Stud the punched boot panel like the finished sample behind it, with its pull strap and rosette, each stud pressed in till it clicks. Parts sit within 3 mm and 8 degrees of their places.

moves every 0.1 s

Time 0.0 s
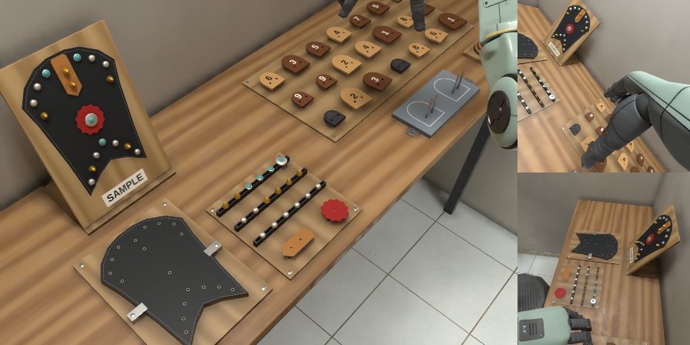C550 R552639461500600500406500535115t519487648i527625649m505626650r484626645e588623380

hold
Rm500498500
Ri497500500m500477498r500488501
Ri495500500m501448482r500451492
Ri493500499m502436455r502430465
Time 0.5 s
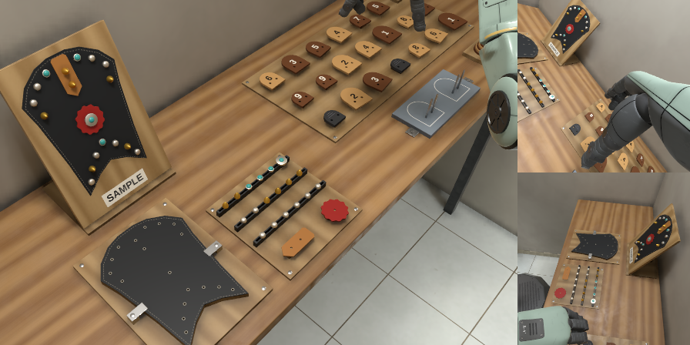C550 R552639461500600500406500535099t519487648i524624649m506586640r483592643e588623380

Rm502453450r503440438
Rm502480464r504472445
hold
Rm500498492r500500491
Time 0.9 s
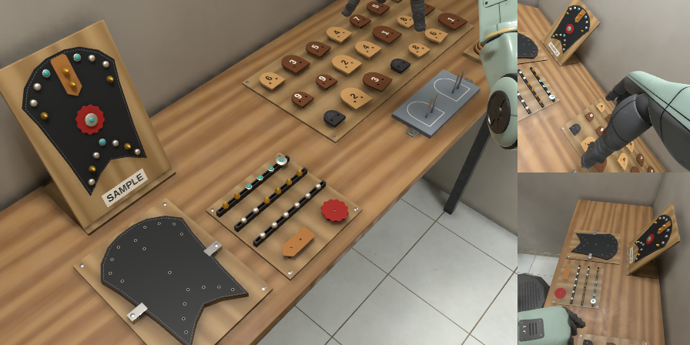C550 R552639461500600500406500535081t520487647i520621650m508553595r487548582e588623380

Ri500501500m500499494r500500497
R497502495t500503501i500497500
R493505488t500507501i500494500
R486509479t500510501i500491500
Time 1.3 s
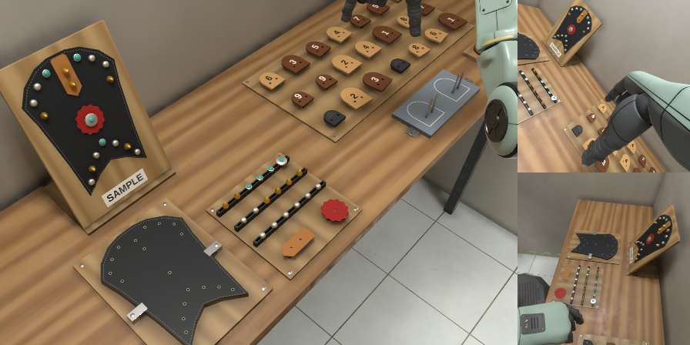C550 R550640458500600500406500535073t520492649i520616650m508552590r487548580e587625378

R480512469t500511500i500490500
R476515463t500510500i500490500
R475516461t500510500i500489498
R475516461t500510500i500489492
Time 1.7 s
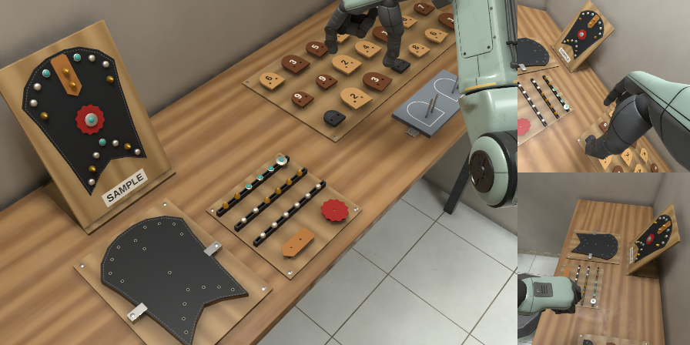C550 R540647442500600501406500535052t520505649i520601649m508552589r487548580e583636367

R475517461t500510496i501490487
R474517461t501511488i502491483
R474517461t501510484i502491488
R477515464t501508484i501491494
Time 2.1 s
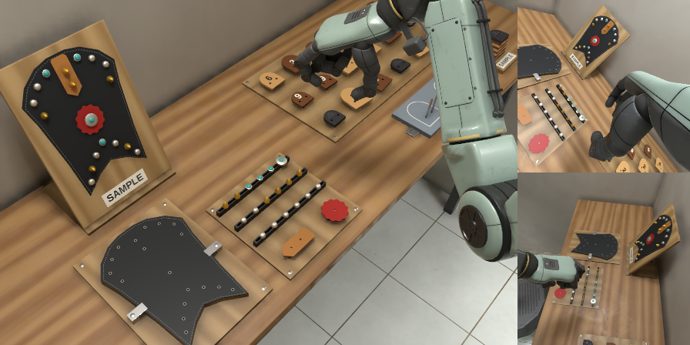C550 R528655424500600501406500535031t521519635i522588631m508552589r487548580e579646353

R481513469t501508491i501490499
R485510477t501509496i501490500
R489507484t501510499
R494504491i501495500
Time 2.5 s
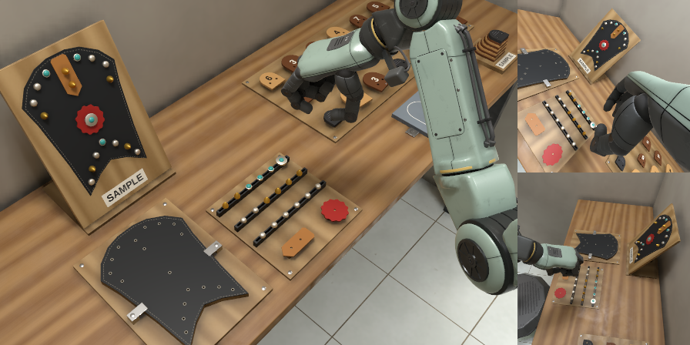C550 R522658415500600500406500535015t522530629i523577631m508552589r487548580e577651344

Rt500505500i500496500
Rt500506500i500497500
Rt500502500i500499500
Rt500504497i501492497m500500498r500500498
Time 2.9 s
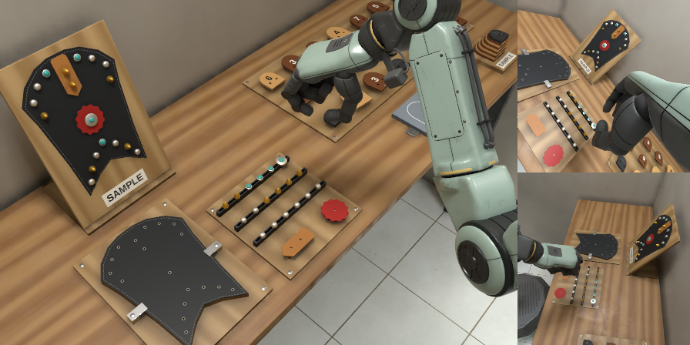C550 R522659415500600500406500535008t522536629i524574631m508552589r487548580e577651343

Rt500499500i500499500m500501500r499500500
Rt500502500r500500501
R500502499t500503499i500499499m500500501r500500501
R500507499t500499500i500501500m500500501e500507500
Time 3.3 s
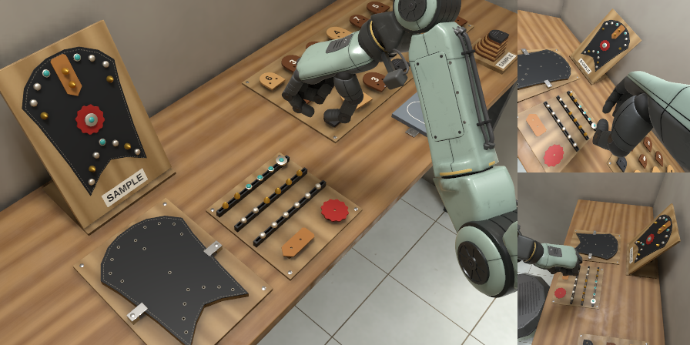C550 R522659415500600500406500535004t522538628i524571630m508552589r487548580e577651343

R500513500t500502500e500514501
R500518500t500501501e500519501
R500522500e500521499
R500527500e501522497
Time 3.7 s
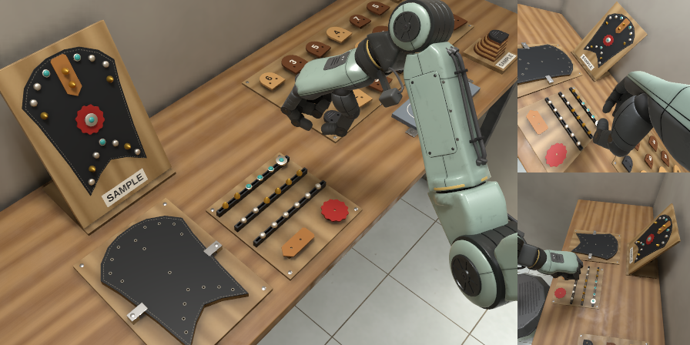C550 R522668415500600500406500535005t522539629i524573630m508553590r487548580e577659343

R500524500e501521498
R500520500e500520500
R500519500e500520500
R500519500e500520500
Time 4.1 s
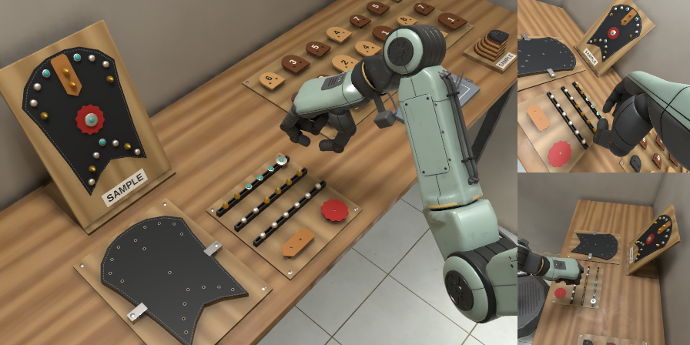C550 R522677415500600500406500535005t522539629i524573630m508553590r487548580e578668343

R500519500e500520500
R500519500e500520500
R500520500e500520500
R500520500e500520500
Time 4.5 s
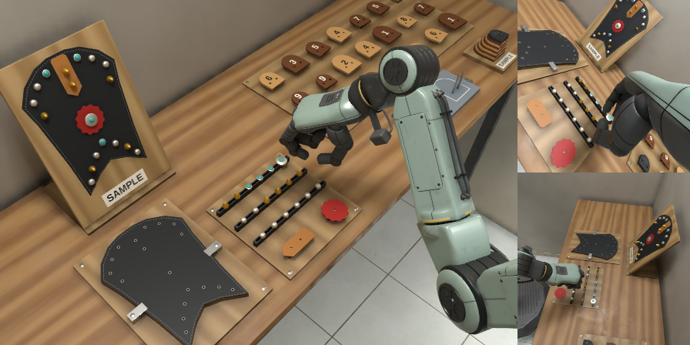C550 R522687415500600500406500535005t522539629i524573630m508553590r487548580e578677342

R500519500e500520501
R500520500e500520500
R500519500e500520500
R500519500e500520500
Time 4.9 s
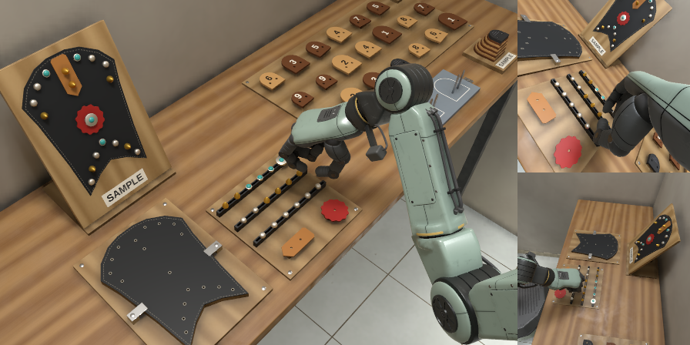C550 R522696415500600500406500535005t522539629i524573630m508553590r487548580e578686343

R499518500e499520501
R499515500e499519503
R500508500e499513503
hold
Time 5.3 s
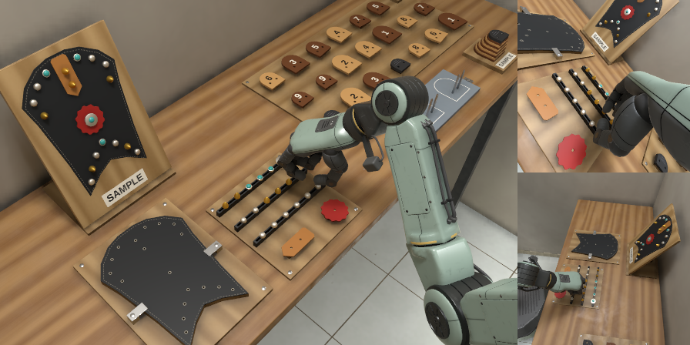C550 R522701415500600500406500535005t522539629i524573630m508553590r487548580e577693344

hold
R500501499
hold
R500501500
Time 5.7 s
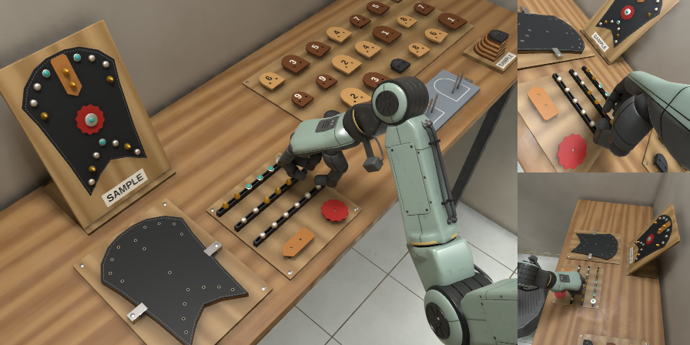C550 R522701415500600500406500535005t522539629i524573630m508553590r487548580e577693343

R500502500
R500505500
R499510501
R499516501
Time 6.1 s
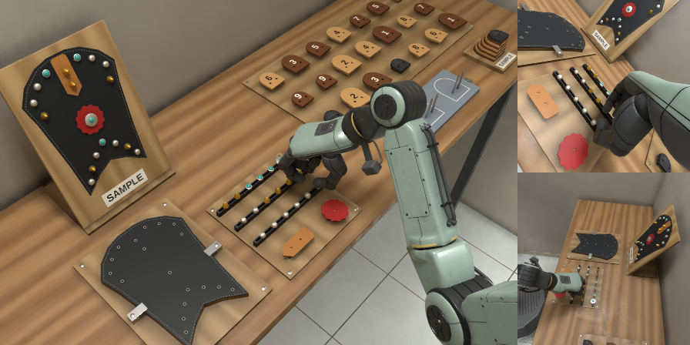C550 R522704415500600500406500535005t522539629i524573630m508553590r487548580e577694343

R499519500
R500518500
R500514500
R500511500
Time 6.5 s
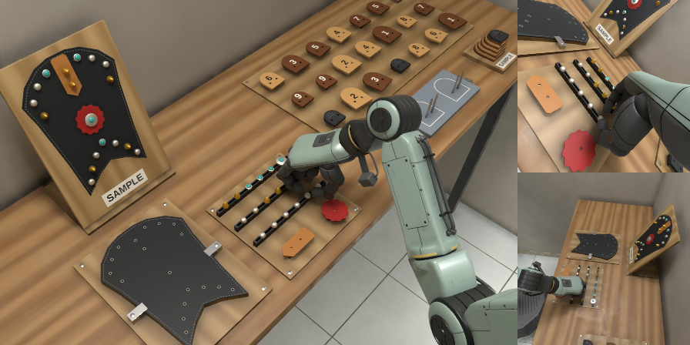C550 R522711415500600500406500535005t522539629i524573630m508553590r487548580e579695339

R500507500
R500503500
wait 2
Rt500502500i500498500
Rt500505500i501495500
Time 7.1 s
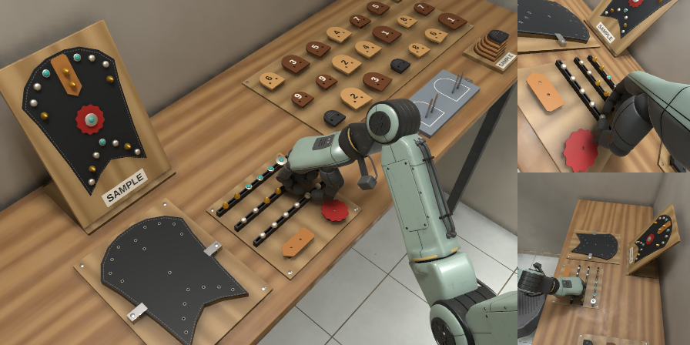C550 R522713415500600500406500535004t522539629i524573630m508553590r487548580e579696339

hold
Rt500504500i501495500
Rt500503500i500495500
Rt500499499i500499499
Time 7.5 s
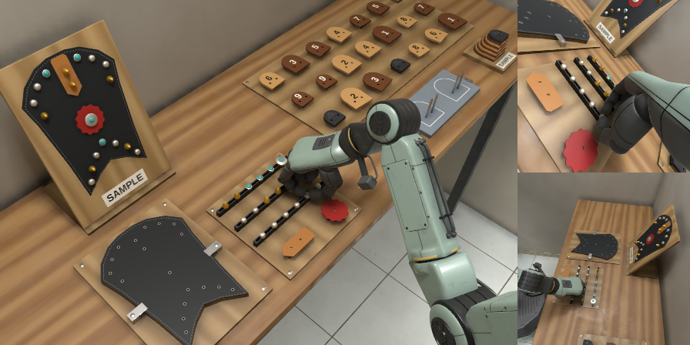C550 R522713415500600500406500535000t522543629i525568631m508553590r487548580e579696339

Rt500502498i500497498m500500498r500500498
Rt501506496i501495496m500499496r500500496
R500499500i501494497
R500494499t501508497i501493497m500500496r500500496
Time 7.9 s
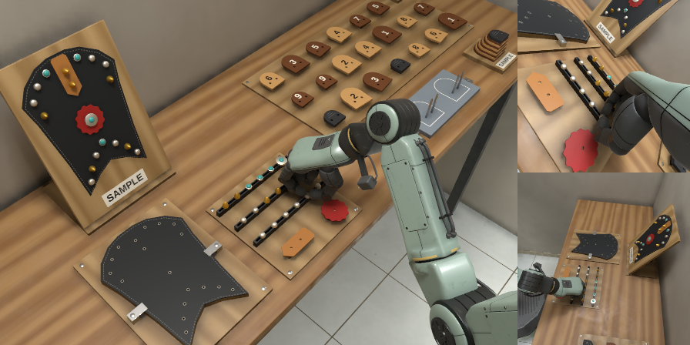C550 R522713415500600500406500535000t522543629i525568630m508552586r487549576e579696339

R499489498m500500496r500500497
R495484494m500500496r500500497
R489483486m500500496r500501497
R480486474
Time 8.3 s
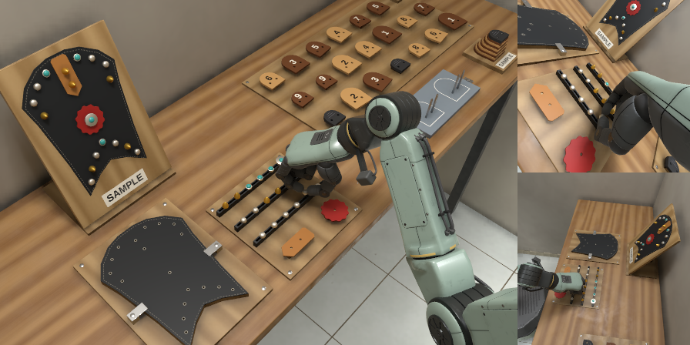C550 R519706412500600500406500535000t523543629i524568631m508552582r487549572e577695339

R474491464m500500496r500501497
R471496460
R470499459m500501497r500501497
R470500460
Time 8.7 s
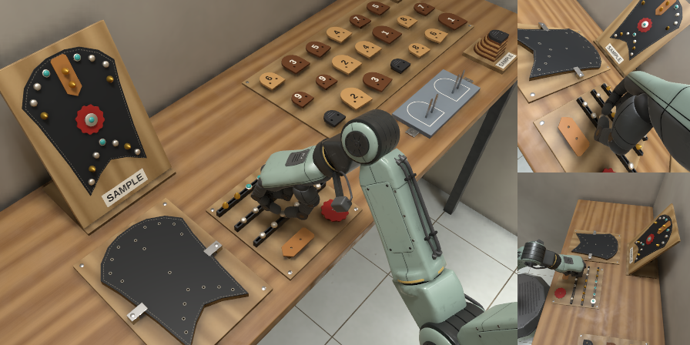C550 R507704395500600500406500535000t522543629i524568631m508552578r487550569e574698331

R470500460
R469500460m500501499r500501499
R470500459
R470500459
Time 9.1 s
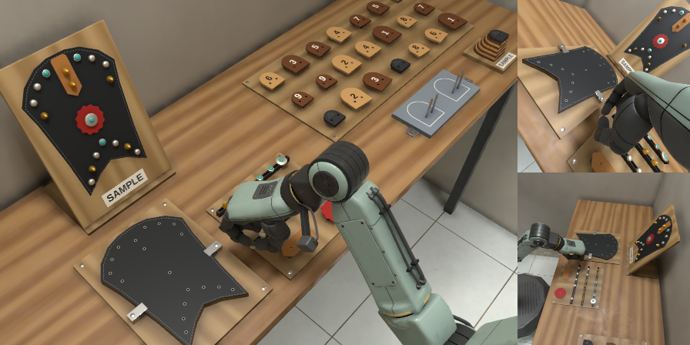C550 R493704377500600500406500535000t522543629i524568631m508554576r487551568e571699323

R470500460
R470500460
R470500460
R470501460
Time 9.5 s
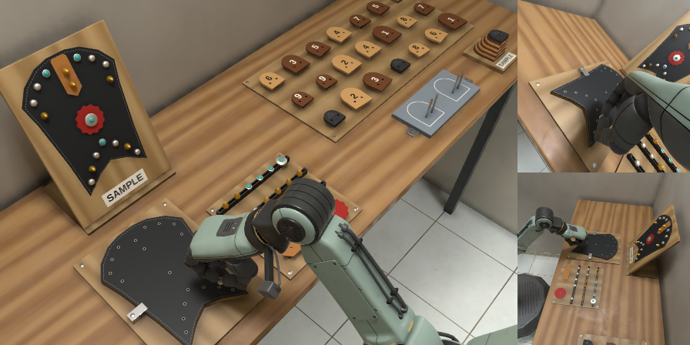C550 R480704359500600500406500535000t522543629i524568631m508554576r487551567e567699317

R472503462
R477505468
R482506476
R489508485
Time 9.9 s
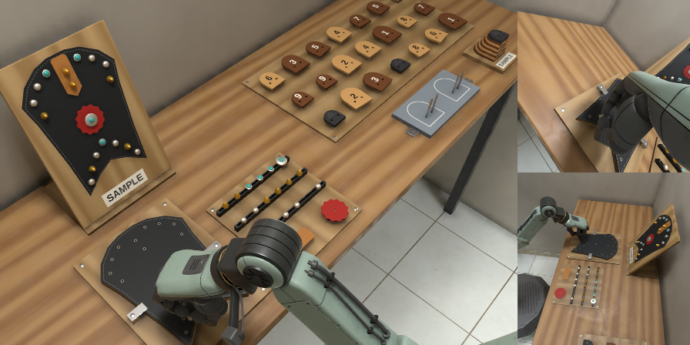C550 R469706345501600500406500535000t522543629i524568631m508554576r487551567e563699313

R494509492
R497508497
R499506499
R500503500
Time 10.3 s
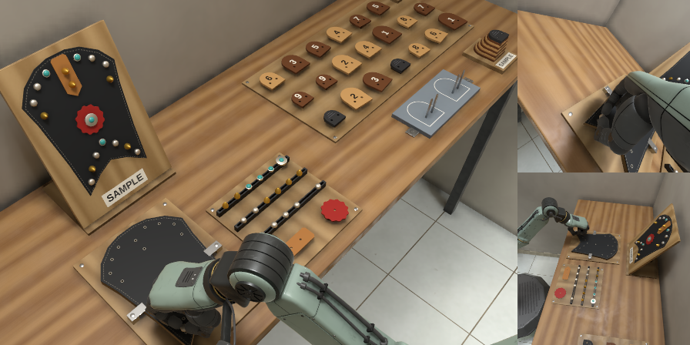C550 R467709343500600500406500535000t522543629i524568631m508554576r487551567e564700311

R501501500
hold
hold
R500501500t500509496i502491495
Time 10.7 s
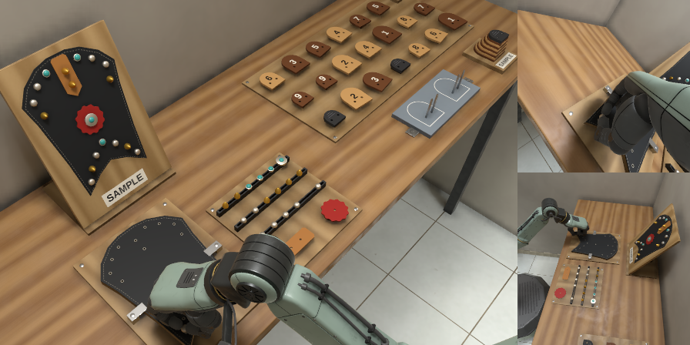C550 R468710343500600500406500535000t522543629i524568631m508554576r487551567e564700311

R501502500t500511495i502490494
R501504500t501511494
R500505500t501512494i502488494
hold
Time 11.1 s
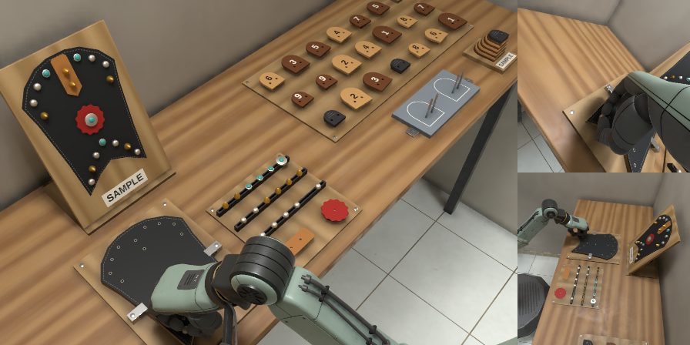C550 R468711343500600500406500535000t522543629i524568631m508554576r487551567e565700311

hold
hold
R500502500t502515492i503486491
R500505500t503522486i505479485m500500501r500500501
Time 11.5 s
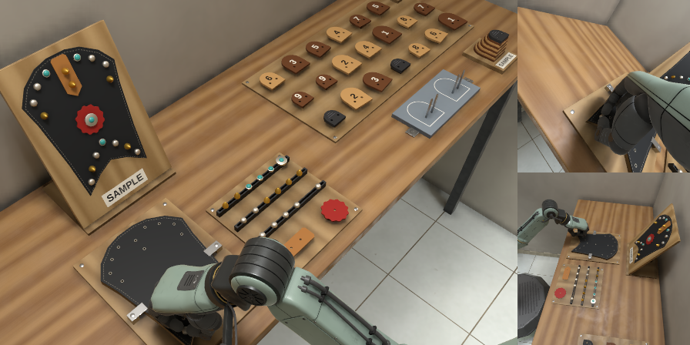C550 R468712343500600500406500535000t522543629i524568631m508554576r487551567e566700311

R500505500t504526483i506476482
R500505500t504527483m501500500
R500507500i506475482m500500499r500500499
R500509500
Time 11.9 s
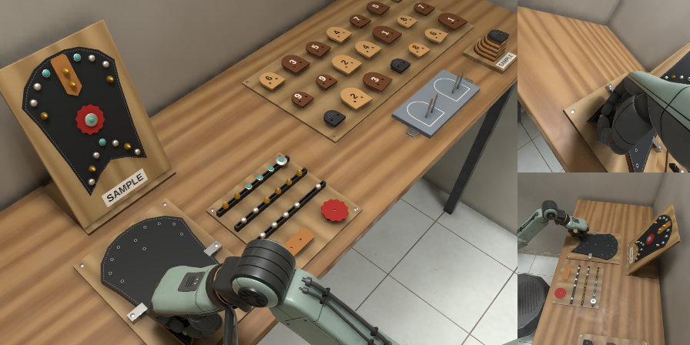C550 R468712343499600500406499535000t522543629i524568631m509554576r487551568e566700311

R500511500
R500513500
R500516500
R500519500
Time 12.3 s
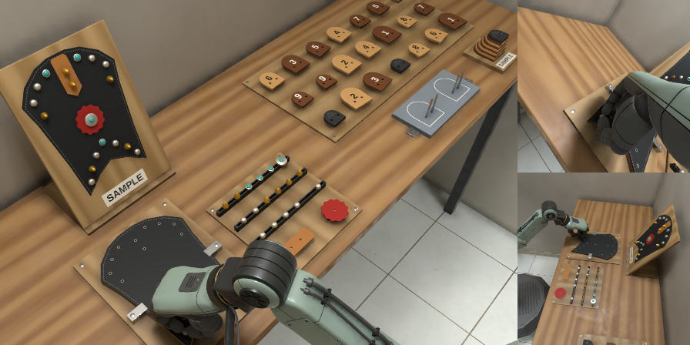C550 R468712343499600500406499535000t522543629i524568631m508554576r487551567e567700310

hold
R500518500i506476483
hold
hold
R500509500t502514493i503487493
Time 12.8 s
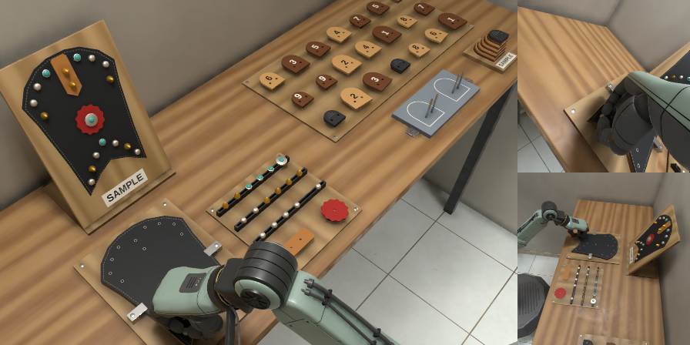C550 R468713343498600500406498535000t522542628i525568630m508554576r487551567e567700310

R500501500t500500501i500499500
R500499500t499499500i499500500
R500498499t499499500i498501500
R501494500t500498500i499502500
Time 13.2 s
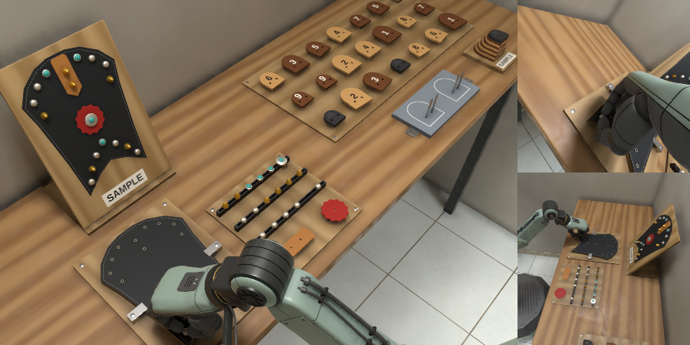C550 R468712343500600500406500535000t522542629i525568631m508554576r487551567e566700311

R501489501t500498500
R505485506t500494500i499507500m500499505r500498504
R512483511500501500500t500491500i499510500m500498508r500499506
R523486522t500489500i498512500m500498509r500499508
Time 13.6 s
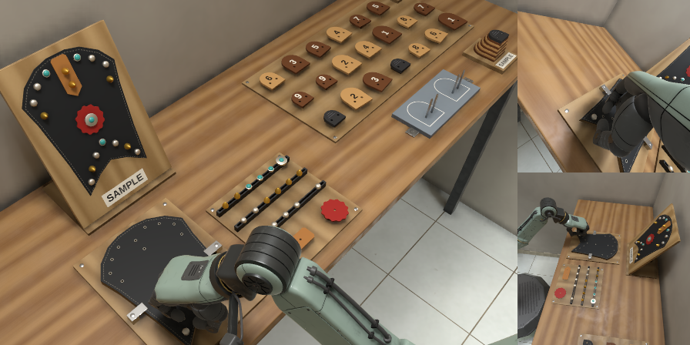C550 R470706345500600500407500536008t522536629i524574631m508553580r487550571e565700312

R532491531500502500500t500489500i499512500m500500507r500499507
R537496535500503499500t499489503i498511500m500501506r500499506
R537499535500502499500t497490507i498510503r500499504
R537501535500502499500t499494505m500500502
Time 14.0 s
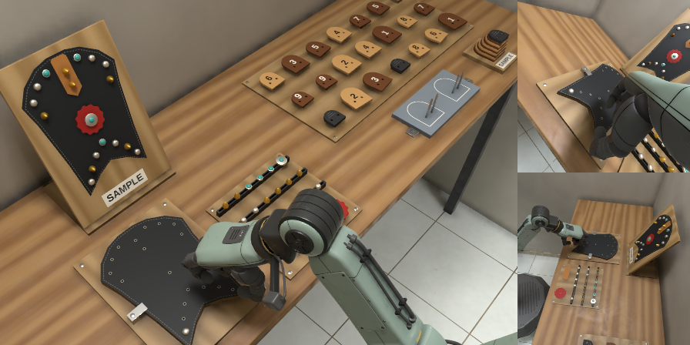C550 R486704360500600500408500538029t521522632i522589631m508553589r487549579e571701316

R537501536500503500500t500498500m500500501
R537500536500503500500t501500498
R537500535500503499500
R537501535500504499500
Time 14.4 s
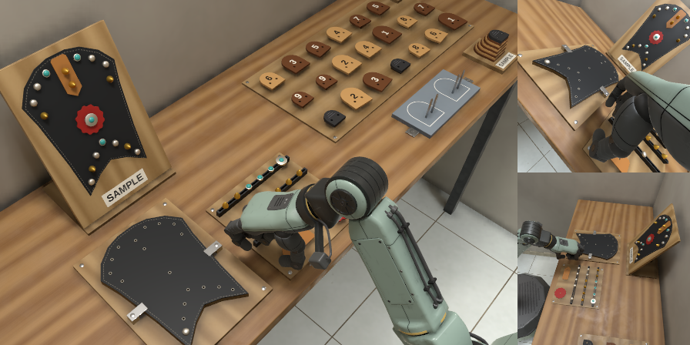C550 R502704376499600500409500542032t521521632i521592634m508553589r487549579e577701319

R537500535
R537500535501503499500
R537501536501503499500
R537501536500503499500
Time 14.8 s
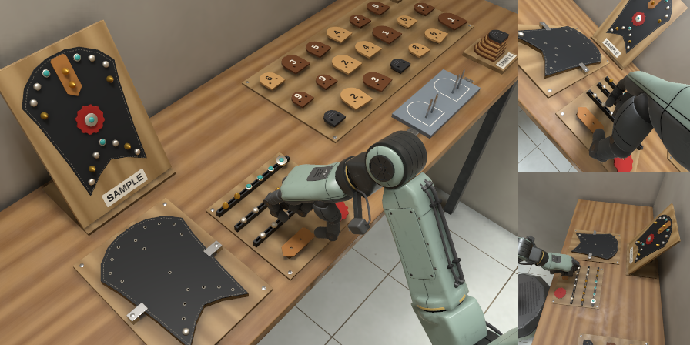C550 R519704391499600500411500546032t521521632i521592634m508553589r487549579e581701324

R536502535500503499500
R530505529
R524508523
R515510515501501500500
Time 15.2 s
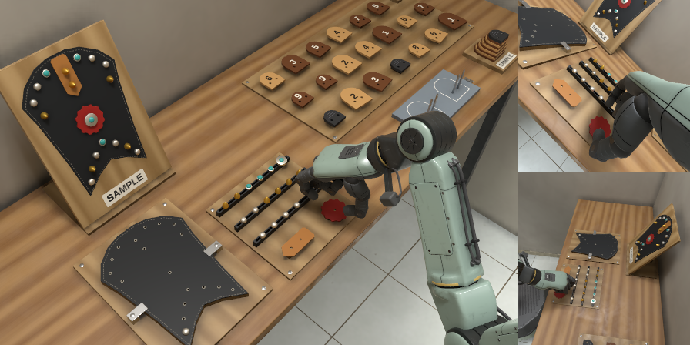C550 R531706403500600499412500548032t521521632i521592634m508553589r487549579e584700329

R508511508
R504510503500501499500
R501507501
hold
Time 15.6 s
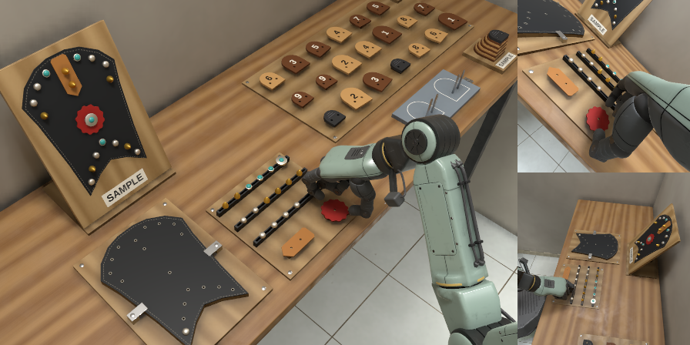C550 R535710407500600499413500550032t521521632i521592634m508553589r487549579e585700328

R500501499
hold
hold
R500504500
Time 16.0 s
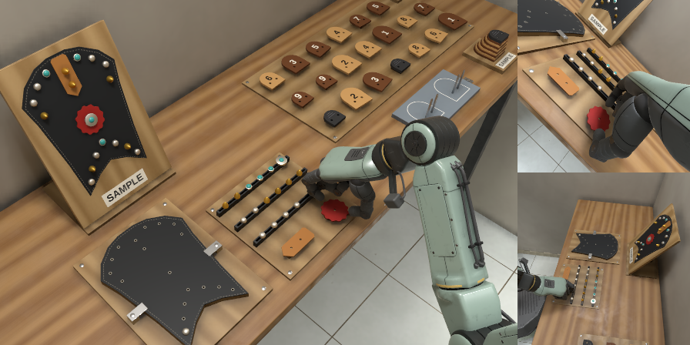C550 R535710407500600500413500550032t521521632i521592634m508553589r487549579e585700328

R500507500
R500508500
R500506500
R500503500
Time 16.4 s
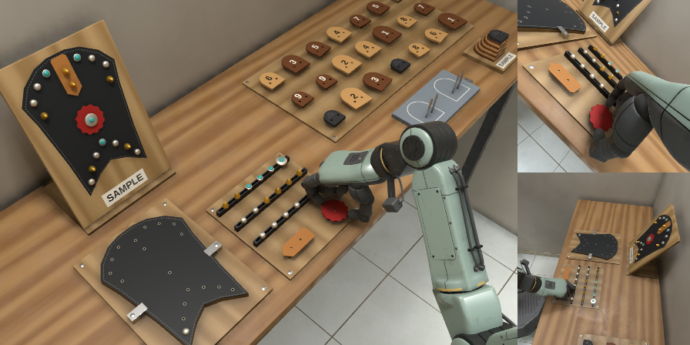C550 R535713407500600500413500550032t521521632i521592634m508553589r487549579e586701326

R500501500
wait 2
Rt501502497i501499497
Rt501505497i501495497
Rt501505497
Ri500496499
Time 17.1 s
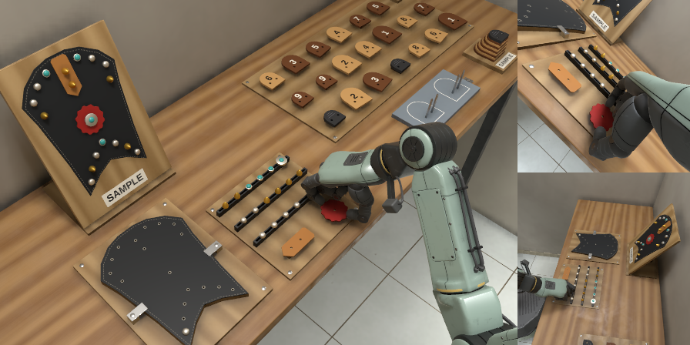C550 R535714407500600500413500550028t522523630i522589631m508553589r487549579e586701326

Rt499500501i500499500
Rt499502501i500497499m500500497r500500498
R500500500t500503501i501496499m500499496r500500496
R500496500t501503500
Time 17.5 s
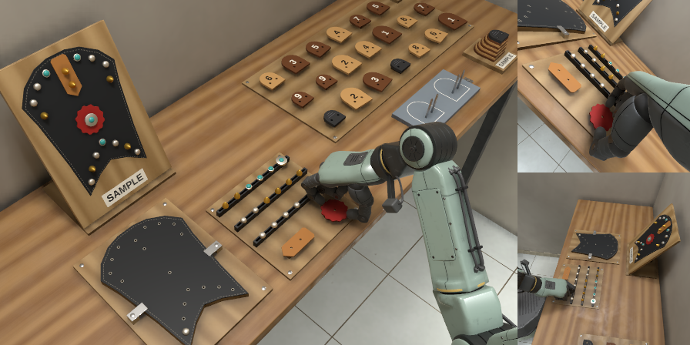C550 R535714407500600500413500550028t521523630i522589631m508553588r487549578e586701326

R499490499t501505497i501495498m500500496r500500496
R492485496t501506496m500500496r500500497
R482483492i500494498m500500496r500500497
R469486486m500500496r500501497
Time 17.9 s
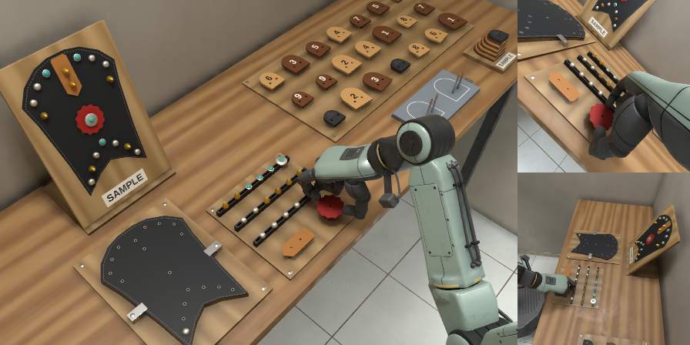C550 R533709406500600500413500550028t522524629i522590631m508552583r487549574e584700328

R457491480i501493498m500500496r500501497
R453496477m500500496r500501497
R452499477500499501500
R452500478m500501498r500501498
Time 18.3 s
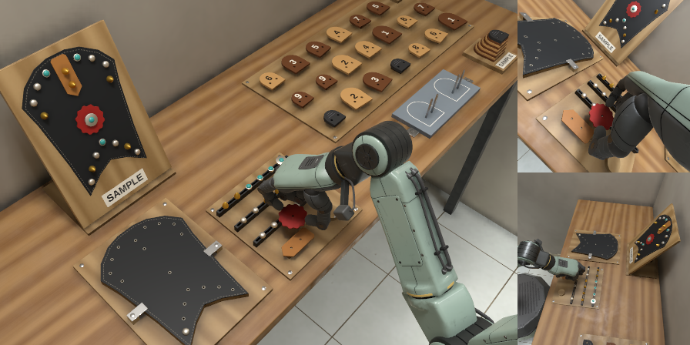C550 R511706396501600500413501549028t523524629i522590631m508552577r487550570e577699327

R453500478
R453500478
R453500477500499501500t499505499m500501499r500501499
R453500477
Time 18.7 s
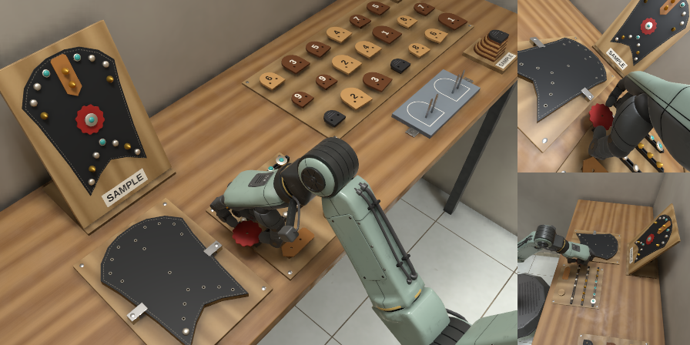C550 R490706386500600500413501549028t523524629i522590631m508553576r487551568e568698326

R453500478
R452500478501499500500
R453501478
R459503481500499501500
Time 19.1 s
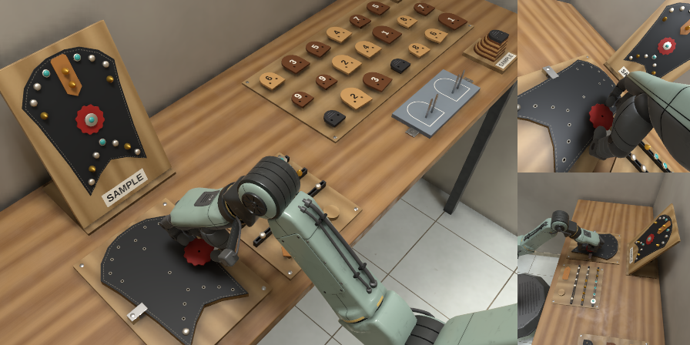C550 R472706377501600500412501548029t522524629i522590631m508554576r487551568e557695325

R467505484
R478507490
R488509494
R495509498
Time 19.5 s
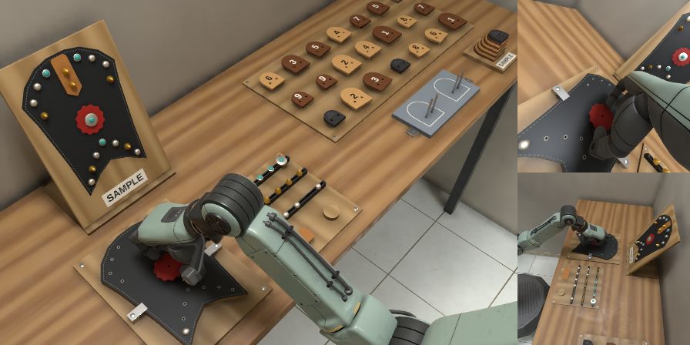C550 R458709371501600500412501547029t522524629i522590631m508554576r487551568e552693324

R499507500
R501504500
hold
hold
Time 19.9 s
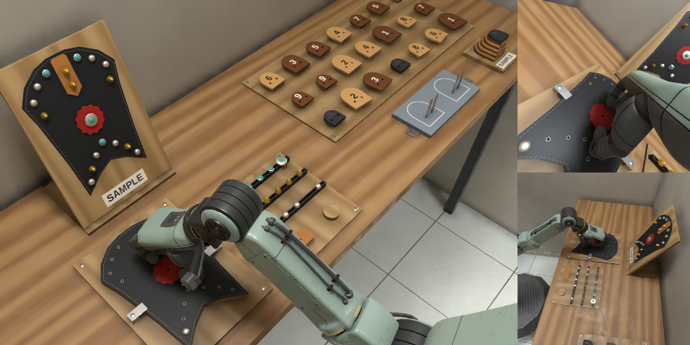C550 R458711371500600500412500547029t522524629i522590631m508554576r487551568e553693323

hold
R501502501500502500500
R501504502500503500500
R500504501500502500500
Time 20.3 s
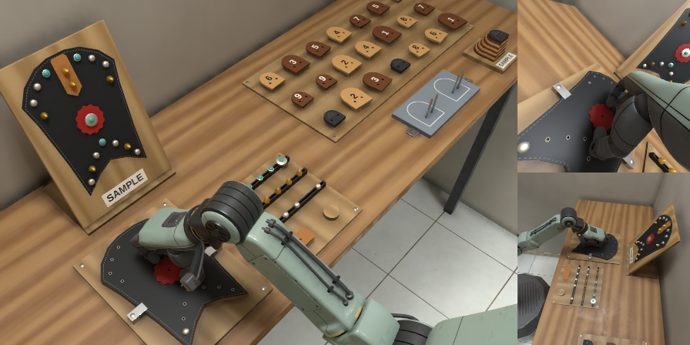C550 R458712371500600500413500549029t522524629i522590631m508554576r487551568e554694323

R500503500500501500500
hold
R500501500
hold
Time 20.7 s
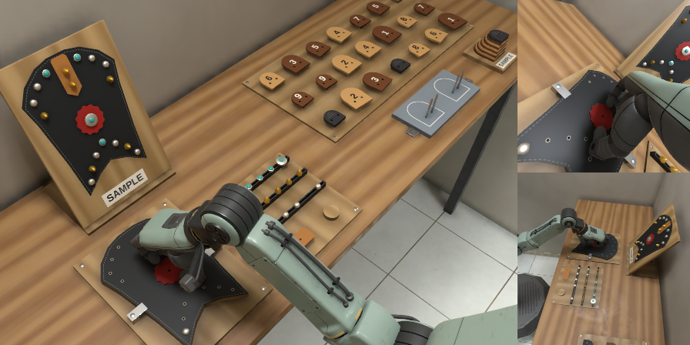C550 R458713371500600500413500550029t522524629i522590631m508554576r487551568e554694322

hold
Rt500503499i500496499
R500500500t500501500i500500501
R500499500t500499500i500501501
R500498500i500501502
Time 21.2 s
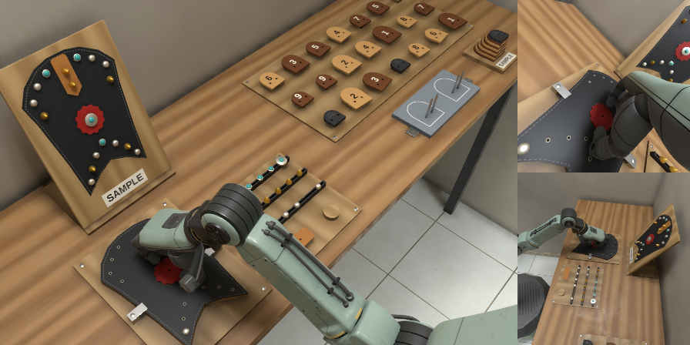C550 R458712371500600500413500550029t522524629i522590631m508554576r487551568e554694322

R500496500t500498500i500502503
R500493500i499502503
R500490500t499498502i499501501m500499505r500498504
R500489500i500499499m500499507r500497507
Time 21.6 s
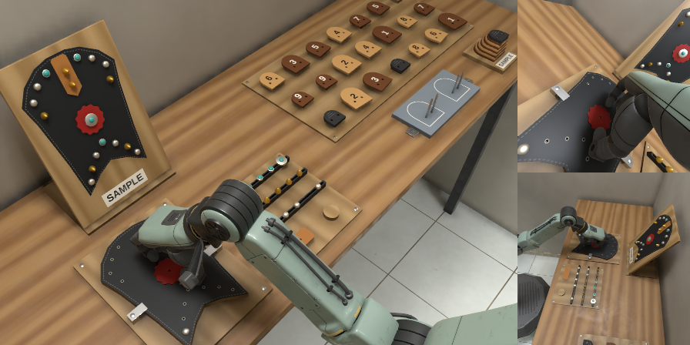C550 R458710371500600500413500550032t521522630i521592634m508554577r487551568e553693323

R500492500t500499502i500499499m500500507r500497508
Ri500500499m500500507r500499507
Rm500500506r500500505
Rm500499505
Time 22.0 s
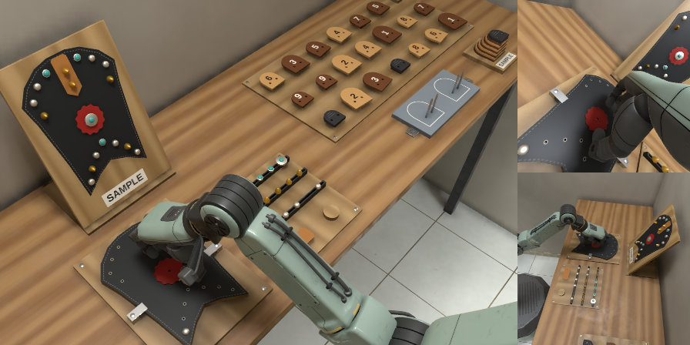C550 R458708371500600500413500550032t522521632i521591633m508553586r487548578e552693323

R500499500t500502497i500498497m500500503r500500502
R500495500t501506497i501495498m500500502
R501491501t500509497i501492498
R507491509t500510499i501490500
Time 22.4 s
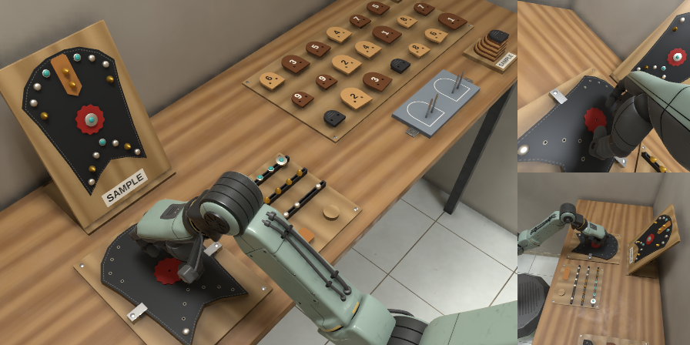C550 R458706371500600500413500550027t522524629i522588631m508553589r487548580e551692324

R515494520500499500500t500508500i501495500
R523497531500498500500t501501500i501495500
R529499539500498500500t500499500
R532500542500497500500t500499500i500498500
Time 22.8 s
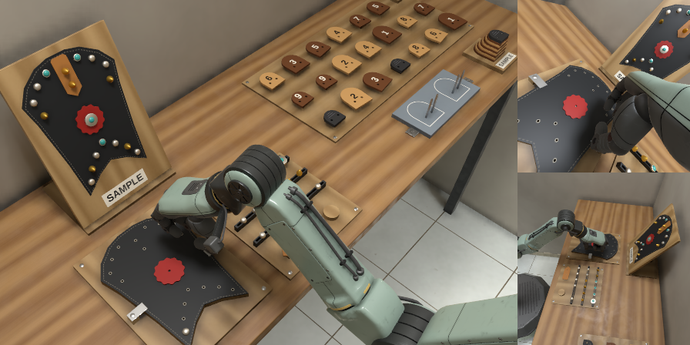C550 R468704384500600500412500548015t522531629i523579631m508553590r487548580e555692329

R532500542500497500500t500503500
R531500542500497500500t500501499i500498499m500500499
R531500542500497500500t500501500i500499500m500499500
R532499543500497500500i500499500m500499500
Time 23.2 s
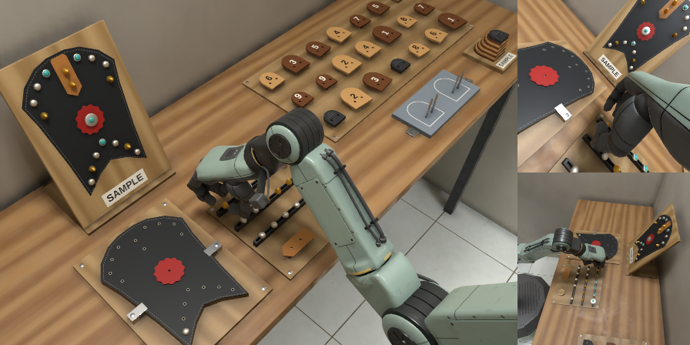C550 R482704402500600500410500543013t522533628i523578630m508552589r487548580e560691338

R532499543500497499500t500503499i500498499m500500499r500500498
R531500542500497499500t500501500i500501500m500501500r500501500
R531500541501497500500r500500501
R532501541501497500500m500500501r500500501
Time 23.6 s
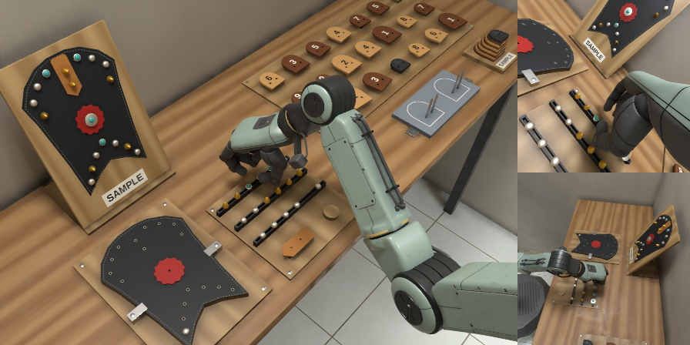C550 R494704419500600500408500539011t522534628i523578630m508553589r487549579e565687349

R531503541500497500500
R526508535500498500500
R520512527
R511514515501499500500
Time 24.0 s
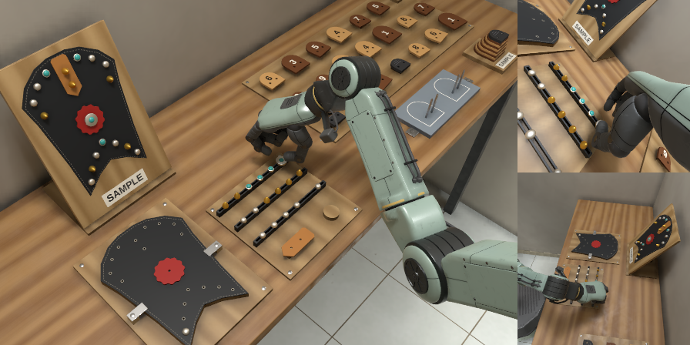C550 R508707437500600499407500535012t522534629i523579630m508552590r487548580e569683358

R504514505
R500512500
R500508500
R500504500
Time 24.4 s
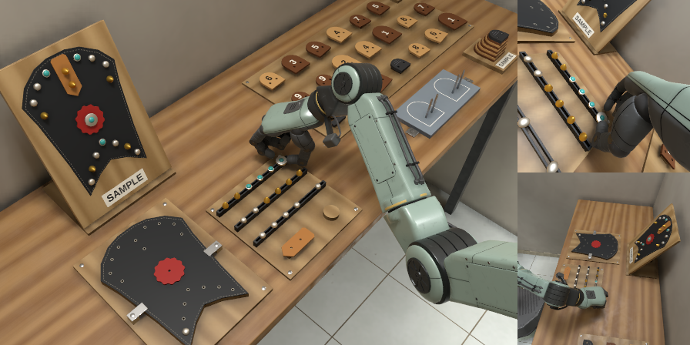C550 R509712438500600500406500535012t522534629i523579630m508552590r487548580e570684357

hold
hold
R500500499t500502500i500498500
Rt500505500i500495500
R500500500
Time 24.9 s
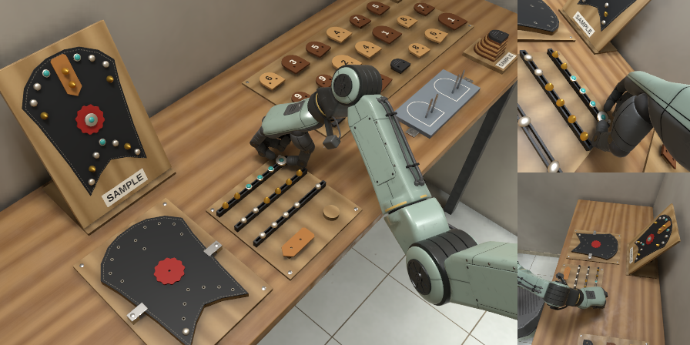C550 R509713438500600500406500535011t522535629i523578630m508552590r487548580e570684357

Ri501495500
Rt500497500i501495500
Rt500498499i500499499
Rt500502498i500497498m500500498r500500498
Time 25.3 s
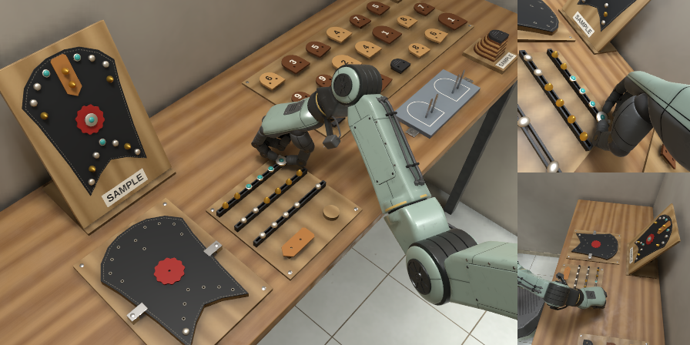C550 R509713438500600500406500535008t522536629i524573631m508552590r487548580e570684357

Ri500498498m500499496r500500496
Rt501504499i501497499
Rt501505499i501495499m500500496r500500496
R500499500t501505498i501495498m500500496r500500497
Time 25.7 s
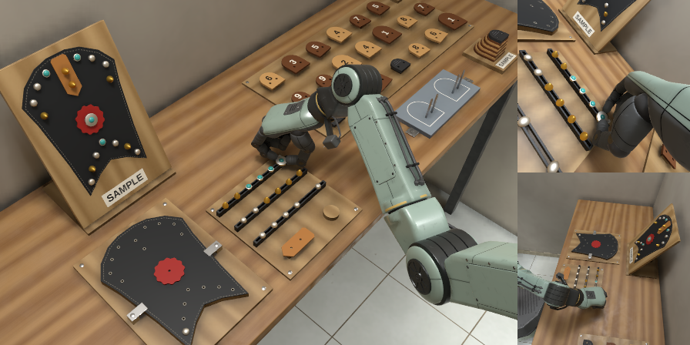C550 R509713438500600500406500535006t522537629i524573630m508552585r487548576e570684357

R500495500t501506498i501494498m500500496r500500497
R499490499t500507497i501493497m500500496r500501497
R495484493t500508497i501492497m500500496r500501497
R490482486i501492496r500501497
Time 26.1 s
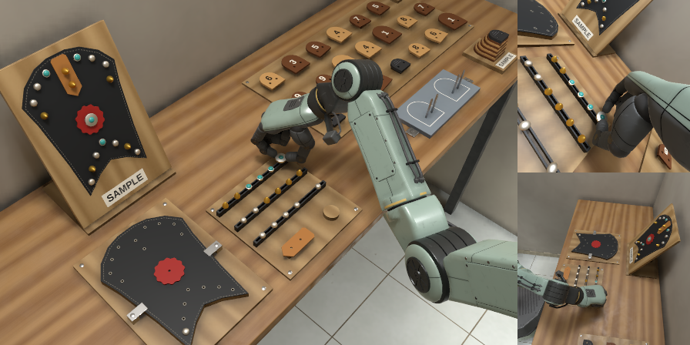C550 R508708437500600500406499535006t522537629i524573631m508552580r487549571e570683358

R480485474m500501497r500501497
R472491464
R468496459
R468499458m500501498r500502499
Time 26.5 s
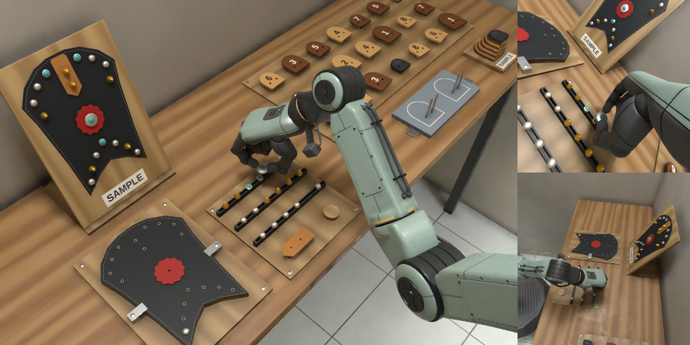C550 R499704425500600501406499535007t522536629i524572631m508553577r487550569e565687350

R468500458
R469500458
R469500458
R468500458
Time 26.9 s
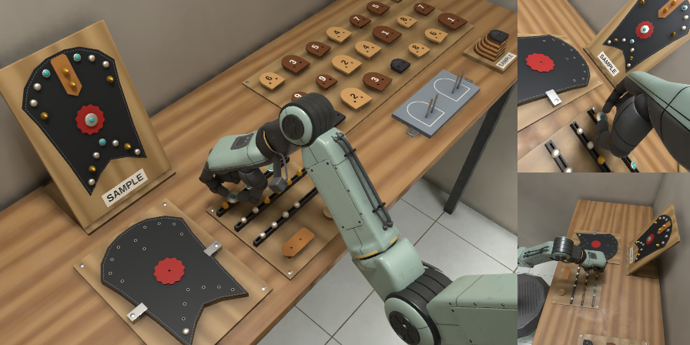C550 R483704404500600501406500535007t522536629i524572631m508554576r487552568e560690341

R468499458
R468500459499500500500
R468501459
R469501459
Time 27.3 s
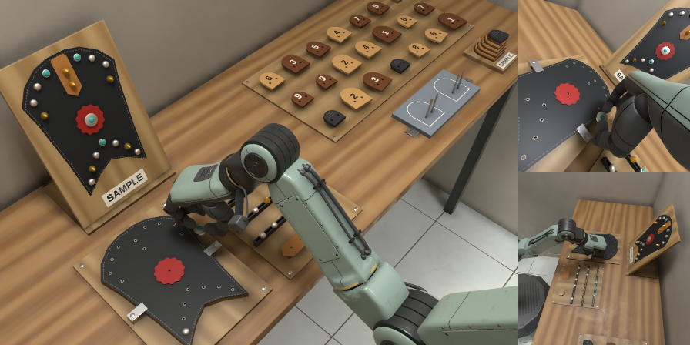C550 R470704388500600500406500535007t522536629i524572631m508554576r487552568e555691333

R473502464
R478504471
R485507480
R491508489
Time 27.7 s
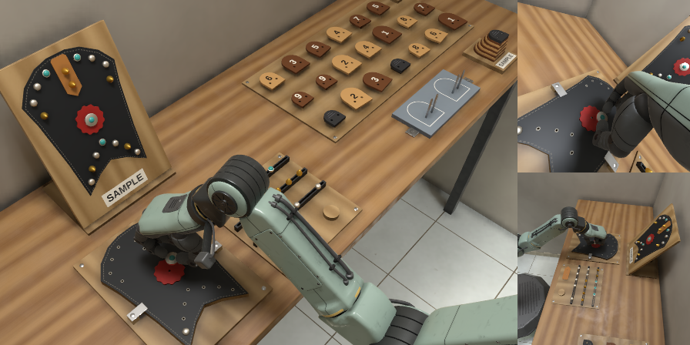C550 R459705373500600500406500535007t522536629i524572631m508554576r487552568e551692327

R496508495
R499507498
hold
hold
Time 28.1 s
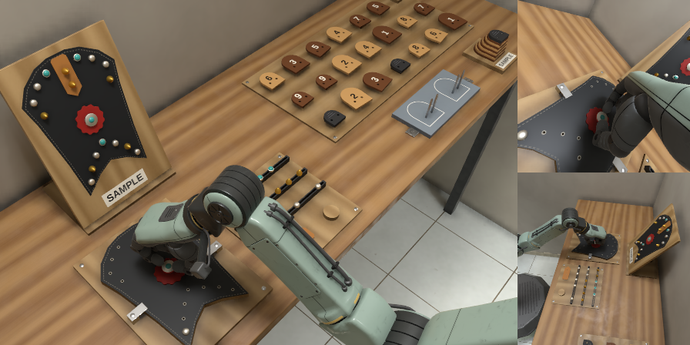C550 R458709371500600500406500535007t522536629i524572631m508554576r487552568e552692326

hold
R500501500
R500502500
R500503500
R500503500
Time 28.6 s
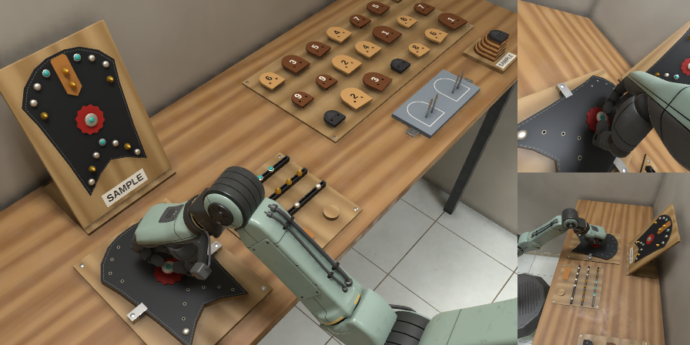C550 R458709371500600500406500535007t522536629i524572631m508554576r487552568e552692325

R500502499
R501501498
R501502499
R500503500
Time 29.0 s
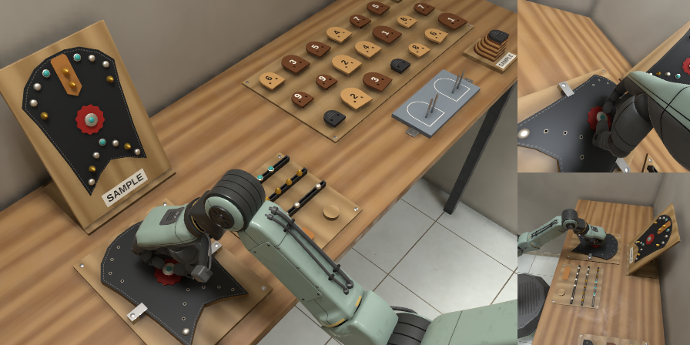C550 R458710371500600500406500535007t522536629i524572631m508554576r487552568e553693325

hold
hold
hold
R500501500t502515493i503486492m500500502r500499501
R500503500t503523488i505479487
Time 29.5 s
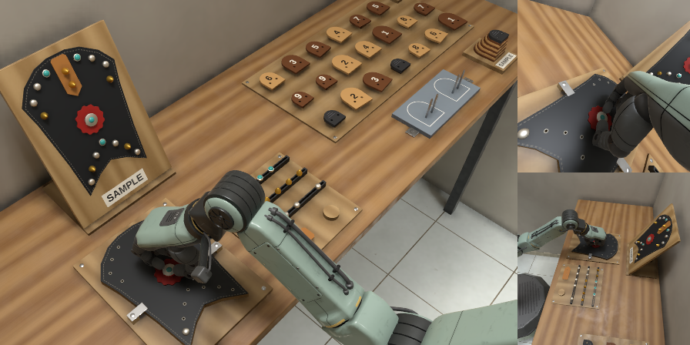C550 R458711371500600500406500535007t522536629i524572631m508554576r487552568e553693325

R500504500t503527485i505476484m500500501
R500505500m500500499r500500499
R500507500i505475484
R500509500i505475484
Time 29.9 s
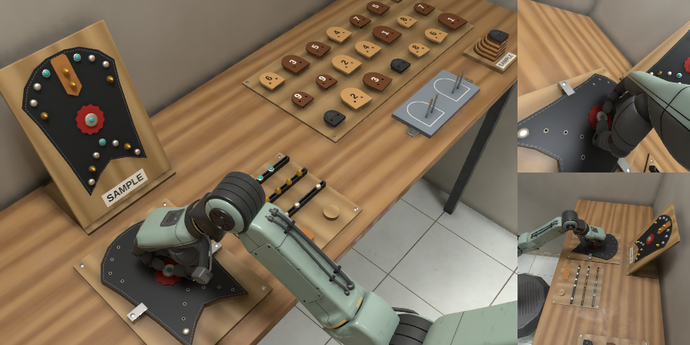C550 R458712371499600500406499535007t522537629i524572631m508554577r487551568e553693325

R500510500
R500512500
R500515500
R500518500
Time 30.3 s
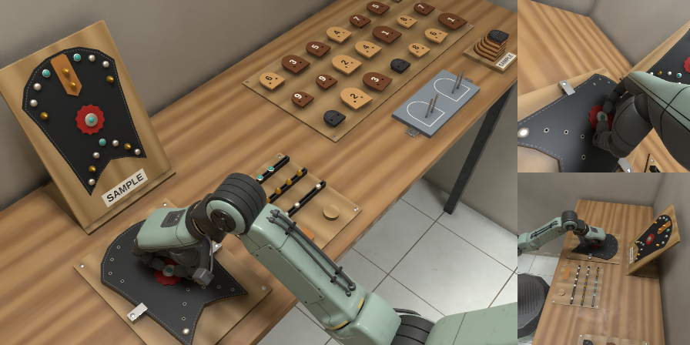C550 R458712371499600500406499535007t522537629i524573631m508554576r487551568e554693325

hold
R500518500
hold
hold
R500509500t501514494i502486493
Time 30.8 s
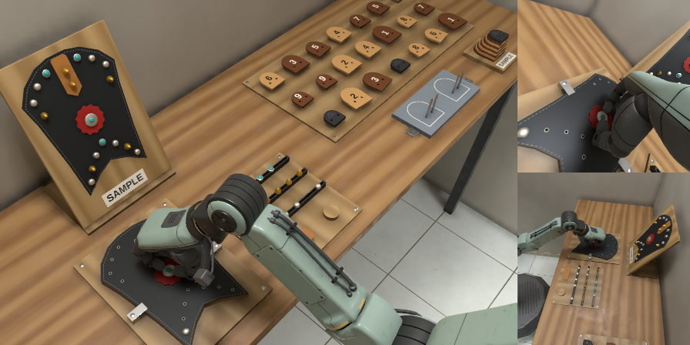C550 R458712371498600501406498535007t522537628i524573630m508554576r487551568e554693325

R500501500t500500501i500499500
R500499500t500499500i500501500
R500498500
R500496500t500498499i500502500
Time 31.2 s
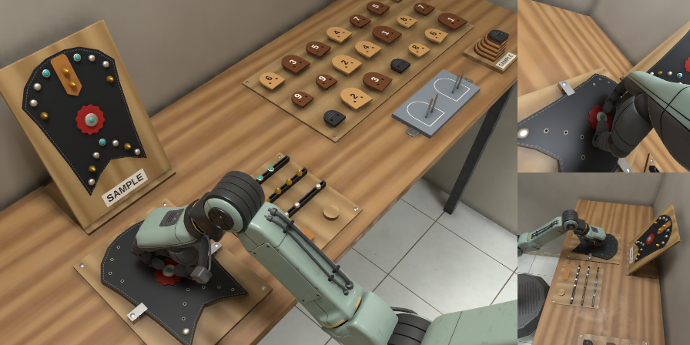C550 R458711371500600500406500535009t522536629i524573631m508554576r487551568e553693325

R500493500t500497500i499505500m500499504r500499503
R500490500t500496500i499506500m500499508r500498507
R500489500t500498500m500498509r500497508
R500493500t501500500m500500507r500498508
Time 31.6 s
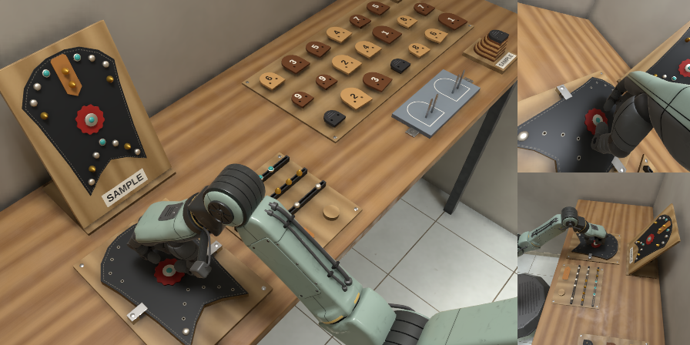C550 R458707371500600500406500535014t522532628i523579631m508552585r487548575e552692326

Rt500501500m500500505
Rm500501504r500500503
R500500500
Rt500502500i500498500r500500501
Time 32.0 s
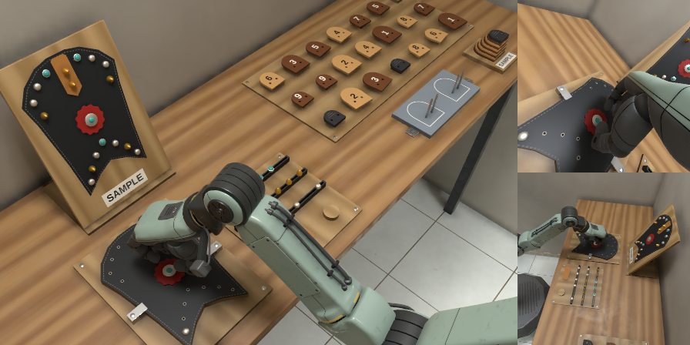C550 R458707371500600500406500535014t522533628i523579631m508553589r487548579e552692326

R500496500t500505500i501495500
R502492501i501495500
R508492504i500496500
R516495509i500498500
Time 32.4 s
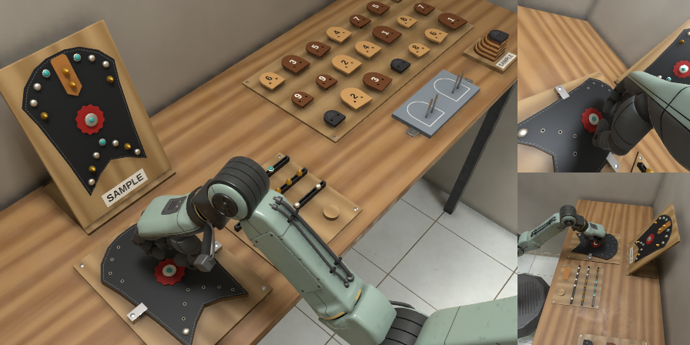C550 R460704372500600500406500535007t522538628i524574631m508553589r487548579e552692326

R528498516t500501500
R538500521t500498500i500498499
R543500524t501503498i501495497m500500498r500501498
R543500524t500501500i500500499m499500500r500500501
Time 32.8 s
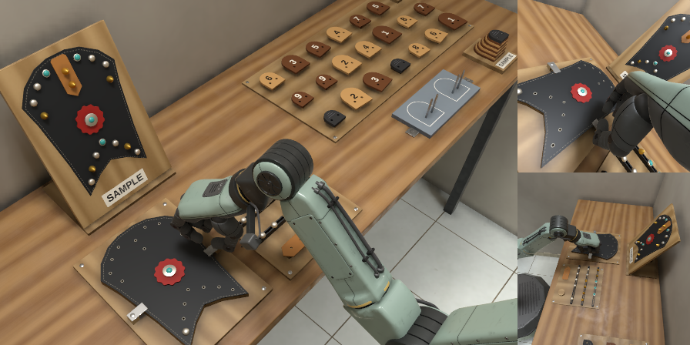C550 R474704380499600500406499535005t522538628i524572630m508553589r487548579e560694328

R542500524t500502499i500498499r500500499
R543501524t500500501i500503502m500500501r500500501
R542502524
R540505523
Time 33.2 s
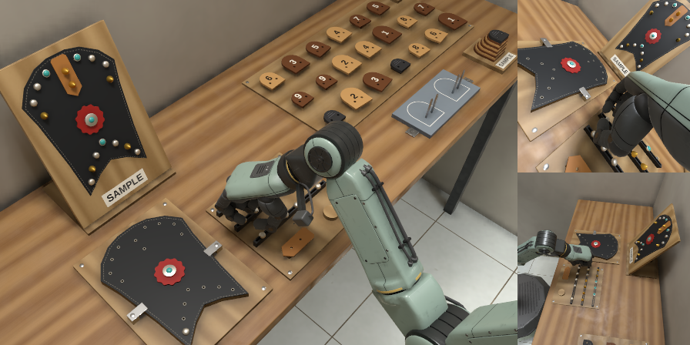C550 R495704392499600500406499535004t522539628i524573631m508553589r487549579e569697331

R533510518
R524513513
R513514507
R505514503
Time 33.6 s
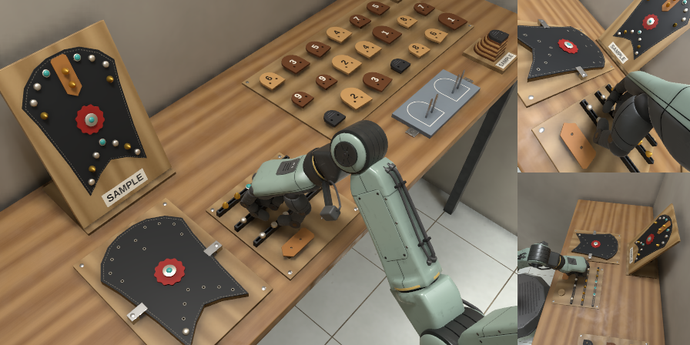C550 R505710397500600500406500535005t522539628i524574631m508553589r487549579e574698330

R500511500
R500507500
R500504500
hold
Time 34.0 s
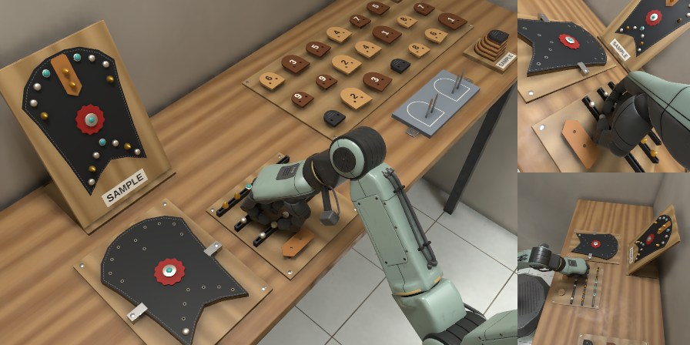C550 R505713397500600500406500535005t522539628i524574631m508553589r487549579e575699329

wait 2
Rt500504500i500496500
Rt500505500i500495500
Ri500495500
Rt500503500i501495500
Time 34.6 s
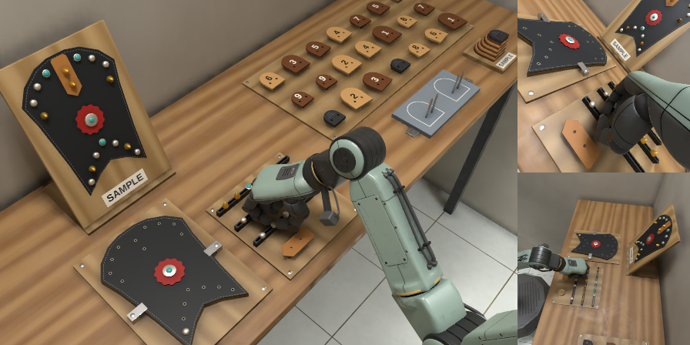C550 R505713397500600500406500535000t522543628i524570631m508553589r487549579e575699329

Rt500498500i501495500
Rt500499499i500499499
Rt500503498i500497498m500500499r500500499
Rt501506497i501495496m500500496r500500496
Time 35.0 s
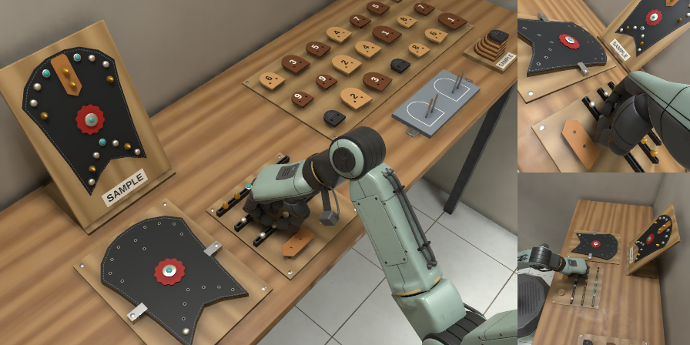C550 R505713397500600500406500535000t522542628i525567631m508553589r487549579e575699329

R500497500t501507497i501494496
R500492500t501508497i501493496m500500496r500500496
R498487496m500500496r500500497
R494482489m500500496r500500497
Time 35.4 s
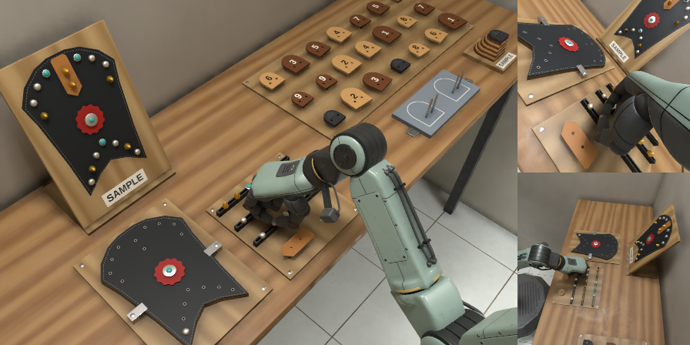C550 R504710396500600500406500535000t522542629i525567631m508553584r487549574e574698330

R488482478m500500496r500501497
R481487465
R476494456m500500496r500501497
R475498453
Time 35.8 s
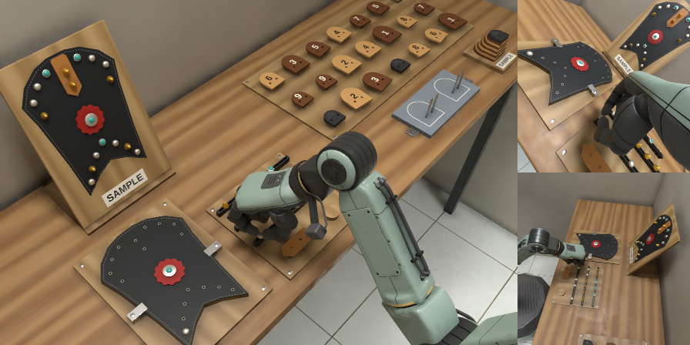C550 R497704382500600500406500535000t522542629i525567631m508553579r487550571e572699325

R476502455m500501497r500501497
R479505461
R485508471
R490509482i501493497m500500499r500501499
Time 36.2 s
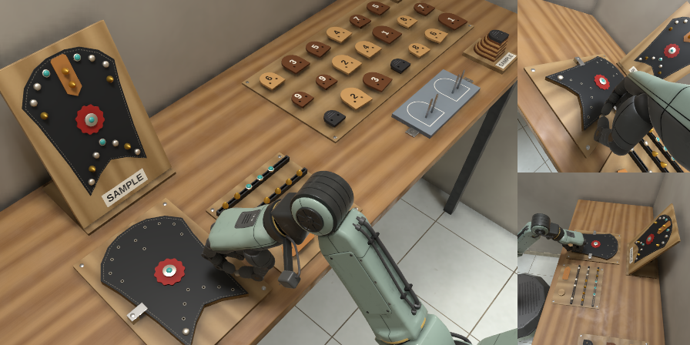C550 R487706365500600500406500535000t522542629i525567631m508554577r487551568e571701317

R495510490
R498509496
R500506499
hold
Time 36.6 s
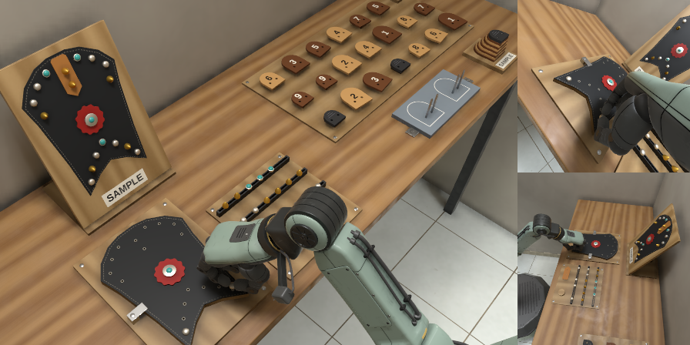C550 R486709362500600500406500535000t522543629i524567631m508554576r487552568e573701315

hold
hold
R500501501t501511494i502490494
R499502501
R499504500t501512494i502489494
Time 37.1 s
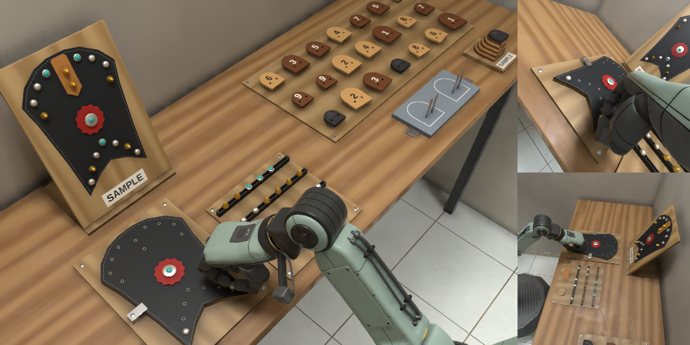C550 R486710363500600500406500535000t522543629i524567631m508554576r487552568e573701315

R500505499
hold
hold
hold
R500501500
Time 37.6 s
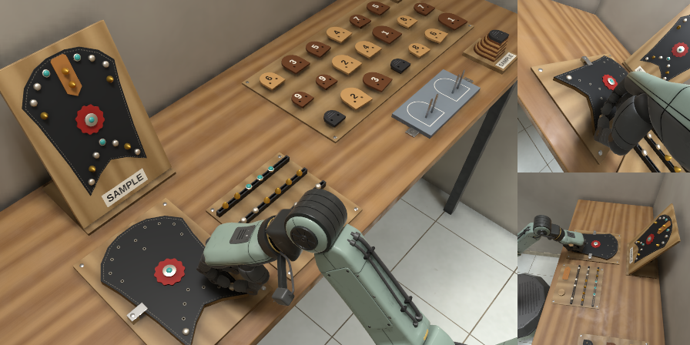C550 R486711363500600500406500535000t522543629i524568631m508554576r487552568e574702315

R501498500
hold
hold
R501501500
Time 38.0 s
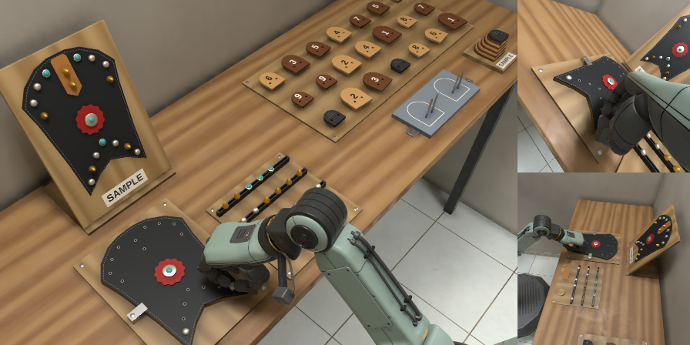C550 R486710363500600500406500535000t522543629i524568631m508554576r487552568e573702315

R500503500
R500503500
hold
hold
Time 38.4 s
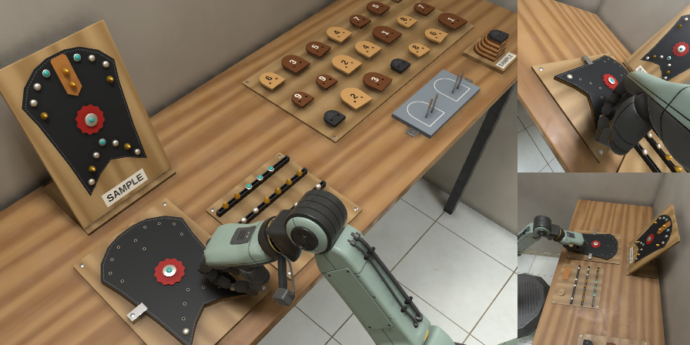C550 R486711363500600500406500535000t522543629i524568631m508554576r487552568e574702315

hold
R500503500t502518490i504482489m500500501r500500501
R500506500t503525484i505476483
R500506500
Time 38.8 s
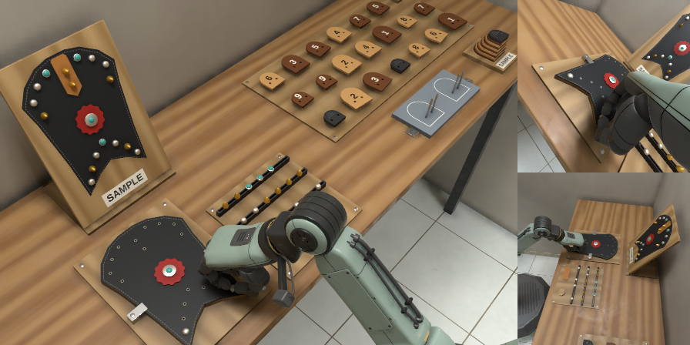C550 R486712363500600500406500535000t522543629i524568632m508554576r487552568e574702314

R500505500t504526483i506475482r500500499
R500506500t503526484m500500499
R500508500
R500510500
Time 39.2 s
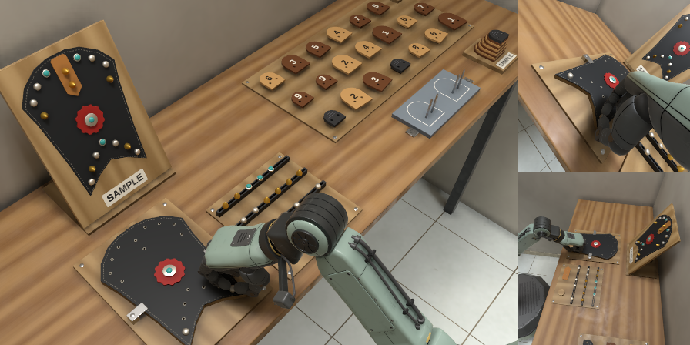C550 R486712363499600500406499535000t522543629i524568632m508554576r487552567e575702314

R500512500
R500515500
R500517500
R500518500
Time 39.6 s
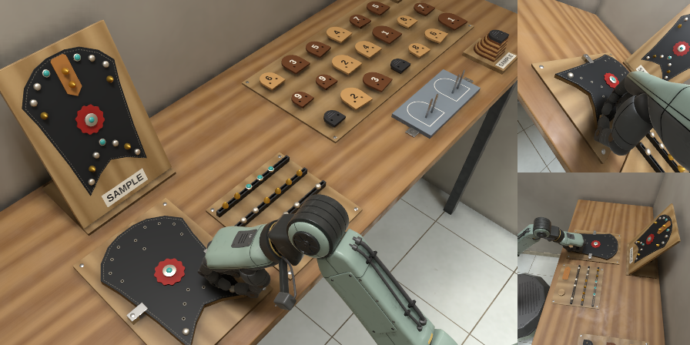C550 R486713363498600501406498535000t522543628i524568631m508554576r487552567e575702313

hold
hold
R500508500t502514494i503486493
R500501500t500501500i500499500
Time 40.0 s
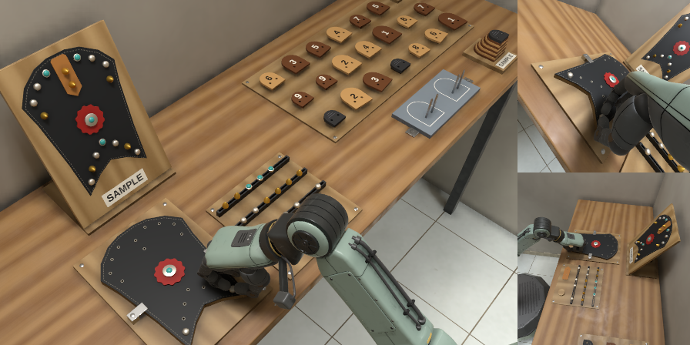C550 R486713363499600500406499535000t523542628i527567631m508554576r487552567e575702314

R500499500t499499500i499500500
R500498499i497501500
R500494499t500498500i499502500
R501489501i499502500
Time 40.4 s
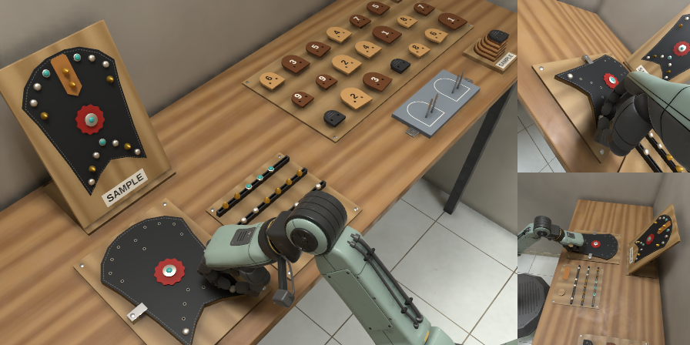C550 R486711362500600500406500535001t522541628i525569631m508554576r487552567e574702314

R506484505500502500500t500494500i499507500m500499503r500499502
R513482511500505500500t500491500i499510499m500499507r500499506
R525486521500509500500t500489500i499512499m500498509r500499506
R535491530500513500500t500492501i499509500m500499508r500499507
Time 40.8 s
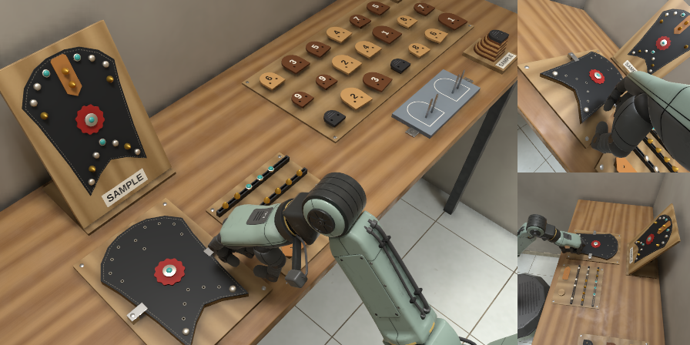C550 R494704370499600500411499545016t522531628i523580630m508552584r487550573e574701317

R540497534500516499500i499505500m500500506r500499506
R540501534500517499500t500499500m500501504r500498505
R536505530500515499500t500501500m500501503r500499503
R529508524500511499500t500501500
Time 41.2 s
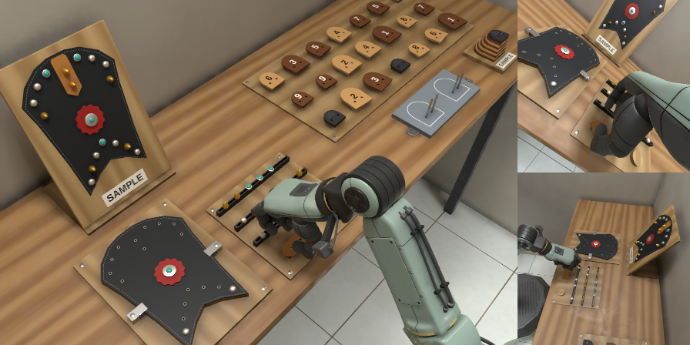C550 R511705383500600499423500564019t522529629i523583630m508552589r487548579e579702317

R520511516501508499500r500500501
R511512510501505499500
R505511505
R502508501
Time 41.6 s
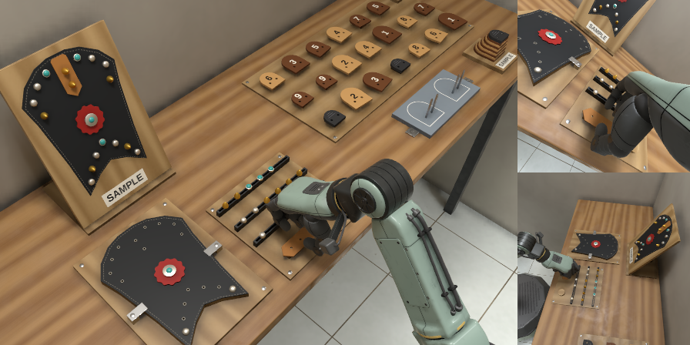C550 R515709387500600500427500568019t522529629i523583630m508553589r487548580e582703315

R500504500500500500500
R500501500
hold
hold
R500504499
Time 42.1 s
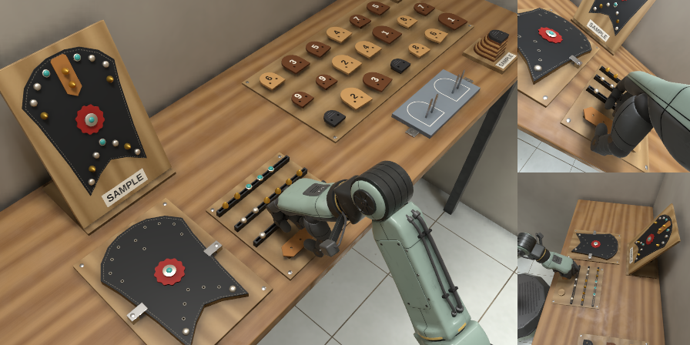C550 R516710387500600500427500568019t522529629i523583630m508553589r487548580e583703314

R500507499
R500508500
R500507500
hold
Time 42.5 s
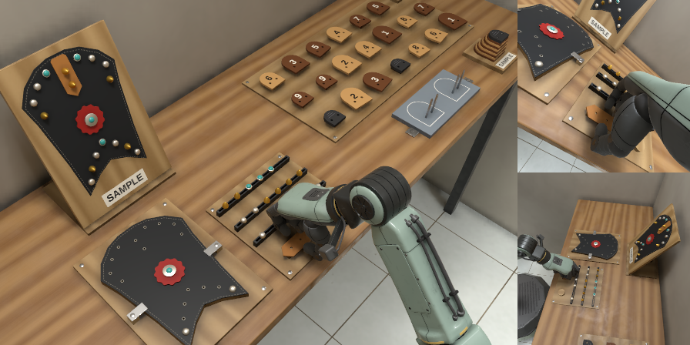C550 R516714387500600500427500568019t522529629i523583630m508553589r487548580e584703313

hold
hold
Rt500503500i500497500
Rt500505500i500495500
hold
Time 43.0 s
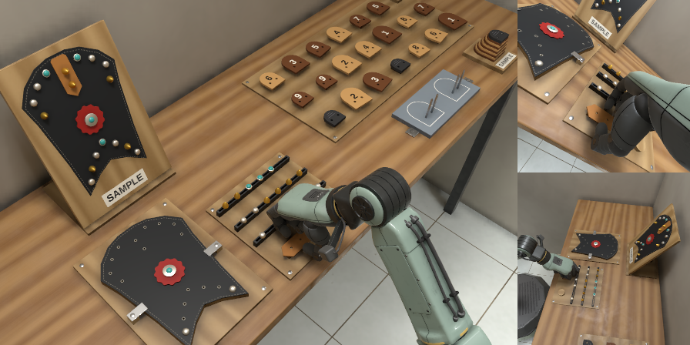C550 R516714387500600500427500568016t522532629i523581630m508553589r487548580e584703313

Ri500495500
Ri500495500
Rt500498500i500499500
Rt500500499i500499499m500500499r500500499
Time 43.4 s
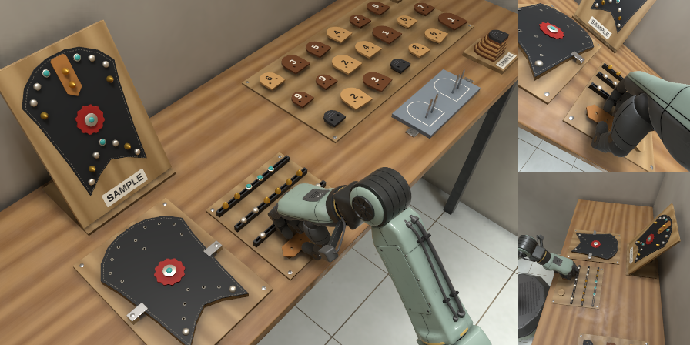C550 R516714387500600500427500568012t522533629i523577631m508553589r487548580e584703313

Rt501503498i501497498m500500496r500500497
Rt501506498i501493498r500500496
Rm500500496
R500498500m500500496r500500497
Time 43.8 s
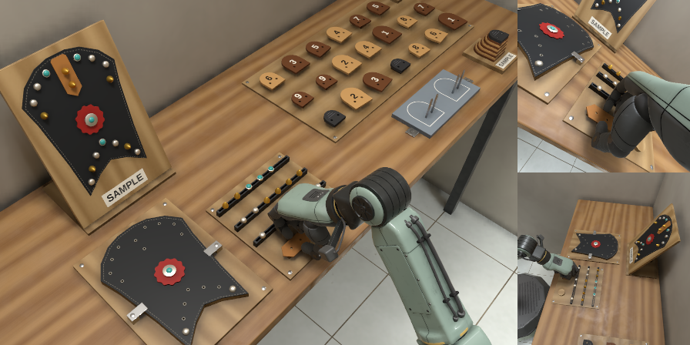C550 R516714387500600500427500568012t522533629i523577631m508553585r487548576e584703313

R500494500i501493497m500500496r500500497
R496488500500498500500m500500496r500500497
R490484500500494500500t500506497m500500496r500501497
R481485500500489500500m500500496r500501497
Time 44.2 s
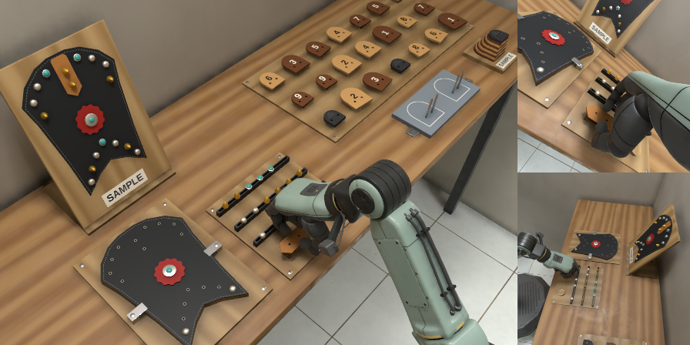C550 R514709387500600500424500565012t523533629i523577631m508553580r487549572e582703316

R472489500500485500500
R468493500500483500500m500501497r500501497
R468497499500483500500
R470499499500483501500
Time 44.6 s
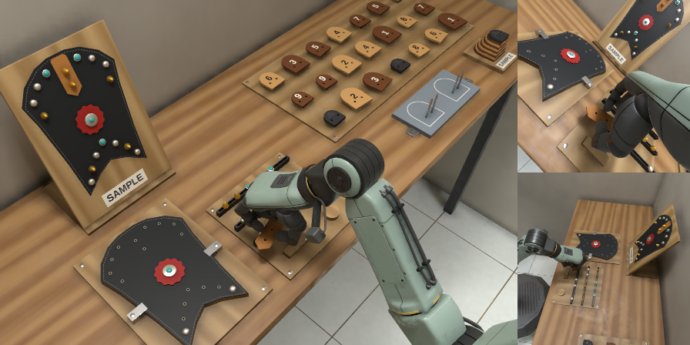C550 R500706387501600500411501545012t523533629i523577631m508554576r487550569e573700325

R472499499500482501500r499502499
R473499499500482501500
R473500500500483500500
R474500500500483500500
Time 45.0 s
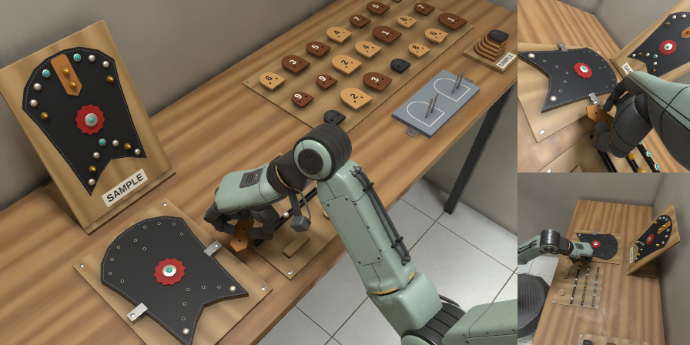C550 R488706387501600500402501519013t523533629i523577631m508554576r486552568e566695332

R475500499499482501500
R475500499499482501500
R475500499500483501500
R474499499500483501500
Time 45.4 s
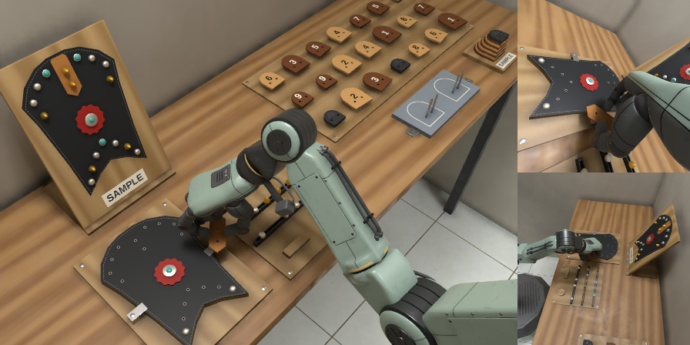C550 R477706386500600500400500492013t523533629i523577631m508554576r486552568e558690339

R474499499500483501500
R475500499500483500500
R474500499500483500500
R473500499500483501500
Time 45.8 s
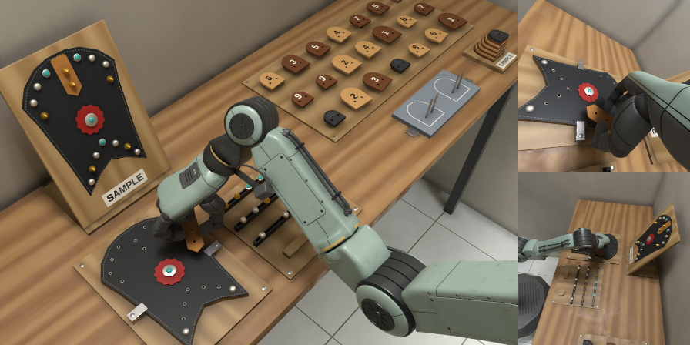C550 R465706386501600500406501465013t523533629i523577631m508554576r486552568e548681346

R473500499500482501500
R472500499500483501500
R471500499500484500500
R473501499500485500500
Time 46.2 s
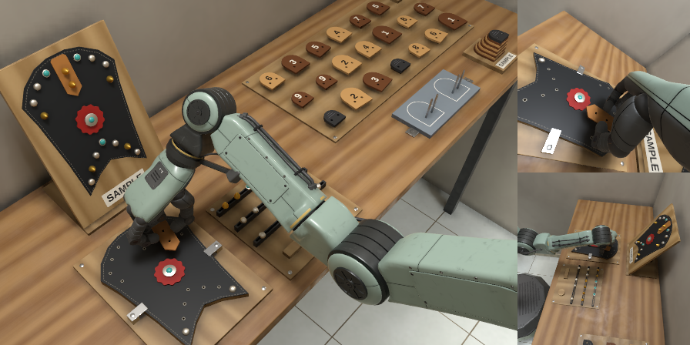C550 R454706385500600500417500445013t523533629i523577631m508554576r486552568e536669352

R475502499501487501500
R477504499501489501500
R482506499500492501500
R488508500500495500500
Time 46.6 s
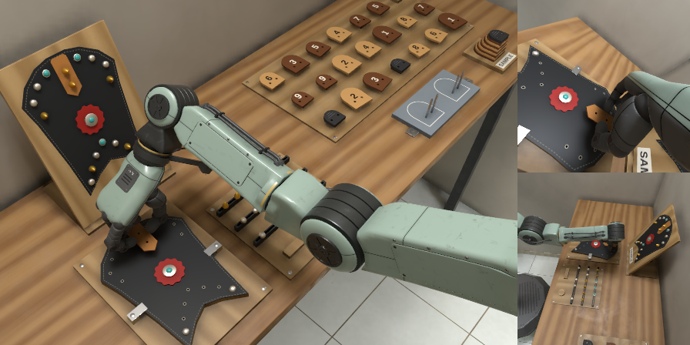C550 R442708385500600500430500428013t523533629i523577631m508554576r486552568e526655356

R494508500
R498507500501499501500
hold
hold
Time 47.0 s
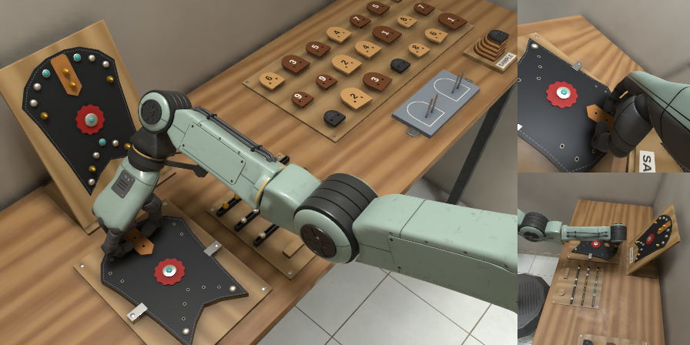C550 R441711385500600500432500427013t523533629i523577631m508554576r486552568e524652356

R500500500
hold
hold
R500502500500501500500
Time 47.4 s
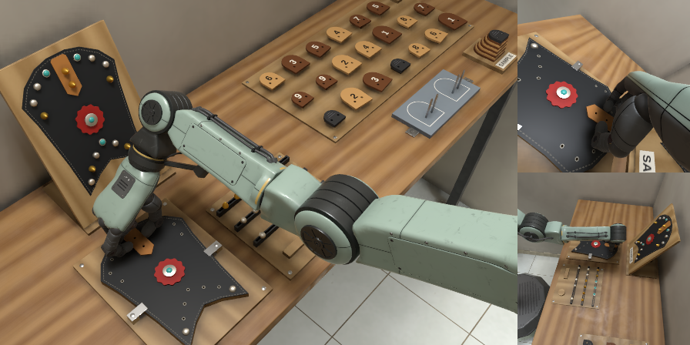C550 R441711385500600500432500427013t523533629i523577631m508554576r486552568e525652356

R500504500500502500500
R499505500
R499504500
hold
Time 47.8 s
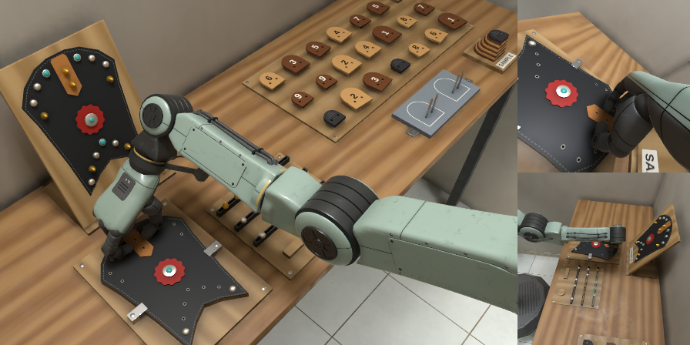C550 R441713385500600500431500428013t523533629i523577631m508554576r486552568e525653356

Rt499506498
hold
hold
Rt499504498i501495498
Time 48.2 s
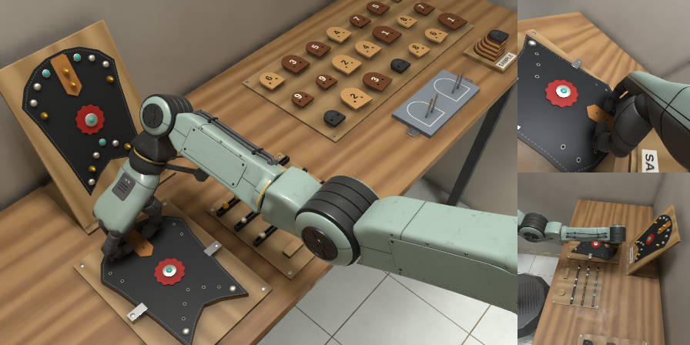C550 R441713385500600501431500428013t522533629i523577631m508554576r486552568e525653356

R500500500t500501500i500499500
Rt500499500i500501500
R500499500
R500496500t501498500i500502500
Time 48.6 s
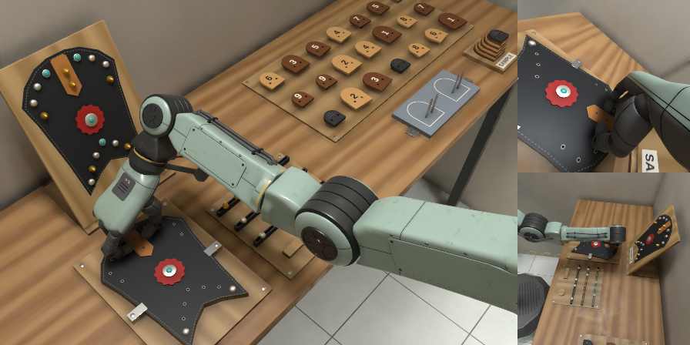C550 R441713385500600500431500428013t522533629i523577631m508554576r486552568e525653356

R500493500t500497500i499504500m500499504r500498503
R501490500t500496500i499506500m500498508r501497507
R501488500t500498499m500498509r501497508
R500492500i500502499m500500507r501499507
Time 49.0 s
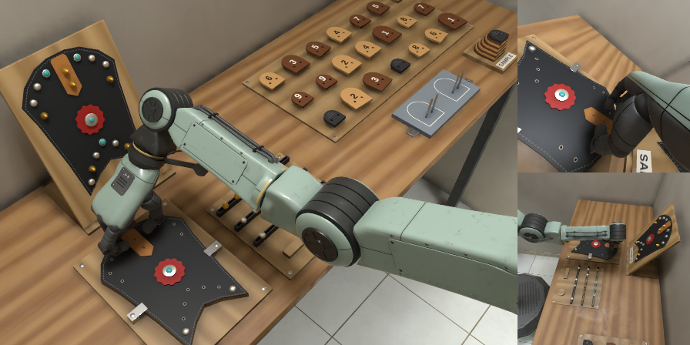C550 R441708385500600501431500428019t522529629i523583631m508552583r487549574e525653356

Rm500501506r500500505
Rr500500503
hold
R500499500t500502500i500498500r500500501
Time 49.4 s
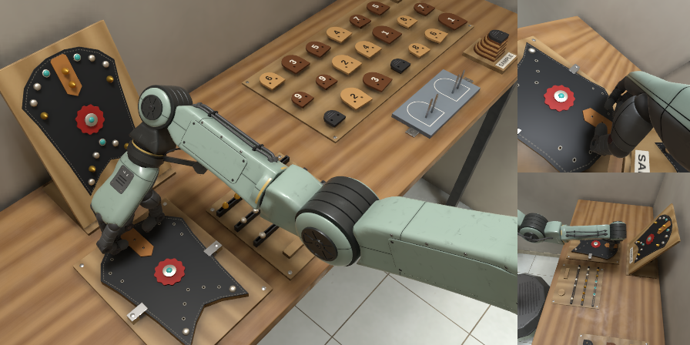C550 R441708385500600500431500428019t522529628i523583630m508552589r487549579e525653356

R500495500t500505500i500495500
R501491501500501500500t500508500
R510491505500504500500t500503500i501495500
R520494509499507500500t500501500i501495500
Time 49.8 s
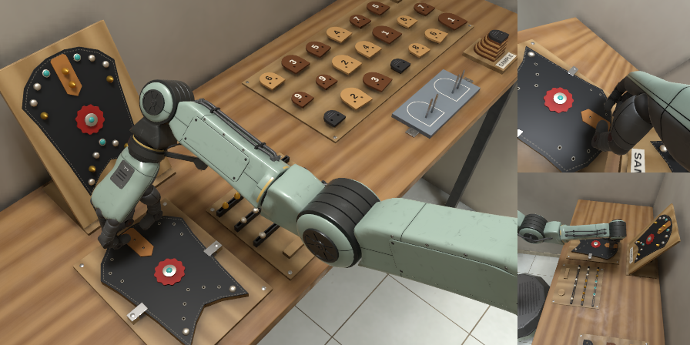C550 R442705386500600501429500430011t522536629i523578630m508553589r487549579e526655356

R528497512499511500500t500500501
R532499514500515500500t500502500i500497500
R533500514500517499500t500503500
R532500514500518499500t500499499
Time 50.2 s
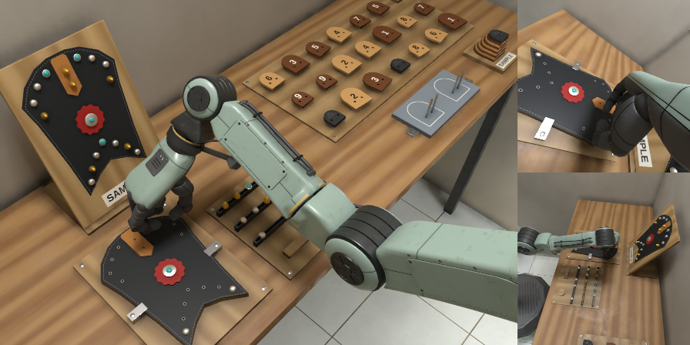C550 R454704391499600500417500444008t522536629i524574630m508553589r487549579e538669354

R531501514500518500500t500501499i500497499m500500499r500500499
R530501513499518500500t500501500i500500501m500500501r500499500
R529500513499518499500t501500500i500499500
R528500513500518499500t500502499i500498499m500500499r500500499
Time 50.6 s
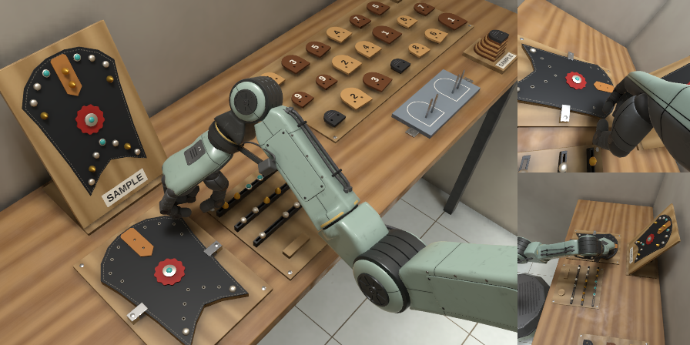C550 R469704398500600500404500472006t522537628i524573631m508552589r487548579e549679351

R528501512500518499500t500502500i500501500m499500500r500500501
R528501512500518500500r500500501
R529500513500518500500m500500501r500500501
R530500513500518499500
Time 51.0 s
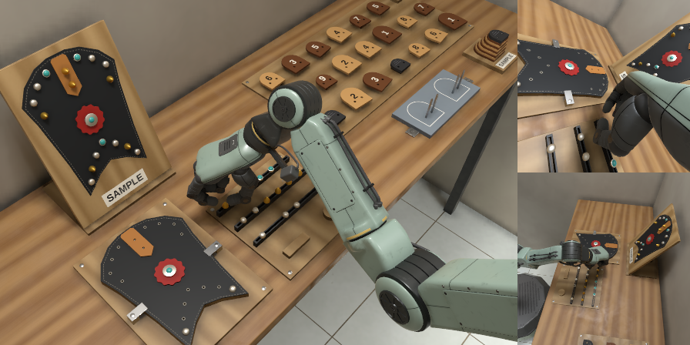C550 R482704403499600500400499500005t522539628i524573631m508552589r487548580e558686347

R532502513500517499500
R533503514500517499500
R531507514501516499500
R528512512501514500500
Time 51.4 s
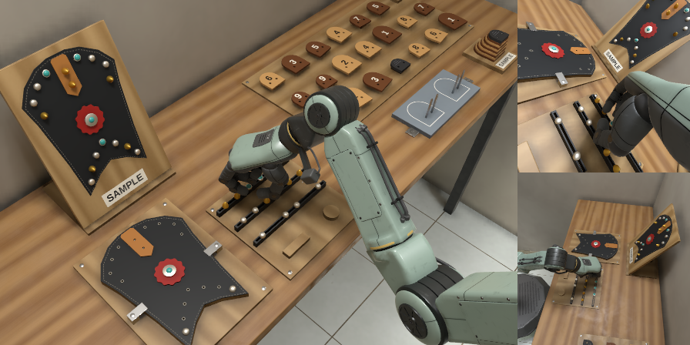C550 R496705409500600500403500526005t522539628i524574631m508553589r487548580e566691343

R519515508500509500500
R507515503500504499500
R501512501
R500508500
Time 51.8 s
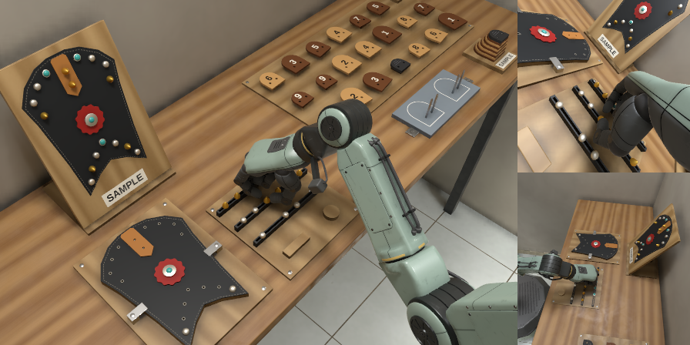C550 R501711411500600500406500535005t522539628i524574631m508552589r487548580e570693340

R500505500
hold
hold
Rt500501500i500499500
Rt500504500i501495500
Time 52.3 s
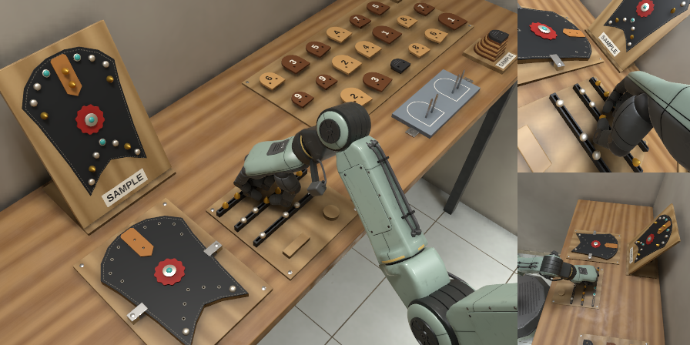C550 R501713412500600500406500535004t523540628i524573631m508552589r487548580e570694340

Rt500505500
Ri501495500
Rt500498500i500495500
R500500500i500495500
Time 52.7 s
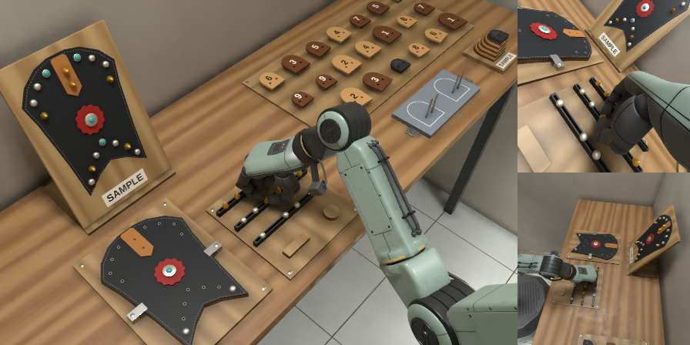C550 R501713411500600500406500534000t522542629i525568631m508552589r487548580e570694340

Rt500501499i500499499
Rt500505498i500498498m500500498r500500498
Rt501508497i501496496m500499496r500500496
Ri501494496
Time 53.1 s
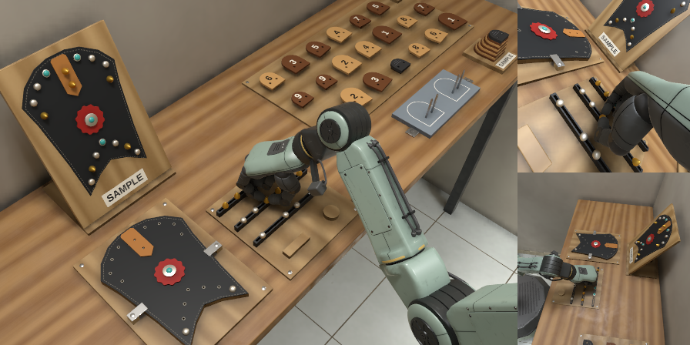C550 R501713411500600500406500534000t522542629i525567630m508552587r487548577e570694340

Rt501508497i502493496m500500496r500500496
R500497500m500500496r500500497
R500492499m500500496r500500497
R497486498m500500496r500501497
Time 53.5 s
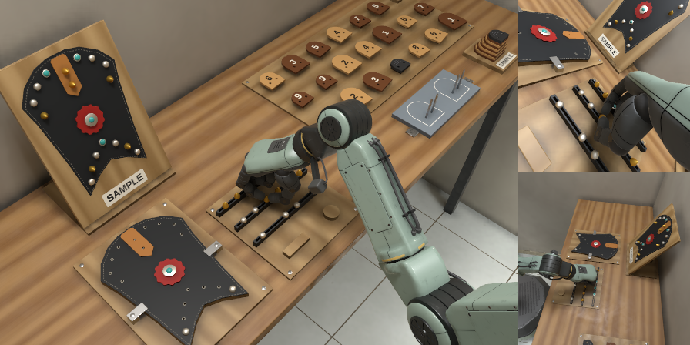C550 R501710411500600500406500534000t523542629i526567631m508552582r487548573e570693340

R491482496
R479484490m500500496r500501497
R467488483
R459493479m500501497r500501497
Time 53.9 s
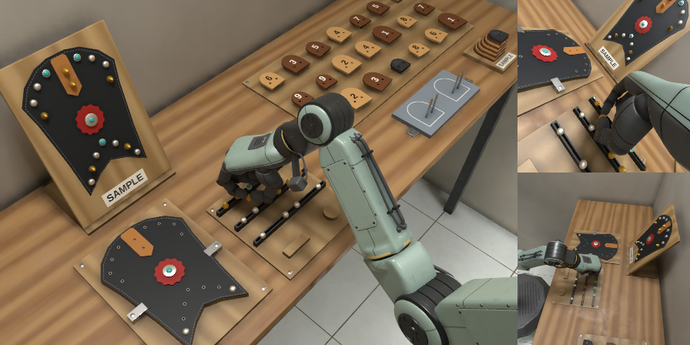C550 R490704406501600500406500535000t523542629i526567631m508552578r487550570e565691341

R457497478
R457499478
R457500478m500501499r500502499
R457500479
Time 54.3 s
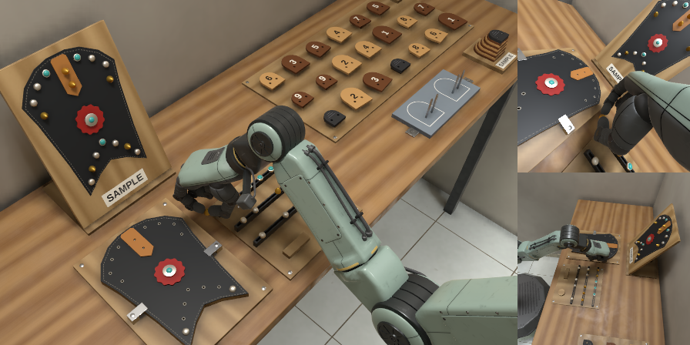C550 R471704396501600500406501535000t523542629i526567631m508554576r487551568e555689339

R457500478
R458500478
R459501479
R464503482
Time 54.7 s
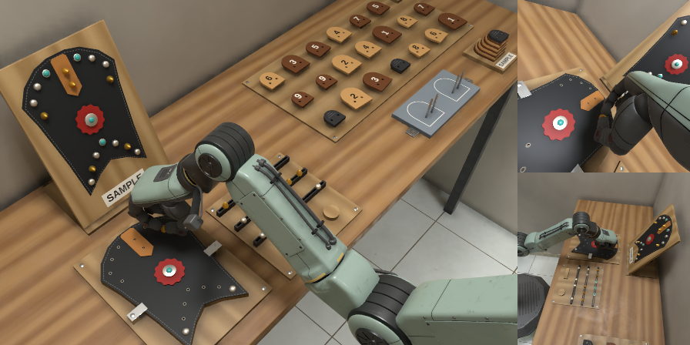C550 R452704387501600500406501534000t523542629i526567631m508554576r487552567e545685336

R472505486
R481506490
R489508494
R495507497
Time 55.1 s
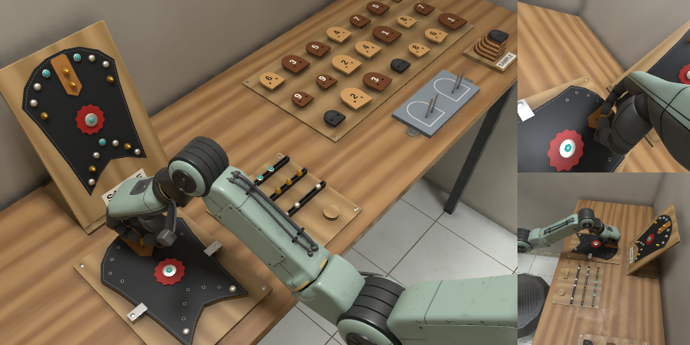C550 R445707383501600500406501534000t523542629i526567631m508554576r487552567e541683334

R499506499
R500504500
hold
hold
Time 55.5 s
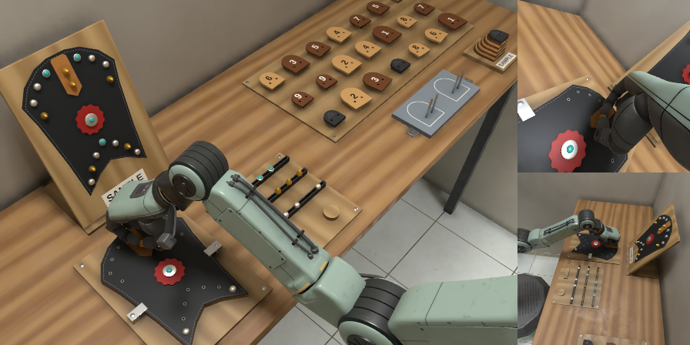C550 R444709383500600500406500534000t523542629i526567631m508554576r487552567e541683334

Rt501508496i500493497
R500500500
R500501500t502511494i501490495
hold
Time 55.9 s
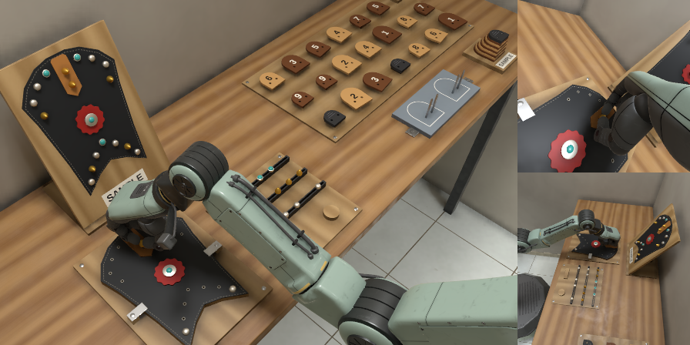C550 R444709383500600500406500534000t523543629i524567631m508554576r487552567e541683334

R500502500t501512494i502489494
R500504500t501510495i502491495
Rt501506497i501494497
R501501500
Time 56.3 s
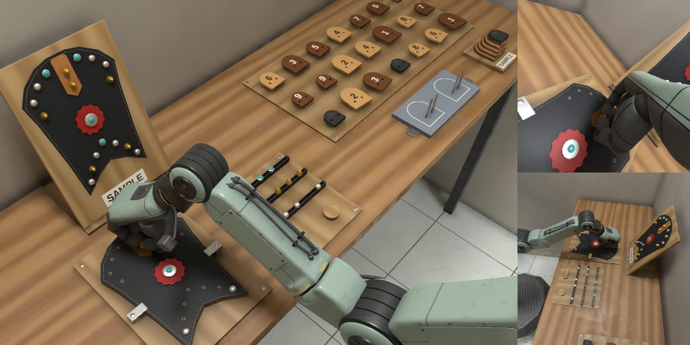C550 R444710383500600500406500534000t523543629i524567631m508554576r487552567e542684334

R501501500
R500503500
hold
R500501500
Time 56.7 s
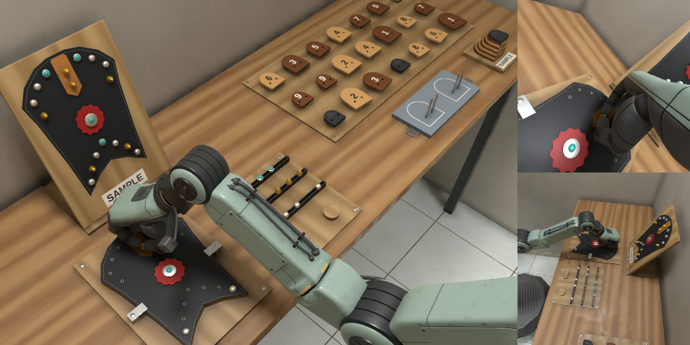C550 R445711383500600500406500534000t523542629i524567631m508554576r487552567e542684333

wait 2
R500501500
R500503500t501509496i502492496m500500501r500499501
R500504500t501513494i502488494
R500505500t501514493i502487493
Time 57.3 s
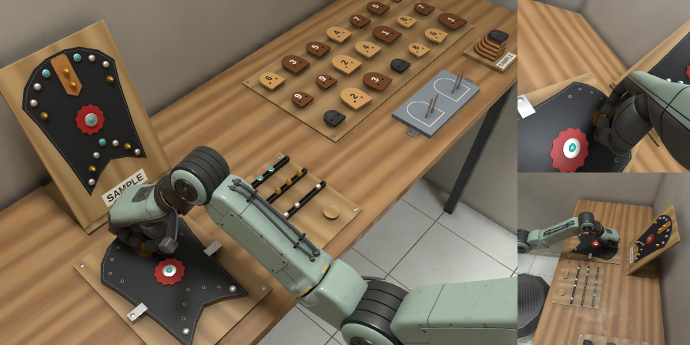C550 R445711383500600500406500534000t523543629i525567631m508554576r487552568e542684333

R500507500t502517491i503485491r500500499
R500509500t502519489i504482489m500500499
R500510500t503522487i505480487
R500512500t503524486i505478486
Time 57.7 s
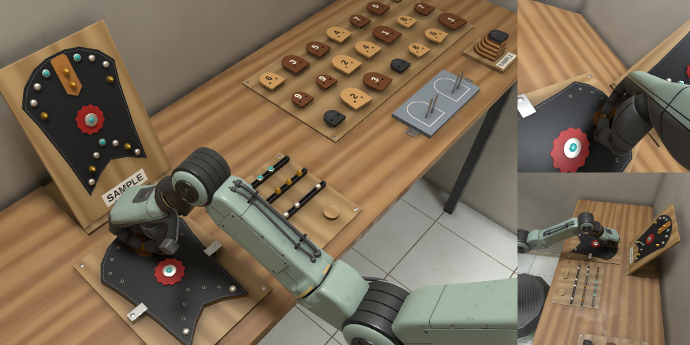C550 R445712383499600500406499534000t523542629i525567631m508554576r487551567e542684333

R500515500t503526484i505476484
R500517500i505476483
R500518500
hold
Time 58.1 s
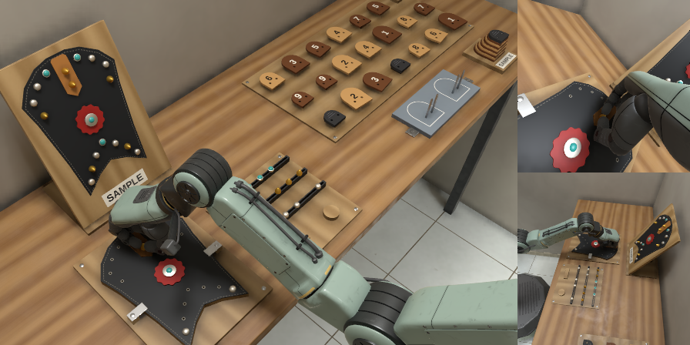C550 R445712383499600501406498535000t523542628i525567630m508554576r487551567e543684333

hold
R500509500t502520490i503481489
R500501500t501507497i501493497
R500499500t500499500i500500499
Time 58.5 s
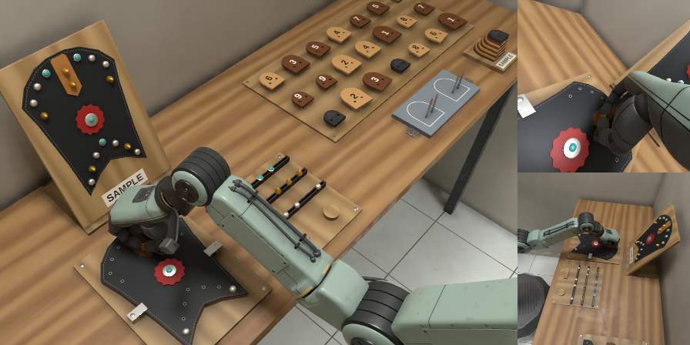C550 R444712383500600500406500535000t523542629i525567631m508554576r487551567e542684333

R500498499i500501499
R500494499t500499500i500502500
R502489501t500498499
R508485505t500496500i499505501m500499504r500499503
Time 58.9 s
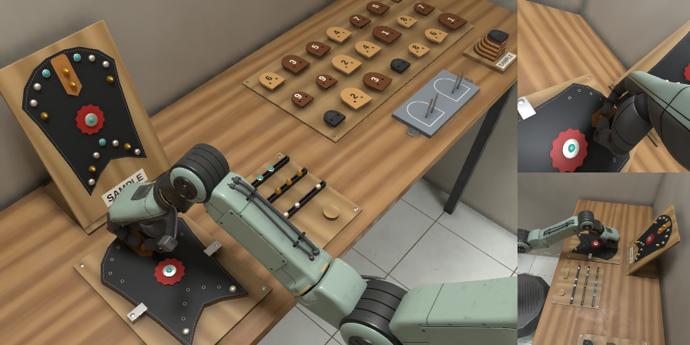C550 R445709383500600500406500534001t523541628i525568630m508554576r487551567e542684334

R517484509t500497500i499505500m500499507r500497507
R530488517t500499501m500500507r500497508
R541493523m500500507r500498507
R546497525m500500507r500500505
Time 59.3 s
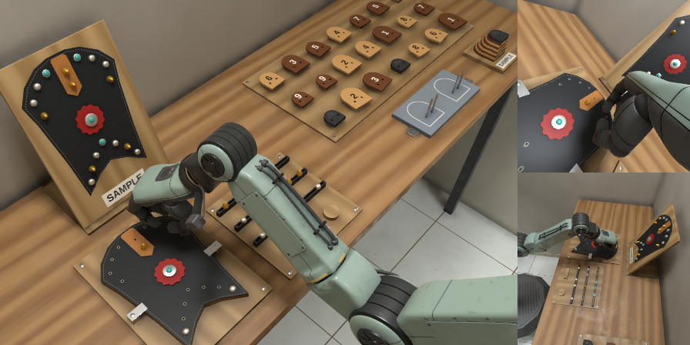C550 R457704390500600500406500535005t523538629i524573631m508553584r487548576e547686337

R547500526r500500504
R546501526
R546501526m500500501
R546500526
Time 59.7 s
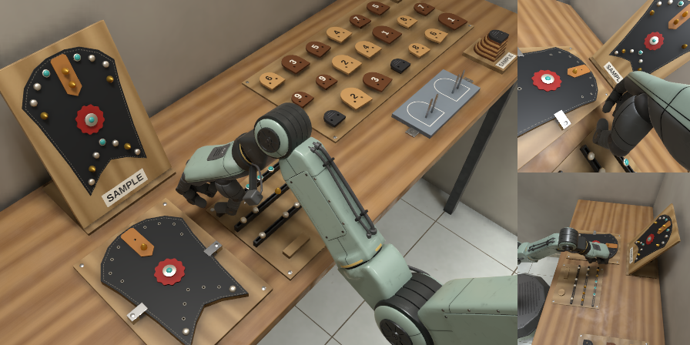C550 R478704401500600500406500534005t523539629i524573631m508553589r487548579e558689340

R546500526
R546501526
R545504525
R538509521
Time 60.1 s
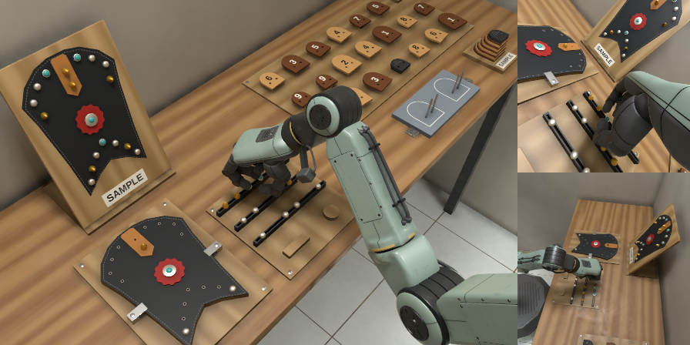C550 R498704413500600500406500534005t523539629i524573631m508553589r487548579e567691344

R530512517
R517514510
R506515504
R501512500
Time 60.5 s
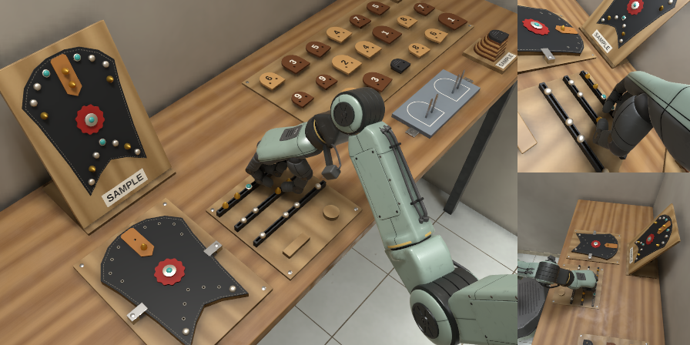C550 R507709417500600500406500534005t523539629i524573631m508553589r487548579e572692344

R500508499
R500504500
hold
hold
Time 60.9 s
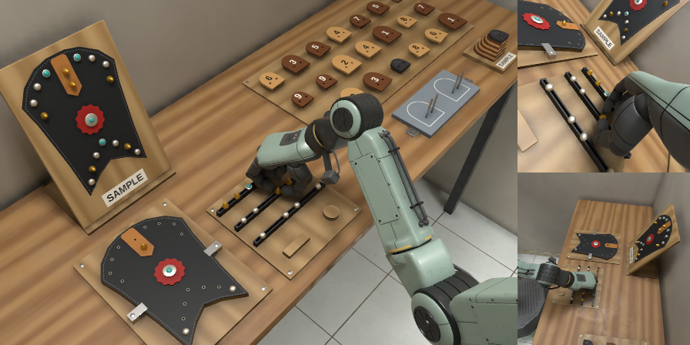C550 R507713417500600500406500534005t523539629i524573631m508553589r487548579e572693343

hold
Rt500504500i500497500
Rt499505500i500495500
hold
Rt500503500i501495500
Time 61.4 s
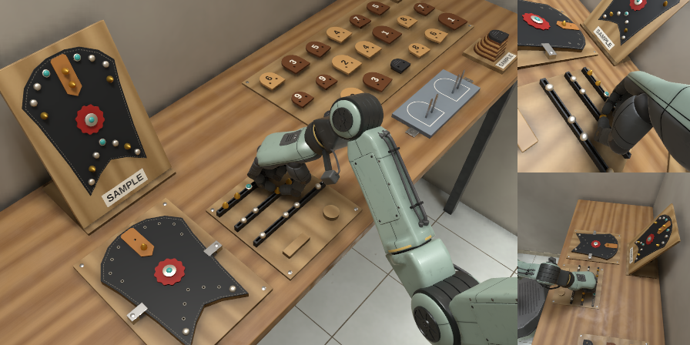C550 R507713417500600500406500534000t522543629i524569631m508553589r487548579e572693343

Rt500498500i500495500
Rt500499500i500499500
Rt500503498i500498498r500500499
Rt501506497i501496497m500500496r500500497
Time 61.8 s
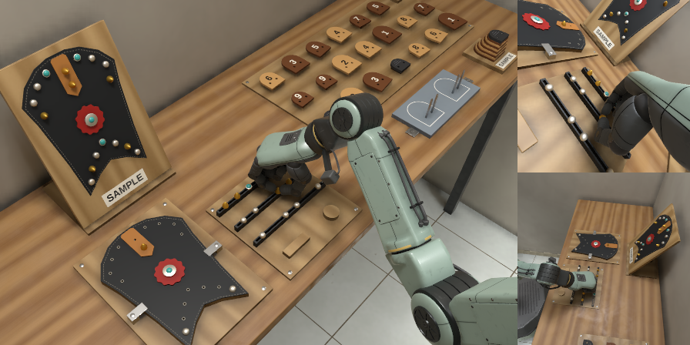C550 R507713417500600500406500534000t522542629i525567631m508553589r487548579e572693343

Rt501508496i501494496r500500496
Rm500500496
R500498500i502493496m500500496r500500496
R500493500m500500496
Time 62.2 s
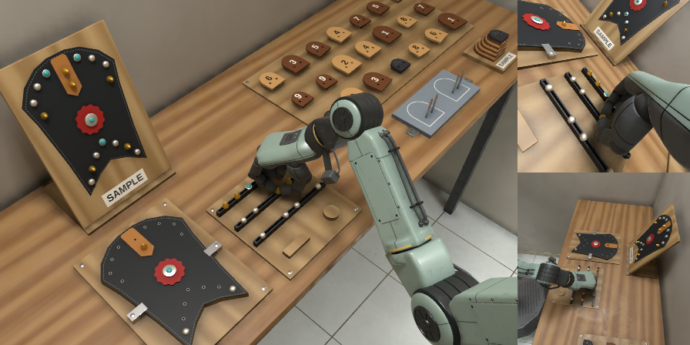C550 R507712417500600500406500534000t522542629i525567631m508553583r487548574e572693343

R496487498m500500496r500500497
R489482495500499500500m500500496r500501497
R477482489500497500500
R463487483500495500500m500500497r500501497
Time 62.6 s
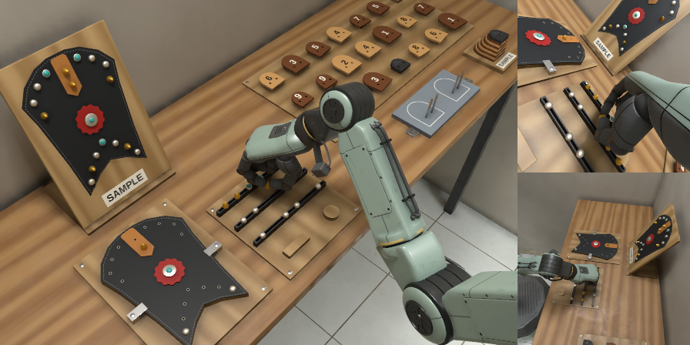C550 R501705415500600500405500533000t522542629i526567631m508553579r487549571e568691345

R454494480500493500500
R451498478500492500500m500501498r500501498
R451499478500492500500
R452500478500492501500
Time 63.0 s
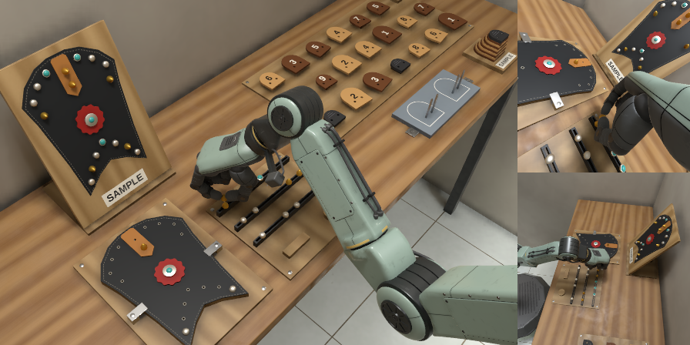C550 R478704405501600500402501520000t522542629i526567631m508554576r487550568e558687345

R452500478500491501500m500500499r499502499
R452500478500491501500
R452500478500492501500
R452500478500492501500
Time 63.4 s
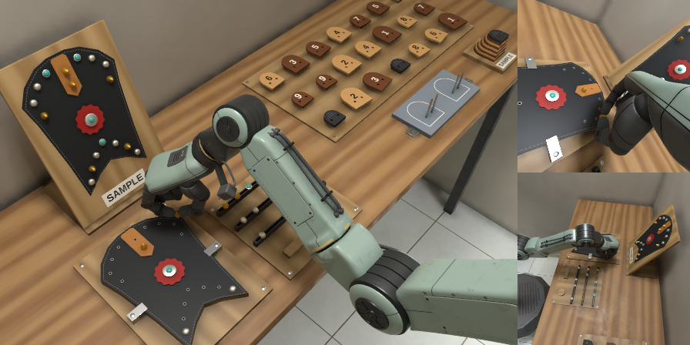C550 R456704395501600500400501507000t522542629i526567631m508554576r486552567e546681345

R455501480500493501500
R461504482500495501500
R471506487500496501500
R481507492
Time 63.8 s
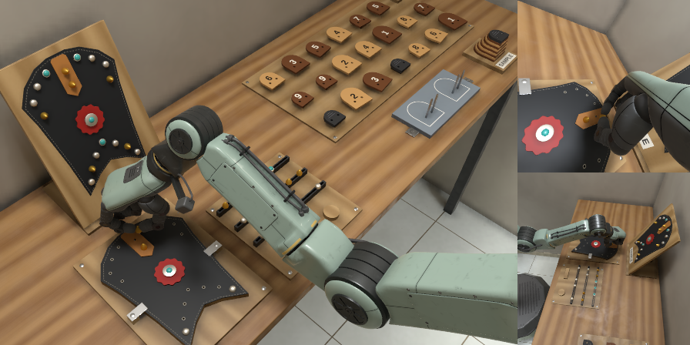C550 R441706388501600500400501499000t522542629i526567631m508554576r486552567e536675344

R490508496
R497508498
R500505500
R500502500
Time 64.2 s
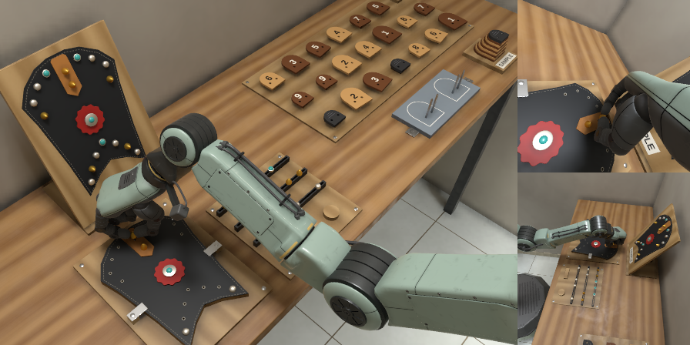C550 R439708387500600500400500499000t522542629i526567631m508554576r486552567e536675343

R500501500
hold
hold
R501501500t502511495i501490495
R501502500
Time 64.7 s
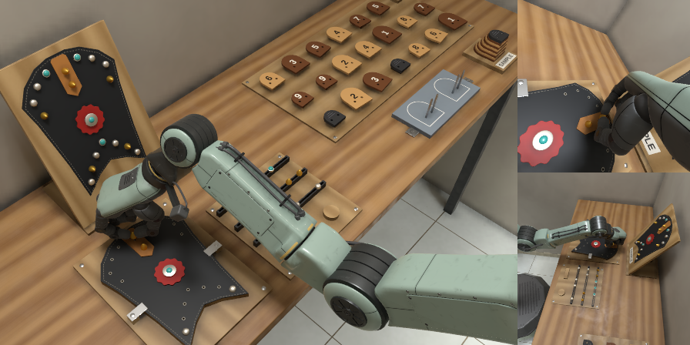C550 R439709387500600500400500499000t522542629i526567631m508554576r486552567e536675343

R500503500t502512494
R500503500
R500504500
R501504500
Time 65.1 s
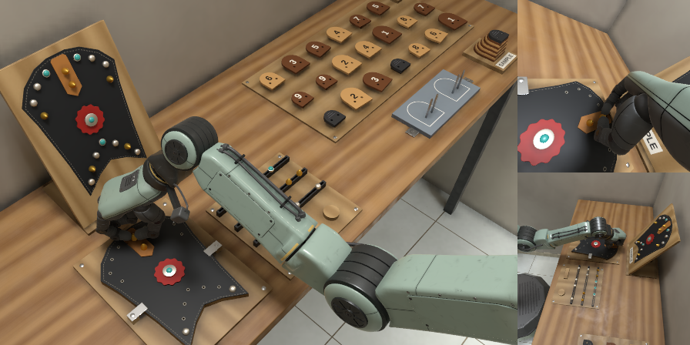C550 R439710387500600500400500499000t523543629i525568631m508554576r486552567e536675343

Ri502489493
R500501500
hold
hold
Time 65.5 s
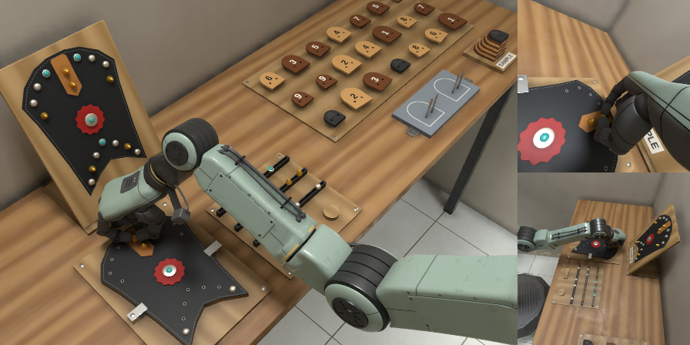C550 R439711387500600500400500499000t523543629i526568631m508554576r486552567e536675343

R500501500t502514493i501486492m500500501
R500503500t503522487i503480486r500499501
R500504500t504525484i505477483
R500505500t504526484i505476483
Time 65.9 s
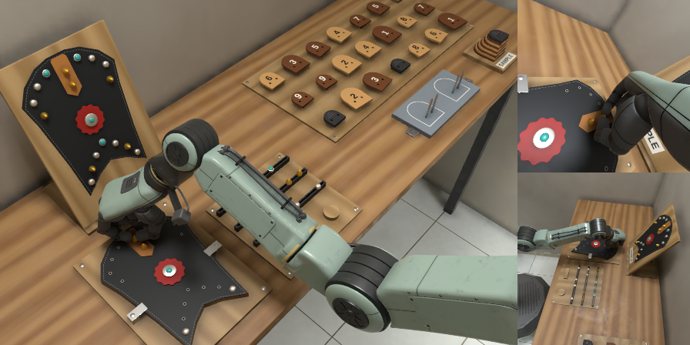C550 R439711387500600500400500499000t523543629i524568631m508554576r486551568e536675343

R500507500m500500499r500501499
R500509500
R500511499
R500513499
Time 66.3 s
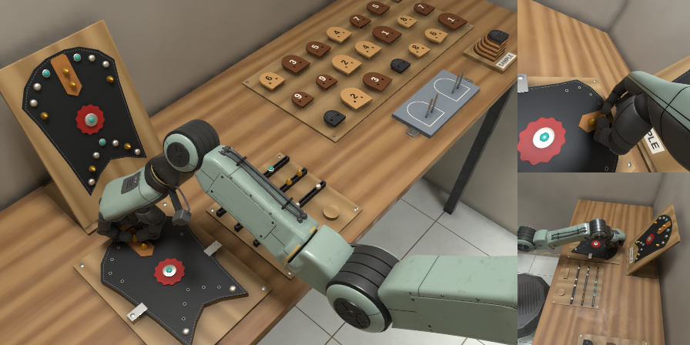C550 R439712387499600500400499500000t523543629i525568631m508554576r486552567e537675343

R500515500
R500518500
hold
R500518500
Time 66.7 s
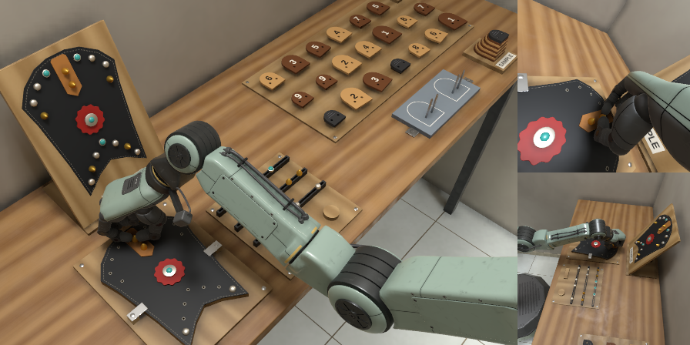C550 R439712387499600501400499500000t523543628i525568630m508554576r486552567e537675343

hold
hold
R500509499t502514493i502487493
R500501499t500500501i500499500
R500499500t500499500i500501500
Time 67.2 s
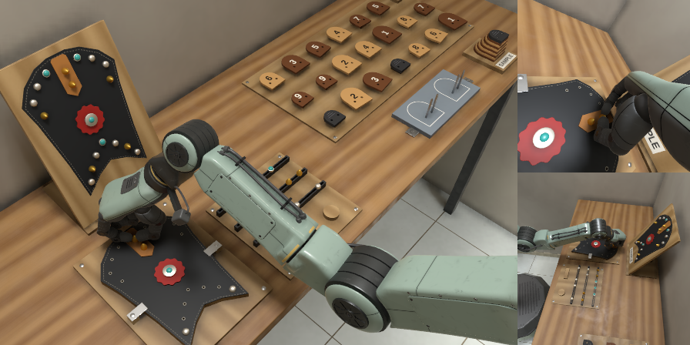C550 R439712387500600500400500499000t523542629i525567631m508554576r486552567e537676343

R500498499500499500500
R501494499t500498499i500502500
R502489500t500497500i499504500m500499503r500499502
R508486501500502500500i499505500m500499507r501497507
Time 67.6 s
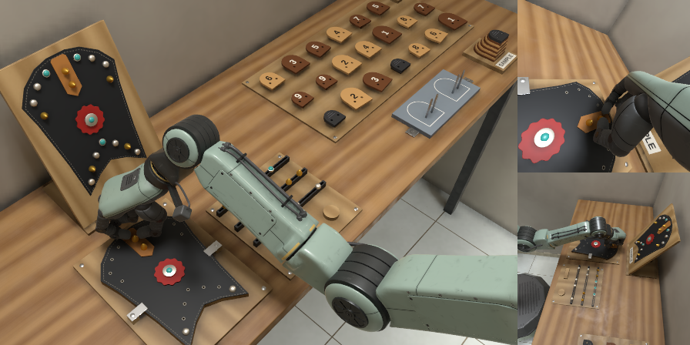C550 R440708387500600500400500499003t523540628i525570630m508553577r486551568e536675343

R519485502500503500500t500499500i499504500r501497508
R534488502500505500500m500500507r501498508
R547492503500508500500m499500507r500499506
R553497504500509499500m499500506
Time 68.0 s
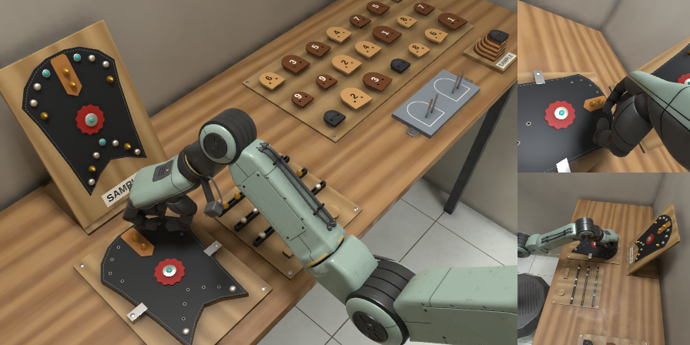C550 R457704388499600501400499509004t523539628i524573630m508552587r487548578e545682341

R554500504499510499500
R553501503499510499500m500500502r500500501
R553502503499510499500
R554502504500510499500
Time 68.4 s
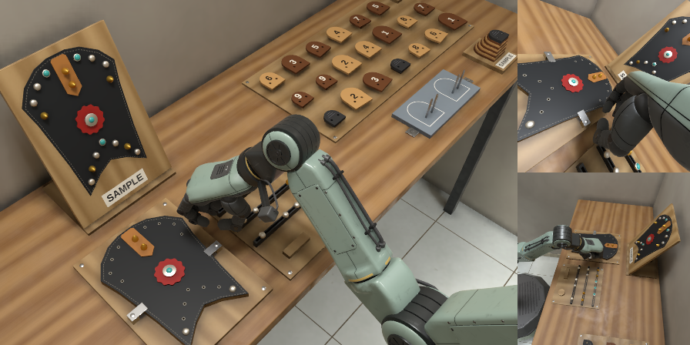C550 R477704389499600500402499522004t523539628i524574631m508552589r487548579e559692335

R553504504500510499500
R545509503499508499500
R535513502499506498500
R521516502
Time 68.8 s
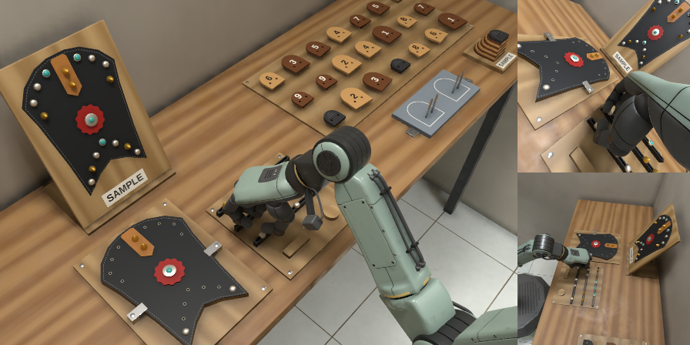C550 R497707391499600500406499534004t523539628i524574631m508552589r487548580e571698329

R509516501500501499500
R502512501
R500509500
hold
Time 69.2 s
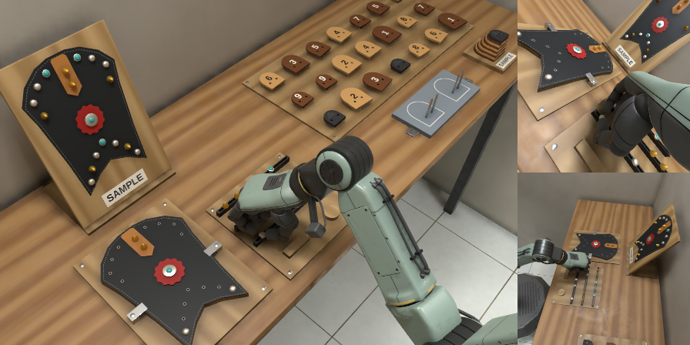C550 R499713391500600500406500535004t523539628i524574631m508552589r487548580e574699326

hold
hold
Rt500503500i500497500
Rt499504500i500495500
hold
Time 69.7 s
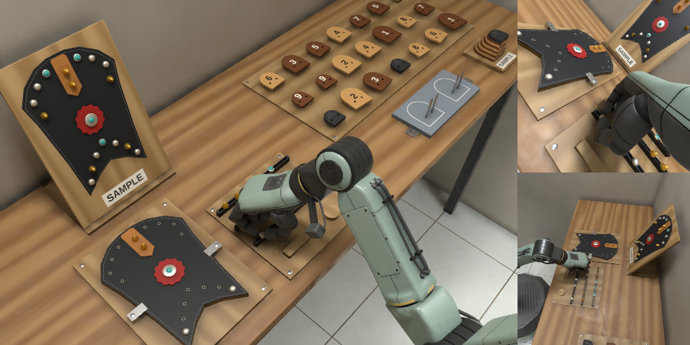C550 R499713391500600500406500535000t522542628i524570631m508552589r487548580e574699326

Rt500503500i501495500
Rt500503500i500495500
Rt500499500i500495500
Rt500501499i500498498
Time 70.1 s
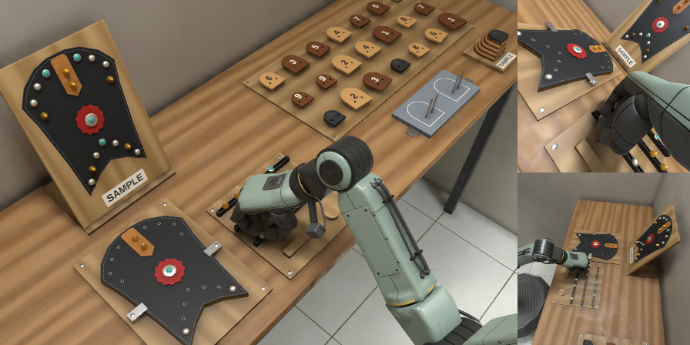C550 R499712391500600500406500535000t522542629i524567632m508552589r487548580e574699326

Rt501504497i501496496m500500497r500500497
Rt501508496i501495496m500500496r500500496
hold
R500498500i501493497m500500496r500500496
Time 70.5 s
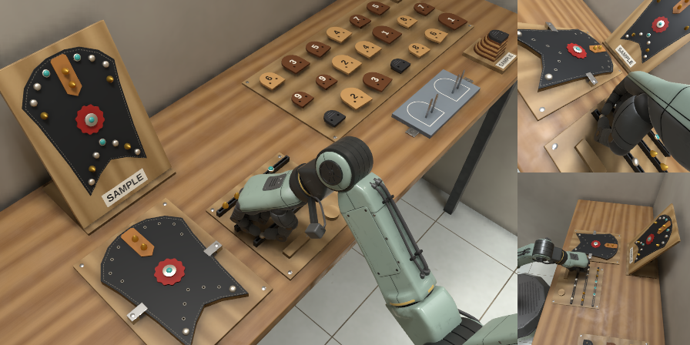C550 R499713391500600500406500535000t522542629i525567630m508552586r487548576e574699326

R500493500m500500496
R498487497m500500496r500500497
R493482492m500500496r500501497
R484483483
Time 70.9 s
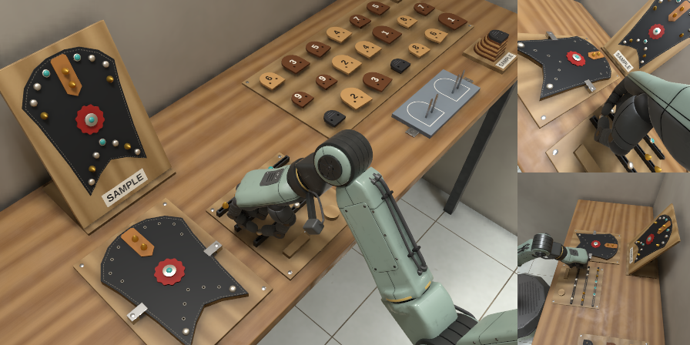C550 R497706388500600500406500535000t522542629i524567631m508552580r487549572e572698328

R473488472m500500496r500501497
R466493464
R465497462m500501497r500501497
R465500462
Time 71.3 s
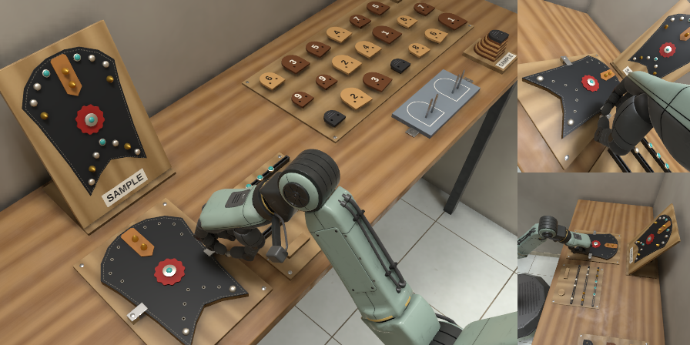C550 R482704373500600500406500535000t522542629i524567631m508553577r487550568e566698324

R465501462
R467502465m500501499r500502499
R472505469
R479508477
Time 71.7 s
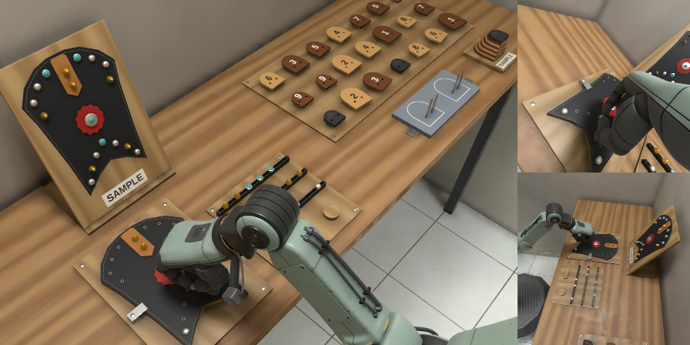C550 R469706358501600500406501535000t522542629i524567631m508554576r487552567e560697319

R487509486
R494509493
R498508497
R500506500
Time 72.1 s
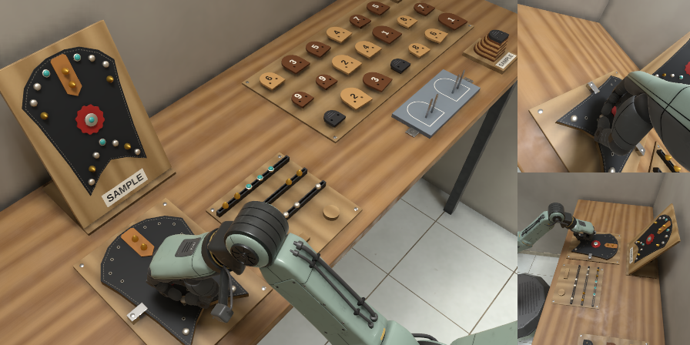C550 R466709355500600500406500535000t522542629i525567631m508554575r487552567e561698317

R500503500
hold
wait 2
Rt501511495i502491495
R500501501i502490494
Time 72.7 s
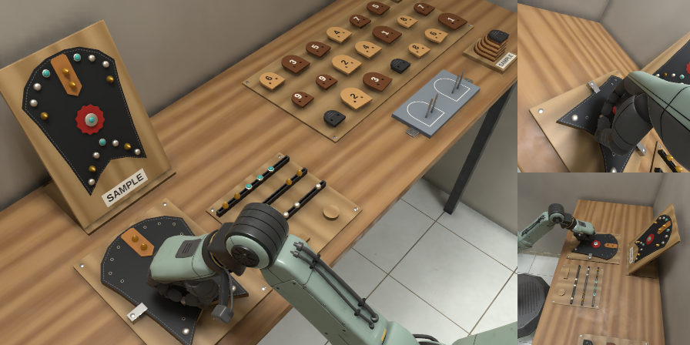C550 R466710355500600500406500535000t522542629i524567631m508554575r487552567e561698317

R500504501t501512494i502489494
R500505500
R500503500
R500501500
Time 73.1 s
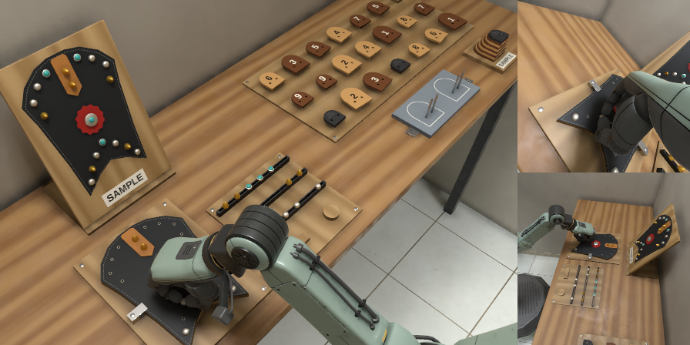C550 R466711356500600500406500535000t522543629i524567631m508554575r487552567e562698316

hold
hold
R500503500t503518490i504483489m500500501r500499501
R500505500t504525485i505477484
R500505500t504526484i506476483
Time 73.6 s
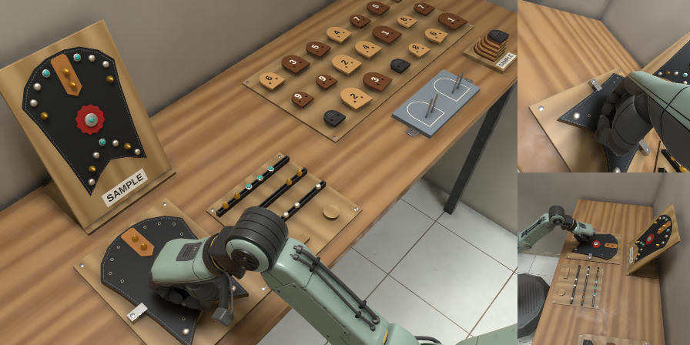C550 R466712356500600500406500535000t522543629i524567631m508554576r487552567e562698316

R500505500
R500506500
R500508500m500500499r500501499
R500510500
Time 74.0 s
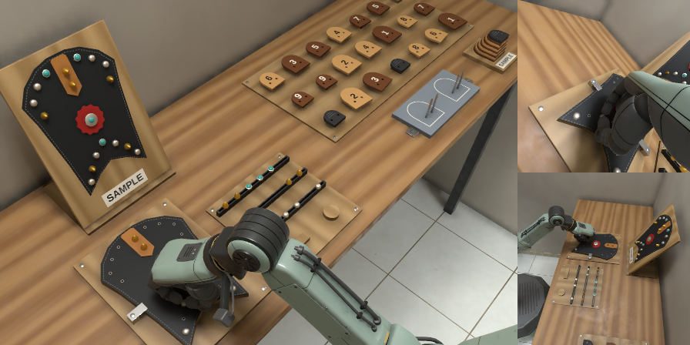C550 R466712356499600500406499535000t522543629i524568631m508554576r487551568e562698316

R500512500
R500515500
R500518500
R500518500
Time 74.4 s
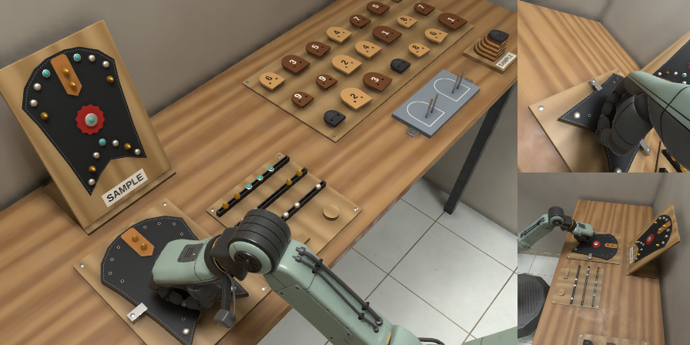C550 R466713356498600500406498535000t522543628i525568631m508554575r487552567e563698316

hold
hold
R500508500t502514494i503487493
R500501500t500501500i500499500
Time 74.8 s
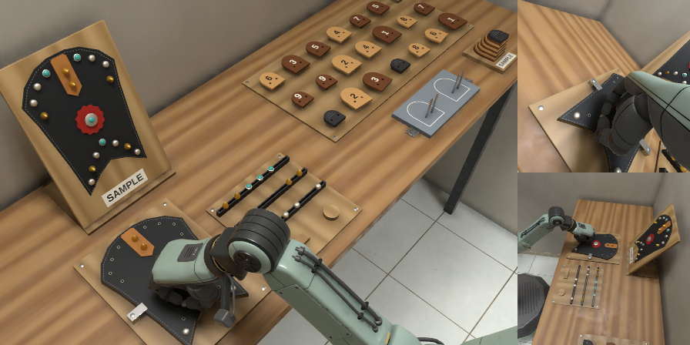C550 R466713356499600500406499535000t523542628i527567631m508554575r487552567e563698316

R500499500t500499500i499500500
R500498499i498501500
R500494499t500498500i499502500
R501489501i500502500
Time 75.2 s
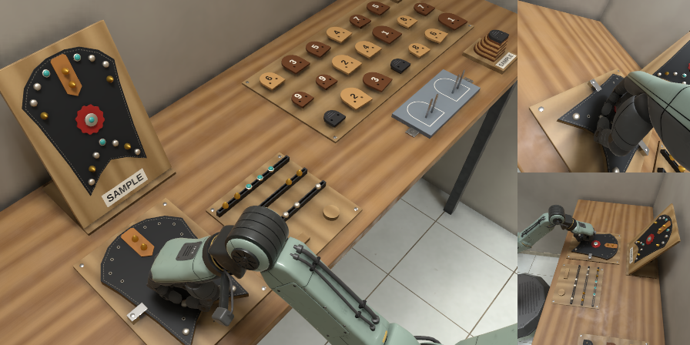C550 R466712355500600500406500535001t522541628i525568631m508554575r487552567e562698316

R504485505t500497500i499505500m500499504r500498504
R510483511t500498500m500498508r500497507
R520486521t500499501m500498509r500497509
R529491531m500499508r500499507
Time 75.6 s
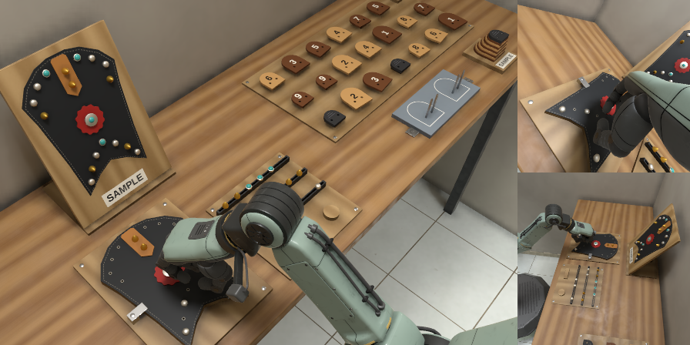C550 R472704362500600500406500535004t522539629i524573631m508552584r487549575e561697319

R533496536m500500506r500500505
R534499537m500500503r500500503
R534500536m500501502
R534500536m500501502r500500501
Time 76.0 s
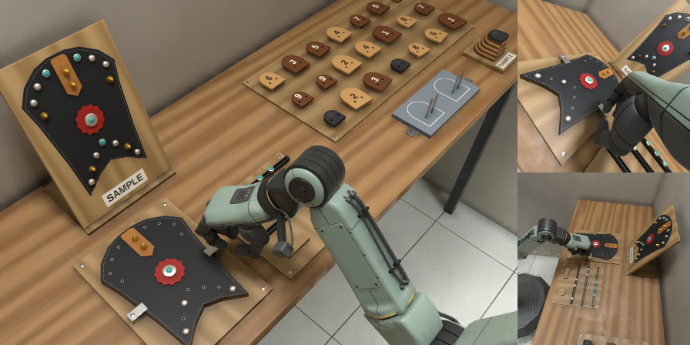C550 R487704379499600500406500535005t522539629i524573631m508552588r487549579e567698325

R535500537r500500501
R534500537m500500501
R534502537
R533504535
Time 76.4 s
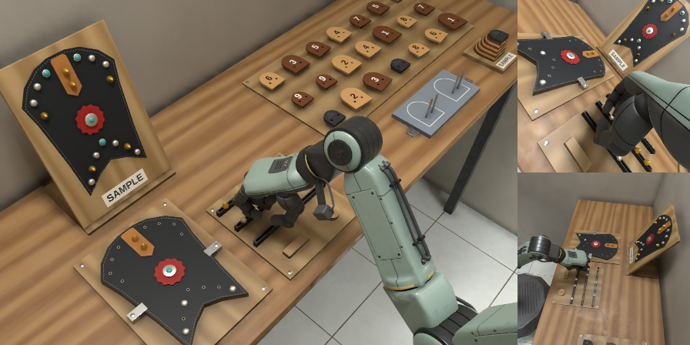C550 R503704395499600500406500535005t522539629i524573631m508552590r487549580e572697331

R527509529
R519513521
R511515511
R504514504
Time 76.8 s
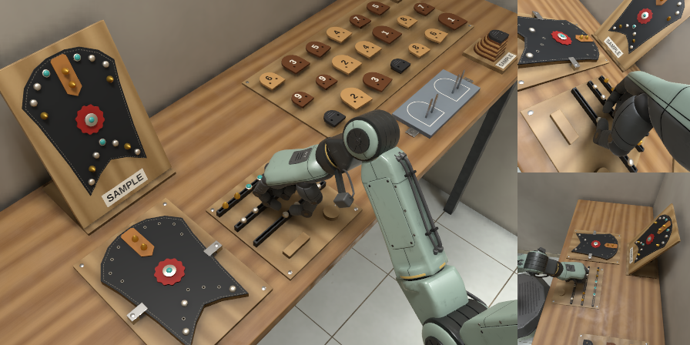C550 R510710403500600500406500534005t522539629i524573631m508552590r487549580e576697333

R500511501
R500507500
R500504499
hold
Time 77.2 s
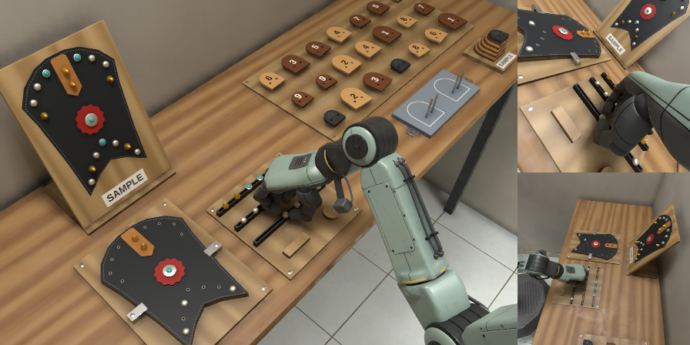C550 R510713403500600500406500535005t522539629i524573631m508552590r487549580e576698332

hold
hold
Rt500504500i501496500
Rt500505500i501495500
Ri501494500
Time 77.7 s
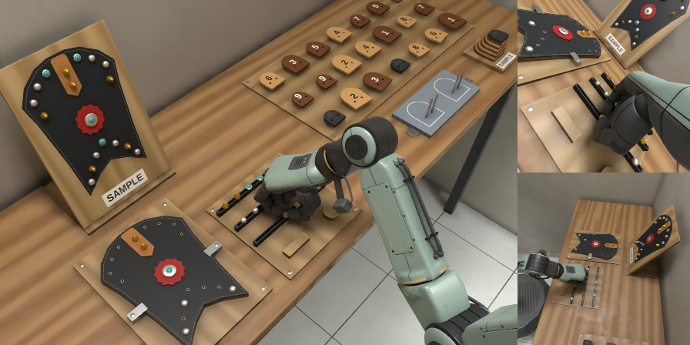C550 R510713403500600500406500535000t522543629i525569631m508552590r487549580e576698332

Rt500504500i500494500
Rt500499500i500494500
R500500500t500501498i500497498m500500499r500500499
Rt501505496i501496496m500500497r500500497
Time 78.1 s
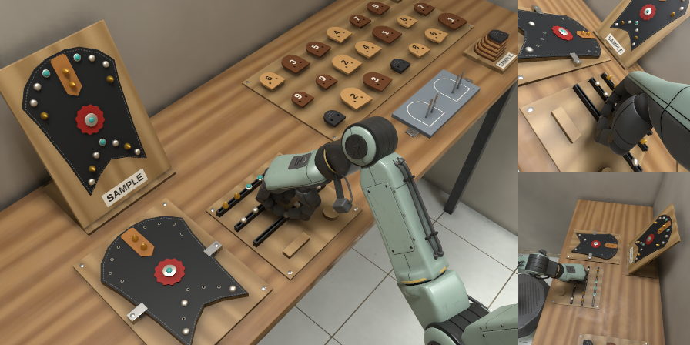C550 R510713403500600500406500535000t522542629i524567631m508552589r487549579e576698332

Rt501508495i501494495m500500496r500500496
R500497500m500500496
R500492500t501507497i501494497m500500496r500500497
R496487498t501505498i501496498m500500496r500500497
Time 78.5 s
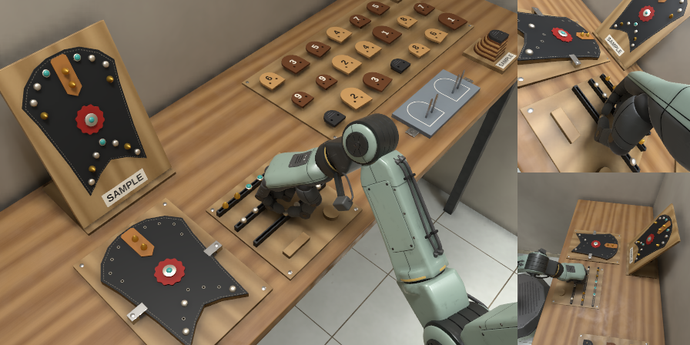C550 R510710403500600500406500535000t522542629i524567631m508553584r487549575e576698332

R489482495t501504498m500500496r500500497
R476482490m500500496r500501497
R462488484r500501497
R453494481m500501498
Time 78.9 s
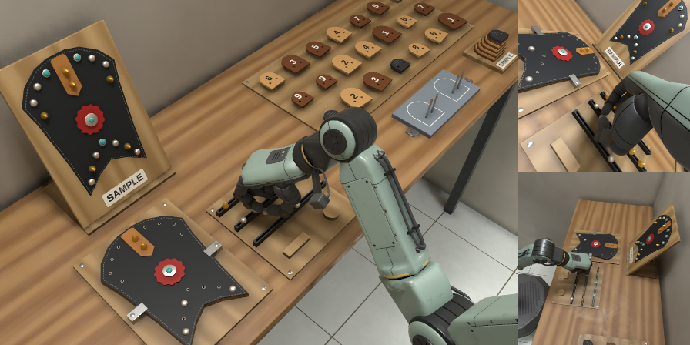C550 R497704398500600500406500535000t522542629i525567631m508553579r487550571e570696334

R451498480r500501498
R451499479t501505498i501495498m500501499
R451500479t501506497i501495497m500500498r500501498
R451500479t501507497i501494497m500500498
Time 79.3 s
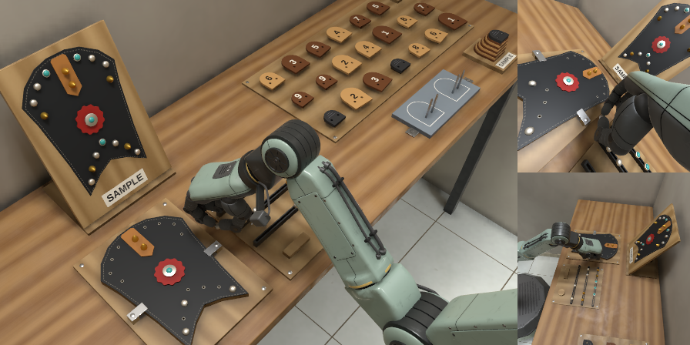C550 R476704389501600500406501535000t522542629i525567631m508554577r487551569e560693333

R451500479t501508497i501493496r500501498
R451500479t501508496
R451500479m500501499
R451500480
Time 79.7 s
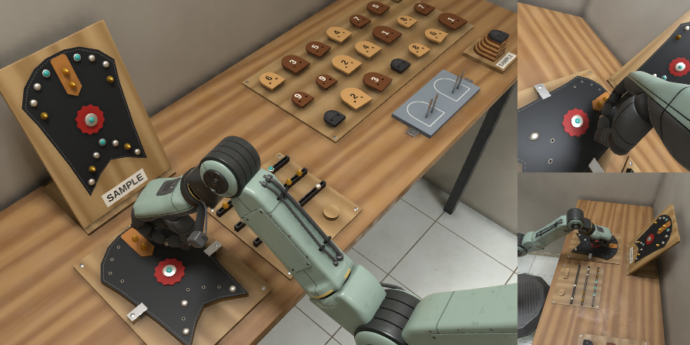C550 R456704380501600500406501535000t522542629i525567631m508554576r487552567e548688332

R451501480
R455502481
R462505484
R472508488
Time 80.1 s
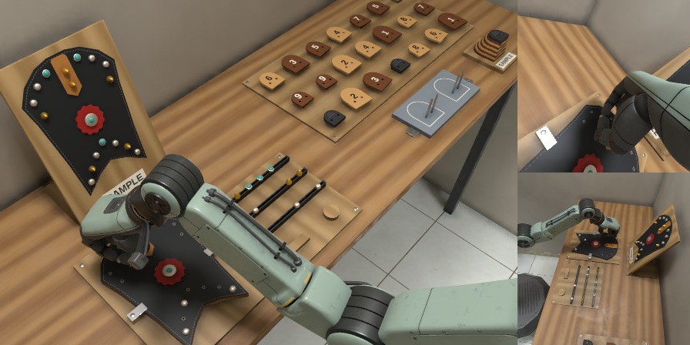C550 R435705371501600500406501535000t522542629i525567631m508555576r487552567e536681330

R482509493
R491509497
R497508499t501507497
R500506500t501505498i501496498
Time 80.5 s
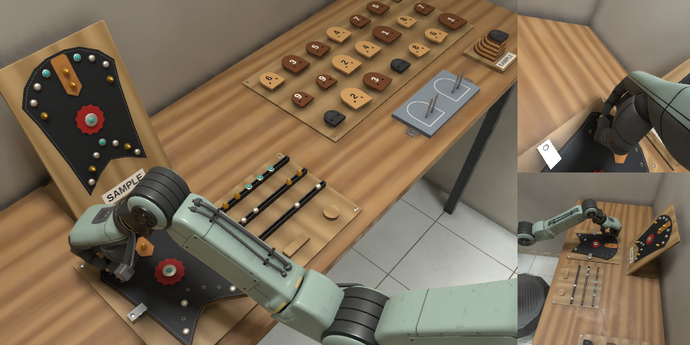C550 R432709370500600500406501535000t522542629i525567631m508555576r487552567e534680329

R500503500t500504498m500499501r500500501
Rm500499502
Rr500499502
hold
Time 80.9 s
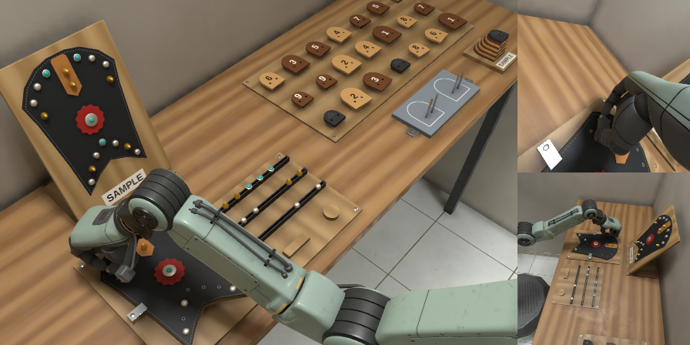C550 R431710370500600500406500535000t522542629i525567631m508554577r487551568e535681329

Rt501505498i500495497
R500501500m500500499r500501499
R500503500t501506497i501495497
R500505500
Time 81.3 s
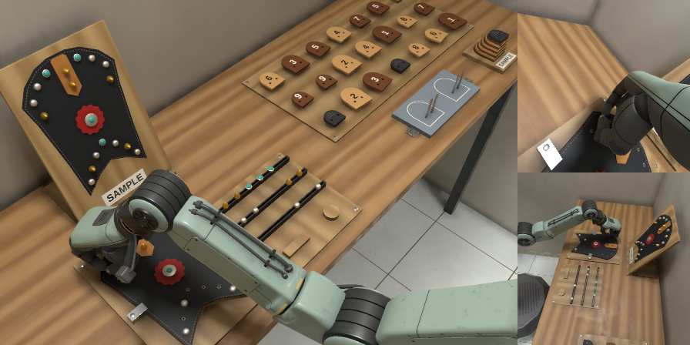C550 R431710370500600500406500535000t522542629i525567631m508554577r487552568e535681329

R500504500
hold
Rm500501499r500500499
R500501500
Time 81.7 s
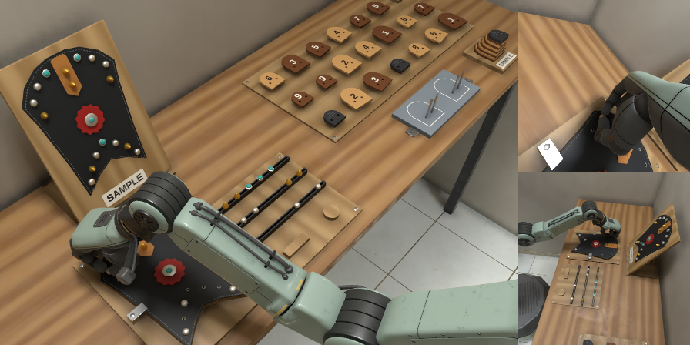C550 R431711370500600500406500535000t522542629i525567631m508554576r487552568e535681329

hold
R500501500t501509496i501492496m500499501r500500501
R500504500t502513494i502489493
R500505500i502488493
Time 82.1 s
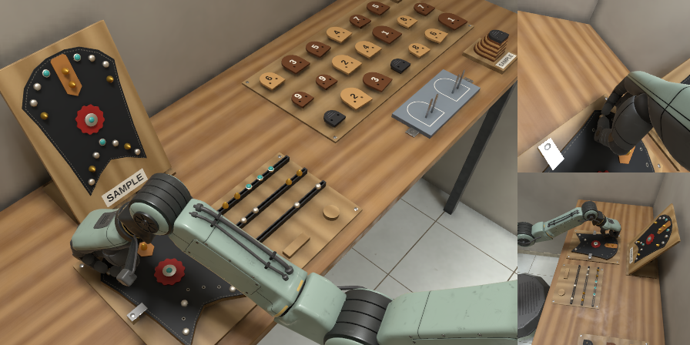C550 R431712370500600500406500535000t522543629i525567631m508553577r487552568e535681328

R500505500m500500499r500500499
R500505500t502514493i503487492
R500507500t502517491i503484490
R500509500t503519490i504482489
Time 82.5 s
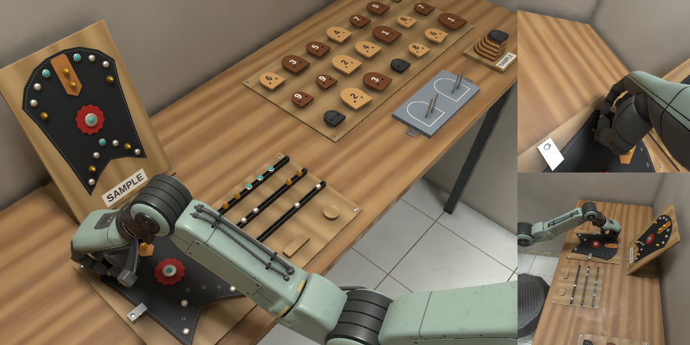C550 R431713370499600500406499535000t522543629i527567631m508554576r487552567e535681328

R501511500t504521488i502480487
R501513500t505524486i503478485
R501517500t505526484i506476483
R500518500t504526485
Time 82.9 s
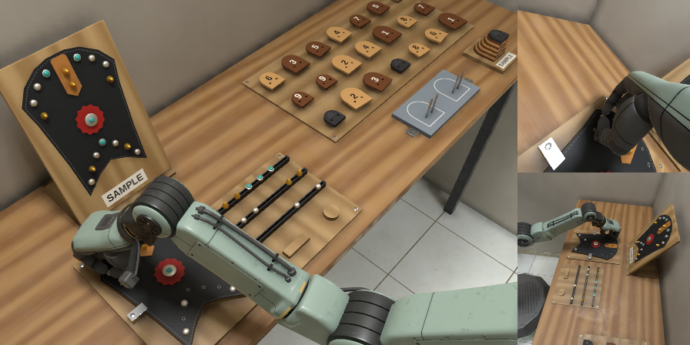C550 R431713370498600500406498535000t522542628i525568631m508554576r487552567e536681328

hold
hold
R500508500t502514494i503487493
R500501500t501500500i500499500
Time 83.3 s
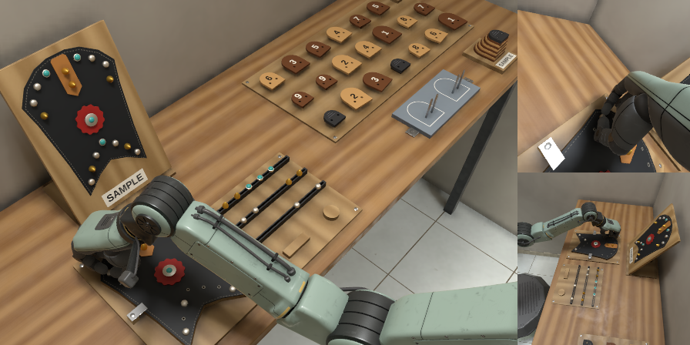C550 R431713370499600500406499535000t522543628i525567631m508554576r487552567e535681328

R500499500t500499500i499500500
R500498499t499499500i498501500
R501493500t500498500i499502500
R502489501i500502500
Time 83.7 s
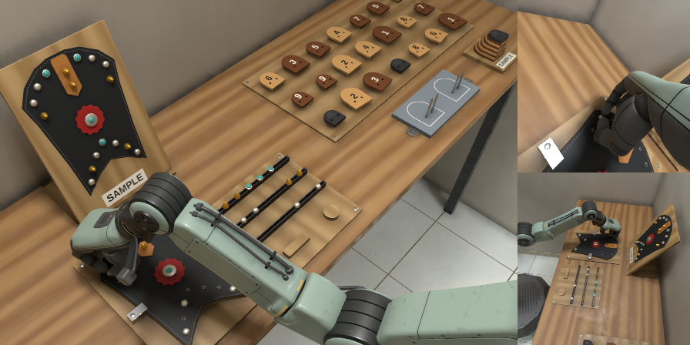C550 R432712370500600500406500535001t522541628i525568631m508554576r487552567e535681328

R507484504t500497500i499505500m500499503r500499503
R516482507m500499507r500497507
R530485514t500499500m500500507r500497508
R542491520m500500507r500498508
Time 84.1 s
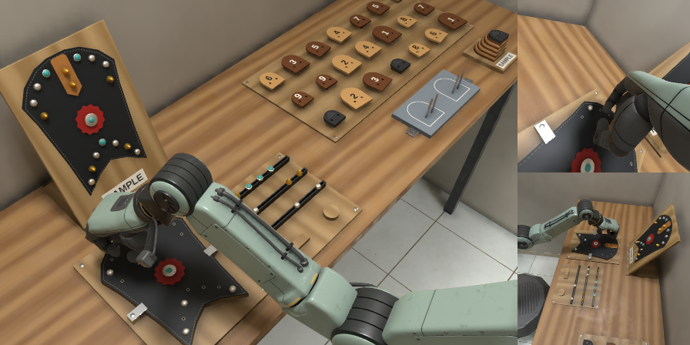C550 R441704375500600500406499535005t522539628i524573631m508553583r487549575e538683330

R547496522t500501500m500500507r500500505
R548500522m500499505r500500504
R548501523m500500503
R548501523m500500502
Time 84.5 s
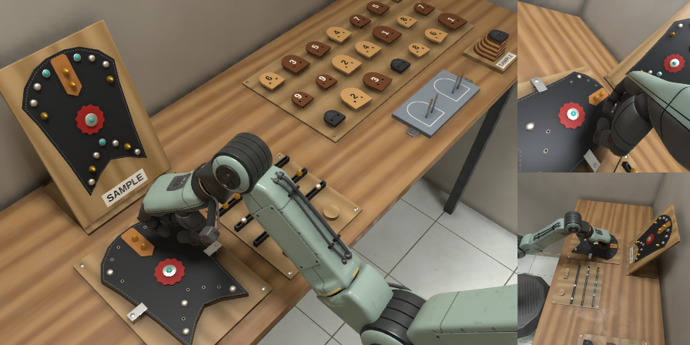C550 R462704384499600500406499535004t522540628i524573631m508552588r487548579e550689332

R548500523
R548500523
R548501523
R548501522
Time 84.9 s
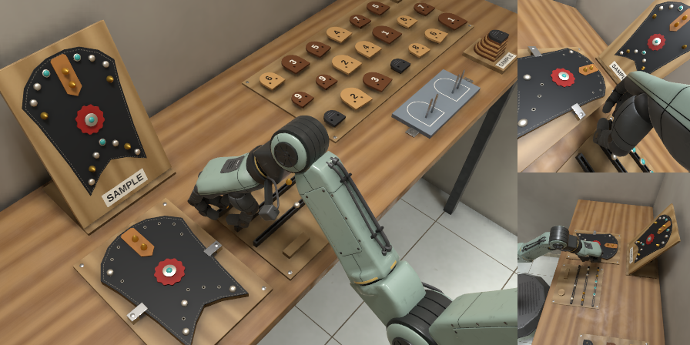C550 R484704394499600500406499535004t522540628i524573631m508552590r487548580e561693334

R548500523
R548501523
R548502523
R546503522
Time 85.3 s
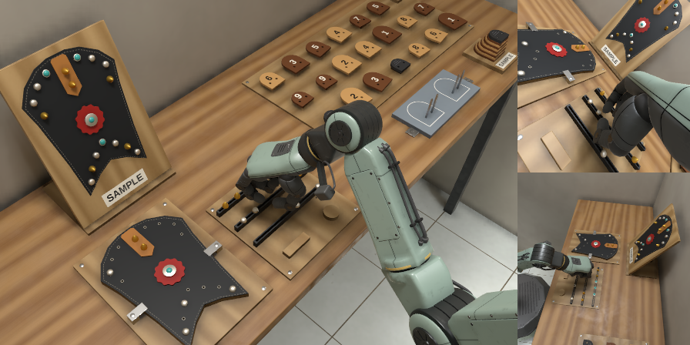C550 R505704404499600500406499535004t522540628i524573631m508552590r487548580e571695337

R539508518
R530513514
R517515508
R506515503
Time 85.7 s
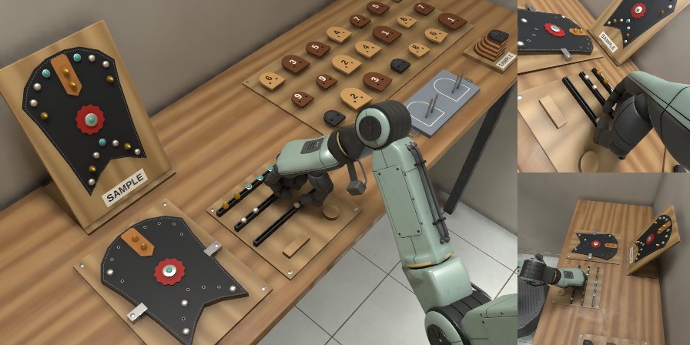C550 R516710409499600500406500535004t522540628i524573631m508552590r487548580e577696337

R501512500
R500508499
hold
hold
hold
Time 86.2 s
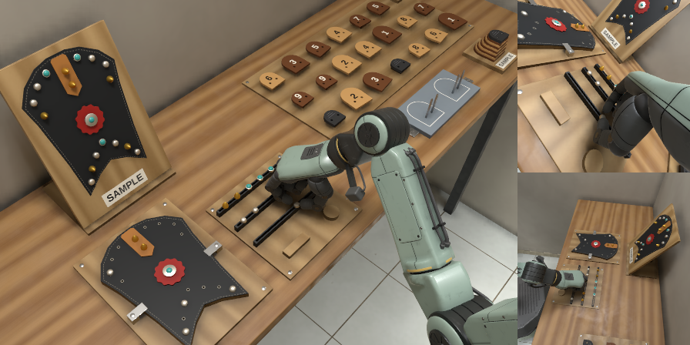C550 R516713409500600500406500535004t522540628i524573631m508552590r487548580e578697335

R500500500t500503500i501496499
Rt500504500i501494499
Ri501495500
Rt500503500i500495500
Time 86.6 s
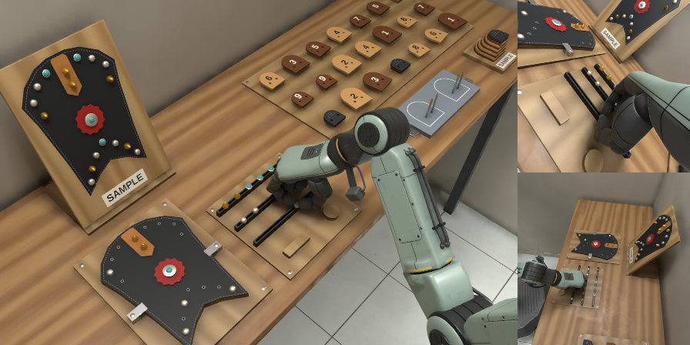C550 R516713409500600500406500535000t522543628i525568631m508552590r487548580e578697335

Rt500499500i499500500
Rt500501499i500498498m500500499r500500499
Rt500504497i501495496m500500496r500500496
Rt501508497i502492497
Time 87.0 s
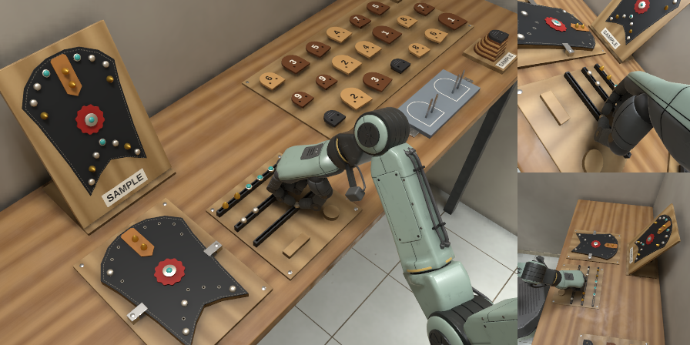C550 R516713409500600500406500535000t522542628i525568630m508552587r487548577e578697335

R500497500i501493497m500500496r500500496
R500493500m500500496r500500497
R496487499m500500496r500500497
R489482498m500500496r500500497
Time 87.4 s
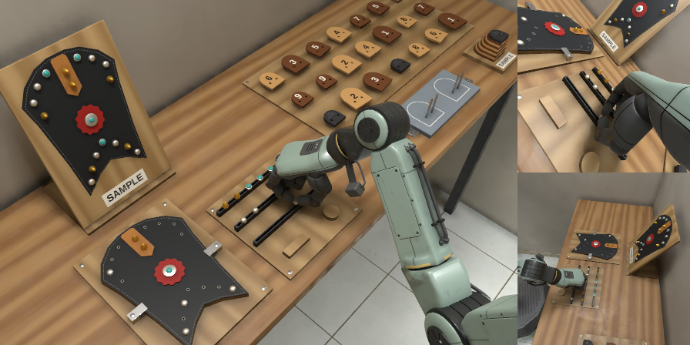C550 R515710409500600500406500535000t522543629i524568631m508552583r487548574e577696336

R476483495m500500496r500501497
R461488492
R452493490m500500496r500501497
R449497490
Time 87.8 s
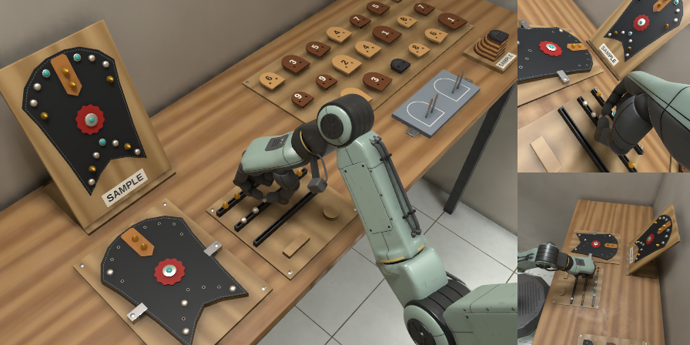C550 R497704405500600500406501535000t522543629i524568631m508552578r487550570e569693339

R449499489
R449500489m500502499r500502498
R449501489
R449501490
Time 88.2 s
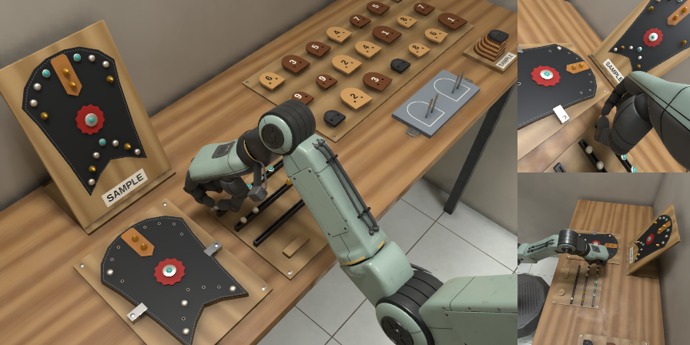C550 R477704401501600500406501535000t522543629i524568631m508554576r487551568e557689340

R452502491
R459505492
R470507494
R482509496
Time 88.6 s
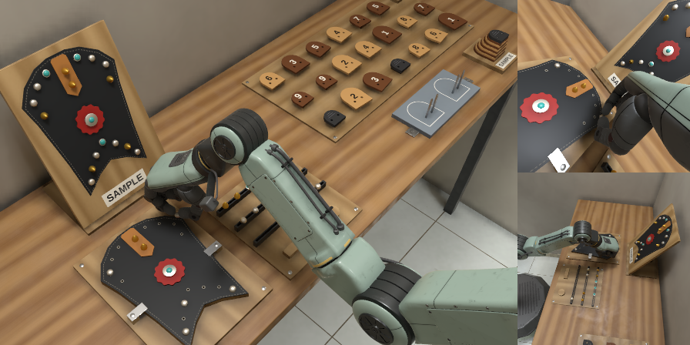C550 R459706397501600500406501535000t522543629i524568631m508554576r487552567e548684340

R491510498
R497509499
R499506500
hold
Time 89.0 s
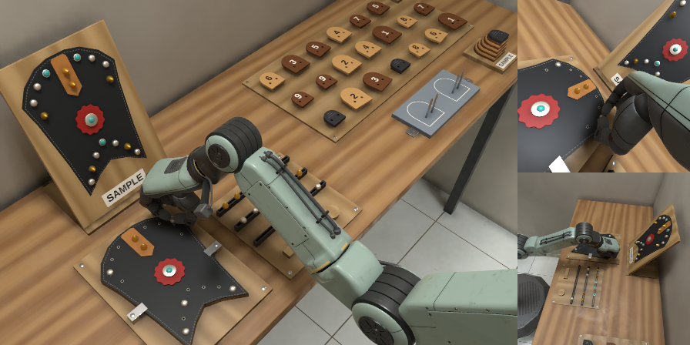C550 R457710397500600500406500535000t522543629i524568631m508554576r487552567e547684340

hold
hold
Rt501510495i502490495
R501502500t501511494i502489494
R500504500t501512494
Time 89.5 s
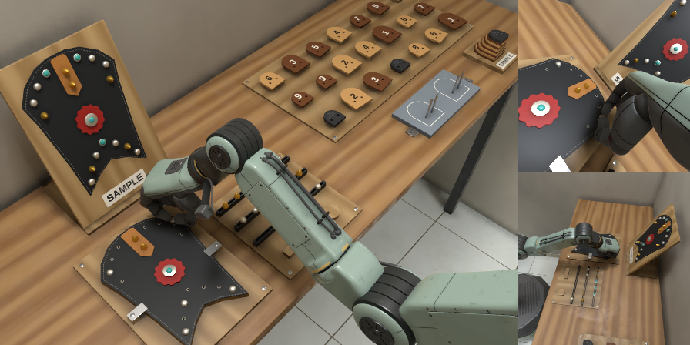C550 R457710397500600500406500535000t522543629i524568631m508554576r487552567e548685339

R500505500i502488494
R500503500
hold
hold
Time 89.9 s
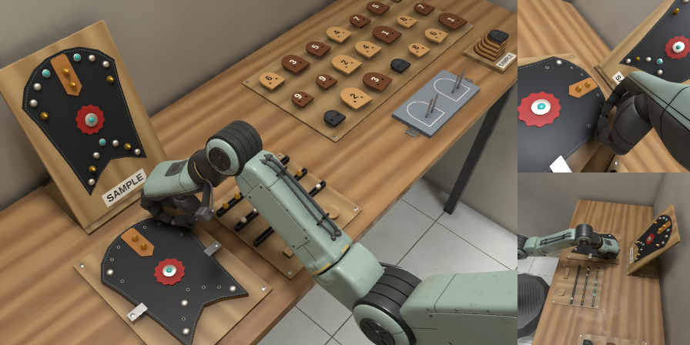C550 R457711397500600500406500535000t522543629i524567632m508554576r487552567e548685339

hold
R500503500t502515492i503486491
R500505500t503522487i505479485m500500501r500500501
R500505500t504526484i506476482
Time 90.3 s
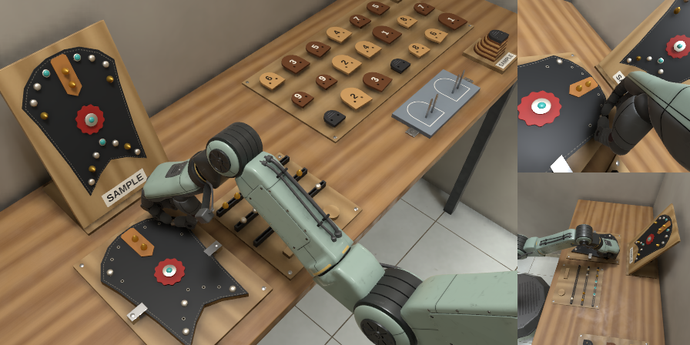C550 R457712397500600500406500535000t522543629i524567632m508554576r487552568e548685339

R500506500i506475482m500499500
R500507500m500500499r499500500
R500509500t504527484
R500511500r500500499
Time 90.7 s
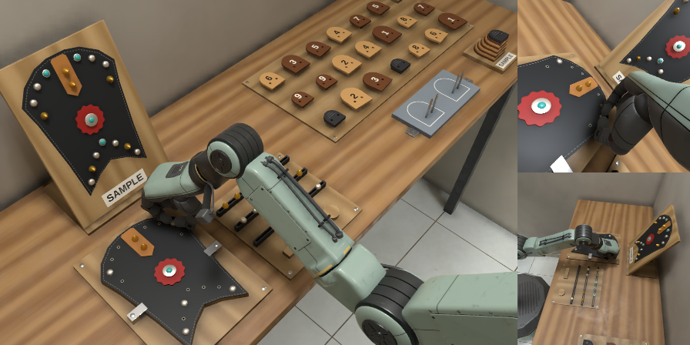C550 R457712397499600500406499535000t522543629i524567632m508554576r486552568e548685339

R500513500
R500517500
R500519500
R500519500
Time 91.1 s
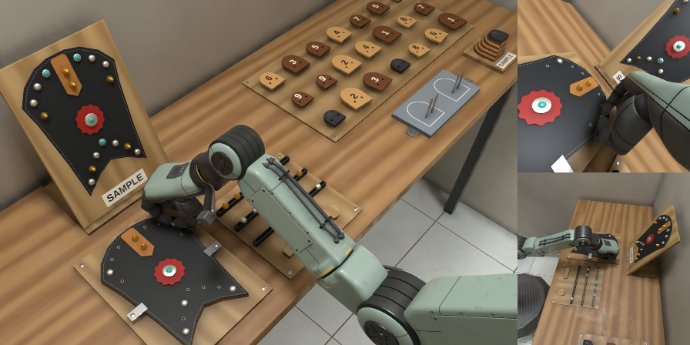C550 R457713397498600501406498535000t522542628i524567631m508554576r487552567e548685339

hold
hold
R500509500t502514493i503486492
R500501500t500501500i500499500
R500499500t500499500i500501500
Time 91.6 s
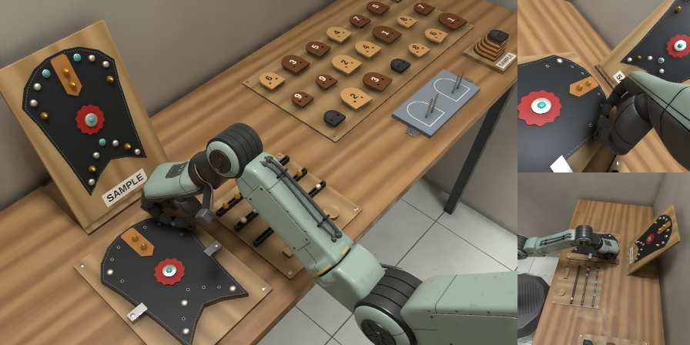C550 R457712397500600500406500535000t522542629i525567631m508554576r487552567e548685339

R500498500t500499500
R501494500t500498500i500502500
R501490500t500497500i499505500m500499503r500499503
R505486502t500496500i499506500m500499507r500497507
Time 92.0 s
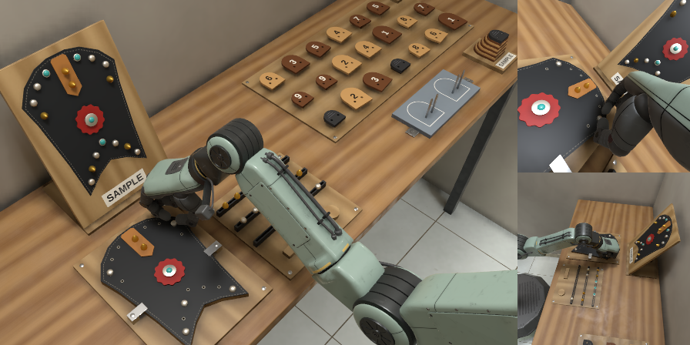C550 R457709397500600500406500535003t522540629i524571631m508554577r487551569e548685339

R513484505t500498500r500497509
R528486510t500501500i500502499m500500507r500498508
R540490514t500501500m499500507r500500505
R546496515r500500503
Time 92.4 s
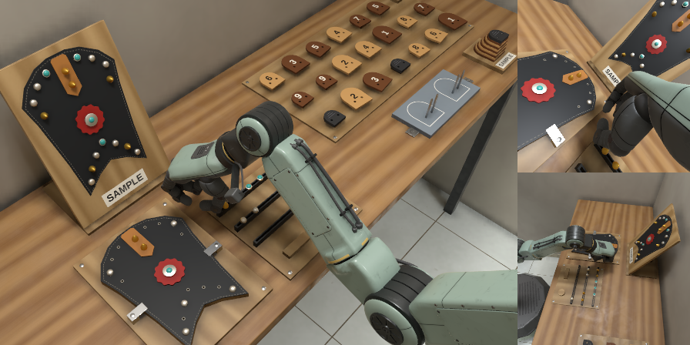C550 R471704402499600500406499535005t522539629i524574630m508553587r487548578e552686341

R547499516m500500504
R547501517r500500501
R547500517
R547501516
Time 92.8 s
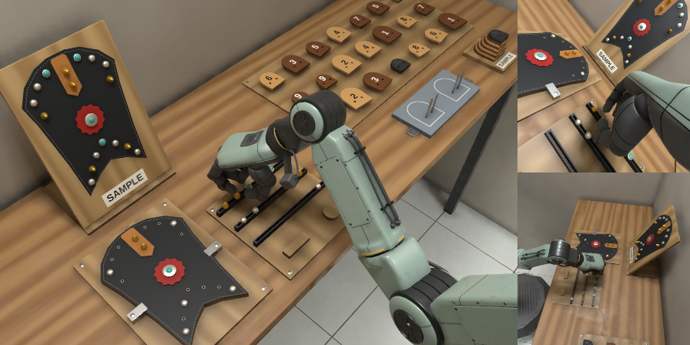C550 R491704409499600500406499535005t522539629i524574630m508553589r487548579e563690342

R547500516
R547501516
R547501516
R546502516
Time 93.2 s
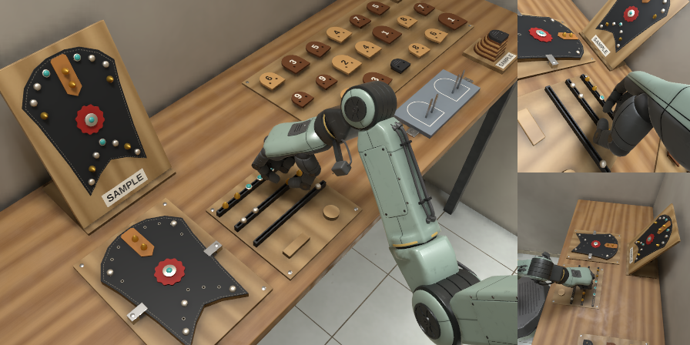C550 R512704416499600500406499535005t522539629i524574630m508553589r487548579e572692344

R544505516
R536509513
R526513509
R514515504
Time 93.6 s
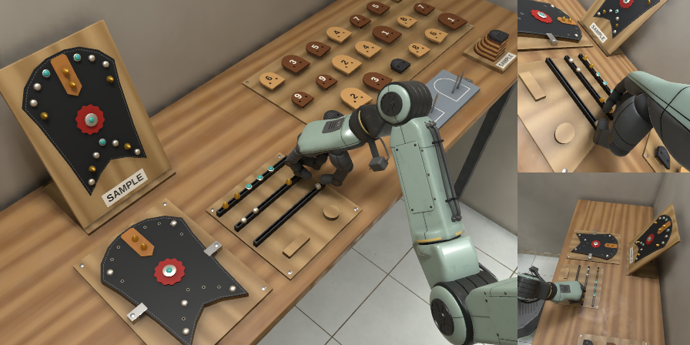C550 R527708421500600500406500535005t522539629i524574630m508553589r487548579e579693344

R505514501
R501510500
R499507500
hold
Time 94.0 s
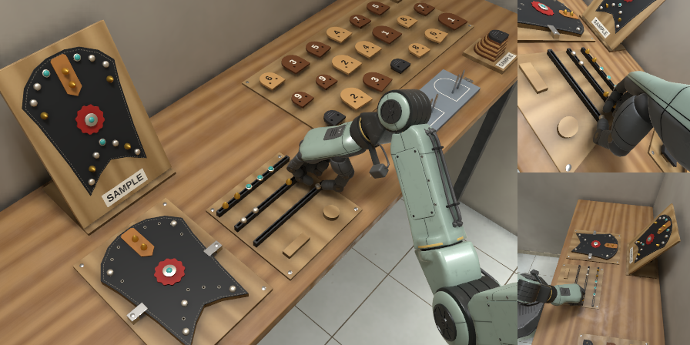C550 R527713421500600500406500535005t522539629i524574630m508553589r487548579e580694343

R500501500
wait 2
Rt500501500i500499500
Rt500505500i500495500
hold
Ri501495500
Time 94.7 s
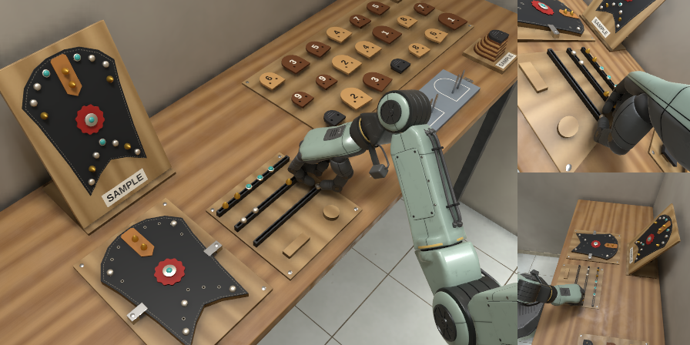C550 R527713421500600500406500535000t522543629i524570631m508553589r487548579e580694342

Rt500499500i501495500
Ri501495500
Ri500500499
Rt500504498i500499498m500500499r500500499
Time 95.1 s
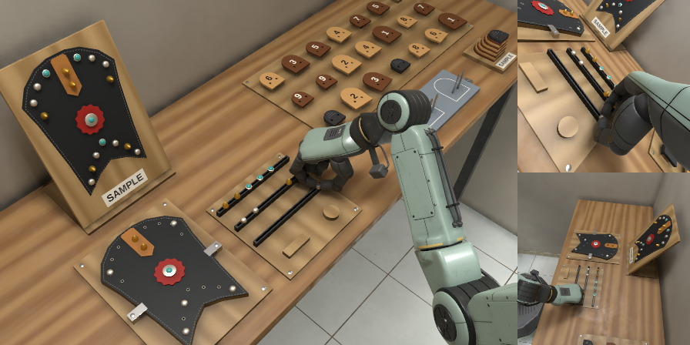C550 R527713421500600500406500535000t522541629i525567631m508553590r487548579e580694342

Rt501507497i501497497m500499496r500500496
Rt501508496i501494497
R500499500t501507497m500500496r500500496
R500495500i501493497m500500496r500500497
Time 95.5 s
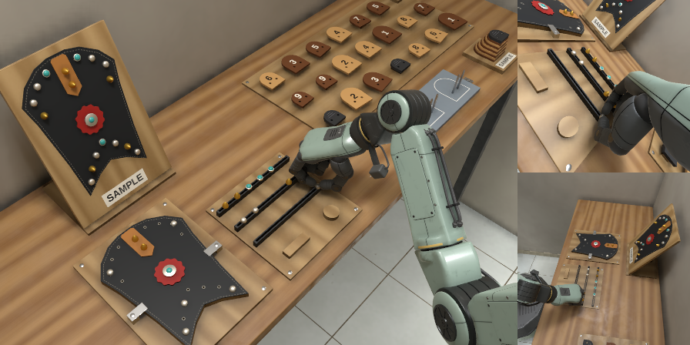C550 R527713421500600500406500535000t522543628i525568630m508552585r487548575e580694342

R499490499m500500496r500500497
R493484496m500500496r500501497
R484481493
R470485487m500500496r500501497
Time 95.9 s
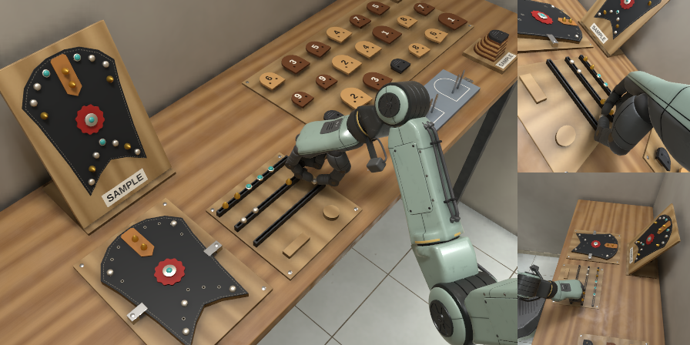C550 R524706420500600500406500535000t522543629i525568631m508552581r487549572e578693344

R459491481
R453495479m500500497r500501497
R453498478m500501498
R453500478
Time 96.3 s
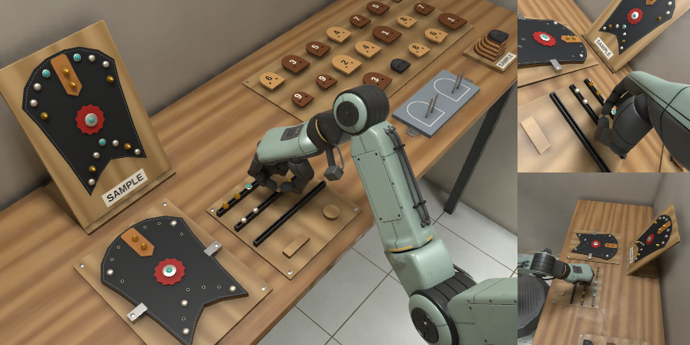C550 R504704411501600500406501535000t522543629i525568631m508553577r487550568e570692342

R453500478i501493496m500501499r500501499
R453500478
R453500478
R453500478
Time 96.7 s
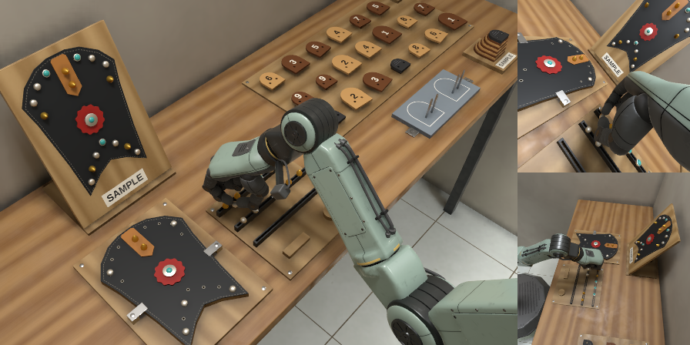C550 R483704401501600500406501535000t522543629i525568630m508554576r487551567e560691339

R453500478
R453500478
R453500478
R453500478
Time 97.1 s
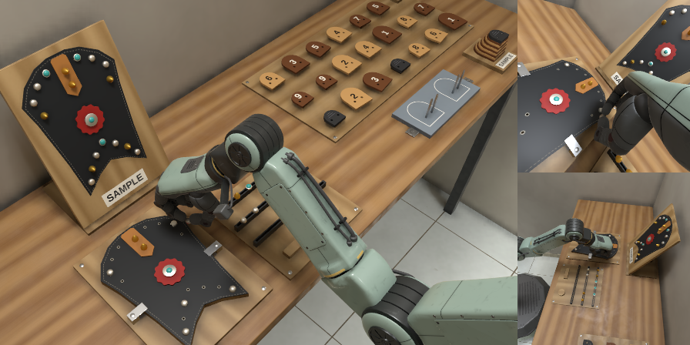C550 R462704391501600500406501535000t522543629i525568630m508554576r487551567e550687337

R453499479
R453500479
R455502479
R461504482
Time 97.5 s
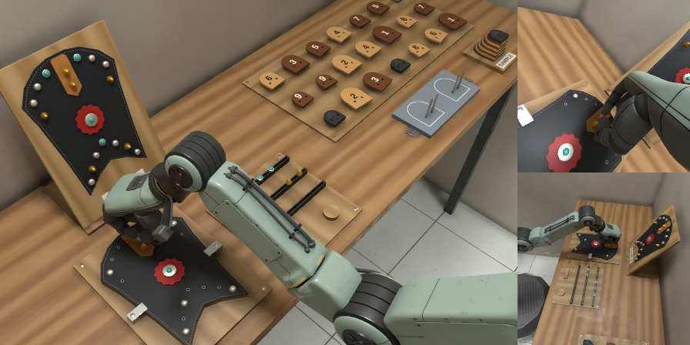C550 R441704382501600500406501535000t522543629i525568630m508554576r487551567e538681335

R469506486
R479508491
R488509495
R496508499
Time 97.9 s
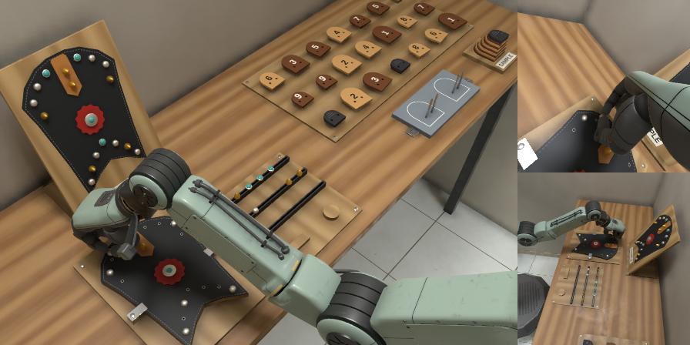C550 R431708377501600500406501535000t522543629i525568630m508554576r487551567e533677333

R499507500
hold
R500501500
hold
hold
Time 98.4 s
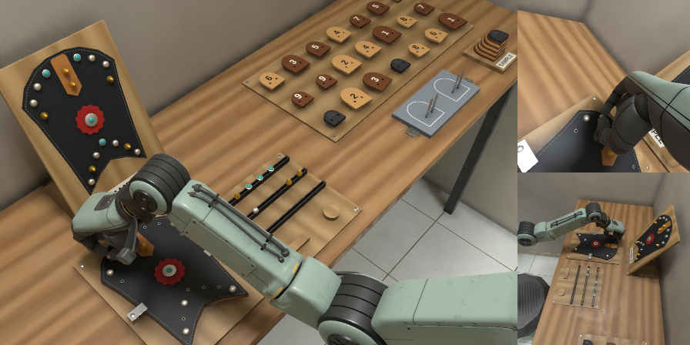C550 R431710377500600500406500535000t522543629i525568630m508554576r487551567e533678332

R501501500t501508496i502491495
R501502500t501510495i502490494
R500504500
R500505500t501511495i502489494
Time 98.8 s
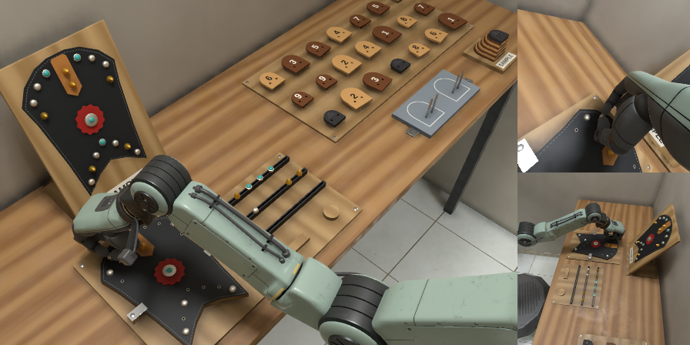C550 R431710377500600500406500535000t522543629i525567630m508554576r487551567e533678332

hold
R500501500
hold
hold
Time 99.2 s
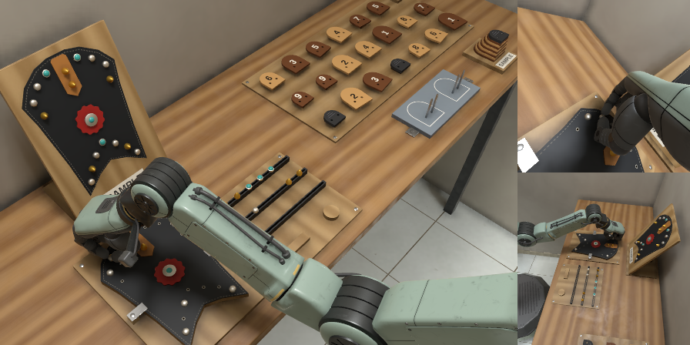C550 R431711377500600500406500535000t522542629i525567631m508554576r487551567e534678332

R500502500t502514493i503487492
R500505500t503522487i504480486m500500501r500500501
R500505500t504525484i502477483
R500505499t506526484i498478484m500501500
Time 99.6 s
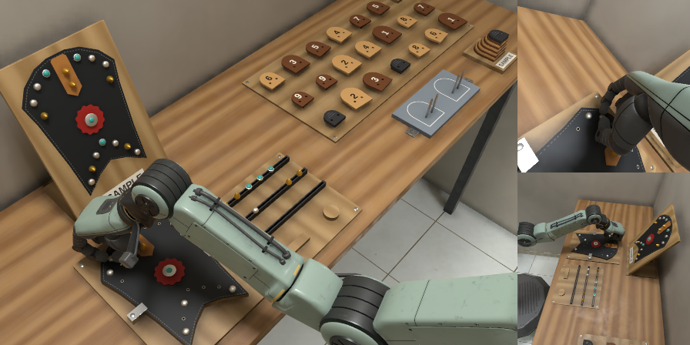C550 R431712377500600500406500535000t520543629i527567631m508554577r486551568e534679332

R501507501i503476483m500500499r500500499
R501509501
R501511501i505476482
R501513501
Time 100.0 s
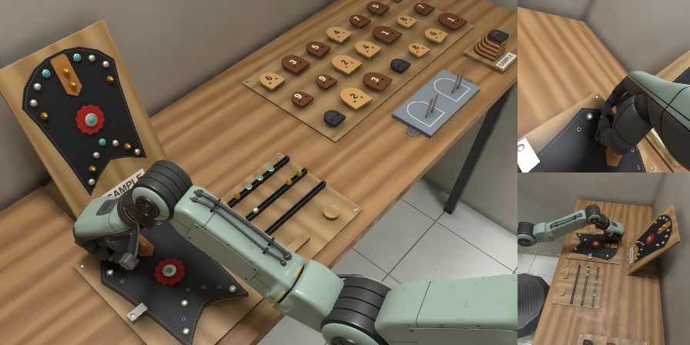C550 R431712377499600500406499535000t521542629i525567631m508554576r487551567e534679332

R501516501
R501519501
hold
R501518501t505527484i505476484
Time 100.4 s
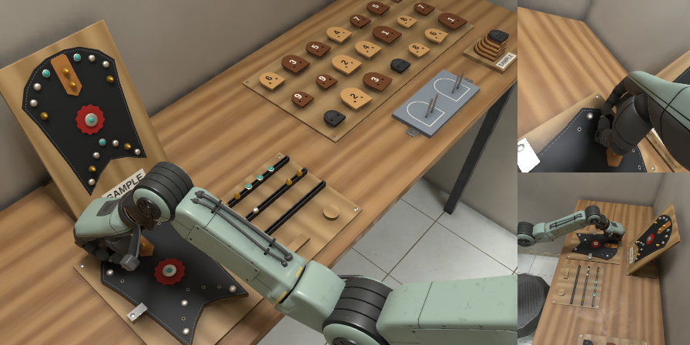C550 R431713377498600500406498535000t521542628i525567630m508554576r487551567e534679332

hold
hold
R501509501t502515493i502487493
R501501501t501500500i500499500
R501499501t500499500i501500500
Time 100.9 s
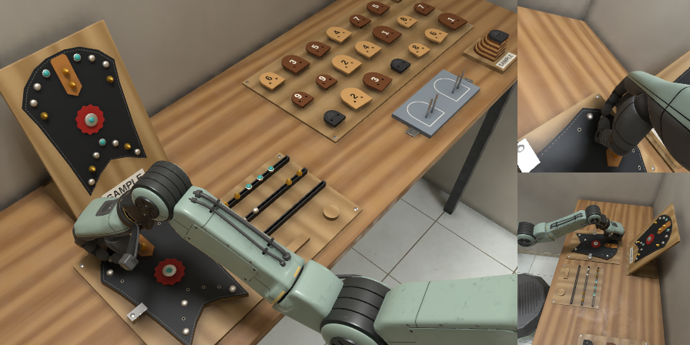C550 R430713377499600500406499535000t521542629i525567631m508554576r487551567e534679332

R501498501t500499500i500501500
R501494501t500498500i500502500
R501490501i500502500
R505485502t500497500i499505500m500499504r500499504
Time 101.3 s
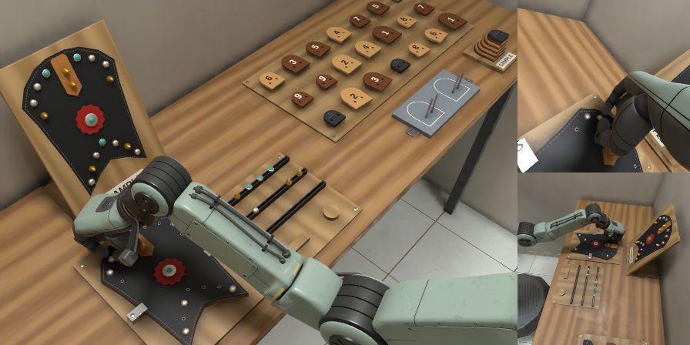C550 R431710377500600500406500535002t521540629i525568631m508554576r487551567e533678332

R513483504t500499500i499505500m500499507r500497507
R526485510t501500500m500500507r500497508
R539490515m500500507r500499507
R545496517m500500507r500500505
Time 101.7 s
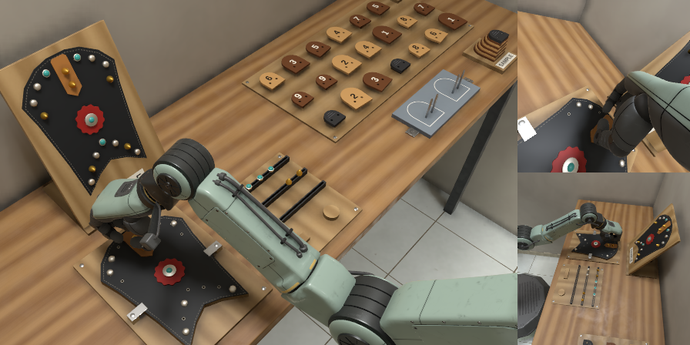C550 R442704381499600500406499535005t522539629i524573631m508553584r487548576e539682334

R546500518r500500504
R546501518
R547500518
R547500518m500500501
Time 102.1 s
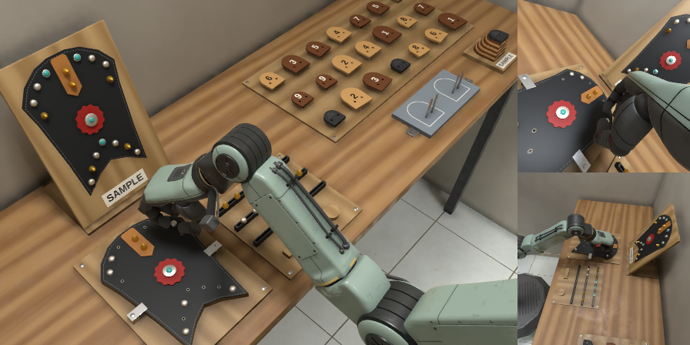C550 R462704389499600500406499535005t522539629i524574631m508553589r487548580e551688335

R547501518
R546503518
R544506517
R537510514
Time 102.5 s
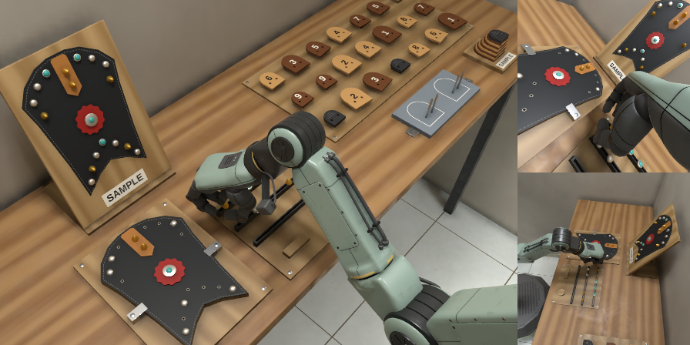C550 R482705397499600500406499535005t522539629i524574631m508553589r487548580e562692336

R527513510
R514514505
R504514502
R500511501
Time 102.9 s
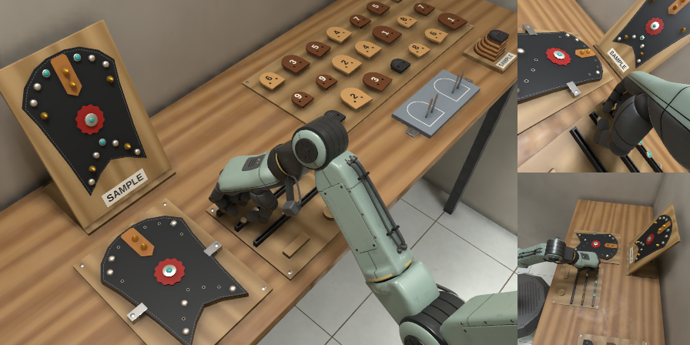C550 R490710399500600500406500535005t522539629i524574631m508553589r487548580e567695335

R500508500
hold
hold
R500500500
hold
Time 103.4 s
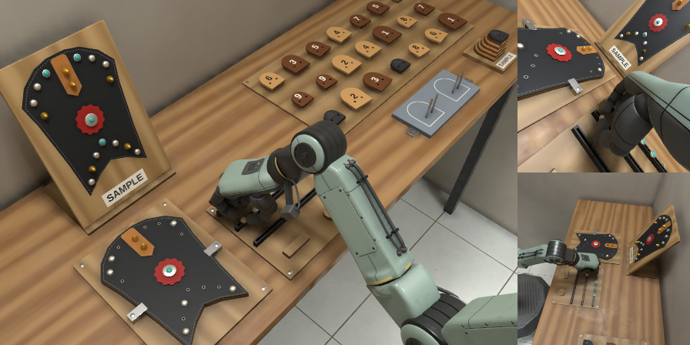C550 R490712399500600500406500535005t522539629i524574631m508553589r487548580e567695334

Rt500501500i500498500
Rt500505500i501495500
Ri501495500
Rt500504500i501495500
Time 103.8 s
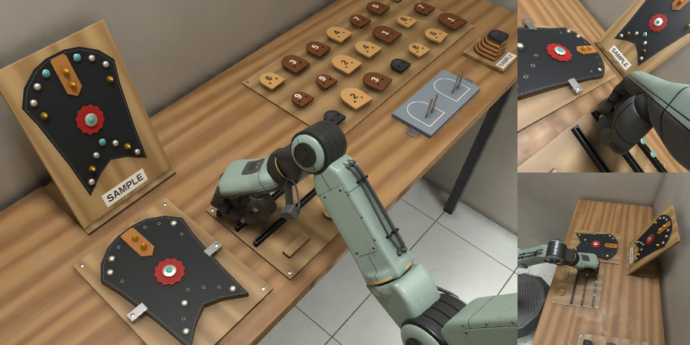C550 R490713399500600500406500535000t522543629i525569631m508553589r487548580e567695334

Rt500498500i500495500
Ri500497500
Rt500502498i500498498m500500499r500500499
Rt501506498i501496497m500500496r500500497
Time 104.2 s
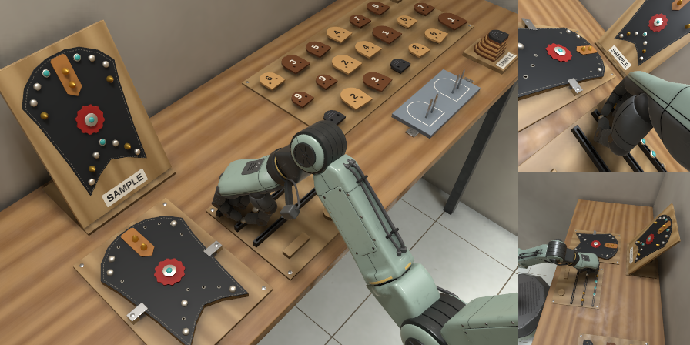C550 R490713399500600500406500535000t522542629i525567631m508553589r487548579e567695334

Rt501508497i501494496r500500496
R500496499m500500496
R500492500t501508496i501493496m500500496r500500497
R496486500500501500500m500500496r500500497
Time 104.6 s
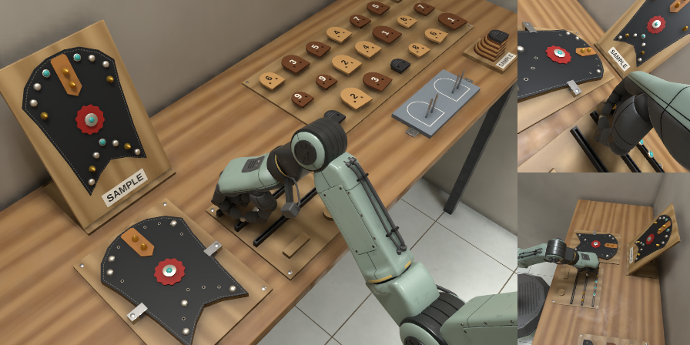C550 R490710399500600500406500535000t522542629i525567631m508553583r487548575e567695334

R490483499500503500500m500500496r500500497
R476485498500505500500m500500496r500501497
R462489498500508500500m500500496r500501497
R455494497500510500500
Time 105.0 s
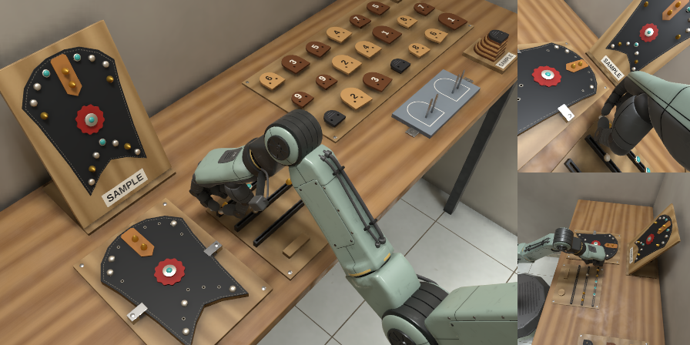C550 R477704399500600500410500544000t522542629i525567631m509553578r487549571e559691337

R454498497500511500500m500501497r500501497
R454500497501511500500
R455501497501511500500
R462504497501509501500r500502499
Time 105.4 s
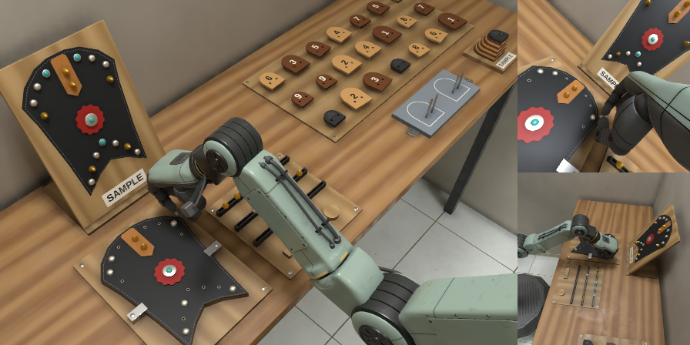C550 R457704397501600499418501558000t522542629i525567631m509554576r487550568e547685337

R471507498501506501500
R482509499501504501500
R490509499
R496508500
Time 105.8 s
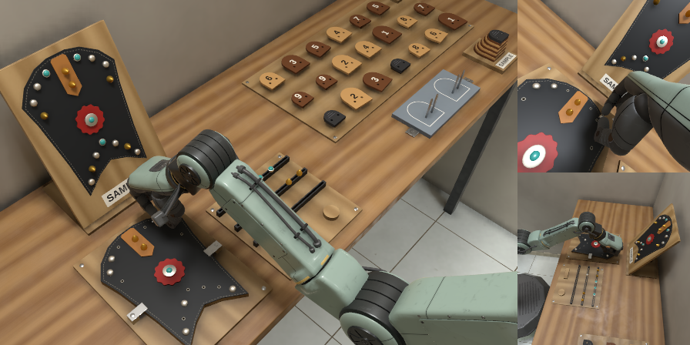C550 R450708397500600500421500562000t522542629i525567631m509554576r487552568e542683336

R499506500
R500504500
hold
hold
hold
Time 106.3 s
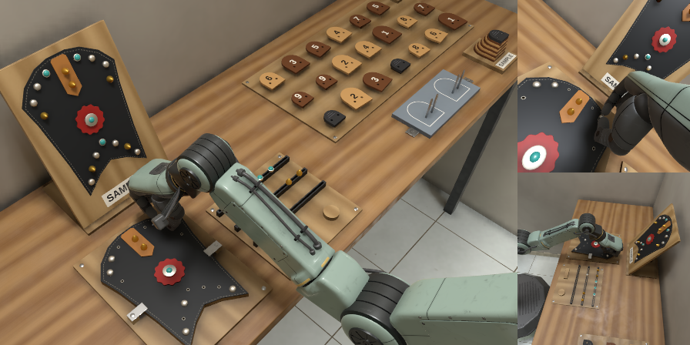C550 R450710397500600500421500562000t522542629i525567631m509554576r487552568e542683336

R500501500t501511495i502490495
R500502501t501512494
R500504501t502512494i502489494
R500505500t502512494
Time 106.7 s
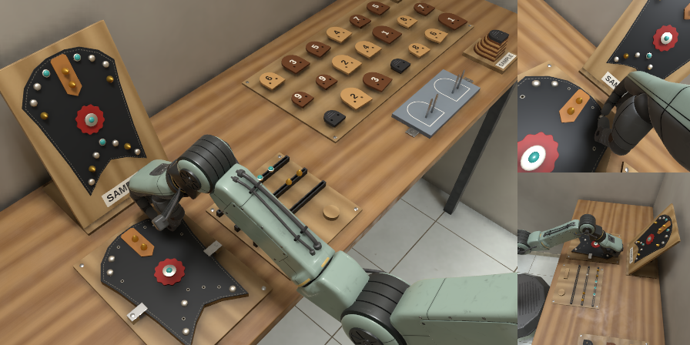C550 R450710397500600500421500562000t522543629i524567631m509554576r487552568e543683336

hold
hold
hold
hold
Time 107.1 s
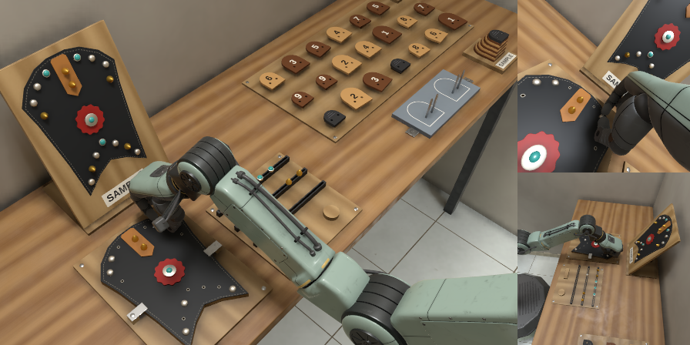C550 R450711397500600500421500562000t522543629i524567631m509554576r487552568e543684336

R500502500t502515493i503486492
R500505500t504522487i505479486m500500501
R500506500t504525484i505476483
R500505500t504526483i505475482m499500500
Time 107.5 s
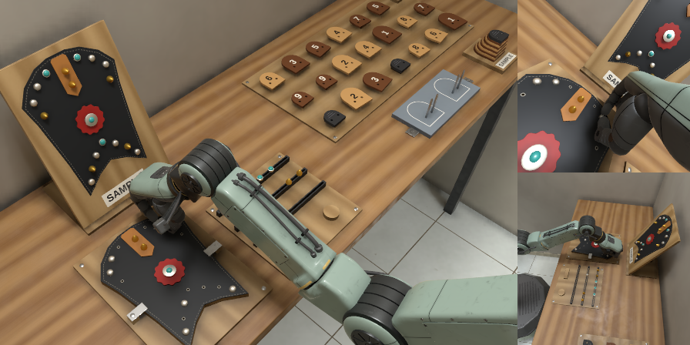C550 R450712397499600501421499562000t522543629i525567632m508554577r487552568e543684335

R500507500m500500499
R500509500
R500511500
R500513500
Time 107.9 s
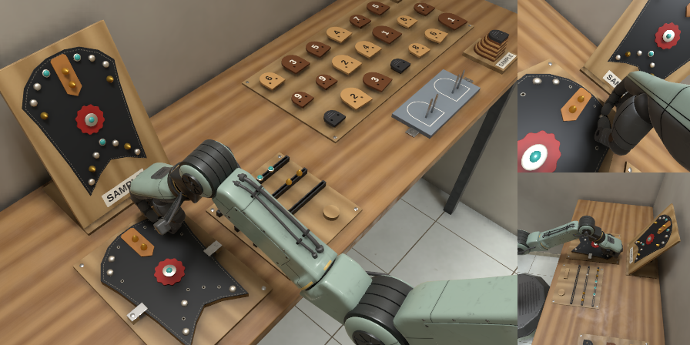C550 R450712397499600501421499562000t522543629i525567631m508554576r487552568e543684335

R500516500
R500518500
R500519500
hold
R500518500
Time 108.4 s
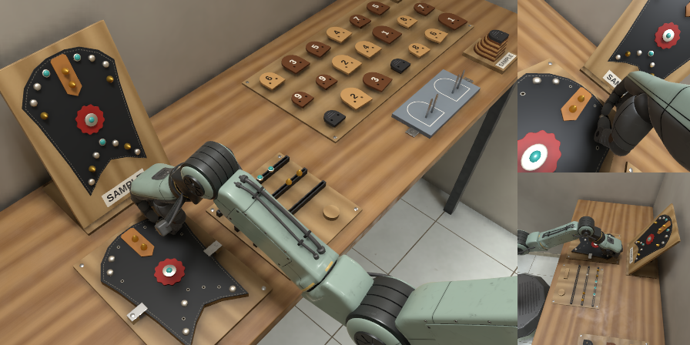C550 R450713397498600501421498562000t522542628i525567631m508554576r487552568e544684335

hold
R500517500t503521489i504481488
R500509500t501507497i501493497
R500502500t500499500i500500501
R500499500i500501500
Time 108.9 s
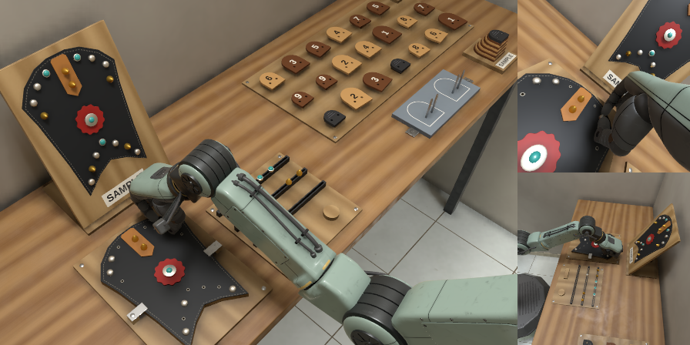C550 R450713397500600500421499562000t522541628i525566631m508554576r487552568e543684335

R500498500t500499500
R500493500t500498500i500502500
R502489500t500496500i499505500m500499503r500499503
R507485503t500497500i499506500m500499508r500497507
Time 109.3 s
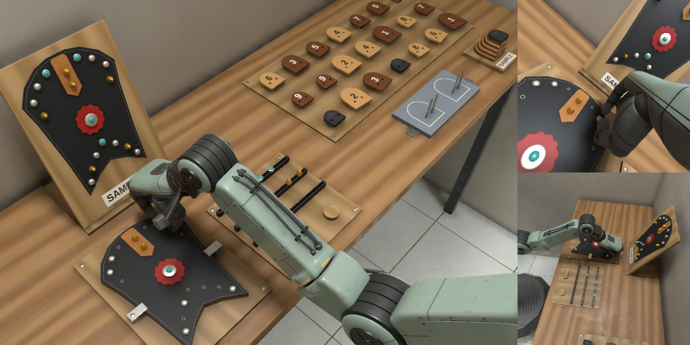C550 R450709397500600500421500562004t522539628i524570631m508553577r487551569e543683336

R515483507499498500500t500499501m500498509r500497508
R529486512499496500500t501501501i500502500m499499508r500498507
R542492518500495499500m499500506r500499505
R547497520500494499500t500501500m500500503r500500503
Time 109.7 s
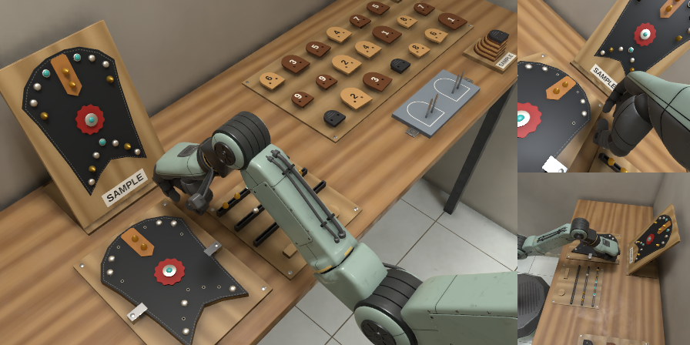C550 R465704403500600500418500557005t523539629i524574631m508552588r487548578e548685339

R547499520500493500500m500501502r500500502
R547500520500492500500m500501502
R548500520499492499500
R548500521499493499500m500500501
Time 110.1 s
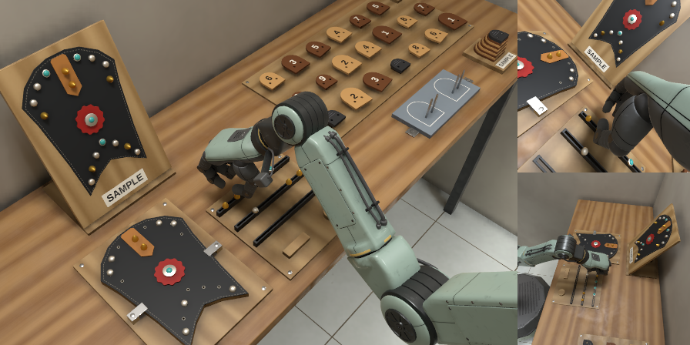C550 R483704411500600500412500548005t522539629i524574631m508553589r487548579e559689343

R547501521500493500500
R547502520500493500500
R545504519499494499500
R538508517499495499500
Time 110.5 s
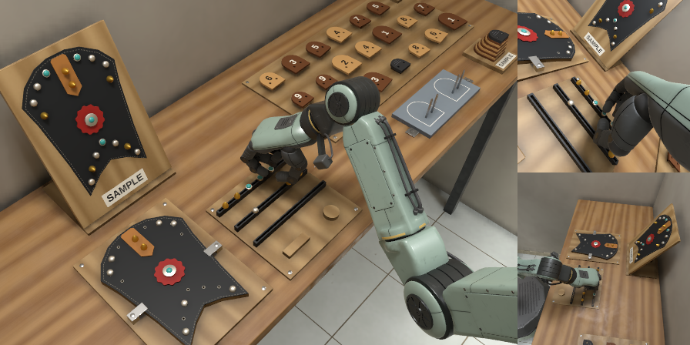C550 R506705421500600500407500538005t522539629i524574631m508552590r487548580e569690347

R529513513500496499500
R517515507
R506514502
R501512500
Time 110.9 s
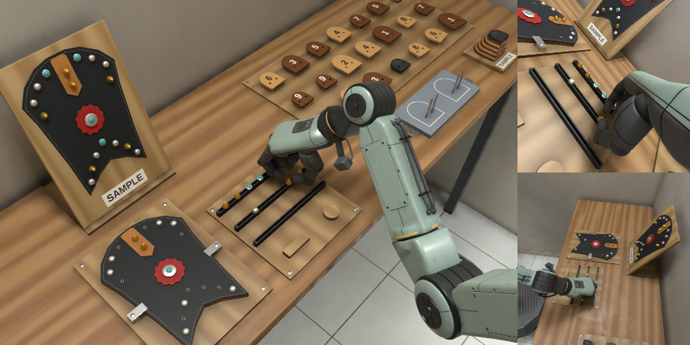C550 R512711423500600500406500535005t522539629i524574631m508552590r487548580e573691347

R500508500
R500503500
R500501500
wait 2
Rt500501500i500498500
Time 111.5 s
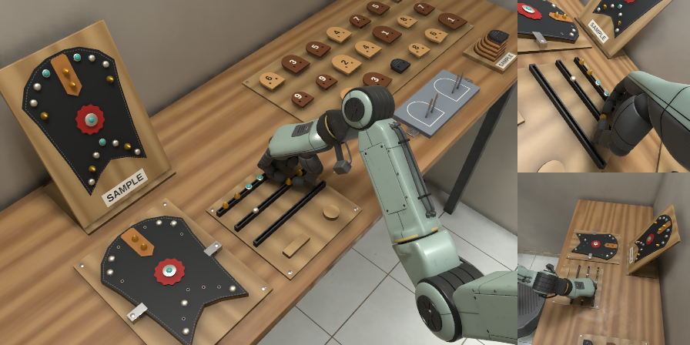C550 R512713423500600500406500535005t522539629i524574631m508552590r487548580e574691346

Rt500505500i500495500
Ri500495500
Rt500504500i501494500
Rt500499500i501494500
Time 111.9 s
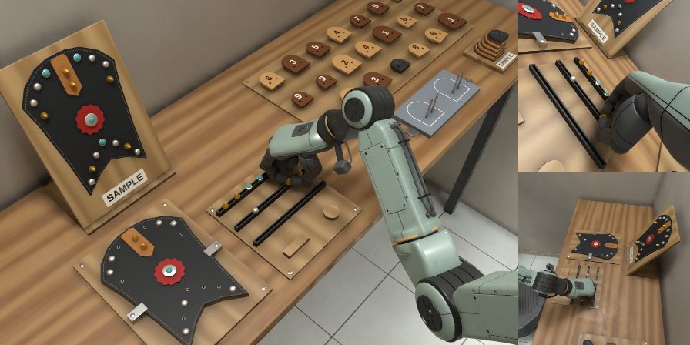C550 R512713423500600500406500535000t522543629i524569631m508552590r487548580e574691346

Rt500499499i500499499
Rt501503498i501497497m500500498r500500499
Rt501507497i501495496m500500496r500500496
R500499500t501504498i501495497
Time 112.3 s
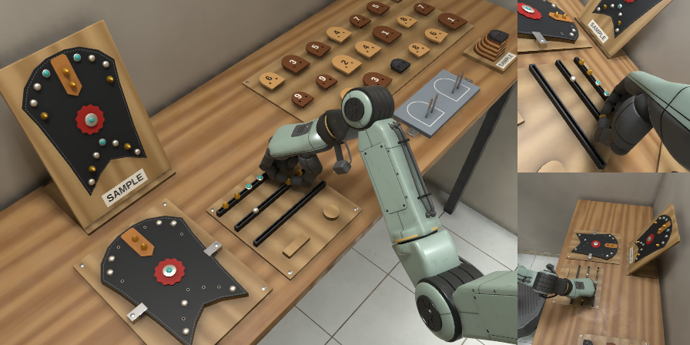C550 R512713423500600500406500535000t522543628i525568630m508552587r487548577e574691346

R500495500t501505498m500500496r500500496
R500490499m500500496r500500497
R497485495i501495498m500500496r500500497
R493482488m500500496r500501497
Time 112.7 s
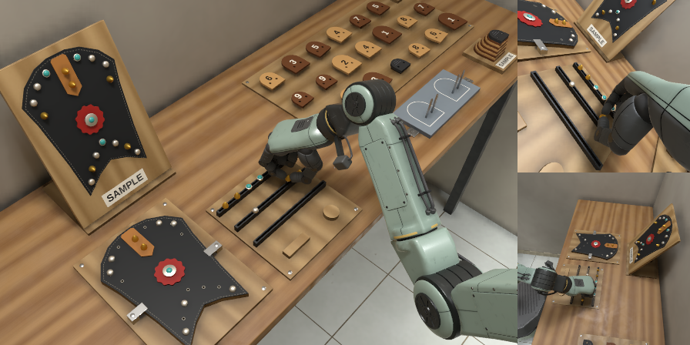C550 R512708422500600500406500535000t522543629i525568631m508552582r487548573e573691347

R485485476m500500496r500501497
R477490464
R474495459t501506497m500500497r500501497
R474499458t501507497i501494497m500501497
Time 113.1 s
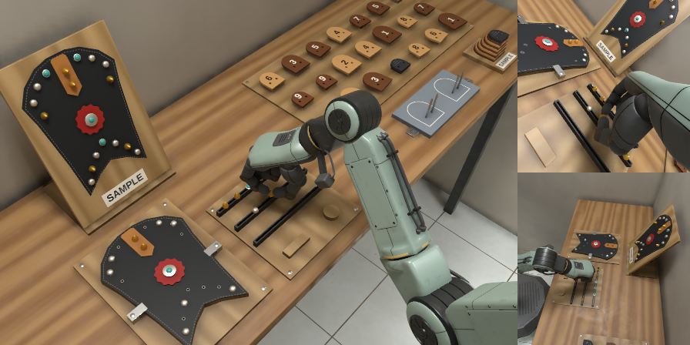C550 R502704406500600501406500535000t522543629i525568631m508553578r487550570e570693340

R474500458i501493496r500501498
R474500458r500501498
R474500457t501508496m500501499r500502499
R474500457
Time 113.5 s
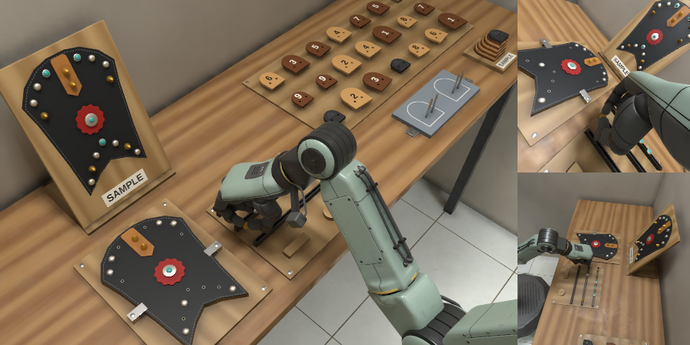C550 R490704388500600501406500535000t522543629i525568631m508554576r487552567e567696331

R474500458
R474500458
R474500458
R475500458
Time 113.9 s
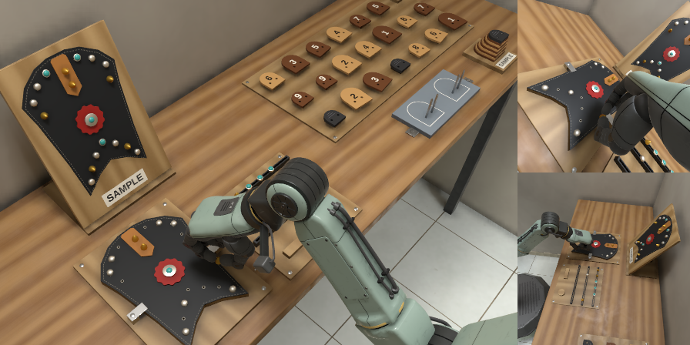C550 R479704369501600500407500535000t522543629i525568631m508554575r487552568e564698323

R475501458
R475502460
R479504466
R484506474
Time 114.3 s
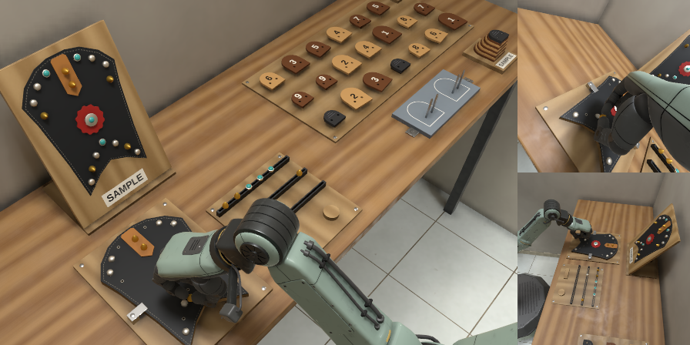C550 R469705354501600501407500535000t522543629i525568631m508554575r487552568e561698316

R490509483
R494510491
R497508496
R499506499
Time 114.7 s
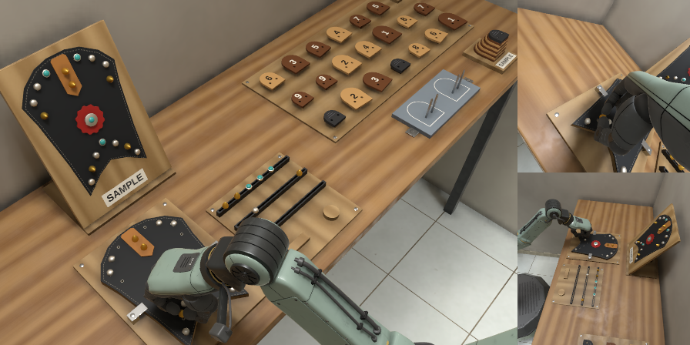C550 R466709349500600500406500535000t522543629i525568631m508554575r487552568e562698314

hold
hold
hold
R500501500t501511494i502490495
R500502500t501512494
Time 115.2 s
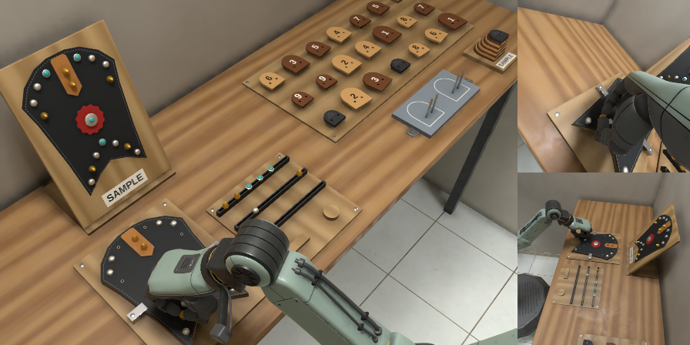C550 R466710349500600500406500535000t522543629i525568631m508554575r487552568e562699314

R501504499i502489495
R501505500
R500504500
hold
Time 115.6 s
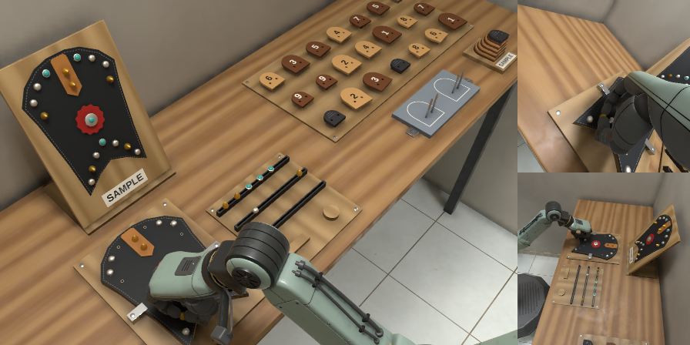C550 R466711349500600500406500535000t522543629i525568632m508554575r487552568e563699313

hold
hold
R500502500t502518490i503483489m500499501r500499501
R500505500t504524484i505477483
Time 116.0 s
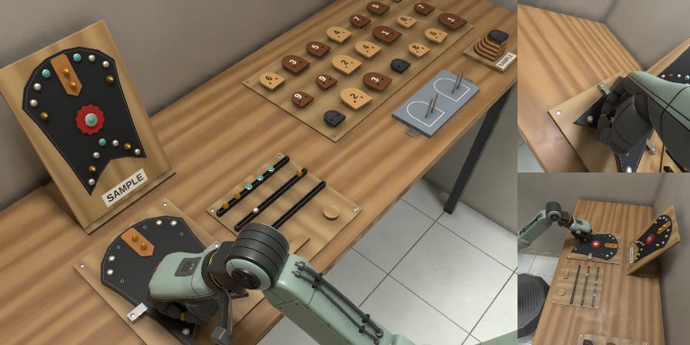C550 R466712349500600500406500535000t522543629i525568632m508554576r487552568e563699313

R500505500t504525484i505476483
R500505500t504526484i505475483r500500499
R500507500m500501499
R500508500
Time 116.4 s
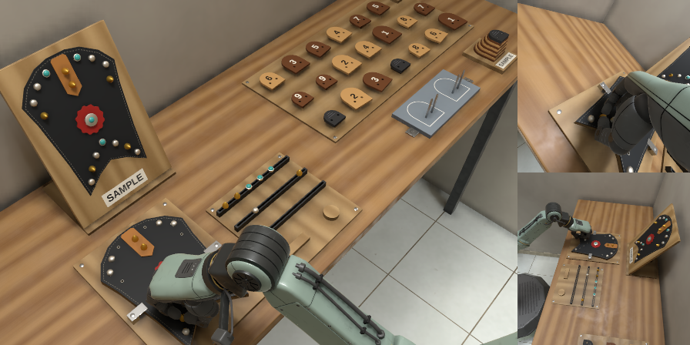C550 R466712349500600500406500535000t522543629i524568632m508553576r487551568e564699313

R500510500
R500513500
R500516500
R500518500
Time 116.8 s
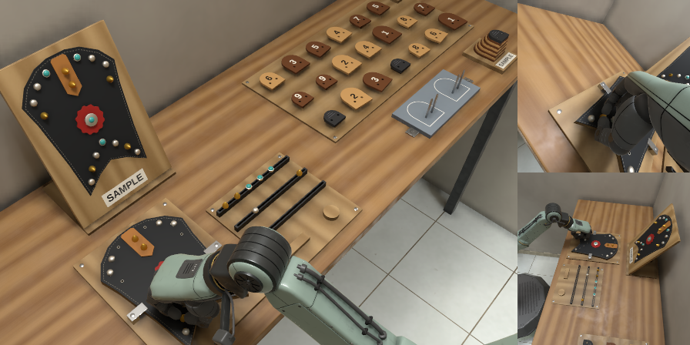C550 R466713349499600500406499535000t522543629i524568631m508554575r487551567e564699313

hold
hold
R500509500t503521489i504481488
R500501500t501507497i501493497
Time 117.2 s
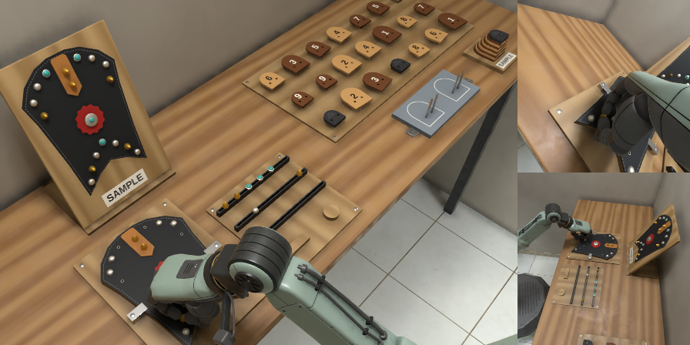C550 R466713349499600500406499535000t522543628i524568631m508554575r487551567e564699313

R500499500t500499500i500499500
R500498500i500501500
R501494500t500499500i500502500
R501489501t500498500
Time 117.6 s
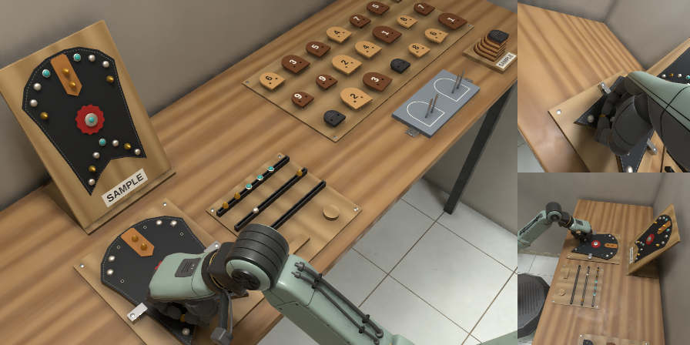C550 R466712349500600500406500535000t522542628i524568631m508554575r487551567e563699313

R504484507t500496500i499504500m500499502r500499502
R510481516t500497500i499505500m500499507r500498506
R519485530t500499500r500499506
R526492541m500500507r500499507
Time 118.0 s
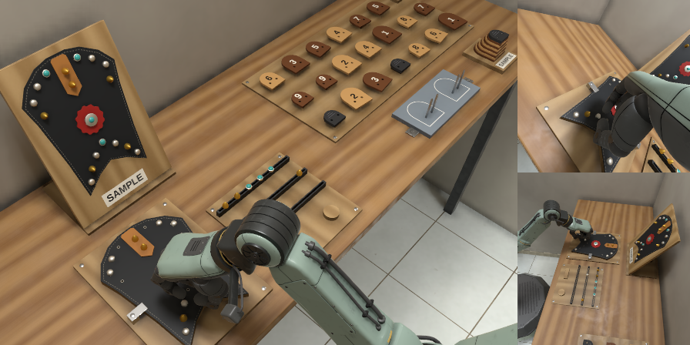C550 R471705356500600500406500535005t522539628i524573631m508553581r487550572e562698317

R529497545m500500507r500499506
R529499545m500500503r500499505
R529500545m500500503
R528500545m500500502r500500502
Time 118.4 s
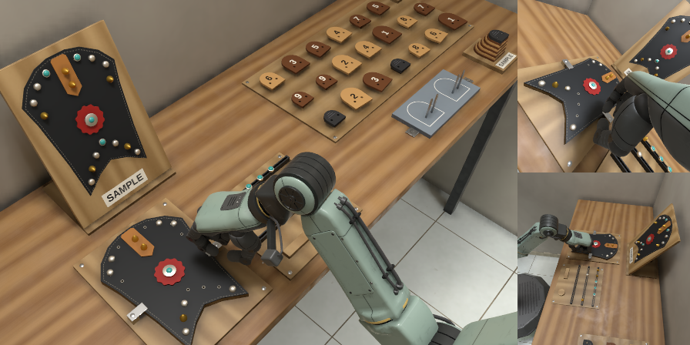C550 R484704376500600500406500535005t522539628i524574631m508553586r487549579e566698325

R529500545
R529501545m500500502
R529500545
R529500545
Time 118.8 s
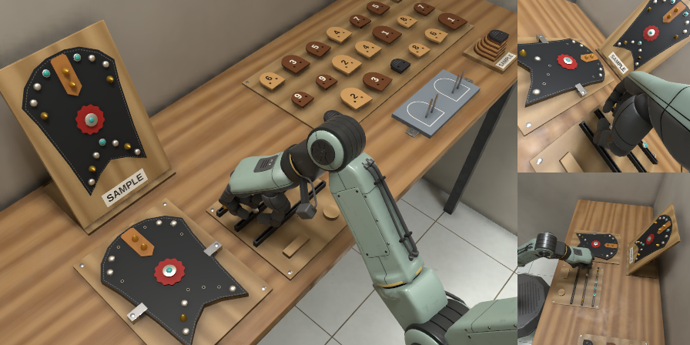C550 R497704396500600500406500535005t522539628i524574631m508553589r487549580e569696334

R528500545
R528500545
R529501545
R528503544
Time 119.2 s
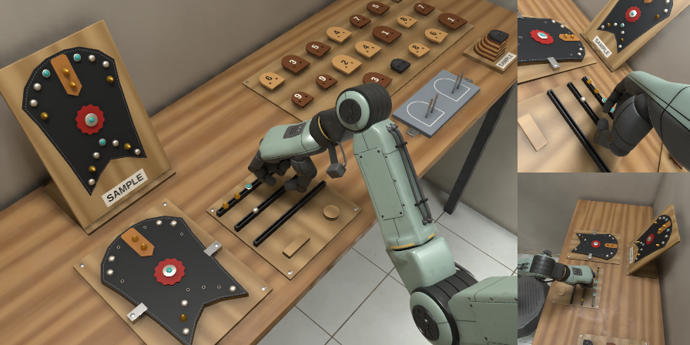C550 R509704416500600500406500535005t522539628i524574631m508553589r487549580e572692345

R524508538
R519512529
R511515516
R504514506
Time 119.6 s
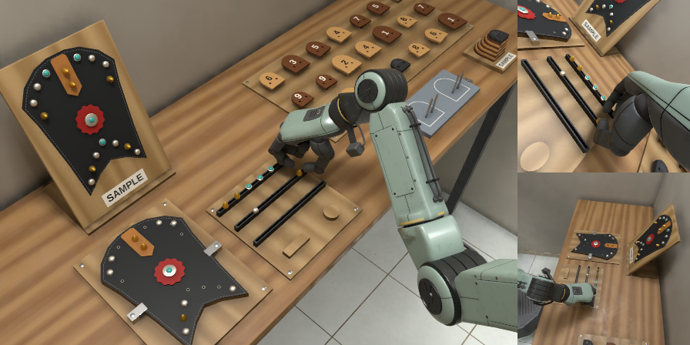C550 R518708429500600499406500535005t522539628i524574631m508553589r487549580e575689351

R500512501
R500508500
R500504499
hold
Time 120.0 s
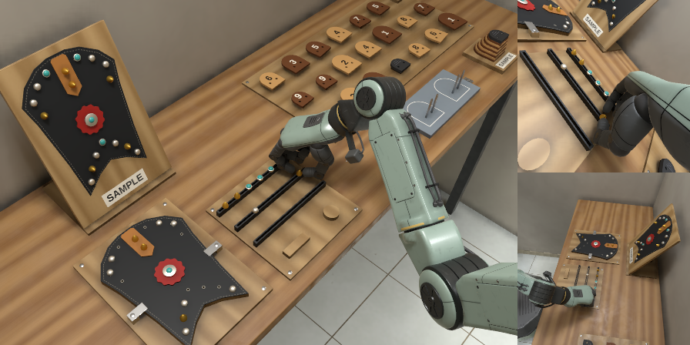C550 R518713429500600500406500535005t522539628i524574631m508553589r487549580e576690350

hold
Rt500501500i500497499
Rt500504500i501494499
Rt500504500
Rt500504500i501495500
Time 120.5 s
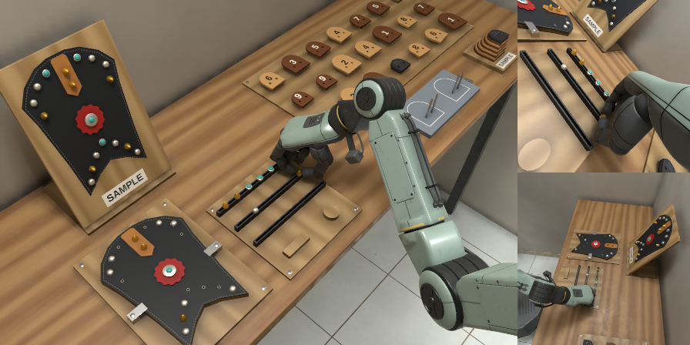C550 R518713429500600500406500535001t522541628i524570630m508553589r487549580e576690350

R500500500t500503500i500495500
Rt500499500i500499500
Rt501502498i501497498m500500498r500500498
Rt501505496i501495496m500500496r500500496
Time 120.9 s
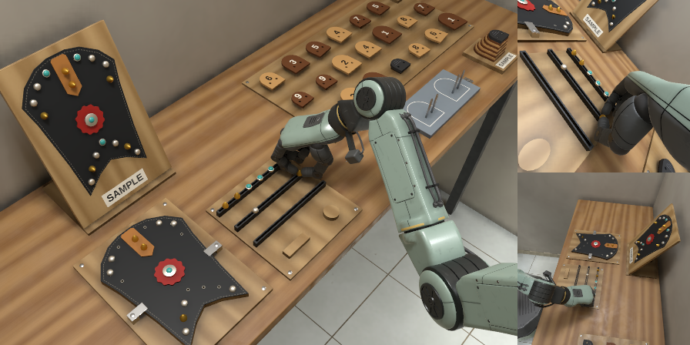C550 R518712429500600500406500535000t522542629i524568631m508553589r487549580e575690350

R500500500t501506496i501494496
R500496500t501508497i501493497m500500496r500500496
R499490499m500500496r500500497
R497485495500501500500m500500496r500500497
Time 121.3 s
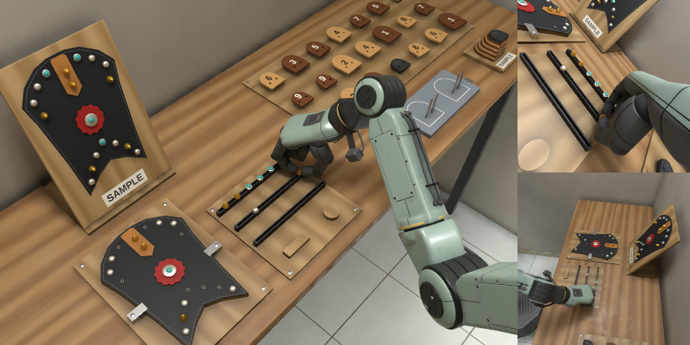C550 R518711429500600500406500535000t523543629i525568631m508553584r487549574e575689350

R494482489500502500500i501493496m500500496r500501497
R487484476500505500500
R480489464500509500500m500500496r500501497
R476495458500511500500
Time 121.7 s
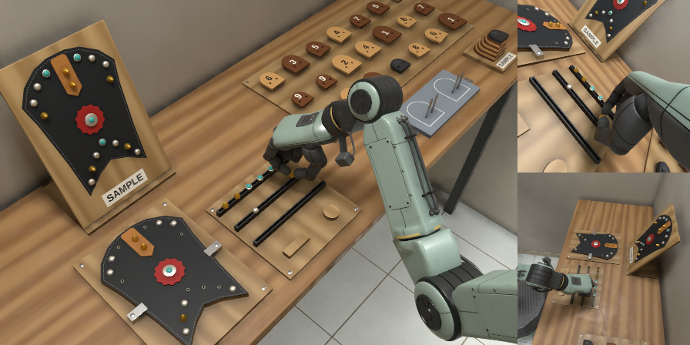C550 R514705422500600500409500541000t523543629i524568631m508553580r487550572e573692345

R475498457500511500500m500501497r500501497
R476500458499512500500
R476501458499513500500
R476501457500513500500m500500499r500501499
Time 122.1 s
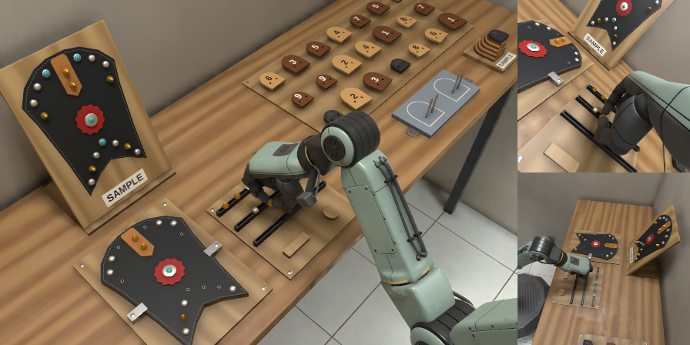C550 R502704401500600500419500559000t523543629i524568631m508554576r487551568e571697331

R476500457500513500500
R476500457499512500500
R476500458499512500500
R476501458500511500500
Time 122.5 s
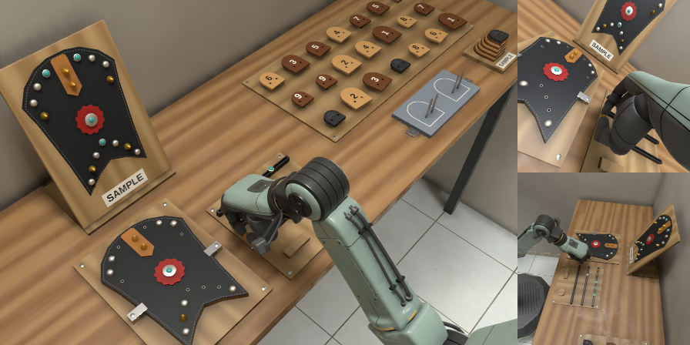C550 R492704384500600500431500572000t523543629i524568631m508554576r487552568e568699320

R476502459500510500500
R480505465499508500500
R485507473499506500500
R491508483500504500500
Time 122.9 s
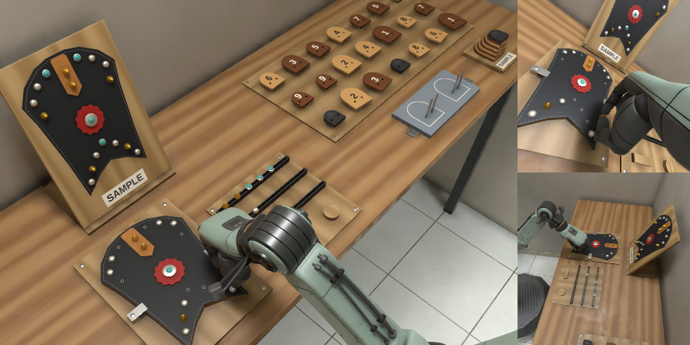C550 R482706366500600500443500582000t523543629i524568631m508554576r487552568e565700314

R495509491
R497509496
R499507499499500500500
R500503500
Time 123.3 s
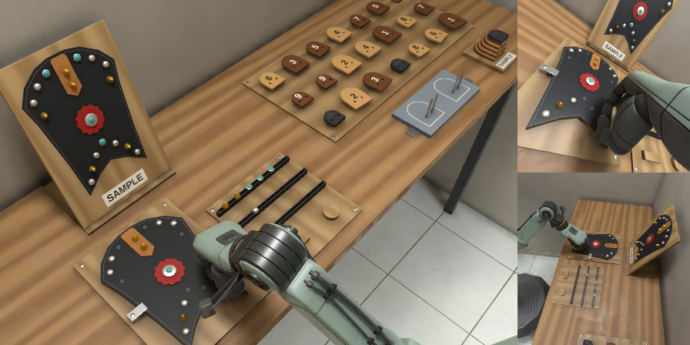C550 R481709363500600500444500583000t523543629i524568631m508554576r487552568e566700312

hold
hold
R500501500t500510495i502490494
R500502500i502489494
R500504500t501511495i503488493
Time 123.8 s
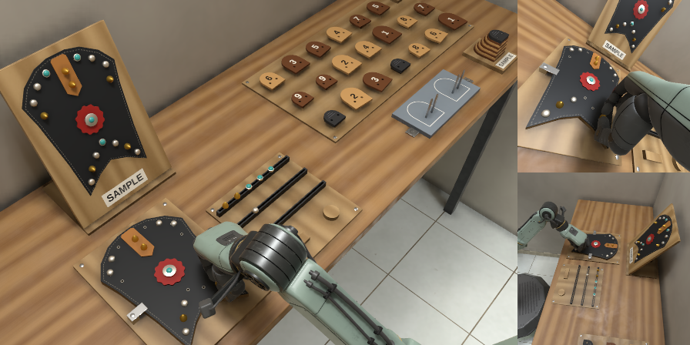C550 R481710364500600499444500583000t522543629i524568631m508554576r487552568e567700312

R500505500
hold
hold
hold
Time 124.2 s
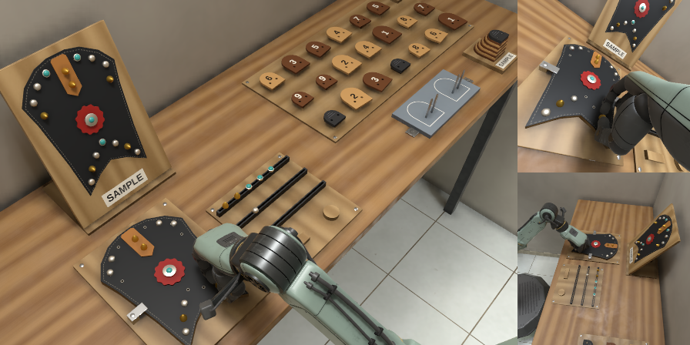C550 R481711364500600500444500583000t522543629i527567631m508554576r487552568e567700312

R500503499t503518490i501483489m500500501
R500506499t504525484i502477483
R500505500
R500505500t505527484i505476483
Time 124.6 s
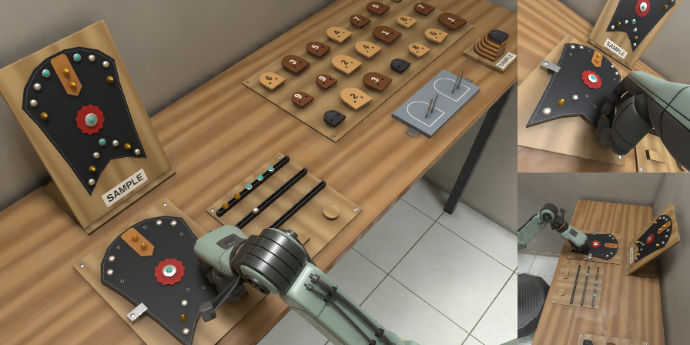C550 R481712363500600500444500583000t522543629i525567631m508554576r487552568e568701312

R500507500m500500499
R500509500
R500511500
R500513500
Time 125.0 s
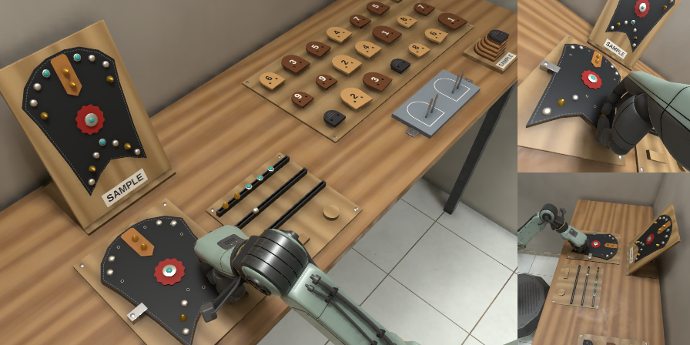C550 R481712363499600500444500583000t522543629i525567631m508554576r487552568e568701311

R500516500
R500518500
R500518500
hold
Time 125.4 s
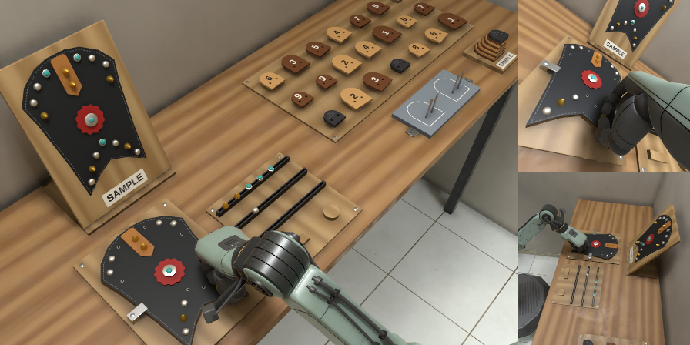C550 R481713364498600500444499583000t522542628i525568630m508554576r487552568e569701311

hold
R500509500t502514493i503487493
R500501500t500501500i500499500
R499499499t499499500i499500500
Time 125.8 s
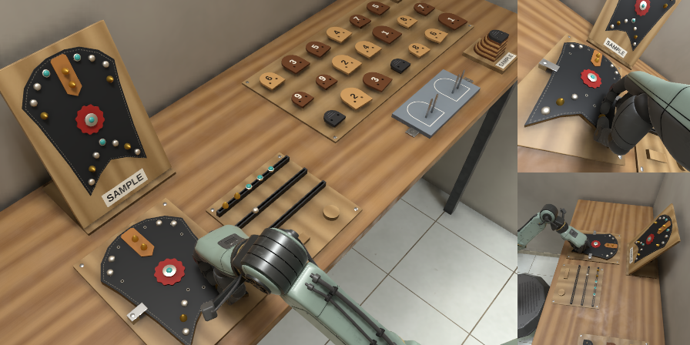C550 R481713364500600499444501583000t522542629i527567631m508554576r487552568e568701311

R499498499i497501500
R500494499501500500500t500498500i499502500
R501490501i499502500
R500486506500499500500t500497500i499505500m500499503r500499503
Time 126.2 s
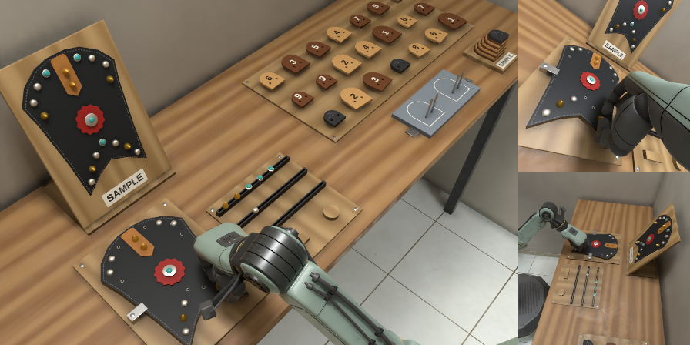C550 R481710364500600500444500583002t522540629i524569631m508554576r487552568e567700312

R500484513500496500500t500498500m500498508r500499506
R500486525500490500500t501499500m500499510r500499506
R500490537500486500500m500499508r500499507
R500494542500484500500m500501506r500499506
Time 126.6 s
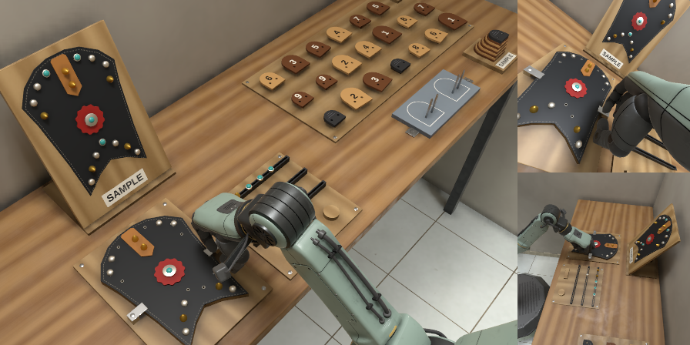C550 R481704376500600500431500573004t523539628i524573631m508552586r487550576e563698319

R500498541500483500500r500498505
R500500539500483500500
R500500538500483501500m500500501
R501502539500483501500
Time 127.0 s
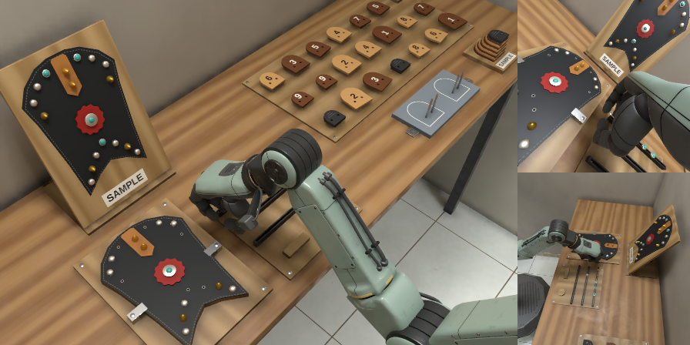C550 R481704394500600499414501552005t523539628i524573631m508553589r487548579e561694331

R501505540501484501500
R500509535501487500500
R500513526500491500500
R500514513500495501500
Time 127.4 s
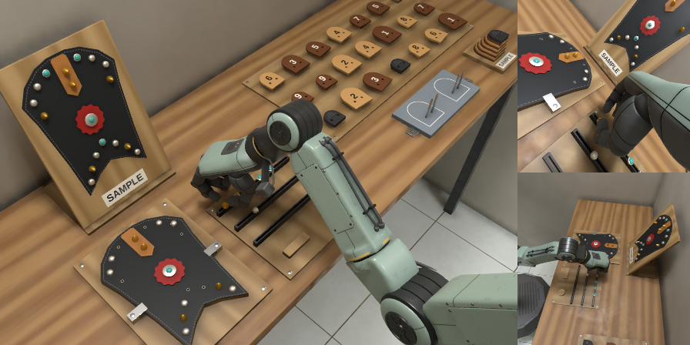C550 R481709407500600499407501536005t523539628i524573631m508552589r487548579e559689342

R500513504
R500510500
R500507500
R500504500
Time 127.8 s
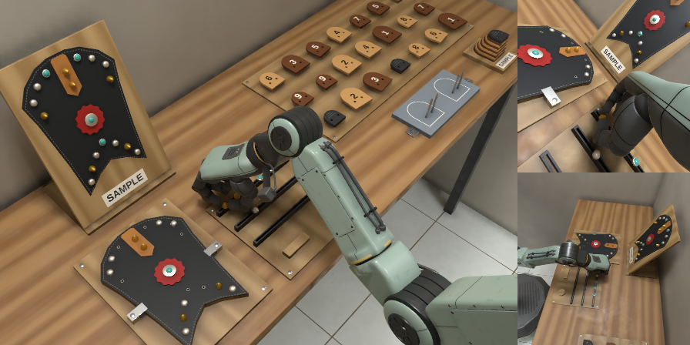C550 R481713408500600500406500535005t523539628i524573631m508552589r487548579e560690341

hold
hold
R500500499t499501500i500498500
Rt500505500i501495500
Ri501495500
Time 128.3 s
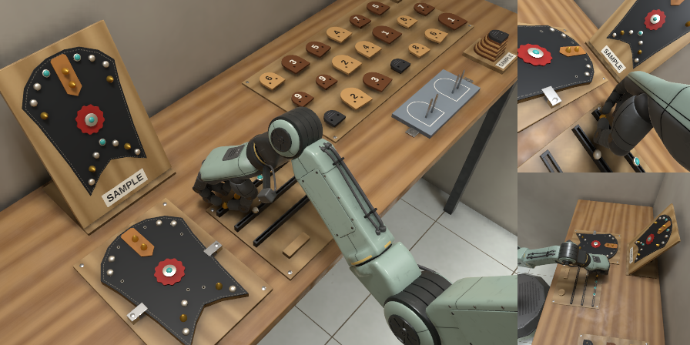C550 R481713408500600500406500535001t522542628i524570631m508552589r487548579e561690341

Rt500504500i501495500
Rt499503500i500495500
Rt500499499i500498499
Rt500502498i500496497m500500499r500501498
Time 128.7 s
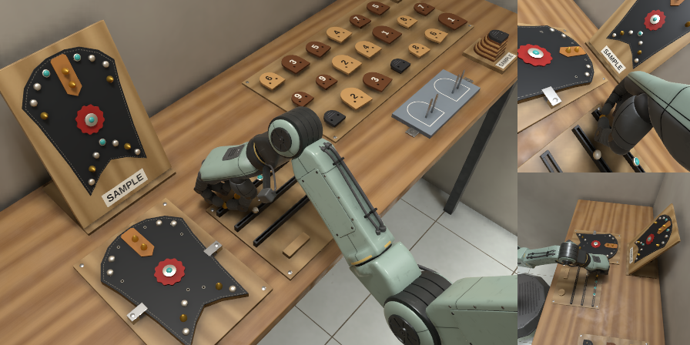C550 R481713408500600500406500535000t522542629i525567631m508552589r487548579e561690341

Rt501506496i501494495m500500496r500500496
R500499500
R500495500t501508497i501493497m500500496r500500496
R499490499m500500496r500500497
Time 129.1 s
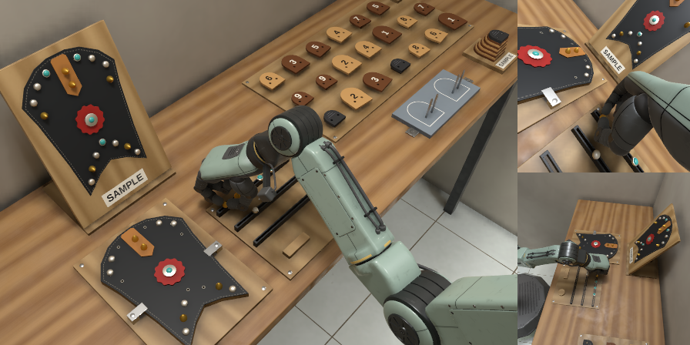C550 R481711408500600500406500535000t522542629i525567631m508553584r487548575e560690341

R495485495500498500500m500500496r500500497
R488481489500496500500t501508496m500500496r500501497
R477484478500494499500
R467491469500492499500m500500496r500501497
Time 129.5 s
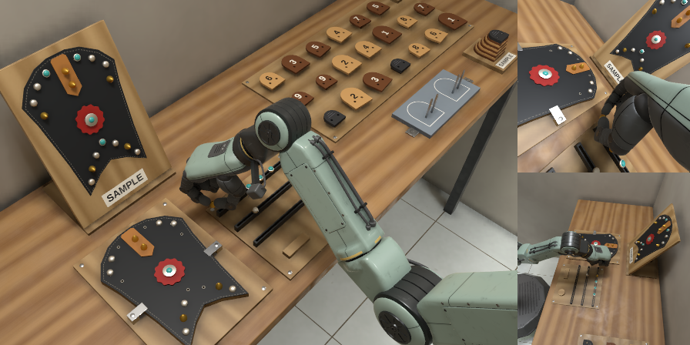C550 R475705403500600500405500530000t522542629i524567631m508553580r487549571e556688342

R462496464500490500500
R462498463500489500500m500501497r500501497
R463499464500488500500
R462500464500488501500
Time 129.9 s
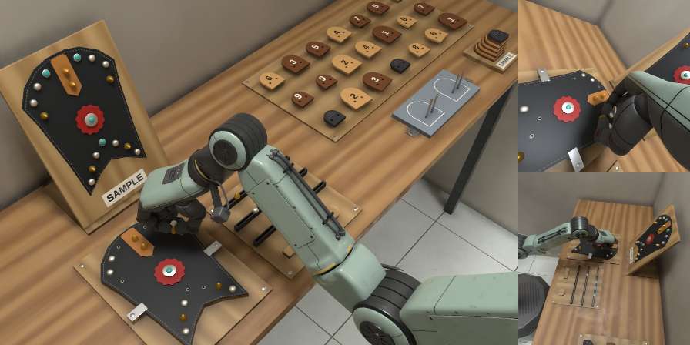C550 R456704385501600501401501511000t522542629i524567631m508554576r487550568e548685338

R462501464499489501500m500501499r500501499
R463501464499490501500
R468503469500492501500
R474506475500493501500
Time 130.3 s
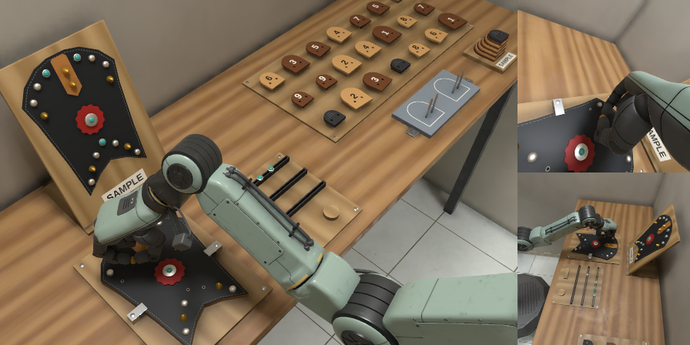C550 R441705370501600500400501497000t522542629i524567631m508554576r487551567e539681335

R483508483500495501500
R490510490
R496509496
R499507499
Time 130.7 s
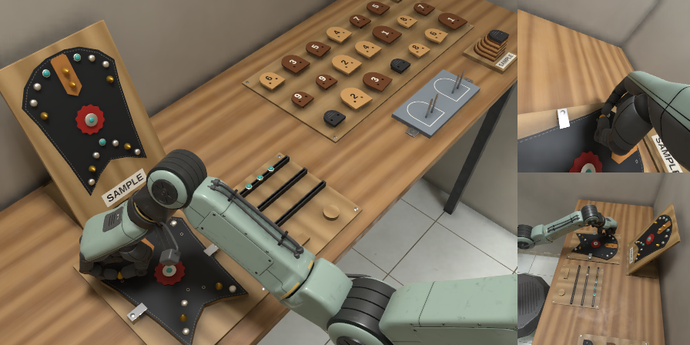C550 R437709366500600500400500494000t522542629i524567631m508554576r487551567e537681333

R500504500
hold
hold
Rt501509495i502492495
R500502499t501511494i502490494
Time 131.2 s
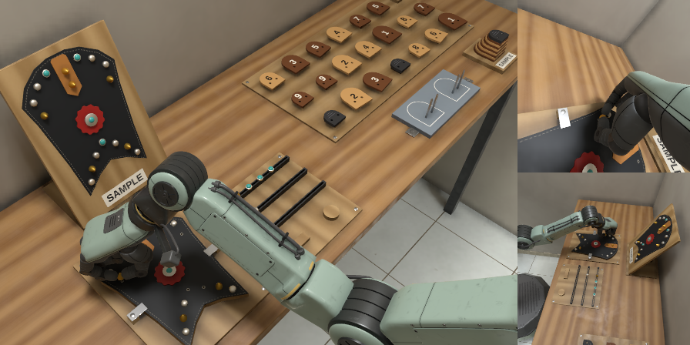C550 R437710366500600500400500494000t522542629i525567631m508554576r487551567e537681332

R500504499
R501505499t502512494i502489494
R501503500
R500501500
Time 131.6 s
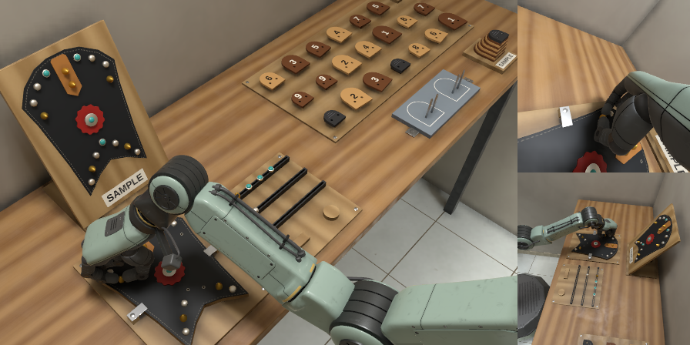C550 R437711366500600500400500494000t522543629i525567631m508554576r487551567e538682332

hold
hold
R500502500t502515493i503486492m500499501
R500505500t503522487i504479486r500500501
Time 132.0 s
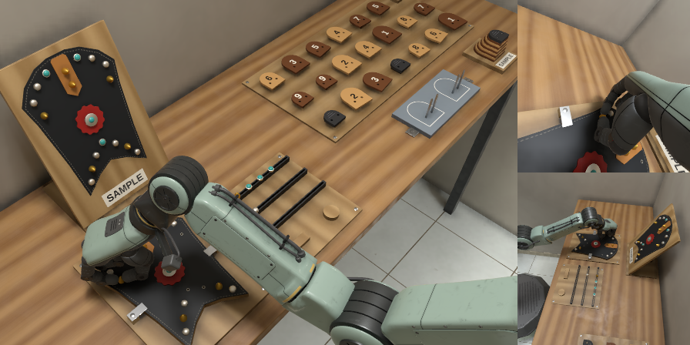C550 R437712366500600500400500494000t522543629i529567631m508554576r487551567e538682332

R500506500t504525485i504476483
R500505499t505526484i501476483
R500507500i504475482m500501499
R500509501r500500499
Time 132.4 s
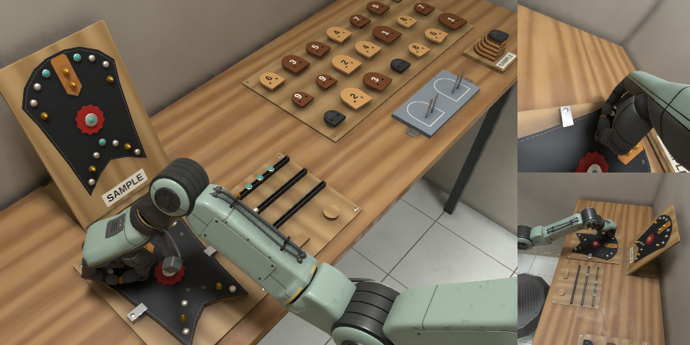C550 R437712366499600500400499494000t521543629i524567632m508554576r487551568e538682332

R500511501
R500513500
R500516500
R500518500
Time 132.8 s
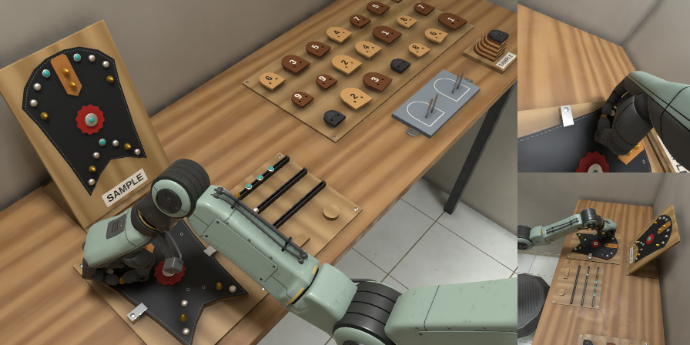C550 R437713366498600500400498494000t522542628i524567631m508554576r487551567e538682332

R500518500
hold
hold
R500509500t502514494i503486493
R500501500t500501500i500499500
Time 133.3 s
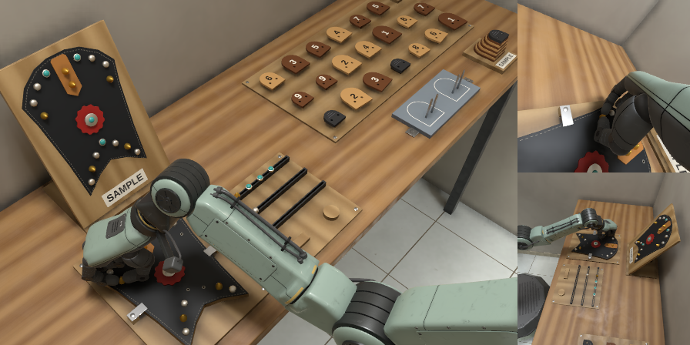C550 R437713366499600500400499494000t523542629i528567631m508554576r487551567e538682332

R500499500t499499500i499500500
R501498499i497502500
R501494500t500498500
R501489501i499502500
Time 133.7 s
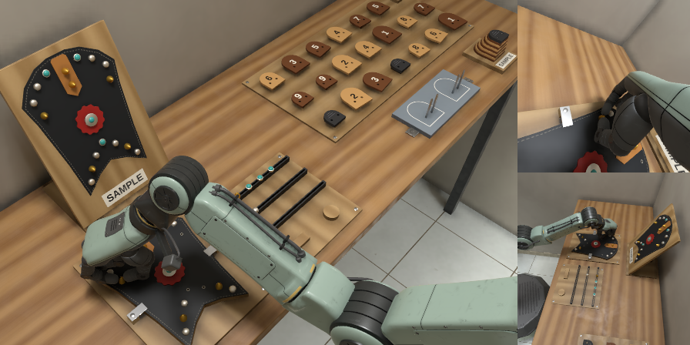C550 R437711366500600500400500494002t521541629i525568631m508554576r487551567e538682332

R505485506500501500500t500496500i499505500m500499503r500499502
R512483512500502500500t500498500m500498508r500499506
R523486522500505500500t501500500i500504499m500498509r500497508
R533491531500507499500m500499509r500498508
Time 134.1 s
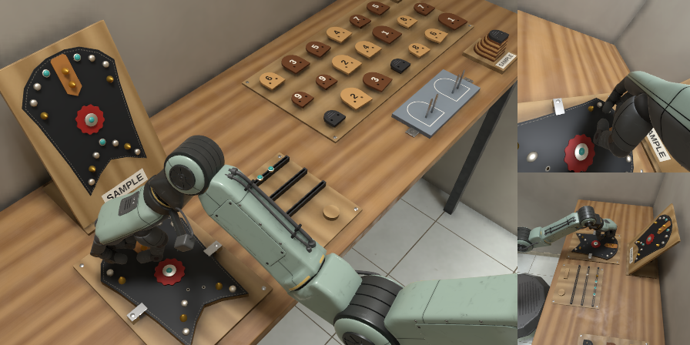C550 R443705371499600501400499498005t522538629i524573631m508552583r487550573e540682334

R537496536499508499500m499500506r500499506
R537499537499509500500r500500504
R537501537500510500500m500500502
R537500536501510499500
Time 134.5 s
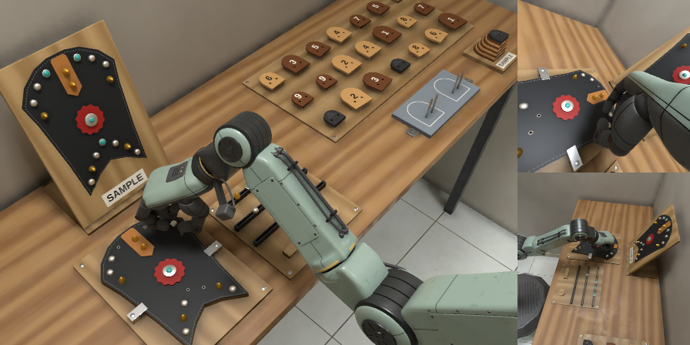C550 R461704389499600500401499514004t522539629i524574630m508552589r487548579e548685339

R537500536500510499500r500500501
R537500536500510499500
R537502536500510499500
R535504535500509500500
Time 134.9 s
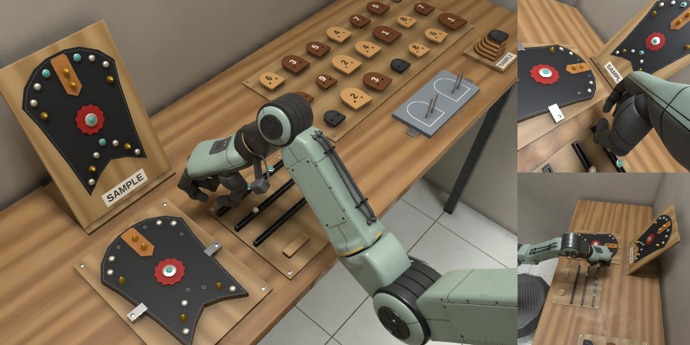C550 R478704405500600499404500529004t522539629i524574630m508552589r487548580e556687343

R530508530500507500500
R523513523501505499500
R513515513
R505514505
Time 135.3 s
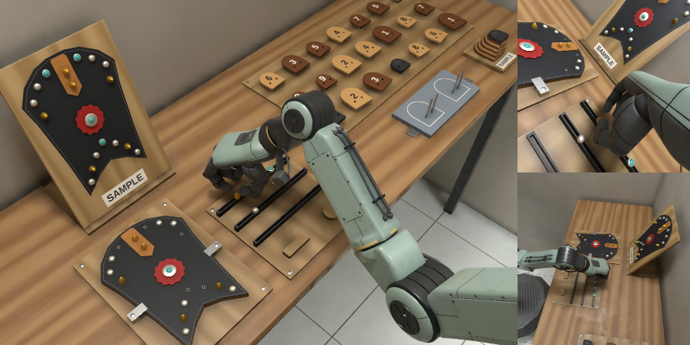C550 R486709414500600500406500535004t522539629i524574630m508552589r487548580e562688345

R501511501
R500508499
R500504499
hold
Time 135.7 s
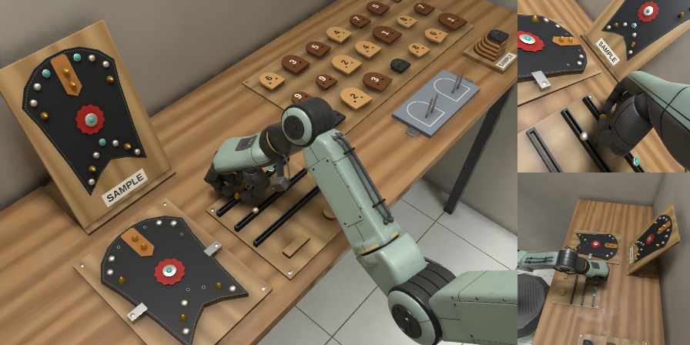C550 R486713414500600500406500534004t522540629i524574630m508552589r487548580e562689344

hold
Rt500501500i500499500
Rt500504500i500495500
Rt500504500
Rt500504500i501495500
Rt500503500i501495500
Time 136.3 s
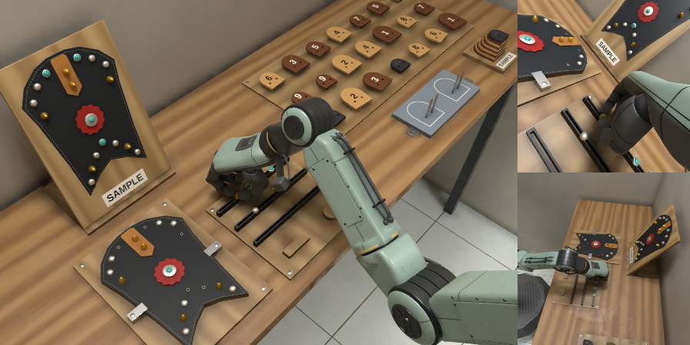C550 R486713414500600500406500534000t522543629i525569631m508552589r487548580e562689344

Rt500498500i501495500
Rt500500499i500499499
Rt500504497i500497497m500500497r500500497
Rt501508496i501495496m500500496r500500496
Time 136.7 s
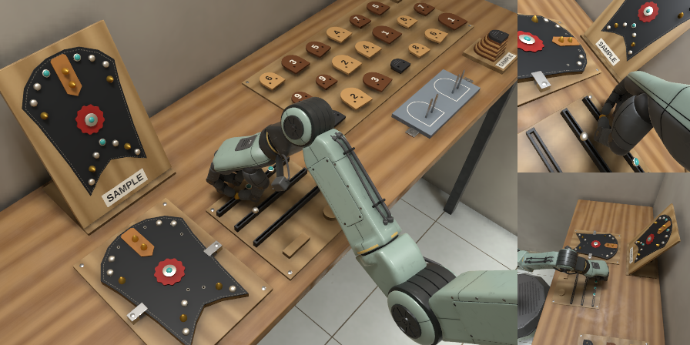C550 R486713414500600500406500534000t522543628i525568630m508552588r487548578e562689344

R500500500
Rt501508497i501493497m500500496r500500496
R500496500m500500496
R499491499m500500496r500500497
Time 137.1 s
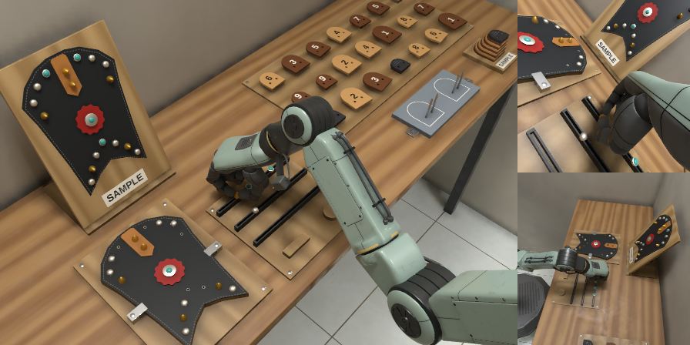C550 R486711414500600500406500534000t522543629i524568631m508552582r487548574e562689344

R496485496m500500496r500501497
R490482491
R479485482500499500500m500500496r500501497
R469489472500498500500
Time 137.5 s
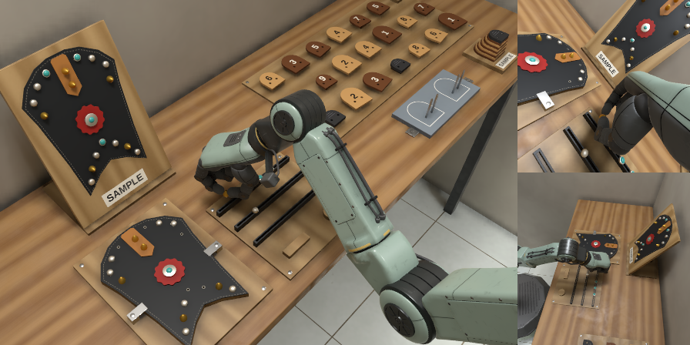C550 R480705408500600500406500534000t522543629i524568631m508552578r487550570e559688344

R464495467500498500500m500501498r500501497
R463500467500498500500
R468504472499498500500m500502499r500501498
R475506478499498500500
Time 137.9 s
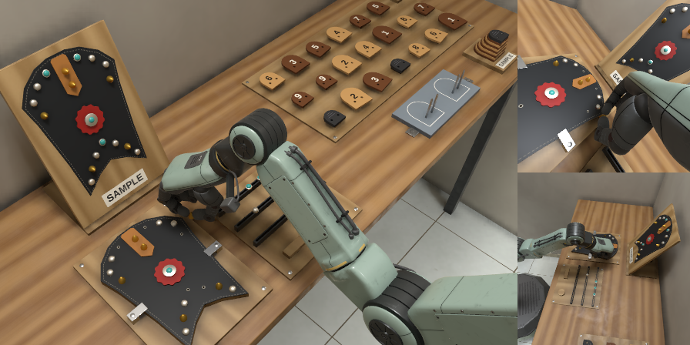C550 R465705395501600500405501531000t522543629i524568631m508554576r487551568e552687339

R484508485500499501500
R491510491
R496509496
R499507499
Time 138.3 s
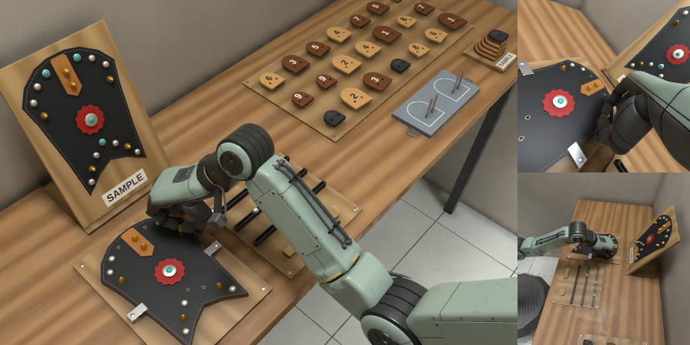C550 R461709391500600500405500530000t522543629i524568631m508554576r487551567e551688337

R500504500
hold
hold
R500500500t501509496i502492495r500501500
R500502500t501511495i502490494
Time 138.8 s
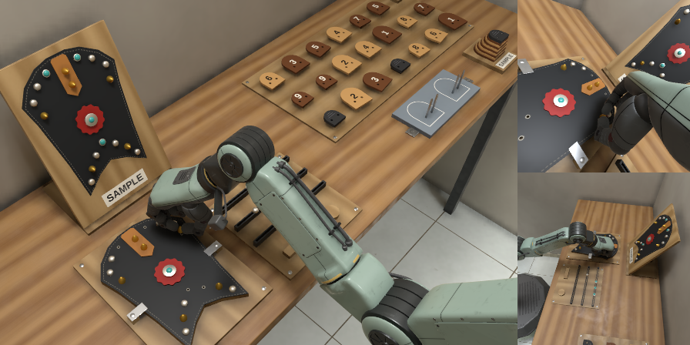C550 R461710391500600500405500530000t522543629i524568631m508554576r487551567e551688336

R500504500
R501505500t501512494i502488494
hold
R500502500
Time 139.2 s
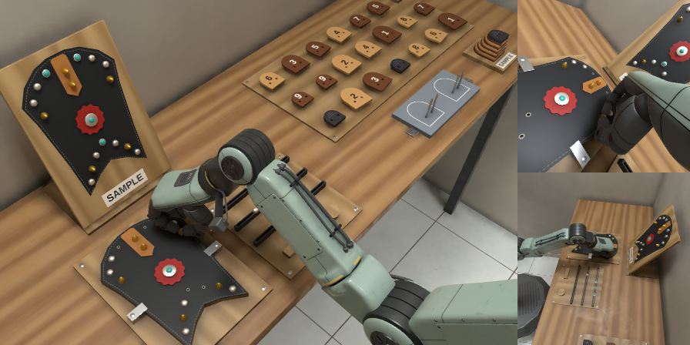C550 R461711391500600500405500530000t522543629i524568631m508554576r487552567e552688336

hold
hold
R500502500t502515492i503486491
R500505500t503522487i504479486m500499501r500500501
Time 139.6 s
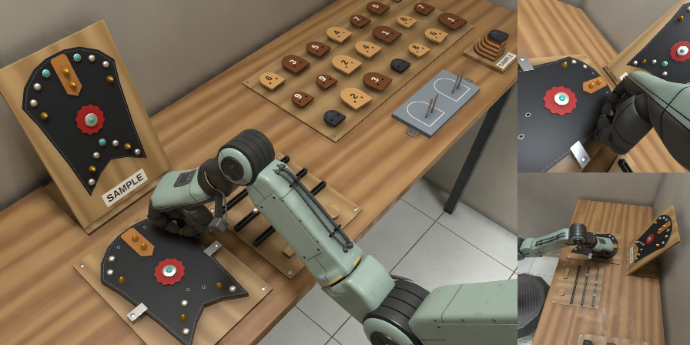C550 R461712391500600500405500530000t522543629i524568631m508554576r487552567e552688336

R500505500t504526484i506476483
R500505500
R500507500i505475482m500501499
R500509500r500500499
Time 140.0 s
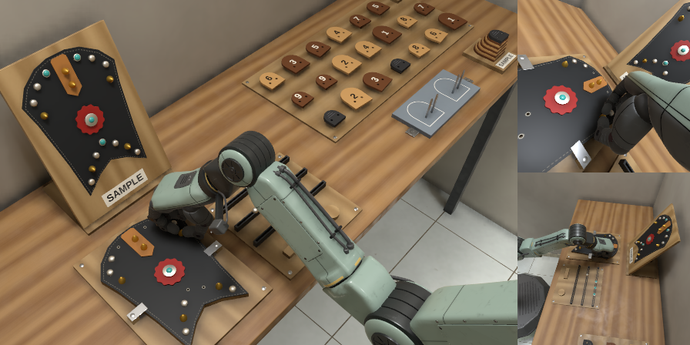C550 R461712391499600500405499530000t522543629i524568631m508554576r487552568e552689336

R500511500
R500513500
R500516500
R500518500
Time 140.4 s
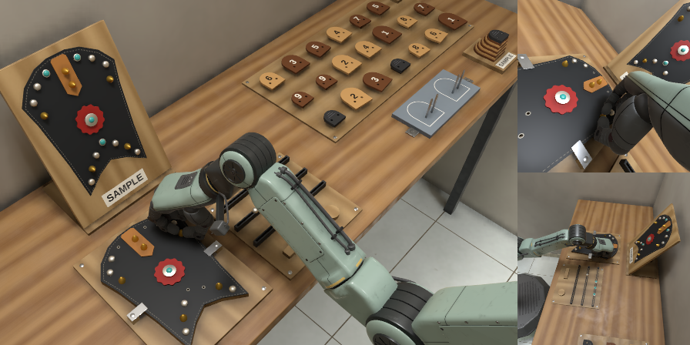C550 R461713391499600501405498530000t522543629i525568631m508554576r487552567e552689335

R500518500
R500518500
hold
hold
R500509500t502514493i503487493
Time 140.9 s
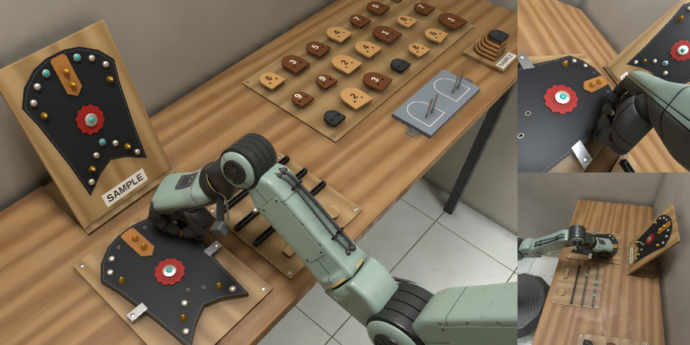C550 R461713391498600501405498530000t523543628i525568631m508554576r487552567e552689335

R500501500t500500501i500499500
R500499499t499499500i499500500
R500498498t499499500i497501500
R500494499t500498500i499502500
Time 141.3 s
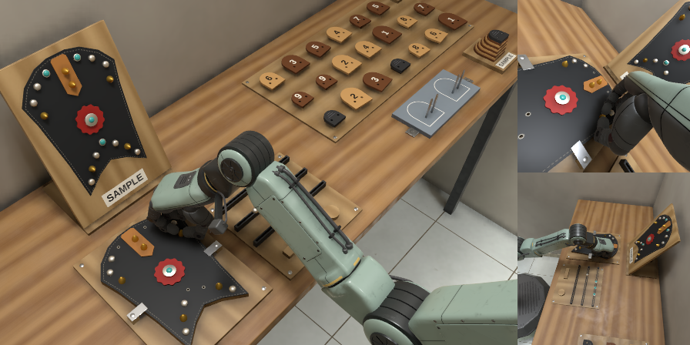C550 R461712391500600500405500530000t522542629i525568631m508554576r487552567e552689336

R501490501t500498500i499502500
R504486504t500497500i499505500m500499503r500499503
R510483509m500499507r500497507
R521485520500501500500t500499500r500497508
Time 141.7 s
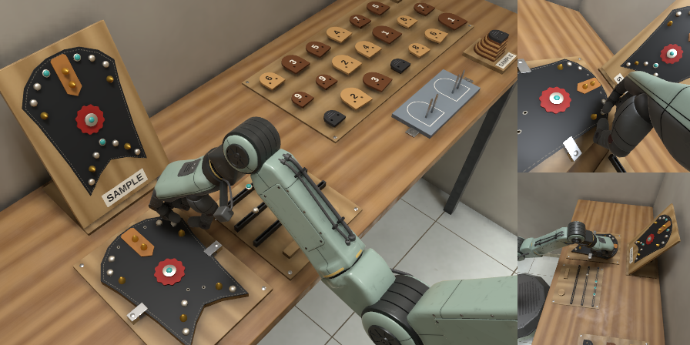C550 R463706393500600500405500530004t522539629i524572631m508553579r487550570e551687337

R531490529m500500507r500498508
R536496533500501500500m500500506r500500505
R536499534500502500500m500499506r500500504
R536502534499502499500
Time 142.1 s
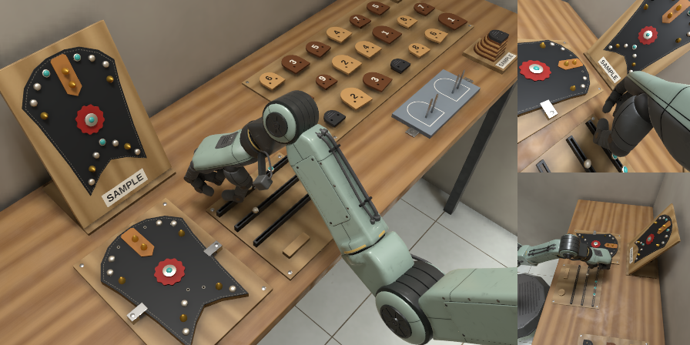C550 R480704409499600500405499533005t522539629i524573631m508553588r487549579e557687344

R535504532500502499500
R529509527
R522513520500501500500
R512515512
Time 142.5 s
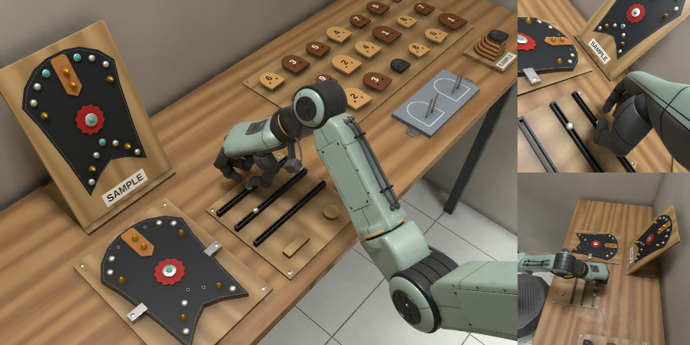C550 R492708420500600500406500535005t522539629i524573631m508552589r487548580e563687348

R504514504
R500511500
R500507499m499500501
R500503500
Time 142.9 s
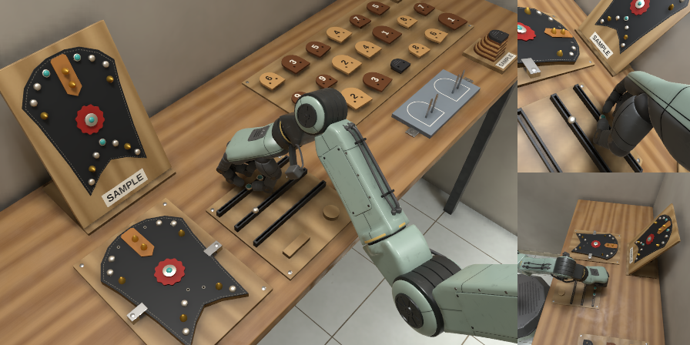C550 R492712420500600500406500535005t522539629i524573631m508552589r487548580e564688347

R500501500
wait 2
Rt500503500i500496500
R500500500t500505500i500495500
Ri501495500
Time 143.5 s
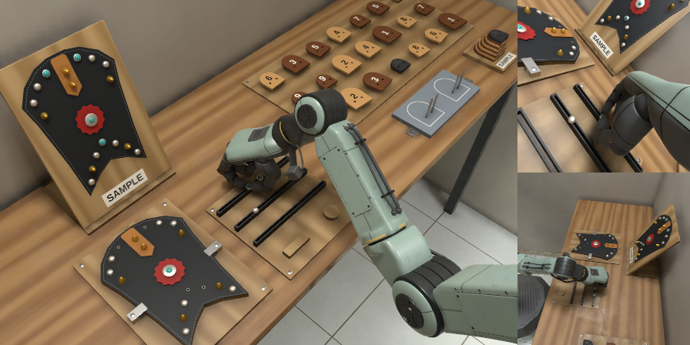C550 R492713420500600500406500535001t522541629i524571631m507552590r487548580e564688347

Rt500503500i501494500
Rt500498500i500497500
Rt500501498i500497498m500500499r500500499
Rt501505497i501496497m501500496r500500497
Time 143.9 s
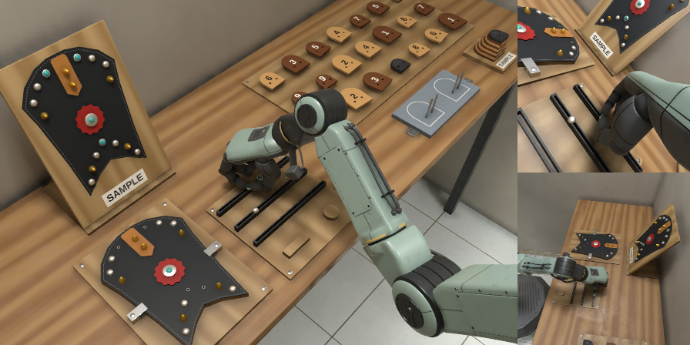C550 R492713420500600500406500535000t522541629i524567631m507552589r487548579e564688347

Rt501504498r500500496
R500497500t501506498i501495498m500500496
R500493500i501495497m500500496r500500497
R498487496500499500500t501507497i501494497m500500496r500500497
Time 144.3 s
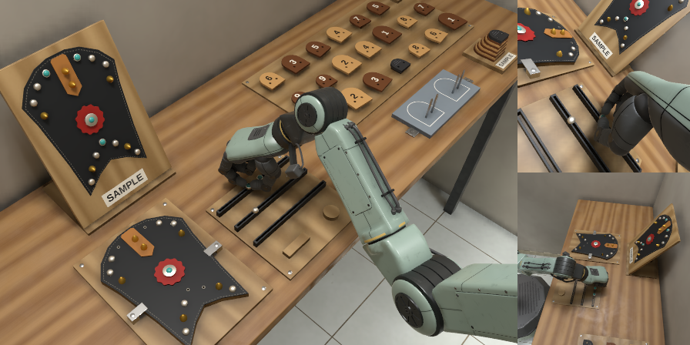C550 R492711420500600500406500535000t522542629i525568631m508552584r487548575e564688347

R495481488500497500500t501508497i501493497m500500496r500500497
R489482476500493500500t501508496i501492496m500500496r500501497
R483488462500488500500m500500496r500501497
R479494453500485499500
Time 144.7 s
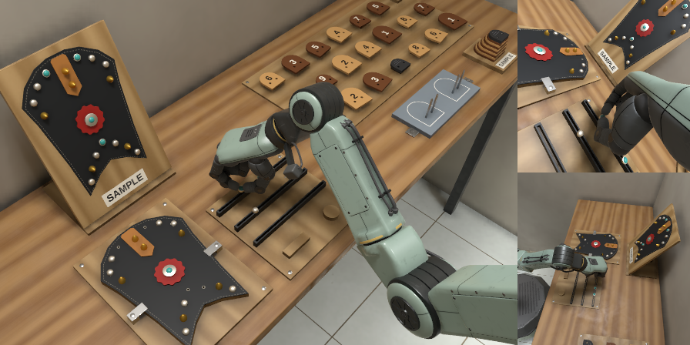C550 R487704410500600500403499524000t522542629i525568631m508552579r487549571e562688345

R478498451500483499500m500501497r500501497
R478500450499481500500
R478501450499481500500
R478500451499482500500m500501499r500502499
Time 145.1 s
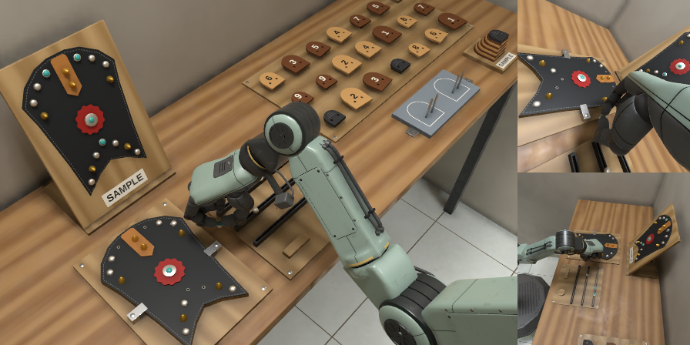C550 R478704388500600501400500497000t522542629i525568631m508553576r487550568e558690339

R478500451499482500500
R480503454499484500500
R482505460499487500500
R487508469499491500500
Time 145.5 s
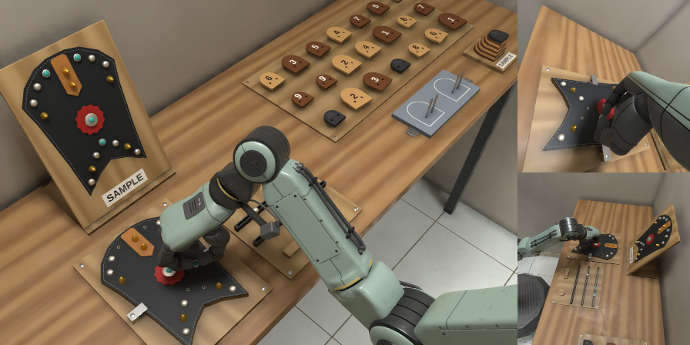C550 R469705368500600501404501473000t522542629i525568631m508554576r487552568e554690333

R492510480499495500500
R496510490499497501500
R498508497
R500505500
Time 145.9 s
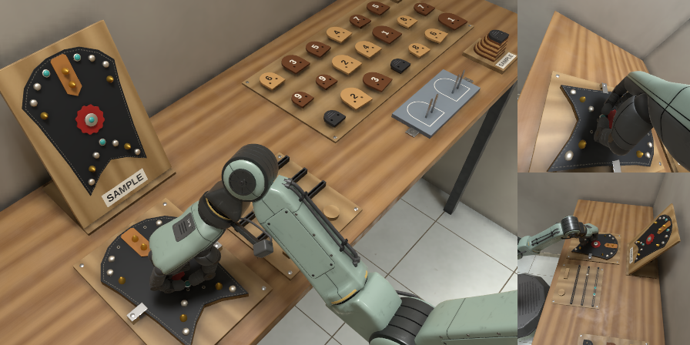C550 R466709362500600500405500468000t522542629i525568631m508554576r487552568e554691330

R500502500
hold
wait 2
R500501500t501511494i502490494
R500502500t501512494i502489494
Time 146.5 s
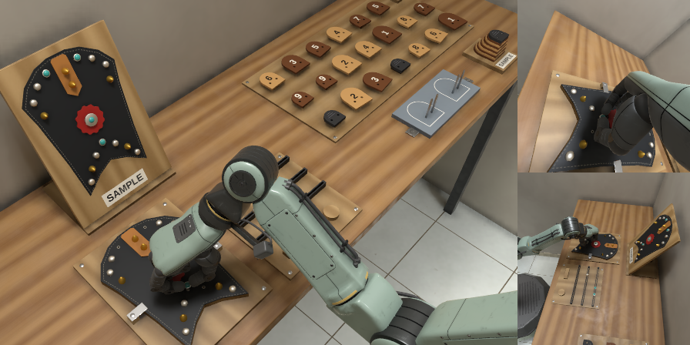C550 R466710362500600500405500468000t522542629i525568631m508554576r487552568e554692330

R500504500t501513494
R500505500
hold
R500501500
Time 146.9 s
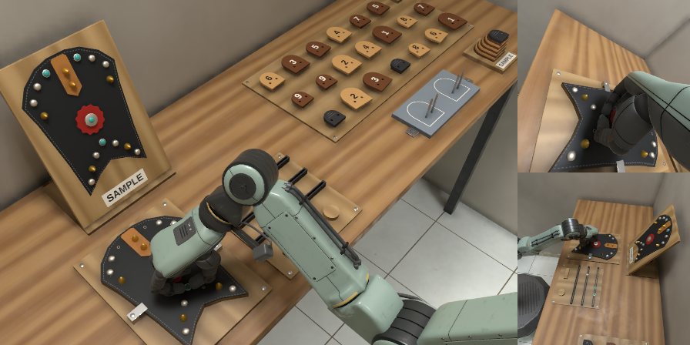C550 R466711362500600500405500468000t522542629i524568631m508554576r487552568e555692330

hold
hold
R500503500t503519489i504483489m500500501r500499500
R500505500t503524485i505478485
R500505500t503525485
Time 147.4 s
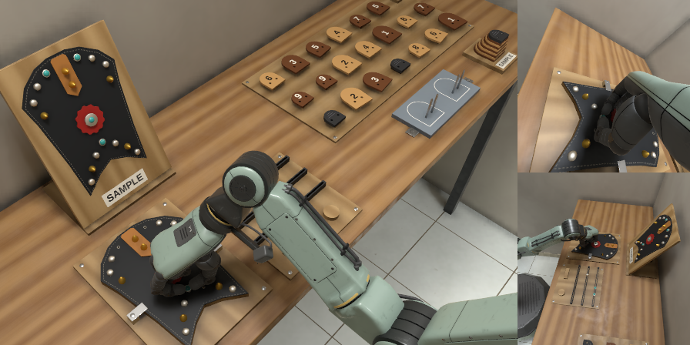C550 R466712362500600500405500468000t522542629i524568631m508554576r487551568e555692330

R500505500t503526484i505477484
R500507500t504526484i506476484
R500509500t504526483i506475483
R500511500
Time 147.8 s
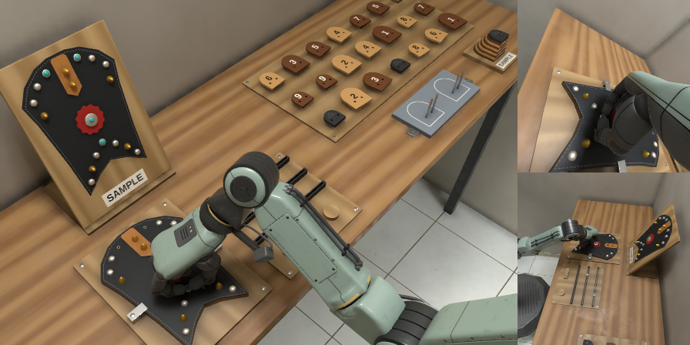C550 R466712362499600500405499468000t522542629i524568631m508554576r487551568e555692330

R500513500
R500515500
R500518500
hold
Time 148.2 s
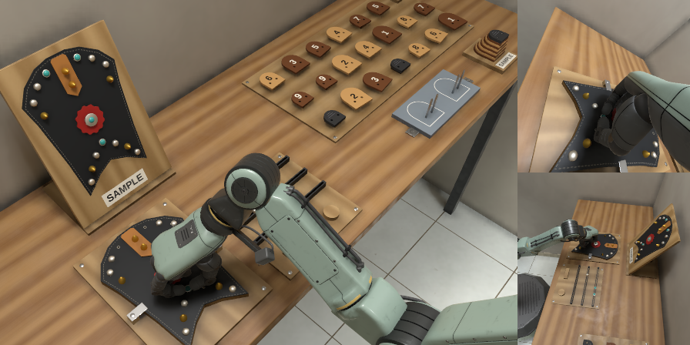C550 R466713362498600500405498468000t522542628i524568631m508554576r487551568e555692329

hold
R500509500t503521490i504481489m500500499
R500501500t501508497i502493497m500500499
R500499500t500499500i500500499m500500501
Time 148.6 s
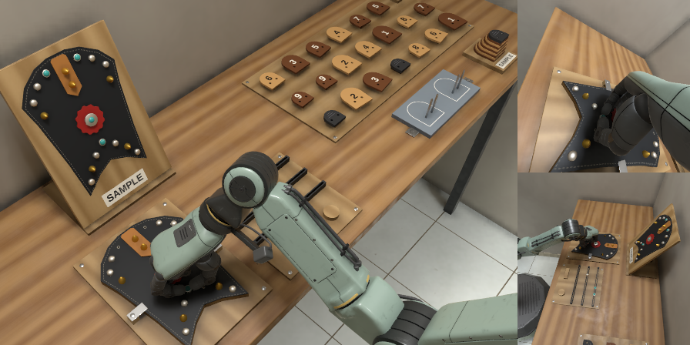C550 R466713362500600500405500468000t523542629i525567631m508554576r487551568e555692330

R500498500i500501499m500500501
R500494500t499498500
R501490501t500498499i500502500
R504485506500502500500t500497500i499505501m500499504r500498504
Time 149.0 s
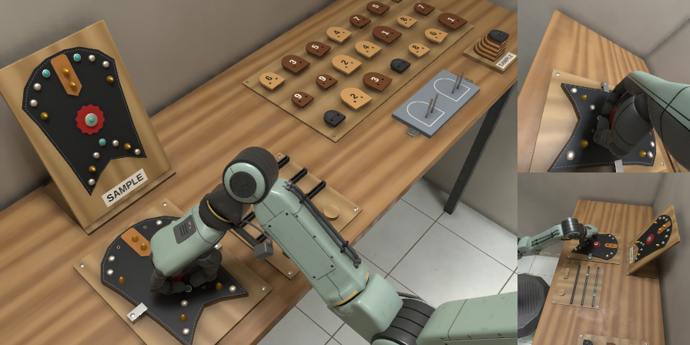C550 R466709362500600500405500469002t522540628i525569630m508554577r487551568e554692330

R509483513500505500500t500498500m500498508r500499506
R517486525500511500500t500500501m500498509r500499506
R524490536500515500500i500501500m500500507r500499507
R526495540500517499500m500500503r500499506
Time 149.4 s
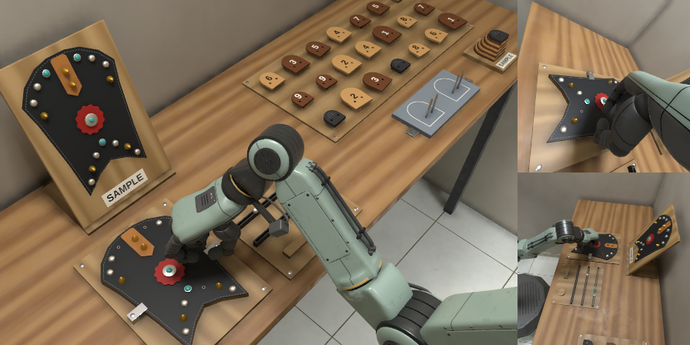C550 R475704375500600500401500486004t522539629i524573631m508552587r487549576e557692334

R526499538500518499500m500500503
R525501536500518500500
R525501536501518500500r500500501
R525502538501518499500
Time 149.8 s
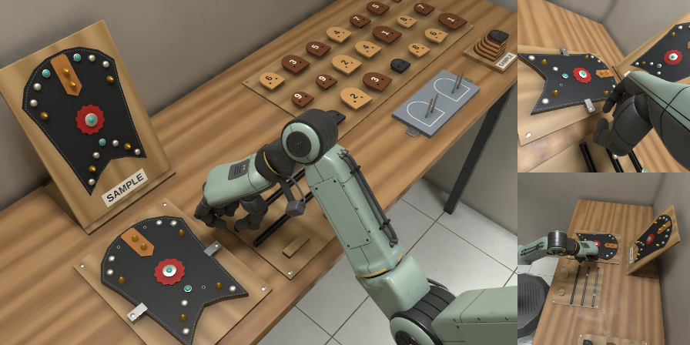C550 R486704391500600500401500514004t522539629i524573631m508552589r487549579e563693336

R525503538500518499500
R523508534500515500500
R518513526501511500500m500501501
R510515515501506499500
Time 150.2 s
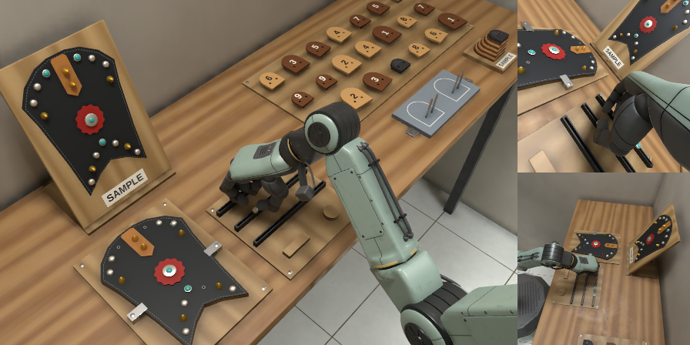C550 R495708405500600499406500534004t522539629i524573631m508552589r487549580e567693338

R504515505
R501512501501501500500
R500508500
hold
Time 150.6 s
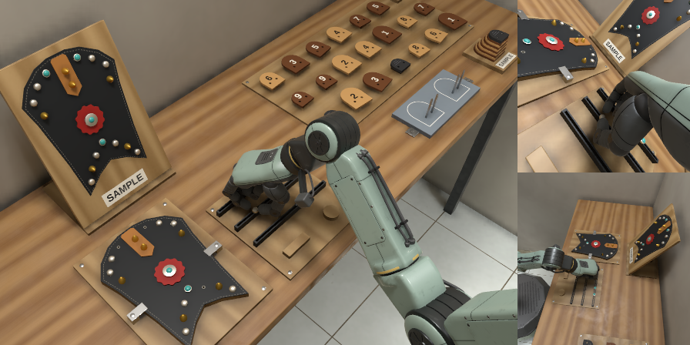C550 R496713405500600500406500535004t522539629i524573631m508553590r487549580e569695337

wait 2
Rt500503500i500496500
Rt500505500i501495500
Ri501495500
Rt500504500i501494500
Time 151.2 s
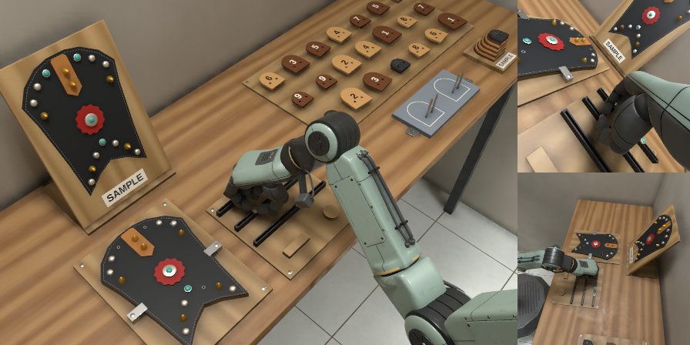C550 R496712405500600500406500535000t522543629i525569631m508553590r487549580e569695336

R500501500t500498500i500497500
R500501500t500501498i500497498m500500499r500500499
Rt501505496i501495496m500499496r500500497
Rt501507496i501494495r500500496
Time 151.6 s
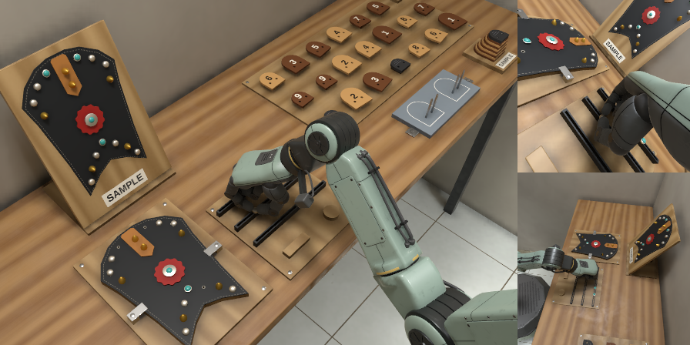C550 R495713405500600500406500535000t522542629i525567631m508553588r487549578e569695336

R500497500i501494496m500500496
R500493499t500508497i501493497m500500496r500500497
R498488496m500500496r500500497
R496482491500502500500m500500496r500500497
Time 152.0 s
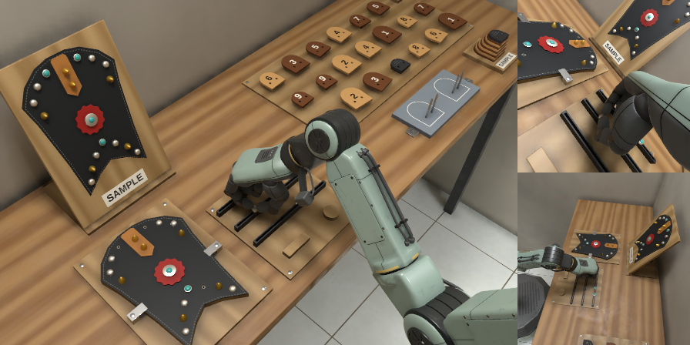C550 R495710405500600500406500535000t522543629i524568631m508552583r487549574e568694337

R490482481500504500500i502492496m500500496r500501497
R482487467500506500500m500500496r500501497
R478493457500509500500
R476497454500511500500t501507496m500501497r500501497
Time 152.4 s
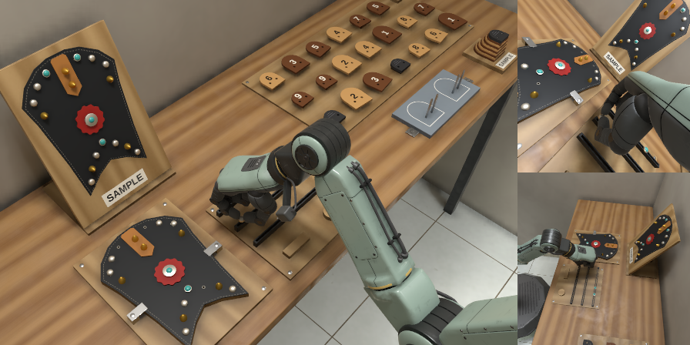C550 R490704394500600500409500542000t522543629i525568631m508552579r487550571e566696331

R476500454500511500500
R477501455499510500500
R479502459499509500500m500501499r500501498
R482505464500507500500
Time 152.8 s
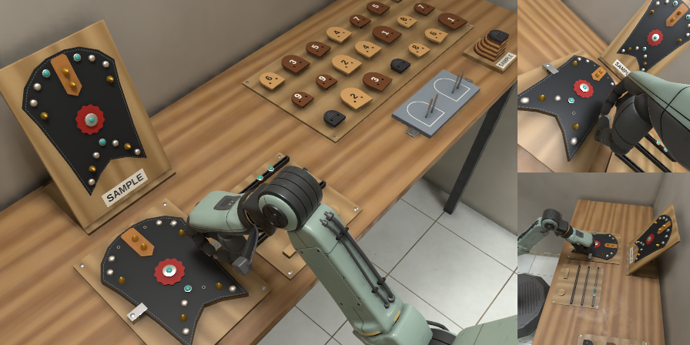C550 R478704372500600500418500558000t522543629i525568631m508554576r487551568e563698320

R486508473500504500500
R491509484499502500500
R496510492499501500500
R499509497
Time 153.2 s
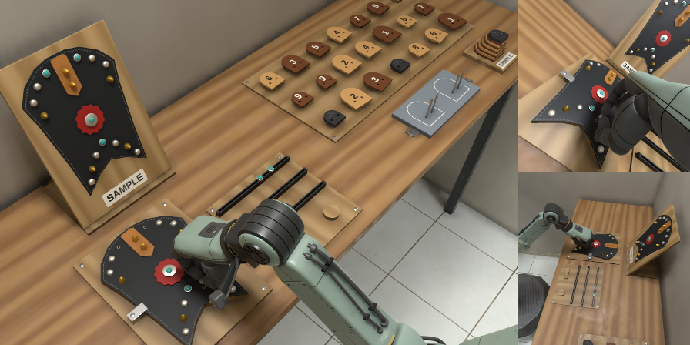C550 R474708364500600500421500562000t522543629i525568631m508554576r487551567e564699316

R500506499
hold
hold
hold
R500500501t502510495i501490494
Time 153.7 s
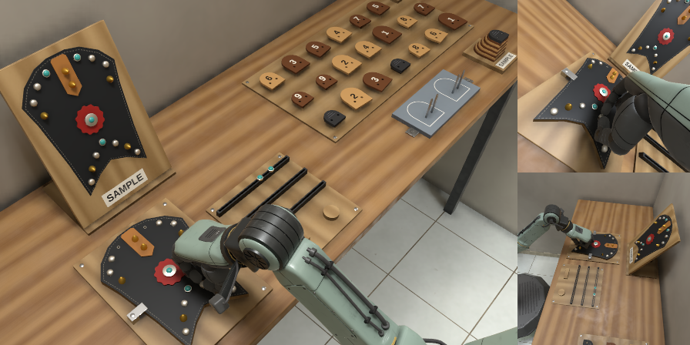C550 R474710363500600500421500562000t522543629i525568631m508554576r487551567e564699315

R500502501t502511495i501489494
R500504500i502488493
R501505500500501500500t501512494
hold
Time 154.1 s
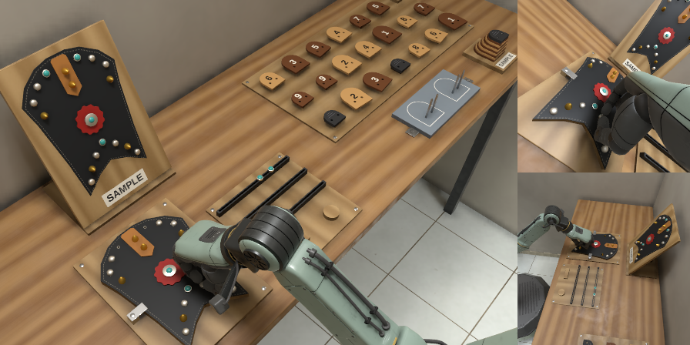C550 R474710364500600500422500562000t523543629i525567631m508554576r487551567e565699315

R500504500
hold
hold
R500501500
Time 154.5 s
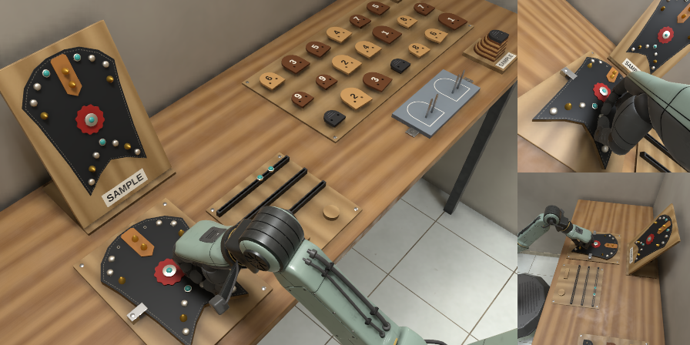C550 R474710364500600500422500562000t523543629i525567631m508554576r487551567e565699315

R500499500
R501498500
R501499499
R501502499
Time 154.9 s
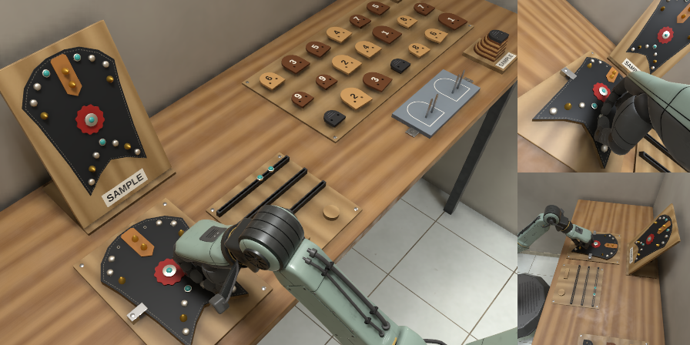C550 R474710364500600500422500562000t522543629i525567631m508554576r487551567e565699315

R500503500
R500503500
hold
hold
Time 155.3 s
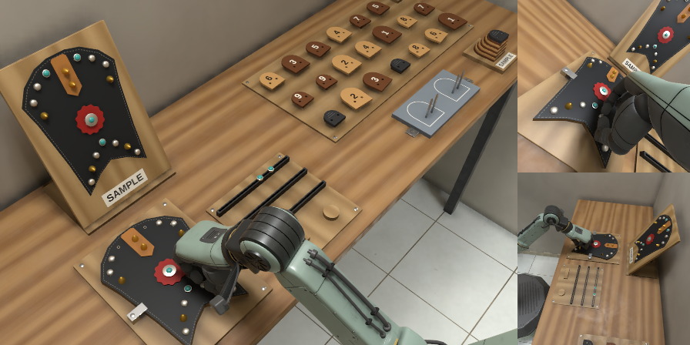C550 R474710364500600500422500562000t522543629i525568631m508554576r487551567e565699315

R500501500
R500499500
R499499501
hold
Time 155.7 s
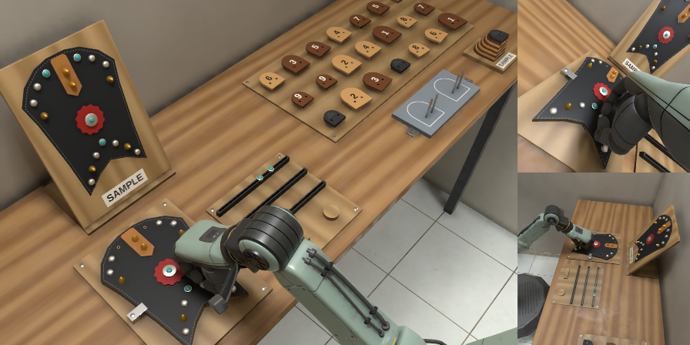C550 R474710364500600500422500562000t522543629i525567631m508554576r487551567e565699315

R499501501
R499503500
hold
hold
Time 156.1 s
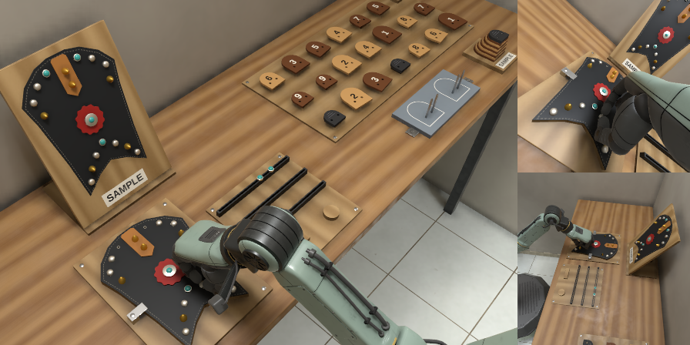C550 R474710364500600500422500562000t522543629i525567631m508554576r487551567e565699315

hold
R500500500
R500499500
R501499500
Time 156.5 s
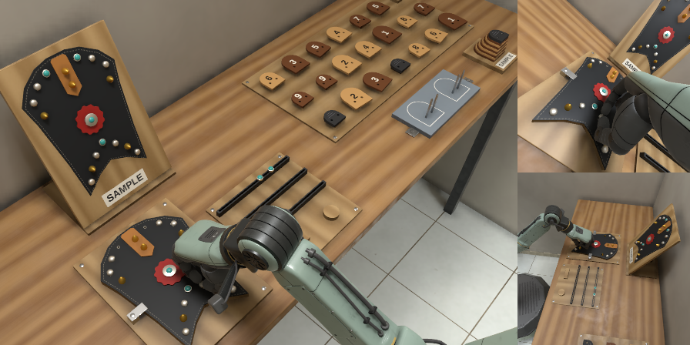C550 R474710364500600500422500562000t522543629i525567631m508554576r487551567e564699315

R502499500
R501501500
R500503500
R500503500t502512494
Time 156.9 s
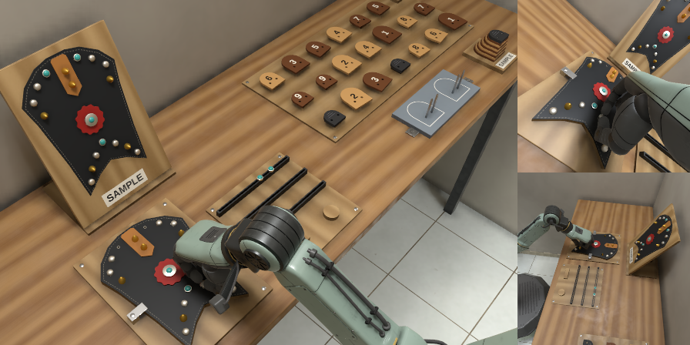C550 R474710364500600500422500562000t522543629i525567631m508554576r487551567e565699315

hold
hold
R500501500
R500499500
R499499499
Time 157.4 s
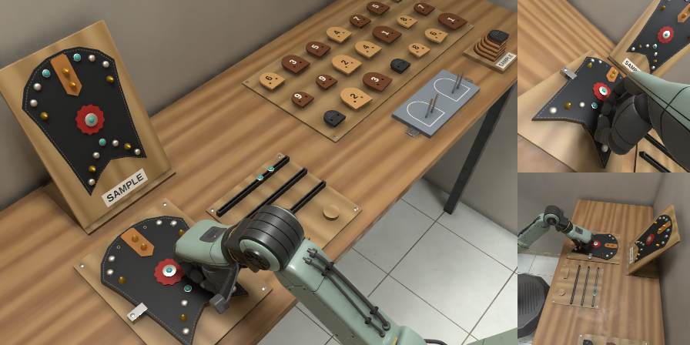C550 R474710364500600500422500562000t522543629i525567631m508554576r487551567e565699315

hold
R499501499
R500503500
R500503500
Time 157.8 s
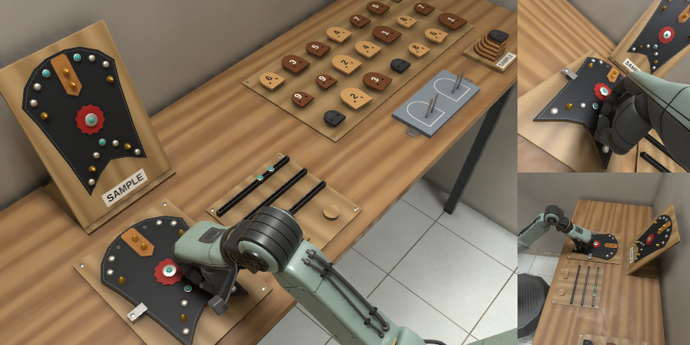C550 R474711364500600500422500562000t522543629i525567631m508554576r487551567e565699315

hold
hold
hold
R500503500t504518490i503483489m500500501r500500501
R500506500t505525485i505476483
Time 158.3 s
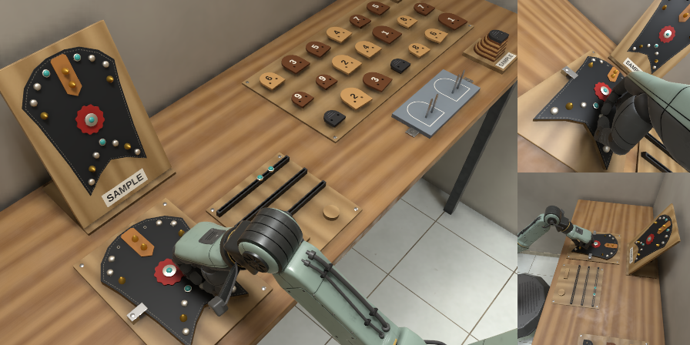C550 R474712364500600500422500562000t523543629i525567631m508554576r487551567e565699315

R500506500t505526484
R500505499
R500507499m500500499
R500509499
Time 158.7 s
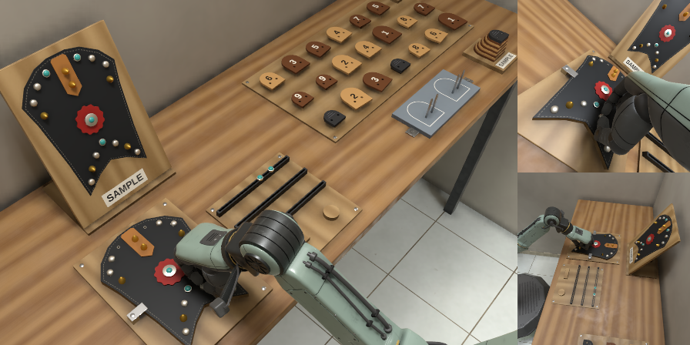C550 R474712364499600500422499562000t523543629i524567631m508554577r487551568e566700315

R500510499
R500512499
R499515499
R499518499t504526484
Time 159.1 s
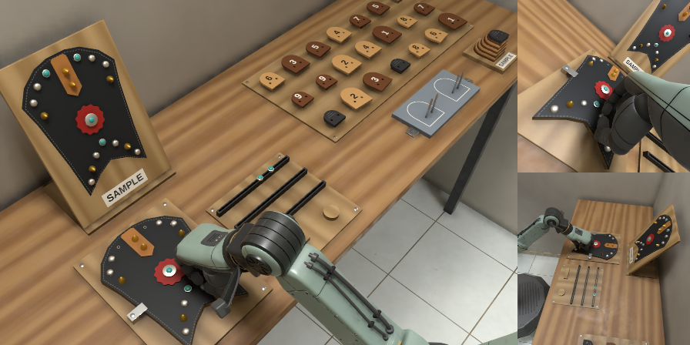C550 R474713364498600500422499562000t523543629i525567631m508554576r487551568e566700314

hold
hold
R499509499t502521489i504481489
R499501499t501508497i501493497
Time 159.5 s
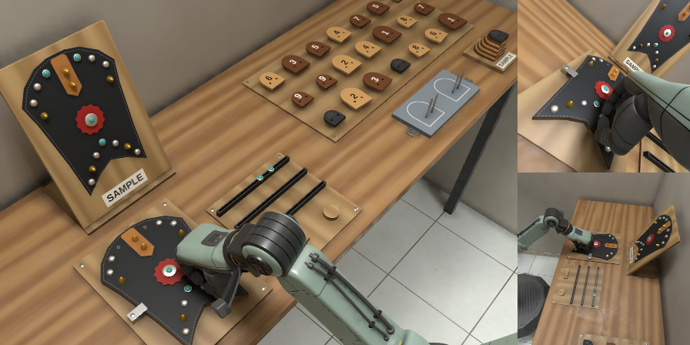C550 R474713364498600500422499562000t523543628i525567630m508554576r487551568e566700314

R500499499t500499500i500501500
R500498499
R500494499t500499499
R500490500t500498500i500503500m500500501r500499501
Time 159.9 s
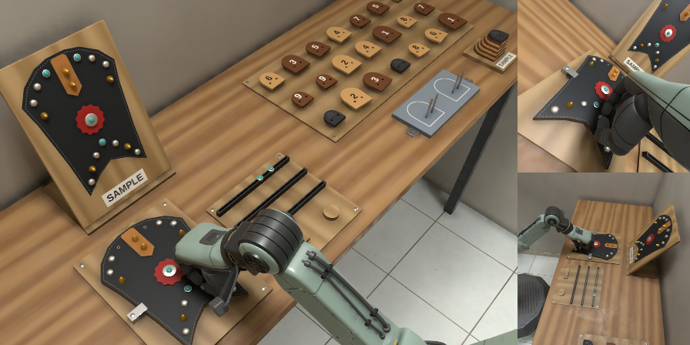C550 R474711364500600500422500562000t522542628i525568631m508554576r487551568e565700315

R502485506501499500500t500496500i499506500m500499506r500498506
R505483515500498500500t500497500m500498509r500497508
R511486529500496500500t500499500m500498509r500498508
R516491541500495500500m500500507r500499506
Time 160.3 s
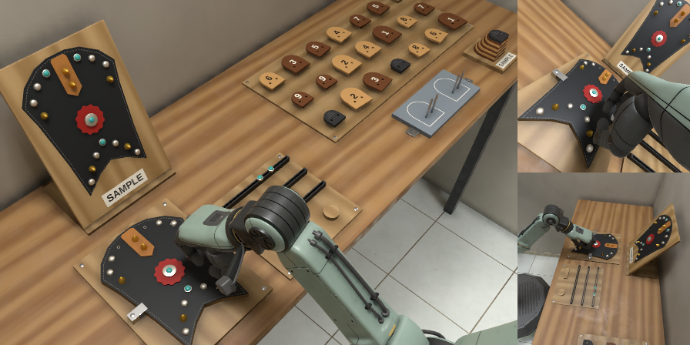C550 R476705370500600500420500560005t522539628i524574631m508552584r487548576e563698319

R518495547500494500500m500500505
R518499548500493500500r500500502
R518500548500492500500
R518500547500492500500
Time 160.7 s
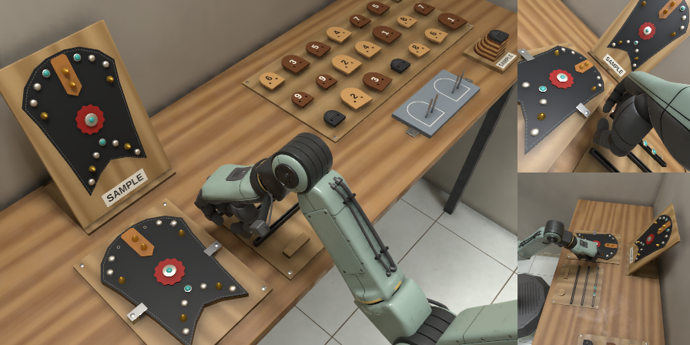C550 R484704391500600500414500550005t522539628i524574631m508552589r487548579e563695331

R518500547500493500500
R518500548501493500500
R518502548501493500500
R518504546500494500500
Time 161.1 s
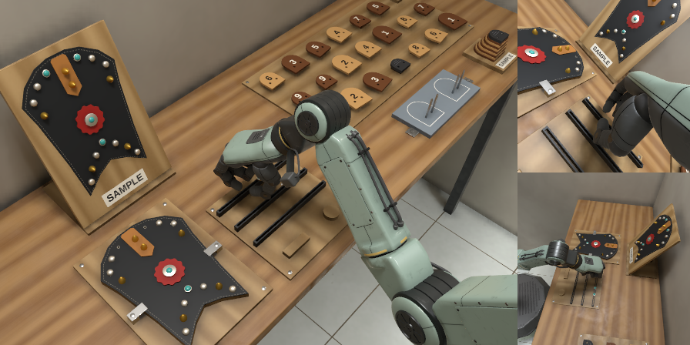C550 R492704413500600500408500540004t522539628i524574631m508552589r487548579e564690344

R515508538500495500500
R511512528501497500500
R506514515
R502514505501499500500
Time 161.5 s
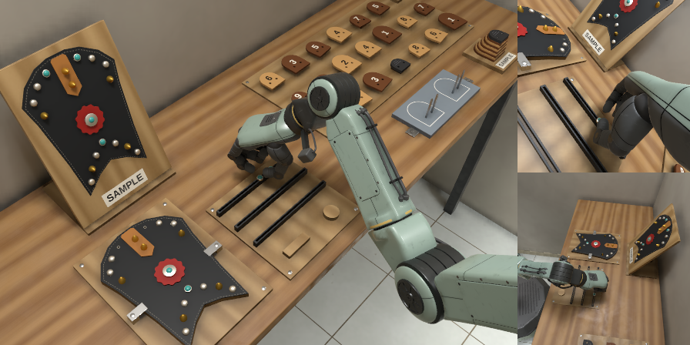C550 R497708425500600499406500535004t522539628i524574631m508552589r487548579e566686351

R500511501
R500508500
hold
hold
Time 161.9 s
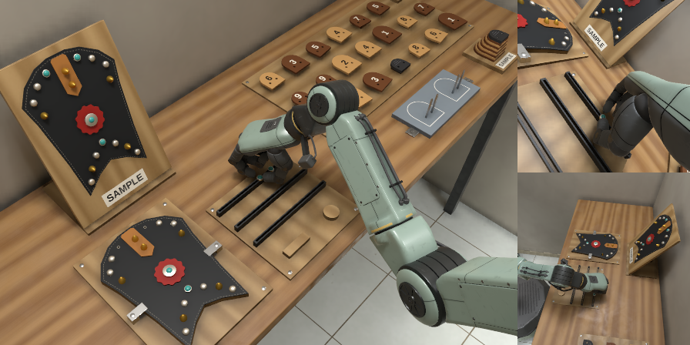C550 R498713426500600500406500534004t522539628i524574631m508552589r487548579e566687350

hold
Rt500503500i501496500
Rt500504500i501495500
Ri501495500
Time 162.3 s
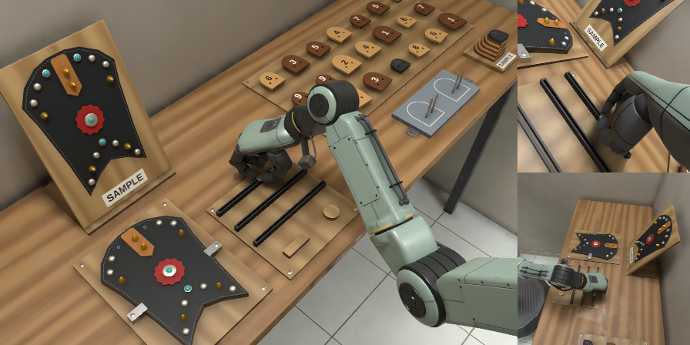C550 R498713426500600500406500534000t522542628i525570631m508552589r487548579e566687350

Rt500503500i500495500
Rt500503500i500495500
Rt500499499i500499499
Rt501503498i501497497m500500498r500500498
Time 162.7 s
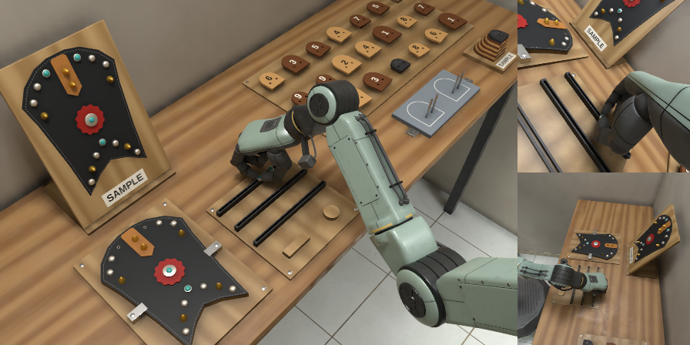C550 R498712426500600500406500534000t522542629i524568631m508552589r487548579e566687350

Rt501506496i501494496m500500496r500500496
R500498500
R500493500t501508497i501493497m500500496r500500496
R497488498t500505498i501495498m500500496r500500497
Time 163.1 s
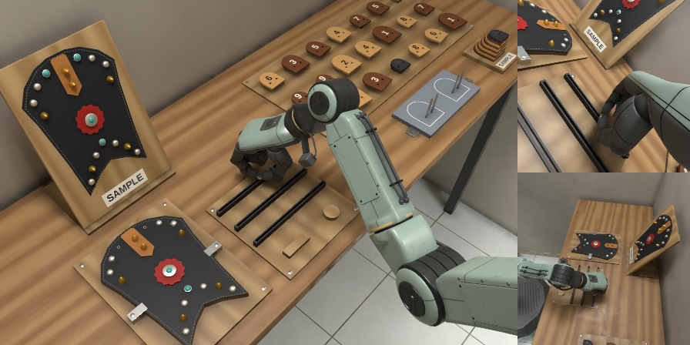C550 R498711426500600500406500535000t522542629i524568631m508552584r487548574e566687350

R493483495500501500500t500503499i500497499m500500496r500500497
R483482489m500500496r500501497
R470487481500501500500i501497498
R461492475500502500500m500501498r500501498
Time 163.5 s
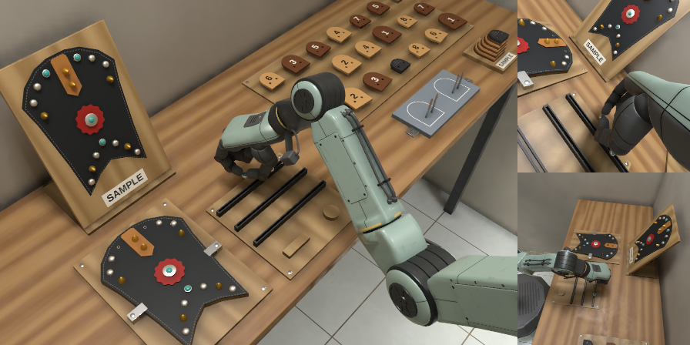C550 R490705421500600500407500536000t522542629i524568631m508552580r487549571e562686350

R458497472
R458499472500502500500t500504498r500501499
R458500472500502500500i500496498m500501499
R459500473500502500500r500501499
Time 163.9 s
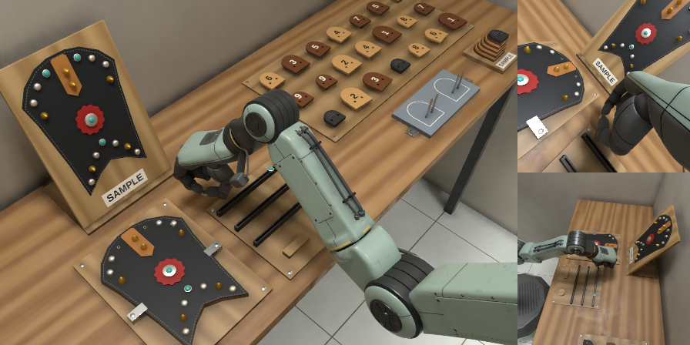C550 R469704407501600500408501539000t522542629i524568631m508554578r487550570e553685345

R459500473500502501500t501505498m500501498r500501498
R458500473500502501500i501495498
R458500472500502500500t501506497m500500498
R459500472500502500500t501505498
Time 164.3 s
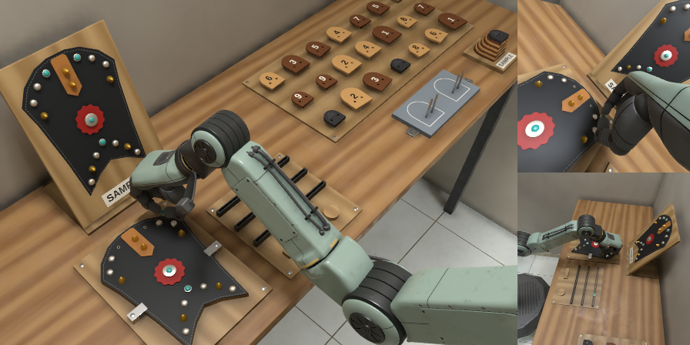C550 R450704395501600500409501542000t522542629i525568631m508554576r487551568e543682340

R459500473501502501500t501506497
R463503476i501494497
R469505480500501501500t501507497r500501499
R479508485t501508496i501493496
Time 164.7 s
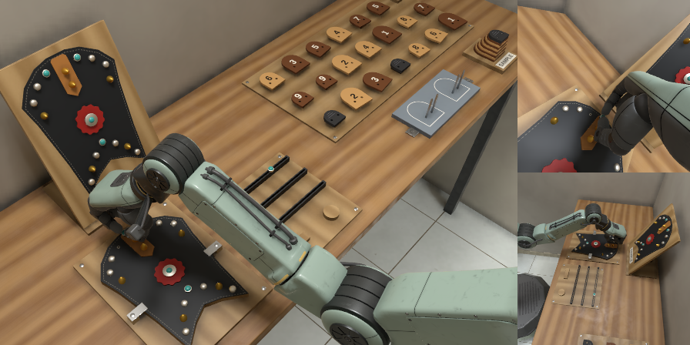C550 R435706385501600500410501544000t522542629i524568631m508554576r487552567e535678336

R487509491
R494509496t501507497i501493497
R498507498t501505498i501496498
R500505499m500500501r500499501
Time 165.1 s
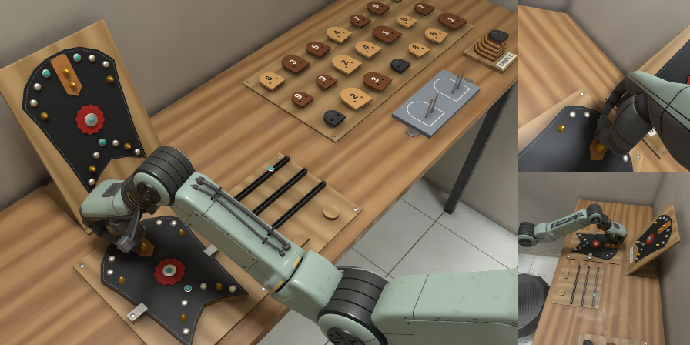C550 R433709384500600500410500544000t522542629i524568631m508554576r487552567e533677334

Rm500500502r500499502
Rt500504498
Rr500500502
hold
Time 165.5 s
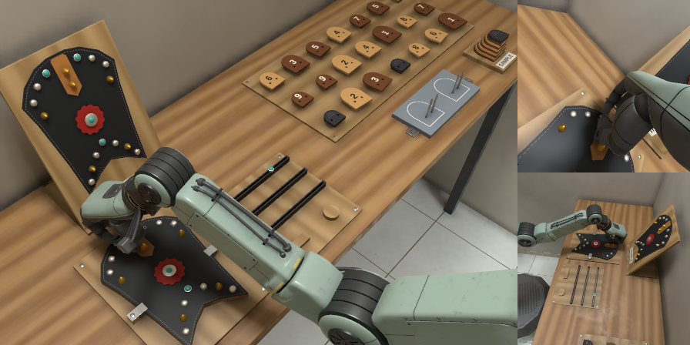C550 R433709383500600500410500544000t522542629i525568631m508554578r487551569e534678334

R500501500t501506497i501495497
Rm500500499r500500499
R500503500r500500498
R500505500m500500498
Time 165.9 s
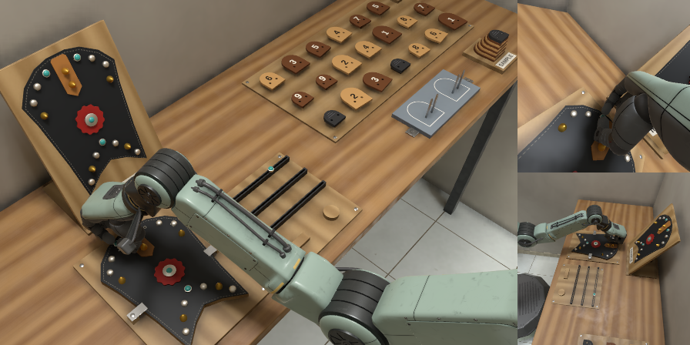C550 R433710383500600500410500544000t522542629i525568631m508554577r487551569e534678334

R500504500
R500501500
hold
hold
R500503500t501509496i501492496m500500501
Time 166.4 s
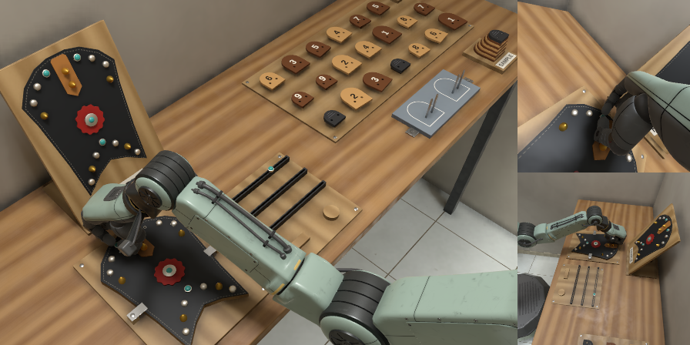C550 R433711383500600500410500544000t522542629i525568631m508554576r487551568e534678334

R500505500t502513494i502488494
R500505500
R500505500t502514493i503487493
R500507500t502517491i503484491m500500499
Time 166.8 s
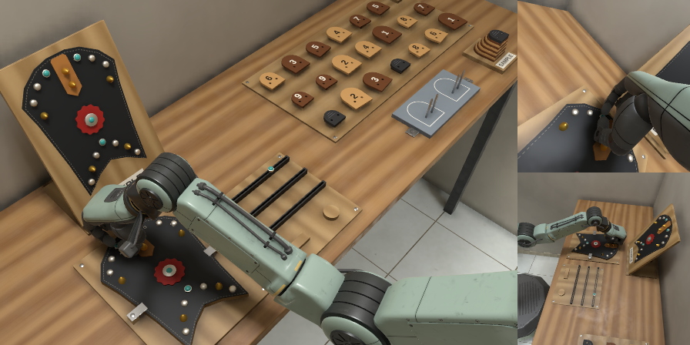C550 R433712384499600500410499544000t522542629i526568631m508554577r487551568e534678334

R500509500t503519489i503482489
R501511500t503522488i502480487
R501513500t504524486i504478485
R501516500t504526484i505476484
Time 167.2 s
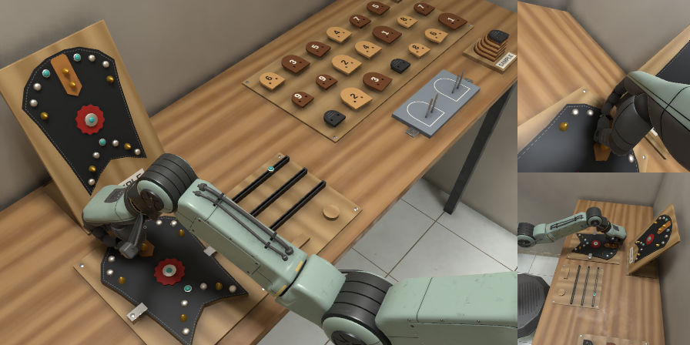C550 R433713384499600500410499544000t522542628i525568631m508554576r487551568e534678334

R501519500i505476483
hold
Rt504526485
hold
hold
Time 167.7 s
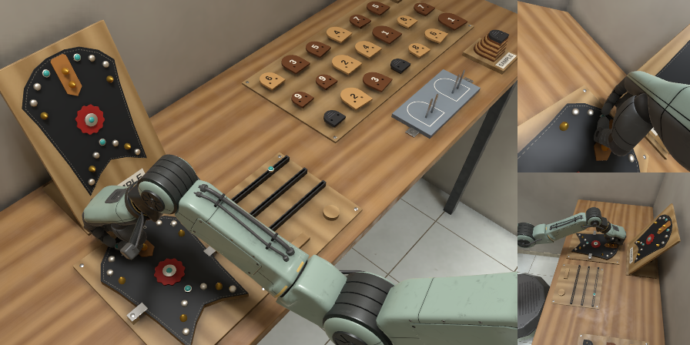C550 R433713384498600501410498544000t522542628i525568631m508554576r487551568e534678334

R501509500t501514494i502487493
R501501500t500499500i500499500
R501499500i501500500
R501498500i500501500
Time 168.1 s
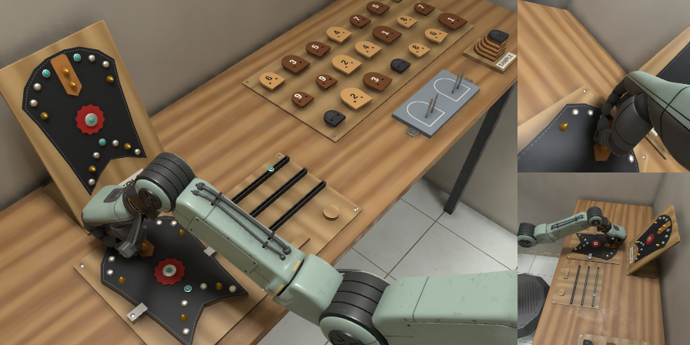C550 R433713384500600500410500544001t522541628i525568631m508554576r487551568e534678334

R501494500t500499500i500502500
R501490501t500498500i500502500
R505485504t500497500i500504500m500499502r500499502
R511483508i499505500m500499507r500498506
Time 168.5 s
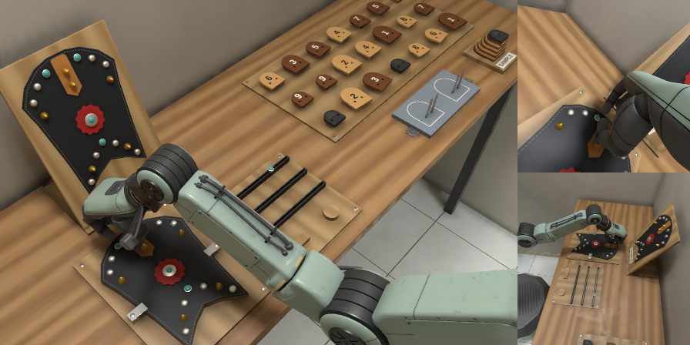C550 R434707385500600500410500544004t522539628i525571631m508553577r487550569e534678334

R524486516t500499501m500498509r500497508
R535491524500499500500m500499509r500498507
R540496527500498500500m499500507r500500506
R541499529499498499500
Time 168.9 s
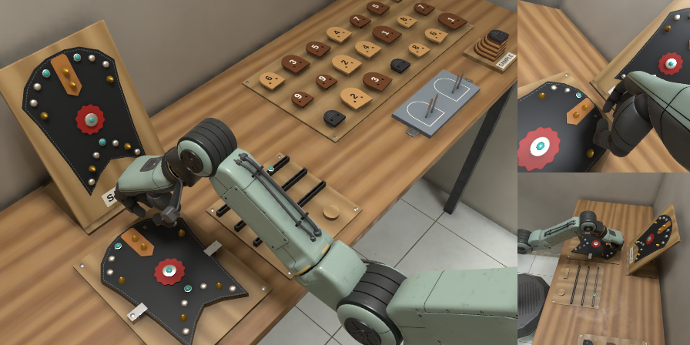C550 R450704395499600500409499542006t522538629i524574631m508552588r487548578e541681338

R540500529499498499500
R541500528m500500501r500500501
R541500528500498500500
R541501528
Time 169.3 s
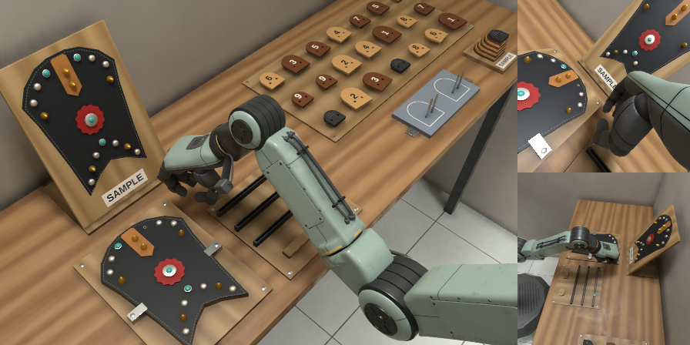C550 R468704408499600500408499540006t522538629i524574631m508552589r487549579e550684344

R541500528500498499500
R540500528500498499500
R540500529500498499500
R541501528500498499500
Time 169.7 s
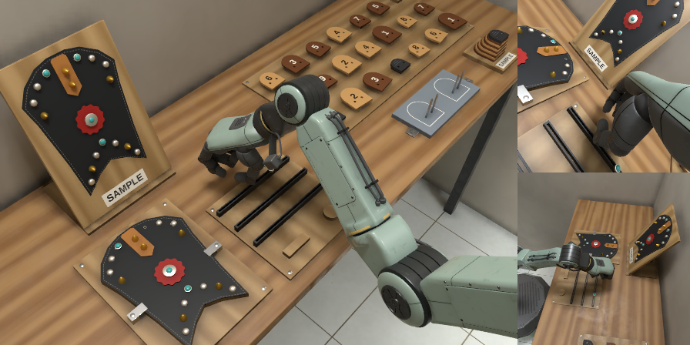C550 R484704418500600500407500537006t522538629i524574631m508552589r487549580e558685349

R541502528
R539505527500499500500
R531509522500499500500
R522513515
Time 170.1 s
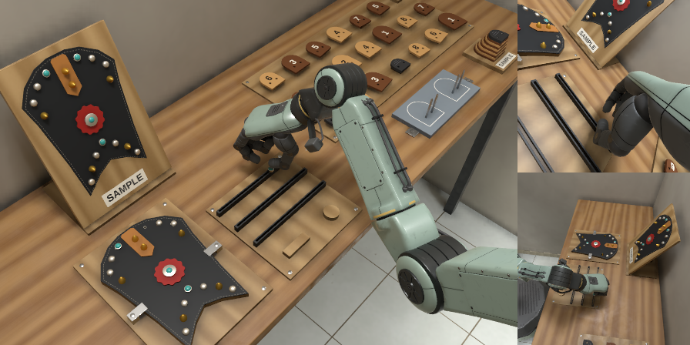C550 R501707431500600500406500535006t522538629i524574631m508552589r487549580e566685354

R511514508
R504514502
R501511500
R500507500500499500500
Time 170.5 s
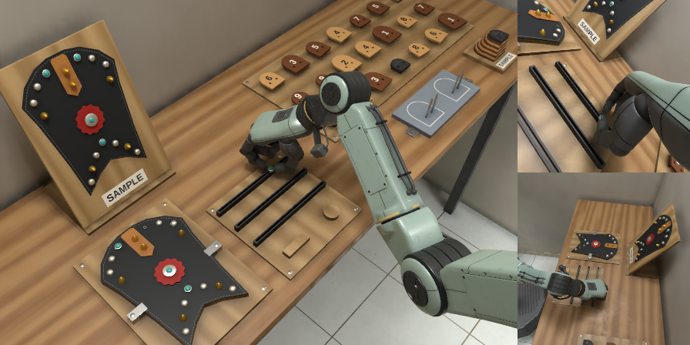C550 R503712432500600500406500535006t522538629i524574631m508552589r487549580e568686354

R500503500
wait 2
Rt500502500i500498500
Rt500505500i501495500
Ri501495500
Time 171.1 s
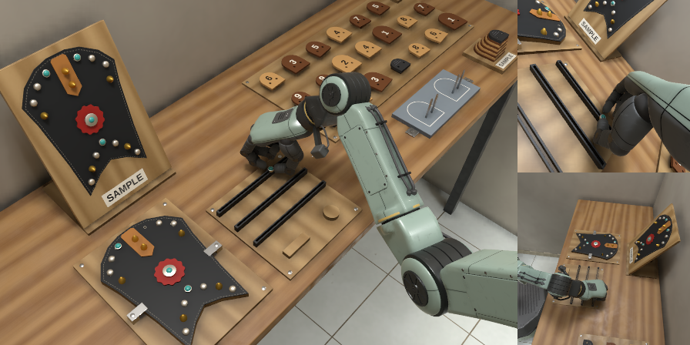C550 R503713432500600500406500534004t522539629i524573631m508552589r487549580e568686354

Rt500504500i501494500
Rt500503500i500494500
Rt500499499i500499499
Rt500502498i500497498r500500499
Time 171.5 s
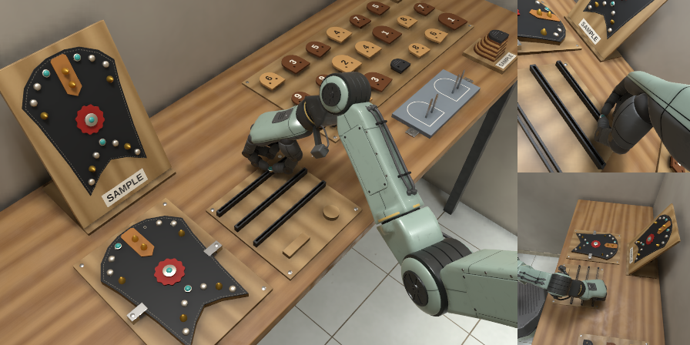C550 R503712432500600500406500535000t522543630i524568632m508552589r487549580e568685354

R500501500t501503497i501497497m500500497r500500497
R500500500t501505498i501496498m500500496r500500496
R500495500i501495498
R499490499t501506497m500500496r500500497
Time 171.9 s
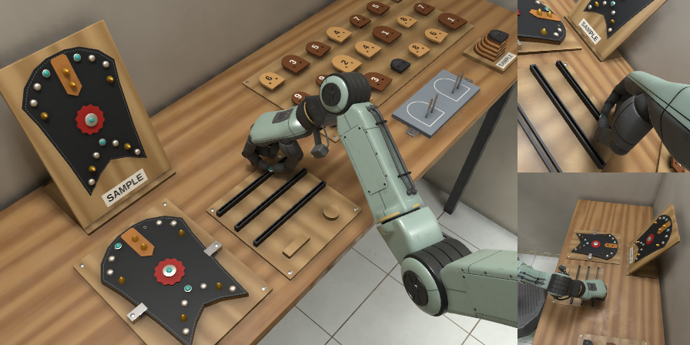C550 R503712432500600500406500535000t522542629i525568631m508552586r487549576e568685354

R494484496t501507497i501494497m500500496r500500497
R487482492t501508496i501493496m500500496r500500497
R473485484m500500496r500501497
R462490476i501492496m500500496r500501497
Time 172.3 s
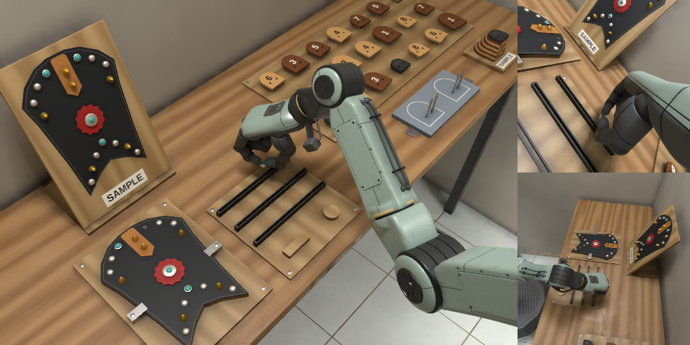C550 R497705428500600500406500535000t522542629i524568631m508552581r487549572e564684354

R456495473
R456498473m500501497r500501497
R456500472
R456500472
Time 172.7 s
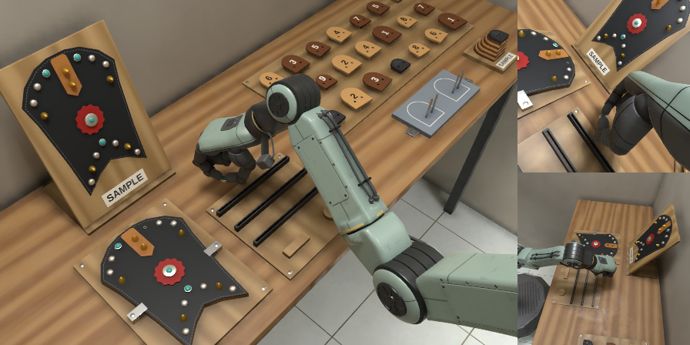C550 R477704416500600500406500535000t522542629i524568631m508553577r487550569e555683349

R456500473t501509496m500501499r499501499
R456500473
R457500473
R458501473
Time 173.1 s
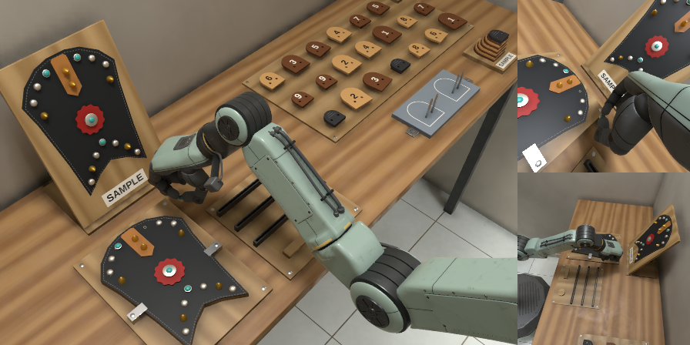C550 R458704404500600500406500535000t522542629i524568631m508554576r486551568e546681345

R463504476
R470506481
R481508488
R489509493
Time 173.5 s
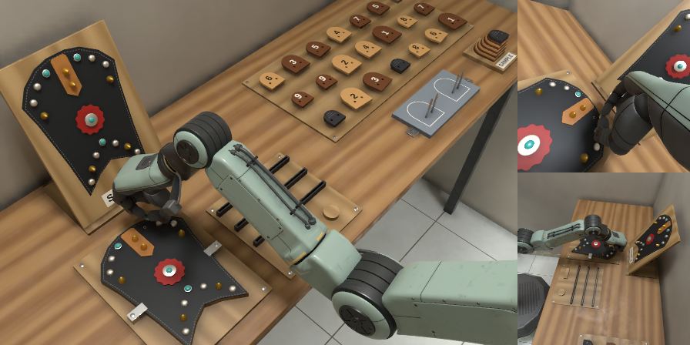C550 R445707396501600500406501534000t522542629i524568631m508554576r486551568e539678341

R495509497
R499507499
R500504500
hold
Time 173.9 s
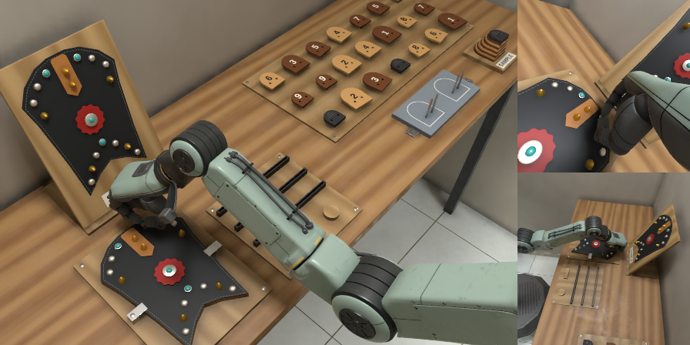C550 R443710395500600500406500535000t522542629i524568631m508554576r486551568e539679340

hold
hold
Rt501511494i502490494
R500502500t501512494i502489494
R500504500
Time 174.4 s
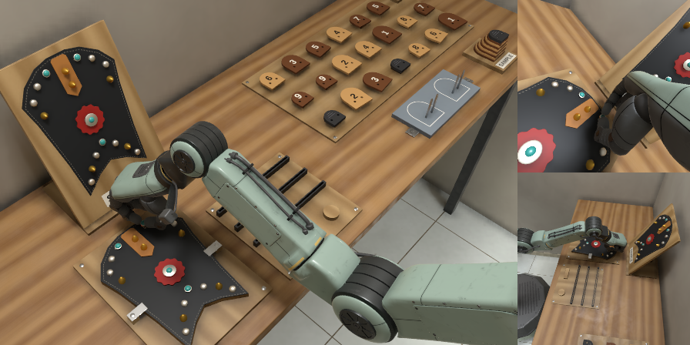C550 R443710395500600500406500535000t522542629i524568631m508554576r486551568e539679340

R501505500
R500503500
hold
R500500500
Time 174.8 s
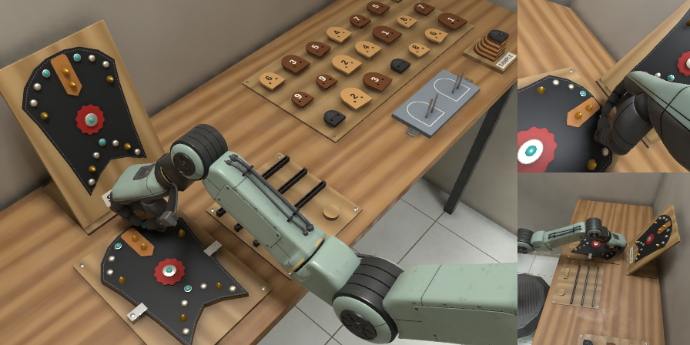C550 R443711395500600500406500535000t522543629i524568631m508554576r486551568e539679340

hold
Rt502515492i503486492
R500503500t503523486i505479486m500500501
R500505500t504525484i505477484
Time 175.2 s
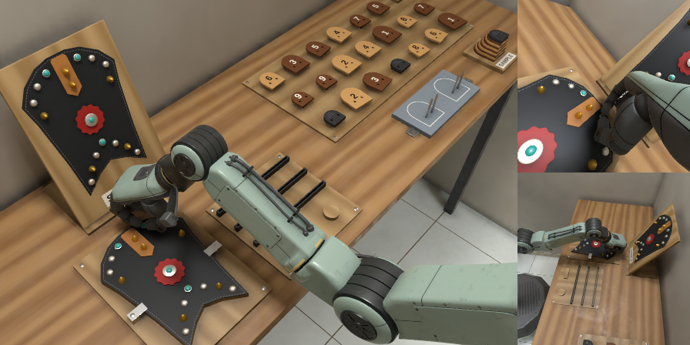C550 R443712395500600500406500535000t522543629i526568631m508554576r486551568e540679340

R500505500i504476483
R501505500t504526483
R501507500t504527483m500500499
R500509500
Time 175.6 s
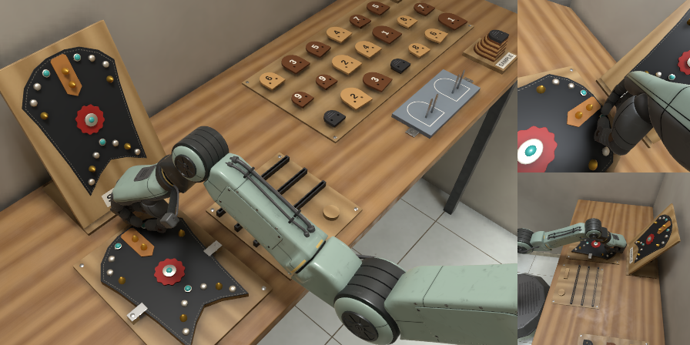C550 R443712395499600500406499535000t522543629i525568631m508554576r486551568e540679340

R500511500
R500513500
R500516500
R501519500
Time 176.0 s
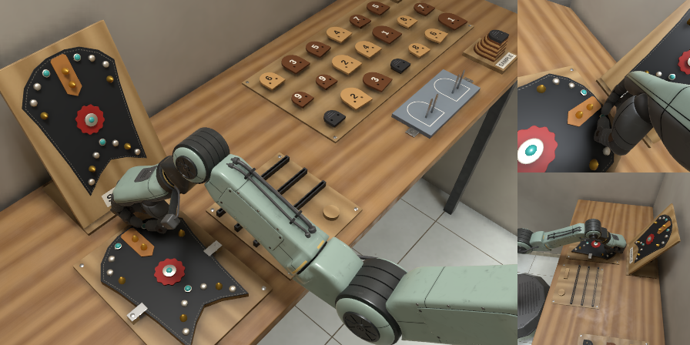C550 R443713395498600501406498535000t522542629i525568631m508554576r486551568e540679340

hold
R500518500
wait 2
R500509500t502514493i502487493
R500501500t500500501i500499500
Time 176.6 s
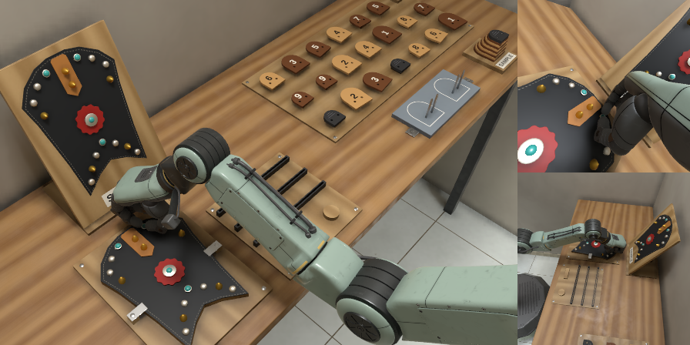C550 R443713395499600500406499535000t522542629i525568631m508554576r486551568e540679340

R500499500t500499500i500501500
R501498500
R501495500t500498500i500502500
R500491500t500496500i499505500m500499505r500498504
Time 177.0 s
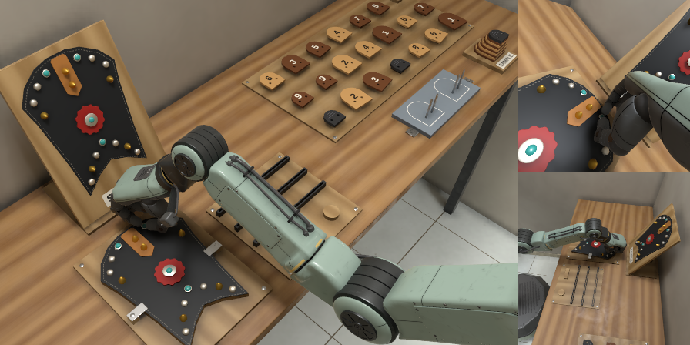C550 R443712395500600500406500534001t522541629i525569631m508554576r486551568e540679340

R499485500t500493500i499508500m500498508r500499506
R500479499t500490502i498511500m500498509r501499506
R505470497t500491500i499510500m500500507r501499507
R511463494t500495500m500501506
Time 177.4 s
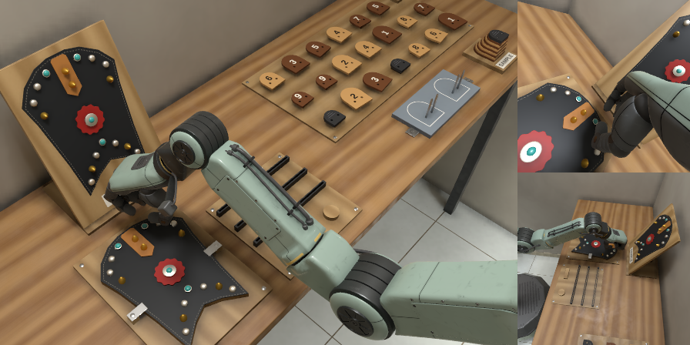C550 R444704395500600500406500535013t522533630i523578631m508552584r486550574e538678341

R520464489t500499499r500499504
R528470484
R534476481m500500501r500500502
R536480480r500500501
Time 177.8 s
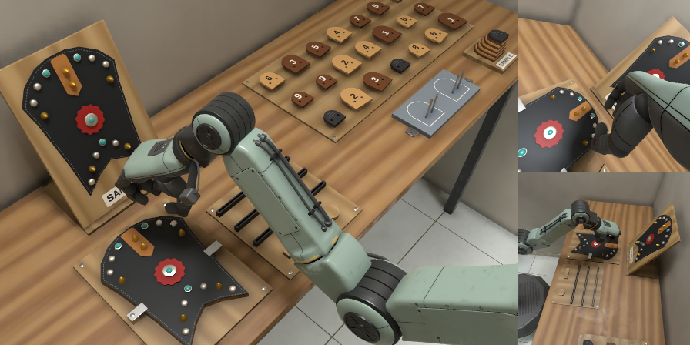C550 R455688388499600501406499535018t522530629i523583631m508553589r487549579e542681339

R533482482
R529485485
R522489488
R515492491
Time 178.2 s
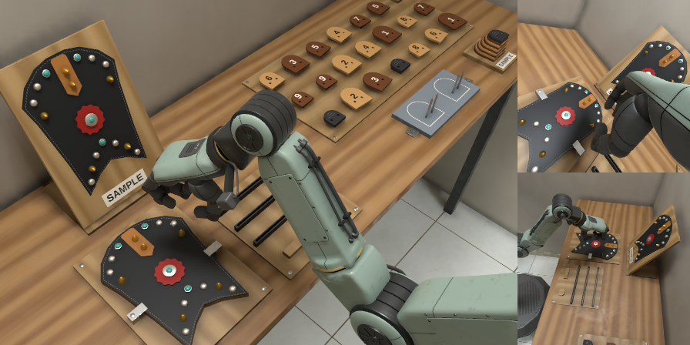C550 R468682381499600501406499535018t522530629i523583631m508553589r487549580e546685337

R508496495
hold
hold
hold
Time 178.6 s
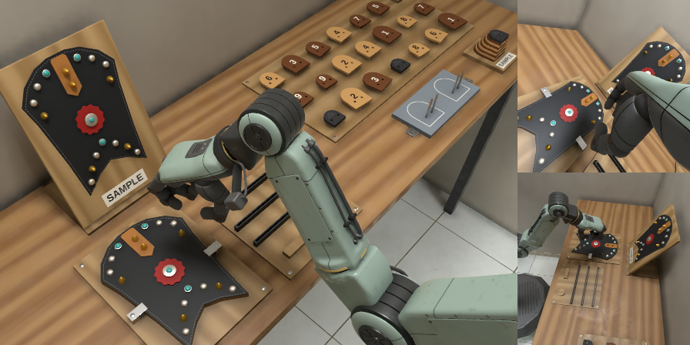C550 R470680380500600500406500535018t522530629i523583631m508553589r487549580e547685337

hold
hold
hold
hold
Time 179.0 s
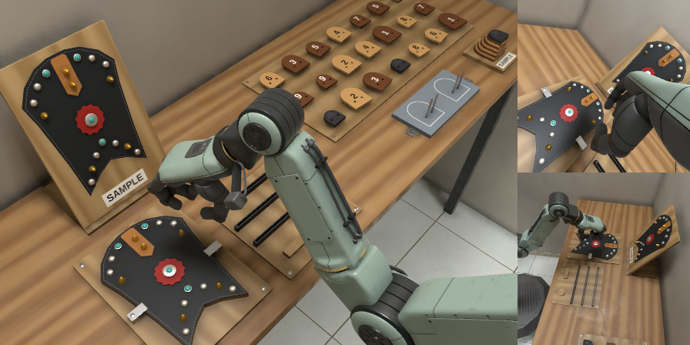C550 R470681380500600500406500535018t522530629i523583631m508553589r487549580e547685337

hold
hold
hold
hold
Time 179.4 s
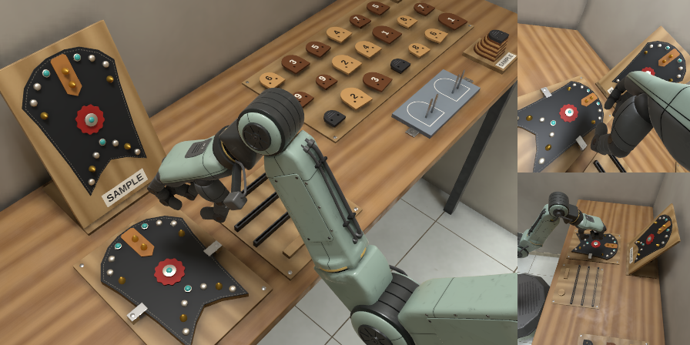C550 R470681380500600500406500535018t522530629i523583631m508553589r487549580e547685337

done
